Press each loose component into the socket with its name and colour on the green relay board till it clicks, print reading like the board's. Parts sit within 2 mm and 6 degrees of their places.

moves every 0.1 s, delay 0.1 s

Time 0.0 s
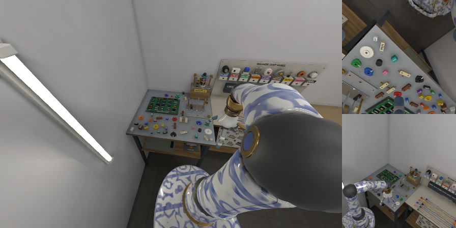C547 R563625334501600500401501486142t500418647i571541647m429541647e532532264

hold
B503503497
B510509488
B521518476
B531526465
B539533457
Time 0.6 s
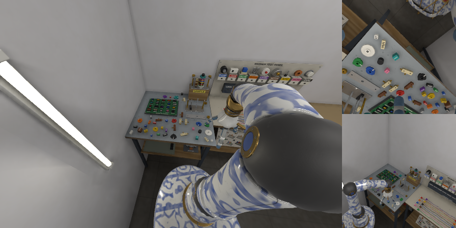C547 R563625334500600501401500486142t500418647i571541647m429541647e533532263

B543536451
B546538448
B545537449
B541534454
B535529461
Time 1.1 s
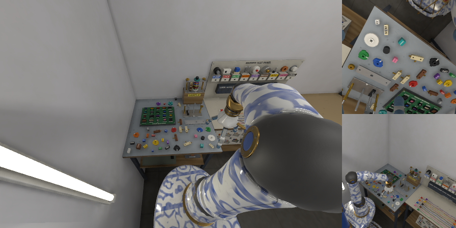C547 R563625334501600500401501486142t500418647i571541647m429541647e534532262

B526522471
B515514482
hold
hold
hold
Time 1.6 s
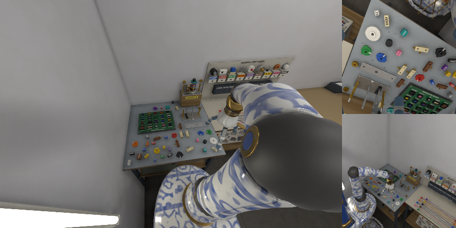C547 R563625334501600500401501486142t500418647i571541647m429541647e532532264

hold
hold
hold
R500501500t500502500i499499500m501499500
R499503501t500507500i494497500m506497500
R499505502500501500500t500512500i490494500m510494500
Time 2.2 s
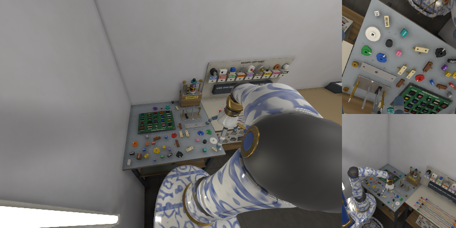C547 R563625334501600500401501486142t500419647i570541647m430541647e532532264

R499507502500502500500t500511500i490495500m509495500
R498508503500502500500t500508499i491495499m509495499
R497510504500502500500t500506500i491495500m509495500
R495512506500504500500t500505500i491494500m509495500
R494514508500506500500t500506500i490494500m510494500
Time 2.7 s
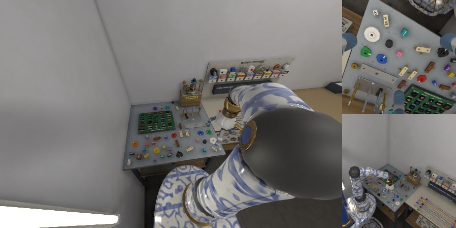C547 R562630336501600500401501490111t500435647i554531647m446531647e533532268

R492515510500506500500t500507500i490494500m510494500
R492515512500507500500t500508500i490494500m510494500
R491515513500508500500t500508500i490494500m510494500
R490515514500509500500t500508500i490494500m510494500
R489516514501509500500t500508500i489494500m510494500
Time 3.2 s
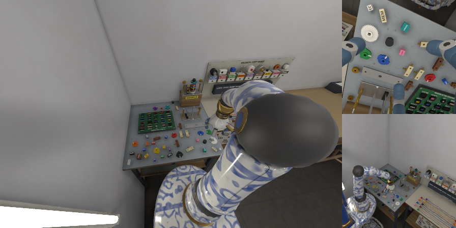C547 R558637341501600500400501501083t500445647i540523647m459524647e534532275

R488516515501510500500t500508500i489494500m511494500
R488515515500509501500t500511500i489494500m511494500
R489515515500509501500t500512500i489494500m511494500
R490516514500509500500t500512500i495497500m505497500
R490515513500509500500t500512500i495497500m505497500
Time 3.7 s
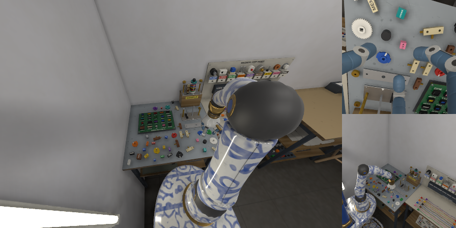C547 R552646349500600500402500520045t500462647i523513647m476514647e535534287

R491515512501507500500t500512500
R493516509501506500500t500504498i493496497m507496497
R494516507500505500500t500515494i479488489m522487489
R495516506500504500500t500502500i499499500m501499500
R497515506500503500500t500510497i490494495m510494495
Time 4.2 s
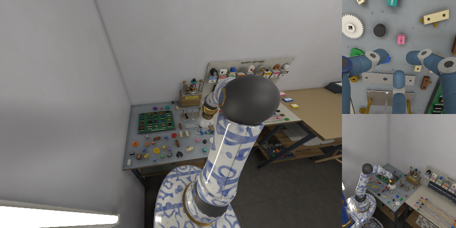C547 R548654354500600500405500530020t500477644i513508643m487508644e535537294

R498515504501502501500t500497503i511506505m489506505
R498515502
R499516501500501500500t500495503
R500515500
R500514500
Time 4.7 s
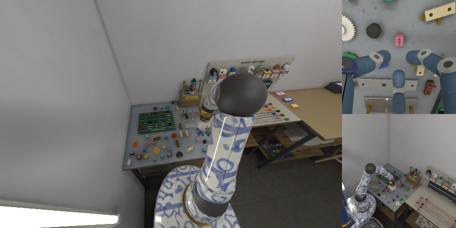C547 R547662356499600500406500533026t500478646i518510646m482510646e535539301

R500513500
R500512500
R500510500
R500507500
R500505500
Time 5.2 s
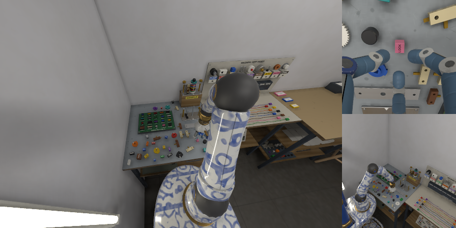C547 R547668356500600500406500534029t500477647i519511647m481511647e536542306

R500504500
R500503500
hold
hold
hold
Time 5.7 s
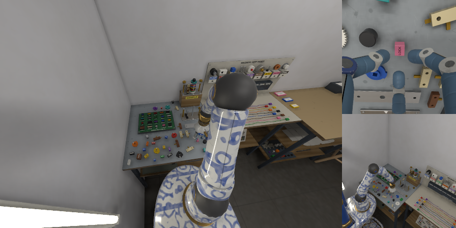C547 R547670356500600500406500534029t500477647i519511647m481511647e536543307

R500506499
R500513499501501500500
R500517499501502500500
R500517498t500504500i498499500m503499500
R500513499t500506500i496498500m505498500
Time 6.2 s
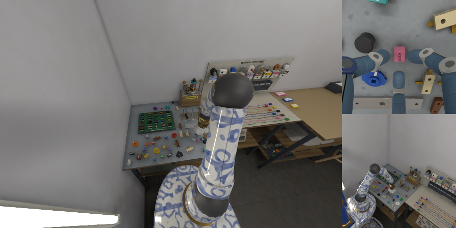C547 R547676355500600500406499535029t500478647i519511647m481511647e537544310

R500509500t500506500i496498500
Rt500506500i496498500m505497500
Rt500506500i496497500m504497500
Rt500500499i500499500m505497500
Rt500502499i498498499m501499499
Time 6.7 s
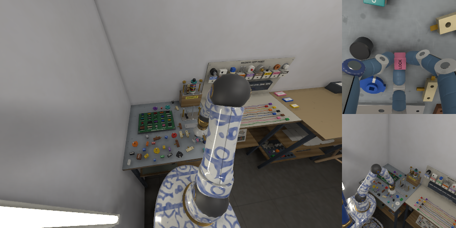C547 R547679355500600501406499535016t500485648i515509647m487508647e537546313

Rt500506497i494496497m505497497
Rt500510496i489494495m508495495
Rt500511495i487492493m511494494
hold
R500499500t500509496i490492494m509495495
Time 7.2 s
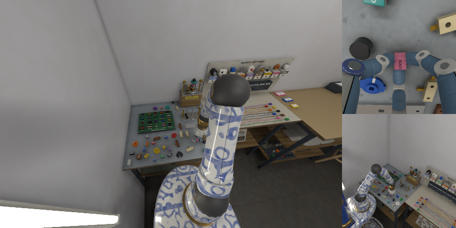C547 R547679355500600501406499535014t500486647i514509647m488507646e537546313

R500493500t500508497i491493495m508496496
R499485500t500507497i492493496m507496497
R497474500500498500500i493494496m506497497
R494467502500495500500t500506497m505497497
R483474509500487500500i494494496
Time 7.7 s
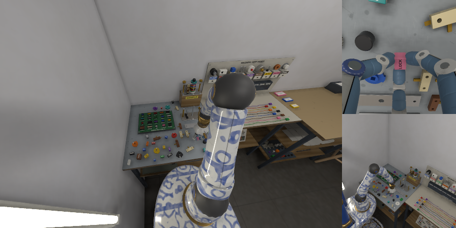C547 R545669356500600501405499532014t500486647i515509647m488507646e536542306

R469486516499478500500t500506498i494494497m505497498
R455495524499468500500
R446498529500461500500t500506498m504497498
R441500531501457500500
R439500532501456500500
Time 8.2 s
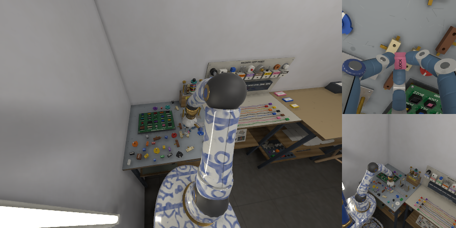C547 R525665366500600500401500483015t500486647i515509647m488507646e531543309

R439499532500456501500
R440499532500456501500m504498498
R443499530501459501500
R449500527501463501500e482522522
R461505520501472501500
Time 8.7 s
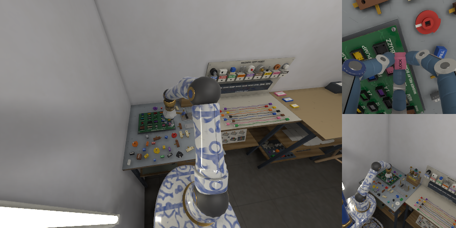C547 R492665384500600499447500416015t500486647i515509647m488507646e522555324

R475511513501482501500
R488511507501491501500
R496509503
R499505500500499500500
R501502500500500500500
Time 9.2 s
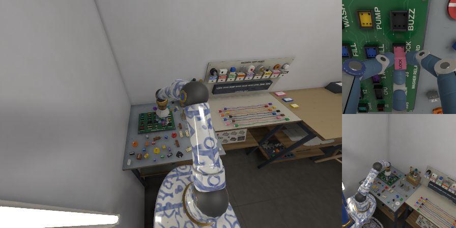C547 R485670388500600500462500407015t500486647i515509647m488507646e519561329

hold
hold
hold
hold
R499500500501501499500
R498501500501502498500
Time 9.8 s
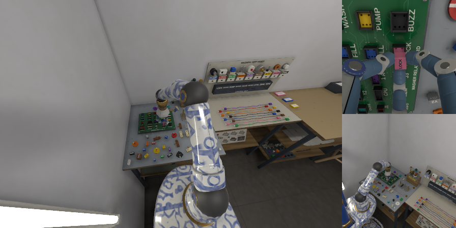C547 R485670388500600500462500407015t500486647i515509647m488507646e519561329

R497504500501502498500
R498507501500502499500
R499507501500501499500
R500505500m503498498
R500504499
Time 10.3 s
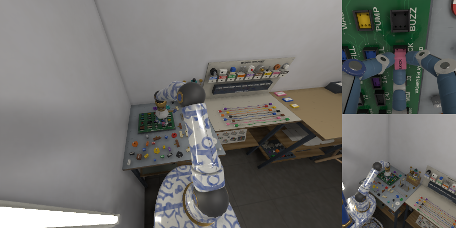C547 R484673388502600501460502409015t500486647i515509647m488507646e516562330

hold
R500502500
R500501500
hold
hold
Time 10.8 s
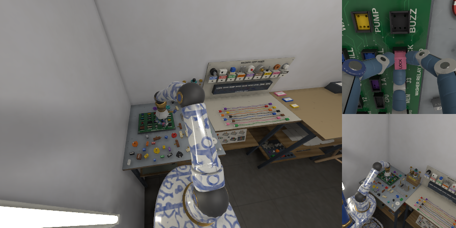C547 R485674388502600501460502409015t500485647i516509647m488507646e516563330

Rt500504498i495496497m502498499
Rt500501499i498499499m501499500
Rt500499500i501500500m499500500
Rt500499500i501501500m499501500
Rt500498500i502501500m498501500
Rt500498500i502501500m497502500
Rt500493500i504502500m495503500
Rt500493499i505502499m494503500
Ri502501499
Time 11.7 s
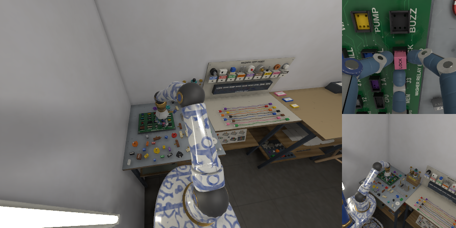C547 R485674388502600501460502409023t500481647i519511647m485509646e516563330

hold
Rm498501500
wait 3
R500499500
R500496500
R500492500t500502500i498499500m502499500
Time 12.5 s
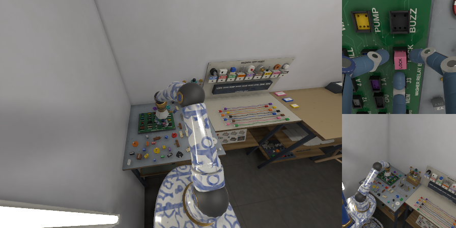C547 R485674388502600501460502409032t500476646i521512646m480512646e516563330

R500489500t500505500i496498500m503498500
R500489499m503498500
R500493499t500505500i496498500m504498500
Rt500505500i496498500m504498500
R501500500500500501500t500505500i496498500m504498500
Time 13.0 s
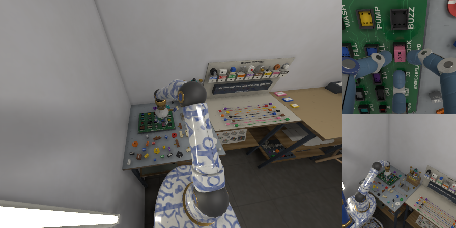C547 R485669388502600501460502409023t500481646i517510646m483510646e517561328

R502500500t500505500i496498500m504498500
R502500500499500502500t500505500i496497500m504498500
R501500499t500505500i496497500m504497500
Rt500505500i496497500m504497500
Rt500505500i496498500m504497500
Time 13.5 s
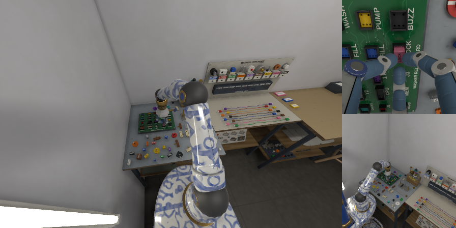C547 R485670388500600500460500409009t500490647i511506647m489507647e518561329

R500501500t500505500i496498500m504498500
R501502500i495498500m504498500
R500505500i495497500m505497500
R500507500t500505498i495497497m505497497
R500508500t500508496i491494494m509494494
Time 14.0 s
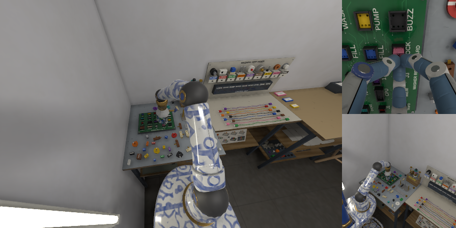C547 R485671388500600500460500409000t500494648i507505648m493505648e518561329

R500510501t500514493i484490489m516490489
R500512500t500518490i480488486m521487485
R501513499
R501513499
R501514499499500500500
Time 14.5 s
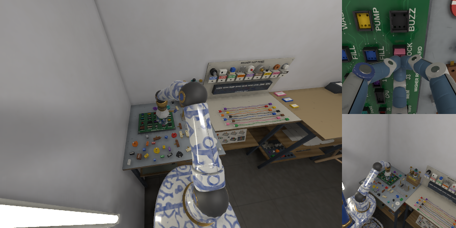C547 R485673388500600501460501409000t500497646i505506646m493505647e518562330

Rt500515491
hold
hold
R501501499
R501493499i482487487
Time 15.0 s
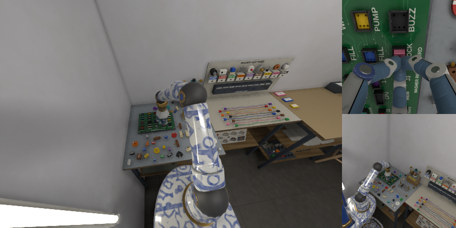C547 R485673388500600500460500409000t500497646i505506646m493505647e518562330

R501490499t500507494i490491491m513491490
R501491498500501500500t500492499i503499498m498500497
R501496494500503500500t500483500i513505500m488506499
R503499487500506500500t500484501i513507501m488507501
R506500474500512500500
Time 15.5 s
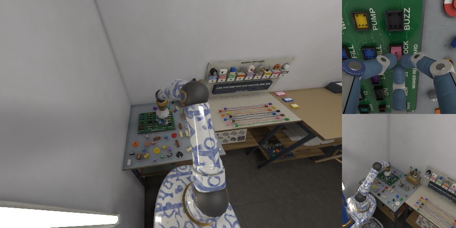C547 R486670385500600500456500410019t500481646i514508646m485508646e519559327

R507500464500517500500i505503501m495503501
R509500457500519500500
R509500457499519500500
R507501464499516500500
R505502476499511500500
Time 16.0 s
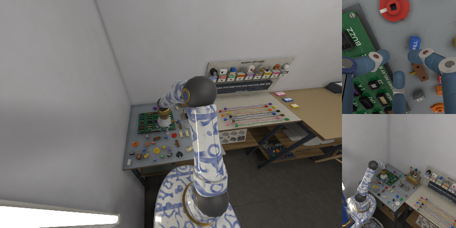C547 R489670367499600501432500427029t500478647i519511647m480511647e519550317

R502503488499506500500
R501503495
hold
R500501500500500499500
hold
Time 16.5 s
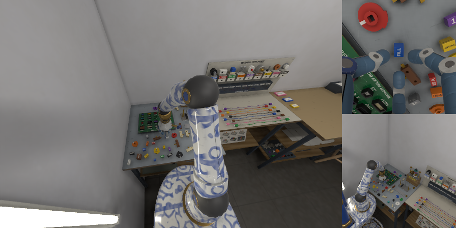C547 R490671362499600500426499432029t500478647i519511647m480511647e518548314

R500500500500500500500
hold
R501505500
R500512501
R500517501
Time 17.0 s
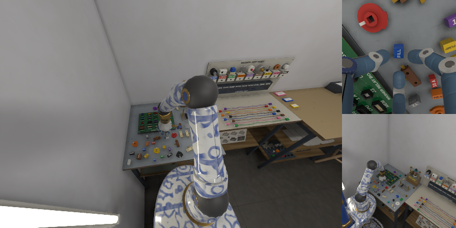C547 R490673362500600500426500432029t500478647i519511647m480511647e518549316

R500517500t500503500i497498500m503498500
R500513500t500506500i496497500m505497500
R500508500i495497500
Rt500506500i495497500m505497500
Rt500503500i498499500m505497500
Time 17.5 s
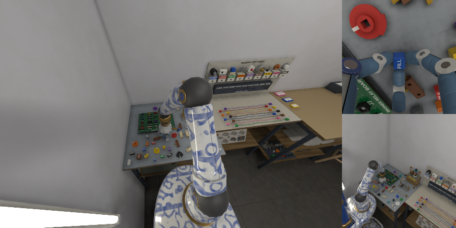C547 R490679362500600500426500433019t500483647i515509647m485509647e517552319

Rt500500499i500500499m505497500
Rt500503499i497498499m502499499
Rt500507498i492495497m505497497
Rt500510496i488493494m509495494
hold
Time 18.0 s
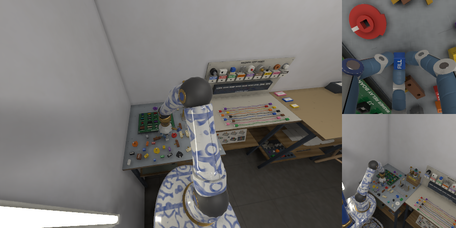C547 R490679362500600500426500432014t500485647i514509647m488507647e516552319

Ri489492494m509495495
R500499500i490493495
R500494500t500507497i491493495m507496496
R500486500t500506497i492493496m506497497
R500473502500499500500i493494496
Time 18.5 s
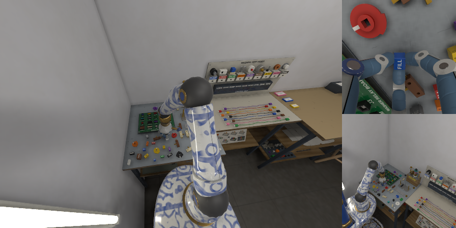C547 R490676362500600500426500432014t500485647i514509647m488507646e517550317

R499466506500498500500m505497497
R496473518500494500500t500506498
R493485531500489500500t500505498i494494497m505498498e499508511
R490495547499484500500e496520525
R489498556500481500500
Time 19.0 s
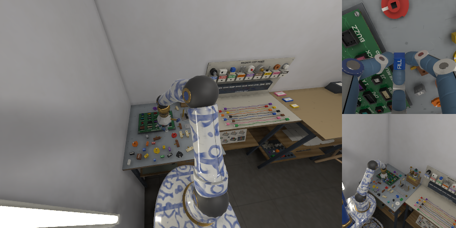C547 R487665375500600500437500422015t500485647i514508647m488507646e518551319

R489500558500481500500m504498498
R489501553501482501500
R491507540501486501500
R495513527501491500500
R497514513501495500500
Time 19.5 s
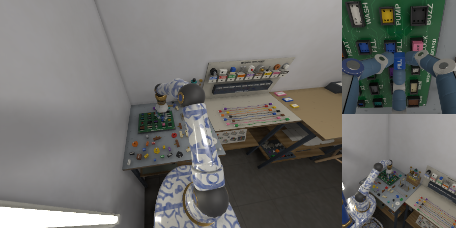C547 R483667397500600499460499408015t500485647i514508647m488507646e517565332

R498511505
hold
hold
hold
R500503500501502498500
R499506500501504497500
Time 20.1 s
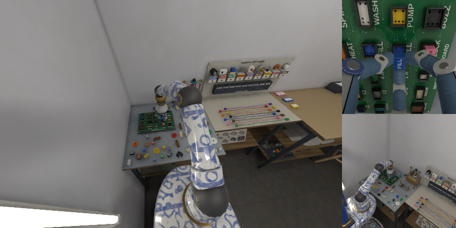C547 R483671399500600500462500407015t500485647i514508647m488507646e516570335

R498506500501503497500
R500505500
R500504500m503498499
R500503500
hold
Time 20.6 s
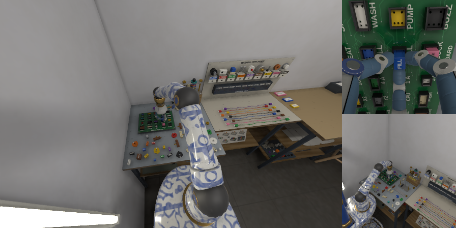C547 R482674399503600501459502409015t500485647i514508647m488507646e514571336

hold
R500501500499500500500t500503499i497497498m501499499
Rt500501500i499500500m500500499
Rt500499500i501500500m499501500
Rt500498500i501501500m498501500
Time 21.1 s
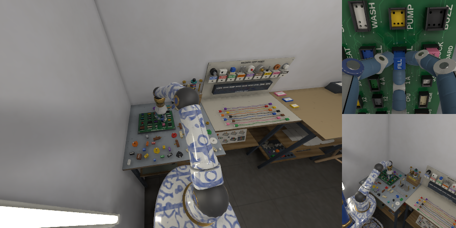C547 R482674399503600500459502409016t500484647i515509647m488507646e514571336

Rt500498500i502501500
Rt500497500i503501500m497502501
Rt500494499i506503499m493504500
Ri504502499
hold
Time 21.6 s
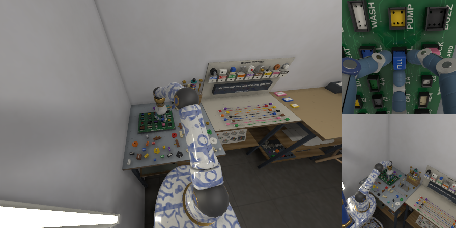C547 R482674399503600500459502409027t500478647i519511647m483510647e514572336

hold
hold
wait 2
R500499500
R500497500
R500494500
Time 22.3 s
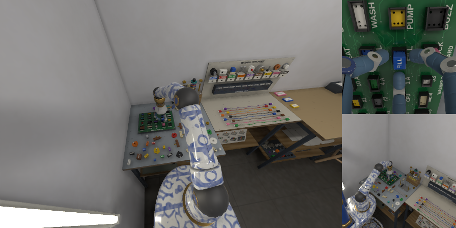C547 R482674399503600500459502409032t500476646i521512647m480512646e514571336

R500491500t500504500i496498500m504498500
R500488499
R500490499t500504500i496498500m504498500
R500495500500500501500t500504500i496498500m504497500
R501499501t500504500i496498500m504497500
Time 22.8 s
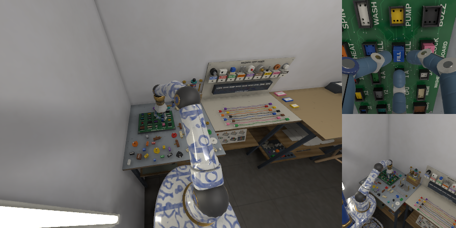C547 R482669399503600500459502409023t500481646i517510647m483510646e514569335

R502500500500500501500t500504500i496497500m504497500
R502500500500500502500t500504500i496497500m504498500
R501500500t500504500i496497500m504498500
R501500500500500501500t500504500i495498500m504498500
R501500500500500501500t500504500i495498500m504497500
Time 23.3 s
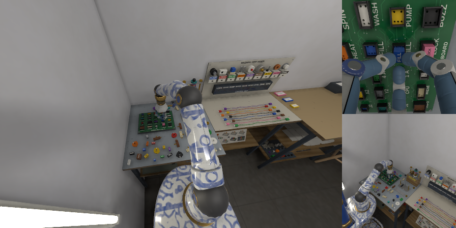C547 R483670399501600500459501409009t500487646i511506647m489506647e516569335

R501501500t500504500i495497500m505497500
R500502500t500504500i495497500m505497500
R499504499t500505500
R500505500t500502500i497499499m502499499
R501507500t500504498i493496496m507496496
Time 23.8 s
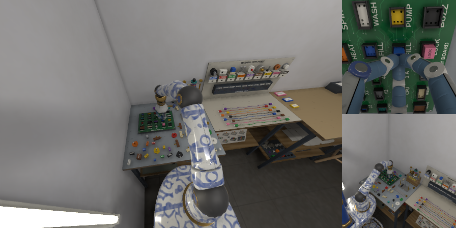C547 R483671399500600500459500409000t500492648i506504648m493504648e516569335

R501510500t500505497
R500512500t500507497i490494495m510495495
R500513500t500512494i484491490m517491490
R500514500t500516490i479488485m522488485
R500515500
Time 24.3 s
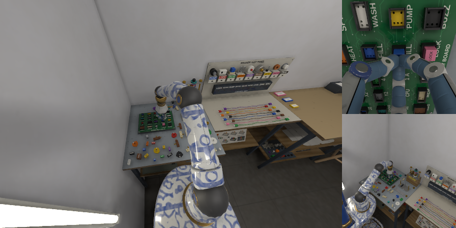C547 R483672400500600501459501409000t500493647i505503647m494503647e516570336

Rt500515491
Rm521489486
hold
hold
R501501500
R501493500i480489486m520489486
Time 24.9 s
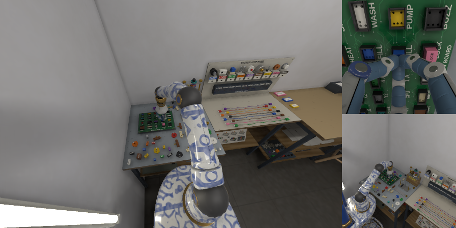C547 R483673400500600501459500409000t500493646i505502646m494502646e516570336

R500489500t500508495i487493491m513493491
R499488498500499500500t500495498i502501497m498502497
R495493493500496500500t500487500i512507500m488507500
R490495486500490500500t500487501i513508501m488508501
R479497471500480500500
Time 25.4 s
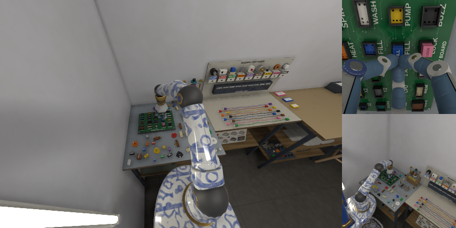C547 R482669398500600500461500408005t500487645i508504645m491504645e516568334

R469499457500470500500
R461500446500463500500
R458500442500460500500
R462500447499464500500
R469500458499470500500
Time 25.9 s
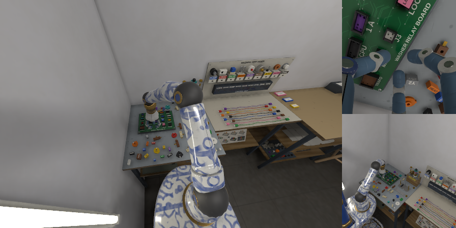C547 R466668376500600501514501401027t500478647i519511647m482510647e513560326

R480500473499481500500
R490500486500490500500
R496500495
hold
R500500500499500500500
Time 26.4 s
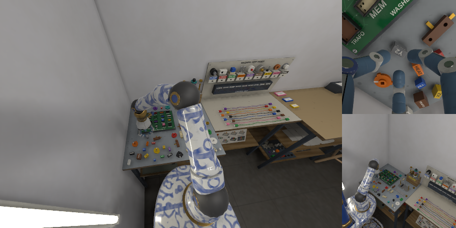C547 R456668363500600501544501410027t500478647i519511647m482510647e509558323

hold
hold
R500502501500501500500
R499505502500502500500
R498510503
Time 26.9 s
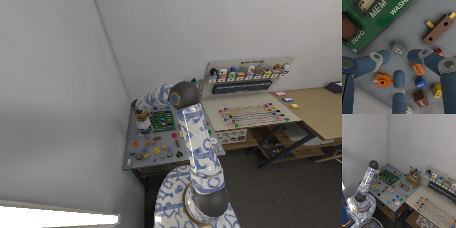C547 R456669363500600500544500410027t500478647i519511647m482510647e509558324

R498513503500502500500
R499516502
R500517501t500503500i497498500m503498500
R500514500t500505500i495497500m505497500
R500509500t500505500i495497500m505497500
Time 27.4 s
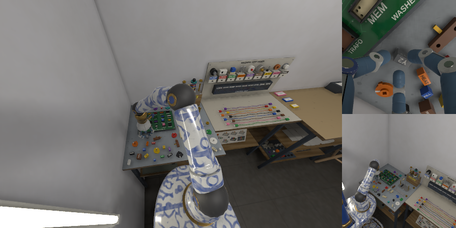C547 R455676364500600500542500409024t500480647i518510647m483510647e507563327

R500504500t500505500i494497500m505497500
Rt500505500i494497500m505497500
Rt500505500i499500499m501500499
Rt500505500
Rt500503498i493497497m507497497
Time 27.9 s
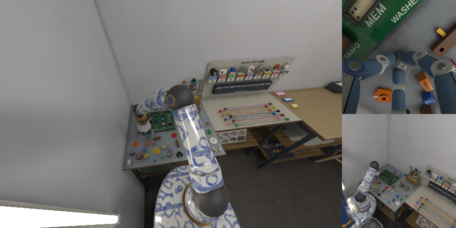C547 R455678364500600500542500409014t500487647i514508648m486507648e507563328

Rt500504497i488493495m512493495
Rt500507495i484491492m515491492
Ri485493493m514493493
R500499500i487495494m513495494
R500493500t500506498i488496495m512496495
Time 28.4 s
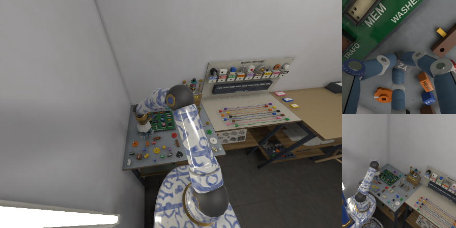C547 R455678364500600500542500409011t500488646i512506647m488506647e507563327

R500486500t500505498i489496495m511496495
R501473501501502500500t500504498i490496495m510497495
R501466504500506500500m510497496e505484486
R500472511500516500500i491497496m509497496
R499485521500526500500t500504498
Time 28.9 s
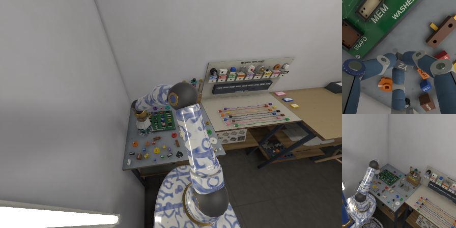C547 R455668365500600500538500408011t500488646i513506647m487506647e508558324

R500495532500538500500m509498496
R500499539500548500500
R500500541500552500500
R500500542500553500500
R501499543500553500500
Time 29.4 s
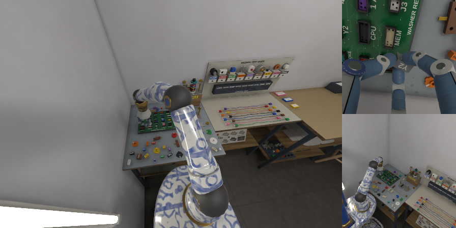C547 R456664383500600500460500408011t500488646i513506647m487506647e502567329

R500500542500552500500t500503498i491498496
R500500540501550500500t500503499
R500501536501545500500
R500506527501534500500
R500512518501522500500
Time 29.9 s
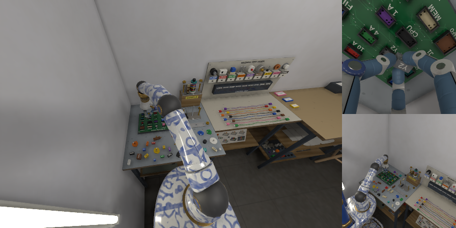C547 R456665404500600499404500472012t500487646i513507647m487506647e496584336

R500512509501511500500
R500510503
R500506501
hold
R500500500500500500500
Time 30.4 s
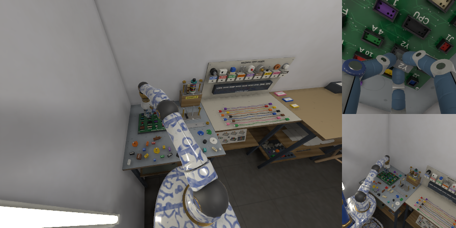C547 R456670407500600500401500486012t500487646i513507647m487506647e495589338

hold
R500500500500500501500
R501502501500500502500
R503504501500500503500
R503505500500500503500
R501504500
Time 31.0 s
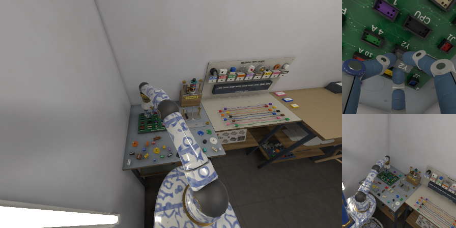C547 R457671408497600500401497486012t500487646i513507647m487506647e497588338

R500503500
R500503500
R500501500
hold
hold
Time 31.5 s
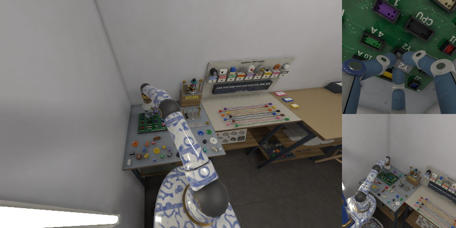C547 R457673408496600500401496486012t500487646i513507647m487506647e497588339

R500500500t500501499i496499498m505499498
Rt500499500i499500500m501500500
Ri501500500m499500500
Rt500498500i501501500m499501500
Rt500498500i502501500m498502500
Rt500497500i502502500m498502500
Rt500493500i506504499m494504499
Ri505504499
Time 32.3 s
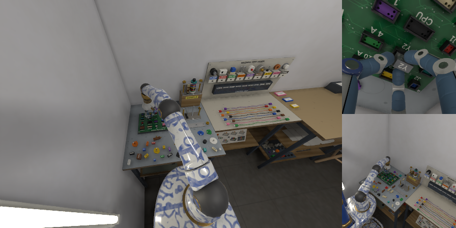C547 R457673408496600500401496486019t500483647i516508648m484508648e497588339

Ri503503499m497503499
Ri501501500
Rt500499500
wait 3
R500497500
R500494500
R500491500t500505500i495497500m504498500
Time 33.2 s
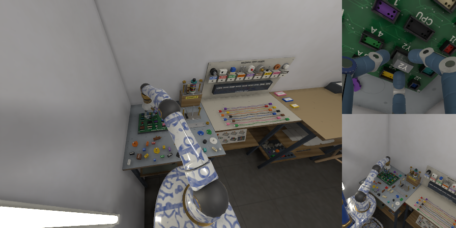C547 R457672408496600500401496486029t500478646i520511647m481511646e497588338

R500489500
R500491500t500505500i495497500m504497500
R499496499500500499500t500505500i495497500m504497500
R498499499500500498500t500505500i495497500m504497500
R497500499500500498500t500505500i495497499m504498500
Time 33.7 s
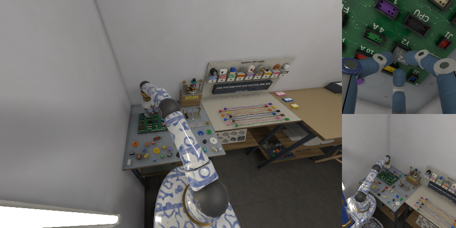C547 R456668408496600500401497486017t500484647i514508647m485509647e497587338

R497500500500500498500t500505500i494497499m504498500
R498500500t500505500i495497500m504498500
R498501500500500499500t500505500i496498500m505497500
R499502500t500505500i496498500m505497500
R500504500t500504500m505497500
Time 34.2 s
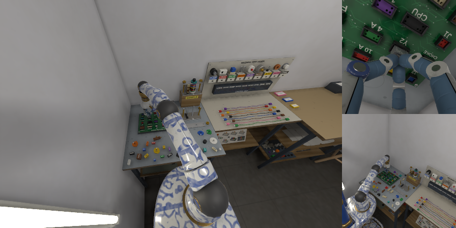C547 R455668408499600500401499486002t500492647i507504647m491505647e495589338

R500506500t500503499i496498498m503498498
R500508500t500506497i493495496m506496496
R500509499t500508496i490494495m509495495
R500510500t500513493i484490490m516491490
R500512500t500517490i479487485m521488486
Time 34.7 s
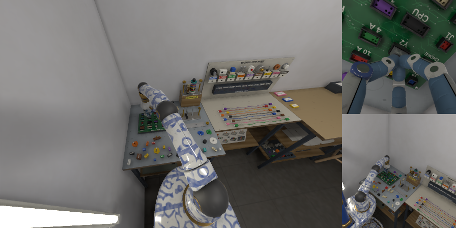C547 R455671408499600501401499486000t500494647i506504647m493504647e494590339

R500513500
R500511501
R500511501
hold
hold
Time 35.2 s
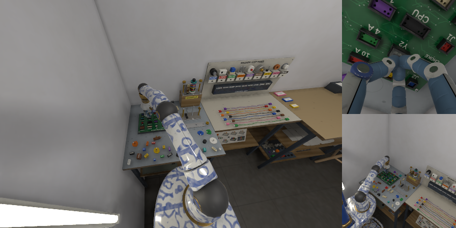C547 R455672408499600501401499486000t500494647i505504647m494503647e494591339

R500501501
R500493500i480488486m519489486
R500488500t500509494i487492491m512493491
R501485498t500496498i501500497m499501497
R504489494500501500500t500487500i511506500m490506500
R509492487500503500500t500487501i512506501m489507501
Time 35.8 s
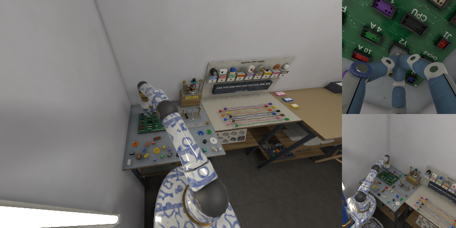C547 R455668407500600500401500486000t500493646i506504646m493504646e495589338

R517495473500506500500i510505501
R525497459500509500500
R533499447500512500500t500499500
R538500440499514499500e517446463
R540501438499514499500e516454461
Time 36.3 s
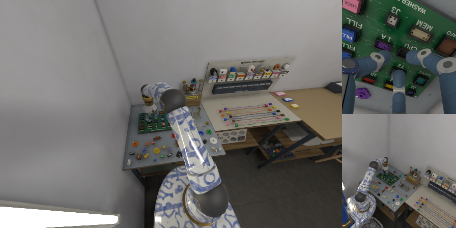C547 R467666388499600501400499501025t500480647i517510646m482510647e503560323

R539500437499514499500e517460461
R539500437498514499500e518466462
R539500439498513499500e518471463
R537501442498513500500e517475465
R533502447499512500500e515480469
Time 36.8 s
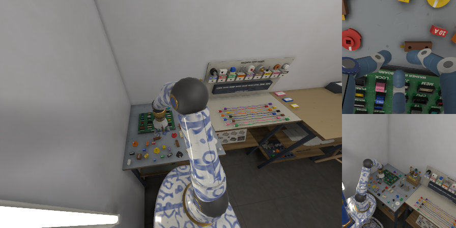C547 R485666359499600501403499523025t500480647i518510646m482510647e511545307

R525507460499509499500e510489480
R516512473498505499500
R508513488498503499500
R503510495
R500506499
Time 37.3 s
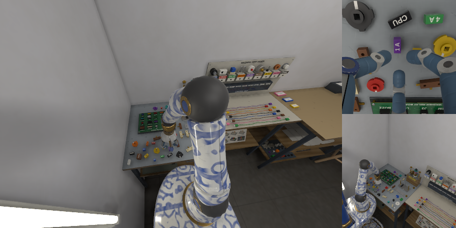C547 R496670340500600500407499537025t500480647i518510646m482510647e515540298

hold
hold
hold
R501506501500499500500
R502512501
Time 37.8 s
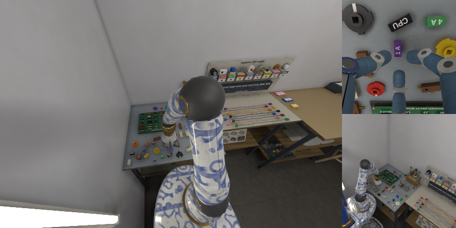C547 R496671340500600500407500537025t500480647i518510646m482510647e515540299

R501516501
R501516501501499500500t500504500i498499500m503498500
R500512501t500506500i496498500m505497500
R500508500t500506500i496498500
Rt500506500i496498500m505497500
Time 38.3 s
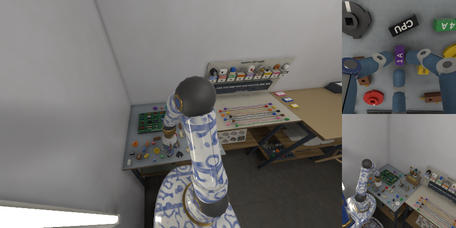C547 R497678341500600500407500536018t500484647i515509647m485509647e512544305

Rt500506500i496498500m505497500
Rt500500499i501500500m505497500
Rt500499499i500500499m506497499
Rt500506497i495496497m504497497
Rt500510497i490494496m507496495
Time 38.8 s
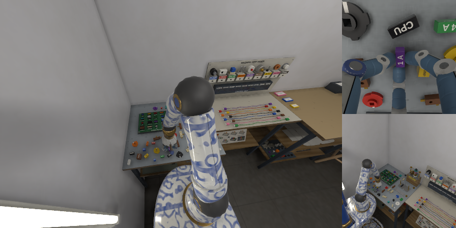C547 R497679341500600501407500536012t500486647i515509647m491506648e512544305

Ri490494496m507496495
hold
R500499500t500506497i492494496m505497497
R500494500i493494496m504497497
R500486501t500505498i494495497m503498498
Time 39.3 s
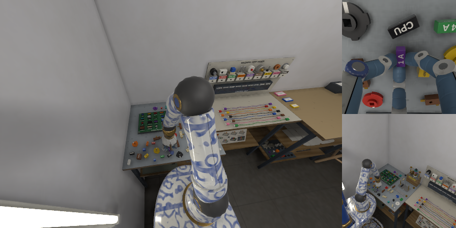C547 R497679341500600501407500536008t500489647i513509647m492505646e512544305

R499474502500499500500m504498498
R498466506500495500500t500504498
R492473516500487500500t500505498m504498498
R485486528499478500500
R478495542499468500500
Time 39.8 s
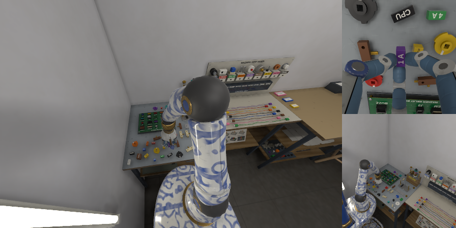C547 R495667344500600501404499527009t500489647i513509647m492505646e516539298

R474498550500460500500t500506497
R472500554501457500500
R471500555501456501500
R470500556501456501500
R470500556501456501500
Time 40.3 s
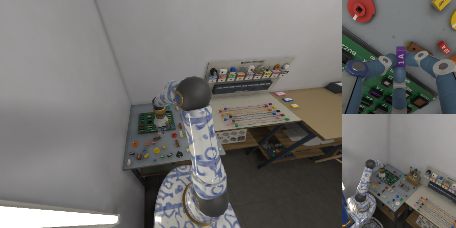C547 R481666372500600499412500453008t500490647i513509647m492506646e513553319

R472500553501458501500
R475502548501462501500
R481507537501471501500
R487513524501481501500
R493514512501491500500
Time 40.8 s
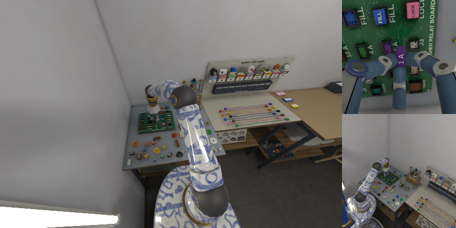C547 R469668395500600499457499410008t500490647i513509647m492506646e510571335

R498512504501497500500
hold
R500502500
hold
hold
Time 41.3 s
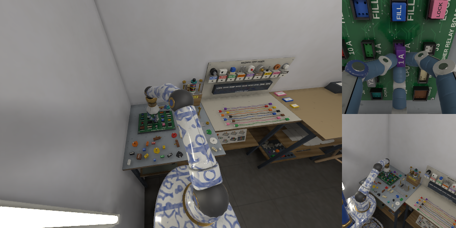C547 R467672397500600500462500407008t500490647i513509647m492506646e509574336

R499500500501501498500i493495496
R498501501501501496500
R497503501501501496500
R498504501500501497500
R500504500
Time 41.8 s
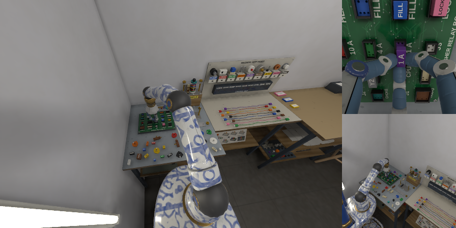C547 R467672398504600501461502408008t500490647i513509647m492506646e506575336

R500504500
R500504500
R500503500
hold
hold
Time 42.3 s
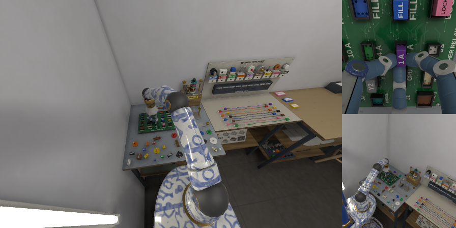C547 R466674398505600501461503408008t500490647i512510647m492505646e505577336

Ri494493496m502499499
hold
R500500500500500499500
R499500500502499496500
R498500499503498493500
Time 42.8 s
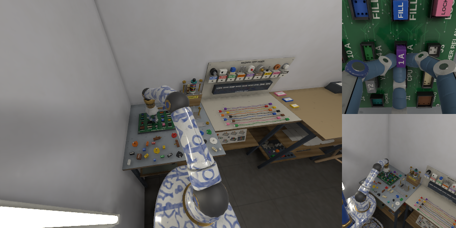C547 R467675398506600501461503408007t500490647i512510646m493505645e504577336

R498501499
R500502500
R500502501500500499500
Ri495492496
hold
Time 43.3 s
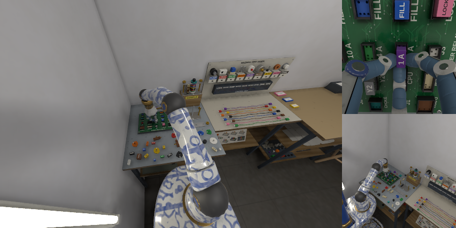C547 R466675398512599503463508408007t500490647i512510646m493505645e501578335

hold
Rt500504498i496495498m501499500
R501500499t500502499i498498499m501500500
Rt500499500i500501500m499500500
Ri501501500m499501500
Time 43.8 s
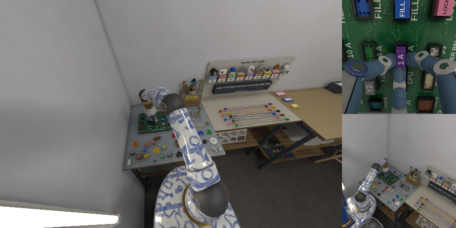C547 R466675398513599503463508408008t500489647i513509647m493505646e501578335

Rt500498500i502501500m498501500
Rt500498500i502501500m498501500
Rt500493500i505502500m494503500
Rt500492500i506502500m492504501
Ri504500500m493504501
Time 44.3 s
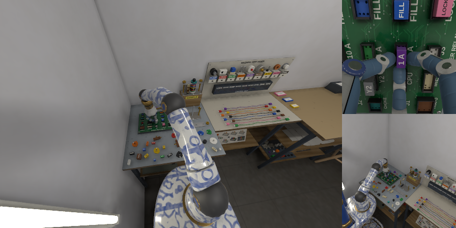C547 R466675398513599503463508408016t500485647i516512647m490507646e501578335

R500499500i501499500
Rm496502501
Ri499499500m496502501
hold
Rm496502500
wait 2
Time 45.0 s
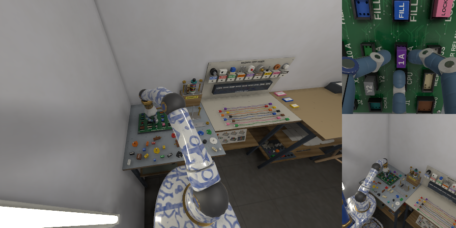C547 R466675398513599503463508408027t500479647i519511647m482511646e501578335

R500499500m497501501
R500495500
R500491500t500504499i498498500m499500501
R500486500t500506499i496497500m503498500
R500485500500500501500t500506500i496497500m504498500
R502490500499500502500t500504500i495498500m504498500
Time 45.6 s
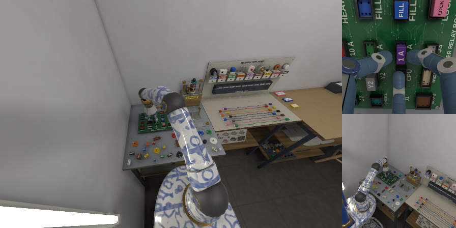C547 R466671398512599503463508408022t500483646i516509647m481510647e502575334

R504498499499500504500t500505500i495498500m504498500
R505501500498500506500t500505500i495497500m504498500
R506501500498500507500t500505500i495497500m505498500
R506501500498500507500t500505500i495497500m505497500
R505501500499500505500t500505500i495497500m505497500
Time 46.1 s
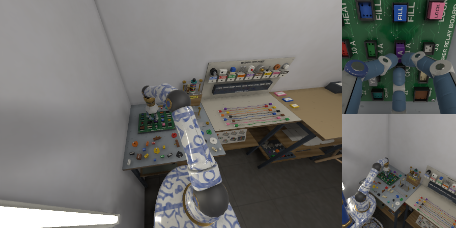C547 R468670397505600501462503407009t500490647i510506647m487508647e507573335

R503501500499500503500t500504500i495497500m505497500
R500503500i496497499m505497500
R500506500m505497500
R500507500t500504498i494496497m504498498
R500508500t500506497i492495496m505497496
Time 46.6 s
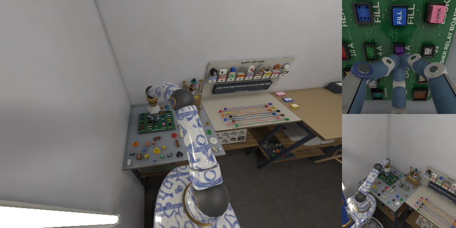C547 R469671397500600500462500407000t500493648i507504648m492504648e510573336

R501510500
R500511500t500508496i490494494m508495495
R500512500t500513493i484490489m515492491
R500510500t500517490i479487485m520489486
R500511500t500517490
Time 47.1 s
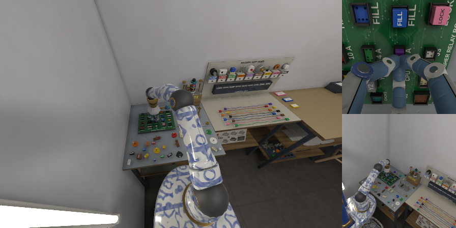C547 R469673398500600500462500407000t500494647i505504647m493504646e509574337

R500511500
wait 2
R500502500
R500493500t500516491i480487486m518489487
R500490499t500508494i488492491m511493492
R501490498t500494499i503500497m498501498
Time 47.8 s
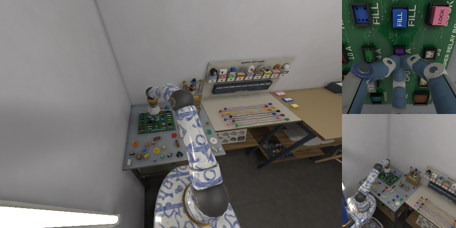C547 R469673397500600500462500407000t500495647i505504647m494504646e510574336

R503495493500498500500t500484500i513506499m488507500
R505497485500496500500t500485500i514508500m488508501e503484491
R510498471500492500500e507474484
R514499458500488500500t500496500m495503501
R518500448500485500500
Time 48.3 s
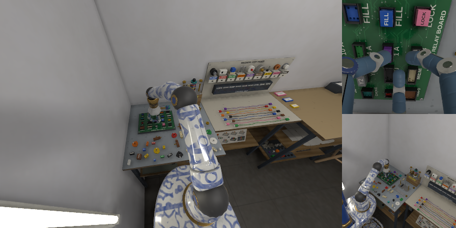C547 R472670389500600500470500405027t500478646i518511646m482511646e513563330

R520500442500484500500
R521500439500483499500
R521500440499483499500
R519500442499484499500
R518500448499485500500
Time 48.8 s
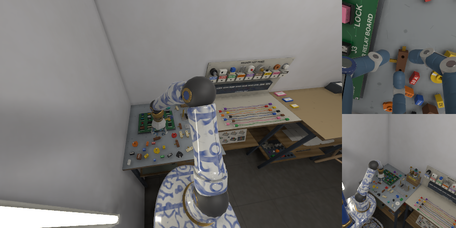C547 R481670361500600501496501400029t500477646i520512646m481511647e519550317

R514501459499488500500
R510502472499492500500
R504503486499496499500
R501503495
R500502499
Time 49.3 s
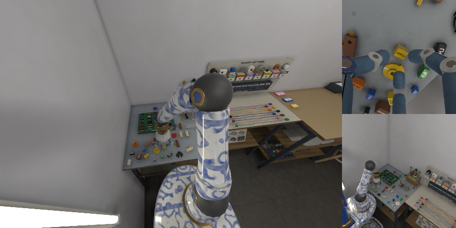C547 R487671342500600501514501401029t500477646i520512646m481511647e522543307

hold
hold
R500506500
R499512500499501500500
R499516500
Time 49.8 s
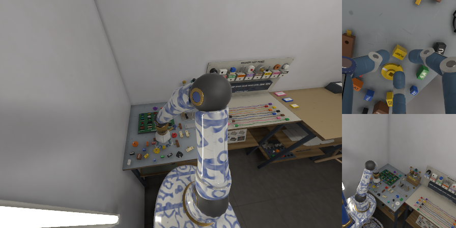C547 R487672342500600500514500401029t500477646i520512646m481511647e522543308

R500516500t500502500i498499500m502498500
R500512500t500504500i496498500m504497500
R500508500t500504500m504497500
Rt500504500i496498500m505498500
Rt500504500i496498500m505498500
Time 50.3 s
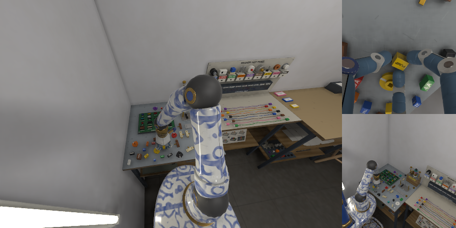C547 R487679342500600499513499401022t500481646i516510646m484509647e520547313

Rt500504500i496498500m505498500
Rt500504500i501500500m500500499
Rt500500499i498499499m503499499
Rt500503499i494496497m507496497
Rt500506497i489494495m511493495
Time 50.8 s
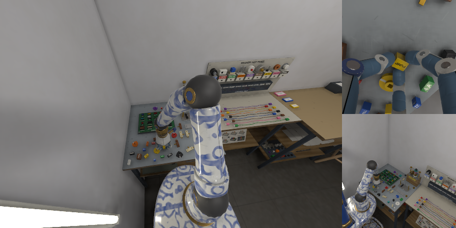C547 R487679342500600499513499401017t500485646i516509647m486508647e520547313

Rt500508496i487493493m513493493
R500499500t500507497i489495495m511495495
R500493500t500505498i491496496m510496495
R500486500500501501500t500504498i492497497m509497496
R501474502500503501500m508497496
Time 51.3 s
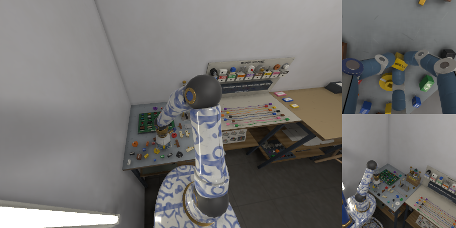C547 R487677342500600500513500401014t500486646i515508646m487507647e521546311

R502466507500506500500i493498497
R503473521500516500500t500503499m507497497
R505486537500528500500
R508495556499541500500
R510498566500550500500m507498497e491520528
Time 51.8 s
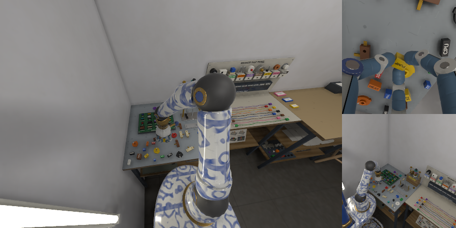C547 R489666353499600500483500401015t500485646i515508647m487507647e524545311

R511500572500555500500
R511500573500556499500
R511500570501553499500
R510502563501548499500t500503499
R507507547501536500500
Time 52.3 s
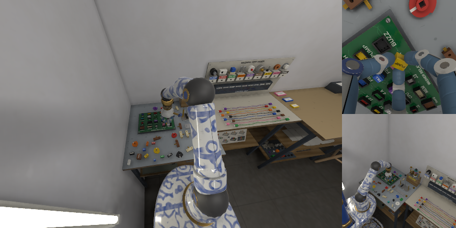C547 R495665390500600499410499457015t500485646i515508647m487507647e519560328

R505513531501523500500i494498498
R502514515501512500500
R501511506501505500500
R500506501
R500502500501500500500
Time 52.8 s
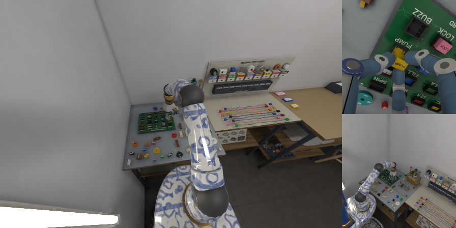C547 R497671401499600499401499487015t500485646i515508647m487507647e517567334

hold
hold
R501502500
R501505501500501501500
R501505501
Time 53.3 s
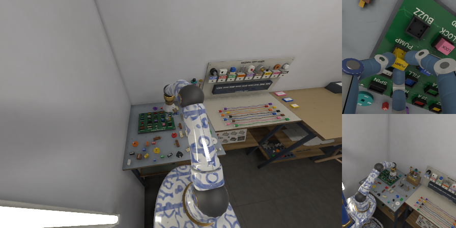C547 R497671401499600500401499486015t500485646i515508647m487507647e517567334

R501504500
R500503499
R500503500
hold
hold
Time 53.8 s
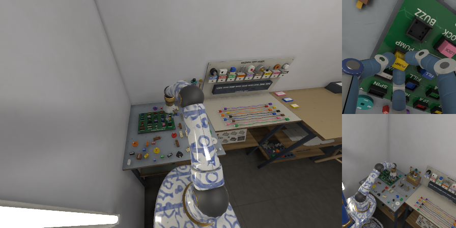C547 R497674401499600500401499487015t500486646i515508647m487507647e517568334

Rt500502499i493498497m506498497
hold
R500500500499500500500t500501499i494499498m505498498
Ri498500500m502499500
Rt500499500i501500500m500501500
Ri501500500m499501500
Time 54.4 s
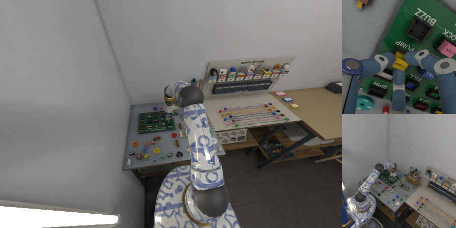C547 R497674402499600499401498487016t500485646i515509647m486508648e517568335

Rt500498500i502501499m499501499
Rt500497501i502501500m498501500
Rt500494500i505503500m494503500
Rt500494500m494503500
Rt500495500i502502500
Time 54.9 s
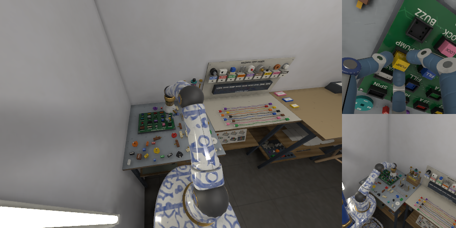C547 R497674401499600499401499487026t500480646i519511647m482510647e517569335

hold
hold
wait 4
R500496500
R500493500t500502500i497498499m503498499
R500489500t500505500i495497499m505497499
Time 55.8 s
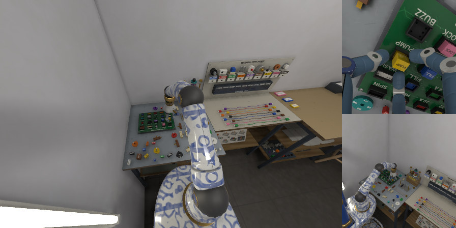C547 R497673401499600499401499487032t500477646i520512647m479512647e517568335

R501489500i495497500
R500492500t500505500m504498500
Rt500505500i496498500m504498500
R499500499t500505500i496497500m504498500
R500501499501500499500t500505500i496497500m504498500
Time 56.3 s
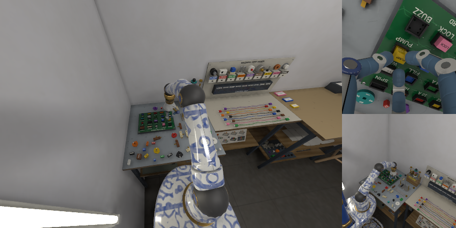C547 R497669401499600499401499487017t500484646i514509647m486508646e518567333

Rt500505500i496497500m504498500
Rt500505500i495497500m504498500
Rt500505500i495497500m504498500
Rt500505500i495497500m504498500
R500501499t500505500i495497500m504498500
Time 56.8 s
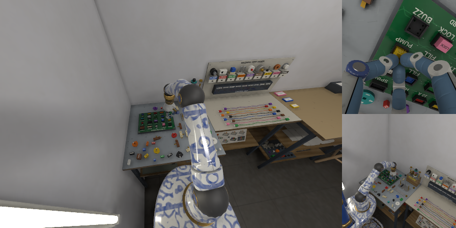C547 R497670401499600500401499487003t500491647i508505647m491505647e517566333

R500503499m504497500
R500505500t500503498i495497497m503498498
R500507501t500506497i492495496m506496497
R500509501i492495496
R500511500
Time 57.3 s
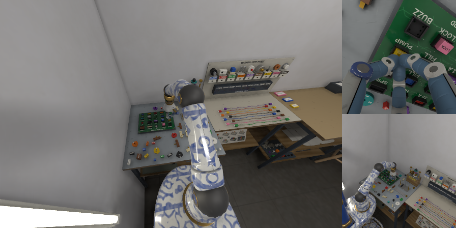C547 R497671401499600500401499487000t500493647i506504648m493504647e517567334

R500513500t500509496i490494494m508495496
R501514500t500514493i483491489m514492491
R501515500t500519489i478488484m519489486
R500515500
hold
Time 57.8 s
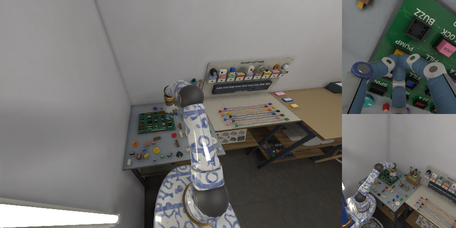C547 R497673402499600501401499487000t500493648i505503646m494503646e517568335

R499511500i480488486
hold
hold
R500502500
R500494499t500518490m519490487
R500491499t500510493i488492491m512494492
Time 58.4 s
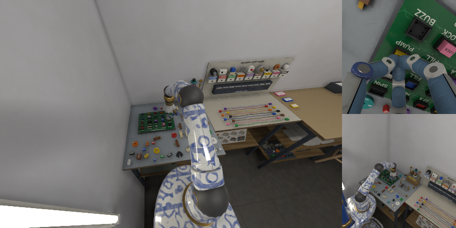C547 R497673401500600500401500487000t500494647i505503647m494503646e517568334

R501491498t500496498i501500497m498501498
R507496495t500486499i511506499m489506500
R514498489t500487500i512507500m488507501
R528498477
R540499467500499500500
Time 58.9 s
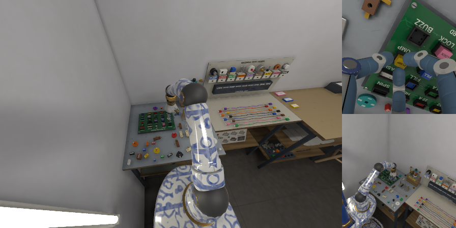C547 R503670396499600500401499487022t500480646i516509646m483509646e521562330

R550500460
R554500456
R555500455499499499500
R555500455499498499500
R556501454499498500500
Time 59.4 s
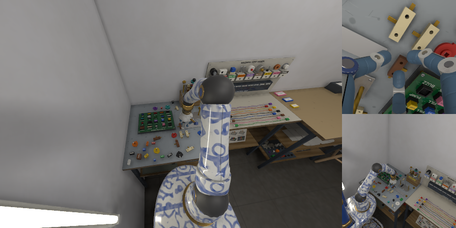C547 R527670376500600501401500486026t500480646i518510646m482510647e531550319

R557500454
R556500455499499500500
R555500456
R554500457499499499500
R549500460500499499500
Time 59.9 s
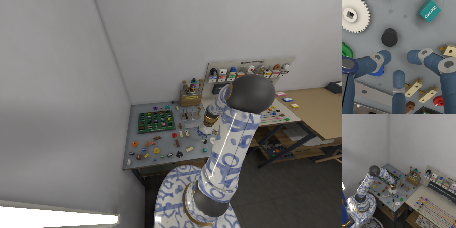C547 R558670350499600500401499483026t500480646i518510646m482511647e546541302

R538501469
R526503479499499500500
R514504490
R505504496
hold
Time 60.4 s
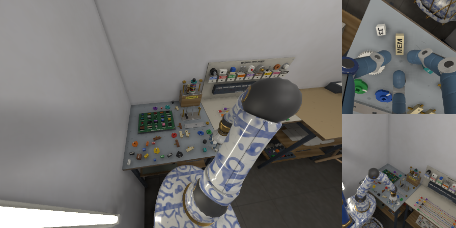C547 R571671340499600500402499482026t500480646i518510646m482511647e551541298

R500500500
hold
hold
R499506500
R499513500500501499500
R499517500
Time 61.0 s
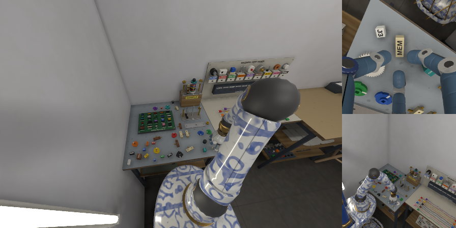C547 R571673340499600500402499482026t500480646i518510646m482511647e551541299

R500517501t500502500i498499500m503499500e503508515
R500513500t500505500i496498500m504498500e503507512
R500508501m504497500e502504507
R500504500t500505500i496498500m504497500e501502503
Rt500505500i496498500m505497500e500501501
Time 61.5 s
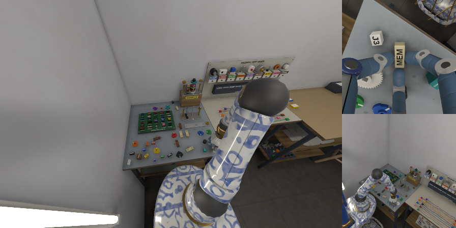C547 R570679340500600500401500483017t500484646i515509646m485508647e553544305

Rt500502500i498499500m505498500
Rt500499500i501500500m505497500
Rt500503499i496497498m504498498
Rt500507497i491494496m507496496
Rt500508496i490494495
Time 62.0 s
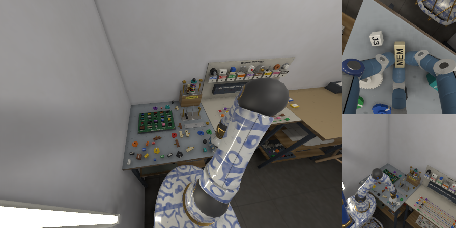C547 R570679340500600500401500483011t500486647i513508647m490506647e553545305

Rt500507497
R500499500t500506497i493495496
R500493500t500505498i494495497m504498497
R499485500t500504498i495495497
R497473500m503498498
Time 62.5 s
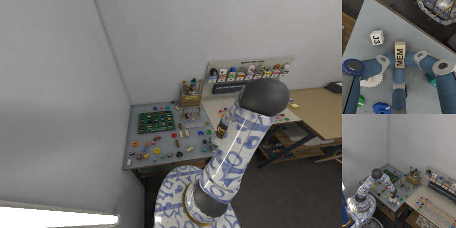C547 R570678340500600500401500483011t500487646i513508647m490506646e553544304

R493466502500499500500
R482473507500495500500
R469485512500492500500
R454495517500488501500
R444499521500486501500
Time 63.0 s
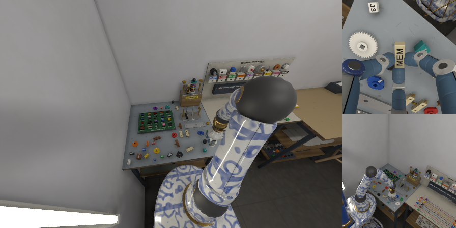C547 R561666343501600500403501475011t500487646i513508647m490506646e545538296

R439500523500485500500
R438500523500484500500
R437500523500484501500
R437500523500484501500
R437500523500484501500i495495497m502499499
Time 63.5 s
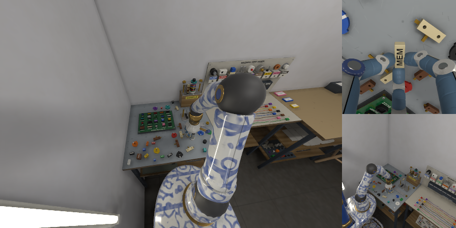C547 R526666357500600500415500447011t500487646i513508647m490506646e534541304

R438500523500484501500
R438499523500484501500
R438499523501485501500e475515521
R438500523501485501500
R438500523501484500500
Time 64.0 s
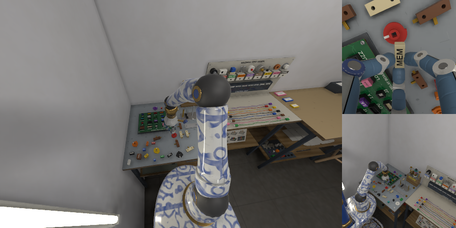C547 R493666369500600500434500425011t500487646i513508647m489506646e523548316

R437500524500484501500
R439499523500485501500
R442500522501485501500
R447501520501486501500
R460507515501490501500
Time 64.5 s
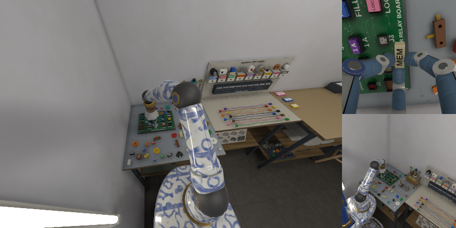C547 R465666380500600499455500411011t500487646i513508647m489506646e511559326

R475512510501494501500
R488513505501497501500
R496511502
hold
R501502500
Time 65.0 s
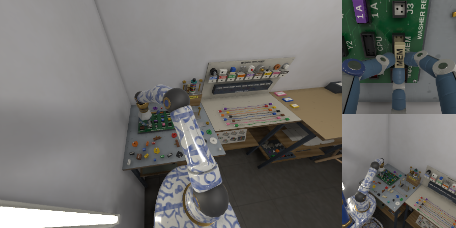C547 R455672384500600500462500407011t500487646i513508647m489506646e504569331

Rm501499499
hold
hold
hold
R500503501500500497500t500504499i496495498m501499500
R499506501500499495500
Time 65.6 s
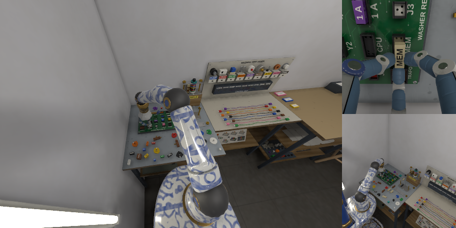C547 R455672384499600500462500407011t500487646i513508647m489506646e504569331

R498507501
R499506500
R501504500
R500503500
hold
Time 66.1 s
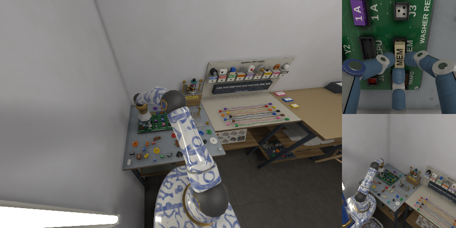C547 R455675384504600500463501407012t500486647i513508647m489506647e501572332

hold
Rt500503498i497496498m501500499
Rt500501500i499499500m501500500
Rt500499500i501500500m499500500
Rt500499500i501501500m498500500
Rt500498500i502501500m498501500
Rt500497500i502501500m497502500
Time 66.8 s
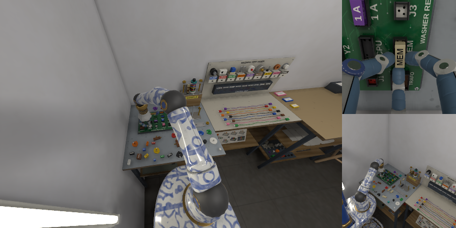C547 R455675384504600500463502407014t500485647i514509647m488506646e501572332

Rt500494500i505502500m495503500
Rt500494499m494504500
hold
Rt500498500
Ri500500499
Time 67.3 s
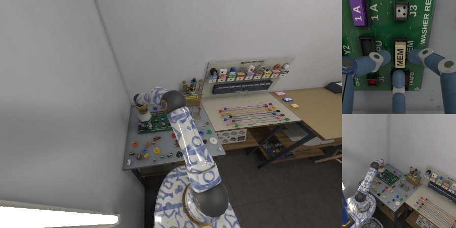C547 R455675384504600500463501407028t500478647i519511647m481511646e501572332

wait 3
R501499500
R501496500
R500493500t500503500i498499500m502499500
R500490499t500505500i496498500m504498500
R500489499t500505500m504498500
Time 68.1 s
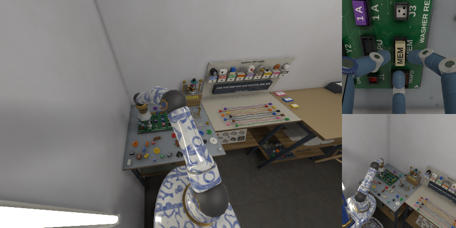C547 R455673384504600500463502407024t500481647i517510646m482510647e502571331

R502493500t500505500i496498500m504498500
R503498501500500501500t500505500i496498500m504498500
R505500501500500502500t500505500i496498500m504498500
R506500500500500503500t500505500i496497500m504498500
R506500500t500505500i496497500m505497500
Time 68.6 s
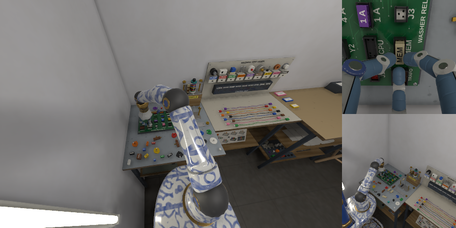C547 R457671384502600500463501407012t500488647i512508646m488507647e503569331

R504500500500500502500t500506500i496497500m505497500
R502501500t500506500i496498500m505497500
R501503500i496498500m505497500
R500505500i495497500
R500507500t500505498i496497498m505497497
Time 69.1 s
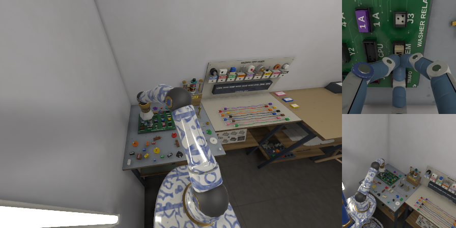C547 R458672384499600500463500407000t500494648i508505647m493505648e506568331

R501508500t500508496i492495495m509494495
R500511500t500512493i487492491m514491491
R500512500t500517489i480488485m521487485
R500513499
R501511500
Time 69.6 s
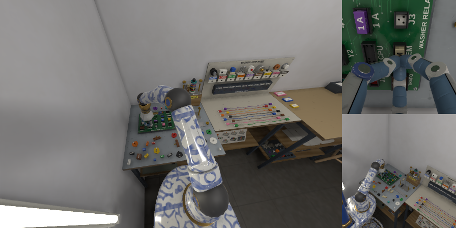C547 R458674385499600501463500407000t500495646i506504646m495504647e505569332

R501511500t500516491i481488487
hold
hold
R500502499
R500494499i482489487m519488486
R501489499t500507495i490494492m510493492
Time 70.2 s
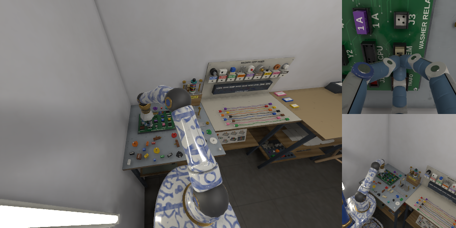C547 R458673384499600500463500407000t500495647i506504647m495504647e505569332

R501487498500501500500t500490499i506503498m494502498
R499491494500505500500t500479500i517509500m482509500
R497493487499511500500t500479500i517510501m482510501
R495496473500523500500i513508502
R493498460500535500500t500495500
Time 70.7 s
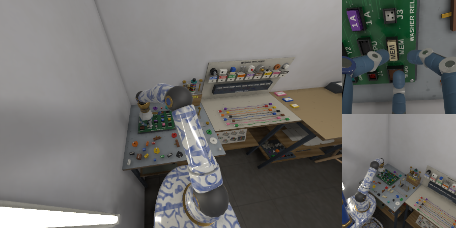C547 R457669380499600500453500412033t500474646i521512646m479512646e506565329

R491499449500544499500
R491500444499548499500e483476464
R490500442499550500500e483477461
R490500441499551500500
R491500442499551500500
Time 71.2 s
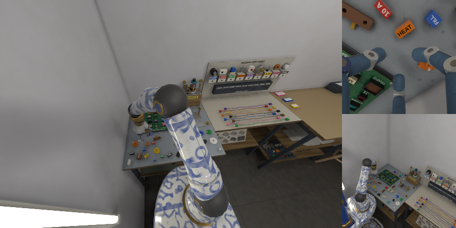C547 R452669350499600501401499484040t500472647i524514647m476514647e497551308

R491500444499549499500
R492499451499543499500
R493499460499535500500
R496500474500523500500
R498500486499513500500
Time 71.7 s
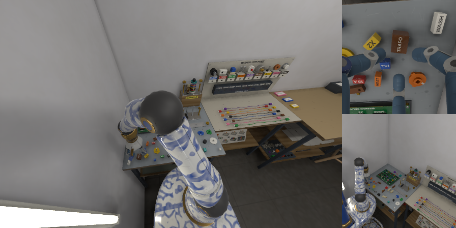C547 R448668328499600500412499548041t500472647i524514647m476514647e494546295

R499500495
hold
hold
hold
R501506501500500499500
R502512502500501499500
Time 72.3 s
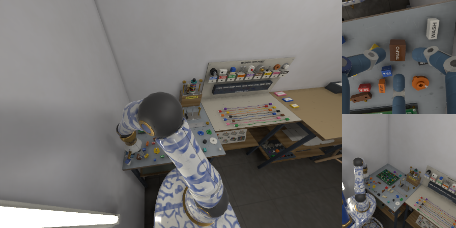C547 R448669326499600500416500554041t500472647i524514647m476514647e493546293

R501517502
R501518501t500503500i497498500m503499500
R501514500t500505500i496497500m504497500
R501508500t500505500i495497500m504497500
R500503500t500505500i495497500m504497500
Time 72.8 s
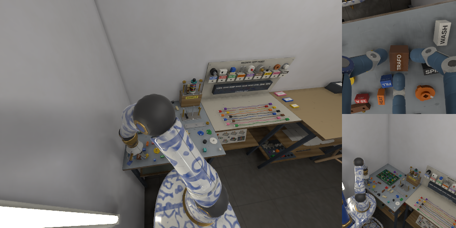C547 R449677326500600500416500555032t500476646i521512647m479512647e489549296

Rt500505500i495497500m505498500
Rt500499500i500500499m505498500
Rt500502499i497497498m503499499
Rt500506498i493495497m506496497
Rt500508497i490494496m507496496
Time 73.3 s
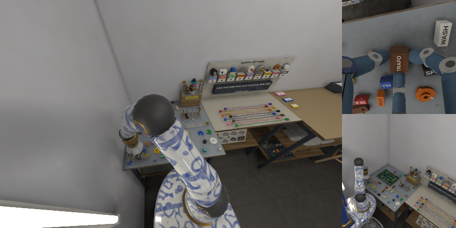C547 R449677326500600500416500555028t500477647i519511647m482510647e489549296

hold
Rm506496497
R500499500t500505498i493495497
R500493500i494495497m504497498
R501485501t500504498m504498498
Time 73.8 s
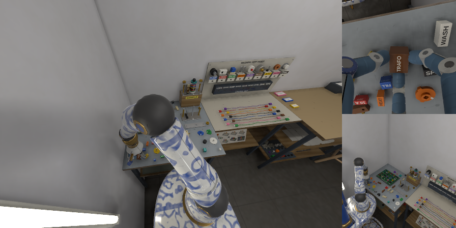C547 R449676326500600500416500555027t500478646i518511647m482510646e489549296

R501473502501498500500t500504499i495496498
R500466506500495500500m503498499
R499472516500486500500
R498485528500475500500t500505498m504498498
R496495541500463500500i494495498
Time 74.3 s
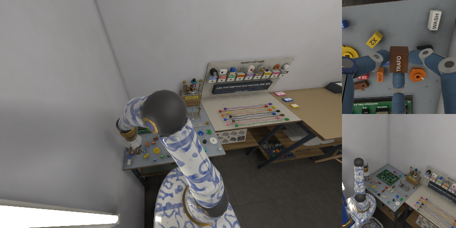C547 R448664333500600500407500537027t500478647i518511647m482510646e495545296

R495498549500455500500
R495500553500451500500
R495500555500449501500i495495497
R494500555500449501500e501525536
R494500555500450501500
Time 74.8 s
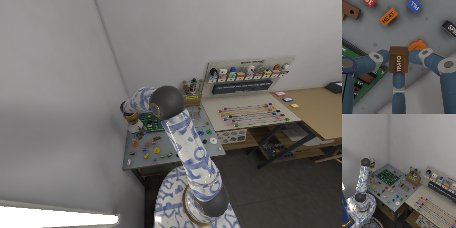C547 R446663357500600499408500462027t500478647i519511647m482510646e496553310

R495500551501453501500
R496501547501457501500
R497506535501467501500
R497513522501479501500
R499513510501489500500
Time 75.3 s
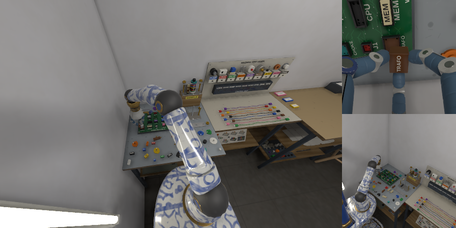C547 R444666381500600499459499409027t500478647i519511647m482510646e497570328

R499510503
R500506500
R500502500m503498499
hold
hold
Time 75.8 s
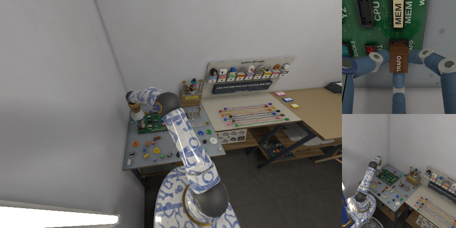C547 R443669382500600500462500407027t500478647i519511647m482510646e496572329

R500502500501500499500
R499504500502500497500
R499505499
R500505499
R501505500
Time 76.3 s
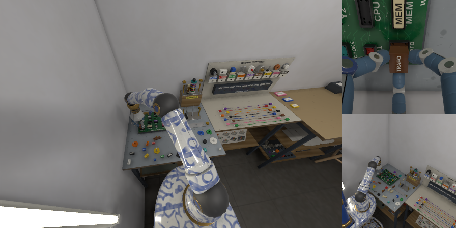C547 R443671382503600502462503407027t500478647i519511647m482510646e495573329

R500504500
R499503500
R500502500
hold
R500501500
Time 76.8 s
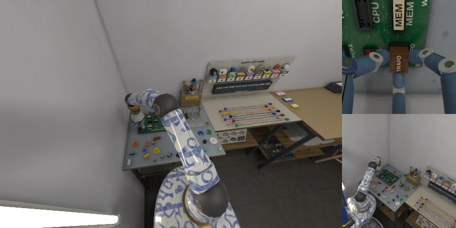C547 R443673382503600502462503407027t500478647i519511647m482510646e494574330

hold
hold
Rt500504498i496497498m502498499
Rt500501500i499499500m501499500
Rt500499500i501500500m499500500
Rt500499500i501500500m499501500
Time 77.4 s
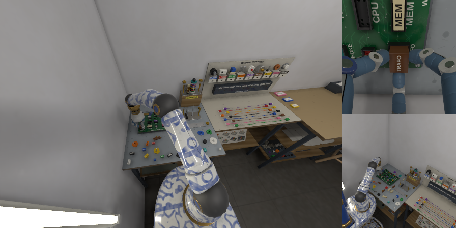C547 R443673382503600502462503407028t500477647i519511647m482510647e494574330

Rt500498500i502501500m498501500
Rt500498500m498502500
Rt500495500i505503500m495503500
Rm495503500
hold
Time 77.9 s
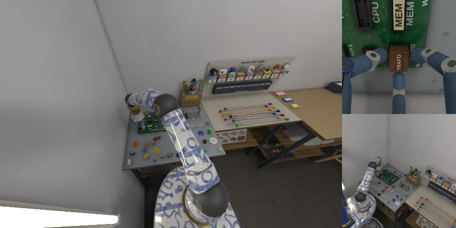C547 R443673382503600502462503407037t500473647i523514647m478513647e494574330

hold
Rm499501500
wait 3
R501499500
R501497500
R500494499t500504500i496498500m502498500
R500491499t500506500i495497500m504497500
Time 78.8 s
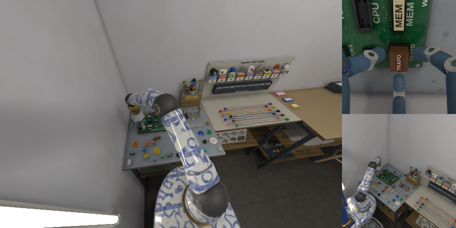C547 R444672382503600502462503407042t500471647i525515647m475515647e494573329

R500490500t500506500i494497500m504497500
Rt500506500i494497499m505498500
R500498500499499500500t500506500i494496499m505498500
R501500500499499501500t500506500i495497500m505498500
R501500500499500502500t500506500i496497500m504497500
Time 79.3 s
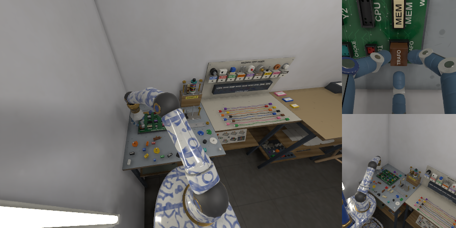C547 R443669382503600501463502407026t500480647i518511647m481511647e495572329

R501500500t500506500i496497500m504497500
R501500500499500501500t500506500i495497500m505497500
Rt500506500i495497500m505497500
R501500501500500501500t500506500i495497500m505497500
R500502500t500506500i495497500m505497500
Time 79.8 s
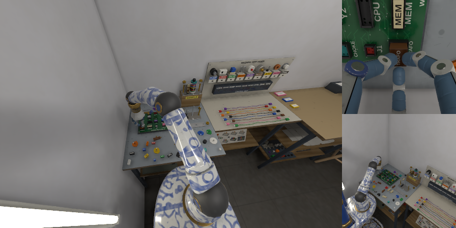C547 R444669382500600500463500407007t500491647i510506647m488507647e496572330

R500503500i495497500m505497500
R500505500i495497499m505497499
R500506500t500503499i497498499m502499499
R500508500t500509495i490494494m509495494
R500511500t500514492i483490489m516491490
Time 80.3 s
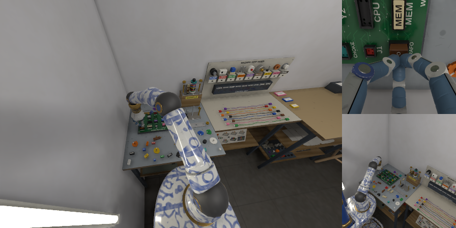C547 R444670382500600501463500407000t500494648i507505648m492505647e496573330

R500513500t500517490i479487485m520488486
R500514500
R499514500
R499515500i481487486
hold
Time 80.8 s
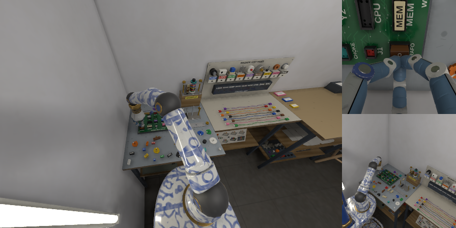C547 R443671383500600501463501407000t500496646i505505646m494505646e495573331

hold
R500506499m518488487
R500497499t500515491i481487487
R500492499t500507494i489492491m511493491
R500488498500501500500t500493499i503500498m497501498
R502489494500504500500t500484500i513506500m488506500
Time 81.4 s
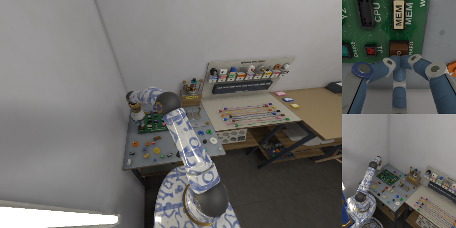C547 R444669382500600500463500407000t500494646i506504646m494504646e497572330

R504491486500509500500t500484501i513507501m487507502
R507494471500520500500m490506502
R510497456500530500500
R514500444499538500500
R516500437499542500500
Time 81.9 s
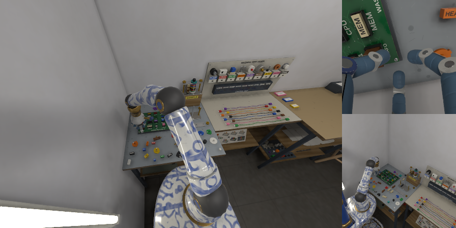C547 R448666364499600501429500430029t500477647i519511647m481511647e499558318

R516500438499541500500
R514501444499538499500
R511506458499529499500
R507511472499519499500
R503512486499509500500
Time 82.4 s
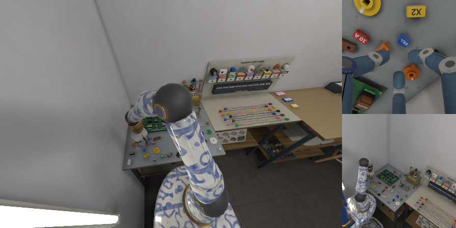C547 R454668340499600501402500481029t500477647i519511647m480511647e499547303

R501510495
hold
R500502500500500499500
hold
hold
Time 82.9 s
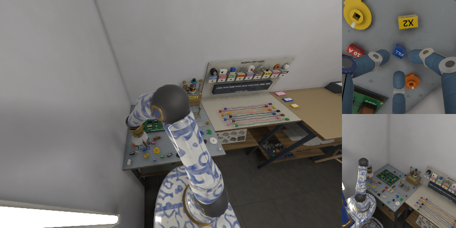C547 R454671338500600500401500484029t500477647i519511647m480511647e498548303

R501506500e495502501
R501513501500501501500e492505504
R500517501e492508506
R500517501500501500500t500503500i498499500m503498500
R500513500t500505500i496498500m505497500
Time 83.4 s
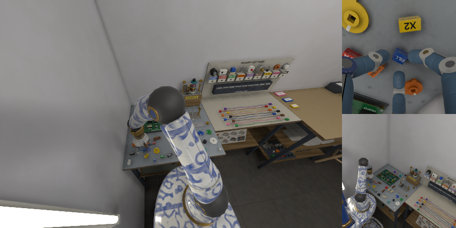C547 R455676339499600500401499485029t500477647i519511647m481511647e496550305

R500508500t500505500i496498500
Rt500505500i496497500m505497500
R500501500t500505500i496497500m505497500
Rt500505500i499500500m501500500
Rt500502499i497499498m503498498
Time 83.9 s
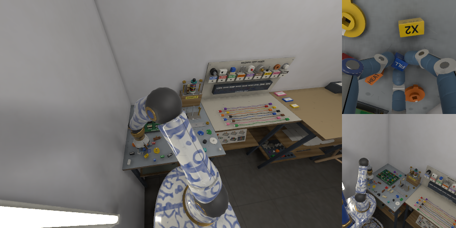C547 R455679339500600500401500485017t500485647i515508647m486508648e494552306

Rt500504497i492496496m508496496
Rt500507496i488493494m512493494
Rt500508496i488493494m512493493
Ri489494494
R500499500t500507497i490495495m511495495
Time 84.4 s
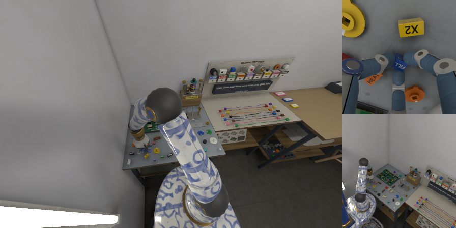C547 R455679339500600500401500485014t500486646i514507646m487507646e494552306

R500494500t500506497i491496496m509496496
R501486500t500505498i492497497m508497497
R501473502t500504498i493497497
R503465506i493497497m507497496
R507472517
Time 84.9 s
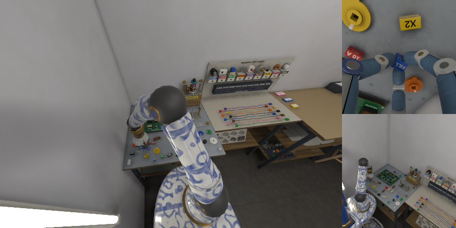C547 R455669340499600500401499485015t500485646i514508647m487507647e499547303

R512485529t500503499i494498497m507498497
R516494544
R520498554
R522500560m506498497
R522500560500501500500
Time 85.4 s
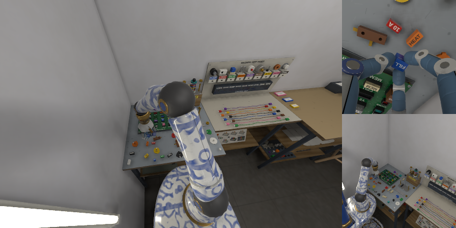C547 R464665362500600500401500485015t500485646i515508646m487508647e503551312

R522500560
R523500561i494498498
R523500560
R522500559
R520500556
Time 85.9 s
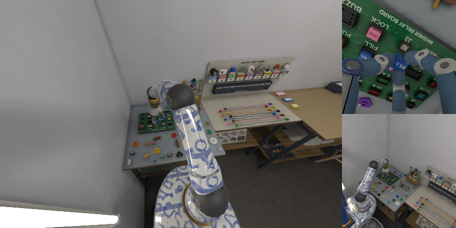C547 R475665390500600499401500486015t500485646i515508647m487508646e507561326

R518502550501501501500
R514507538
R509513525
R504514512
R501511504
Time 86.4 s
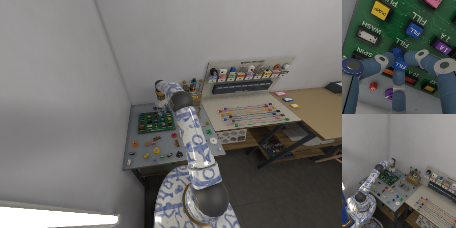C547 R483670411499600499401499487015t500485646i515508647m487508646e510579339

R500505501
hold
hold
hold
R500503499499500500500
R500506500497499501500
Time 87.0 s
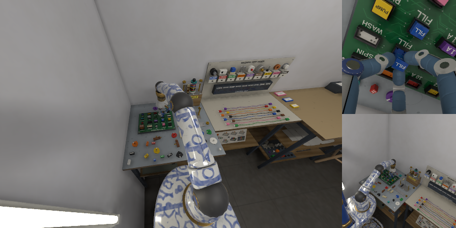C547 R483671411499600500401499487015t500485646i515508647m487508646e510580340

R500506500
R500504501
R500503500
R500503500
hold
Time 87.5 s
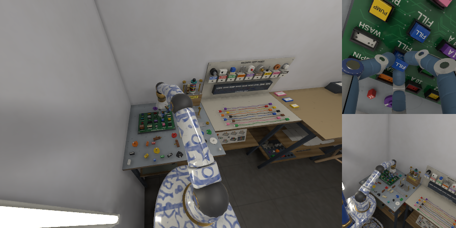C547 R482674411499600497401498486015t500485646i515508647m487508646e510583341

hold
hold
Rt500501499i496499498m503499499
Rt500500501i499500500m500500501
Rt500499500i501501500m499501500
Rt500498500i502501500m499501500
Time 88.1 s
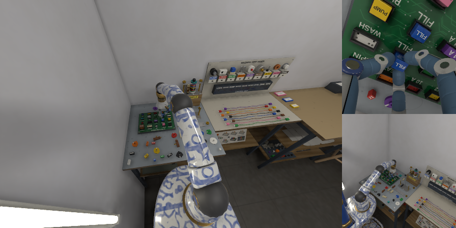C547 R482674411499600497401498486017t500485647i515508647m485508647e510583341

Rt500498499i502501500m498501499
Rt500497500i503502500m498502500
Rt500494500i505503500m495503500
Rt500494500i503502500
Rt500496500m497502500
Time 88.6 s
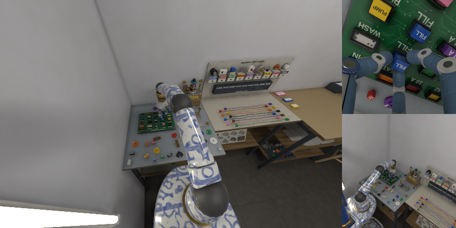C547 R482674411499600497401498486027t500479646i520511647m482510647e510583341

hold
hold
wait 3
R501497500
R501494500
R500490500t500505500i495498500m504497500
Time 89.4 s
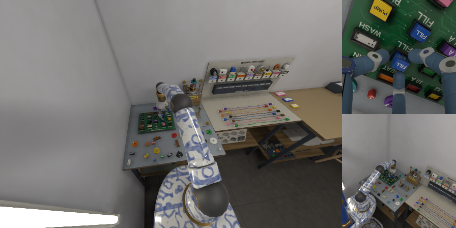C547 R483674411499600497401498486031t500477646i520511647m480512647e510583341

R500488499
R500489499t500505500i495497500m505498500
Rt500505500i495497500m505498500
Rt500504500i495497500m505498500
R500501500501500500500t500505500i495497500m505497500
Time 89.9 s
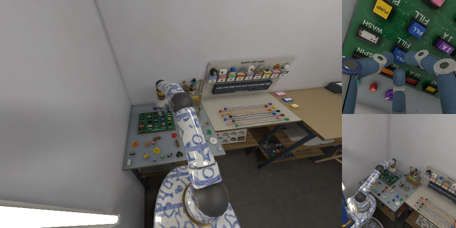C547 R483669411499600497401498486017t500484646i514508647m486509647e510580340

R500500500502500499500t500505500i495497499m505497499
Rt500505500i495497499m505497499
R499500500t500505500i495497500m504497500
R499500500501500500500t500505500m504498500
R499501499t500505500i496498500m504498500
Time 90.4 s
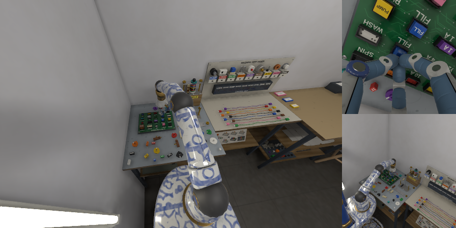C547 R482670411500600499401499486001t500492647i507504647m492504647e510579339

R500502499t500502499i496498498m503498499
R500504500t500505498i493496497m506496497
R500506500i493496496
R500508500t500505498
R500510500
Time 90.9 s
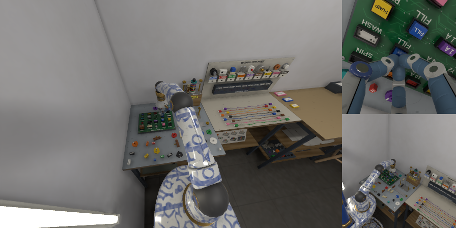C547 R482671411499600500401499486000t500492647i506503647m493504647e510580340

R500511500t500510495i487493493m512494493
R500513500t500516491i481489487m519490488
R500514500t500517490i479488485m520489486
R500514500i480489486
R500511500
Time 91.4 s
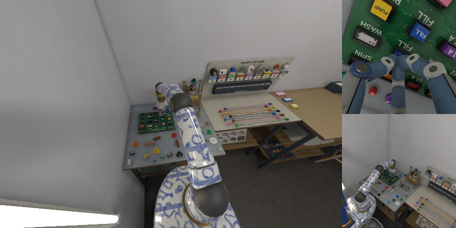C547 R482673412499600500401499486000t500492647i505502646m494502646e509581340

hold
hold
R499502500
R500494499i481489487
R500491499t500510493i488493491m512494491
R501491498500501500500t500497497i501501497m499502497
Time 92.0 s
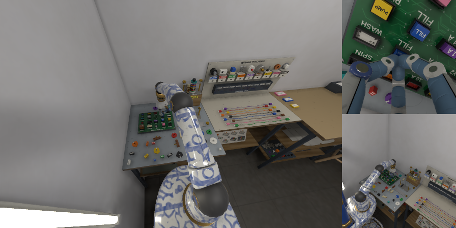C547 R482671411500600500401500486000t500493647i505503647m494503646e510579339

R506495496500506500500t500488500i511507500m489507500
R513498491500513500500t500488501i512507501m489507501
R525498481500526500500
R536499473500537500500e507466481
R544500467499545500500
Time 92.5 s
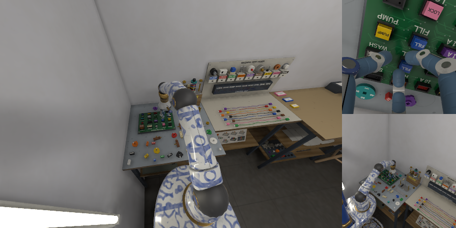C547 R492670404499600501402499520023t500480647i517510647m483509646e513569334

R548500464499550499500
R550500463499552499500
R551500462499552500500
R551500462499551500500
R550500463498551500500
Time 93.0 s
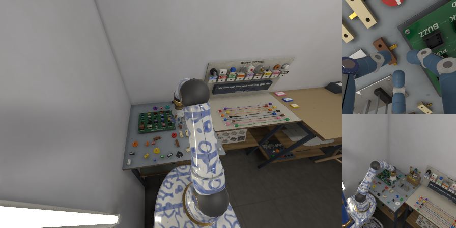C547 R518670384499600501456499590024t500480647i518510647m483510646e518554322

R550500463498552500500
R550500464498552500500
R550500463499552499500
R550501463499552499500
R550501463498551500500e508493491
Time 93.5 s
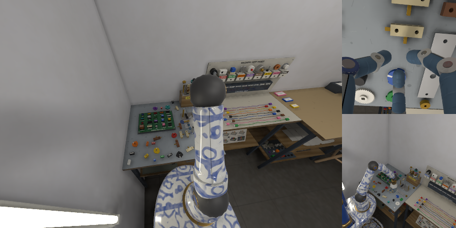C547 R541670367499600501539499592024t500480647i518510647m483510646e523547314

R551500464498551500500e509495494
R551500463499551500500e510496495
R551500463499552499500e512498497
R548500465499550500500e512500500
R544500469499545500500e512502503
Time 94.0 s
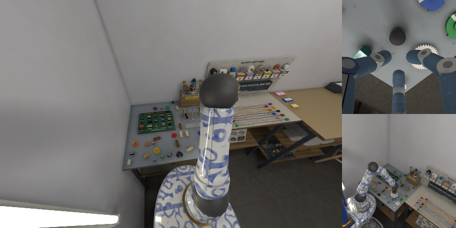C547 R570670345499600501599501515024t500480647i518510647m483510646e530544311

R534501475499535500500e510503505
R524502483499524499500e508503505
R512503492499512499500
R505503497
R501502499
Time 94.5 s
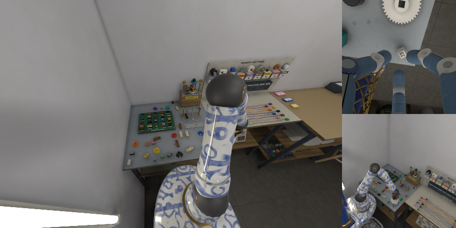C547 R581671337500600500597500476024t500480647i518510647m483510646e534546313

R500501500500500500500
R500500500
hold
R500501500
R501506499
R502511499500501500500
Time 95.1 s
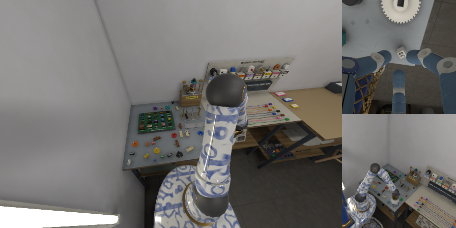C547 R581671337500600500597500476024t500480647i518510647m483510646e535546313

R502515499
R501516499t500504500i497499500m502499500
R500512499t500506500i495497500m504498500
R500507500t500506500
R500503500t500506500i495497500m504498500
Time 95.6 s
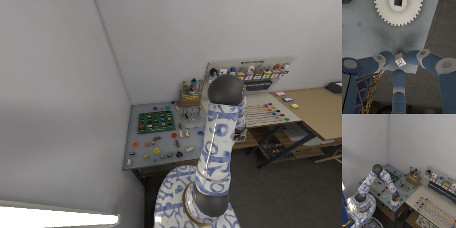C547 R581678336500600500597500475020t500483647i516509647m484509646e538549317

Rt500506500i495497500m504498500
Rt500501499i498499499m501500500
Rt500504497i495497496m505497497
Rt500507496i491495494m509495495
Rt500509495i488494493m511493493
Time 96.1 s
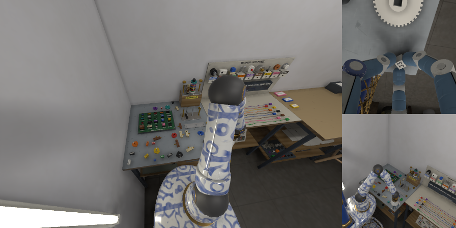C547 R582679336500600500597500475012t500487647i512507647m487508647e538549318

Rt500509496i489494494m510494494
Rt500508496
R500499500t500507497i490496495m509494495
R500493500t500506497i491497496m507495496
R500486500t500505498m506495497
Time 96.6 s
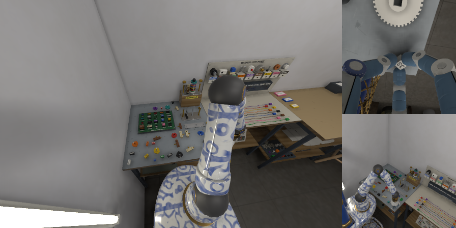C547 R582679336500600500597500475010t500488646i512506646m488508646e538549317

R498474500500498500500i492498497m505495497
R495467502500494500500t500504498i493498497m505496497
R485474506500485500500
R475486510500474499500t500504498i494498497
R464495516500462499500m505496498
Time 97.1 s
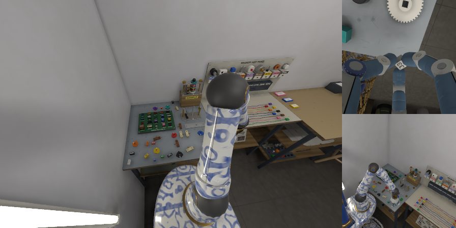C547 R579667338500600501599501485011t500488646i512506646m487508646e533543309

R456499519500454500500i494499498
R452500521500450500500
R451500521500449500500
R451499521500448501500
R451500521500448501500
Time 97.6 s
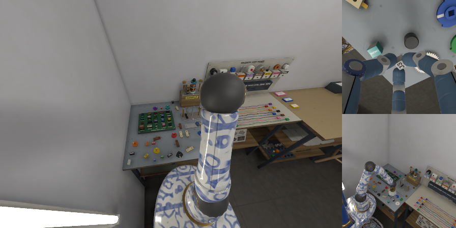C547 R557666348501600500579500561012t500488646i512507647m487508647e527541304

R452500521501449501500
R451500520501449501500t500503499
R451499521501449501500
R451499522501449501500
R452499521500449501500
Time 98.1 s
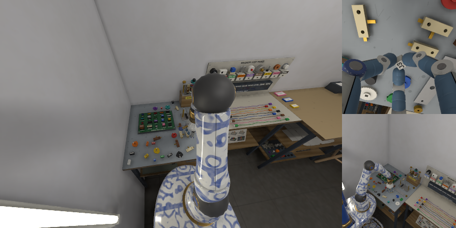C547 R528666360500600500488500599012t500488647i511507647m486507647e521543306

R452500521500449500500e487509512
R452500521501449501500e487510513
R451500522501448501500
R452499522501449501500
R452499521501449501500
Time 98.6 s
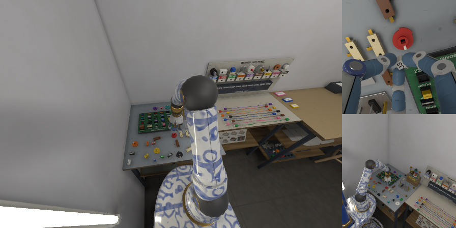C547 R506666371500600500418500557012t500488647i511507647m486507647e516547312

R452500521500448501500
R452500521500449501500i495498498m506497497
R455500520501452501500
R459501518501457501500
R469507514501467501500
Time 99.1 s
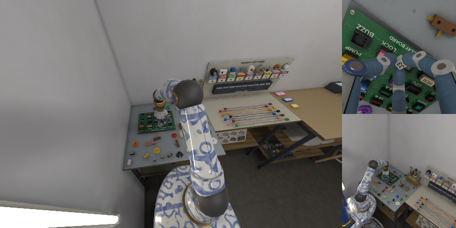C547 R481666382500600499405500470012t500488647i512507647m487507646e511556322

R480513509501479501500
R491514504501489500500
R497510501i496498498m505498498
R499506501t500503499
hold
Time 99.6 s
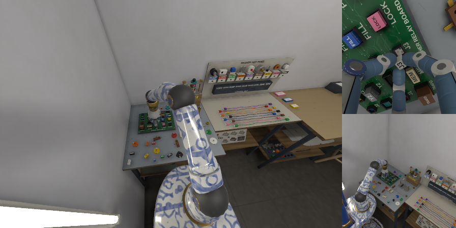C547 R471671386500600500421500438012t500488647i512507647m487508646e508564328

Rm505497497
hold
R501499500500501500500
R501500499501505500500
R502501499503508500500
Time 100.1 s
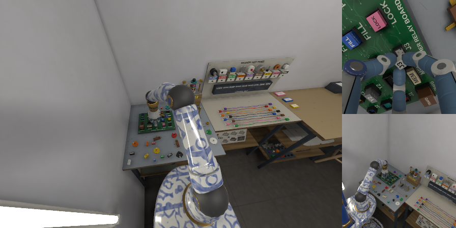C547 R471672386500600500421500439012t500488647i512507647m487508646e507564328

R502503499503508500500
R502503500502506500500
R501504500
R500504499500501500500
R500503499
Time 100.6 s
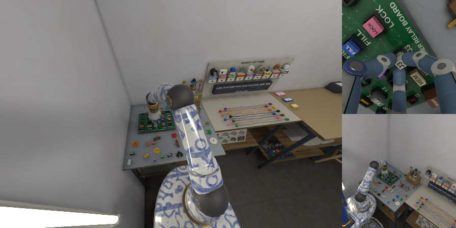C547 R472673386500600504415502448012t500488647i512507647m487508646e506563327

R500502500
hold
hold
hold
R499501500500502500500t500506497i491498496m507495496
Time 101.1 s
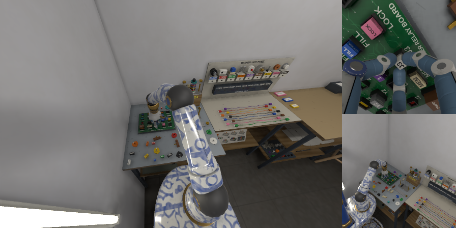C547 R472674386500600503414502448011t500488647i512506647m487508646e506563327

R499502500500504500500t500507496i490497495m509494495
R499504500i490497495
R500505500t500507496i489496494m510493494
R500507500t500508496i488496494m512492493
R500509499
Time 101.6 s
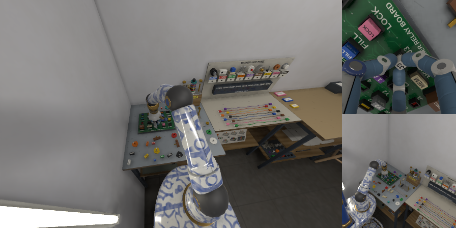C547 R471675386500600504413502451010t500489646i511506645m487507645e506564328

R500509499
R501506499i488497495m512493494
R501502500
R500498500t500506498i491498497m509495496
R500498500t500502499i497499499m503498499
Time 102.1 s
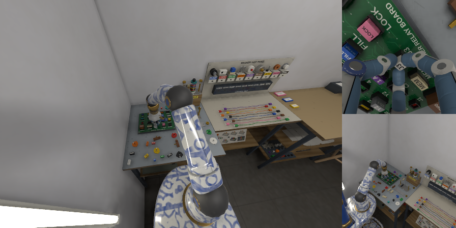C547 R471675386500600503413502451010t500489646i511506646m487507646e506564328

Rt500499500i500500499m500500499
R500499500i501500499m499500499
Rt500499499i501501499m499500499
Rt500498500i501501500m498501500
Rt500493500i504503500m496503500
Ri505503501m496503501
Rt500495500i504503501m498502501
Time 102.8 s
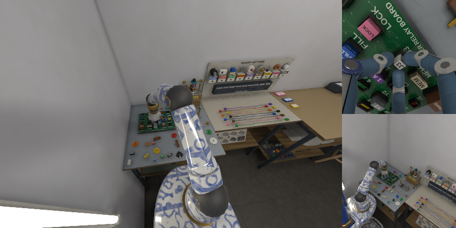C547 R471675386500600503413502451020t500482646i515508645m483509646e506564328

hold
hold
hold
R500496500i501501500
R500493500t500502500i498499500m502499500
R501490500t500504500i496498500m504497500
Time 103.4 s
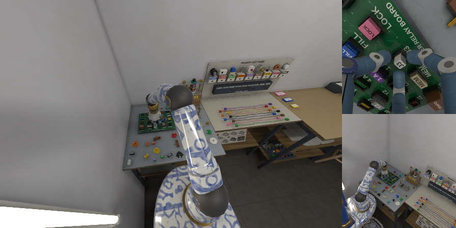C547 R471674386500600503413502451025t500480646i518510646m482511647e506563327

R501489500m504497500
R500493500t500504500i496498500m505497500
R499498500499500500500t500504500i496498500m505498500
R499500500498500501500t500504500i496498500m505498500
R499500499498500501500t500504500i496498500m505497500
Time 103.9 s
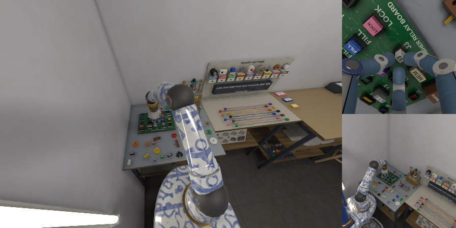C547 R471671386500600502413501451011t500486646i512507646m489507647e507562327

R500500499498501500500t500504500i496497500m505497500
Rt500504500i496497500m505497499
R500502500499500500500t500504500i496497500m505497499
R500503500t500504500i495498500m504498500
R500503500t500505500i496498500
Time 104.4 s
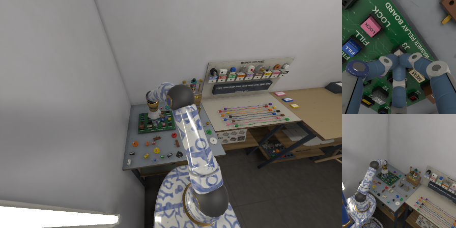C547 R471671386500600500412500452001t500491647i508504647m494504647e507563327

R500503500t500502499i496498498m504498498
R501503499t500505498i493496496m507496496
R501504499i492496496
R502506499
R502509499
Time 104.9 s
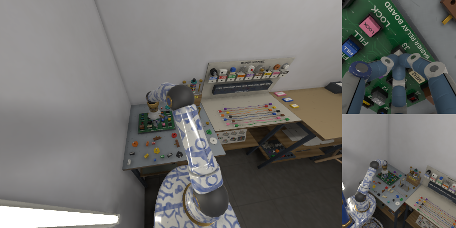C547 R471672386499600500412500452000t500492647i507503648m494503647e507563328

R502511499
R502513499t500507496i490495494m510494495
R502514499t500513493i483491489m517491490
R501512500t500517490i477488484m521488486
hold
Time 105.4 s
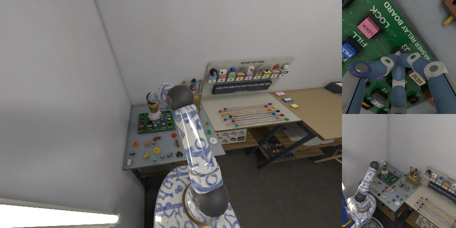C547 R471673386499600501412500452000t500492647i507503648m496502646e506564329

hold
R501503500
R502494500i478488485m519489487
R502491500t500510493i486493489m512493491
R501490499t500496498i500501496m498501497
R503494493500496500500t500487500i511507499m488507500
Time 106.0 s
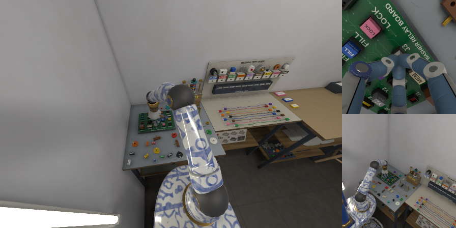C547 R472671386500600500412500452000t500493647i506503647m495503647e507563327

R507497484500491500500t500488501i511507501m487508501
R514498469500482500500t500491501
R519499454500474500500
R524500444500468500500
R526500438500465500500i501501500
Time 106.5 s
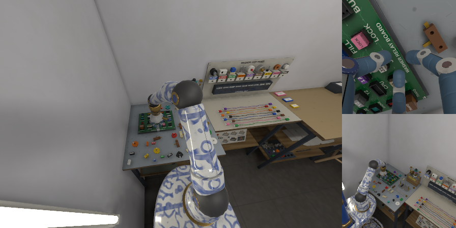C547 R477670374499600500426500432025t500479647i517509647m482510647e512555321

R527500435500463499500e518473466
R527500436499463499500e515476465
R526500438499464499500
R524501444499468499500
R519502456499475499500
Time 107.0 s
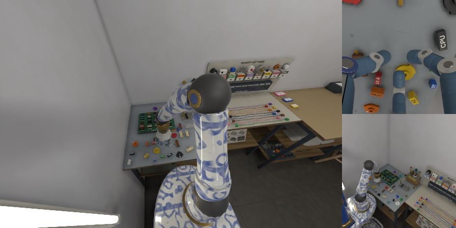C547 R491669338499600501487501401026t500479646i518510647m482511647e523539300

R512503470498482500500
R506504485498491500500
R503504494499497500500
R500503499
hold
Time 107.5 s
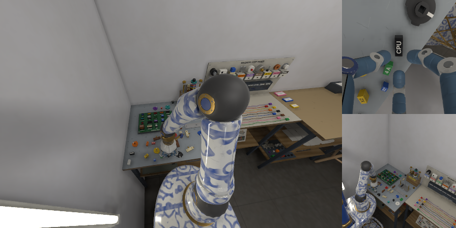C547 R495671327499600500509500400026t500479646i518510647m482511647e524538297

hold
hold
R500506500
R499512500
R499516501
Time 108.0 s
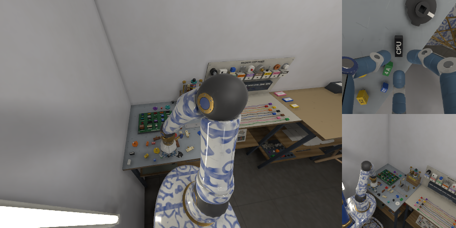C547 R495673327499600500509500400026t500479646i518510647m482511647e523539300

R499516500t500503500i497498500m503498500
R500513500t500505500i495497500m504497500
R500508500501500499500i495497500m505497500
Rt500505500i495497500m505497500
Rt500505500i495497500m505497500
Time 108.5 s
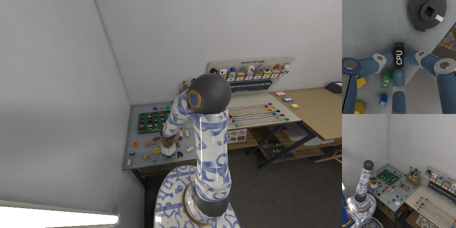C547 R495679327500600500509500400018t500483646i514508647m485508647e520542304

Rt500499500i499500499m505497500
Rt500502499i495497497m504498498
Rt500506497i491495495m507496495
Rt500508496i491494495
R500500500t500507497
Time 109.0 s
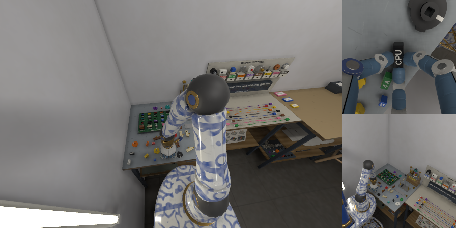C547 R495679327500600500509500400012t500485647i512507647m489506647e519542304

Ri493494496
R500499500
R500494500t500505498i494495497m505497498
R500486500i495495497m504498498
R499474501500501500500t500504498
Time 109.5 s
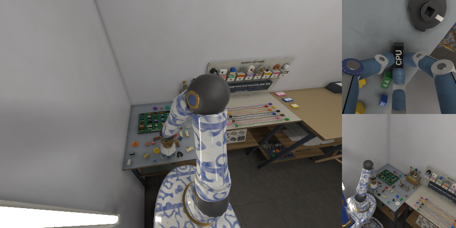C547 R495678327500600500509500400011t500485647i512507647m489506646e520541304

R497466505i496495497m503498498
R490473516499503501500
R482485528499506501500t500505498i495495497
R474495542499509500500
R470498550500510500500
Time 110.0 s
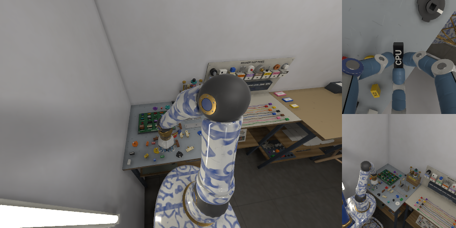C547 R490666335500600500503500400012t500485647i512507646m489506646e523539300

R467500555500511500500
R466500556501511500500
R466500557501511500500
R466500556501512501500
R466500557501512501500
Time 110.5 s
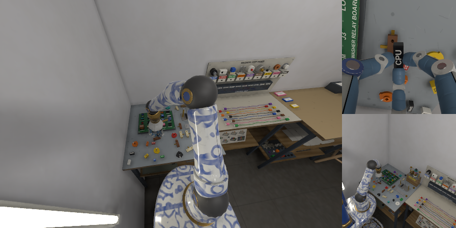C547 R473666364500600499483499401012t500485647i512507646m489506646e515553320

R466500555501511501500i496495498m502498499
R468500552501511500500
R471502547501510500500
R478508536501507501500
R486513524501505501500
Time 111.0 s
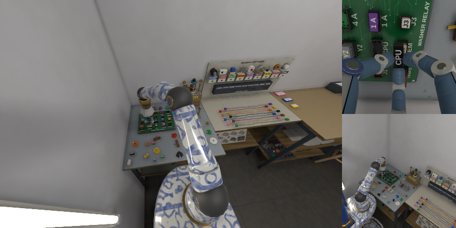C547 R457667390500600499465499406012t500485647i512507647m489506646e504573334

R493513512
R497511505
R499507501
hold
R500500500501500500500
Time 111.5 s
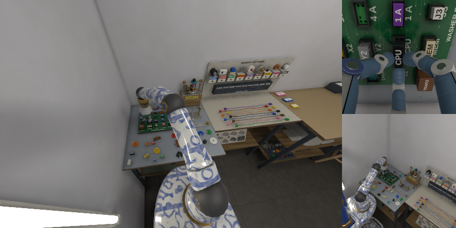C547 R454672395500600499462499407012t500485647i512507647m489506646e501579336

R500499500
hold
R500502499501501497500
R499505498502501495500
R499506499502501495500
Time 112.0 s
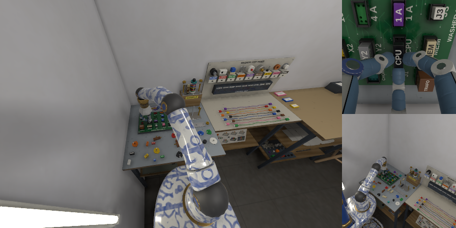C547 R454672395501600500462501408012t500485647i512507647m489506646e500578335

R499505500
R500504500
R501504500
hold
hold
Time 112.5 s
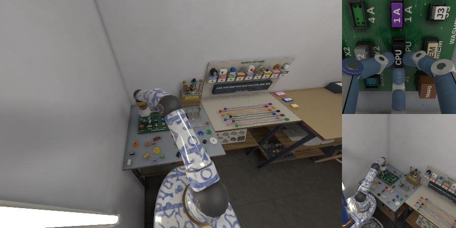C547 R454675395505600502461504408012t500485647i512507647m489506646e498580335

R500500500
hold
Rt500504498i497496498m501499500
Rt500501499i499499499
Rt500499500i501500500m499500500
R501500500t500499500i501501500m499501500
Rt500498500i502501500m498501500
Rt500497500i502501500m497501500
Rt500494500i506503500m495503500
Rt500496500m495503500
Rm496503500
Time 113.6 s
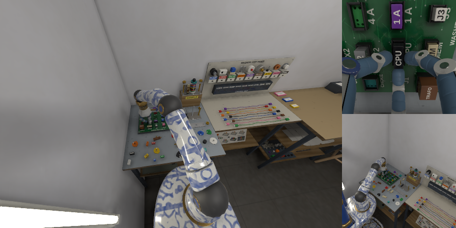C547 R454675395505600502461504408023t500479647i516510647m484508646e498580335

hold
hold
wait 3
R500499500
R500496500
R500493500t500503500i497498500m502499500
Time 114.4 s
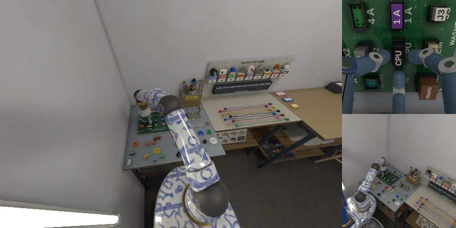C547 R454675395505600502461504408028t500478647i519511647m481511646e498580335

R500490500t500505500i495497500m504498500
R500489500t500505500i495497500
R501492500500500501500t500505500i495497499m504498500
R503497501499500502500t500505500i495497499m504498500
R505501501499500503500t500505500i495497500m504498500
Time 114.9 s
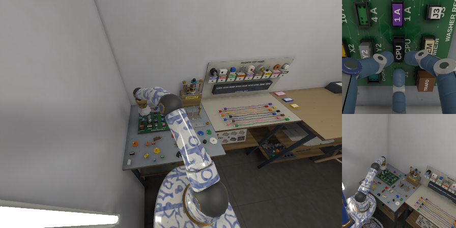C547 R454671395505600502461504408017t500484647i514508647m485509646e499578334

R506501501499500503500t500505500i496498500m504498500
R505500501499500503500t500505500i496498500m504498500
R504500501499500502500t500505500i495497500m504498500
R502502501t500505500m504497500
R501503500t500504500i496497500m505497500
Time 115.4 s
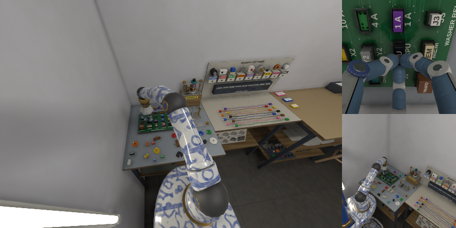C547 R457671395500600500461500408003t500492647i508505647m490506647e503577335

R501505500m505497499
R501506500t500504498i495497497m504498498
R500508500t500509496i490494494m508495495
R500510500t500514493i483490489m515491490
R500511500t500518490i478487485m520488486
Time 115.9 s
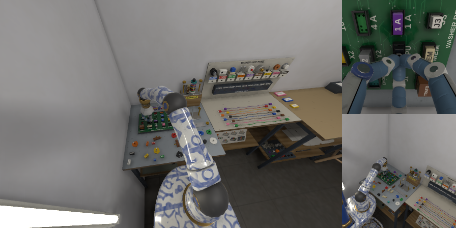C547 R457673396500600501461500408000t500494647i506504647m493504647e502578336

R500510500t500517490i479487485
R500510500
R500511500499500500500
hold
hold
R500502500
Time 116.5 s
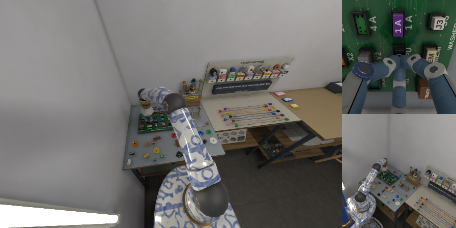C547 R457674396500600501461500408000t500495647i505504647m494504647e502578337

R500494499m519489486
R500489499t500509494i487491490m512493491
R501486498t500495498i501499497m499500497
R503489493500502500500t500486499i511505499m490505500
R506492485500506500500t500487500i512506500m489506501
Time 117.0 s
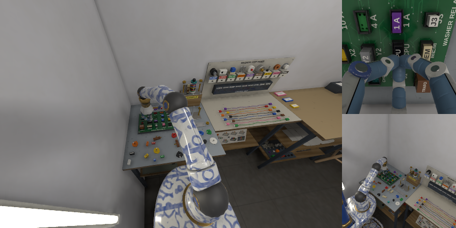C547 R457670395500600500461500408001t500491646i507504646m493504645e503576335

R513495469500513500500
R520498454500519500500i505503501e509459472
R526500441500523500500
R528500434499526500500
R530500431499528500500
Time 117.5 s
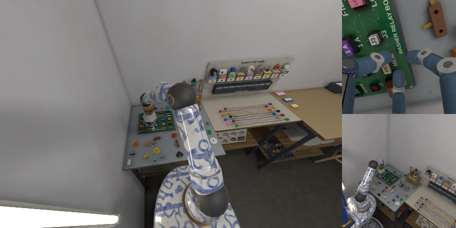C547 R468668370499600501432500427024t500480646i517510647m482510647e509555320

R529500430499528499500
R529500431499527499500
R528500433499527499500
R526500441498524499500
R520500452498519500500
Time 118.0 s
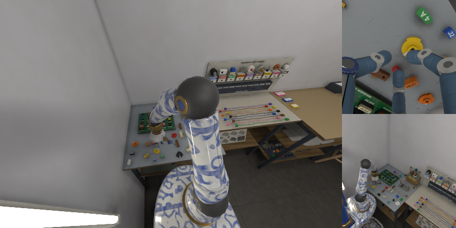C547 R481668338499600501407500464024t500480646i518510647m482510647e513542301

R513500470499512500500
R507499484499506499500
R502500494499502499500
hold
hold
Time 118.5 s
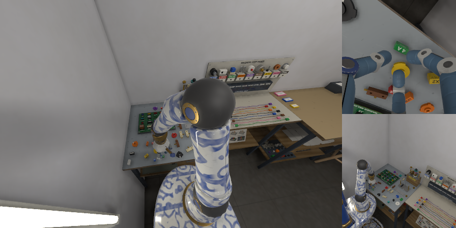C547 R486668327500600500402500478024t500480646i518510647m482510647e516537292

hold
R501508500
R503516500
R502522500
R501523500t500502500i498499500m503499500
R501518500t500505500i496498500m505498500
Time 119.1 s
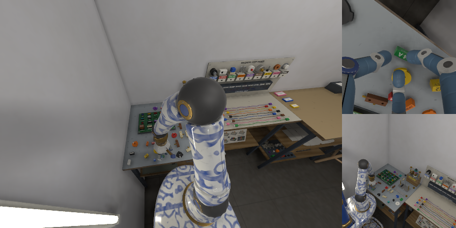C547 R486674327500600500402500478024t500480646i518510647m482510647e513540297

R501511501i496498500m505498500
R500505500t500505500i495498500m505497500
Rt500505500i495497500m505497500
Rt500505500i499500500m503498500
Rt500501500i498499499m503499499
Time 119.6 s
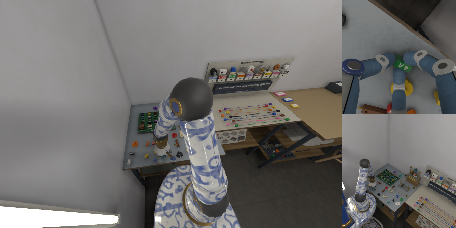C547 R486679327500600500402500478012t500487647i513507647m488507647e510542301

Rt500503498i493496496m507496496
Rt500506496i488494494m511494494
Rt500508495i487493493m512493493
Ri488494494m512494493
R500498500t500506497i489495495m511495494
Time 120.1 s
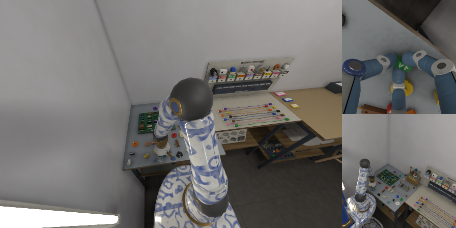C547 R486679327500600500402500478010t500488646i512506646m489506647e510542301

R500493500t500505498i491496495m509496495
R501486501t500504498i492497496
R500474503m508497496
R499466507i493497497m507497497
R496472519t500503499i493498497m507498497
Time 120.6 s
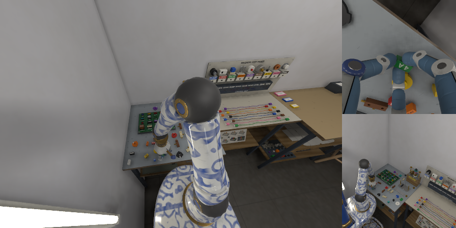C547 R487673327500600500402500478010t500488646i512506647m489506647e513539297

R493485534499501500500
R488495550
R486499561500502500500i494498497e487518533
R485500567501502500500m507498497e485522537
R485500568501502500500
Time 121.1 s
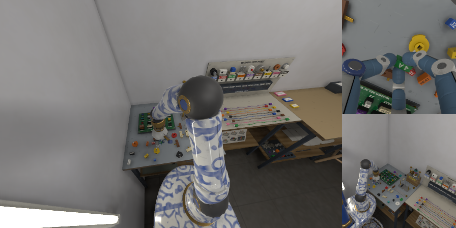C547 R482665350500600499402500480011t500488646i513507647m489506647e512544306

R485500568501502501500
R485500569501502501500
R485500568501502500500m506498497
R485500568501502500500
R486501565502502501500
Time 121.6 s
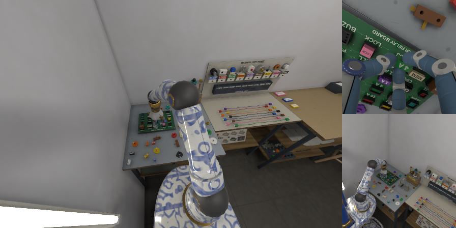C547 R474666386500600499401500484011t500488646i513507647m489506647e507563327

R487502559502502501500
R490508544
R493514528501501500500
R496514514
R498511505
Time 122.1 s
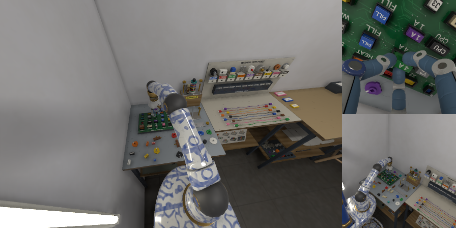C547 R469669408500600499401500486011t500488646i513507647m489506647e503581338

R499506501
R500502500
hold
hold
R500502500501501501500
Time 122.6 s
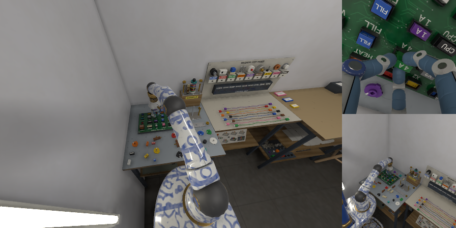C547 R469672409500600500401500486011t500488646i513507647m489506647e502584339

R500505501501501502500
R501505501
R501504500
R500503500
R500503500
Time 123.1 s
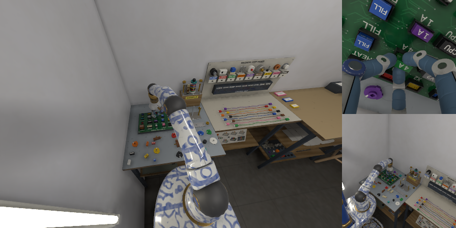C547 R469674410498600501401498487011t500488646i513507647m489506647e503584339

hold
hold
hold
Rt500501500i497499499m503499499
Rt500501500i499500500m501500500
Rt500499500i501501500m499501500
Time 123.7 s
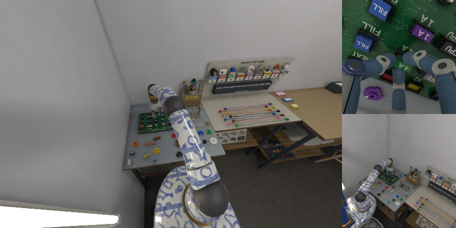C547 R469675410498600501401498487011t500487646i513507646m489506647e503584339

Rt500498500i501501500m499501500
Rt500497500i502501500m498501500
Rt500497500i502502500m497502500
Rt500494500i505503500m494504500
Ri503502500
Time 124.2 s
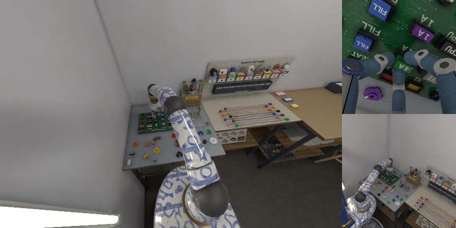C547 R469675410498600501401498487017t500484647i515508647m486508647e503584339

Ri502502500m497502500
hold
Rt500499500
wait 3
R500497499
R500494499
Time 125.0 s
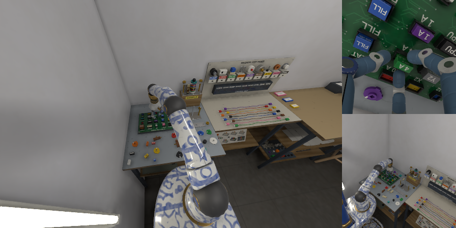C547 R469674409498600501401498487027t500479647i518511647m482511647e503584339

R500491500t500505500i496497500m505497500
R500488500
R500490500t500505500i495497500m505497500
R499495500t500505500i495497500m505497500
R498499500t500505500i495497500m505497500
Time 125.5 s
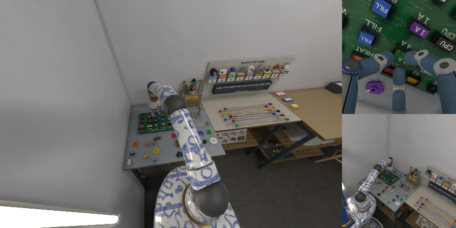C547 R469670410498600501401498487014t500485647i513507647m487507647e503582339

R497500499499500499500t500505500i495497500m506497500
R497500499t500505500i495497500m506497499
R497501499500500499500t500505500i495497500m506497499
Rt500505500i495497500
R499501500t500502499i497498498m503498498
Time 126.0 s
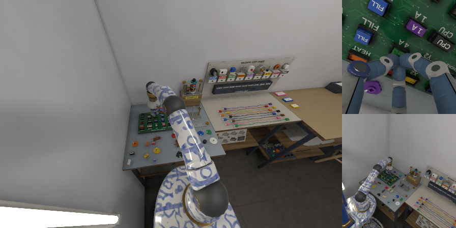C547 R468670409500600500401500487000t500492647i507504648m494504648e502584339

R500504501t500505497i493496496m507496496
R500507500
R500507500t500505498
R500509500t500510496i487493493m513493493
R500511500t500515492i481489487m519489487
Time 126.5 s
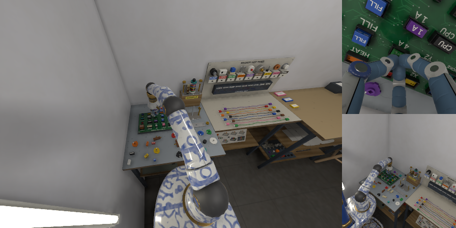C547 R467672410499600500401499487000t500492647i506503647m494503647e502584339

R500513500t500516490i479489485m521488485
R500513500t500516491
R501514500
Ri480489486m520488486
hold
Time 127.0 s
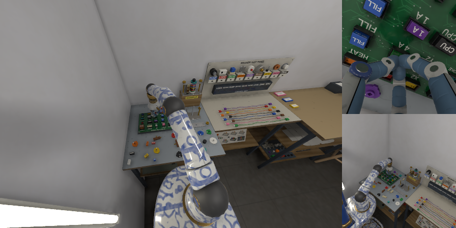C547 R467674410499600501401499487000t500494646i506503646m495503646e501585340

R500511500
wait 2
R500502500
R501493500t500515491
R501490500t500508494i487493491m512493491
R500489498t500496498i501501497m498501497
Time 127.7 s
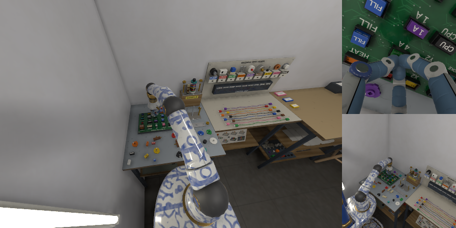C547 R468671409500600500401500487000t500493646i506503647m495503647e502584339

R497494493t500487500i511507500m488507500
R494496486t500487501i512508501m488507501
R489498471499499499500
R484499459
R480499448499499499500
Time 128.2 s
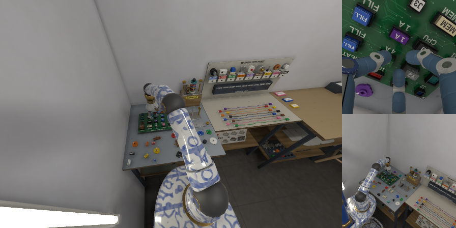C547 R463670398500600500401500486025t500479647i518510647m483510647e500575333

R479499443498498499500
R478499440498498498500e487473471
R478500441498498498500e486477471
R477500441
R477500441498499499500
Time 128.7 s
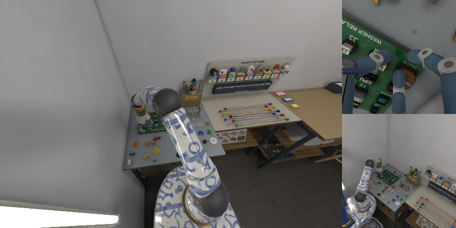C547 R452670368502600498401502484026t500479647i518511647m482510647e495560318

R478499441498498499500
R478499442498498499500
R479500444498498499500
R480500448498499499500
R485501459498499499500
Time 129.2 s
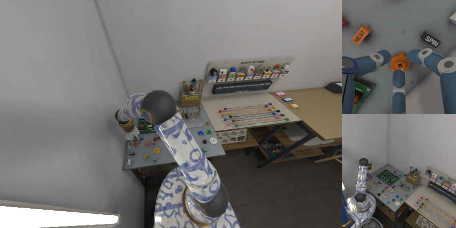C547 R441669341504600496402503481026t500479647i518511647m482510647e490555308

R490502472
R495503487
R498503495
hold
hold
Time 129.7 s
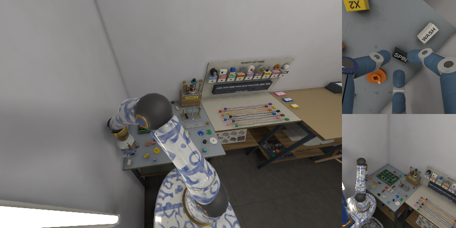C547 R437671331504600495402503480026t500479647i518511647m482510647e488554303

hold
R500502501
R500504502
R501508503500501500500
R502511503
R501514502
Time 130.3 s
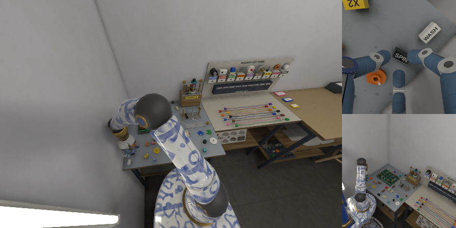C547 R437672332504600495402503481026t500479647i518511647m482510647e487555304

R500515501t500503500i497498500m503498500
R500512500t500505500i495497500m505497500
R500508500t500505500i495497500m505497500
Rt500505500i495497500m505497500
Rt500505500i495497500m505497500
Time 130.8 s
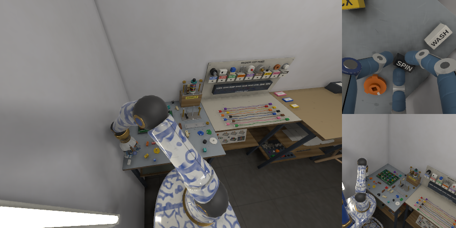C547 R437679332504600495402503481016t500484647i514508647m487508647e484558306

Rt500505500i499500499m501500499
Rt500501499i496498498m504498498
Rt500504497i491496495m508496495
Rt500507496i487493494m512493494
Rt500508496i487493493m513493493
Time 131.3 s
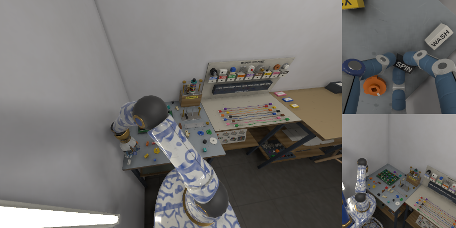C547 R437679332504600495402503481012t500487646i513507647m488506647e485558306

hold
R500499500t500507497i489494494m512495494
R500493500t500506497i490495495m510496495
R501486500t500505498i491496496m509497496
R502473502500502500500t500504498
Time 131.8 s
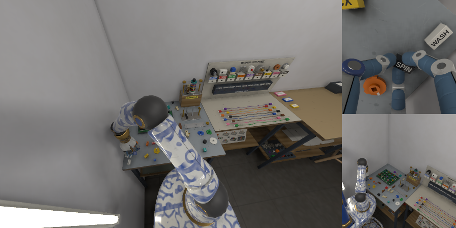C547 R438677332504600495402503481011t500487646i512506647m488506647e486557305

R504465505500506500500i492497496m508497496
R509472516501516499500
R516485528502528499500m508498497
R523495542503541499500t500503499i493497497
R529498551503550499500e503503508
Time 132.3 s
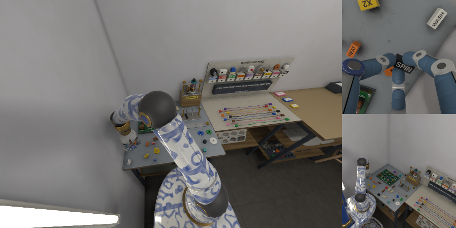C547 R443665341503600495401504511011t500487646i513507647m488506647e491552304

R531500555503555500500e501506511
R531500556503556500500
R533500556503556500500
R533500556503556500500m507498497
R532500557503557501500
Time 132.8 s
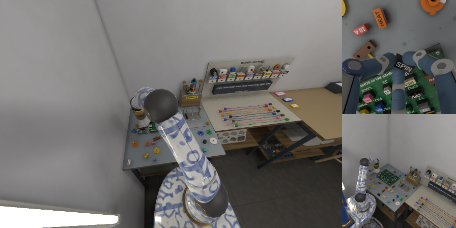C547 R457665366501600498446502584012t500487646i513507647m488506647e492556310

R531501556502556501500i493498497
R532501556502556502500
R532500556502556502500
R532499557501557503500
R532500556501555503500
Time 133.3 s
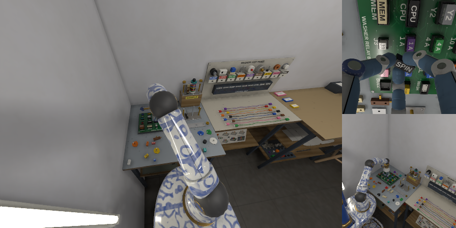C547 R475665396498600502544499590012t500487646i513507647m488506647e493567323

R531501553501553503500
R527502547500548503500
R520507536500536502500
R514513524500523502500
R506513512501512501500
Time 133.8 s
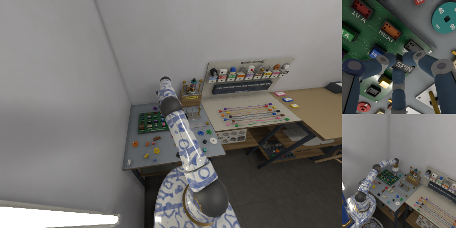C547 R490667422496600504598503520012t500487646i513507647m488506647e501589340

R502511505
hold
R500502500
hold
hold
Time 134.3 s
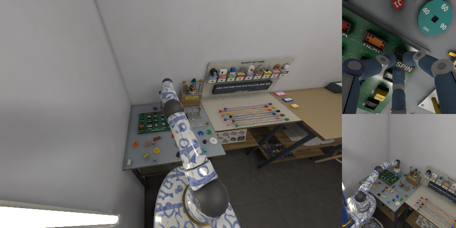C547 R491671424496600505599504514012t500487646i513507647m488506647e502591342

R500501499500500499500
R501501499500500497500
R501502500500500496500
R501503500
R501503500
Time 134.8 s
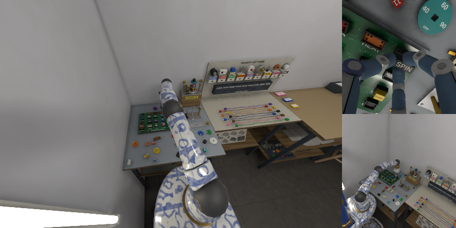C547 R491672424499600505599500514012t500487646i513507647m488506647e500593342

R500503500
R500503500
R500503500
hold
hold
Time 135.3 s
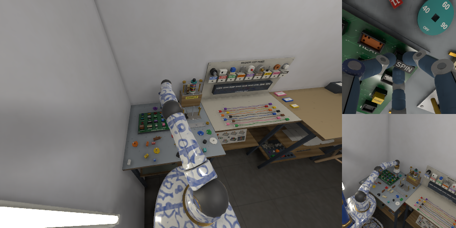C547 R491674424499600505599500514012t500487646i513507647m488506647e500593342

hold
R500500500499501500500t500501499i496499498m504499498
Rt500501500i499500500m501500500
R500501500500500500500t500499500i501500500m499500500
Rt500498500i501501500m499501500
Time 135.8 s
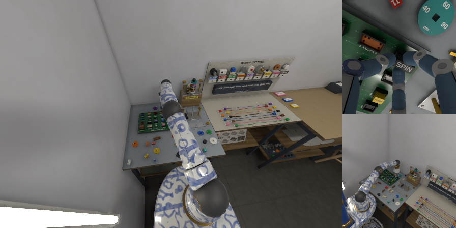C547 R491674424500600505599500513013t500486647i514507647m487507647e501594342

Rt500497500i502501500m498501500
Rt500497500i502502500m497502500
Rt500494500i505504499m494504499
R500499500i504503499
hold
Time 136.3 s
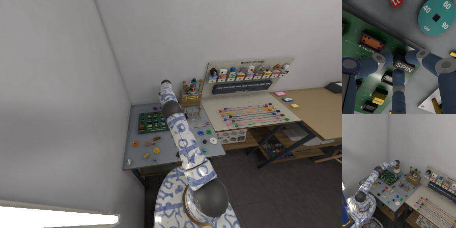C547 R491674424500600505599500513025t500480646i518510647m482510646e500594342

Rm499501500
Rt500499500
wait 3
R500498500
R500494500
R501490500t500505500i496498500m504498500
R501488500
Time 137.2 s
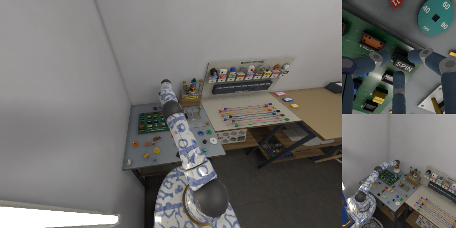C547 R491672424500600505599500513028t500478646i519511646m481511646e501593342

R501490500t500505500i496498500m504498500
R501495500499500500500t500505500i496498500m504498500
R502499500t500505500i496498500m504498500
R504500501498500501500t500505500i496498500m504498500
R504499501498500501500t500505500i496497500m504497500
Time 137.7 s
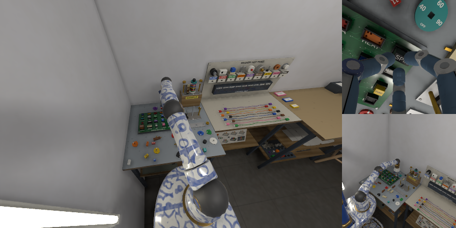C547 R492669424500600504599500513014t500486647i514508647m487508647e501592342

R504500501t500505500i496497500m504497500
R502501500499500501500t500505500i496497500m504497500
R501503500t500505500i495498500m505498500
R501505500i495498500m505498500
R500506500t500502499i498499499m502499499
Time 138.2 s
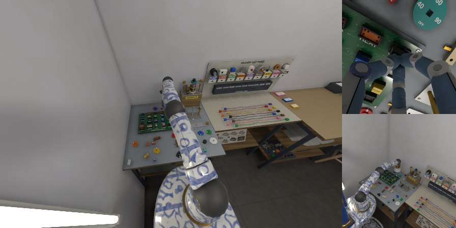C547 R493670425498600502599502513001t500493647i508505647m492505647e504595343

R499507500t500505497i494496496m506496496
R499509500t500506497
R499511500t500510495i488492493m512492493
R500512500t500515492i482489488m518489488
R500513500t500516490i480488486m520488486
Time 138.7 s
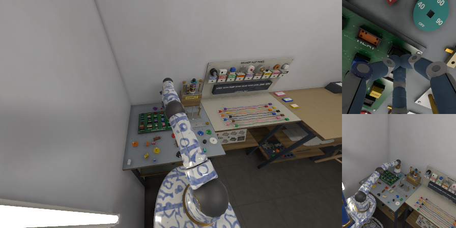C547 R493672425498600502599502513000t500495646i506504646m494504646e503596344

R500513500t500516491
hold
hold
R500501500i481488487
R500492500t500515491m519488487
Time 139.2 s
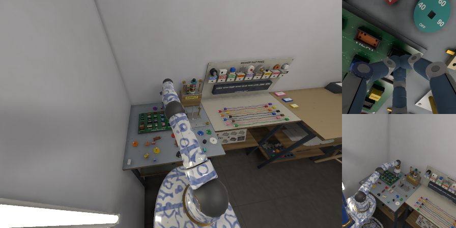C547 R493673425498600503599502513000t500495646i506504646m494504646e503596344

R500485500t500509494i488492491m512492491
R500480499t500497498i500499497m500499497
R501476499t500488500i509504500m491504500
R501472500t500489501i509505501m491505501
R501478499
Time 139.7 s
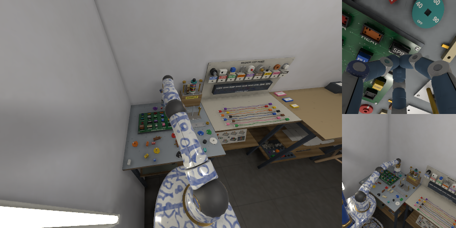C547 R493664425498600502599502513008t500487646i510506645m490506645e505591343

R501490499
R500498500
Rt500499500
hold
hold
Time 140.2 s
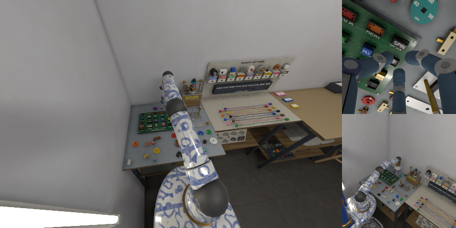C547 R493660425498600502599502513020t500482647i515509647m485509647e505591343

B503502500
B510509500
B519518500
B525523500
B525522500
B518516500
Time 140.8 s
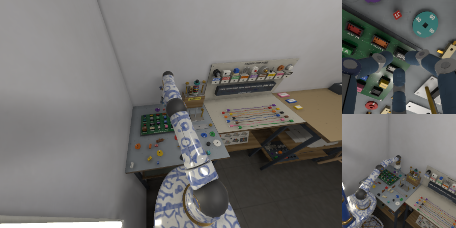C547 R494660425498600502599502513020t500482647i515509647m485509647e504591344

hold
hold
hold
hold
hold
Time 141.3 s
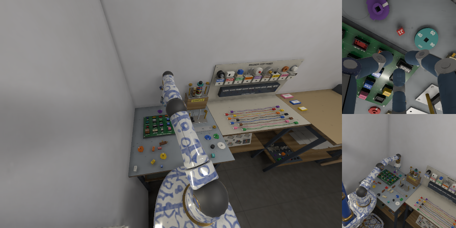C547 R493660425498600502599502513020t500482647i515509647m485509647e505591343

hold
hold
hold
R500500501500498500500t500498500i502501500m497501500
R499500502501494501500
R497500504503485502500i502501500m498501500
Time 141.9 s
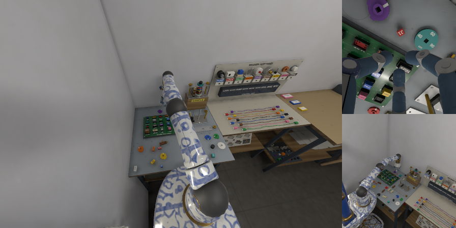C547 R493660425497600502599502517023t500480647i517509647m483510647e505591343

R495500506505477502500
R494504508507472502500
R494510509507471502500
R496520507506476502500
R497528505504485501500
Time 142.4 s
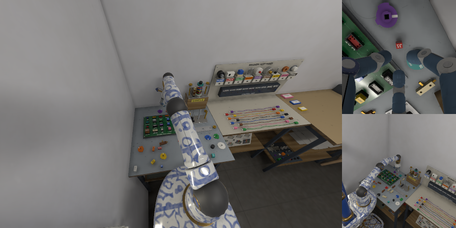C547 R490664429492599510581501558025t500480647i518510647m482510647e506590343

R498525502502493500500
R499517501
R500508500
hold
hold
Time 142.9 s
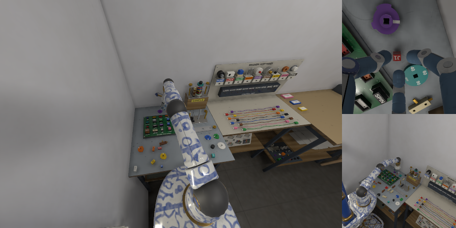C547 R490672429491599511577500563025t500480647i518510647m482510647e505593344

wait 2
R501505499
R501511498
R500516499
R500516500500501501500t500504500i497498500m503498500
R500513500t500506500i495497500m505497500
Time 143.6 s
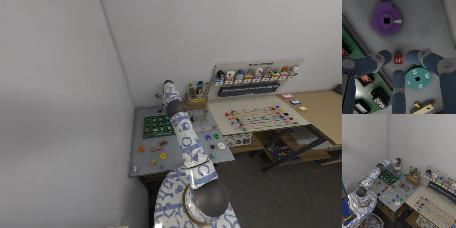C547 R490676429491599511578500563025t500480647i518510647m482510647e505594344

R500508499t500506500
Rt500506500i495497500m505497500
R500501500t500506500i495497500m505497500
Rt500502498i497498498m503498498
Rt500505496i492496495m507496495
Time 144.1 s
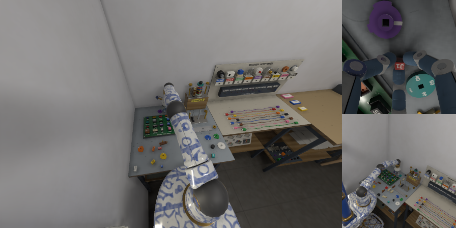C547 R490680429490599511578501562012t500487648i513507648m487507648e505596344

Rt500508495i489494493m511494493
Rt500509496i489494494
Rm511495494
Rm512495494
R500498500t500506497i491494495m511496495
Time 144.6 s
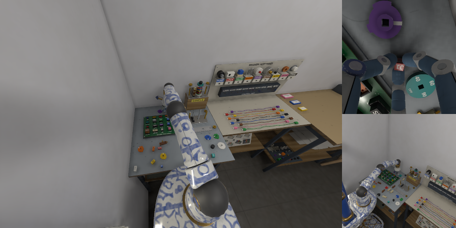C547 R490680429490599511578501562010t500488646i512507646m487506646e505596344

R500493500i492494496m509497496
R500485499t500504498i493495496
R499474498500498499500i494495496m508498496
R497466495500494499500t500504498i494496497m507498497
R491472489500485498500t500504498i495496497m507499497
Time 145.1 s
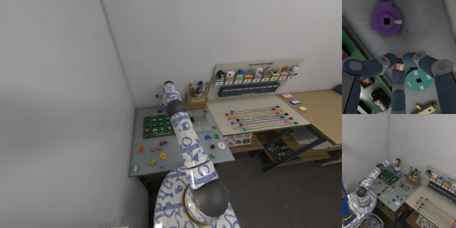C547 R490672428491599511577500564011t500488646i512507646m488506646e505590342

R485485481500476497500
R478495473499465497500
R474498467498456497500t500503498m506498497
R472500464498452497500
R471500463499451498500
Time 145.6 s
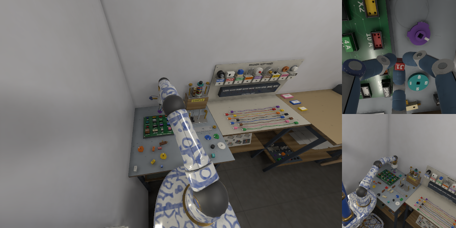C547 R481666418491599505538498592011t500488646i513507646m488507646e501581337

R471500463498451499500
R472499464498450500500t500503499i494497498e490489488
R472500464498451501500e491490490
R471499463497451502500
R473499466497454502500
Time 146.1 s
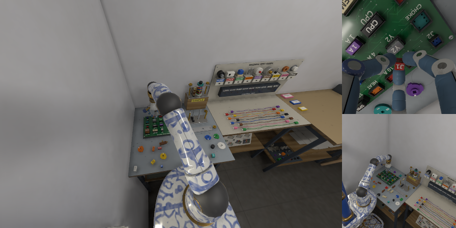C547 R464667397493600495444501583012t500487646i513507647m488507646e496572330

R475501470498458503500
R481507476498468503500
R488512485498480502500
R495514493499490501500
R498511498
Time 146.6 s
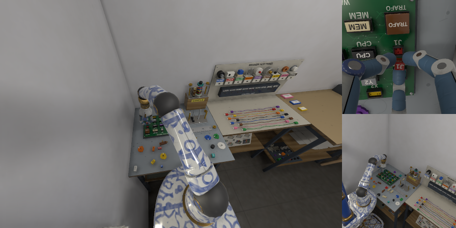C547 R454669385495599488409500541012t500487646i513507647m488507646e495572328

hold
R500502500
hold
Ri494497497m505498498
R500500500500499500500
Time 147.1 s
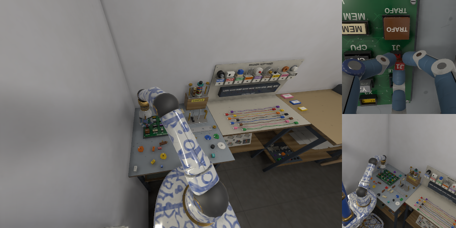C547 R454672384494599488407500538012t500487646i513507647m488507646e494573329

R501500500500496500500
R502501500500494500500
R502502501501494500500
R502503500501496499500
R501504500
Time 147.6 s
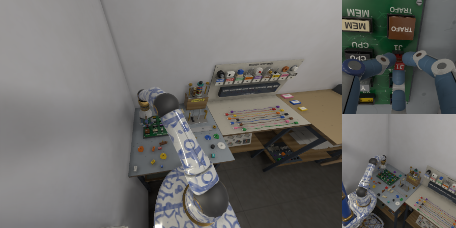C547 R455673384496599488405500530012t500487646i512507647m488507646e494573329

R500504500500499500500
R500503500
R500502500
hold
R500501500
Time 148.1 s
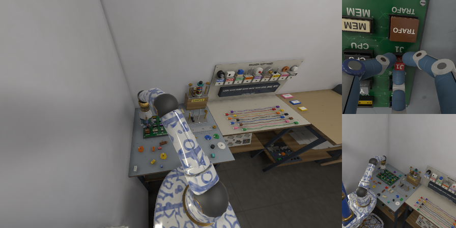C547 R455675384496599488404500529012t500487646i512507647m488507646e494574330

hold
hold
Rt500505498i492496496m507498497
R500501500t500508496i488494493m511495494
R500503500t500509496i487493492m513494493
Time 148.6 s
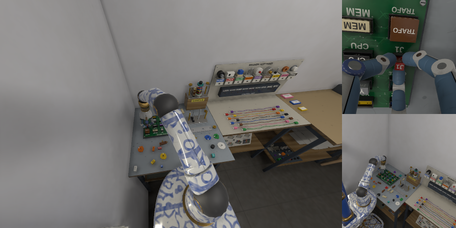C547 R455675384496599488404500529011t500488646i512507646m488507646e494574330

R500505501
R500507501
R500508501m513496494
R500508501
R500506501
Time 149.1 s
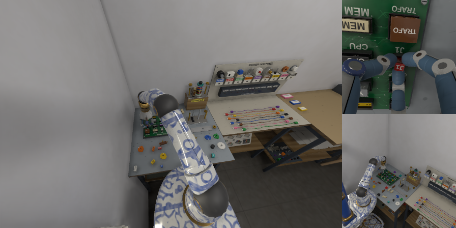C547 R454676385496599488404500529010t500488646i512506645m488506645e494575331

R500503500
R500499499t500506497i490496495m509497496
R500499499t500502499i496498499m503499499
Rt500499500i501500500m500500499
Rt500499500i501500500m499500500
Rt500498500i502500500m499501500
Rt500498500i502501500m499501500
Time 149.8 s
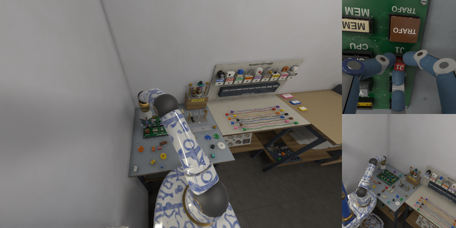C547 R455676384496599488404500529014t500486646i514507646m487506646e494575330

Rt500494500i504503500m496503500
R500499500t500494500m495504500
hold
Rm498502501
Ri501501501
Rt500499501
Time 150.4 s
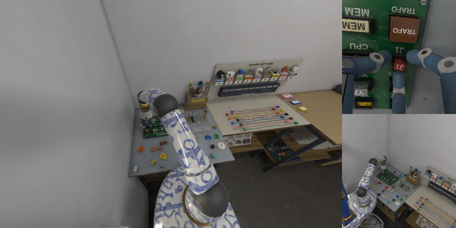C547 R455676384496599488404500529027t500479647i519510647m481511647e494575330

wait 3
R500496500
R500492500t500504500i497499500m503499500
R500488500t500506500i495497500m505497500
R501487499t500506500i495497500
R500492499502500499500t500506500i495497500m505497500
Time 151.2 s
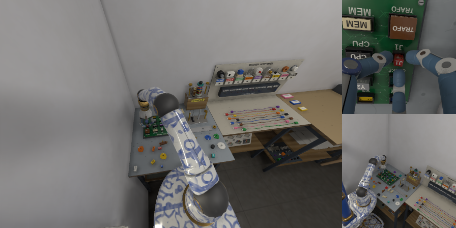C547 R455671384496599488404500529018t500484647i515508647m485509647e495572329

R500497500504500499500t500506500i495497500m505497500
R499501500506500498500t500506500i495497500m505497500
R500502500507500498500t500506499i494497499m505497499
R500501500506500498500t500506499i494497499m505497499
R500500500505500499500i495497500m505497500
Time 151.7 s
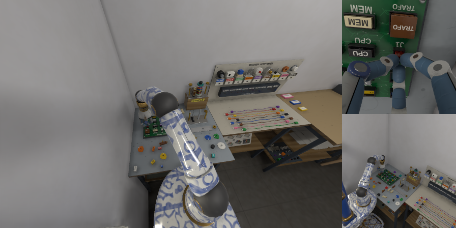C547 R455671385499600498404500529001t500493647i508505647m492505647e493569325

R500501500503500499500t500503500i496497500
R500502500t500504498i496497497m504498498
R500503500500497500500t500506497i493496496m506496496
R500504499500494500500t500507497
R500504499500492500500
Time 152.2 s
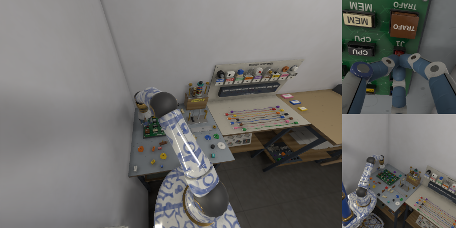C547 R454672385499600500404499527000t500493647i507504647m493504647e492568324

R500505500500491500500t500511495i487492493m512493493
R500507500t500508496i491494495m509495495
R500510500t500509496i490494495m509495495
R501512500t500510495i489493494m510494494
R501513500t500511494i488493493m511493493
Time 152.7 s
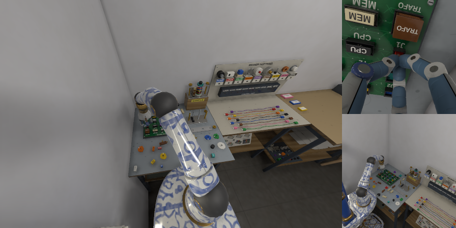C547 R454673385499600500402499518000t500493648i506503647m494504647e493569325

R501512500i487493492m512493492
R500513500t500513493i486492491m513492491
Rt500514493i485491491m514492491
Rt500514492i484491490m515491490
Rt500515492i483490490m516491490
Rt500516491i482490489m517490489
R501511500t500517491i481489488m518490488
R501503500t500518490i480488487m519489487
R500495500
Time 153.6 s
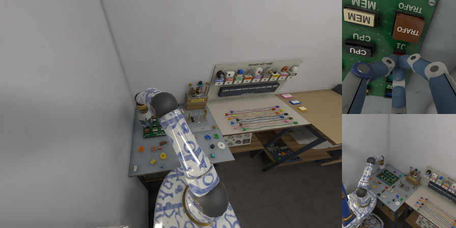C547 R454673385499600501402499518000t500494647i505503646m494503646e493569325

R500491500t500510493i488492491m512493491
R501489499t500496497i501500496m499500497
R504492494500499500500t500487499i511506499m490506500
R508494487500498500500t500487500i511507501m489507501
R516497474501496500500
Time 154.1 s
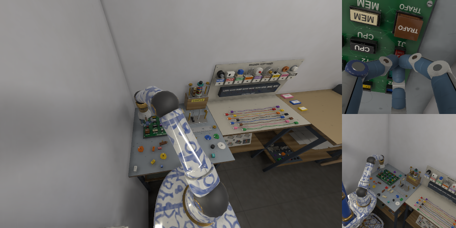C547 R455670383499600500402499517004t500489645i508505645m492505645e494566323

R523498462502494501500
R529499452502493501500i502501500
R533500447502493501500
R534501446501492501500
R534501447501492500500
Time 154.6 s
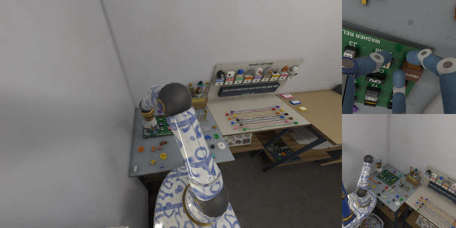C547 R469669361497600504400497506024t500480646i517510646m483510647e505548308

R530500453501494500500
R524500461501495500500
R515500475
R508500488500498500500
R503500496
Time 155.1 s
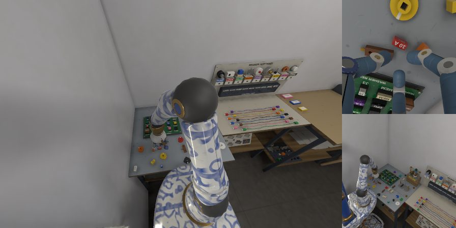C547 R480669341496600507400496497025t500480646i517510646m483510647e512540298

hold
R500500500499500499500
hold
hold
R501508500
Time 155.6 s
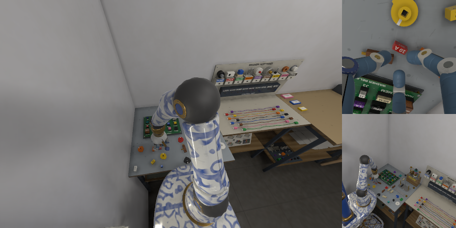C547 R481669340496600506400496496025t500480646i517510646m483510647e512540297

R503516501
R503522502
R502522501t500502500i498498500m502498500
R501517500t500504500i496497500m504497500e490508510
R500510500t500504500m504497500e492505505
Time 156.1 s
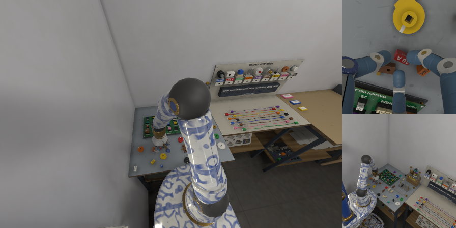C547 R482678341496600505400497496022t500481646i516510646m483510647e508544304

R500504500t500504500i496498500m505497500
Rt500504500i496498500m505497500
Rt500504500i496498500m505497500
R500500500t500504500i500500499m500500499
Rt500502499i496498498m505498497
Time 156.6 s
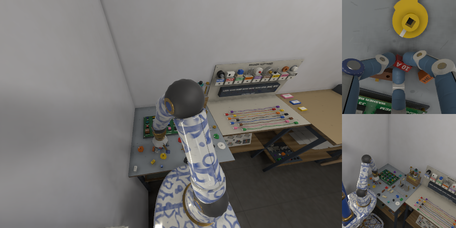C547 R482679341496600506400496496012t500486647i513507647m488506648e507545305

Rt500505497i491495495m510495494
Rt500507496i487493493m513493493
hold
R500499500t500506497i489495495m511495495
R500494500t500505498i491496496m509496496
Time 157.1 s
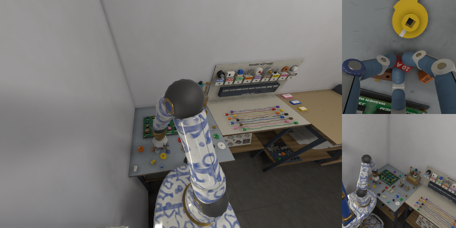C547 R482679341496600506400496496010t500488646i512506646m489505646e507545305

R501486500t500504498i492497496
R501474502i492497496m508497496
R500466507t500503498
R499473521500499500500i493498497m507498497
R498486536500498500500
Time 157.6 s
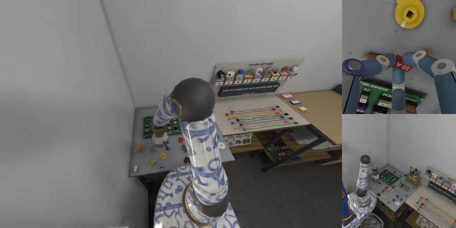C547 R482670342496600506400496496010t500487646i512506646m489506647e511541299

R497496552500498500500t500503499
R497499563500498500500
R498500568500497500500m506498497
R498500570
R497500570501497501500
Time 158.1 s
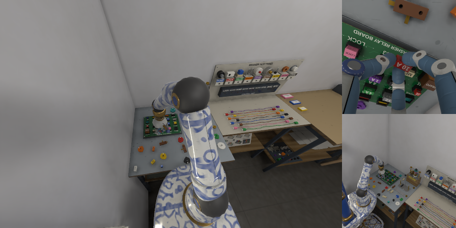C547 R481666369496600505400497492011t500487646i512506647m488506647e511548312

R497500569501497501500i494498497
R497500567
R497502560501498500500
R498507545502498500500
R499513529
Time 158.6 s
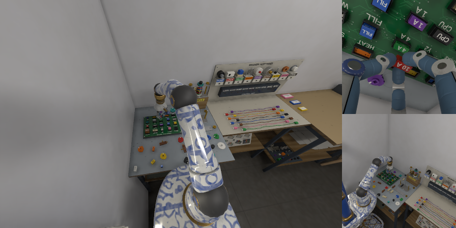C547 R480667403496600504401496488011t500487646i512507646m488506647e510568332

R499514514
R500512506
R500506501
R500502500
hold
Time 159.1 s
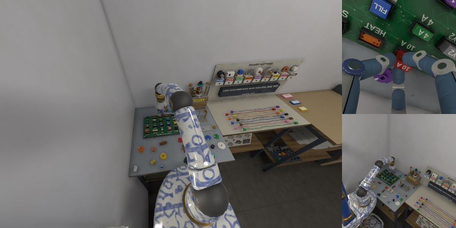C547 R480672411496600505401496487011t500487646i512507646m488506647e509577338

hold
R499502500499498500500
R499504500498497500500
R500505500
R500504500
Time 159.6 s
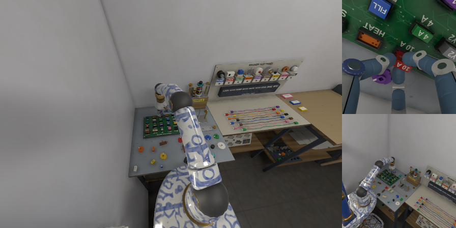C547 R479673411496600504401496484011t500487646i512507646m488506647e509578339

R500503499
R500503500
hold
hold
hold
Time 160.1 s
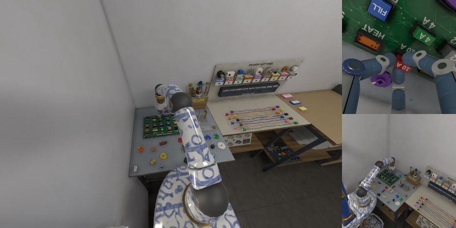C547 R479675411496600504401496484011t500487646i512507646m489506647e509579339

Rt500501499i497499499m503499499
Rt500501500i499500500m501500500
Rt500499500i501501500m499501500
Rt500498500i501501500m499501500
Rt500497500i502501500m498501500
R499500500t500497500i502502500m497502500
Rt500495500i505503500m494504500
Ri504503500m495503500
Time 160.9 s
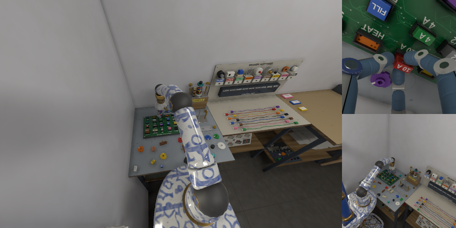C547 R479675411496600504401496484018t500483646i515508647m485508647e509579339

Rt500497500
Ri501501500m499501500
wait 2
Rt500499500
hold
R500498500
R500494500
R500490499t500504500i496498500m505498500
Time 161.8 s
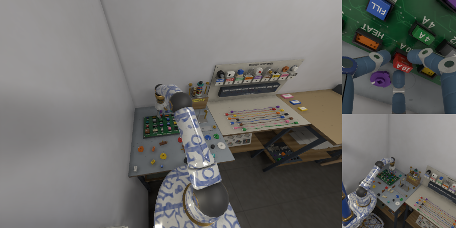C547 R479675411496600504401496484027t500479646i519511647m481510647e509579339

R501488499
R500491499499500499500t500504500i496498500m505497500
R499495500t500504501i496497500m505497500
R498499500498500498500t500504501i496498500m505497500
R498500500498500498500t500505500i495497500m505497500
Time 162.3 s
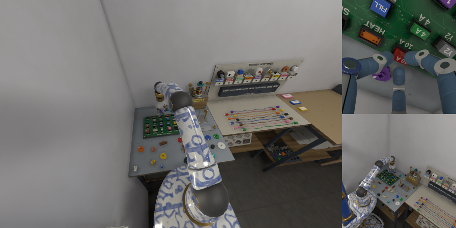C547 R479670411496600503401497484016t500484647i514508647m487507647e509578338

R497501500498500498500t500506500i495498500m505497500
R497500500t500506500i495497500m505497500
R498501499499500499500t500506500i495497500m505497500
R499502499t500506499i495497499m504498499
R500504500t500504498i496498498m505497497
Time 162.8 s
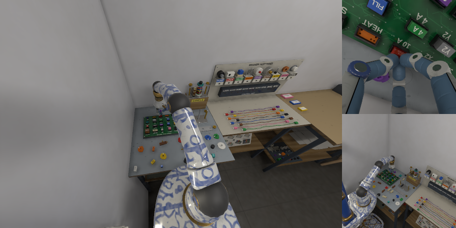C547 R478671411499600500401499484001t500492647i508505647m493504648e507581339

R501505501t500506497i494496496m507495495
R501508500t500510494i488493492m514492491
R500510500t500515491i481489487m520488486
R500511500t500516491i480489486m521487485
R500512500
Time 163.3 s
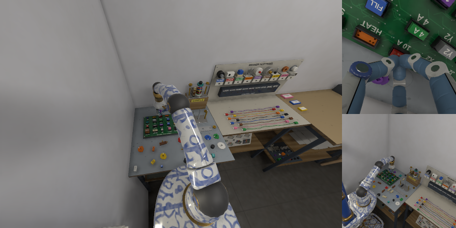C547 R478673412499600501401499484000t500494646i506503646m495503647e506582340

R500513500
R500512500
R500511500
hold
hold
R500502500
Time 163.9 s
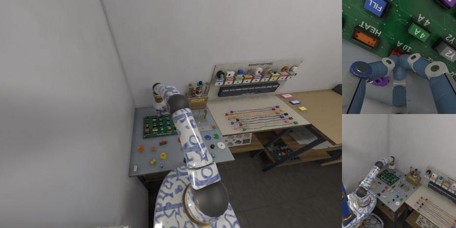C547 R478674412499600501401499484000t500494646i506503646m496503646e506583341

R500494499i481489487m520488486
R500491499t500508494i488493491m512492491
R500491498t500495498i501501497m498500497
R500495493500502500500t500487500i511507500m488506499e496490494
R498497485500505500500t500487501i511507501m488507501
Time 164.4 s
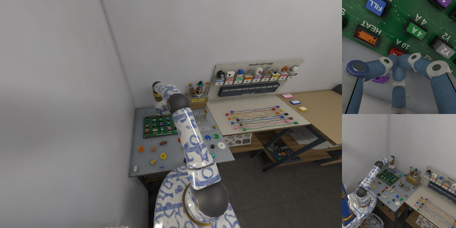C547 R478671410499600500401499485005t500488645i509505645m492504645e506580338

R496498469500510500500
R495499456500514500500m495503501
R494499445499516499500
R494499440499518499500
R493500438499519500500
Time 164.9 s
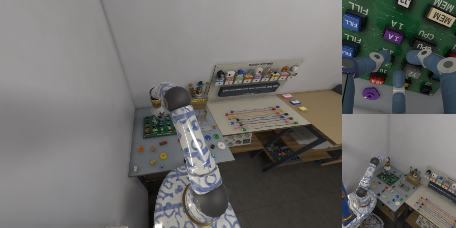C547 R475670390500600501400500506025t500479647i518510646m482510647e504566329

R493500438499519500500
R493500438499519499500
R493500438499519499500
R494500440499518500500
R495500445499517500500
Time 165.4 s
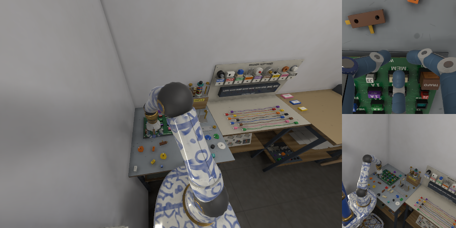C547 R472670358500600501408499540026t500479647i518510646m482510647e502550310

R496501457498513500500
R496502471498509500500
R498503486499505500500
R499502494
hold
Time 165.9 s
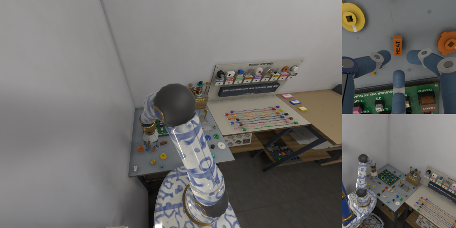C547 R470671342499600500417499556026t500479647i518510646m482510647e501545300

R500501500
hold
R500500500
R500500500
R501505500
R501511500
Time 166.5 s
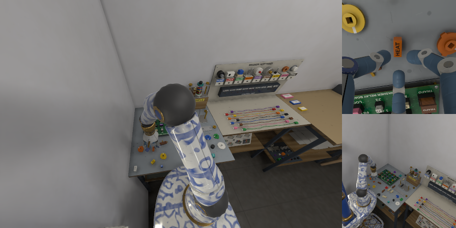C547 R470671342499600500417499556026t500479647i518510646m482510647e500545300

R501515500
R501516500500501499500t500503500i498499500m503499500
R501513500t500505500i496498500m505498500
R500507500500500500500t500505500i496498500m505498500
R500503499t500505500i496498500m505497500
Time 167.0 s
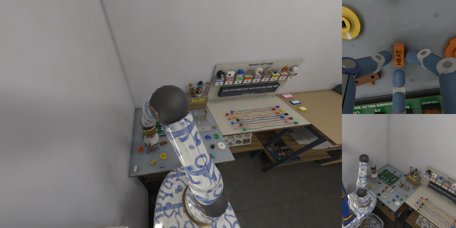C547 R470678341500600500417500556019t500483647i515509647m485509647e497548304

Rt500505500i496498500m505497500
R500500500t500501500i500499500m505497500
Rt500502499i498498499m502498499
Rt500505497i494496496m506496496
Rt500509496i489494494m509495494
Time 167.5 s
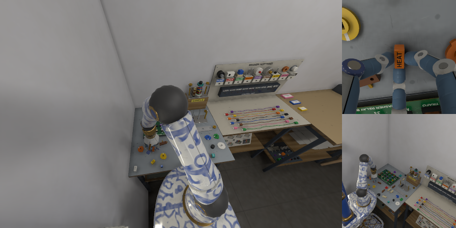C547 R470679341500600500417500556013t500485647i514508647m489507648e497548304

Rt500507497i492495496m507496496
hold
R500499500t500505498i493496497m505497497
R500493500i494496497m504497497
R501485500t500504498i495496498m504498498
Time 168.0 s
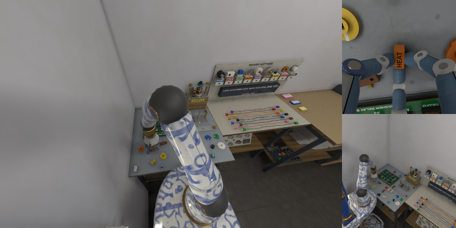C547 R470679341500600500417500556011t500486647i513508646m490506646e498548303

R502474503500498500500i496497498m504498498
R503467508500495500500m503498498e513487485
R506473521500485500500
R509486536500474500500i495496497m504497498
R513496553500463500500
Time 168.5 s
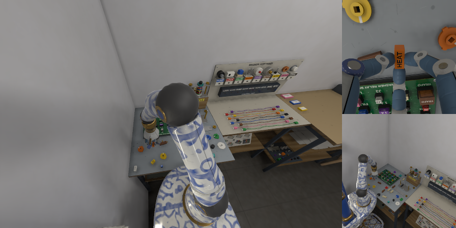C547 R471667346500600500412500547012t500486646i513508647m489507646e502544300

R516499565500455500500
R518500570500450501500
R519500571501449501500
R519499572501449501500
R519500571501449501500
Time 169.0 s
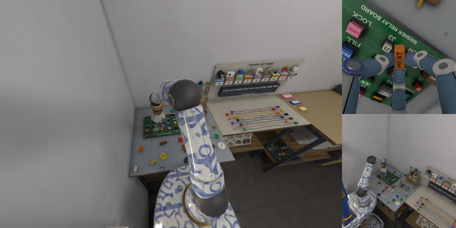C547 R481666381500600499407500462012t500486646i513508646m489506646e511557324

R518501568501452501500
R516502561502457501500
R511507545502467501500
R507513530501478500500
R503514514501490500500
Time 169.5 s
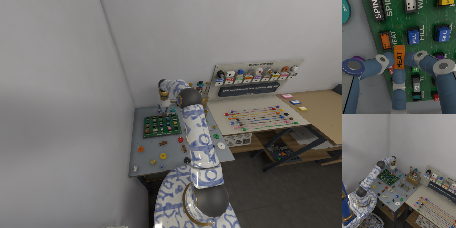C547 R489668411500600499457499410012t500486646i513508646m489506646e518578340

R500512506501496500500
hold
R499502500501500500500
hold
Rm504499498
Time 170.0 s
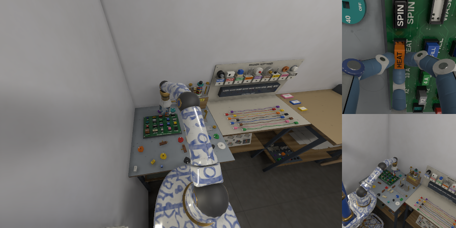C547 R489672413500600500462500407012t500486646i513508646m489506646e517581342

hold
R499502499501500498500
R498504498501499495500
R498505499501499496500
R499505500
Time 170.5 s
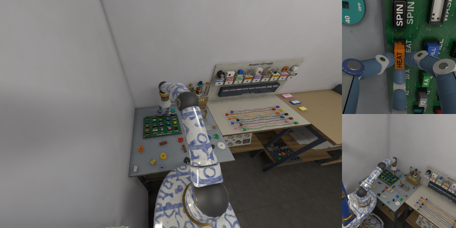C547 R489673413504600501463502407012t500486646i513508646m489507646e515581342

R500503500
R500502499
hold
R500501500
hold
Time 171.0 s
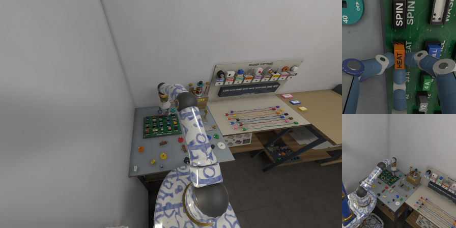C547 R489674413504600501463503407012t500486646i513508646m489507646e515581342

Rm503498499
Rt500503499i497497498m502498499
Rt500501500i499499500m501499500
Rt500499500i501500500m500501500
R501501500t500499500i501501500m499501500
Rt500498500i502501500m498501500
Rt500497500i502501500m497501500
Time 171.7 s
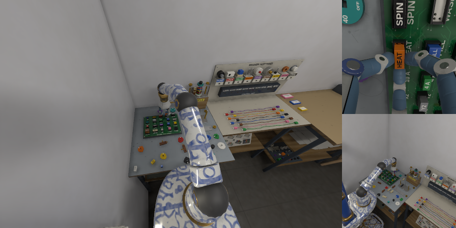C547 R489674413504600501463503407014t500485647i514509646m489508647e515581342

Rt500494500i505502500m494503500
Ri504502500
Rm496502500
hold
hold
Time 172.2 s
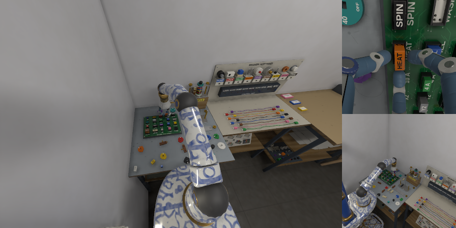C547 R489674413504600501463503407027t500479647i519511646m482511646e515581342

Rm499500500
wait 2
R500499500
R500495500
R500492500t500503500i498499500m502499500
R500489500t500505500i496498500m504498500
R500488500t500505500i496498500
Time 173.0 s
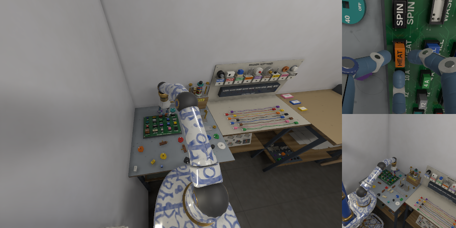C547 R489672413504600501463503407023t500481647i517510646m483510647e515580341

R501492500t500505500i496497500m504498500
R502498500499500501500t500505500i496497500m504497500
R504500500499500502500t500505500i496497500m504497500
R504501500499500503500t500505500i496498500m505497500
R504500500500500503500t500505500i496498500m505498500
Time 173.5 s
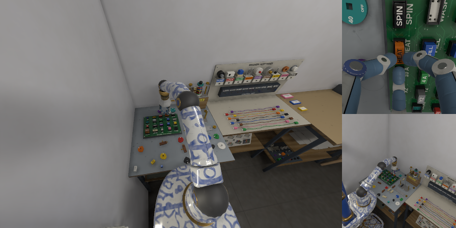C547 R490670413502600500463501407009t500489647i512506647m489506647e517579341

R503500501500500502500t500505500i495498500m505498500
R502501501t500505500i495497500m505497500
R501503500i495497500m505497500
R500505500t500502499i498498499m503498499
R500507499t500506497i494496496m507496496
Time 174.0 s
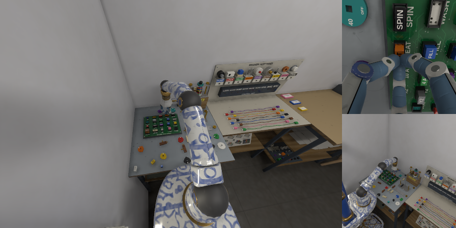C547 R491670413500600500463500407000t500493648i507505648m493504648e518579341

R500509500t500512494i487493492m513492491
R501511500t500517491i481489487m519488486
R501513500499500500500t500517490i480488486m520487485
R500514499
R500515499
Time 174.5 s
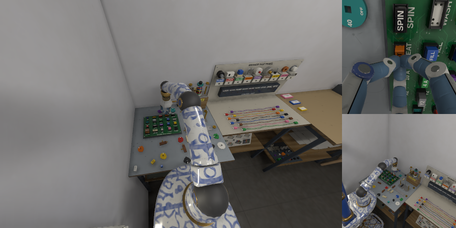C547 R491672414500600501463501407000t500495647i506504646m495504647e518580342

R500515499
R500512499
hold
hold
R500503499
R500494499m519488486
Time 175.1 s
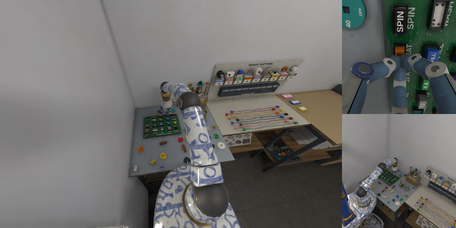C547 R491673414500600501463500407000t500495647i506504646m495504647e518581342

R500492499t500508494i488492491m512492491
R500492498t500494498i502500497m498500497
R499497492500498500500t500485500i511506500m488506500
R496499482500496500500t500486501i512507501m488507501
R493499466500493500500
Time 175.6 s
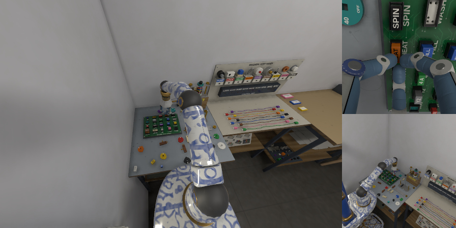C547 R491671411500600500465500406012t500485646i512506645m489507645e519578341

R490499452500490500500
R488499441500488500500m498501500e499460471
R487500434500487500500
R486500432499486500500
R486500432499486500500
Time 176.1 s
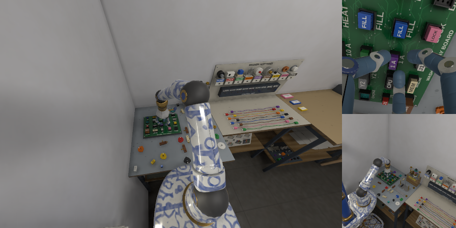C547 R485670383500600501483501401027t500479647i519510647m482511647e519560328

R486500432499486500500
R486500432499486499500
R486500432499486499500
R486500433499487500500
R486500433499487500500
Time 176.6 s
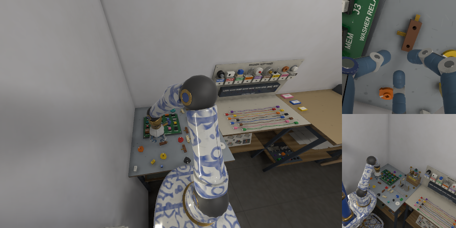C547 R477670348500600501508501400027t500479647i519510647m482511647e517547312

R486499434499487500500
R488499443499488500500
R490500454499490500500
R493501471499494500500
R496501485499497500500
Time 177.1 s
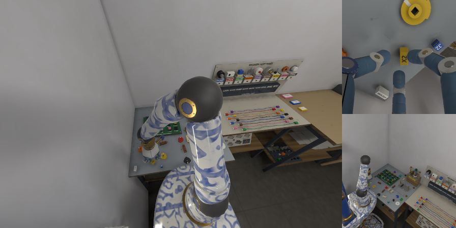C547 R471670319500600501528501404027t500479647i519510647m482511647e513540299

hold
R499500498
hold
R500500500
R500501501
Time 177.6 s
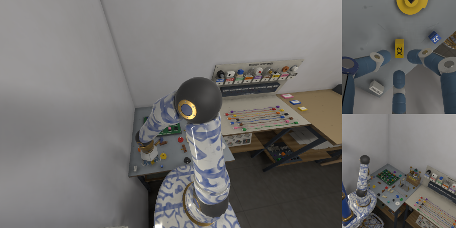C547 R470670316500600500530500404027t500479647i519510647m482511647e513540297

R500506500
R499511499500501500500e490504504
R499515499
R499516500500501500500t500503500i497499500m502499500
R500512500t500506500i496498500m504497500
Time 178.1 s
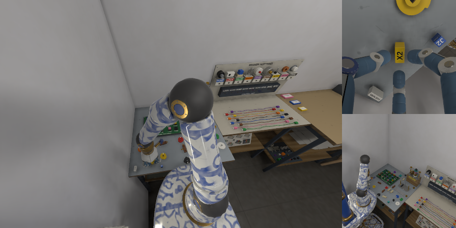C547 R470675316500600500529500404027t500479647i519510647m482511647e509542300

R500507500i496498500
Rt500506500i496497500m504497500
R500501500t500506500i496497500m505498500
Rt500500499i500500499m505498500
Rt500502499i498498499m501499499
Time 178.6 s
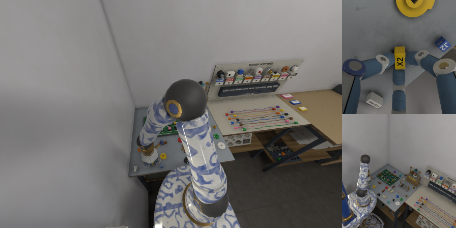C547 R470678316500600500528500404015t500486648i514509647m487508647e507543302

Rt500506497i493496497m504497497
Rt500510496i489493495m508495495
Rt500508497i490494495m507496496
hold
R500499500t500506497i492494496
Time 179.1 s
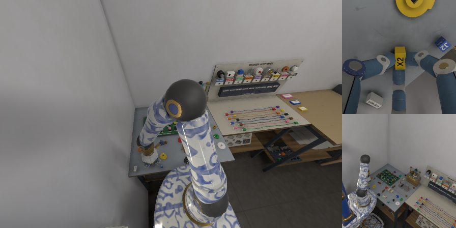C547 R470678316500600500528500404013t500487647i513509647m488507646e507543302

R500494500t500505498i494494497m505497498
R500486500i494495497m504498498
R500474502i495495497
R500467506500502500500t500505498
R499474519500504500500
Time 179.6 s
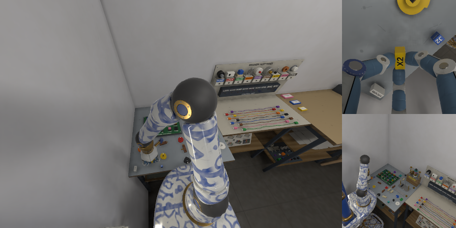C547 R470668317500600500527500404013t500487647i514509647m488507646e513539296

R498486533499507500500
R496495549499510500500i494495497
R495498558500512500500
R495500564500513500500
R495500565500514500500
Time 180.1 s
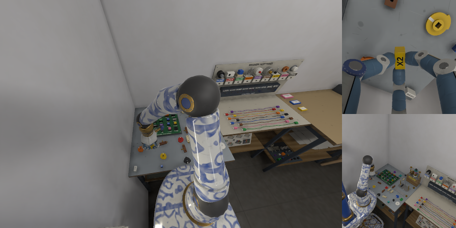C547 R468665342500600499510499400013t500487647i514508647m488507646e514544307

R495500566501514500500
R495500565501514500500
R495500566501514500500
R495501566501514500500e488531530
R494500566501513500500
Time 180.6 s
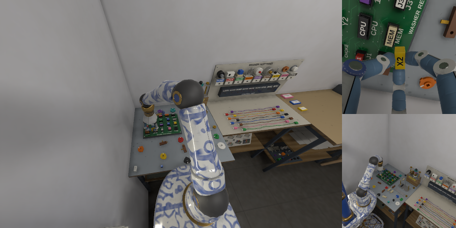C547 R466665373500600499487499401013t500487647i514508647m488507646e512555321

R493500564502513500500
R494501562502513500500
R495502556501512501500
R497508542501509501500
R497513527501506500500
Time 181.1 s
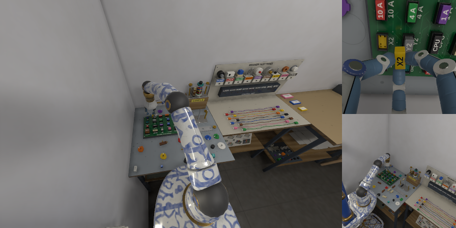C547 R464666406499600499465499406013t500487647i514509647m489506646e504581338

R497514513i494494497m502499500
R498511505
R500506501
hold
hold
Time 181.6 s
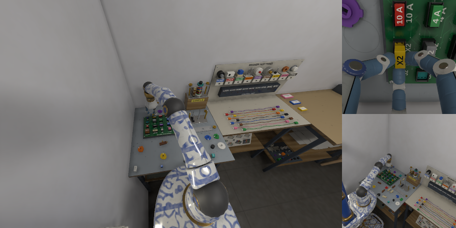C547 R463671409500600499462499407012t500487647i514508647m489506646e502588341

hold
R499502500501502497500
R498504501501503495500
R497504500501502496500
R499504500
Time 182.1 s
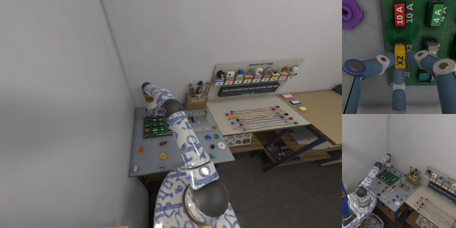C547 R463672409504600500460502408012t500487647i514508647m489506646e501589340

R500503500500500499500
R500503500
R500501500
hold
hold
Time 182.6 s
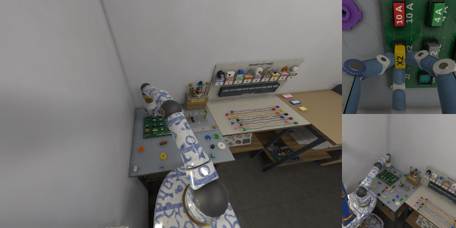C547 R463673409505600501460503408012t500487647i514509647m489506646e499591341

hold
Rt500503499i497497499m501500500
Rt500501500i499500500m501500500
Rt500499500i501500500m499500500
Rt500498500i502500500m498501500
Rt500497500i502501500m497501500
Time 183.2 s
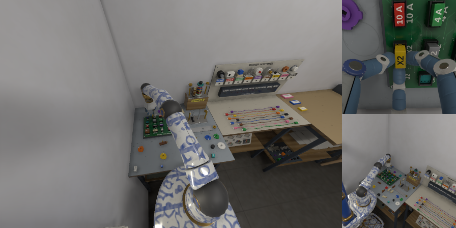C547 R463673409505600501460503408014t500486647i515510648m488507647e499591341

Rt500497500i503501500m497502500
Rt500492499i506503499m494504500
Rt500494499i504502499
Ri502501499
Rm498501500
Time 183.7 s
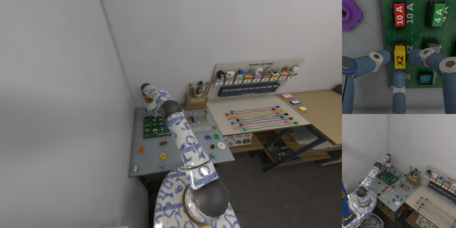C547 R463673409505600501460503408029t500478647i520512646m481511647e499591341

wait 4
R500498500
R501494500
R501491499t500505500i497498500m504497500
R500489499
R500491500t500505500i497498500m504497500
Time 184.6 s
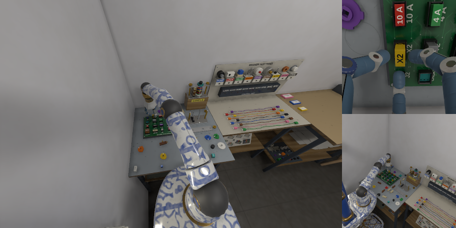C547 R463671409505600501460503408028t500479647i519511646m482511647e499590340

R501495500500500501500t500505500i496498500m505497500
R503499500500500503500t500505500i496498500m505498500
R504500500500500504500t500505500i496498500m505498500
R504500500499500503500t500505500i496498500m505497500
R503500500499500502500t500505500i496497500m505497500
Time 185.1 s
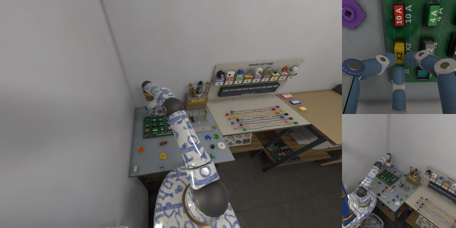C547 R464669409502600501460501408012t500487647i514508646m489507647e502587340

R502501500500500502500t500505500i496497500m505497500
R501502500t500505500i496497500m505497499
R500503500t500504500i496498500
R500506500i496498500m503498499
R500508500i495497500
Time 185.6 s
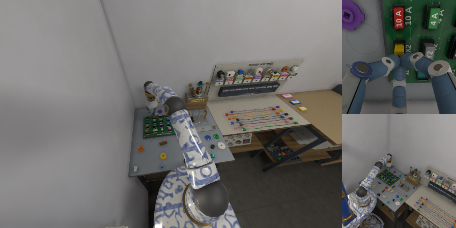C547 R464670410499600500460500408000t500493647i508505647m494505648e503586340

R501510499t500505497i495497497m506495496
R500512500t500512494i488493492m514491491
R500514500t500517490i481489486m520488486
R500514500t500517490m520487485
R500514499m520487486
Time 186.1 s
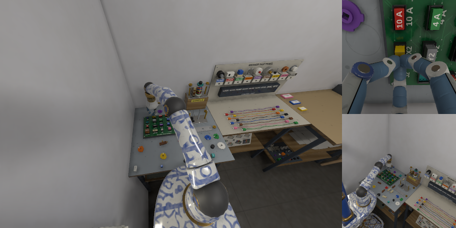C547 R464672410499600501460500408000t500495646i506504646m495505646e503587341

R500511500
hold
hold
R500502500
R500494499t500515491m519487486
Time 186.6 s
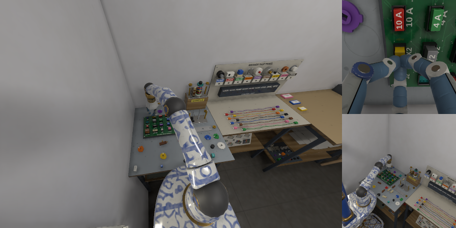C547 R464672410499600501460501408000t500495646i506504646m495505646e503587341

R500491499t500507494i489493491m511492491
R501490499500501500500t500492499i503502498m496500498
R501494500500506500500t500483500i513508500m485507500
R501497500501512499500t500483501i514509502m485508501
R500499499503524499500
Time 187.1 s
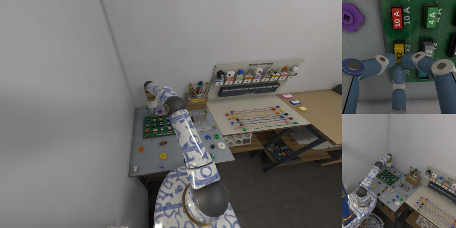C547 R465669409500600501455500411015t500483646i513508645m487507646e504585340

R499499499505534499500i505503501
R500499500506543500500t500499500
R500500500507547501500
R501500500508549502500
R503500501508549503500
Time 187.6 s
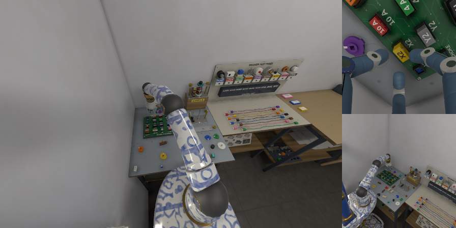C547 R465669409503599510408506460032t500476647i521512647m479512647e500580336

R511500507508549505500
R519501513509549506500
R529500521509549507500e497498497
R536500526509548508500
R541500530509547509500
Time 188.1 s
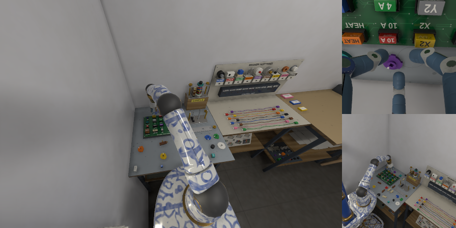C547 R475669416506597521411496546032t500476647i521512647m479512647e497576332

R543500531510546509500
R542500531510543510500
R542500531509537509500
R543500531506526507500
R543500531504516504500
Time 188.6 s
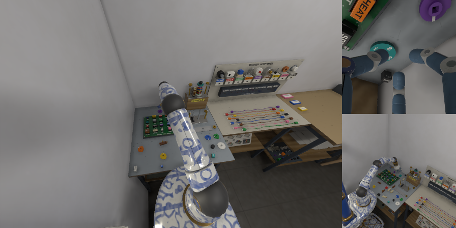C547 R497669432510595531468474591032t500476647i521512647m479512647e501580337

R541500530502507502500
R538500528
R529502521501500500500
R519505514
R509506508
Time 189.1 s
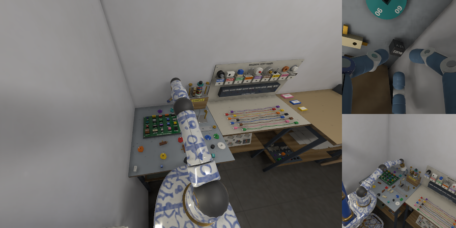C547 R516670446510594532478471593032t500476647i521512647m479512647e515594346

R503505503
R501503501
R500501500
hold
hold
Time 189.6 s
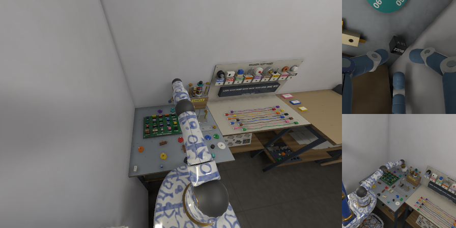C547 R517671447510594532478471593032t500476647i521512647m479512647e515596347

R499505500500499500500
R498511500500498500500
R498516501500498500500
R498516501t500503500i497498500m503499500
R499513500501499500500t500505500i495497500m504497500
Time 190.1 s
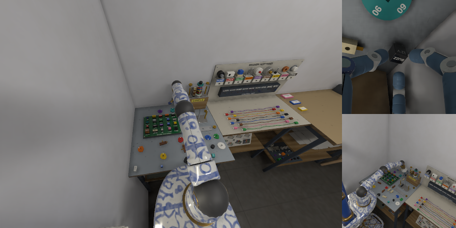C547 R516677447510594532476471592031t500476647i520512647m480512647e515599348

R500507500t500505500m504497500
R500503500t500505500i495497500m505497500
Rt500505500i495497500m505498500
Rt500505500i499500500m501500500
Rt500502498i495497497m505498497
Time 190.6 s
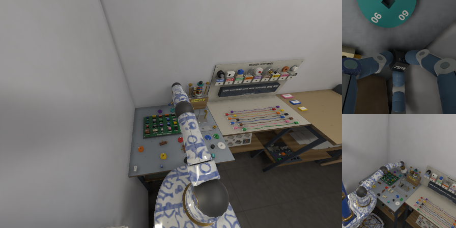C547 R516679447510594533475470592021t500483647i516509648m483509648e515599348

Rt500505497i491494495m510495495
Rt500507496i487492493m513492493
Rm512494494
Ri488494494
R500499500i489495495m510496495
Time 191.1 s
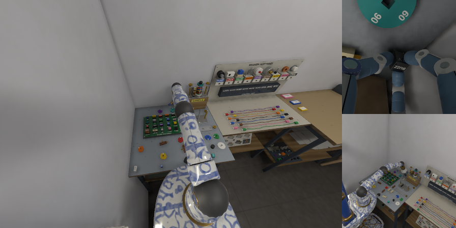C547 R516679447510594533475470592018t500483646i515508647m485508646e515599348

R500493499t500506497i491496495m509496496
R500486499t500505498i491497496m508497497
R500473497499498500500t500504498i492497496m507497497
R500466493498496500500i493497497m507498497
R499473481497488500500
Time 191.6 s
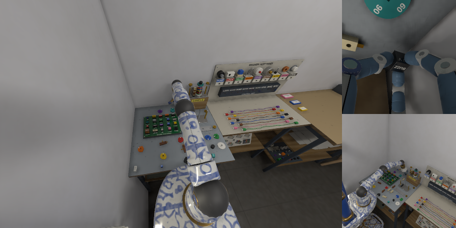C547 R516670446509594533473471592019t500483646i515508647m484508646e515593346

R497486466496479500500m506498497
R497494451495469500500t500503499i493498497
R496497440495462500500m506498498
R496499435496459500500
R495500434497458501500
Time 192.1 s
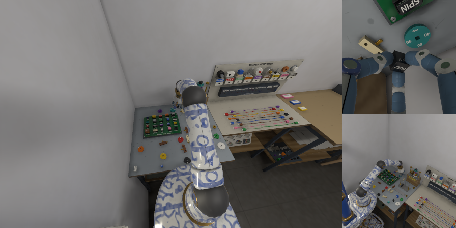C547 R514666424495596528433476570019t500483646i515509647m484509646e520570336

R495500434498457502500
R496500434500457503500
R497500438502460504500
R497502444502464505500
R497508458502473504500
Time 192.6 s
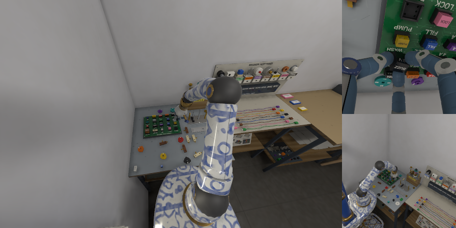C547 R511666390475595518404473507019t500483646i515509647m484509647e538552321

R498513473501482503500
R499514487500491502500
R500511495500496501500
R500506499
hold
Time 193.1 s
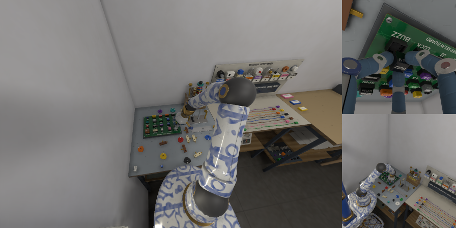C547 R509671380468594513406470484019t500483646i515509647m484509647e547552319

hold
hold
R501500500498500500500
R501500500497499499500
R501501500497499499500
R501502500
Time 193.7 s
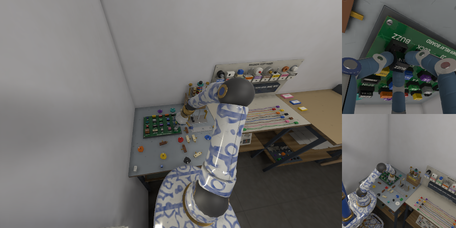C547 R510672380469594510406470484019t500483646i515509647m484509647e547553320

R501503500
R500503500
R500503500
R500502500
R500501500
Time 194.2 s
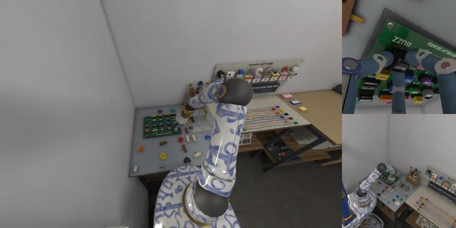C547 R510673380469595509406470484019t500483646i515509647m484509647e547554321

hold
hold
Rt500502499i495498498m505499498
Rt500501500i498499500m502500500
Rt500499500i501500500m499500500
Rt500498500i501501500m499500500
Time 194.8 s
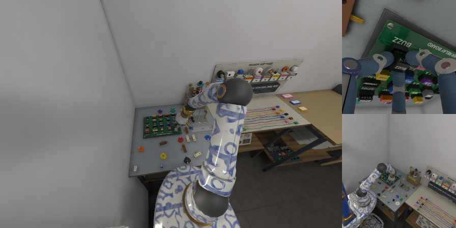C547 R510673380469595509406470484021t500483646i516510647m483509647e547554321

Rt500498500i501501500m498501500
Rt500497500i502501500m498501500
Rt500494500i505503499m495503499
hold
Rt500496500m497502500
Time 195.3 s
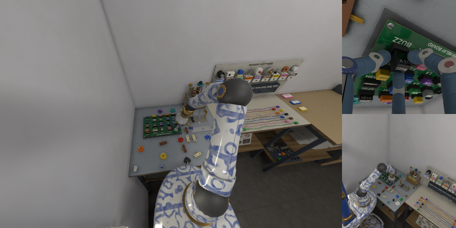C547 R510674380469595509406470484030t500478646i520512647m480511646e547554321

hold
Ri501500500
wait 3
R500499500
R500494500e495496497
R500489500t500502500i498499500m503499500
R500484499t500507500i493496500m505498500
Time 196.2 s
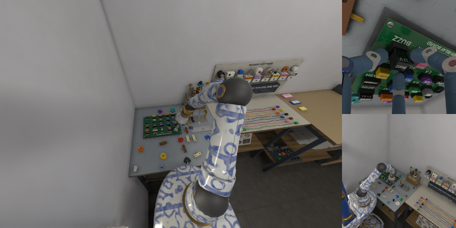C547 R510672380469595509406470484035t500475646i522513646m478512647e546553321

R500484499499500499500t500504501i492495501m505498500
R500489500498500494500t500504500i496498500m505497500
R498497501496500489500t500504500i497498500m505497500
R497502501496500486500t500504499i496498498m504498498
R497503501496500485500t500502500i498499500m502499500
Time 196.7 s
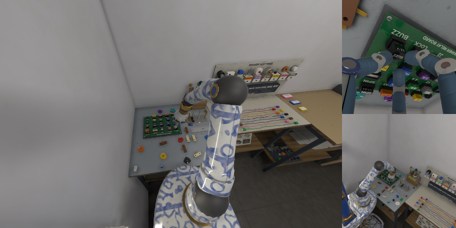C547 R510667380478597506403479485019t500482646i515509647m485509647e540550318

R498502501496500485500t500501499i497499499m503498499
R498502501496500486500t500503499i496498498m505497498
R498502500498500490500t500500501i501500500m500500501
Ri502501501m498501501
Rt500499501
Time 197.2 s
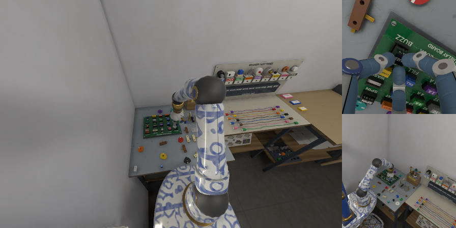C547 R509669380500600500401500486014t500484647i512507646m488507646e526552321

R501499500
hold
hold
R499499501t500506500i496498500m504498500
R498499501
Rt500506500i496498500m504497500
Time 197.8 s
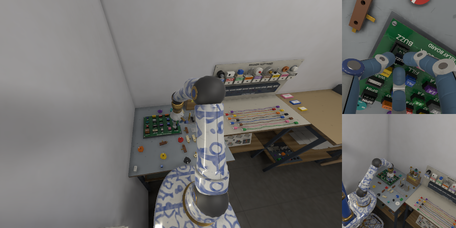C547 R509668380500600500401500486011t500487647i512507647m488507647e526552321

R499500500t500506500i496497500m504497500
R500501500t500506500i496497500m504497500
Ri496497500m505498500
R500502500t500502499m503498499
R500502500t500506497i494497497m506496497
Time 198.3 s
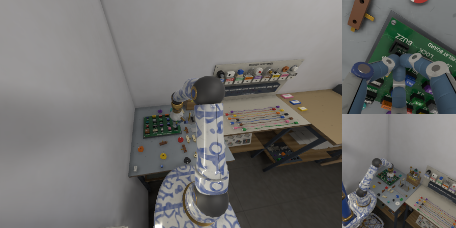C547 R509669380500600500401500486000t500493648i508504648m492505648e526552321

R501502500
R501503499i495497497
R501503499
R501504499499500500500t500511495i489493493m512493493
R501506499t500516491i482489487m519489487
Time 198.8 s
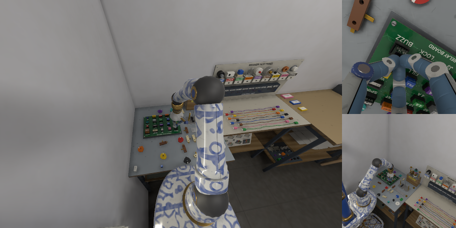C547 R509670380500600500401500486000t500494647i506505647m493504647e526552321

R501509499t500517490i480488486m520488486
R500511499i481488486
R500513499
R500514499
R500511499
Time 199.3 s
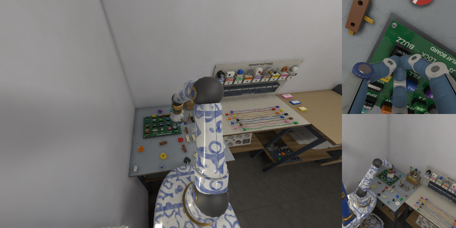C547 R509672381500600500401500486000t500496646i506505646m494505647e526553323

hold
hold
R500502499
R500494498t500515491i482488487m518488487
R503493496500501500500t500507494i489492491m511492491
R508494493500503500500t500492498i504501497m496501497
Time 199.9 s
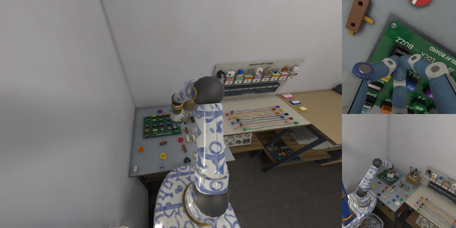C547 R510670379500600500401500486000t500495647i506504646m494504646e526552321

R519499484500506500500t500482500i514507500m486507500
R530500473500509500500t500483501i514508501m486508501
R542499461500513500500
R550499454499516500500
R554500452499517500500i502501501
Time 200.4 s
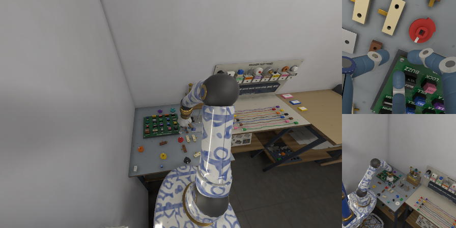C547 R524669366500600501400500502030t500476647i519511646m480511646e531546314

R555501450499518500500
R556500450499518500500
R555500451499517500500
R553500453500517499500
R549500456499516499500
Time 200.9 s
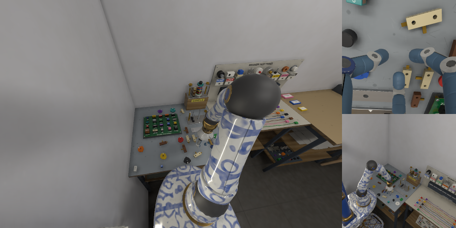C547 R552670340499600500406499533032t500476647i521512647m479512646e540539298

R538500466499512500500
R527501477499508500500
R515502487499504499500
hold
R501501499
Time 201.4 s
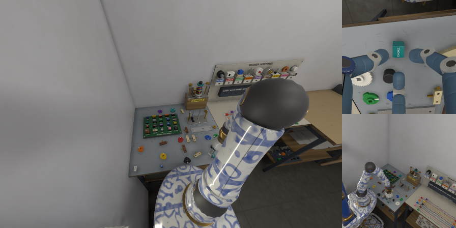C547 R567670327499600500412499548032t500476647i521512647m479512646e545537291

hold
hold
hold
R500505500500502500500
R501511500
R501515500500502500500
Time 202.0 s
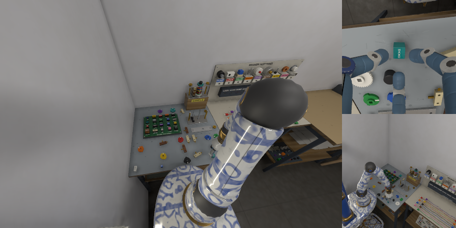C547 R567671327500600500413500549032t500476647i521512647m479512646e546538293

R500515500t500503500i497498500m502499500
R500512500t500505500i495497500m504498500
R500508500t500505500i495497500
Rt500505500i495497500m504498500
Rt500505500i495497500m504498500
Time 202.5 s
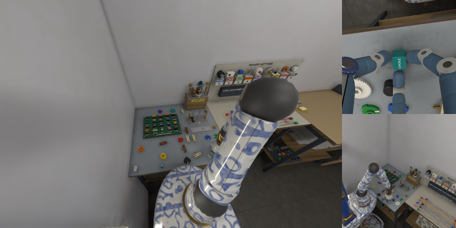C547 R567677327500600500413500550024t500480647i517510647m482510646e549540298

Rt500499500i500500499m504498500
Rt500499499m504498500
Rt500505498i494496497m502499498
Rt500509497i489494496m506497496
Rt500509497i489493496m507496496
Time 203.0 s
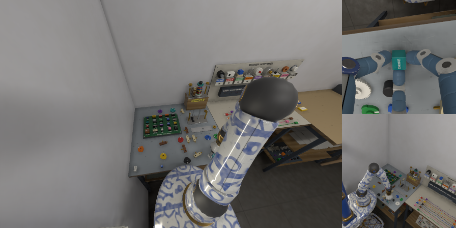C547 R567677327500600500413500550019t500482647i515509647m486508646e549540298

hold
R500499500t500506498i492493496m505497498
R500494500m504498498
R499486500t500505498i493494496
R497474501500499500500i494494497
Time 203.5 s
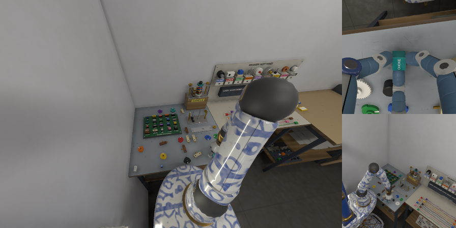C547 R567676326500600500413500550018t500482647i514510647m486508646e548539296

R493467504500497500500m504499499
R481474511500492500500
R468487519500487500500
R454496528500481500500i493494496m505498498
R444499534500476500500
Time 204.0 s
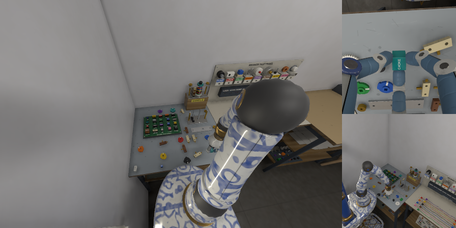C547 R559665331500600500409500540018t500482647i514510647m486508646e541535288

R439500536500473501500
R437500537500473501500
R437500537500473501500
R436500537500473501500
R437500537501473501500
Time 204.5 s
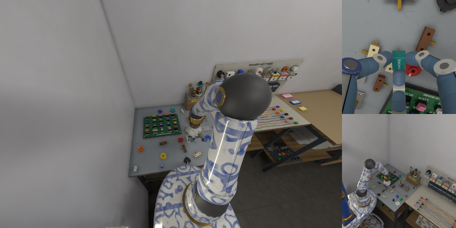C547 R529665350501600499400501496018t500482647i514510647m486508646e534538299

R437500538501474501500e480517530
R437500538501473501500m504499498e478520531
R436500538501473501500
R437500538501473501500
R438500538500473501500
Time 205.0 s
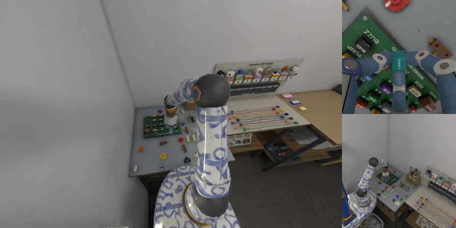C547 R496664369500600500413500450018t500482647i514510647m486508646e524547315

R438500538500473501500
R439500537501474501500
R441500536501475501500
R447502532501478501500
R461508524501483501500
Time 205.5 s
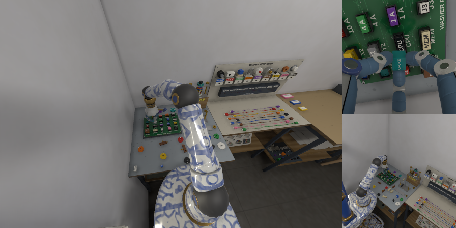C547 R464664389501600499446499416018t500482647i514510647m486508646e510566331

R474514517501489501500
R488514510501494501500
R496511504
R500506501
hold
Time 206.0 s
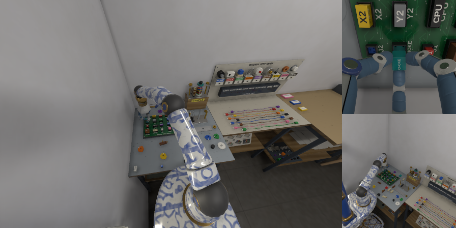C547 R452670396500600499462500407018t500482647i514510647m486508646e501581337

hold
hold
hold
hold
R499501499500501499500
R499503499499501497500
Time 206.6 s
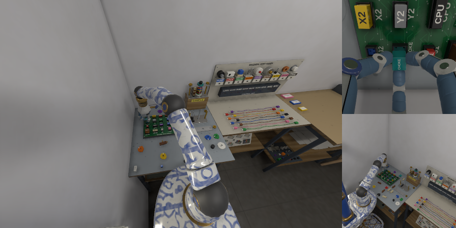C547 R452671396500600500462500407018t500482647i514510647m486508646e501581337

R499505499
R499506499
R500505500
R500504500
R500503500
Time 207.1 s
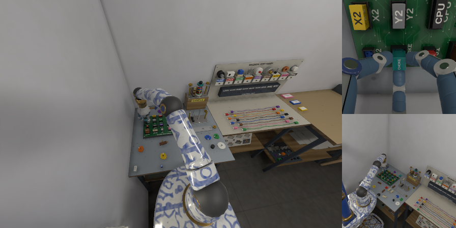C547 R452673396503600499461500408018t500482647i514509647m486508646e499583337

R500503500
hold
hold
hold
R500500500
R500499500
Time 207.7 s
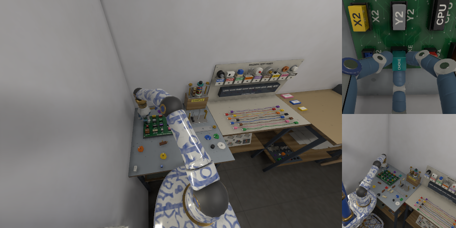C547 R452674396503600499461500408018t500482647i515509647m487508645e499583338

R499499500500501497500
R498499499501501494500
R498501499
R499502499500500498500
R500504500
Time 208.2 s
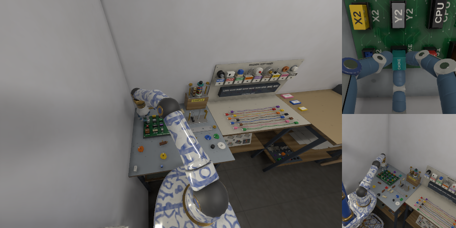C547 R451674396508600500461503408018t500482647i515509647m486508646e496585337

R500504500
R500501500
hold
hold
Rt500503499i496497498m501499500
Rt500501500i499500500m500500501
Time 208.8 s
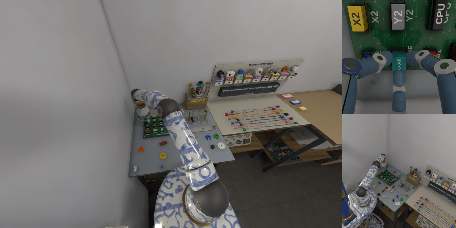C547 R451674396508600499461503408018t500482647i515509647m487508646e496586337

Rt500499500i501500500m499501500
Rt500498500i501501500m499501500
Rt500498500i502501500m498501500
Rt500497500i502501500m497502500
Rt500494499i506503499m494503500
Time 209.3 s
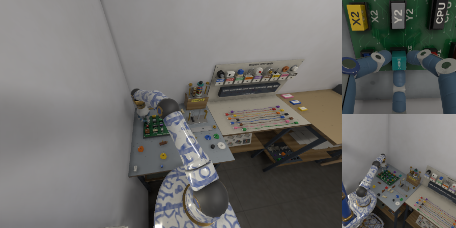C547 R451675396508600499461503408024t500479647i517511647m484509646e496586337

Rt500495499i505502499
Rm496502501
hold
Rm498501500
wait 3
R500498500
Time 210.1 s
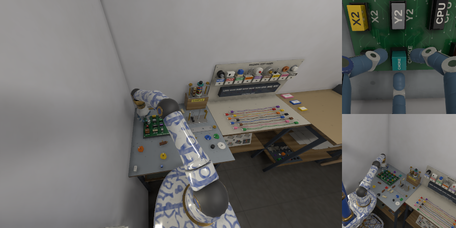C547 R451675396508600499461503408035t500474646i522513647m478513646e496586337

R500494500
R500490500t500504500i496497500m504498500
R500488500
R500490500t500504500i496497500m504498500
R501495500500500501500t500504500i496498500m504498500
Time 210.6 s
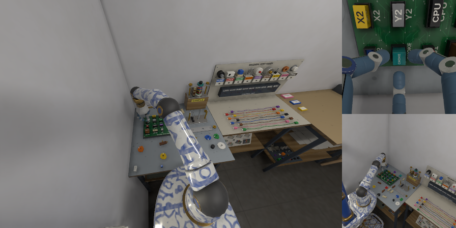C547 R451670396508600500461503408027t500478646i518510647m481511646e496584336

R501499500500500502500t500504500i496498500m504498500
R502501500500500503500t500504500i496498500m504498500
R501501500500500504500t500504500i495498500m504497500
R501501500500500505500t500504500i495498500m504497500
R502501500500500504500t500504500i495497500m504497500
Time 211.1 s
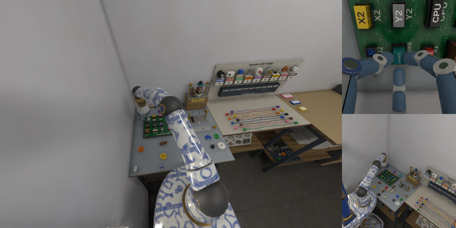C547 R452670396503600500461501408014t500485646i512507647m487507647e500582337

R502500500500500503500t500504500i495497500m504498500
R501500500t500504500i495497500m504498500
R500501500t500504500i495497500m504498500
R500503500t500504500i495497499m504497500
R500505500t500504500m505497500
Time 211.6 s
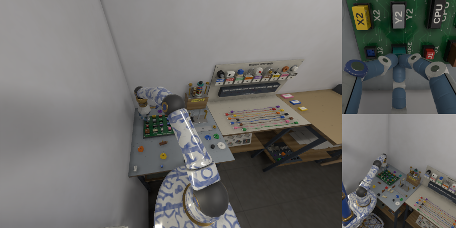C547 R452671396500600500461500408001t500491646i506504647m492504647e501581337

R500506500t500505500
R500509500t500502499m503499498
R501512500t500504498i493496497m506497497
R501514500t500510495i486493492m513493492
R500515501t500515492i480489487m520489487
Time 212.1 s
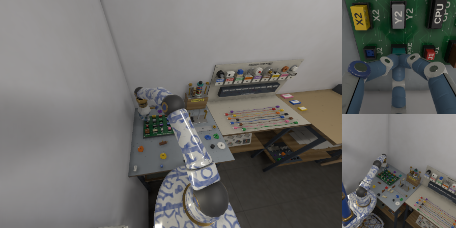C547 R452672397499600500461500408000t500492647i506503647m493503647e501581338

R500515501t500516491i479488485m521489486
R500516501
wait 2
R500506500
R500497500t500514492m520489487
R500492500t500508494i487493491m513493491
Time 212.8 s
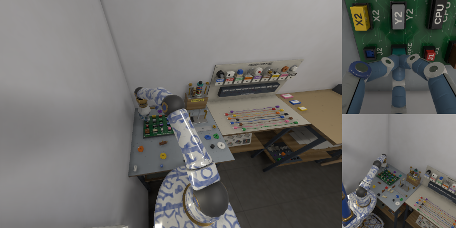C547 R452672396500600500461500408000t500493646i505503646m494503646e501581337

R501487499t500496498i501501497m499501497
R503487494500501500500t500488500i511507500m489507500
R505489486500502500500t500488501i512507501m489507501
R511493472500505499500
R517497457500508499500
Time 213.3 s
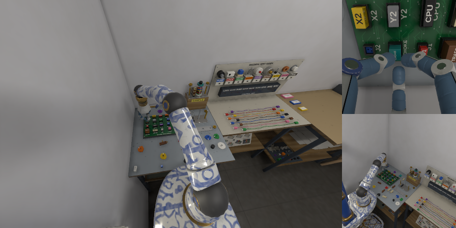C547 R453667393500600500459500409016t500483646i513507646m487507646e503576335

R522499445499510499500
R525499438499511498500m499501500
R526500436499512498500
R525500434499512498500
R526500434499512498500
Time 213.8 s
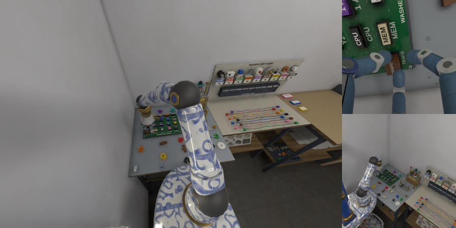C547 R464666366501600500444501417025t500479646i518510647m482510647e510554320

R526500435499512497500
R526500435498512498500
R526500435498512498500
R525500438499512498500
R522501444499511498500
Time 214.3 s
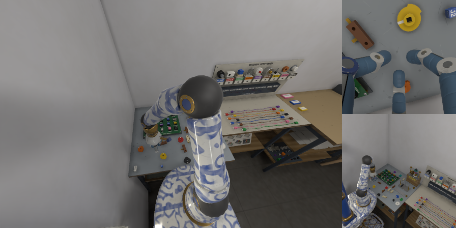C547 R477666332504600499428502431025t500479646i518510647m482510647e515540299

R516507458499508498500
R510512474499504498500
R504513487499502499500
R501510495
R500506499
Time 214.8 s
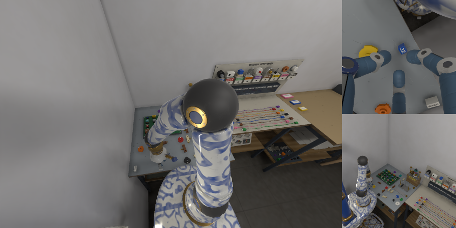C547 R484670312506600498420503441025t500479646i518510647m482510647e515537291

hold
hold
hold
R501506500
R501512499
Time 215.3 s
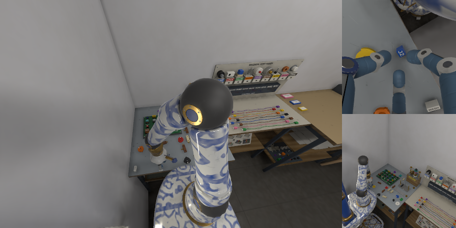C547 R484671312506600497420503441025t500479646i518510647m482510647e515537292

R500516499
R500516500t500502500i497499500m503498500
R500512501t500505500i495497500m505497500
R500507500i495497500
R500503500t500505500i495497499m505497499
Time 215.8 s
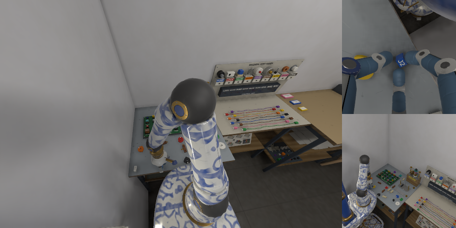C547 R485678312506600497420503441018t500483647i515508647m485508647e510541298

Rt500505500i495497499m505497499
Rt500505500i499500500m501500500
Rt500502499i495498498m504498498
Rt500505496i491495495m508495495
Rt500507495i487492493m512492493
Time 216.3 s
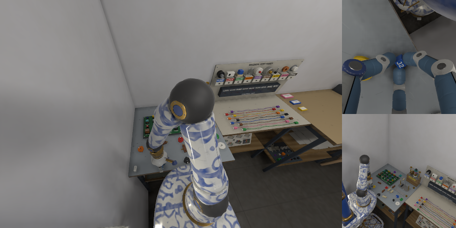C547 R485679312506600497420503441012t500486647i512507647m488507647e509541298

Ri489493494m511493494
Ri489494494m511494494
R500499500t500507497i491495495m510495495
R500493500t500506498i492496496m509496496
R500486500t500505498i493497496m507496496
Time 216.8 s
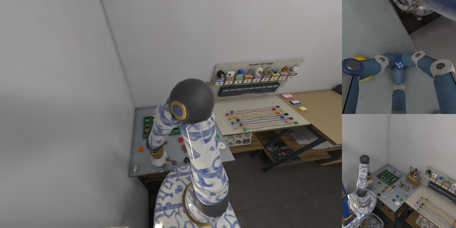C547 R485679312506600497420503441011t500486646i511506646m488506646e510541298

R500474501500502500500t500504498i495498497m506497497
R498467505500506500500t500503499i496499498m504498498
R494473517501516500500
R489486530501527500500i495498498
R484495543502540501500m505497497
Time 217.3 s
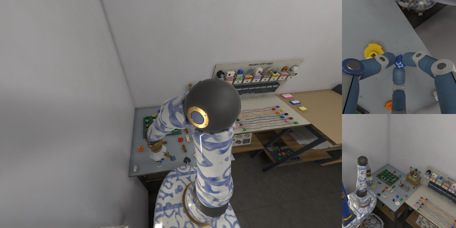C547 R482666319505600497409504460012t500486646i512507646m488507646e516537291

R481499551503549501500t500504498i495497497m506497497
R480500556503553501500e480514524
R479500558503555501500e478516523
R479500558503555502500
R479500558503555502500
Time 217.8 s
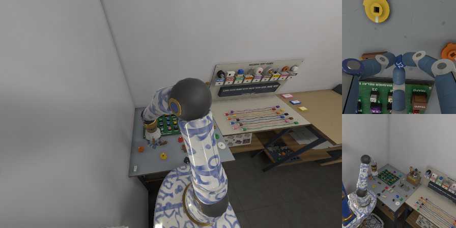C547 R473666344502600498409503541012t500486646i512506646m488507646e509543301

R479500558502555502500
R478500558502555502500
R479500558501555502500
R479500558501556503500
R478500558501555503500
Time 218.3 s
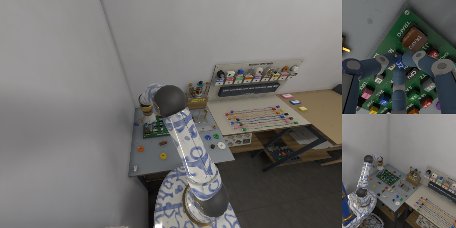C547 R461666378498600500495500600012t500486646i512506646m488507646e496559317

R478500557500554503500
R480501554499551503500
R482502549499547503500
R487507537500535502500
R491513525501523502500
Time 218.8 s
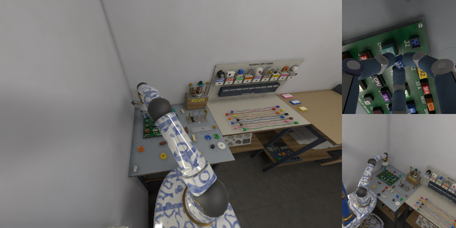C547 R453666402494600501569503573012t500486646i512506646m488507646e488578329

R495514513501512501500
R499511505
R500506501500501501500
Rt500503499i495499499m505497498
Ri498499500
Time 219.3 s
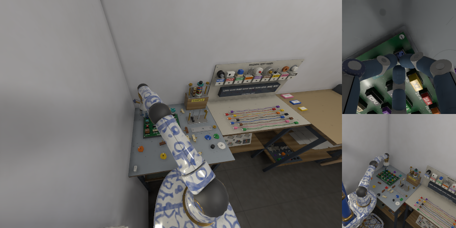C547 R451672407493600502579504561003t500489645i508504644m492505644e487589333

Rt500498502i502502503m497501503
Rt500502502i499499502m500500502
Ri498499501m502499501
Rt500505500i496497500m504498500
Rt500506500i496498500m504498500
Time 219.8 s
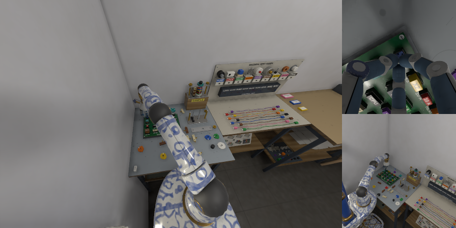C547 R451672407493600502579504561002t500491647i507504647m492504646e488589333

Rt500502499i498499499m502499499
Rt500505497i494496496m506497497
Rt500506497i493496496m506496497
R500498500t500503499i496497498m504498498
R500494500t500496499i503501499m497501499
R501493501501496500500t500490499i509505499m492505499
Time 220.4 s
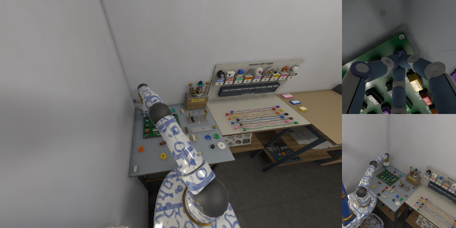C547 R451671407493600502579504561000t500492647i507504647m493504647e488589333

R502494502502491500500t500490500i509506500m491505500
R503497504505481499500
R505499507508470498500t500497500
R506500509510460496500
R507500511512454495500
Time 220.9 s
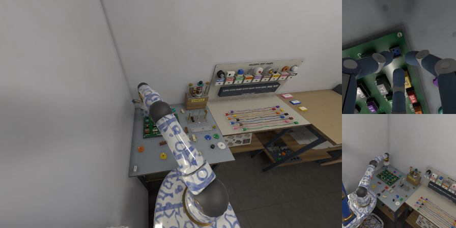C547 R452669409493600507560499580020t500482647i515509647m484509647e488586333

R507500511512452493500
R507499511513451491500
R507500510512451489500
R507500511512451488500
R508500511512452486500
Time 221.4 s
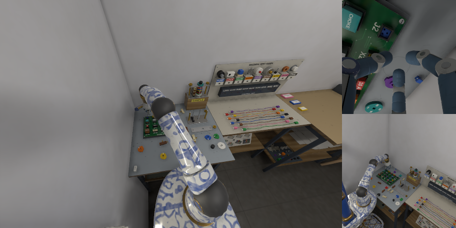C547 R456669416495597524469475592021t500481646i516510647m484509647e492579332

R507500511512453485500
R508500511511454483500
R508500512511454482500
R507500511511455480500
R507500511511455478500
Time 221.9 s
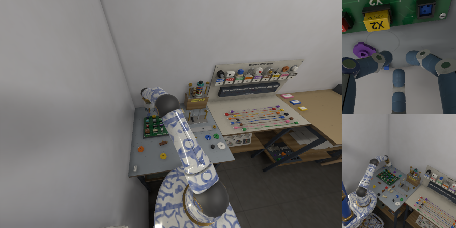C547 R460669422496592540407482531021t500481646i516510647m484509647e496575332

R507500511511456477500
R508500511511457476500
R508500511511458474500
R508500512511459473500
R507500512511460471500
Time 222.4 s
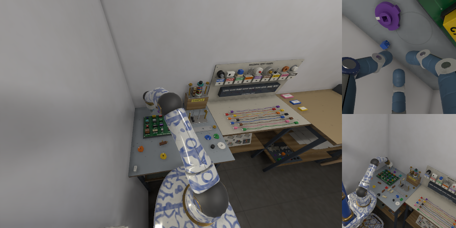C547 R463669428498584554414526456021t500481646i516510647m484509647e498574332

R508500512511460470500
R507500511510463470500
R507500511509466470500
R504502508508473475500
R503505505506482482500
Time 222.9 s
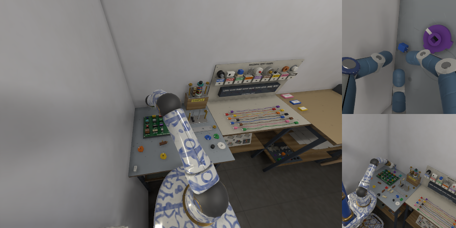C547 R467669433498575566476564427021t500481646i516510647m484509647e496575331

R502506503503490490500
R502506502501496496500
R501504501
hold
hold
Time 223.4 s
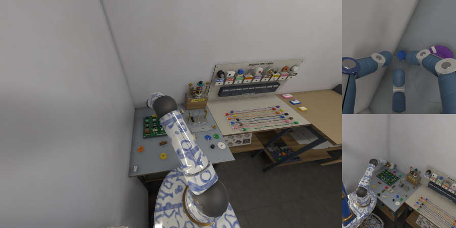C547 R468672435499572569501569428021t500481646i516510647m484509647e493577331

hold
R499505504501500501500
R497510507
R496514510501501502500
R497514510502501502500
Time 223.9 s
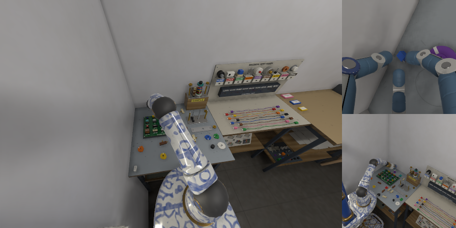C547 R467674436498572570501570428021t500481646i516510647m484509647e492580332

R497512509
R497509507501500501500
R499505505
R500503502t500502500i497498500m503499500
Rt500505500i495496500m505497500
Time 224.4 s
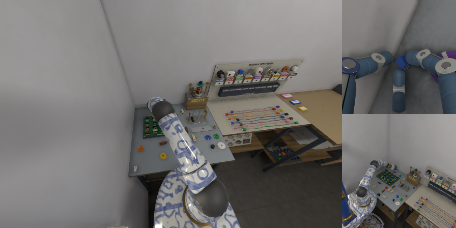C547 R466680441497570571498571430021t500481646i516510647m484509647e491587335

hold
Rt500505500i495497499m505497499
Ri498499499m502499499
Rt500502499i494497497m506498497
Rt500504497i490495494m510496495
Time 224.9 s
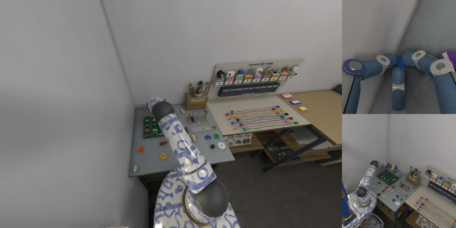C547 R466680441497570571498571430011t500488646i513506647m487506647e490587335

hold
hold
hold
hold
hold
R500498500
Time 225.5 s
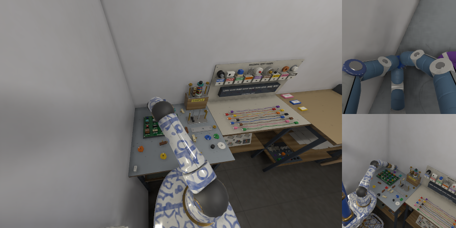C547 R466680441497570571498571430006t500491644i512503646m488504646e490587335

R500496500
R500493500
R500491500
R500489500
R500490500
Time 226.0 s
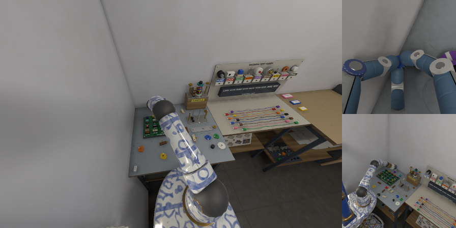C547 R466677441497570571498571430006t500491644i512503646m488504646e491585334

hold
R501498500
hold
hold
R500493500
R500486500
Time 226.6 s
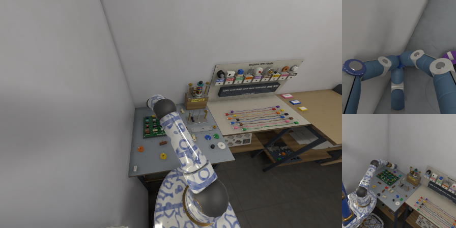C547 R466674441497570571498571430006t500491644i512503646m488504646e493583334

R501477497499501501500
R502473494497503502500
R505479487494508505500
R509490479490513507500
R512498471487518509500
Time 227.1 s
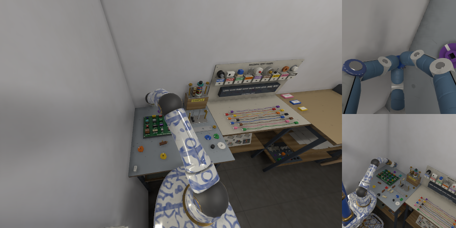C547 R467665437499574567489567427006t500491644i512503646m488504646e498576333

R514499466485522510500
R514500463485525510500
R515500462485527509500
R515500462485528508500
R515499463486528506500
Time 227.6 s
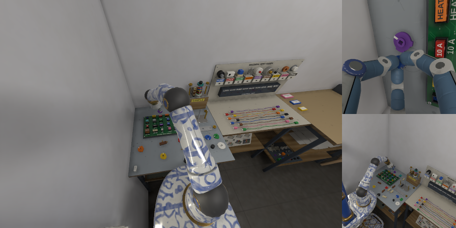C547 R474664419509588546448543427006t500491644i512503646m488504646e504567330

R516500462486529504500
R515500463487530502500
R516500463488530501500
R516500463489530499500
R516500463489531497500
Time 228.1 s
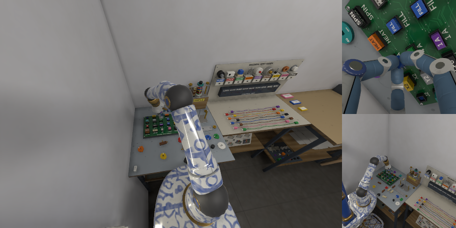C547 R483664399520596518414526456006t500491644i512503646m488504646e506563327

R515501463490531495500
R515500463491530494500
R515500463491530492500
R516500463492530490500
R515501463493530489500
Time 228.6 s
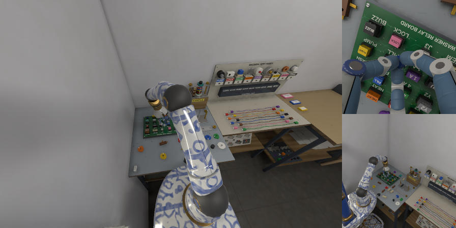C547 R491664377532594486406533506006t500491644i512503646m488504646e503561324

R516501463494529487500
R516501464494528485500
R515501464494527484500
R516502464495527482500
R515507467496524482500
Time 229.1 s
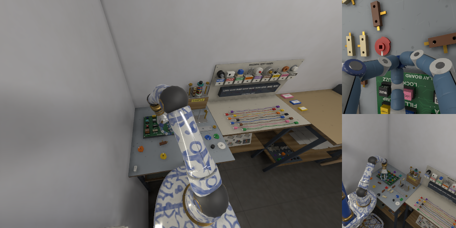C547 R499664359540583462426554541006t500491644i512503646m488504646e501562324

R512514472497520484500
R508524480498513489500
R505531488498508493500
R502527495
R501517499500501499500
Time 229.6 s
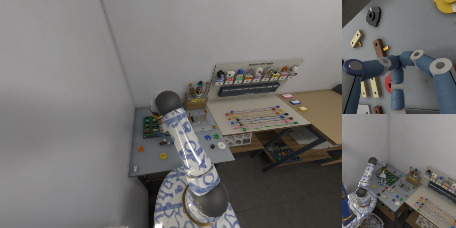C547 R504675348545572447453569554006t500491644i512503646m488504646e496569327

R500507499
R500502500
hold
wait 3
R500500500
R500501500
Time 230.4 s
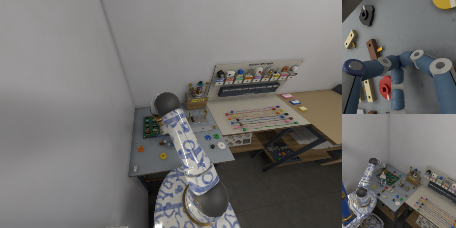C547 R504678347545572447453569554006t500491644i512503646m488504646e495572329

R500502500
R500502500
R500502500
R500502500
R500502500
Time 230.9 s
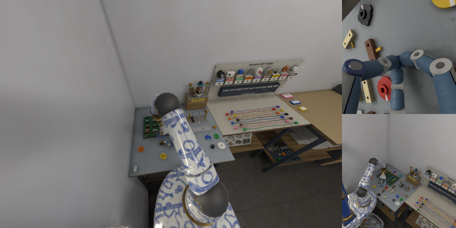C547 R504679347545572447453569554006t500491644i512503646m488504646e495572329

hold
R501501500
R501502500
R500502500
R500502500
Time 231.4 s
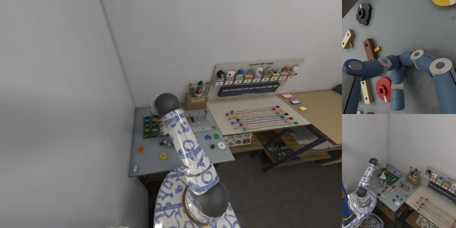C547 R504680347545572447453569554006t500491644i512503646m488504646e495573330

R500502500
hold
R500501500
R500502500
R500502500
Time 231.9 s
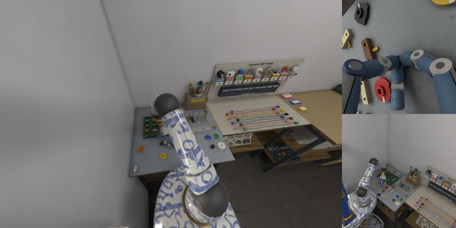C547 R504681347545572447453569554006t500491644i512503646m488504646e495574330

R500502500
hold
R500500500
hold
hold
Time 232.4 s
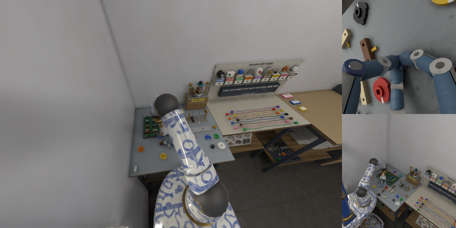C547 R504681347545572447453569554006t500491644i512503646m488503646e495574330

hold
Rm508500497
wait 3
Ri492499497m507500497
Ri497500499m503500499
Rt500499500i501500500m499500500
Ri501501500m499501500
Rt500498500i501501500m499501500
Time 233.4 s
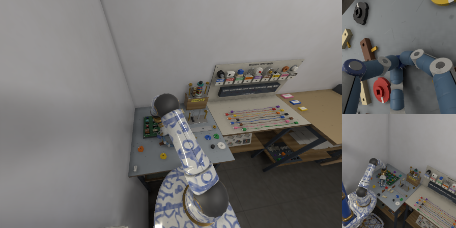C547 R504681347545572447453569554008t500491644i513503646m487503646e495574330

Rt500497500i502502500m498502500
Rt500495501i504503500m496503500
Rt500492501i505505500m495505500
Rt500492502i504505501m495506501
Ri504506501m495507502
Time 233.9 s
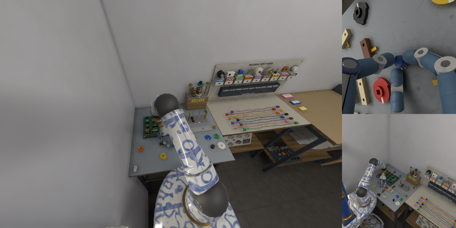C547 R504681347545572447453569554020t500482645i517506646m484506645e495574330

R500500500t500497501i503507501m496507502
R500499501t500498501i503507501m495508502
R499498502i503507502m495508502
R497495504i503507502m495508502
R494490506
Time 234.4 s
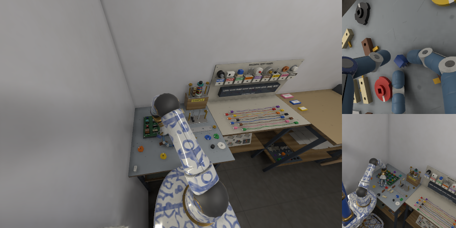C547 R503680348545572447453569554028t500478647i519511646m481510646e495574330

R493486507i502503501
R493483508i499498500m501498500
R495474506i498496499m503496499
R498462503m503496499
R500468500
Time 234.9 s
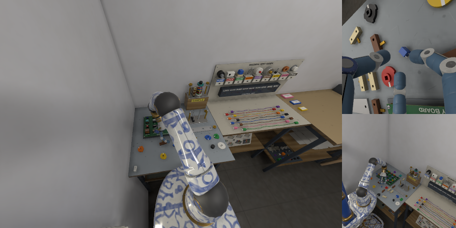C547 R500668351545572448453569555029t500478647i519512647m480512647e496569327

hold
R500498500
hold
Rt500502500i499499500m501499500
Rt500502499i498498499m502498499
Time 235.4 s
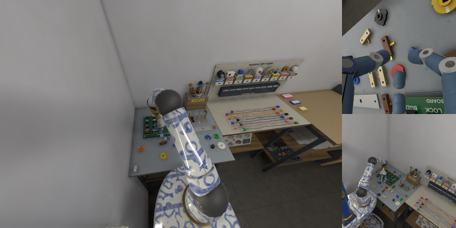C547 R500664351545572448453569555027t500479647i519511646m481511646e497567326

R501500499501500501500t500505498i494496497m506496497
R502500498505500504500t500500501i501500500m499500500
R504499496509501507500t500502499i498499499m502499499
R505498494512501510500t500505498i494497498m506497498
R506498493515501512500t500499500i502501501m498501501
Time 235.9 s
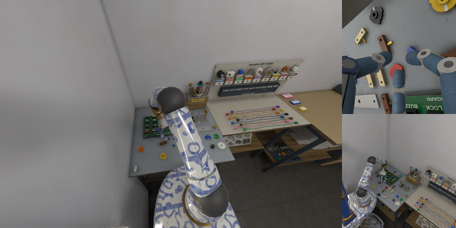C547 R501664350538581456448558562018t500483645i515508645m485508645e501559321

R506499492516501513500t500501500i500500501m500500501
R507499492516501513500t500497502i503502502m497502502
R507499492516501514500
R507499492516502514500t500498501
R507499492516502513500
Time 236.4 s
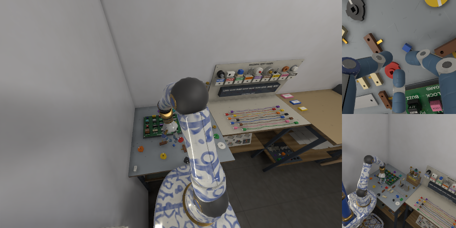C547 R504664347516597481439524576022t500481647i516509646m484510646e512544305

R506500493515501513500
R504501495511501510500
R503501497508501507500
R502502498504501504500
R501502499502500502500
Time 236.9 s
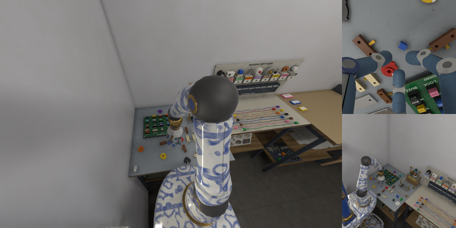C547 R506665345500600500439500579022t500481647i516510646m484510646e520538296

R501502500
R500501500
hold
hold
R501510500500499500500
R501521500501497500500
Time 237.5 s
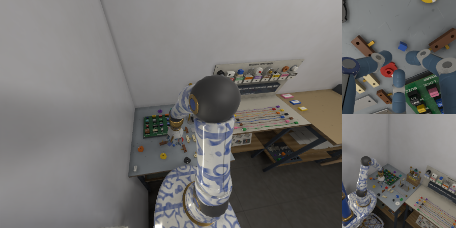C547 R506665345500600500438500579022t500481647i516510646m484510646e520538297

R501528500502496500500
R501529499502496500500
R501524498
R500516500501499500500
R500508500
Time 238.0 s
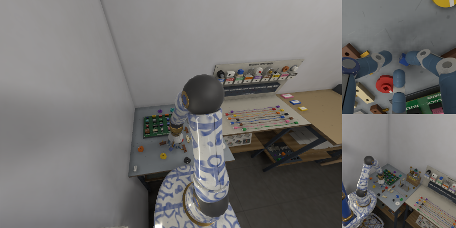C547 R506678344500600502434498575022t500481647i516510646m484510646e517543306

R500504500t500503500i498499500m502499500
Rt500505500i497498500m503498500
Rt500505500i496498500m504498500
R500500500t500505500i496498500m504498500
Rt500505500i496498500m504498500
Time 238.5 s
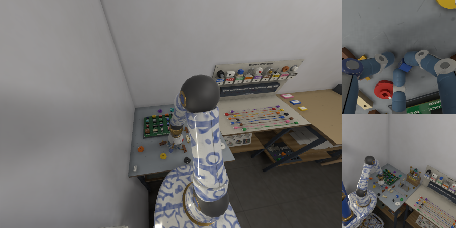C547 R506680344500600503434498575014t500486647i513508646m486508646e516544308

Rt500501499i499499499m501499499
Rt500503498i495497497m505497497
Rt500504497i492496495m508496495
hold
Rt500503499
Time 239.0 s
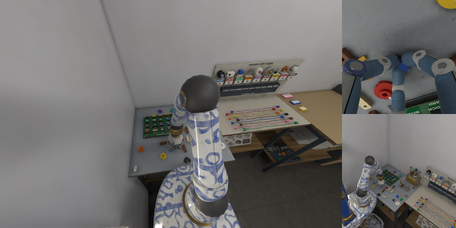C547 R506680344500600503434498575008t500491645i512505646m488505646e516544308

hold
hold
hold
hold
R501498500m508498497
R501496500
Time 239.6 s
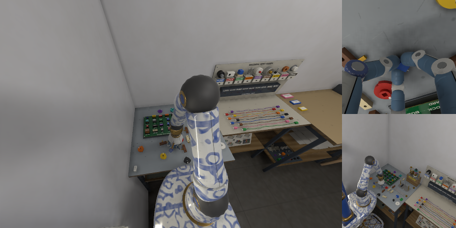C547 R506680344500600503434498575006t500492644i512505645m488505645e516544308

R500493500
R500491500i492498497
R500490500
R500491500
R500494500
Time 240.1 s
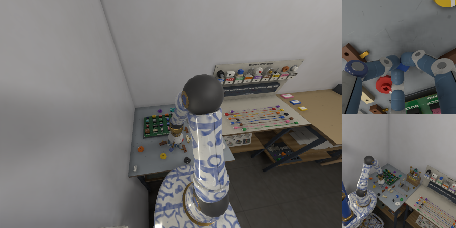C547 R506677344500600503434498575006t500492644i512505645m488505645e517542305

hold
hold
hold
R500493499
R500485499
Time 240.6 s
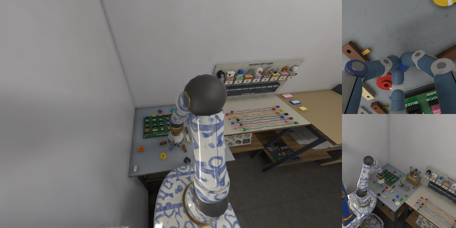C547 R506675344500600503434498575006t500492644i512505645m488505645e518541303

R500474499499500499500
R500467500498500499500
R500473499494501497500
R500486498490503495500i492499497
R498496498485504493500
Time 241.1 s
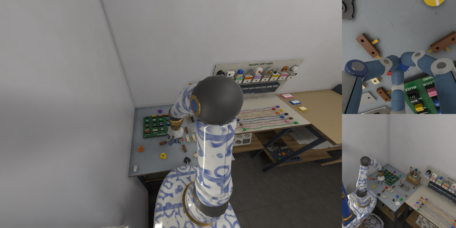C547 R506662344504600495436506576006t500492644i512505646m488505645e520538296

R498499497483505491500
R498500497482505490500
R498501497481504490500
R499501497481504489500
R499501497482505489500
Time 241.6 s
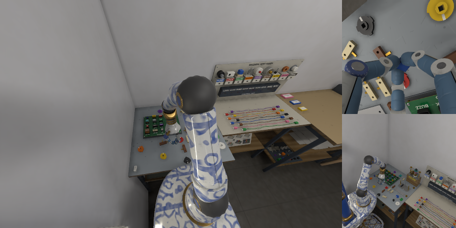C547 R506662341517593466445537574006t500492644i512505646m488505646e514544307

R498501496482505489500
R498501496482504489500
R498501497482504488500
R499501497482503488500m508499496
R499502496482503487500
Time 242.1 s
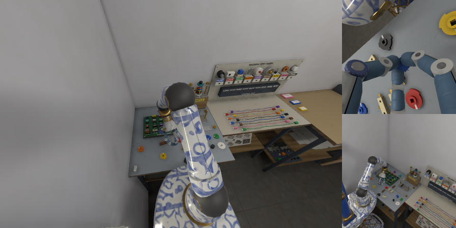C547 R506662338531569435463572559006t500492644i512505646m488505645e504561324

R499503496483503488500
R498508496484503489500i492498496m508499497
R499514497486502490500
R499525498490501493500
R500532498495501496500e489534513
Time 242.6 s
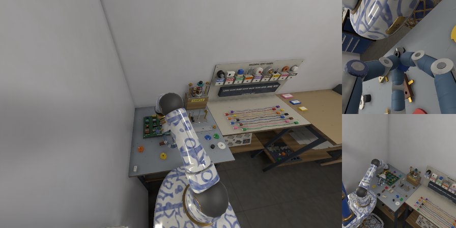C547 R505666336539544419480590540006t500492644i512505645m488505646e499576333

R500527499498501498500
R500516499
R500507500
hold
hold
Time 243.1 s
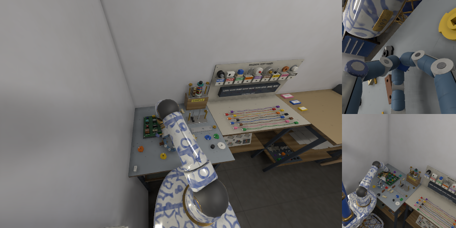C547 R505676336539541417483591537006t500492644i512505645m488505646e496587338

hold
R501500500
R500501500
R500502500
R500502500
R500502500
R500502500
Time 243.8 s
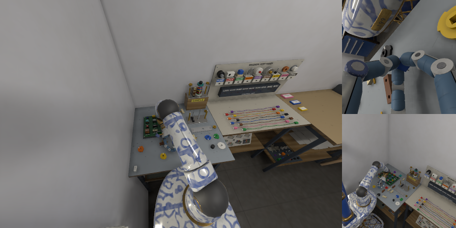C547 R505676336539541417482591537006t500492644i512505645m488505646e496588338

R500502500i492499496
R500502500
hold
R500501500i492499497
R500502500
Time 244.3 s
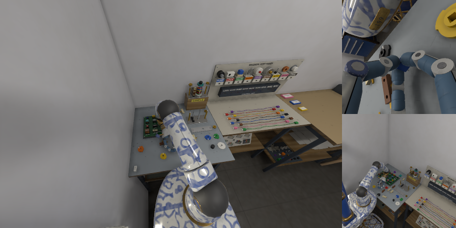C547 R505677336539541417482591537006t500492644i512505645m488505646e496588338

hold
R500502500
hold
R500502500
R500502500
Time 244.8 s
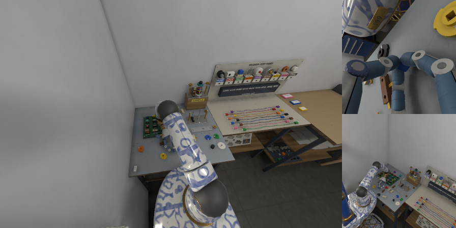C547 R505679336539541417482591537006t500493644i512505646m488505646e496589338

hold
R501501499
R501502499
R500502500
hold
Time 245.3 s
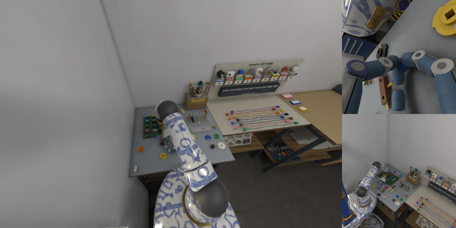C547 R505679336539541417482591537006t500493644i512505646m488505646e496590338

hold
Rt500501499m509498496
hold
hold
R500501500
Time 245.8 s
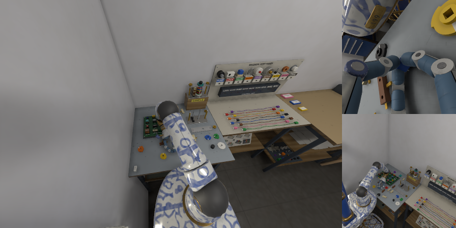C547 R505680336539541417482591537006t500492644i512505646m488505645e496590339

R500501501
hold
R499500501m508499497
R499500502
R499501502
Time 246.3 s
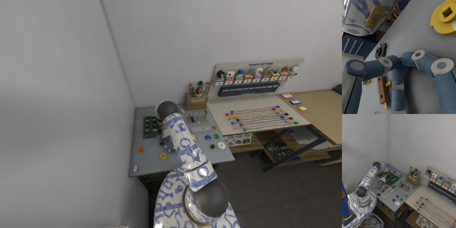C547 R505680336539541417482591537006t500492644i512505646m488505645e496591339

R499501502
R499501502t500501500
hold
Ri491499496
hold
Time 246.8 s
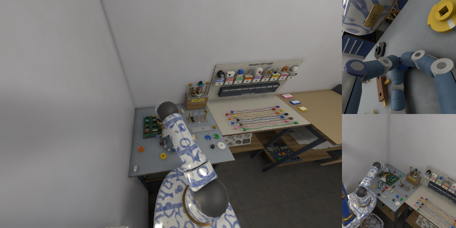C547 R504680337539541417482591537006t500492645i512505646m488504646e495592339

Ri493499497m507500497
R500500501t500501500i498500499m502500499
Rt500499500i501500500m499500500
Rt500498500i501501500m499501500
Rt500497500i501501500m499501500
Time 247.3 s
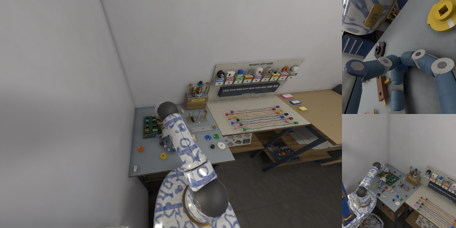C547 R504680337539541417482591537009t500491645i513505646m487504646e496592339

Rt500497500i502502500m498502500
Rt500493500i505504500m495504500
Rt500491501i506505500m494505500
Rt500492502i504504501m496504501
Rt500495501i502503501m497505501
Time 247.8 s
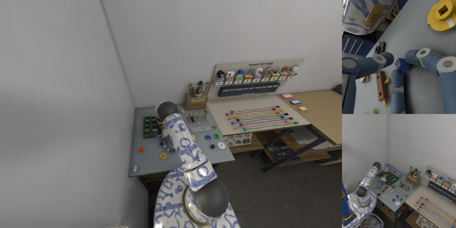C547 R504680337539541417482591537022t500482645i518508645m483507645e496592339

Rt500497501i502503501m497505502
R500500501i502504501m497506501
R499499503m497506502
R497496507i502504501m497506502
R495493510m497506502
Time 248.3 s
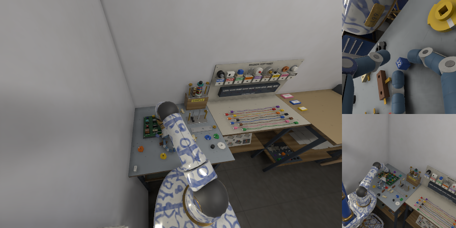C547 R504679339539541417482591537029t500478647i520512647m480512647e496592339

R494490513i500501500
R494487513i499499500m501498499
R496474508
R499464502
R500471500i500499500
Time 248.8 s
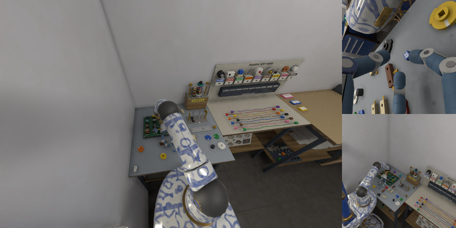C547 R502669343539541418482591537030t500478647i519512647m480512647e496587338

hold
hold
hold
R501500499500499502500t500502500i498499500m502498500
R501500499500498505500t500503499i496497498m504497498
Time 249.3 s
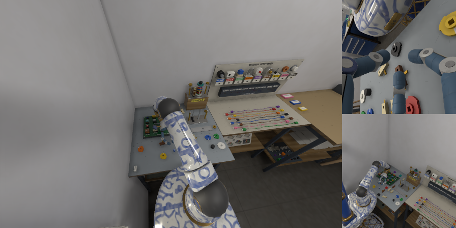C547 R502666343539541417482591537029t500478647i520511647m480512647e497586337

R501499499500494512500t500501500i498499500m502499500
R501499498500491519500
R502498496501486527500
R503498496501483532500
R503498496501480533500
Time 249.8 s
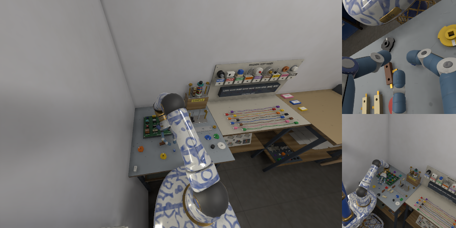C547 R502666342536556425443576530025t500479647i517510647m482511647e503574334

R503499496502478533500
R503499495503476532500
R503498495503475530500
R503498496504473529500
R503499496505472527500
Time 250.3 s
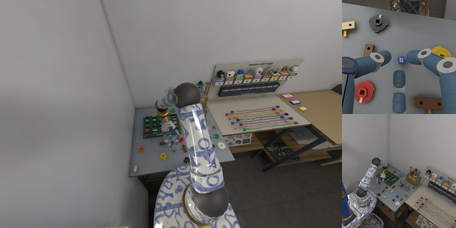C547 R503666340527577443405531496025t500479647i517510647m482511647e514559326

R503499495505471526500
R503499495505470524500
R503499496507468522500
R503499495508467521500
R503499495508466519500
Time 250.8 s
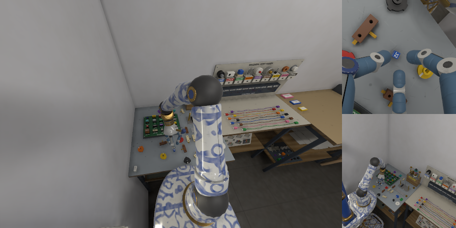C547 R504666339517592465416495445025t500479647i517510647m482511647e524547315

R503499495509466518500
R503500495510465516500
R504500495511465514500
R503500496511466511500
R503501496510469509500
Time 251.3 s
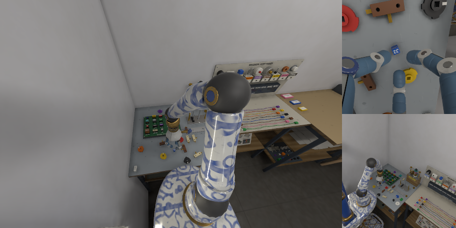C547 R505666337505599490467492406025t500479647i517510647m482511647e531539301

R502506497508477506500
R502511499506485503500
R501513500503492502500
R500511499
hold
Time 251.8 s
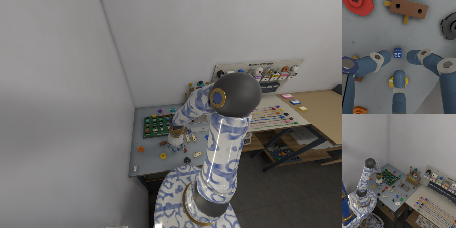C547 R506671336499600500492500400025t500479647i517510647m482511647e532539301

R500502500
hold
hold
R499505500500501499500
R497511501500502499500
R497515501
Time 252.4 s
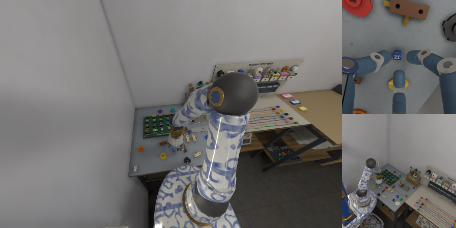C547 R505673336500600500491500400025t500479647i517510647m482511647e531541304

R499515501501501500500t500503500i497498500m502498500
R500512500t500505500i495497500m504497500
R499507500t500505500m504497500
R500503500t500505500i495497500m505497500
Rt500505500i495497500m505497500
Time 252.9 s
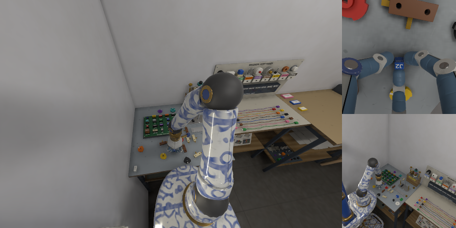C547 R505679337500600500490500401015t500484647i513508647m486508647e529543308

Rt500505500i499499500m501500500
Rt500502498i496497497m504498497
Rt500505497i491495495m509495495
Rt500508495i487493492m513492493
Ri488494493m512493494
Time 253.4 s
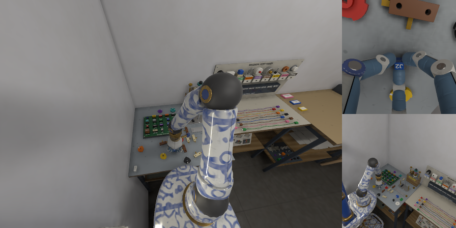C547 R505679337500600500490500401012t500486647i512507647m487507647e529543308

Rm511494494
R500499500t500507497i490495495
R500493500t500506497i491495495m509495495
R500485500t500505498i492496496m508496496
R498474502500502500500i493496497
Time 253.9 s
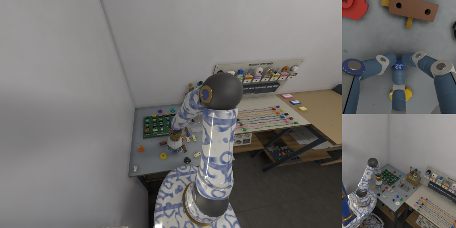C547 R505678336500600500490500400011t500487646i511506646m488507647e529543307

R495467506499505500500t500504498i494497497m507497497
R486474516499513501500m506497497
R477486529500522501500
R466496543500532500500
R460499551500539500500
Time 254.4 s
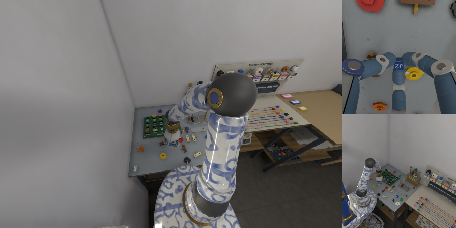C547 R498666346500600500467500406012t500486646i512507647m488507647e528541305

R456500556500543500500
R455500557501544500500
R454500557501544500500e464530530
R454500557501544501500e462534528
R455499557501544501500i494498497
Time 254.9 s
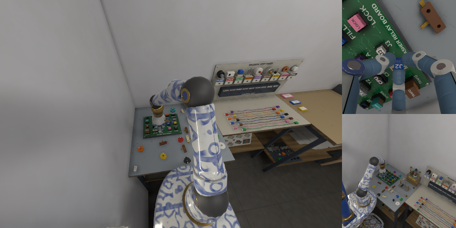C547 R475666375500600499411500455012t500486646i512506647m488507647e512557323

R456500557501544500500
R457500555501542500500
R461502550501538500500
R472507537502528500500
R482514524502519501500
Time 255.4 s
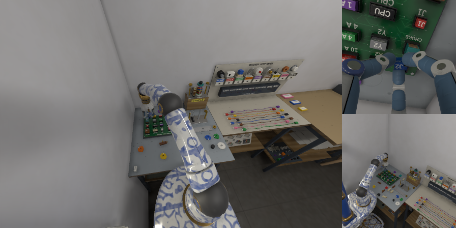C547 R456666400500600498402501521012t500487646i512507647m487507647e497580334

R491514513501510501500
R497511506
R499506502
R500502500
R500500500501500500500i499498499m501499499
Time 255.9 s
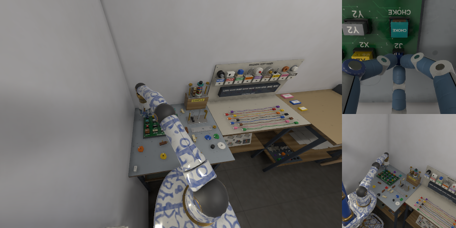C547 R451672407500600499407500538002t500490645i507505644m492505644e492594338

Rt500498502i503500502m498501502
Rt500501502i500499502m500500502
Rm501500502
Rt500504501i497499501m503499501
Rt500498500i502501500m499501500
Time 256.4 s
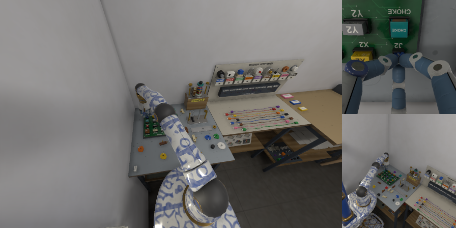C547 R451672407500600500407500538002t500491647i508504646m492505646e492594338

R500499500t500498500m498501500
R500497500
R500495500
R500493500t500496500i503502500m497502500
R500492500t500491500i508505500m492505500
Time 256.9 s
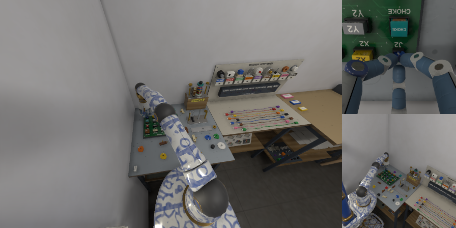C547 R451670407500600500407500538006t500489647i510505646m490506647e492593338

R500490499t500489500i510506500m490506500
R501488499t500492500
R501488500
R500490500
R500493500
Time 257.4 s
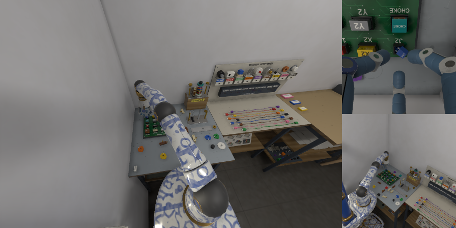C547 R451665407500600500407500538029t500477647i520511646m480511647e492591337

hold
hold
R500500500
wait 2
R500495500t500503500i497499500m503498500
R500492500500501500500t500504499i497498499m504498499
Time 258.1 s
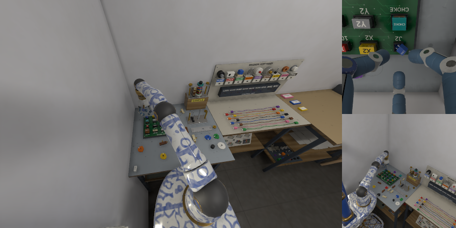C547 R451664407500600500407500538030t500477647i520511646m480512647e492591337

R500491500500505501500t500502500i499500500m502499500
R501493500499511501500t500502499i498499499m502499499
R501496501498522502500t500499500i500500501m500500501
R501499501498534503500
R501500502497543504500t500499501i500500501
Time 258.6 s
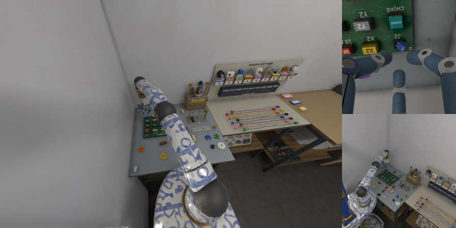C547 R451660407497600499419498558024t500480646i518510646m483510647e493590337

R501499502495548505500
R501499502494550505500m500500499
R501500502493550504500
R501499502492550503500
R501500502491549503500
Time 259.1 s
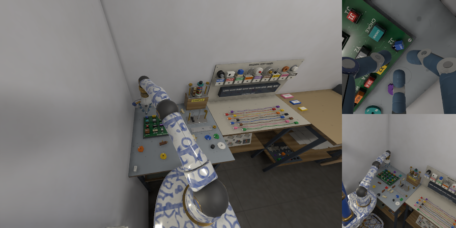C547 R451660408488599497483501599024t500480647i517510647m483510646e495589338

R501500502490550503500
R501499502488550503500
R501499502487549503500
R502500502487548502500
R502500502486549501500
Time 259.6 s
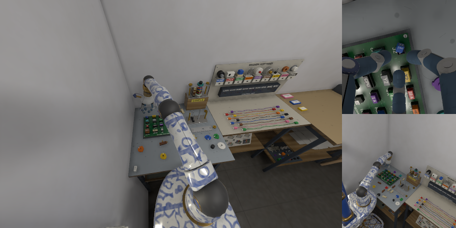C547 R451660409478597493565520573024t500480647i517510647m483510646e497589339

R501500502484548501500
R501500502483548501500
R501500502483546500500
R501500501485541500500
R501500501487533500500
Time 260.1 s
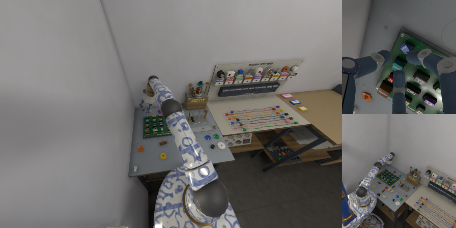C547 R452660410467594489594531483024t500480647i517510647m483510646e500590340

R501499501491521500500
R500500501495511500500
hold
hold
hold
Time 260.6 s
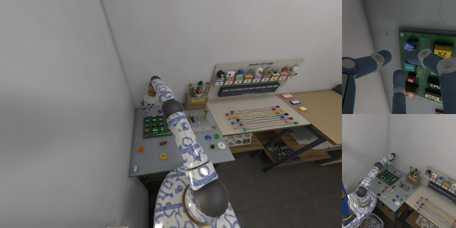C547 R452660410464593489585528455024t500480647i517510647m483510646e500591341

R499505499
R497511499501501500500
R496517498
R495518498501501500500
R495518498501501500500
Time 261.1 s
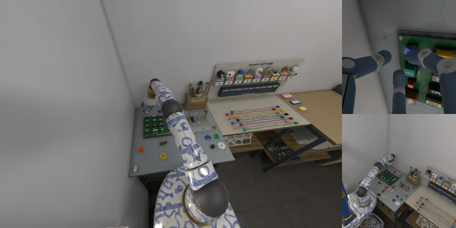C547 R450667410464593490584528454024t500480647i517510647m483510646e499591341

R495516499
R496513499500501500500
R497511500
R498508499
R499506500
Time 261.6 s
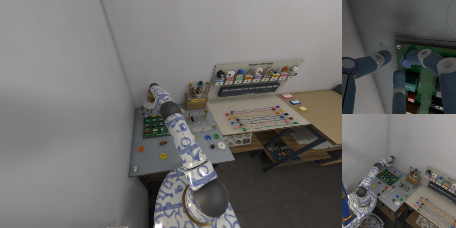C547 R449673409464593491584528453024t500480647i517510647m483510646e498594341

R499504500
R499503500t500504500i497498500m502499501
Rt500506500i495497500m506496501
Rt500506500m504497500
Rt500506500i495497500m505497500
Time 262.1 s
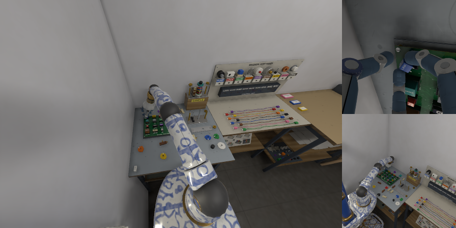C547 R448675409464593491584528454015t500485647i514508647m486508647e498595341

Rt500502499i497499499m503498499
Rt500504497i494497496m507496496
Rt500504497i492496495m510495495
Rm509496495
hold
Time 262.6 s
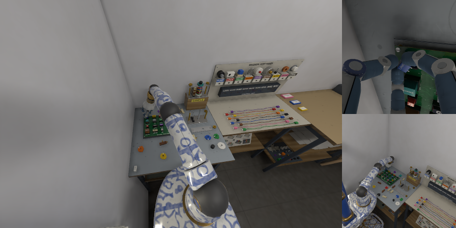C547 R448675409464593491584528454007t500491644i513505646m488504646e498595341

hold
hold
R500498500
R500495500
R501492500
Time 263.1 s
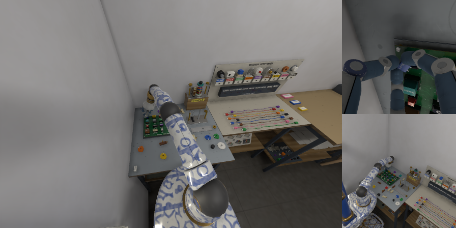C547 R448674409464593491584528454007t500492644i513504646m488503646e498595341

R501491499
R500489499
R500487500
R500491500
hold
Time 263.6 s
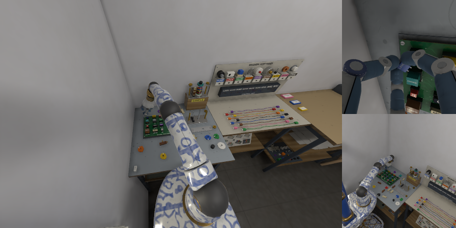C547 R448669409464593491584528454007t500492644i513504646m488503646e498592340

hold
hold
R501494500
R501489499
R501486495501499502500
R502487489501497504500
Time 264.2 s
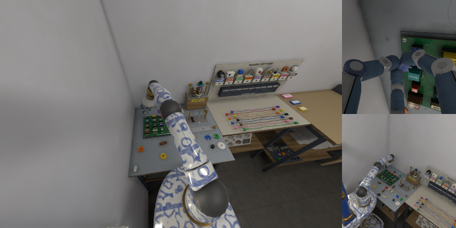C547 R448666409463593491584529454007t500492644i513504646m488503646e498590340

R506491476502494510500
R509497463504492515500
R511499451506490520500
R513500445508488523500
R514501442509488524500
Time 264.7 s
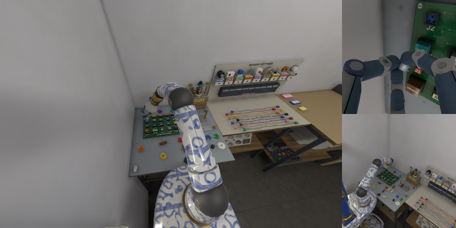C547 R452663392443582492579552468007t500492644i513504646m488503646e508569333

R514501442509489523500
R514501442510490524500e548491497
R514502444511491524500e547501502
R513507450511492522500
R511514457509494520500
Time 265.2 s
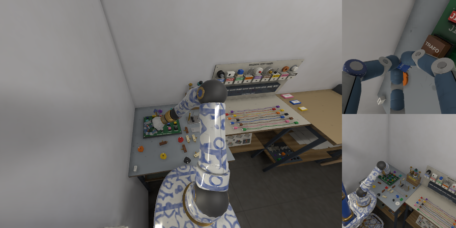C547 R458663361417555492556583493007t500492644i513504646m488503646e533560329

R507524469507496515500
R504531482504498509500
R501527493
R501517498
R501508500
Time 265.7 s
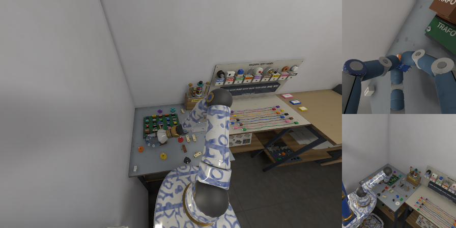C547 R460675349409540492540592504007t500492644i513504646m488503646e547576339

R500502500
hold
hold
R500500500
R500501500
R500502500
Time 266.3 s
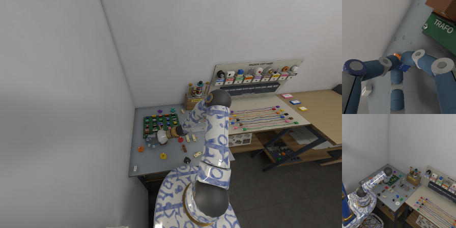C547 R460676349409540492540591504007t500492644i513504646m488503646e547576339

hold
R500502500
R500502500
R500502500
R501502500
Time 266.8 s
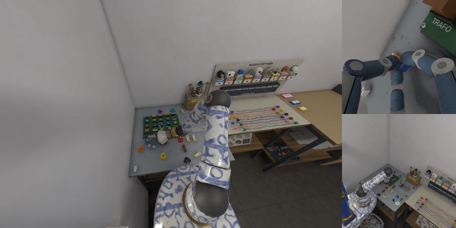C547 R460677349409540492540591504007t500492644i513504646m488503646e547577340

hold
R500502500
hold
R500502500
hold
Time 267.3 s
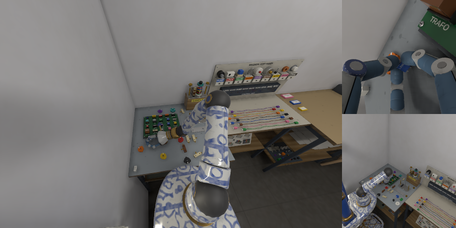C547 R460678349409540491540591503007t500492644i513504646m488503646e547578340

R500502500
hold
R500502500
R500502500
R500502500
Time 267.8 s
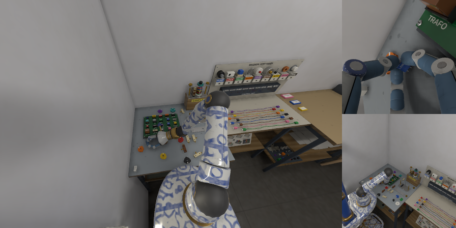C547 R460679349409540492540591504007t500492644i513504646m488503646e547579340

hold
R500501500
R500502500
hold
hold
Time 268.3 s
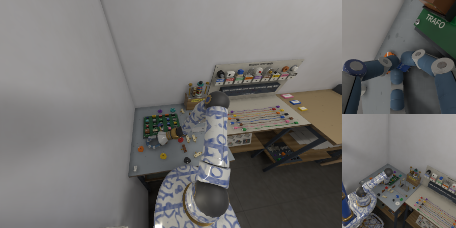C547 R460680349409540491540591504007t500492644i513504646m488503646e547580341

hold
R501500500
hold
R502500500
hold
R502500500
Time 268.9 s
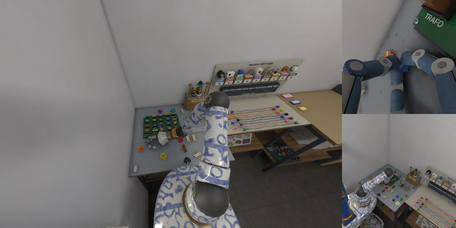C547 R460680349409541492540591504007t500492644i513504646m488503645e547580341

R502500500
R502501500
R502501500
Rm508500497
R501500500
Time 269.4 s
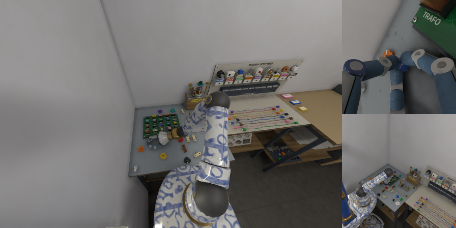C547 R461681349409540492540591503007t500491644i513504645m488502645e548580341

hold
Ri494500498m506500498
Ri498500499m502500499
Rt500499500i501500500m499500500
Rt500498500i501501500m499501500
Rt500498500i501501500m499501500
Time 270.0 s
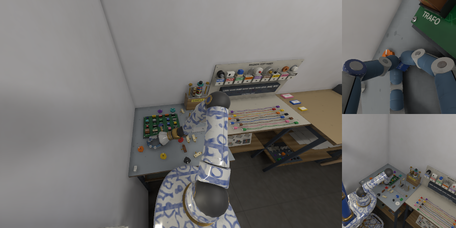C547 R461680349409540492540591504009t500491644i514503646m487502646e548580341

Rt500497500i502502500m498502500
Rt500493501i505504500m495504500
Rt500491502i505506501m494506501
Rt500492502m495506501
Rt500494501i502504501
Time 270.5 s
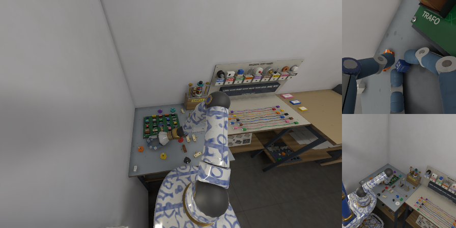C547 R461680349409540491540591504022t500482645i518508646m482507646e548580341

Ri502504501m498505501
Ri502504501m498505501
Ri503504501m498506501
R502500501i503505501m497506501
R504499501m497507501
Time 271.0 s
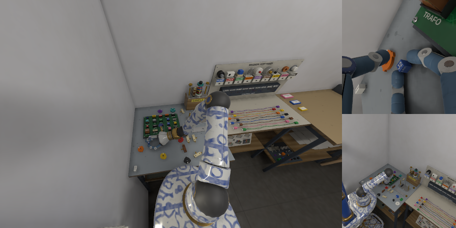C547 R461680349409540491540591503027t500477646i519510646m482509646e548580341

R508497501
R512494501i503504501m498506501
R515491502
R515487502i500499500m500499501
R510474501i499497500m501497500
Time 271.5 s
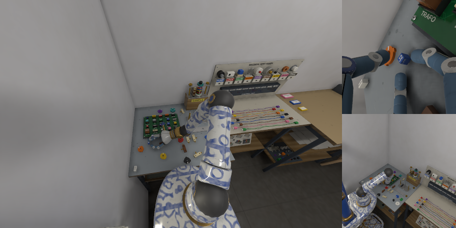C547 R467676350409541492540591503034t500477646i522514647m479515647e550575338

R504463499i498497499m502496499
R500472498
hold
R500499501
hold
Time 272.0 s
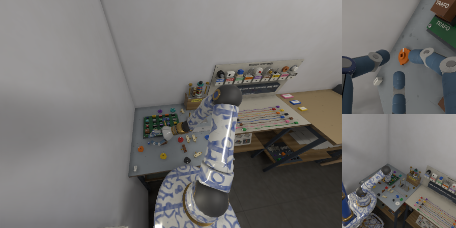C547 R468666350409541492540591503030t500477646i520512646m480512646e549566331

R500500500501499500500t500502500i498499500m502499500
R500500500502499500500i497498499m503498499
R499500500505498499500t500505498i493496497m507496497
R498499499512495496500t500499500i499500500m501500500
R497499499520490494500t500502499i497498499m503498499
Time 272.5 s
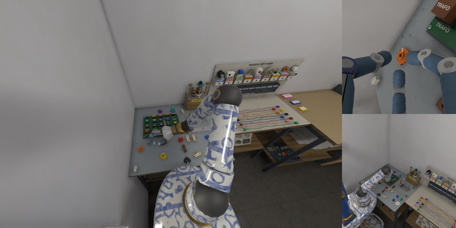C547 R468666350410542492541591509020t500481645i515509645m485509645e549566331

R496498499528485492500t500499502i503501502m497501502
R495499500532482490500t500501500i499499500m501499500
R495499499534479489500t500499501i502501501m498501501
R495499498534477489500
R495498498532475489500
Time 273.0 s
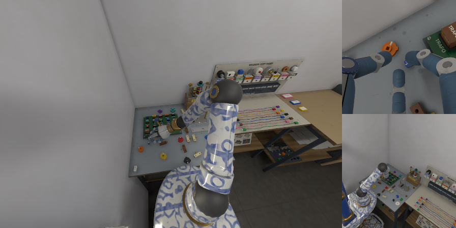C547 R466666350422563493540558571023t500480646i517509646m483509646e542556324

R495499499530474488500
R495499499529472488500
R495499498528471488500
R495499498526469488500
R495499499524468488500
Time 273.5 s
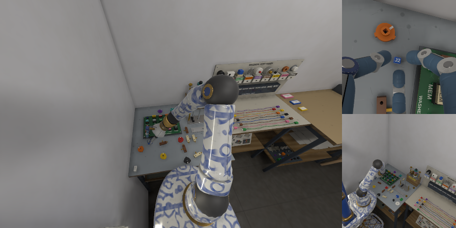C547 R464666349441581494501508600024t500480647i517510646m483510646e531548317

R495500499523467487500
R495500499521466487500
R495499499519465487500
R496500499517464487500
R496500499515464487500
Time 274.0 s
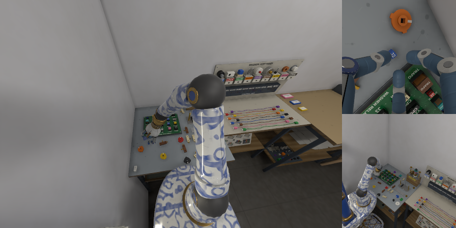C547 R462666349462592496446481582024t500480647i517510646m483510646e521546312

R496499499513463486500
R496499500511462486500
R496500500510462486500
R496500500507464487500
R496501499505467488500
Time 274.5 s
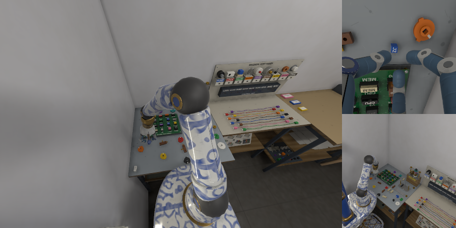C547 R461666349487599499404488524024t500480647i517510646m483510646e511546309

R497506500503475490500
R498512500502483493500
R499513500501492497500
R499511499
hold
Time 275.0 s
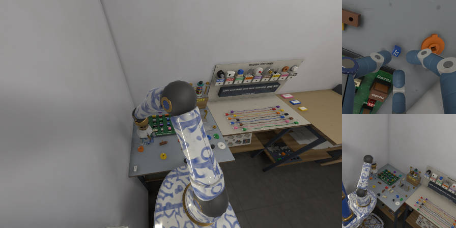C547 R460671349500600500400500490024t500480647i517510646m483510646e504550311

hold
R501500500
hold
hold
hold
R500505502500499500500
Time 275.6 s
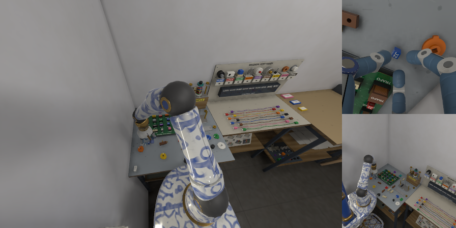C547 R460672349500600500400500491024t500480647i517510646m483510646e503550311

R500511503
R500515503
R500515502t500503500i498499500m502499500
R500512501500499500500t500505500i496498500m504498500
R500508501t500505500
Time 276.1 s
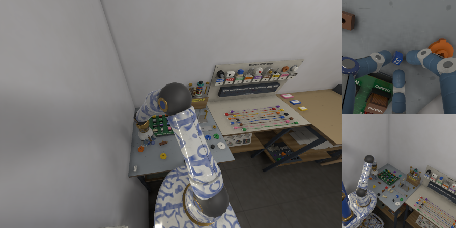C547 R460678350500600500401500490022t500481647i516509646m484509646e502553314

R500503500500500500500t500505500i496498500m504498500
R500501500t500505500i496498500m504498500
Rt500505500i496498500m504498500
Rt500502499i497498499m503498499
Rt500505497i493496496m507496496
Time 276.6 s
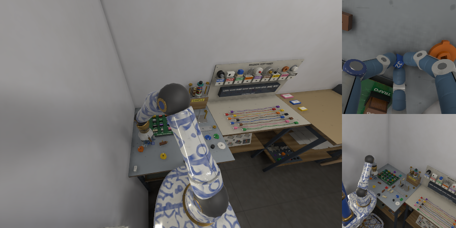C547 R460679350500600500401500489012t500487647i513508647m487508647e501555316

Rt500508495i489494493m511493493
hold
hold
R500493500t500507497i491495495m509495495
R501485500t500505497i493496496m508496496
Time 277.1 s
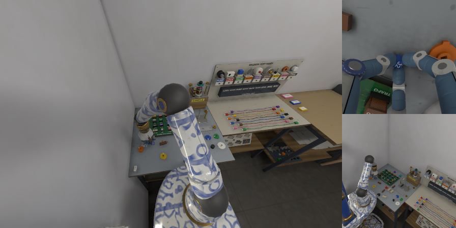C547 R460679350500600500401500489011t500488646i512507646m488506646e501555316

R501472501500501500500t500505498i494496497m507497497
R500463505500504500500t500504498i494497497m506497497
R497466517500513500500i494497497m505498497
R494477531499524500500t500504498i495498497
R492490545499535500500
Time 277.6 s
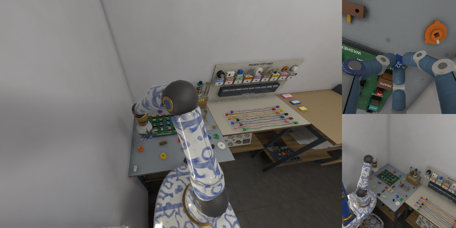C547 R459664355500600500400500502011t500487646i512507646m488507646e505549311

R491497554500542500500i495498498
R491499556500543500500t500503499
R491500554501541500500m505497498
R492500549501538500500
R492501545501535500500
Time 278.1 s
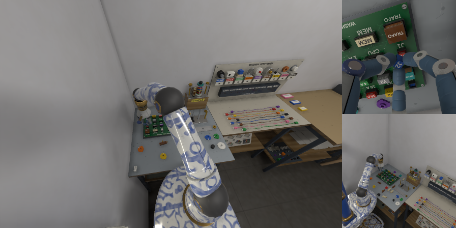C547 R455663384500600499431500572012t500487646i512507646m488507646e496565324

R493500541501531500500m505498498
R494500537501528500500
R495500532501525500500i496497498
R496501529501522500500
R496502524501517501500
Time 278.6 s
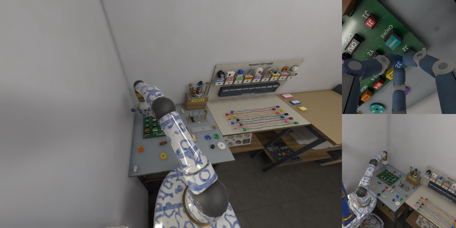C547 R452663403500600500474500596012t500487646i513507646m488507646e491584333

R497505518500513501500
R498512510500508500500
R499520505
R500519502
R500514500
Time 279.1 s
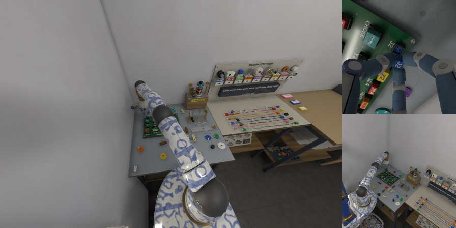C547 R451669408500600499486501599012t500487646i513507646m488507646e490596337

R500507500
Ri495498498m504497498
hold
hold
hold
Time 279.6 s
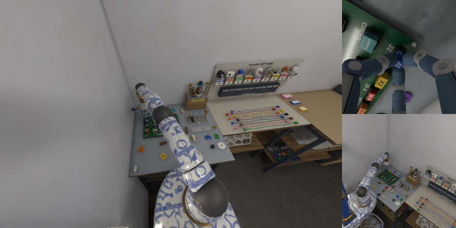C547 R451672408500600500486500599012t500487646i513507646m488507646e490597338

R500501499505501500500
R501503498508501500500
R501503497507501501500
R500504499503500501500
R500503500
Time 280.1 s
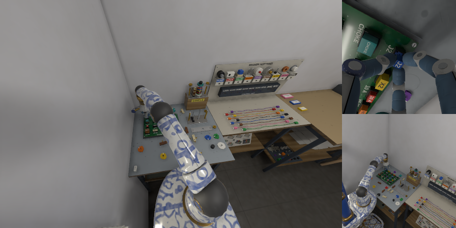C547 R451673408499600508487492599012t500487646i512507646m488507646e489588334

R500502500
R500501500
hold
Rm505499498
hold
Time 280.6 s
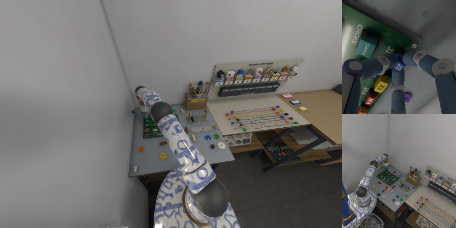C547 R451674408499600508487492599010t500489646i513506646m487506646e489588334

Rm505499498
hold
R500499500499500500500
R500499499494498500500
R501499498489496501500
R501501498491496501500
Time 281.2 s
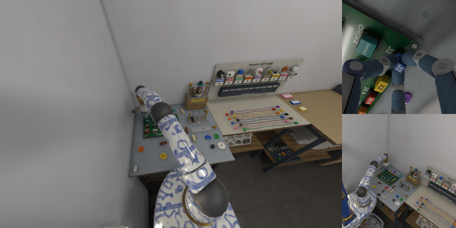C547 R451674407499600502485497599010t500489646i513506646m487506646e490594337

R501503499
R500503499
R500503500
hold
Rm505498498
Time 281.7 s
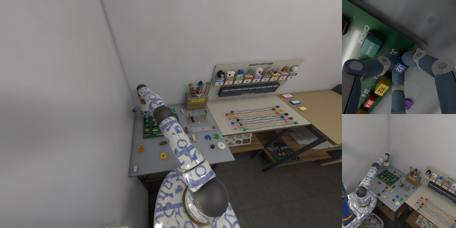C547 R451675407498600497483503598010t500489646i513506646m487506646e490598338

hold
hold
R500499500
R500498500m505499498
R501497499499500501500
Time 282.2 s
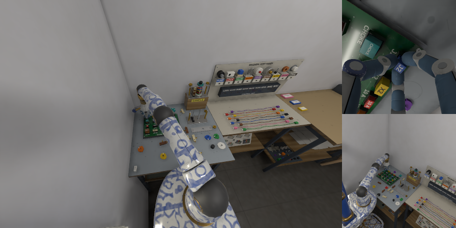C547 R451675407498600497483503598010t500489646i513506646m487506646e490598338

R502498499498501502500
R501501500
R500503500
R500503500
R501502500
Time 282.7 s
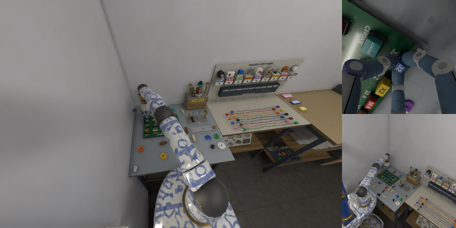C547 R451675407497600495484504599010t500489646i513506646m487506646e491598339

hold
R500501500
Rm504499499
Ri494500498
Ri496500498m503500499
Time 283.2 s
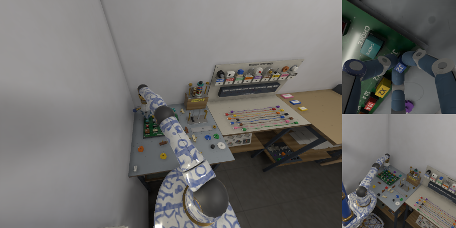C547 R451676407497600495484504599010t500489646i513506646m488505646e491598339

Rt500501500i499500500m501500500
R500501501t500499500i501500500m499500500
Rt500498500i501500500m499501500
Rt500498500i501501500m498502500
R500500500t500497500i501501500m497503501
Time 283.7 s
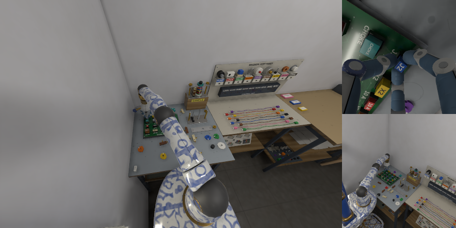C547 R451676407497600495484504599012t500488646i515506647m488505645e491599339

R500499500t500493500i504503499m493505501
R500495500t500493501i504504500m492506502
R500490500t500499501i498501500m499502502
R500486500t500504499i494498498m505498499
R500485500t500502500i498500500m502500500
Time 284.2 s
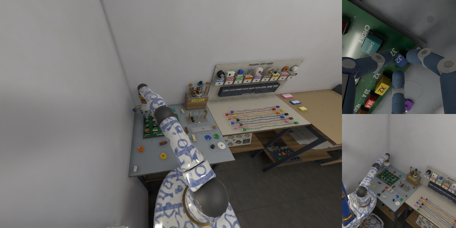C547 R451673407497600495484504599022t500482647i517509647m482510647e491598339

R500491501503500498500t500501500i499500500m502500499
R500497501505500497500t500503499i497498499m504498498
Rt500500501i499499500m501499500
Rt500501499i498499499m502499499
Rt500503499i497498499m503498499
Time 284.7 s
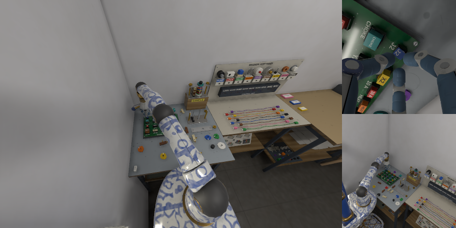C547 R451670407499600500484500599015t500485646i513508646m487508646e490594337

Rt500499500i501500501m500500501
R500499500t500494501i505503501m495503501
R500496500
R500492500501499499500m496502501
R500491499502496499500
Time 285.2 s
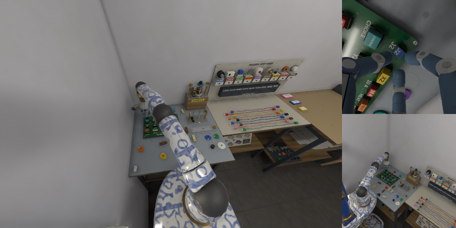C547 R451669407500600500483500599023t500480646i517510646m483510646e490593337

R500493499503491499500
R500496498505482499500
R499498498508473498500
R499500497510465496500
R499500497511461493500
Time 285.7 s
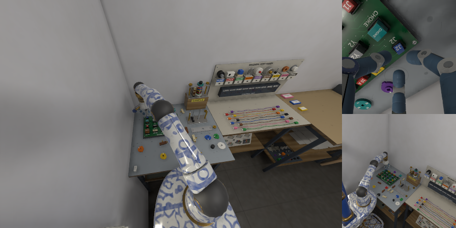C547 R451667407501599511448491585024t500480646i517510646m482510647e490582332

R499500497512461491500
R499500497512461490500
R499500497511461488500
R500500497510462486500
R499500497510462484500
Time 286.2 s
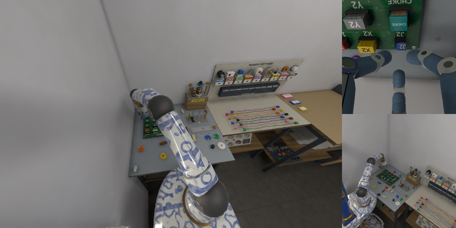C547 R451667406505594533404495528024t500480646i517510646m482510647e489572325

R499500497510463483500
R500500497510464481500e489491484
R500500498510465480500
R499500497510465478500
R499500498509466476500
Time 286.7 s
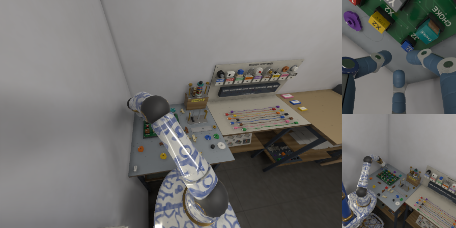C547 R450667405507586551408525470024t500480646i517510646m482510647e486568319

R499500498509468475500
R500500498509469474500
R499500497509470472500
R499500497509472471500
R498500498509474471500
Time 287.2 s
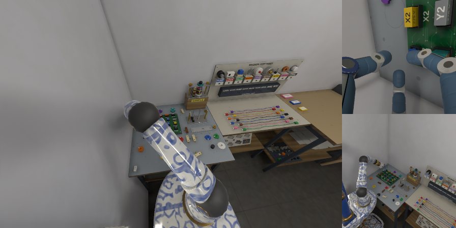C547 R450667404510571570466568435024t500480646i517510646m482510647e476568308

R499500498508477473500
R499502498506482478500
R499504499504489485500
R500505500502495492500
R500504500501498497500
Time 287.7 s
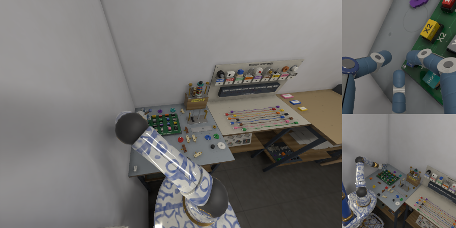C547 R449668403512561578509578438024t500480646i517510646m482510647e469571303

R501503500
hold
hold
hold
R500502500
R500505501
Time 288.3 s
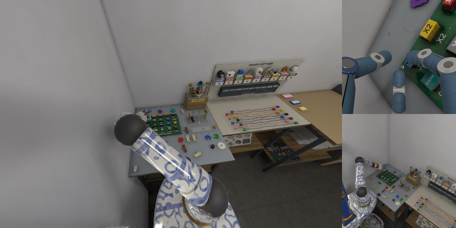C547 R450669403512560579510578439024t500480646i517510646m482510647e468573302

R500507501
R501507501499499501500
R501506502
R501506503
R501505503
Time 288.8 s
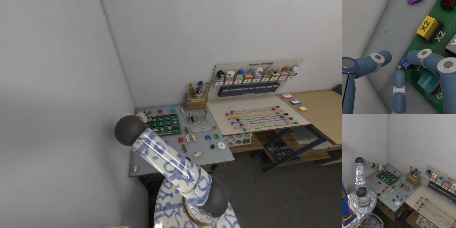C547 R450672404511561578510578438024t500480646i517510646m482510647e467575303

R500505503
R500503503
R500502502t500503500i498499500m503498500
R501501501t500505500i494496500m505497500
Ri497498500
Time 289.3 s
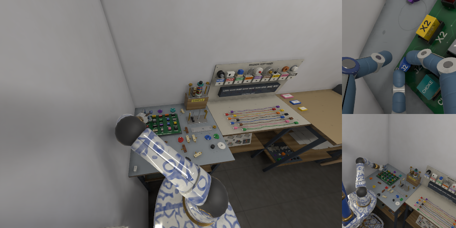C547 R450674405511561578510578438021t500482646i516510646m484509647e467577304

Rt500505500i496498500m505497499
R500500500t500505500i498499500m501500499
Rt500501499i497498498m504498498
Rt500503497i493496496m508496496
Ri492496496m509496496
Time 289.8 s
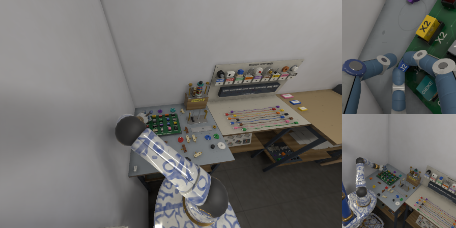C547 R450675406511561578510578438011t500488645i513506646m488506646e467577305

Rt500503498
Rt500501500
hold
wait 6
R500498500
R500497500
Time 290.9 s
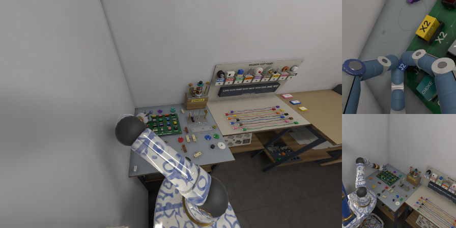C547 R450674406511561578510578438008t500491644i513504646m488504646e467577304

R500495500
R500493500
R501493500498500500500
R501494501496500501500
R502496502490500501500
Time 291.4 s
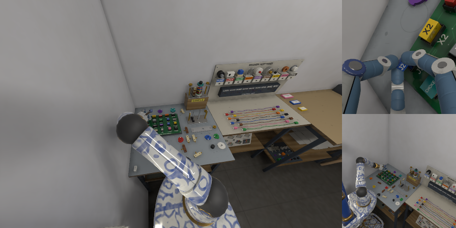C547 R450672406510563577510577437008t500491644i513504646m488504646e468575305

R502498503485499502500
R503499505480498503500
R502499505478497504500
R502497506476497504500
R501497505476496505500
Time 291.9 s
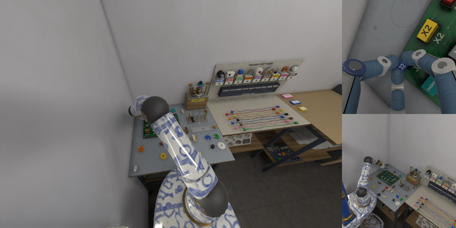C547 R450671407505585553509552415008t500491644i513504646m488504646e490570324

R501498505476496506500
R502499506477496506500
R502500505479497505500
R501500504481497504500
R501500503487498503500
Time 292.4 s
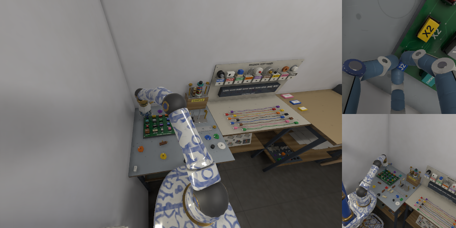C547 R451671409496598521511521403008t500491644i513504646m488504646e502579336

R501500502493499502500
hold
R500500500499500501500
hold
R500500500
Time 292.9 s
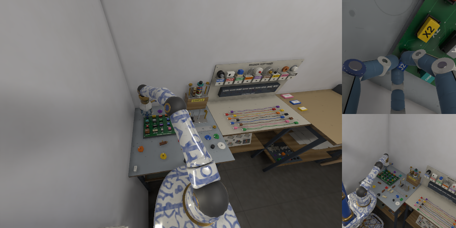C547 R451671409493599511512512401008t500491644i513504646m488504646e504586340

R500500499
R499501498500499499500i493499497m507499497
R499502498500499498500m506499497
R498503497t500499500i494500497
R499504497500499499500
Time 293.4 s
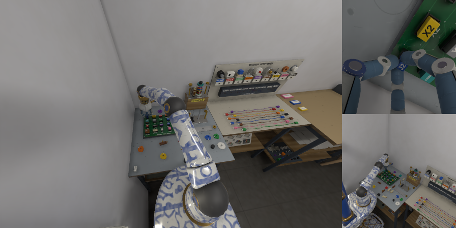C547 R450672409494599511513512402008t500490644i513504645m488504645e503586340

R500504499i494500498
R500504500m506500498
hold
R500501500
hold
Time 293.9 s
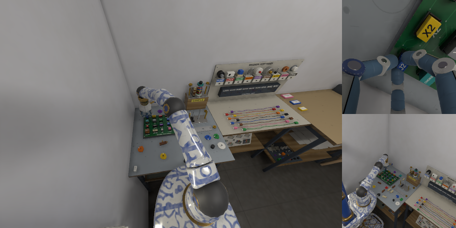C547 R450674408494599511514512402009t500490644i513505646m488504645e502587340

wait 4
Rm505499498
hold
hold
Ri494499498
hold
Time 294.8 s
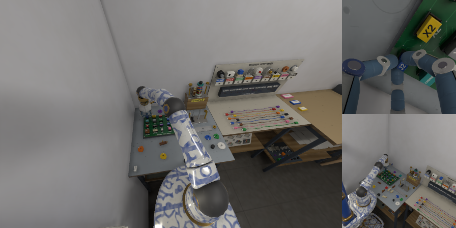C547 R450674408494599511514512402009t500490644i513505646m488504645e502587340

hold
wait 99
R500500500501498498500
R500500499501496497500
hold
R500501500
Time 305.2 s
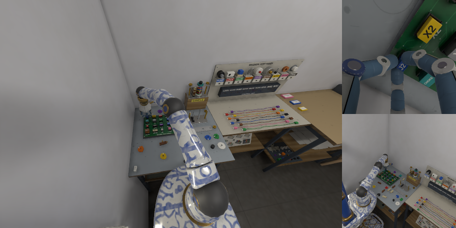C547 R450674408496599512517512402009t500490644i513505646m488504645e502587340

R500502500
R500502500
hold
hold
hold
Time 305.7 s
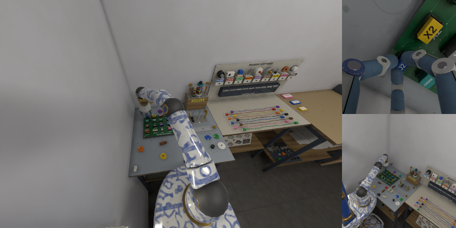C547 R450674408497599512517512402009t500490644i513505646m488504645e501588340

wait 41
Rt500502499i492498496m508498496
R500501500t500504498i489496494m511497494
Ri488496494m512496494
hold
R500501500m511497495
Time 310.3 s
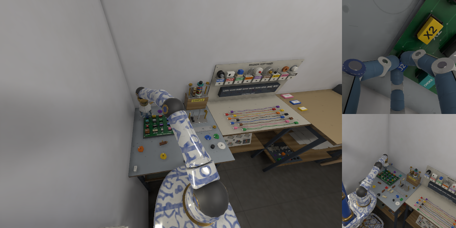C547 R450675408497599512517512402007t500492643i513504645m489503645e501588340

R500503500
R500505500
R500507501
R500508501m511498495
R500507500i489498495
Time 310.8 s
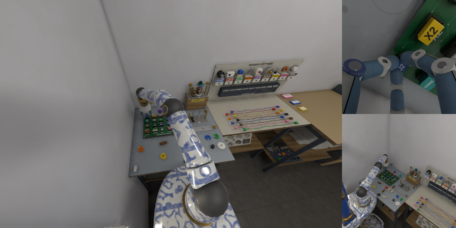C547 R450676409497599512517512402006t500491643i512504645m489502645e501589341

R500505500t500503499
R500501500
R500498499t500502499i493499497m507499497
R500498499t500501499i498500499m502500499
Rt500499500i500500499m499500500
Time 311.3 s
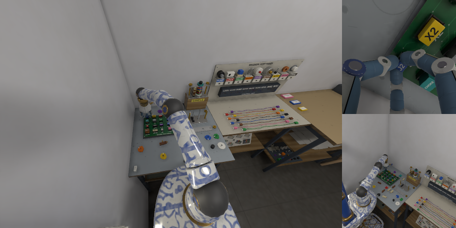C547 R450675408497599512517512402007t500491644i513504645m488502645e501588340

Rt500498500i501500500m499500500
R500499500t500498500i501501500m499501500
Rt500498500i501501500m499501500
Rt500498500
hold
Rt500498500i500501500m499502500
Rt500496502i501503501m498504501
Rt500495502i501504501m498505501
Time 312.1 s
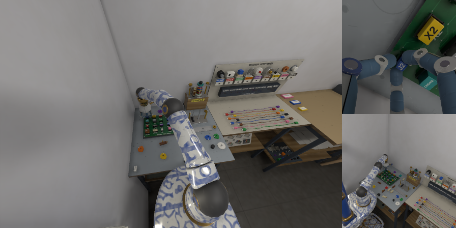C547 R450675408497599512517512402013t500487644i515505645m486504645e501588340

Rt500496502m498504501
Rt500497501i501502501
R500499500
R500495500
R500491500t500503500i497499500m502499500
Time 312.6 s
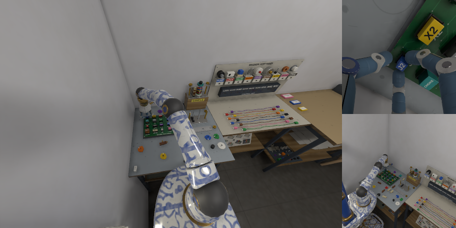C547 R450675408497599512517512402022t500481646i516509646m484509646e501588340

R501488500t500504500i496498500m503499500
R501489499t500504500i496498500
R501494499499500499500t500504500i496498500m503498500
R500498498498500499500t500504500i496498500m503498500
R500501498497500499500t500504500i496498500m503498500
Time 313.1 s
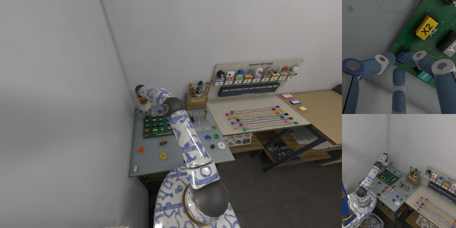C547 R450671408497599511517511402011t500487646i511506647m487507646e501587340

R501501498t500504500i496498500m504498500
R501502499t500504501i496497500
R500502500t500504501i495497500m504498501
R500503500t500505500m504498500
R500503500m504498500
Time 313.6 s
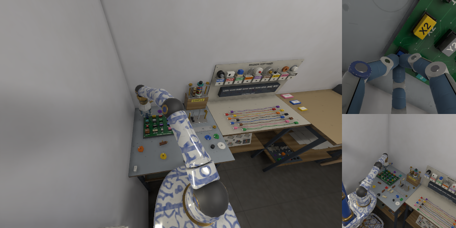C547 R451672408498600509517509402000t500492648i506504648m492505647e501588340

R500504499t500504498i496497498m503498498
R500505499499500500500t500506497i493496497m506497497
R500507500
R499509501
R499511501
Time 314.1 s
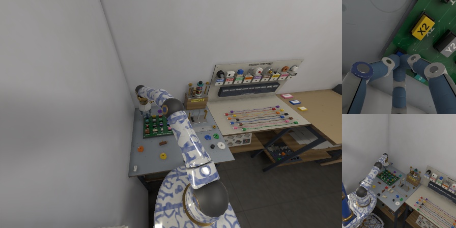C547 R451672407498600508517508402000t500494647i506504648m493504647e501588341

R499513501
R499512500
R499512500t500504497i495496497
Ri495497497
hold
Rm504498498
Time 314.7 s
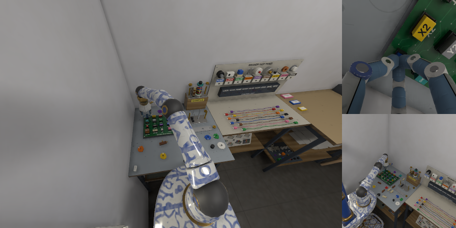C547 R451673408498600508517508402000t500493647i506503646m493504646e500589341

hold
R499508501i495498498
R499500501t500504498
R499492501t500503498
R500486500t500498499i501501499m499500499
R500483497t500489500i509506500m493504500
R500484493t500486500i513508500m489506500
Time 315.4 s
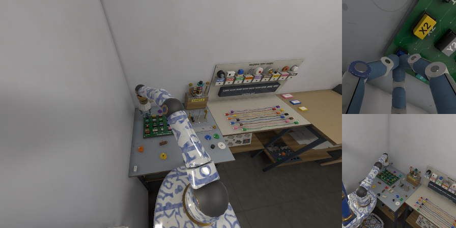C547 R451670407498600508517508402000t500492646i506504647m492504646e501588340

R499486484
R499491468
R499497452i502501500
R499499438500500499500
R498500430i500499500
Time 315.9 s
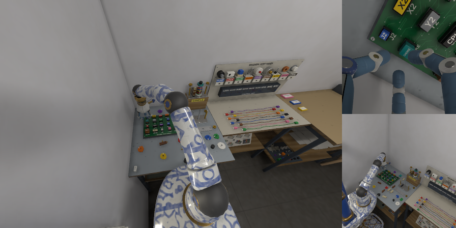C547 R450665395498600508517509402027t500478646i519512647m482510646e505574334

R497500428t500501500
R498500428499499500500
R498500428499498500500
R497500427499494501500
R497500428499485503500
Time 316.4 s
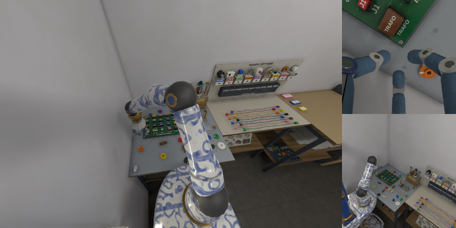C547 R449665354497600509519509402027t500479646i519511647m482510646e506551314

R498500429498476505500
R498500428499466507500
R498501431500461509500
R498501440501460510500
R498504453502464509500
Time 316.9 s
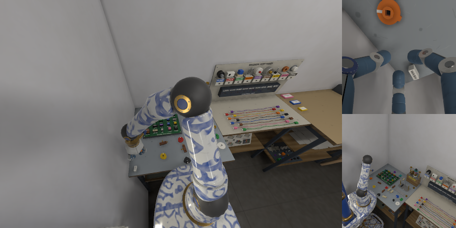C547 R447665321484599505559514420027t500479646i519511647m482510646e511543304

R498510471502474507500
R498515486502484505500
R499515495
R500511498500497501500
R500505500
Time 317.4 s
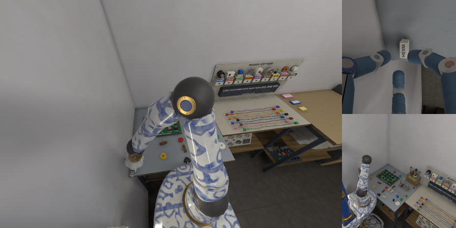C547 R446670306473596500583524450027t500479646i519511647m482510646e511543303

hold
hold
hold
R499505498
R498511497
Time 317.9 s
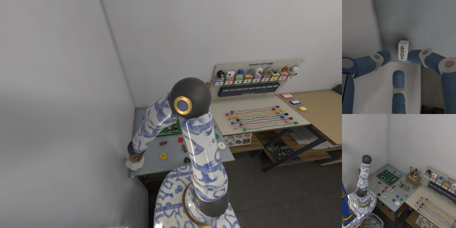C547 R446671306472596500584524451027t500479646i519511647m482510646e510543303

R498515497
R499515499t500502500i498499500m502499500
R500512499t500504500i496498500m504498500
R500507500t500504500i496497500m504498500
R500503500t500504500i496497500m504498500
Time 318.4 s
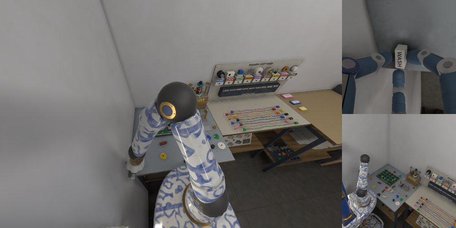C547 R446679305472596500584524451020t500482646i516509647m484508646e502546303

R500501500t500504500i496497500m504498500
Rt500505500i495498500m504498500
Rt500499500i500500499m504498500
Rt500502499i497498498m502499499
Rt500506497i493495496m506497496
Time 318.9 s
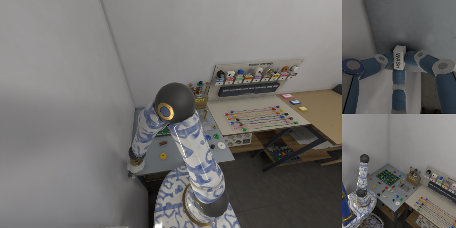C547 R446679305472596500584524451015t500484647i514508647m488507647e501546302

Rt500508497i491494496m507496496
hold
R500499500t500505498i493495497m506497497
R500493500t500504498i494496497m505497497
R501485500m504498498
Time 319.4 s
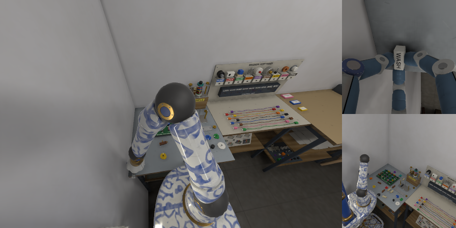C547 R446678305472596500584524451012t500486646i513508647m489506646e502546303

R502472501499502500500t500503498i495496497
R503462503498505500500m503498499
R507467510495513499500t500503499
R512479518491523498500t500504499m504498498
R517491528487536497500e518499505
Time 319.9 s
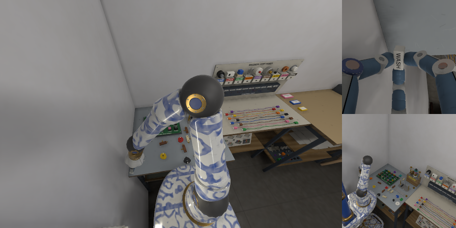C547 R449663309473596499573520435013t500485646i513507647m488506646e518541303

R522497535485545496500
R524499539484550495500
R525500541484552494500t500504498
R525500541486553492500
R525500540487552491500
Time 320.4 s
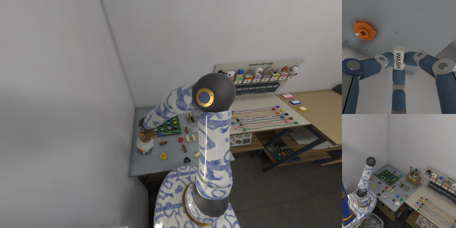C547 R460663327478597493505494400013t500485646i513508647m488506646e524542306

R525499540487552491500
R525499541488552491500
R525499541489553490500
R525500541490553489500
R525500541490553489500
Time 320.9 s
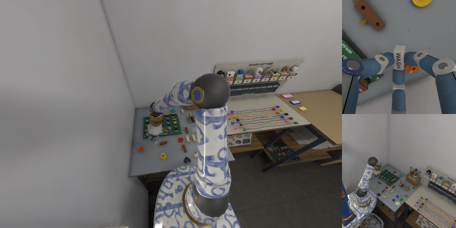C547 R475663351486598487415482451013t500485646i513508647m488506646e523546313

R525500540491552488500
R525499541492552487500
R525499541493552487500
R524500541493552487500
R525501541494553486500
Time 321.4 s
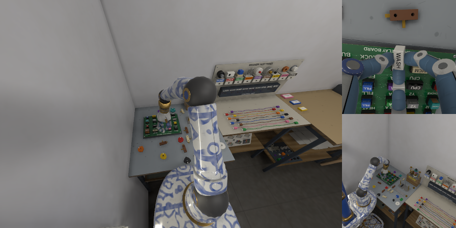C547 R487663369492598482406499534013t500485646i513508647m488506646e520552320

R525500541494553485500
R525500540495552484500
R525500541496552484500
R524501540497551483500
R523500537498547484500
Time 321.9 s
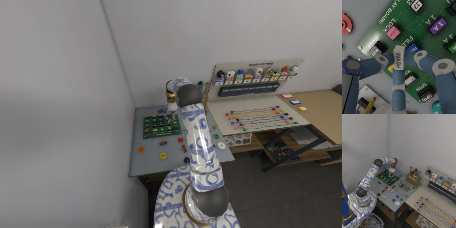C547 R502663392500597475485524596013t500485646i513508647m488506646e514569334

R520500533499542485500
R516501525499532489500
R510505517500521493500
R506513509500511496500
R502520503500504498500i495495498m503499499
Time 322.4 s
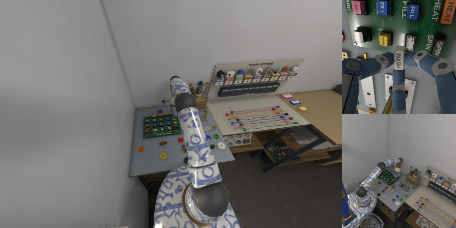C547 R509665404503596473536524590013t500485646i513508647m488506646e514582342

R500520501t500503499m502499499
R499514500501500500500
R499507500i495496497
hold
hold
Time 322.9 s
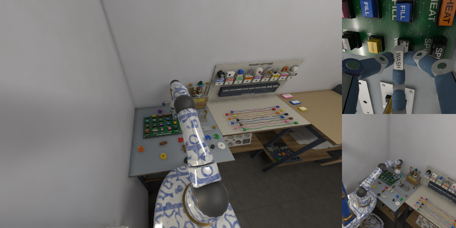C547 R510672404504596473538524589013t500485647i513507647m488507646e514587344

hold
R501500499504501502500
R501501499508502503500
R500501498508502503500e497478489
R500502499506502502500
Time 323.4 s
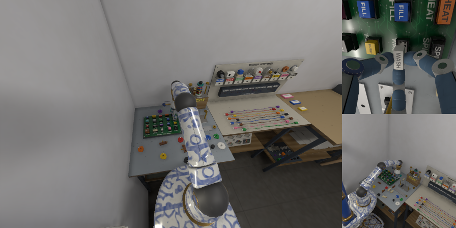C547 R510673404501598479539519590013t500485647i513507647m488507646e514582342

R500503500
R500503500
R500503500
R500503500
hold
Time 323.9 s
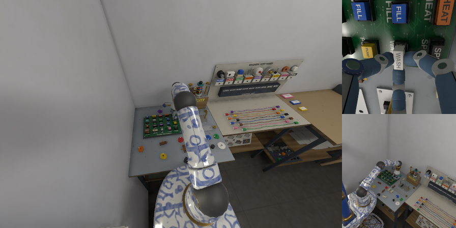C547 R510674404499599483540516590013t500485647i513507647m488507646e513579340

hold
hold
Rt500502499i498498498m501499499
R499500500t500499500i500500501m501500500
Ri501500500m499501500
Rt500498500i501501500m498501500
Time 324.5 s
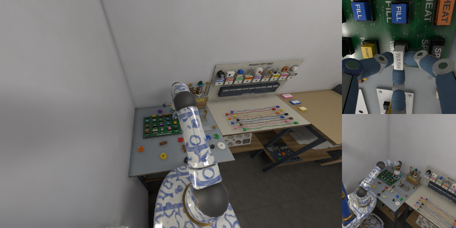C547 R510674404499599483540516590015t500484647i514508647m487507646e513579340

Rt500498500i502501500m498501500
Rt500497500i503501500m497502500
R500500500t500495500i505503500m495503500
hold
hold
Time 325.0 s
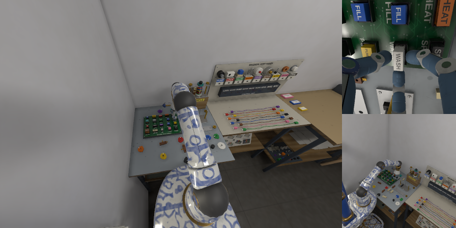C547 R509674404499599483540516590024t500479647i518510647m483509646e513579340

hold
Rm499501500
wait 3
R500497500
R500493500
R500489500t500505500i495497499m504498500
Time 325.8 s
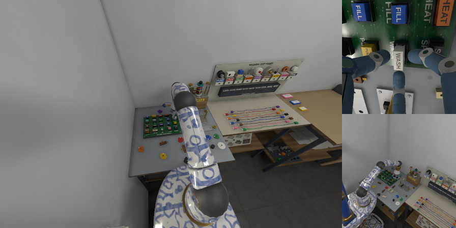C547 R509673404499599483540516590028t500478647i519511647m481511646e513578340

R500486499
R499489499503500500500t500505500i495497500m504498500
R498495498507500500500t500502499i498499499m502499499
R497499498510500500500t500504498i495497498m505497498
R497501497511500500500t500501500i498499500m501499500
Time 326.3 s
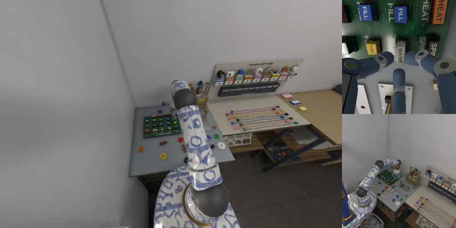C547 R509669404499599490540510591017t500484646i514508646m485509646e513573337

R497501498509500499500t500503499i496498498m504498498
R498500499505500499500
Rt500499501i502501501m499501501
hold
hold
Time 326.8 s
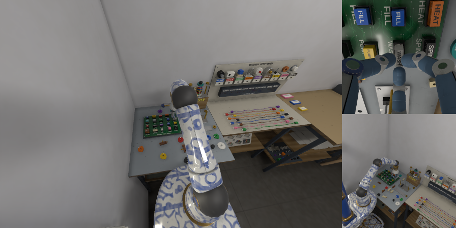C547 R508669403500600500540500592014t500485647i513507646m487508646e511567332

Rt500504500i497498501m502498501
R500499500500500501500t500505500
R500500500t500505500i496498500m504498500
Rt500505500i495497500m505498500
R500501500t500505500i495497500m505498500
R500501500t500505500i495497500m504497500
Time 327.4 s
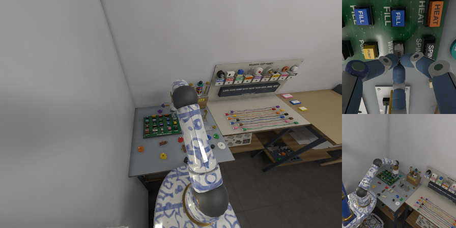C547 R508669403499600500540500592004t500491647i509505647m490506647e511567332

R500501500m505497500
R500502500t500505498i493496497m506496497
R500502500t500506497i492495496m507496496
R500503499i493496496m506496496
R501504499
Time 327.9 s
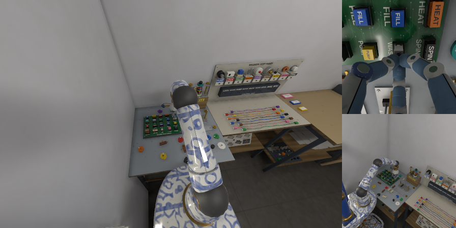C547 R508670404499600500540500592000t500493648i506504648m493504648e511567332

R501504499i493496496
R501507499
R501510499
R501512499t500508496i490494494m509495495
R500514500t500513493i483490489m515491490
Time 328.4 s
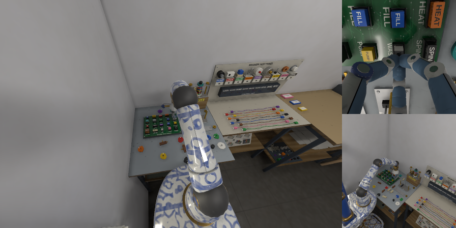C547 R508671404499600501540500592000t500493647i506504647m494504647e511568333

R500515500t500518490i478487485m520488486
R501515500t500517490
hold
hold
R500503499
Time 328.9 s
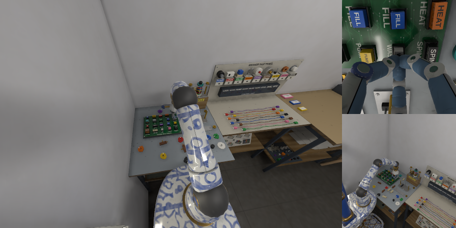C547 R508673404499600501540500592000t500494647i505504647m494504647e511568334

R500494499t500516491i480488486m519489487
R500488499t500496502i498498499m501499499
R500481500t500455507i536520507m464520507
R500469500t500434503i560534501m439535501
R499456498500499500500t500444498i559534496m442534497
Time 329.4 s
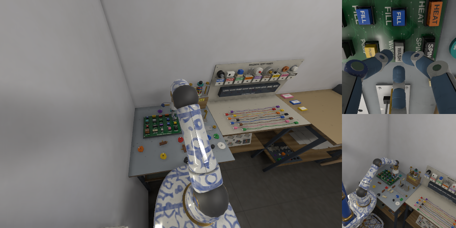C547 R508667403499600500540500592041t500468654i522513653m477513652e512566331

R493448492500494500500t500463492i536521492
R485451484500486499500
R471465471500474499500
R460481459500464500500
R451492451500456500500t500501500
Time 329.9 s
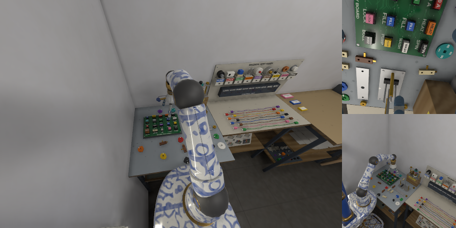C547 R496644392499600501507499600142t500417647i570540647m430541647e511552317

R449498449500454500500t500501500
R453500454499458500500
R462500462499466500500
R476500476499478500500
R487500487499488500500
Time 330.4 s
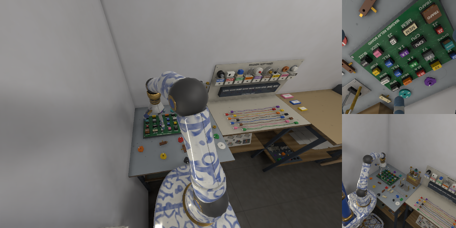C547 R475644372500600501444499583142t500418647i570541647m430541647e509545306

hold
hold
R500500500
hold
hold
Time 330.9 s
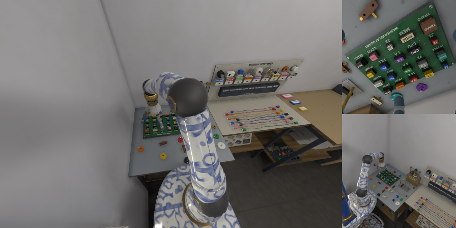C547 R474644370500600500441500581142t500418647i570541647m430541647e509545306

hold
hold
hold
hold
hold
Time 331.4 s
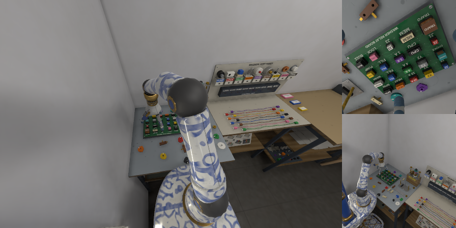C547 R474644370500600500441500581142t500418647i570541647m430541647e509545306

done
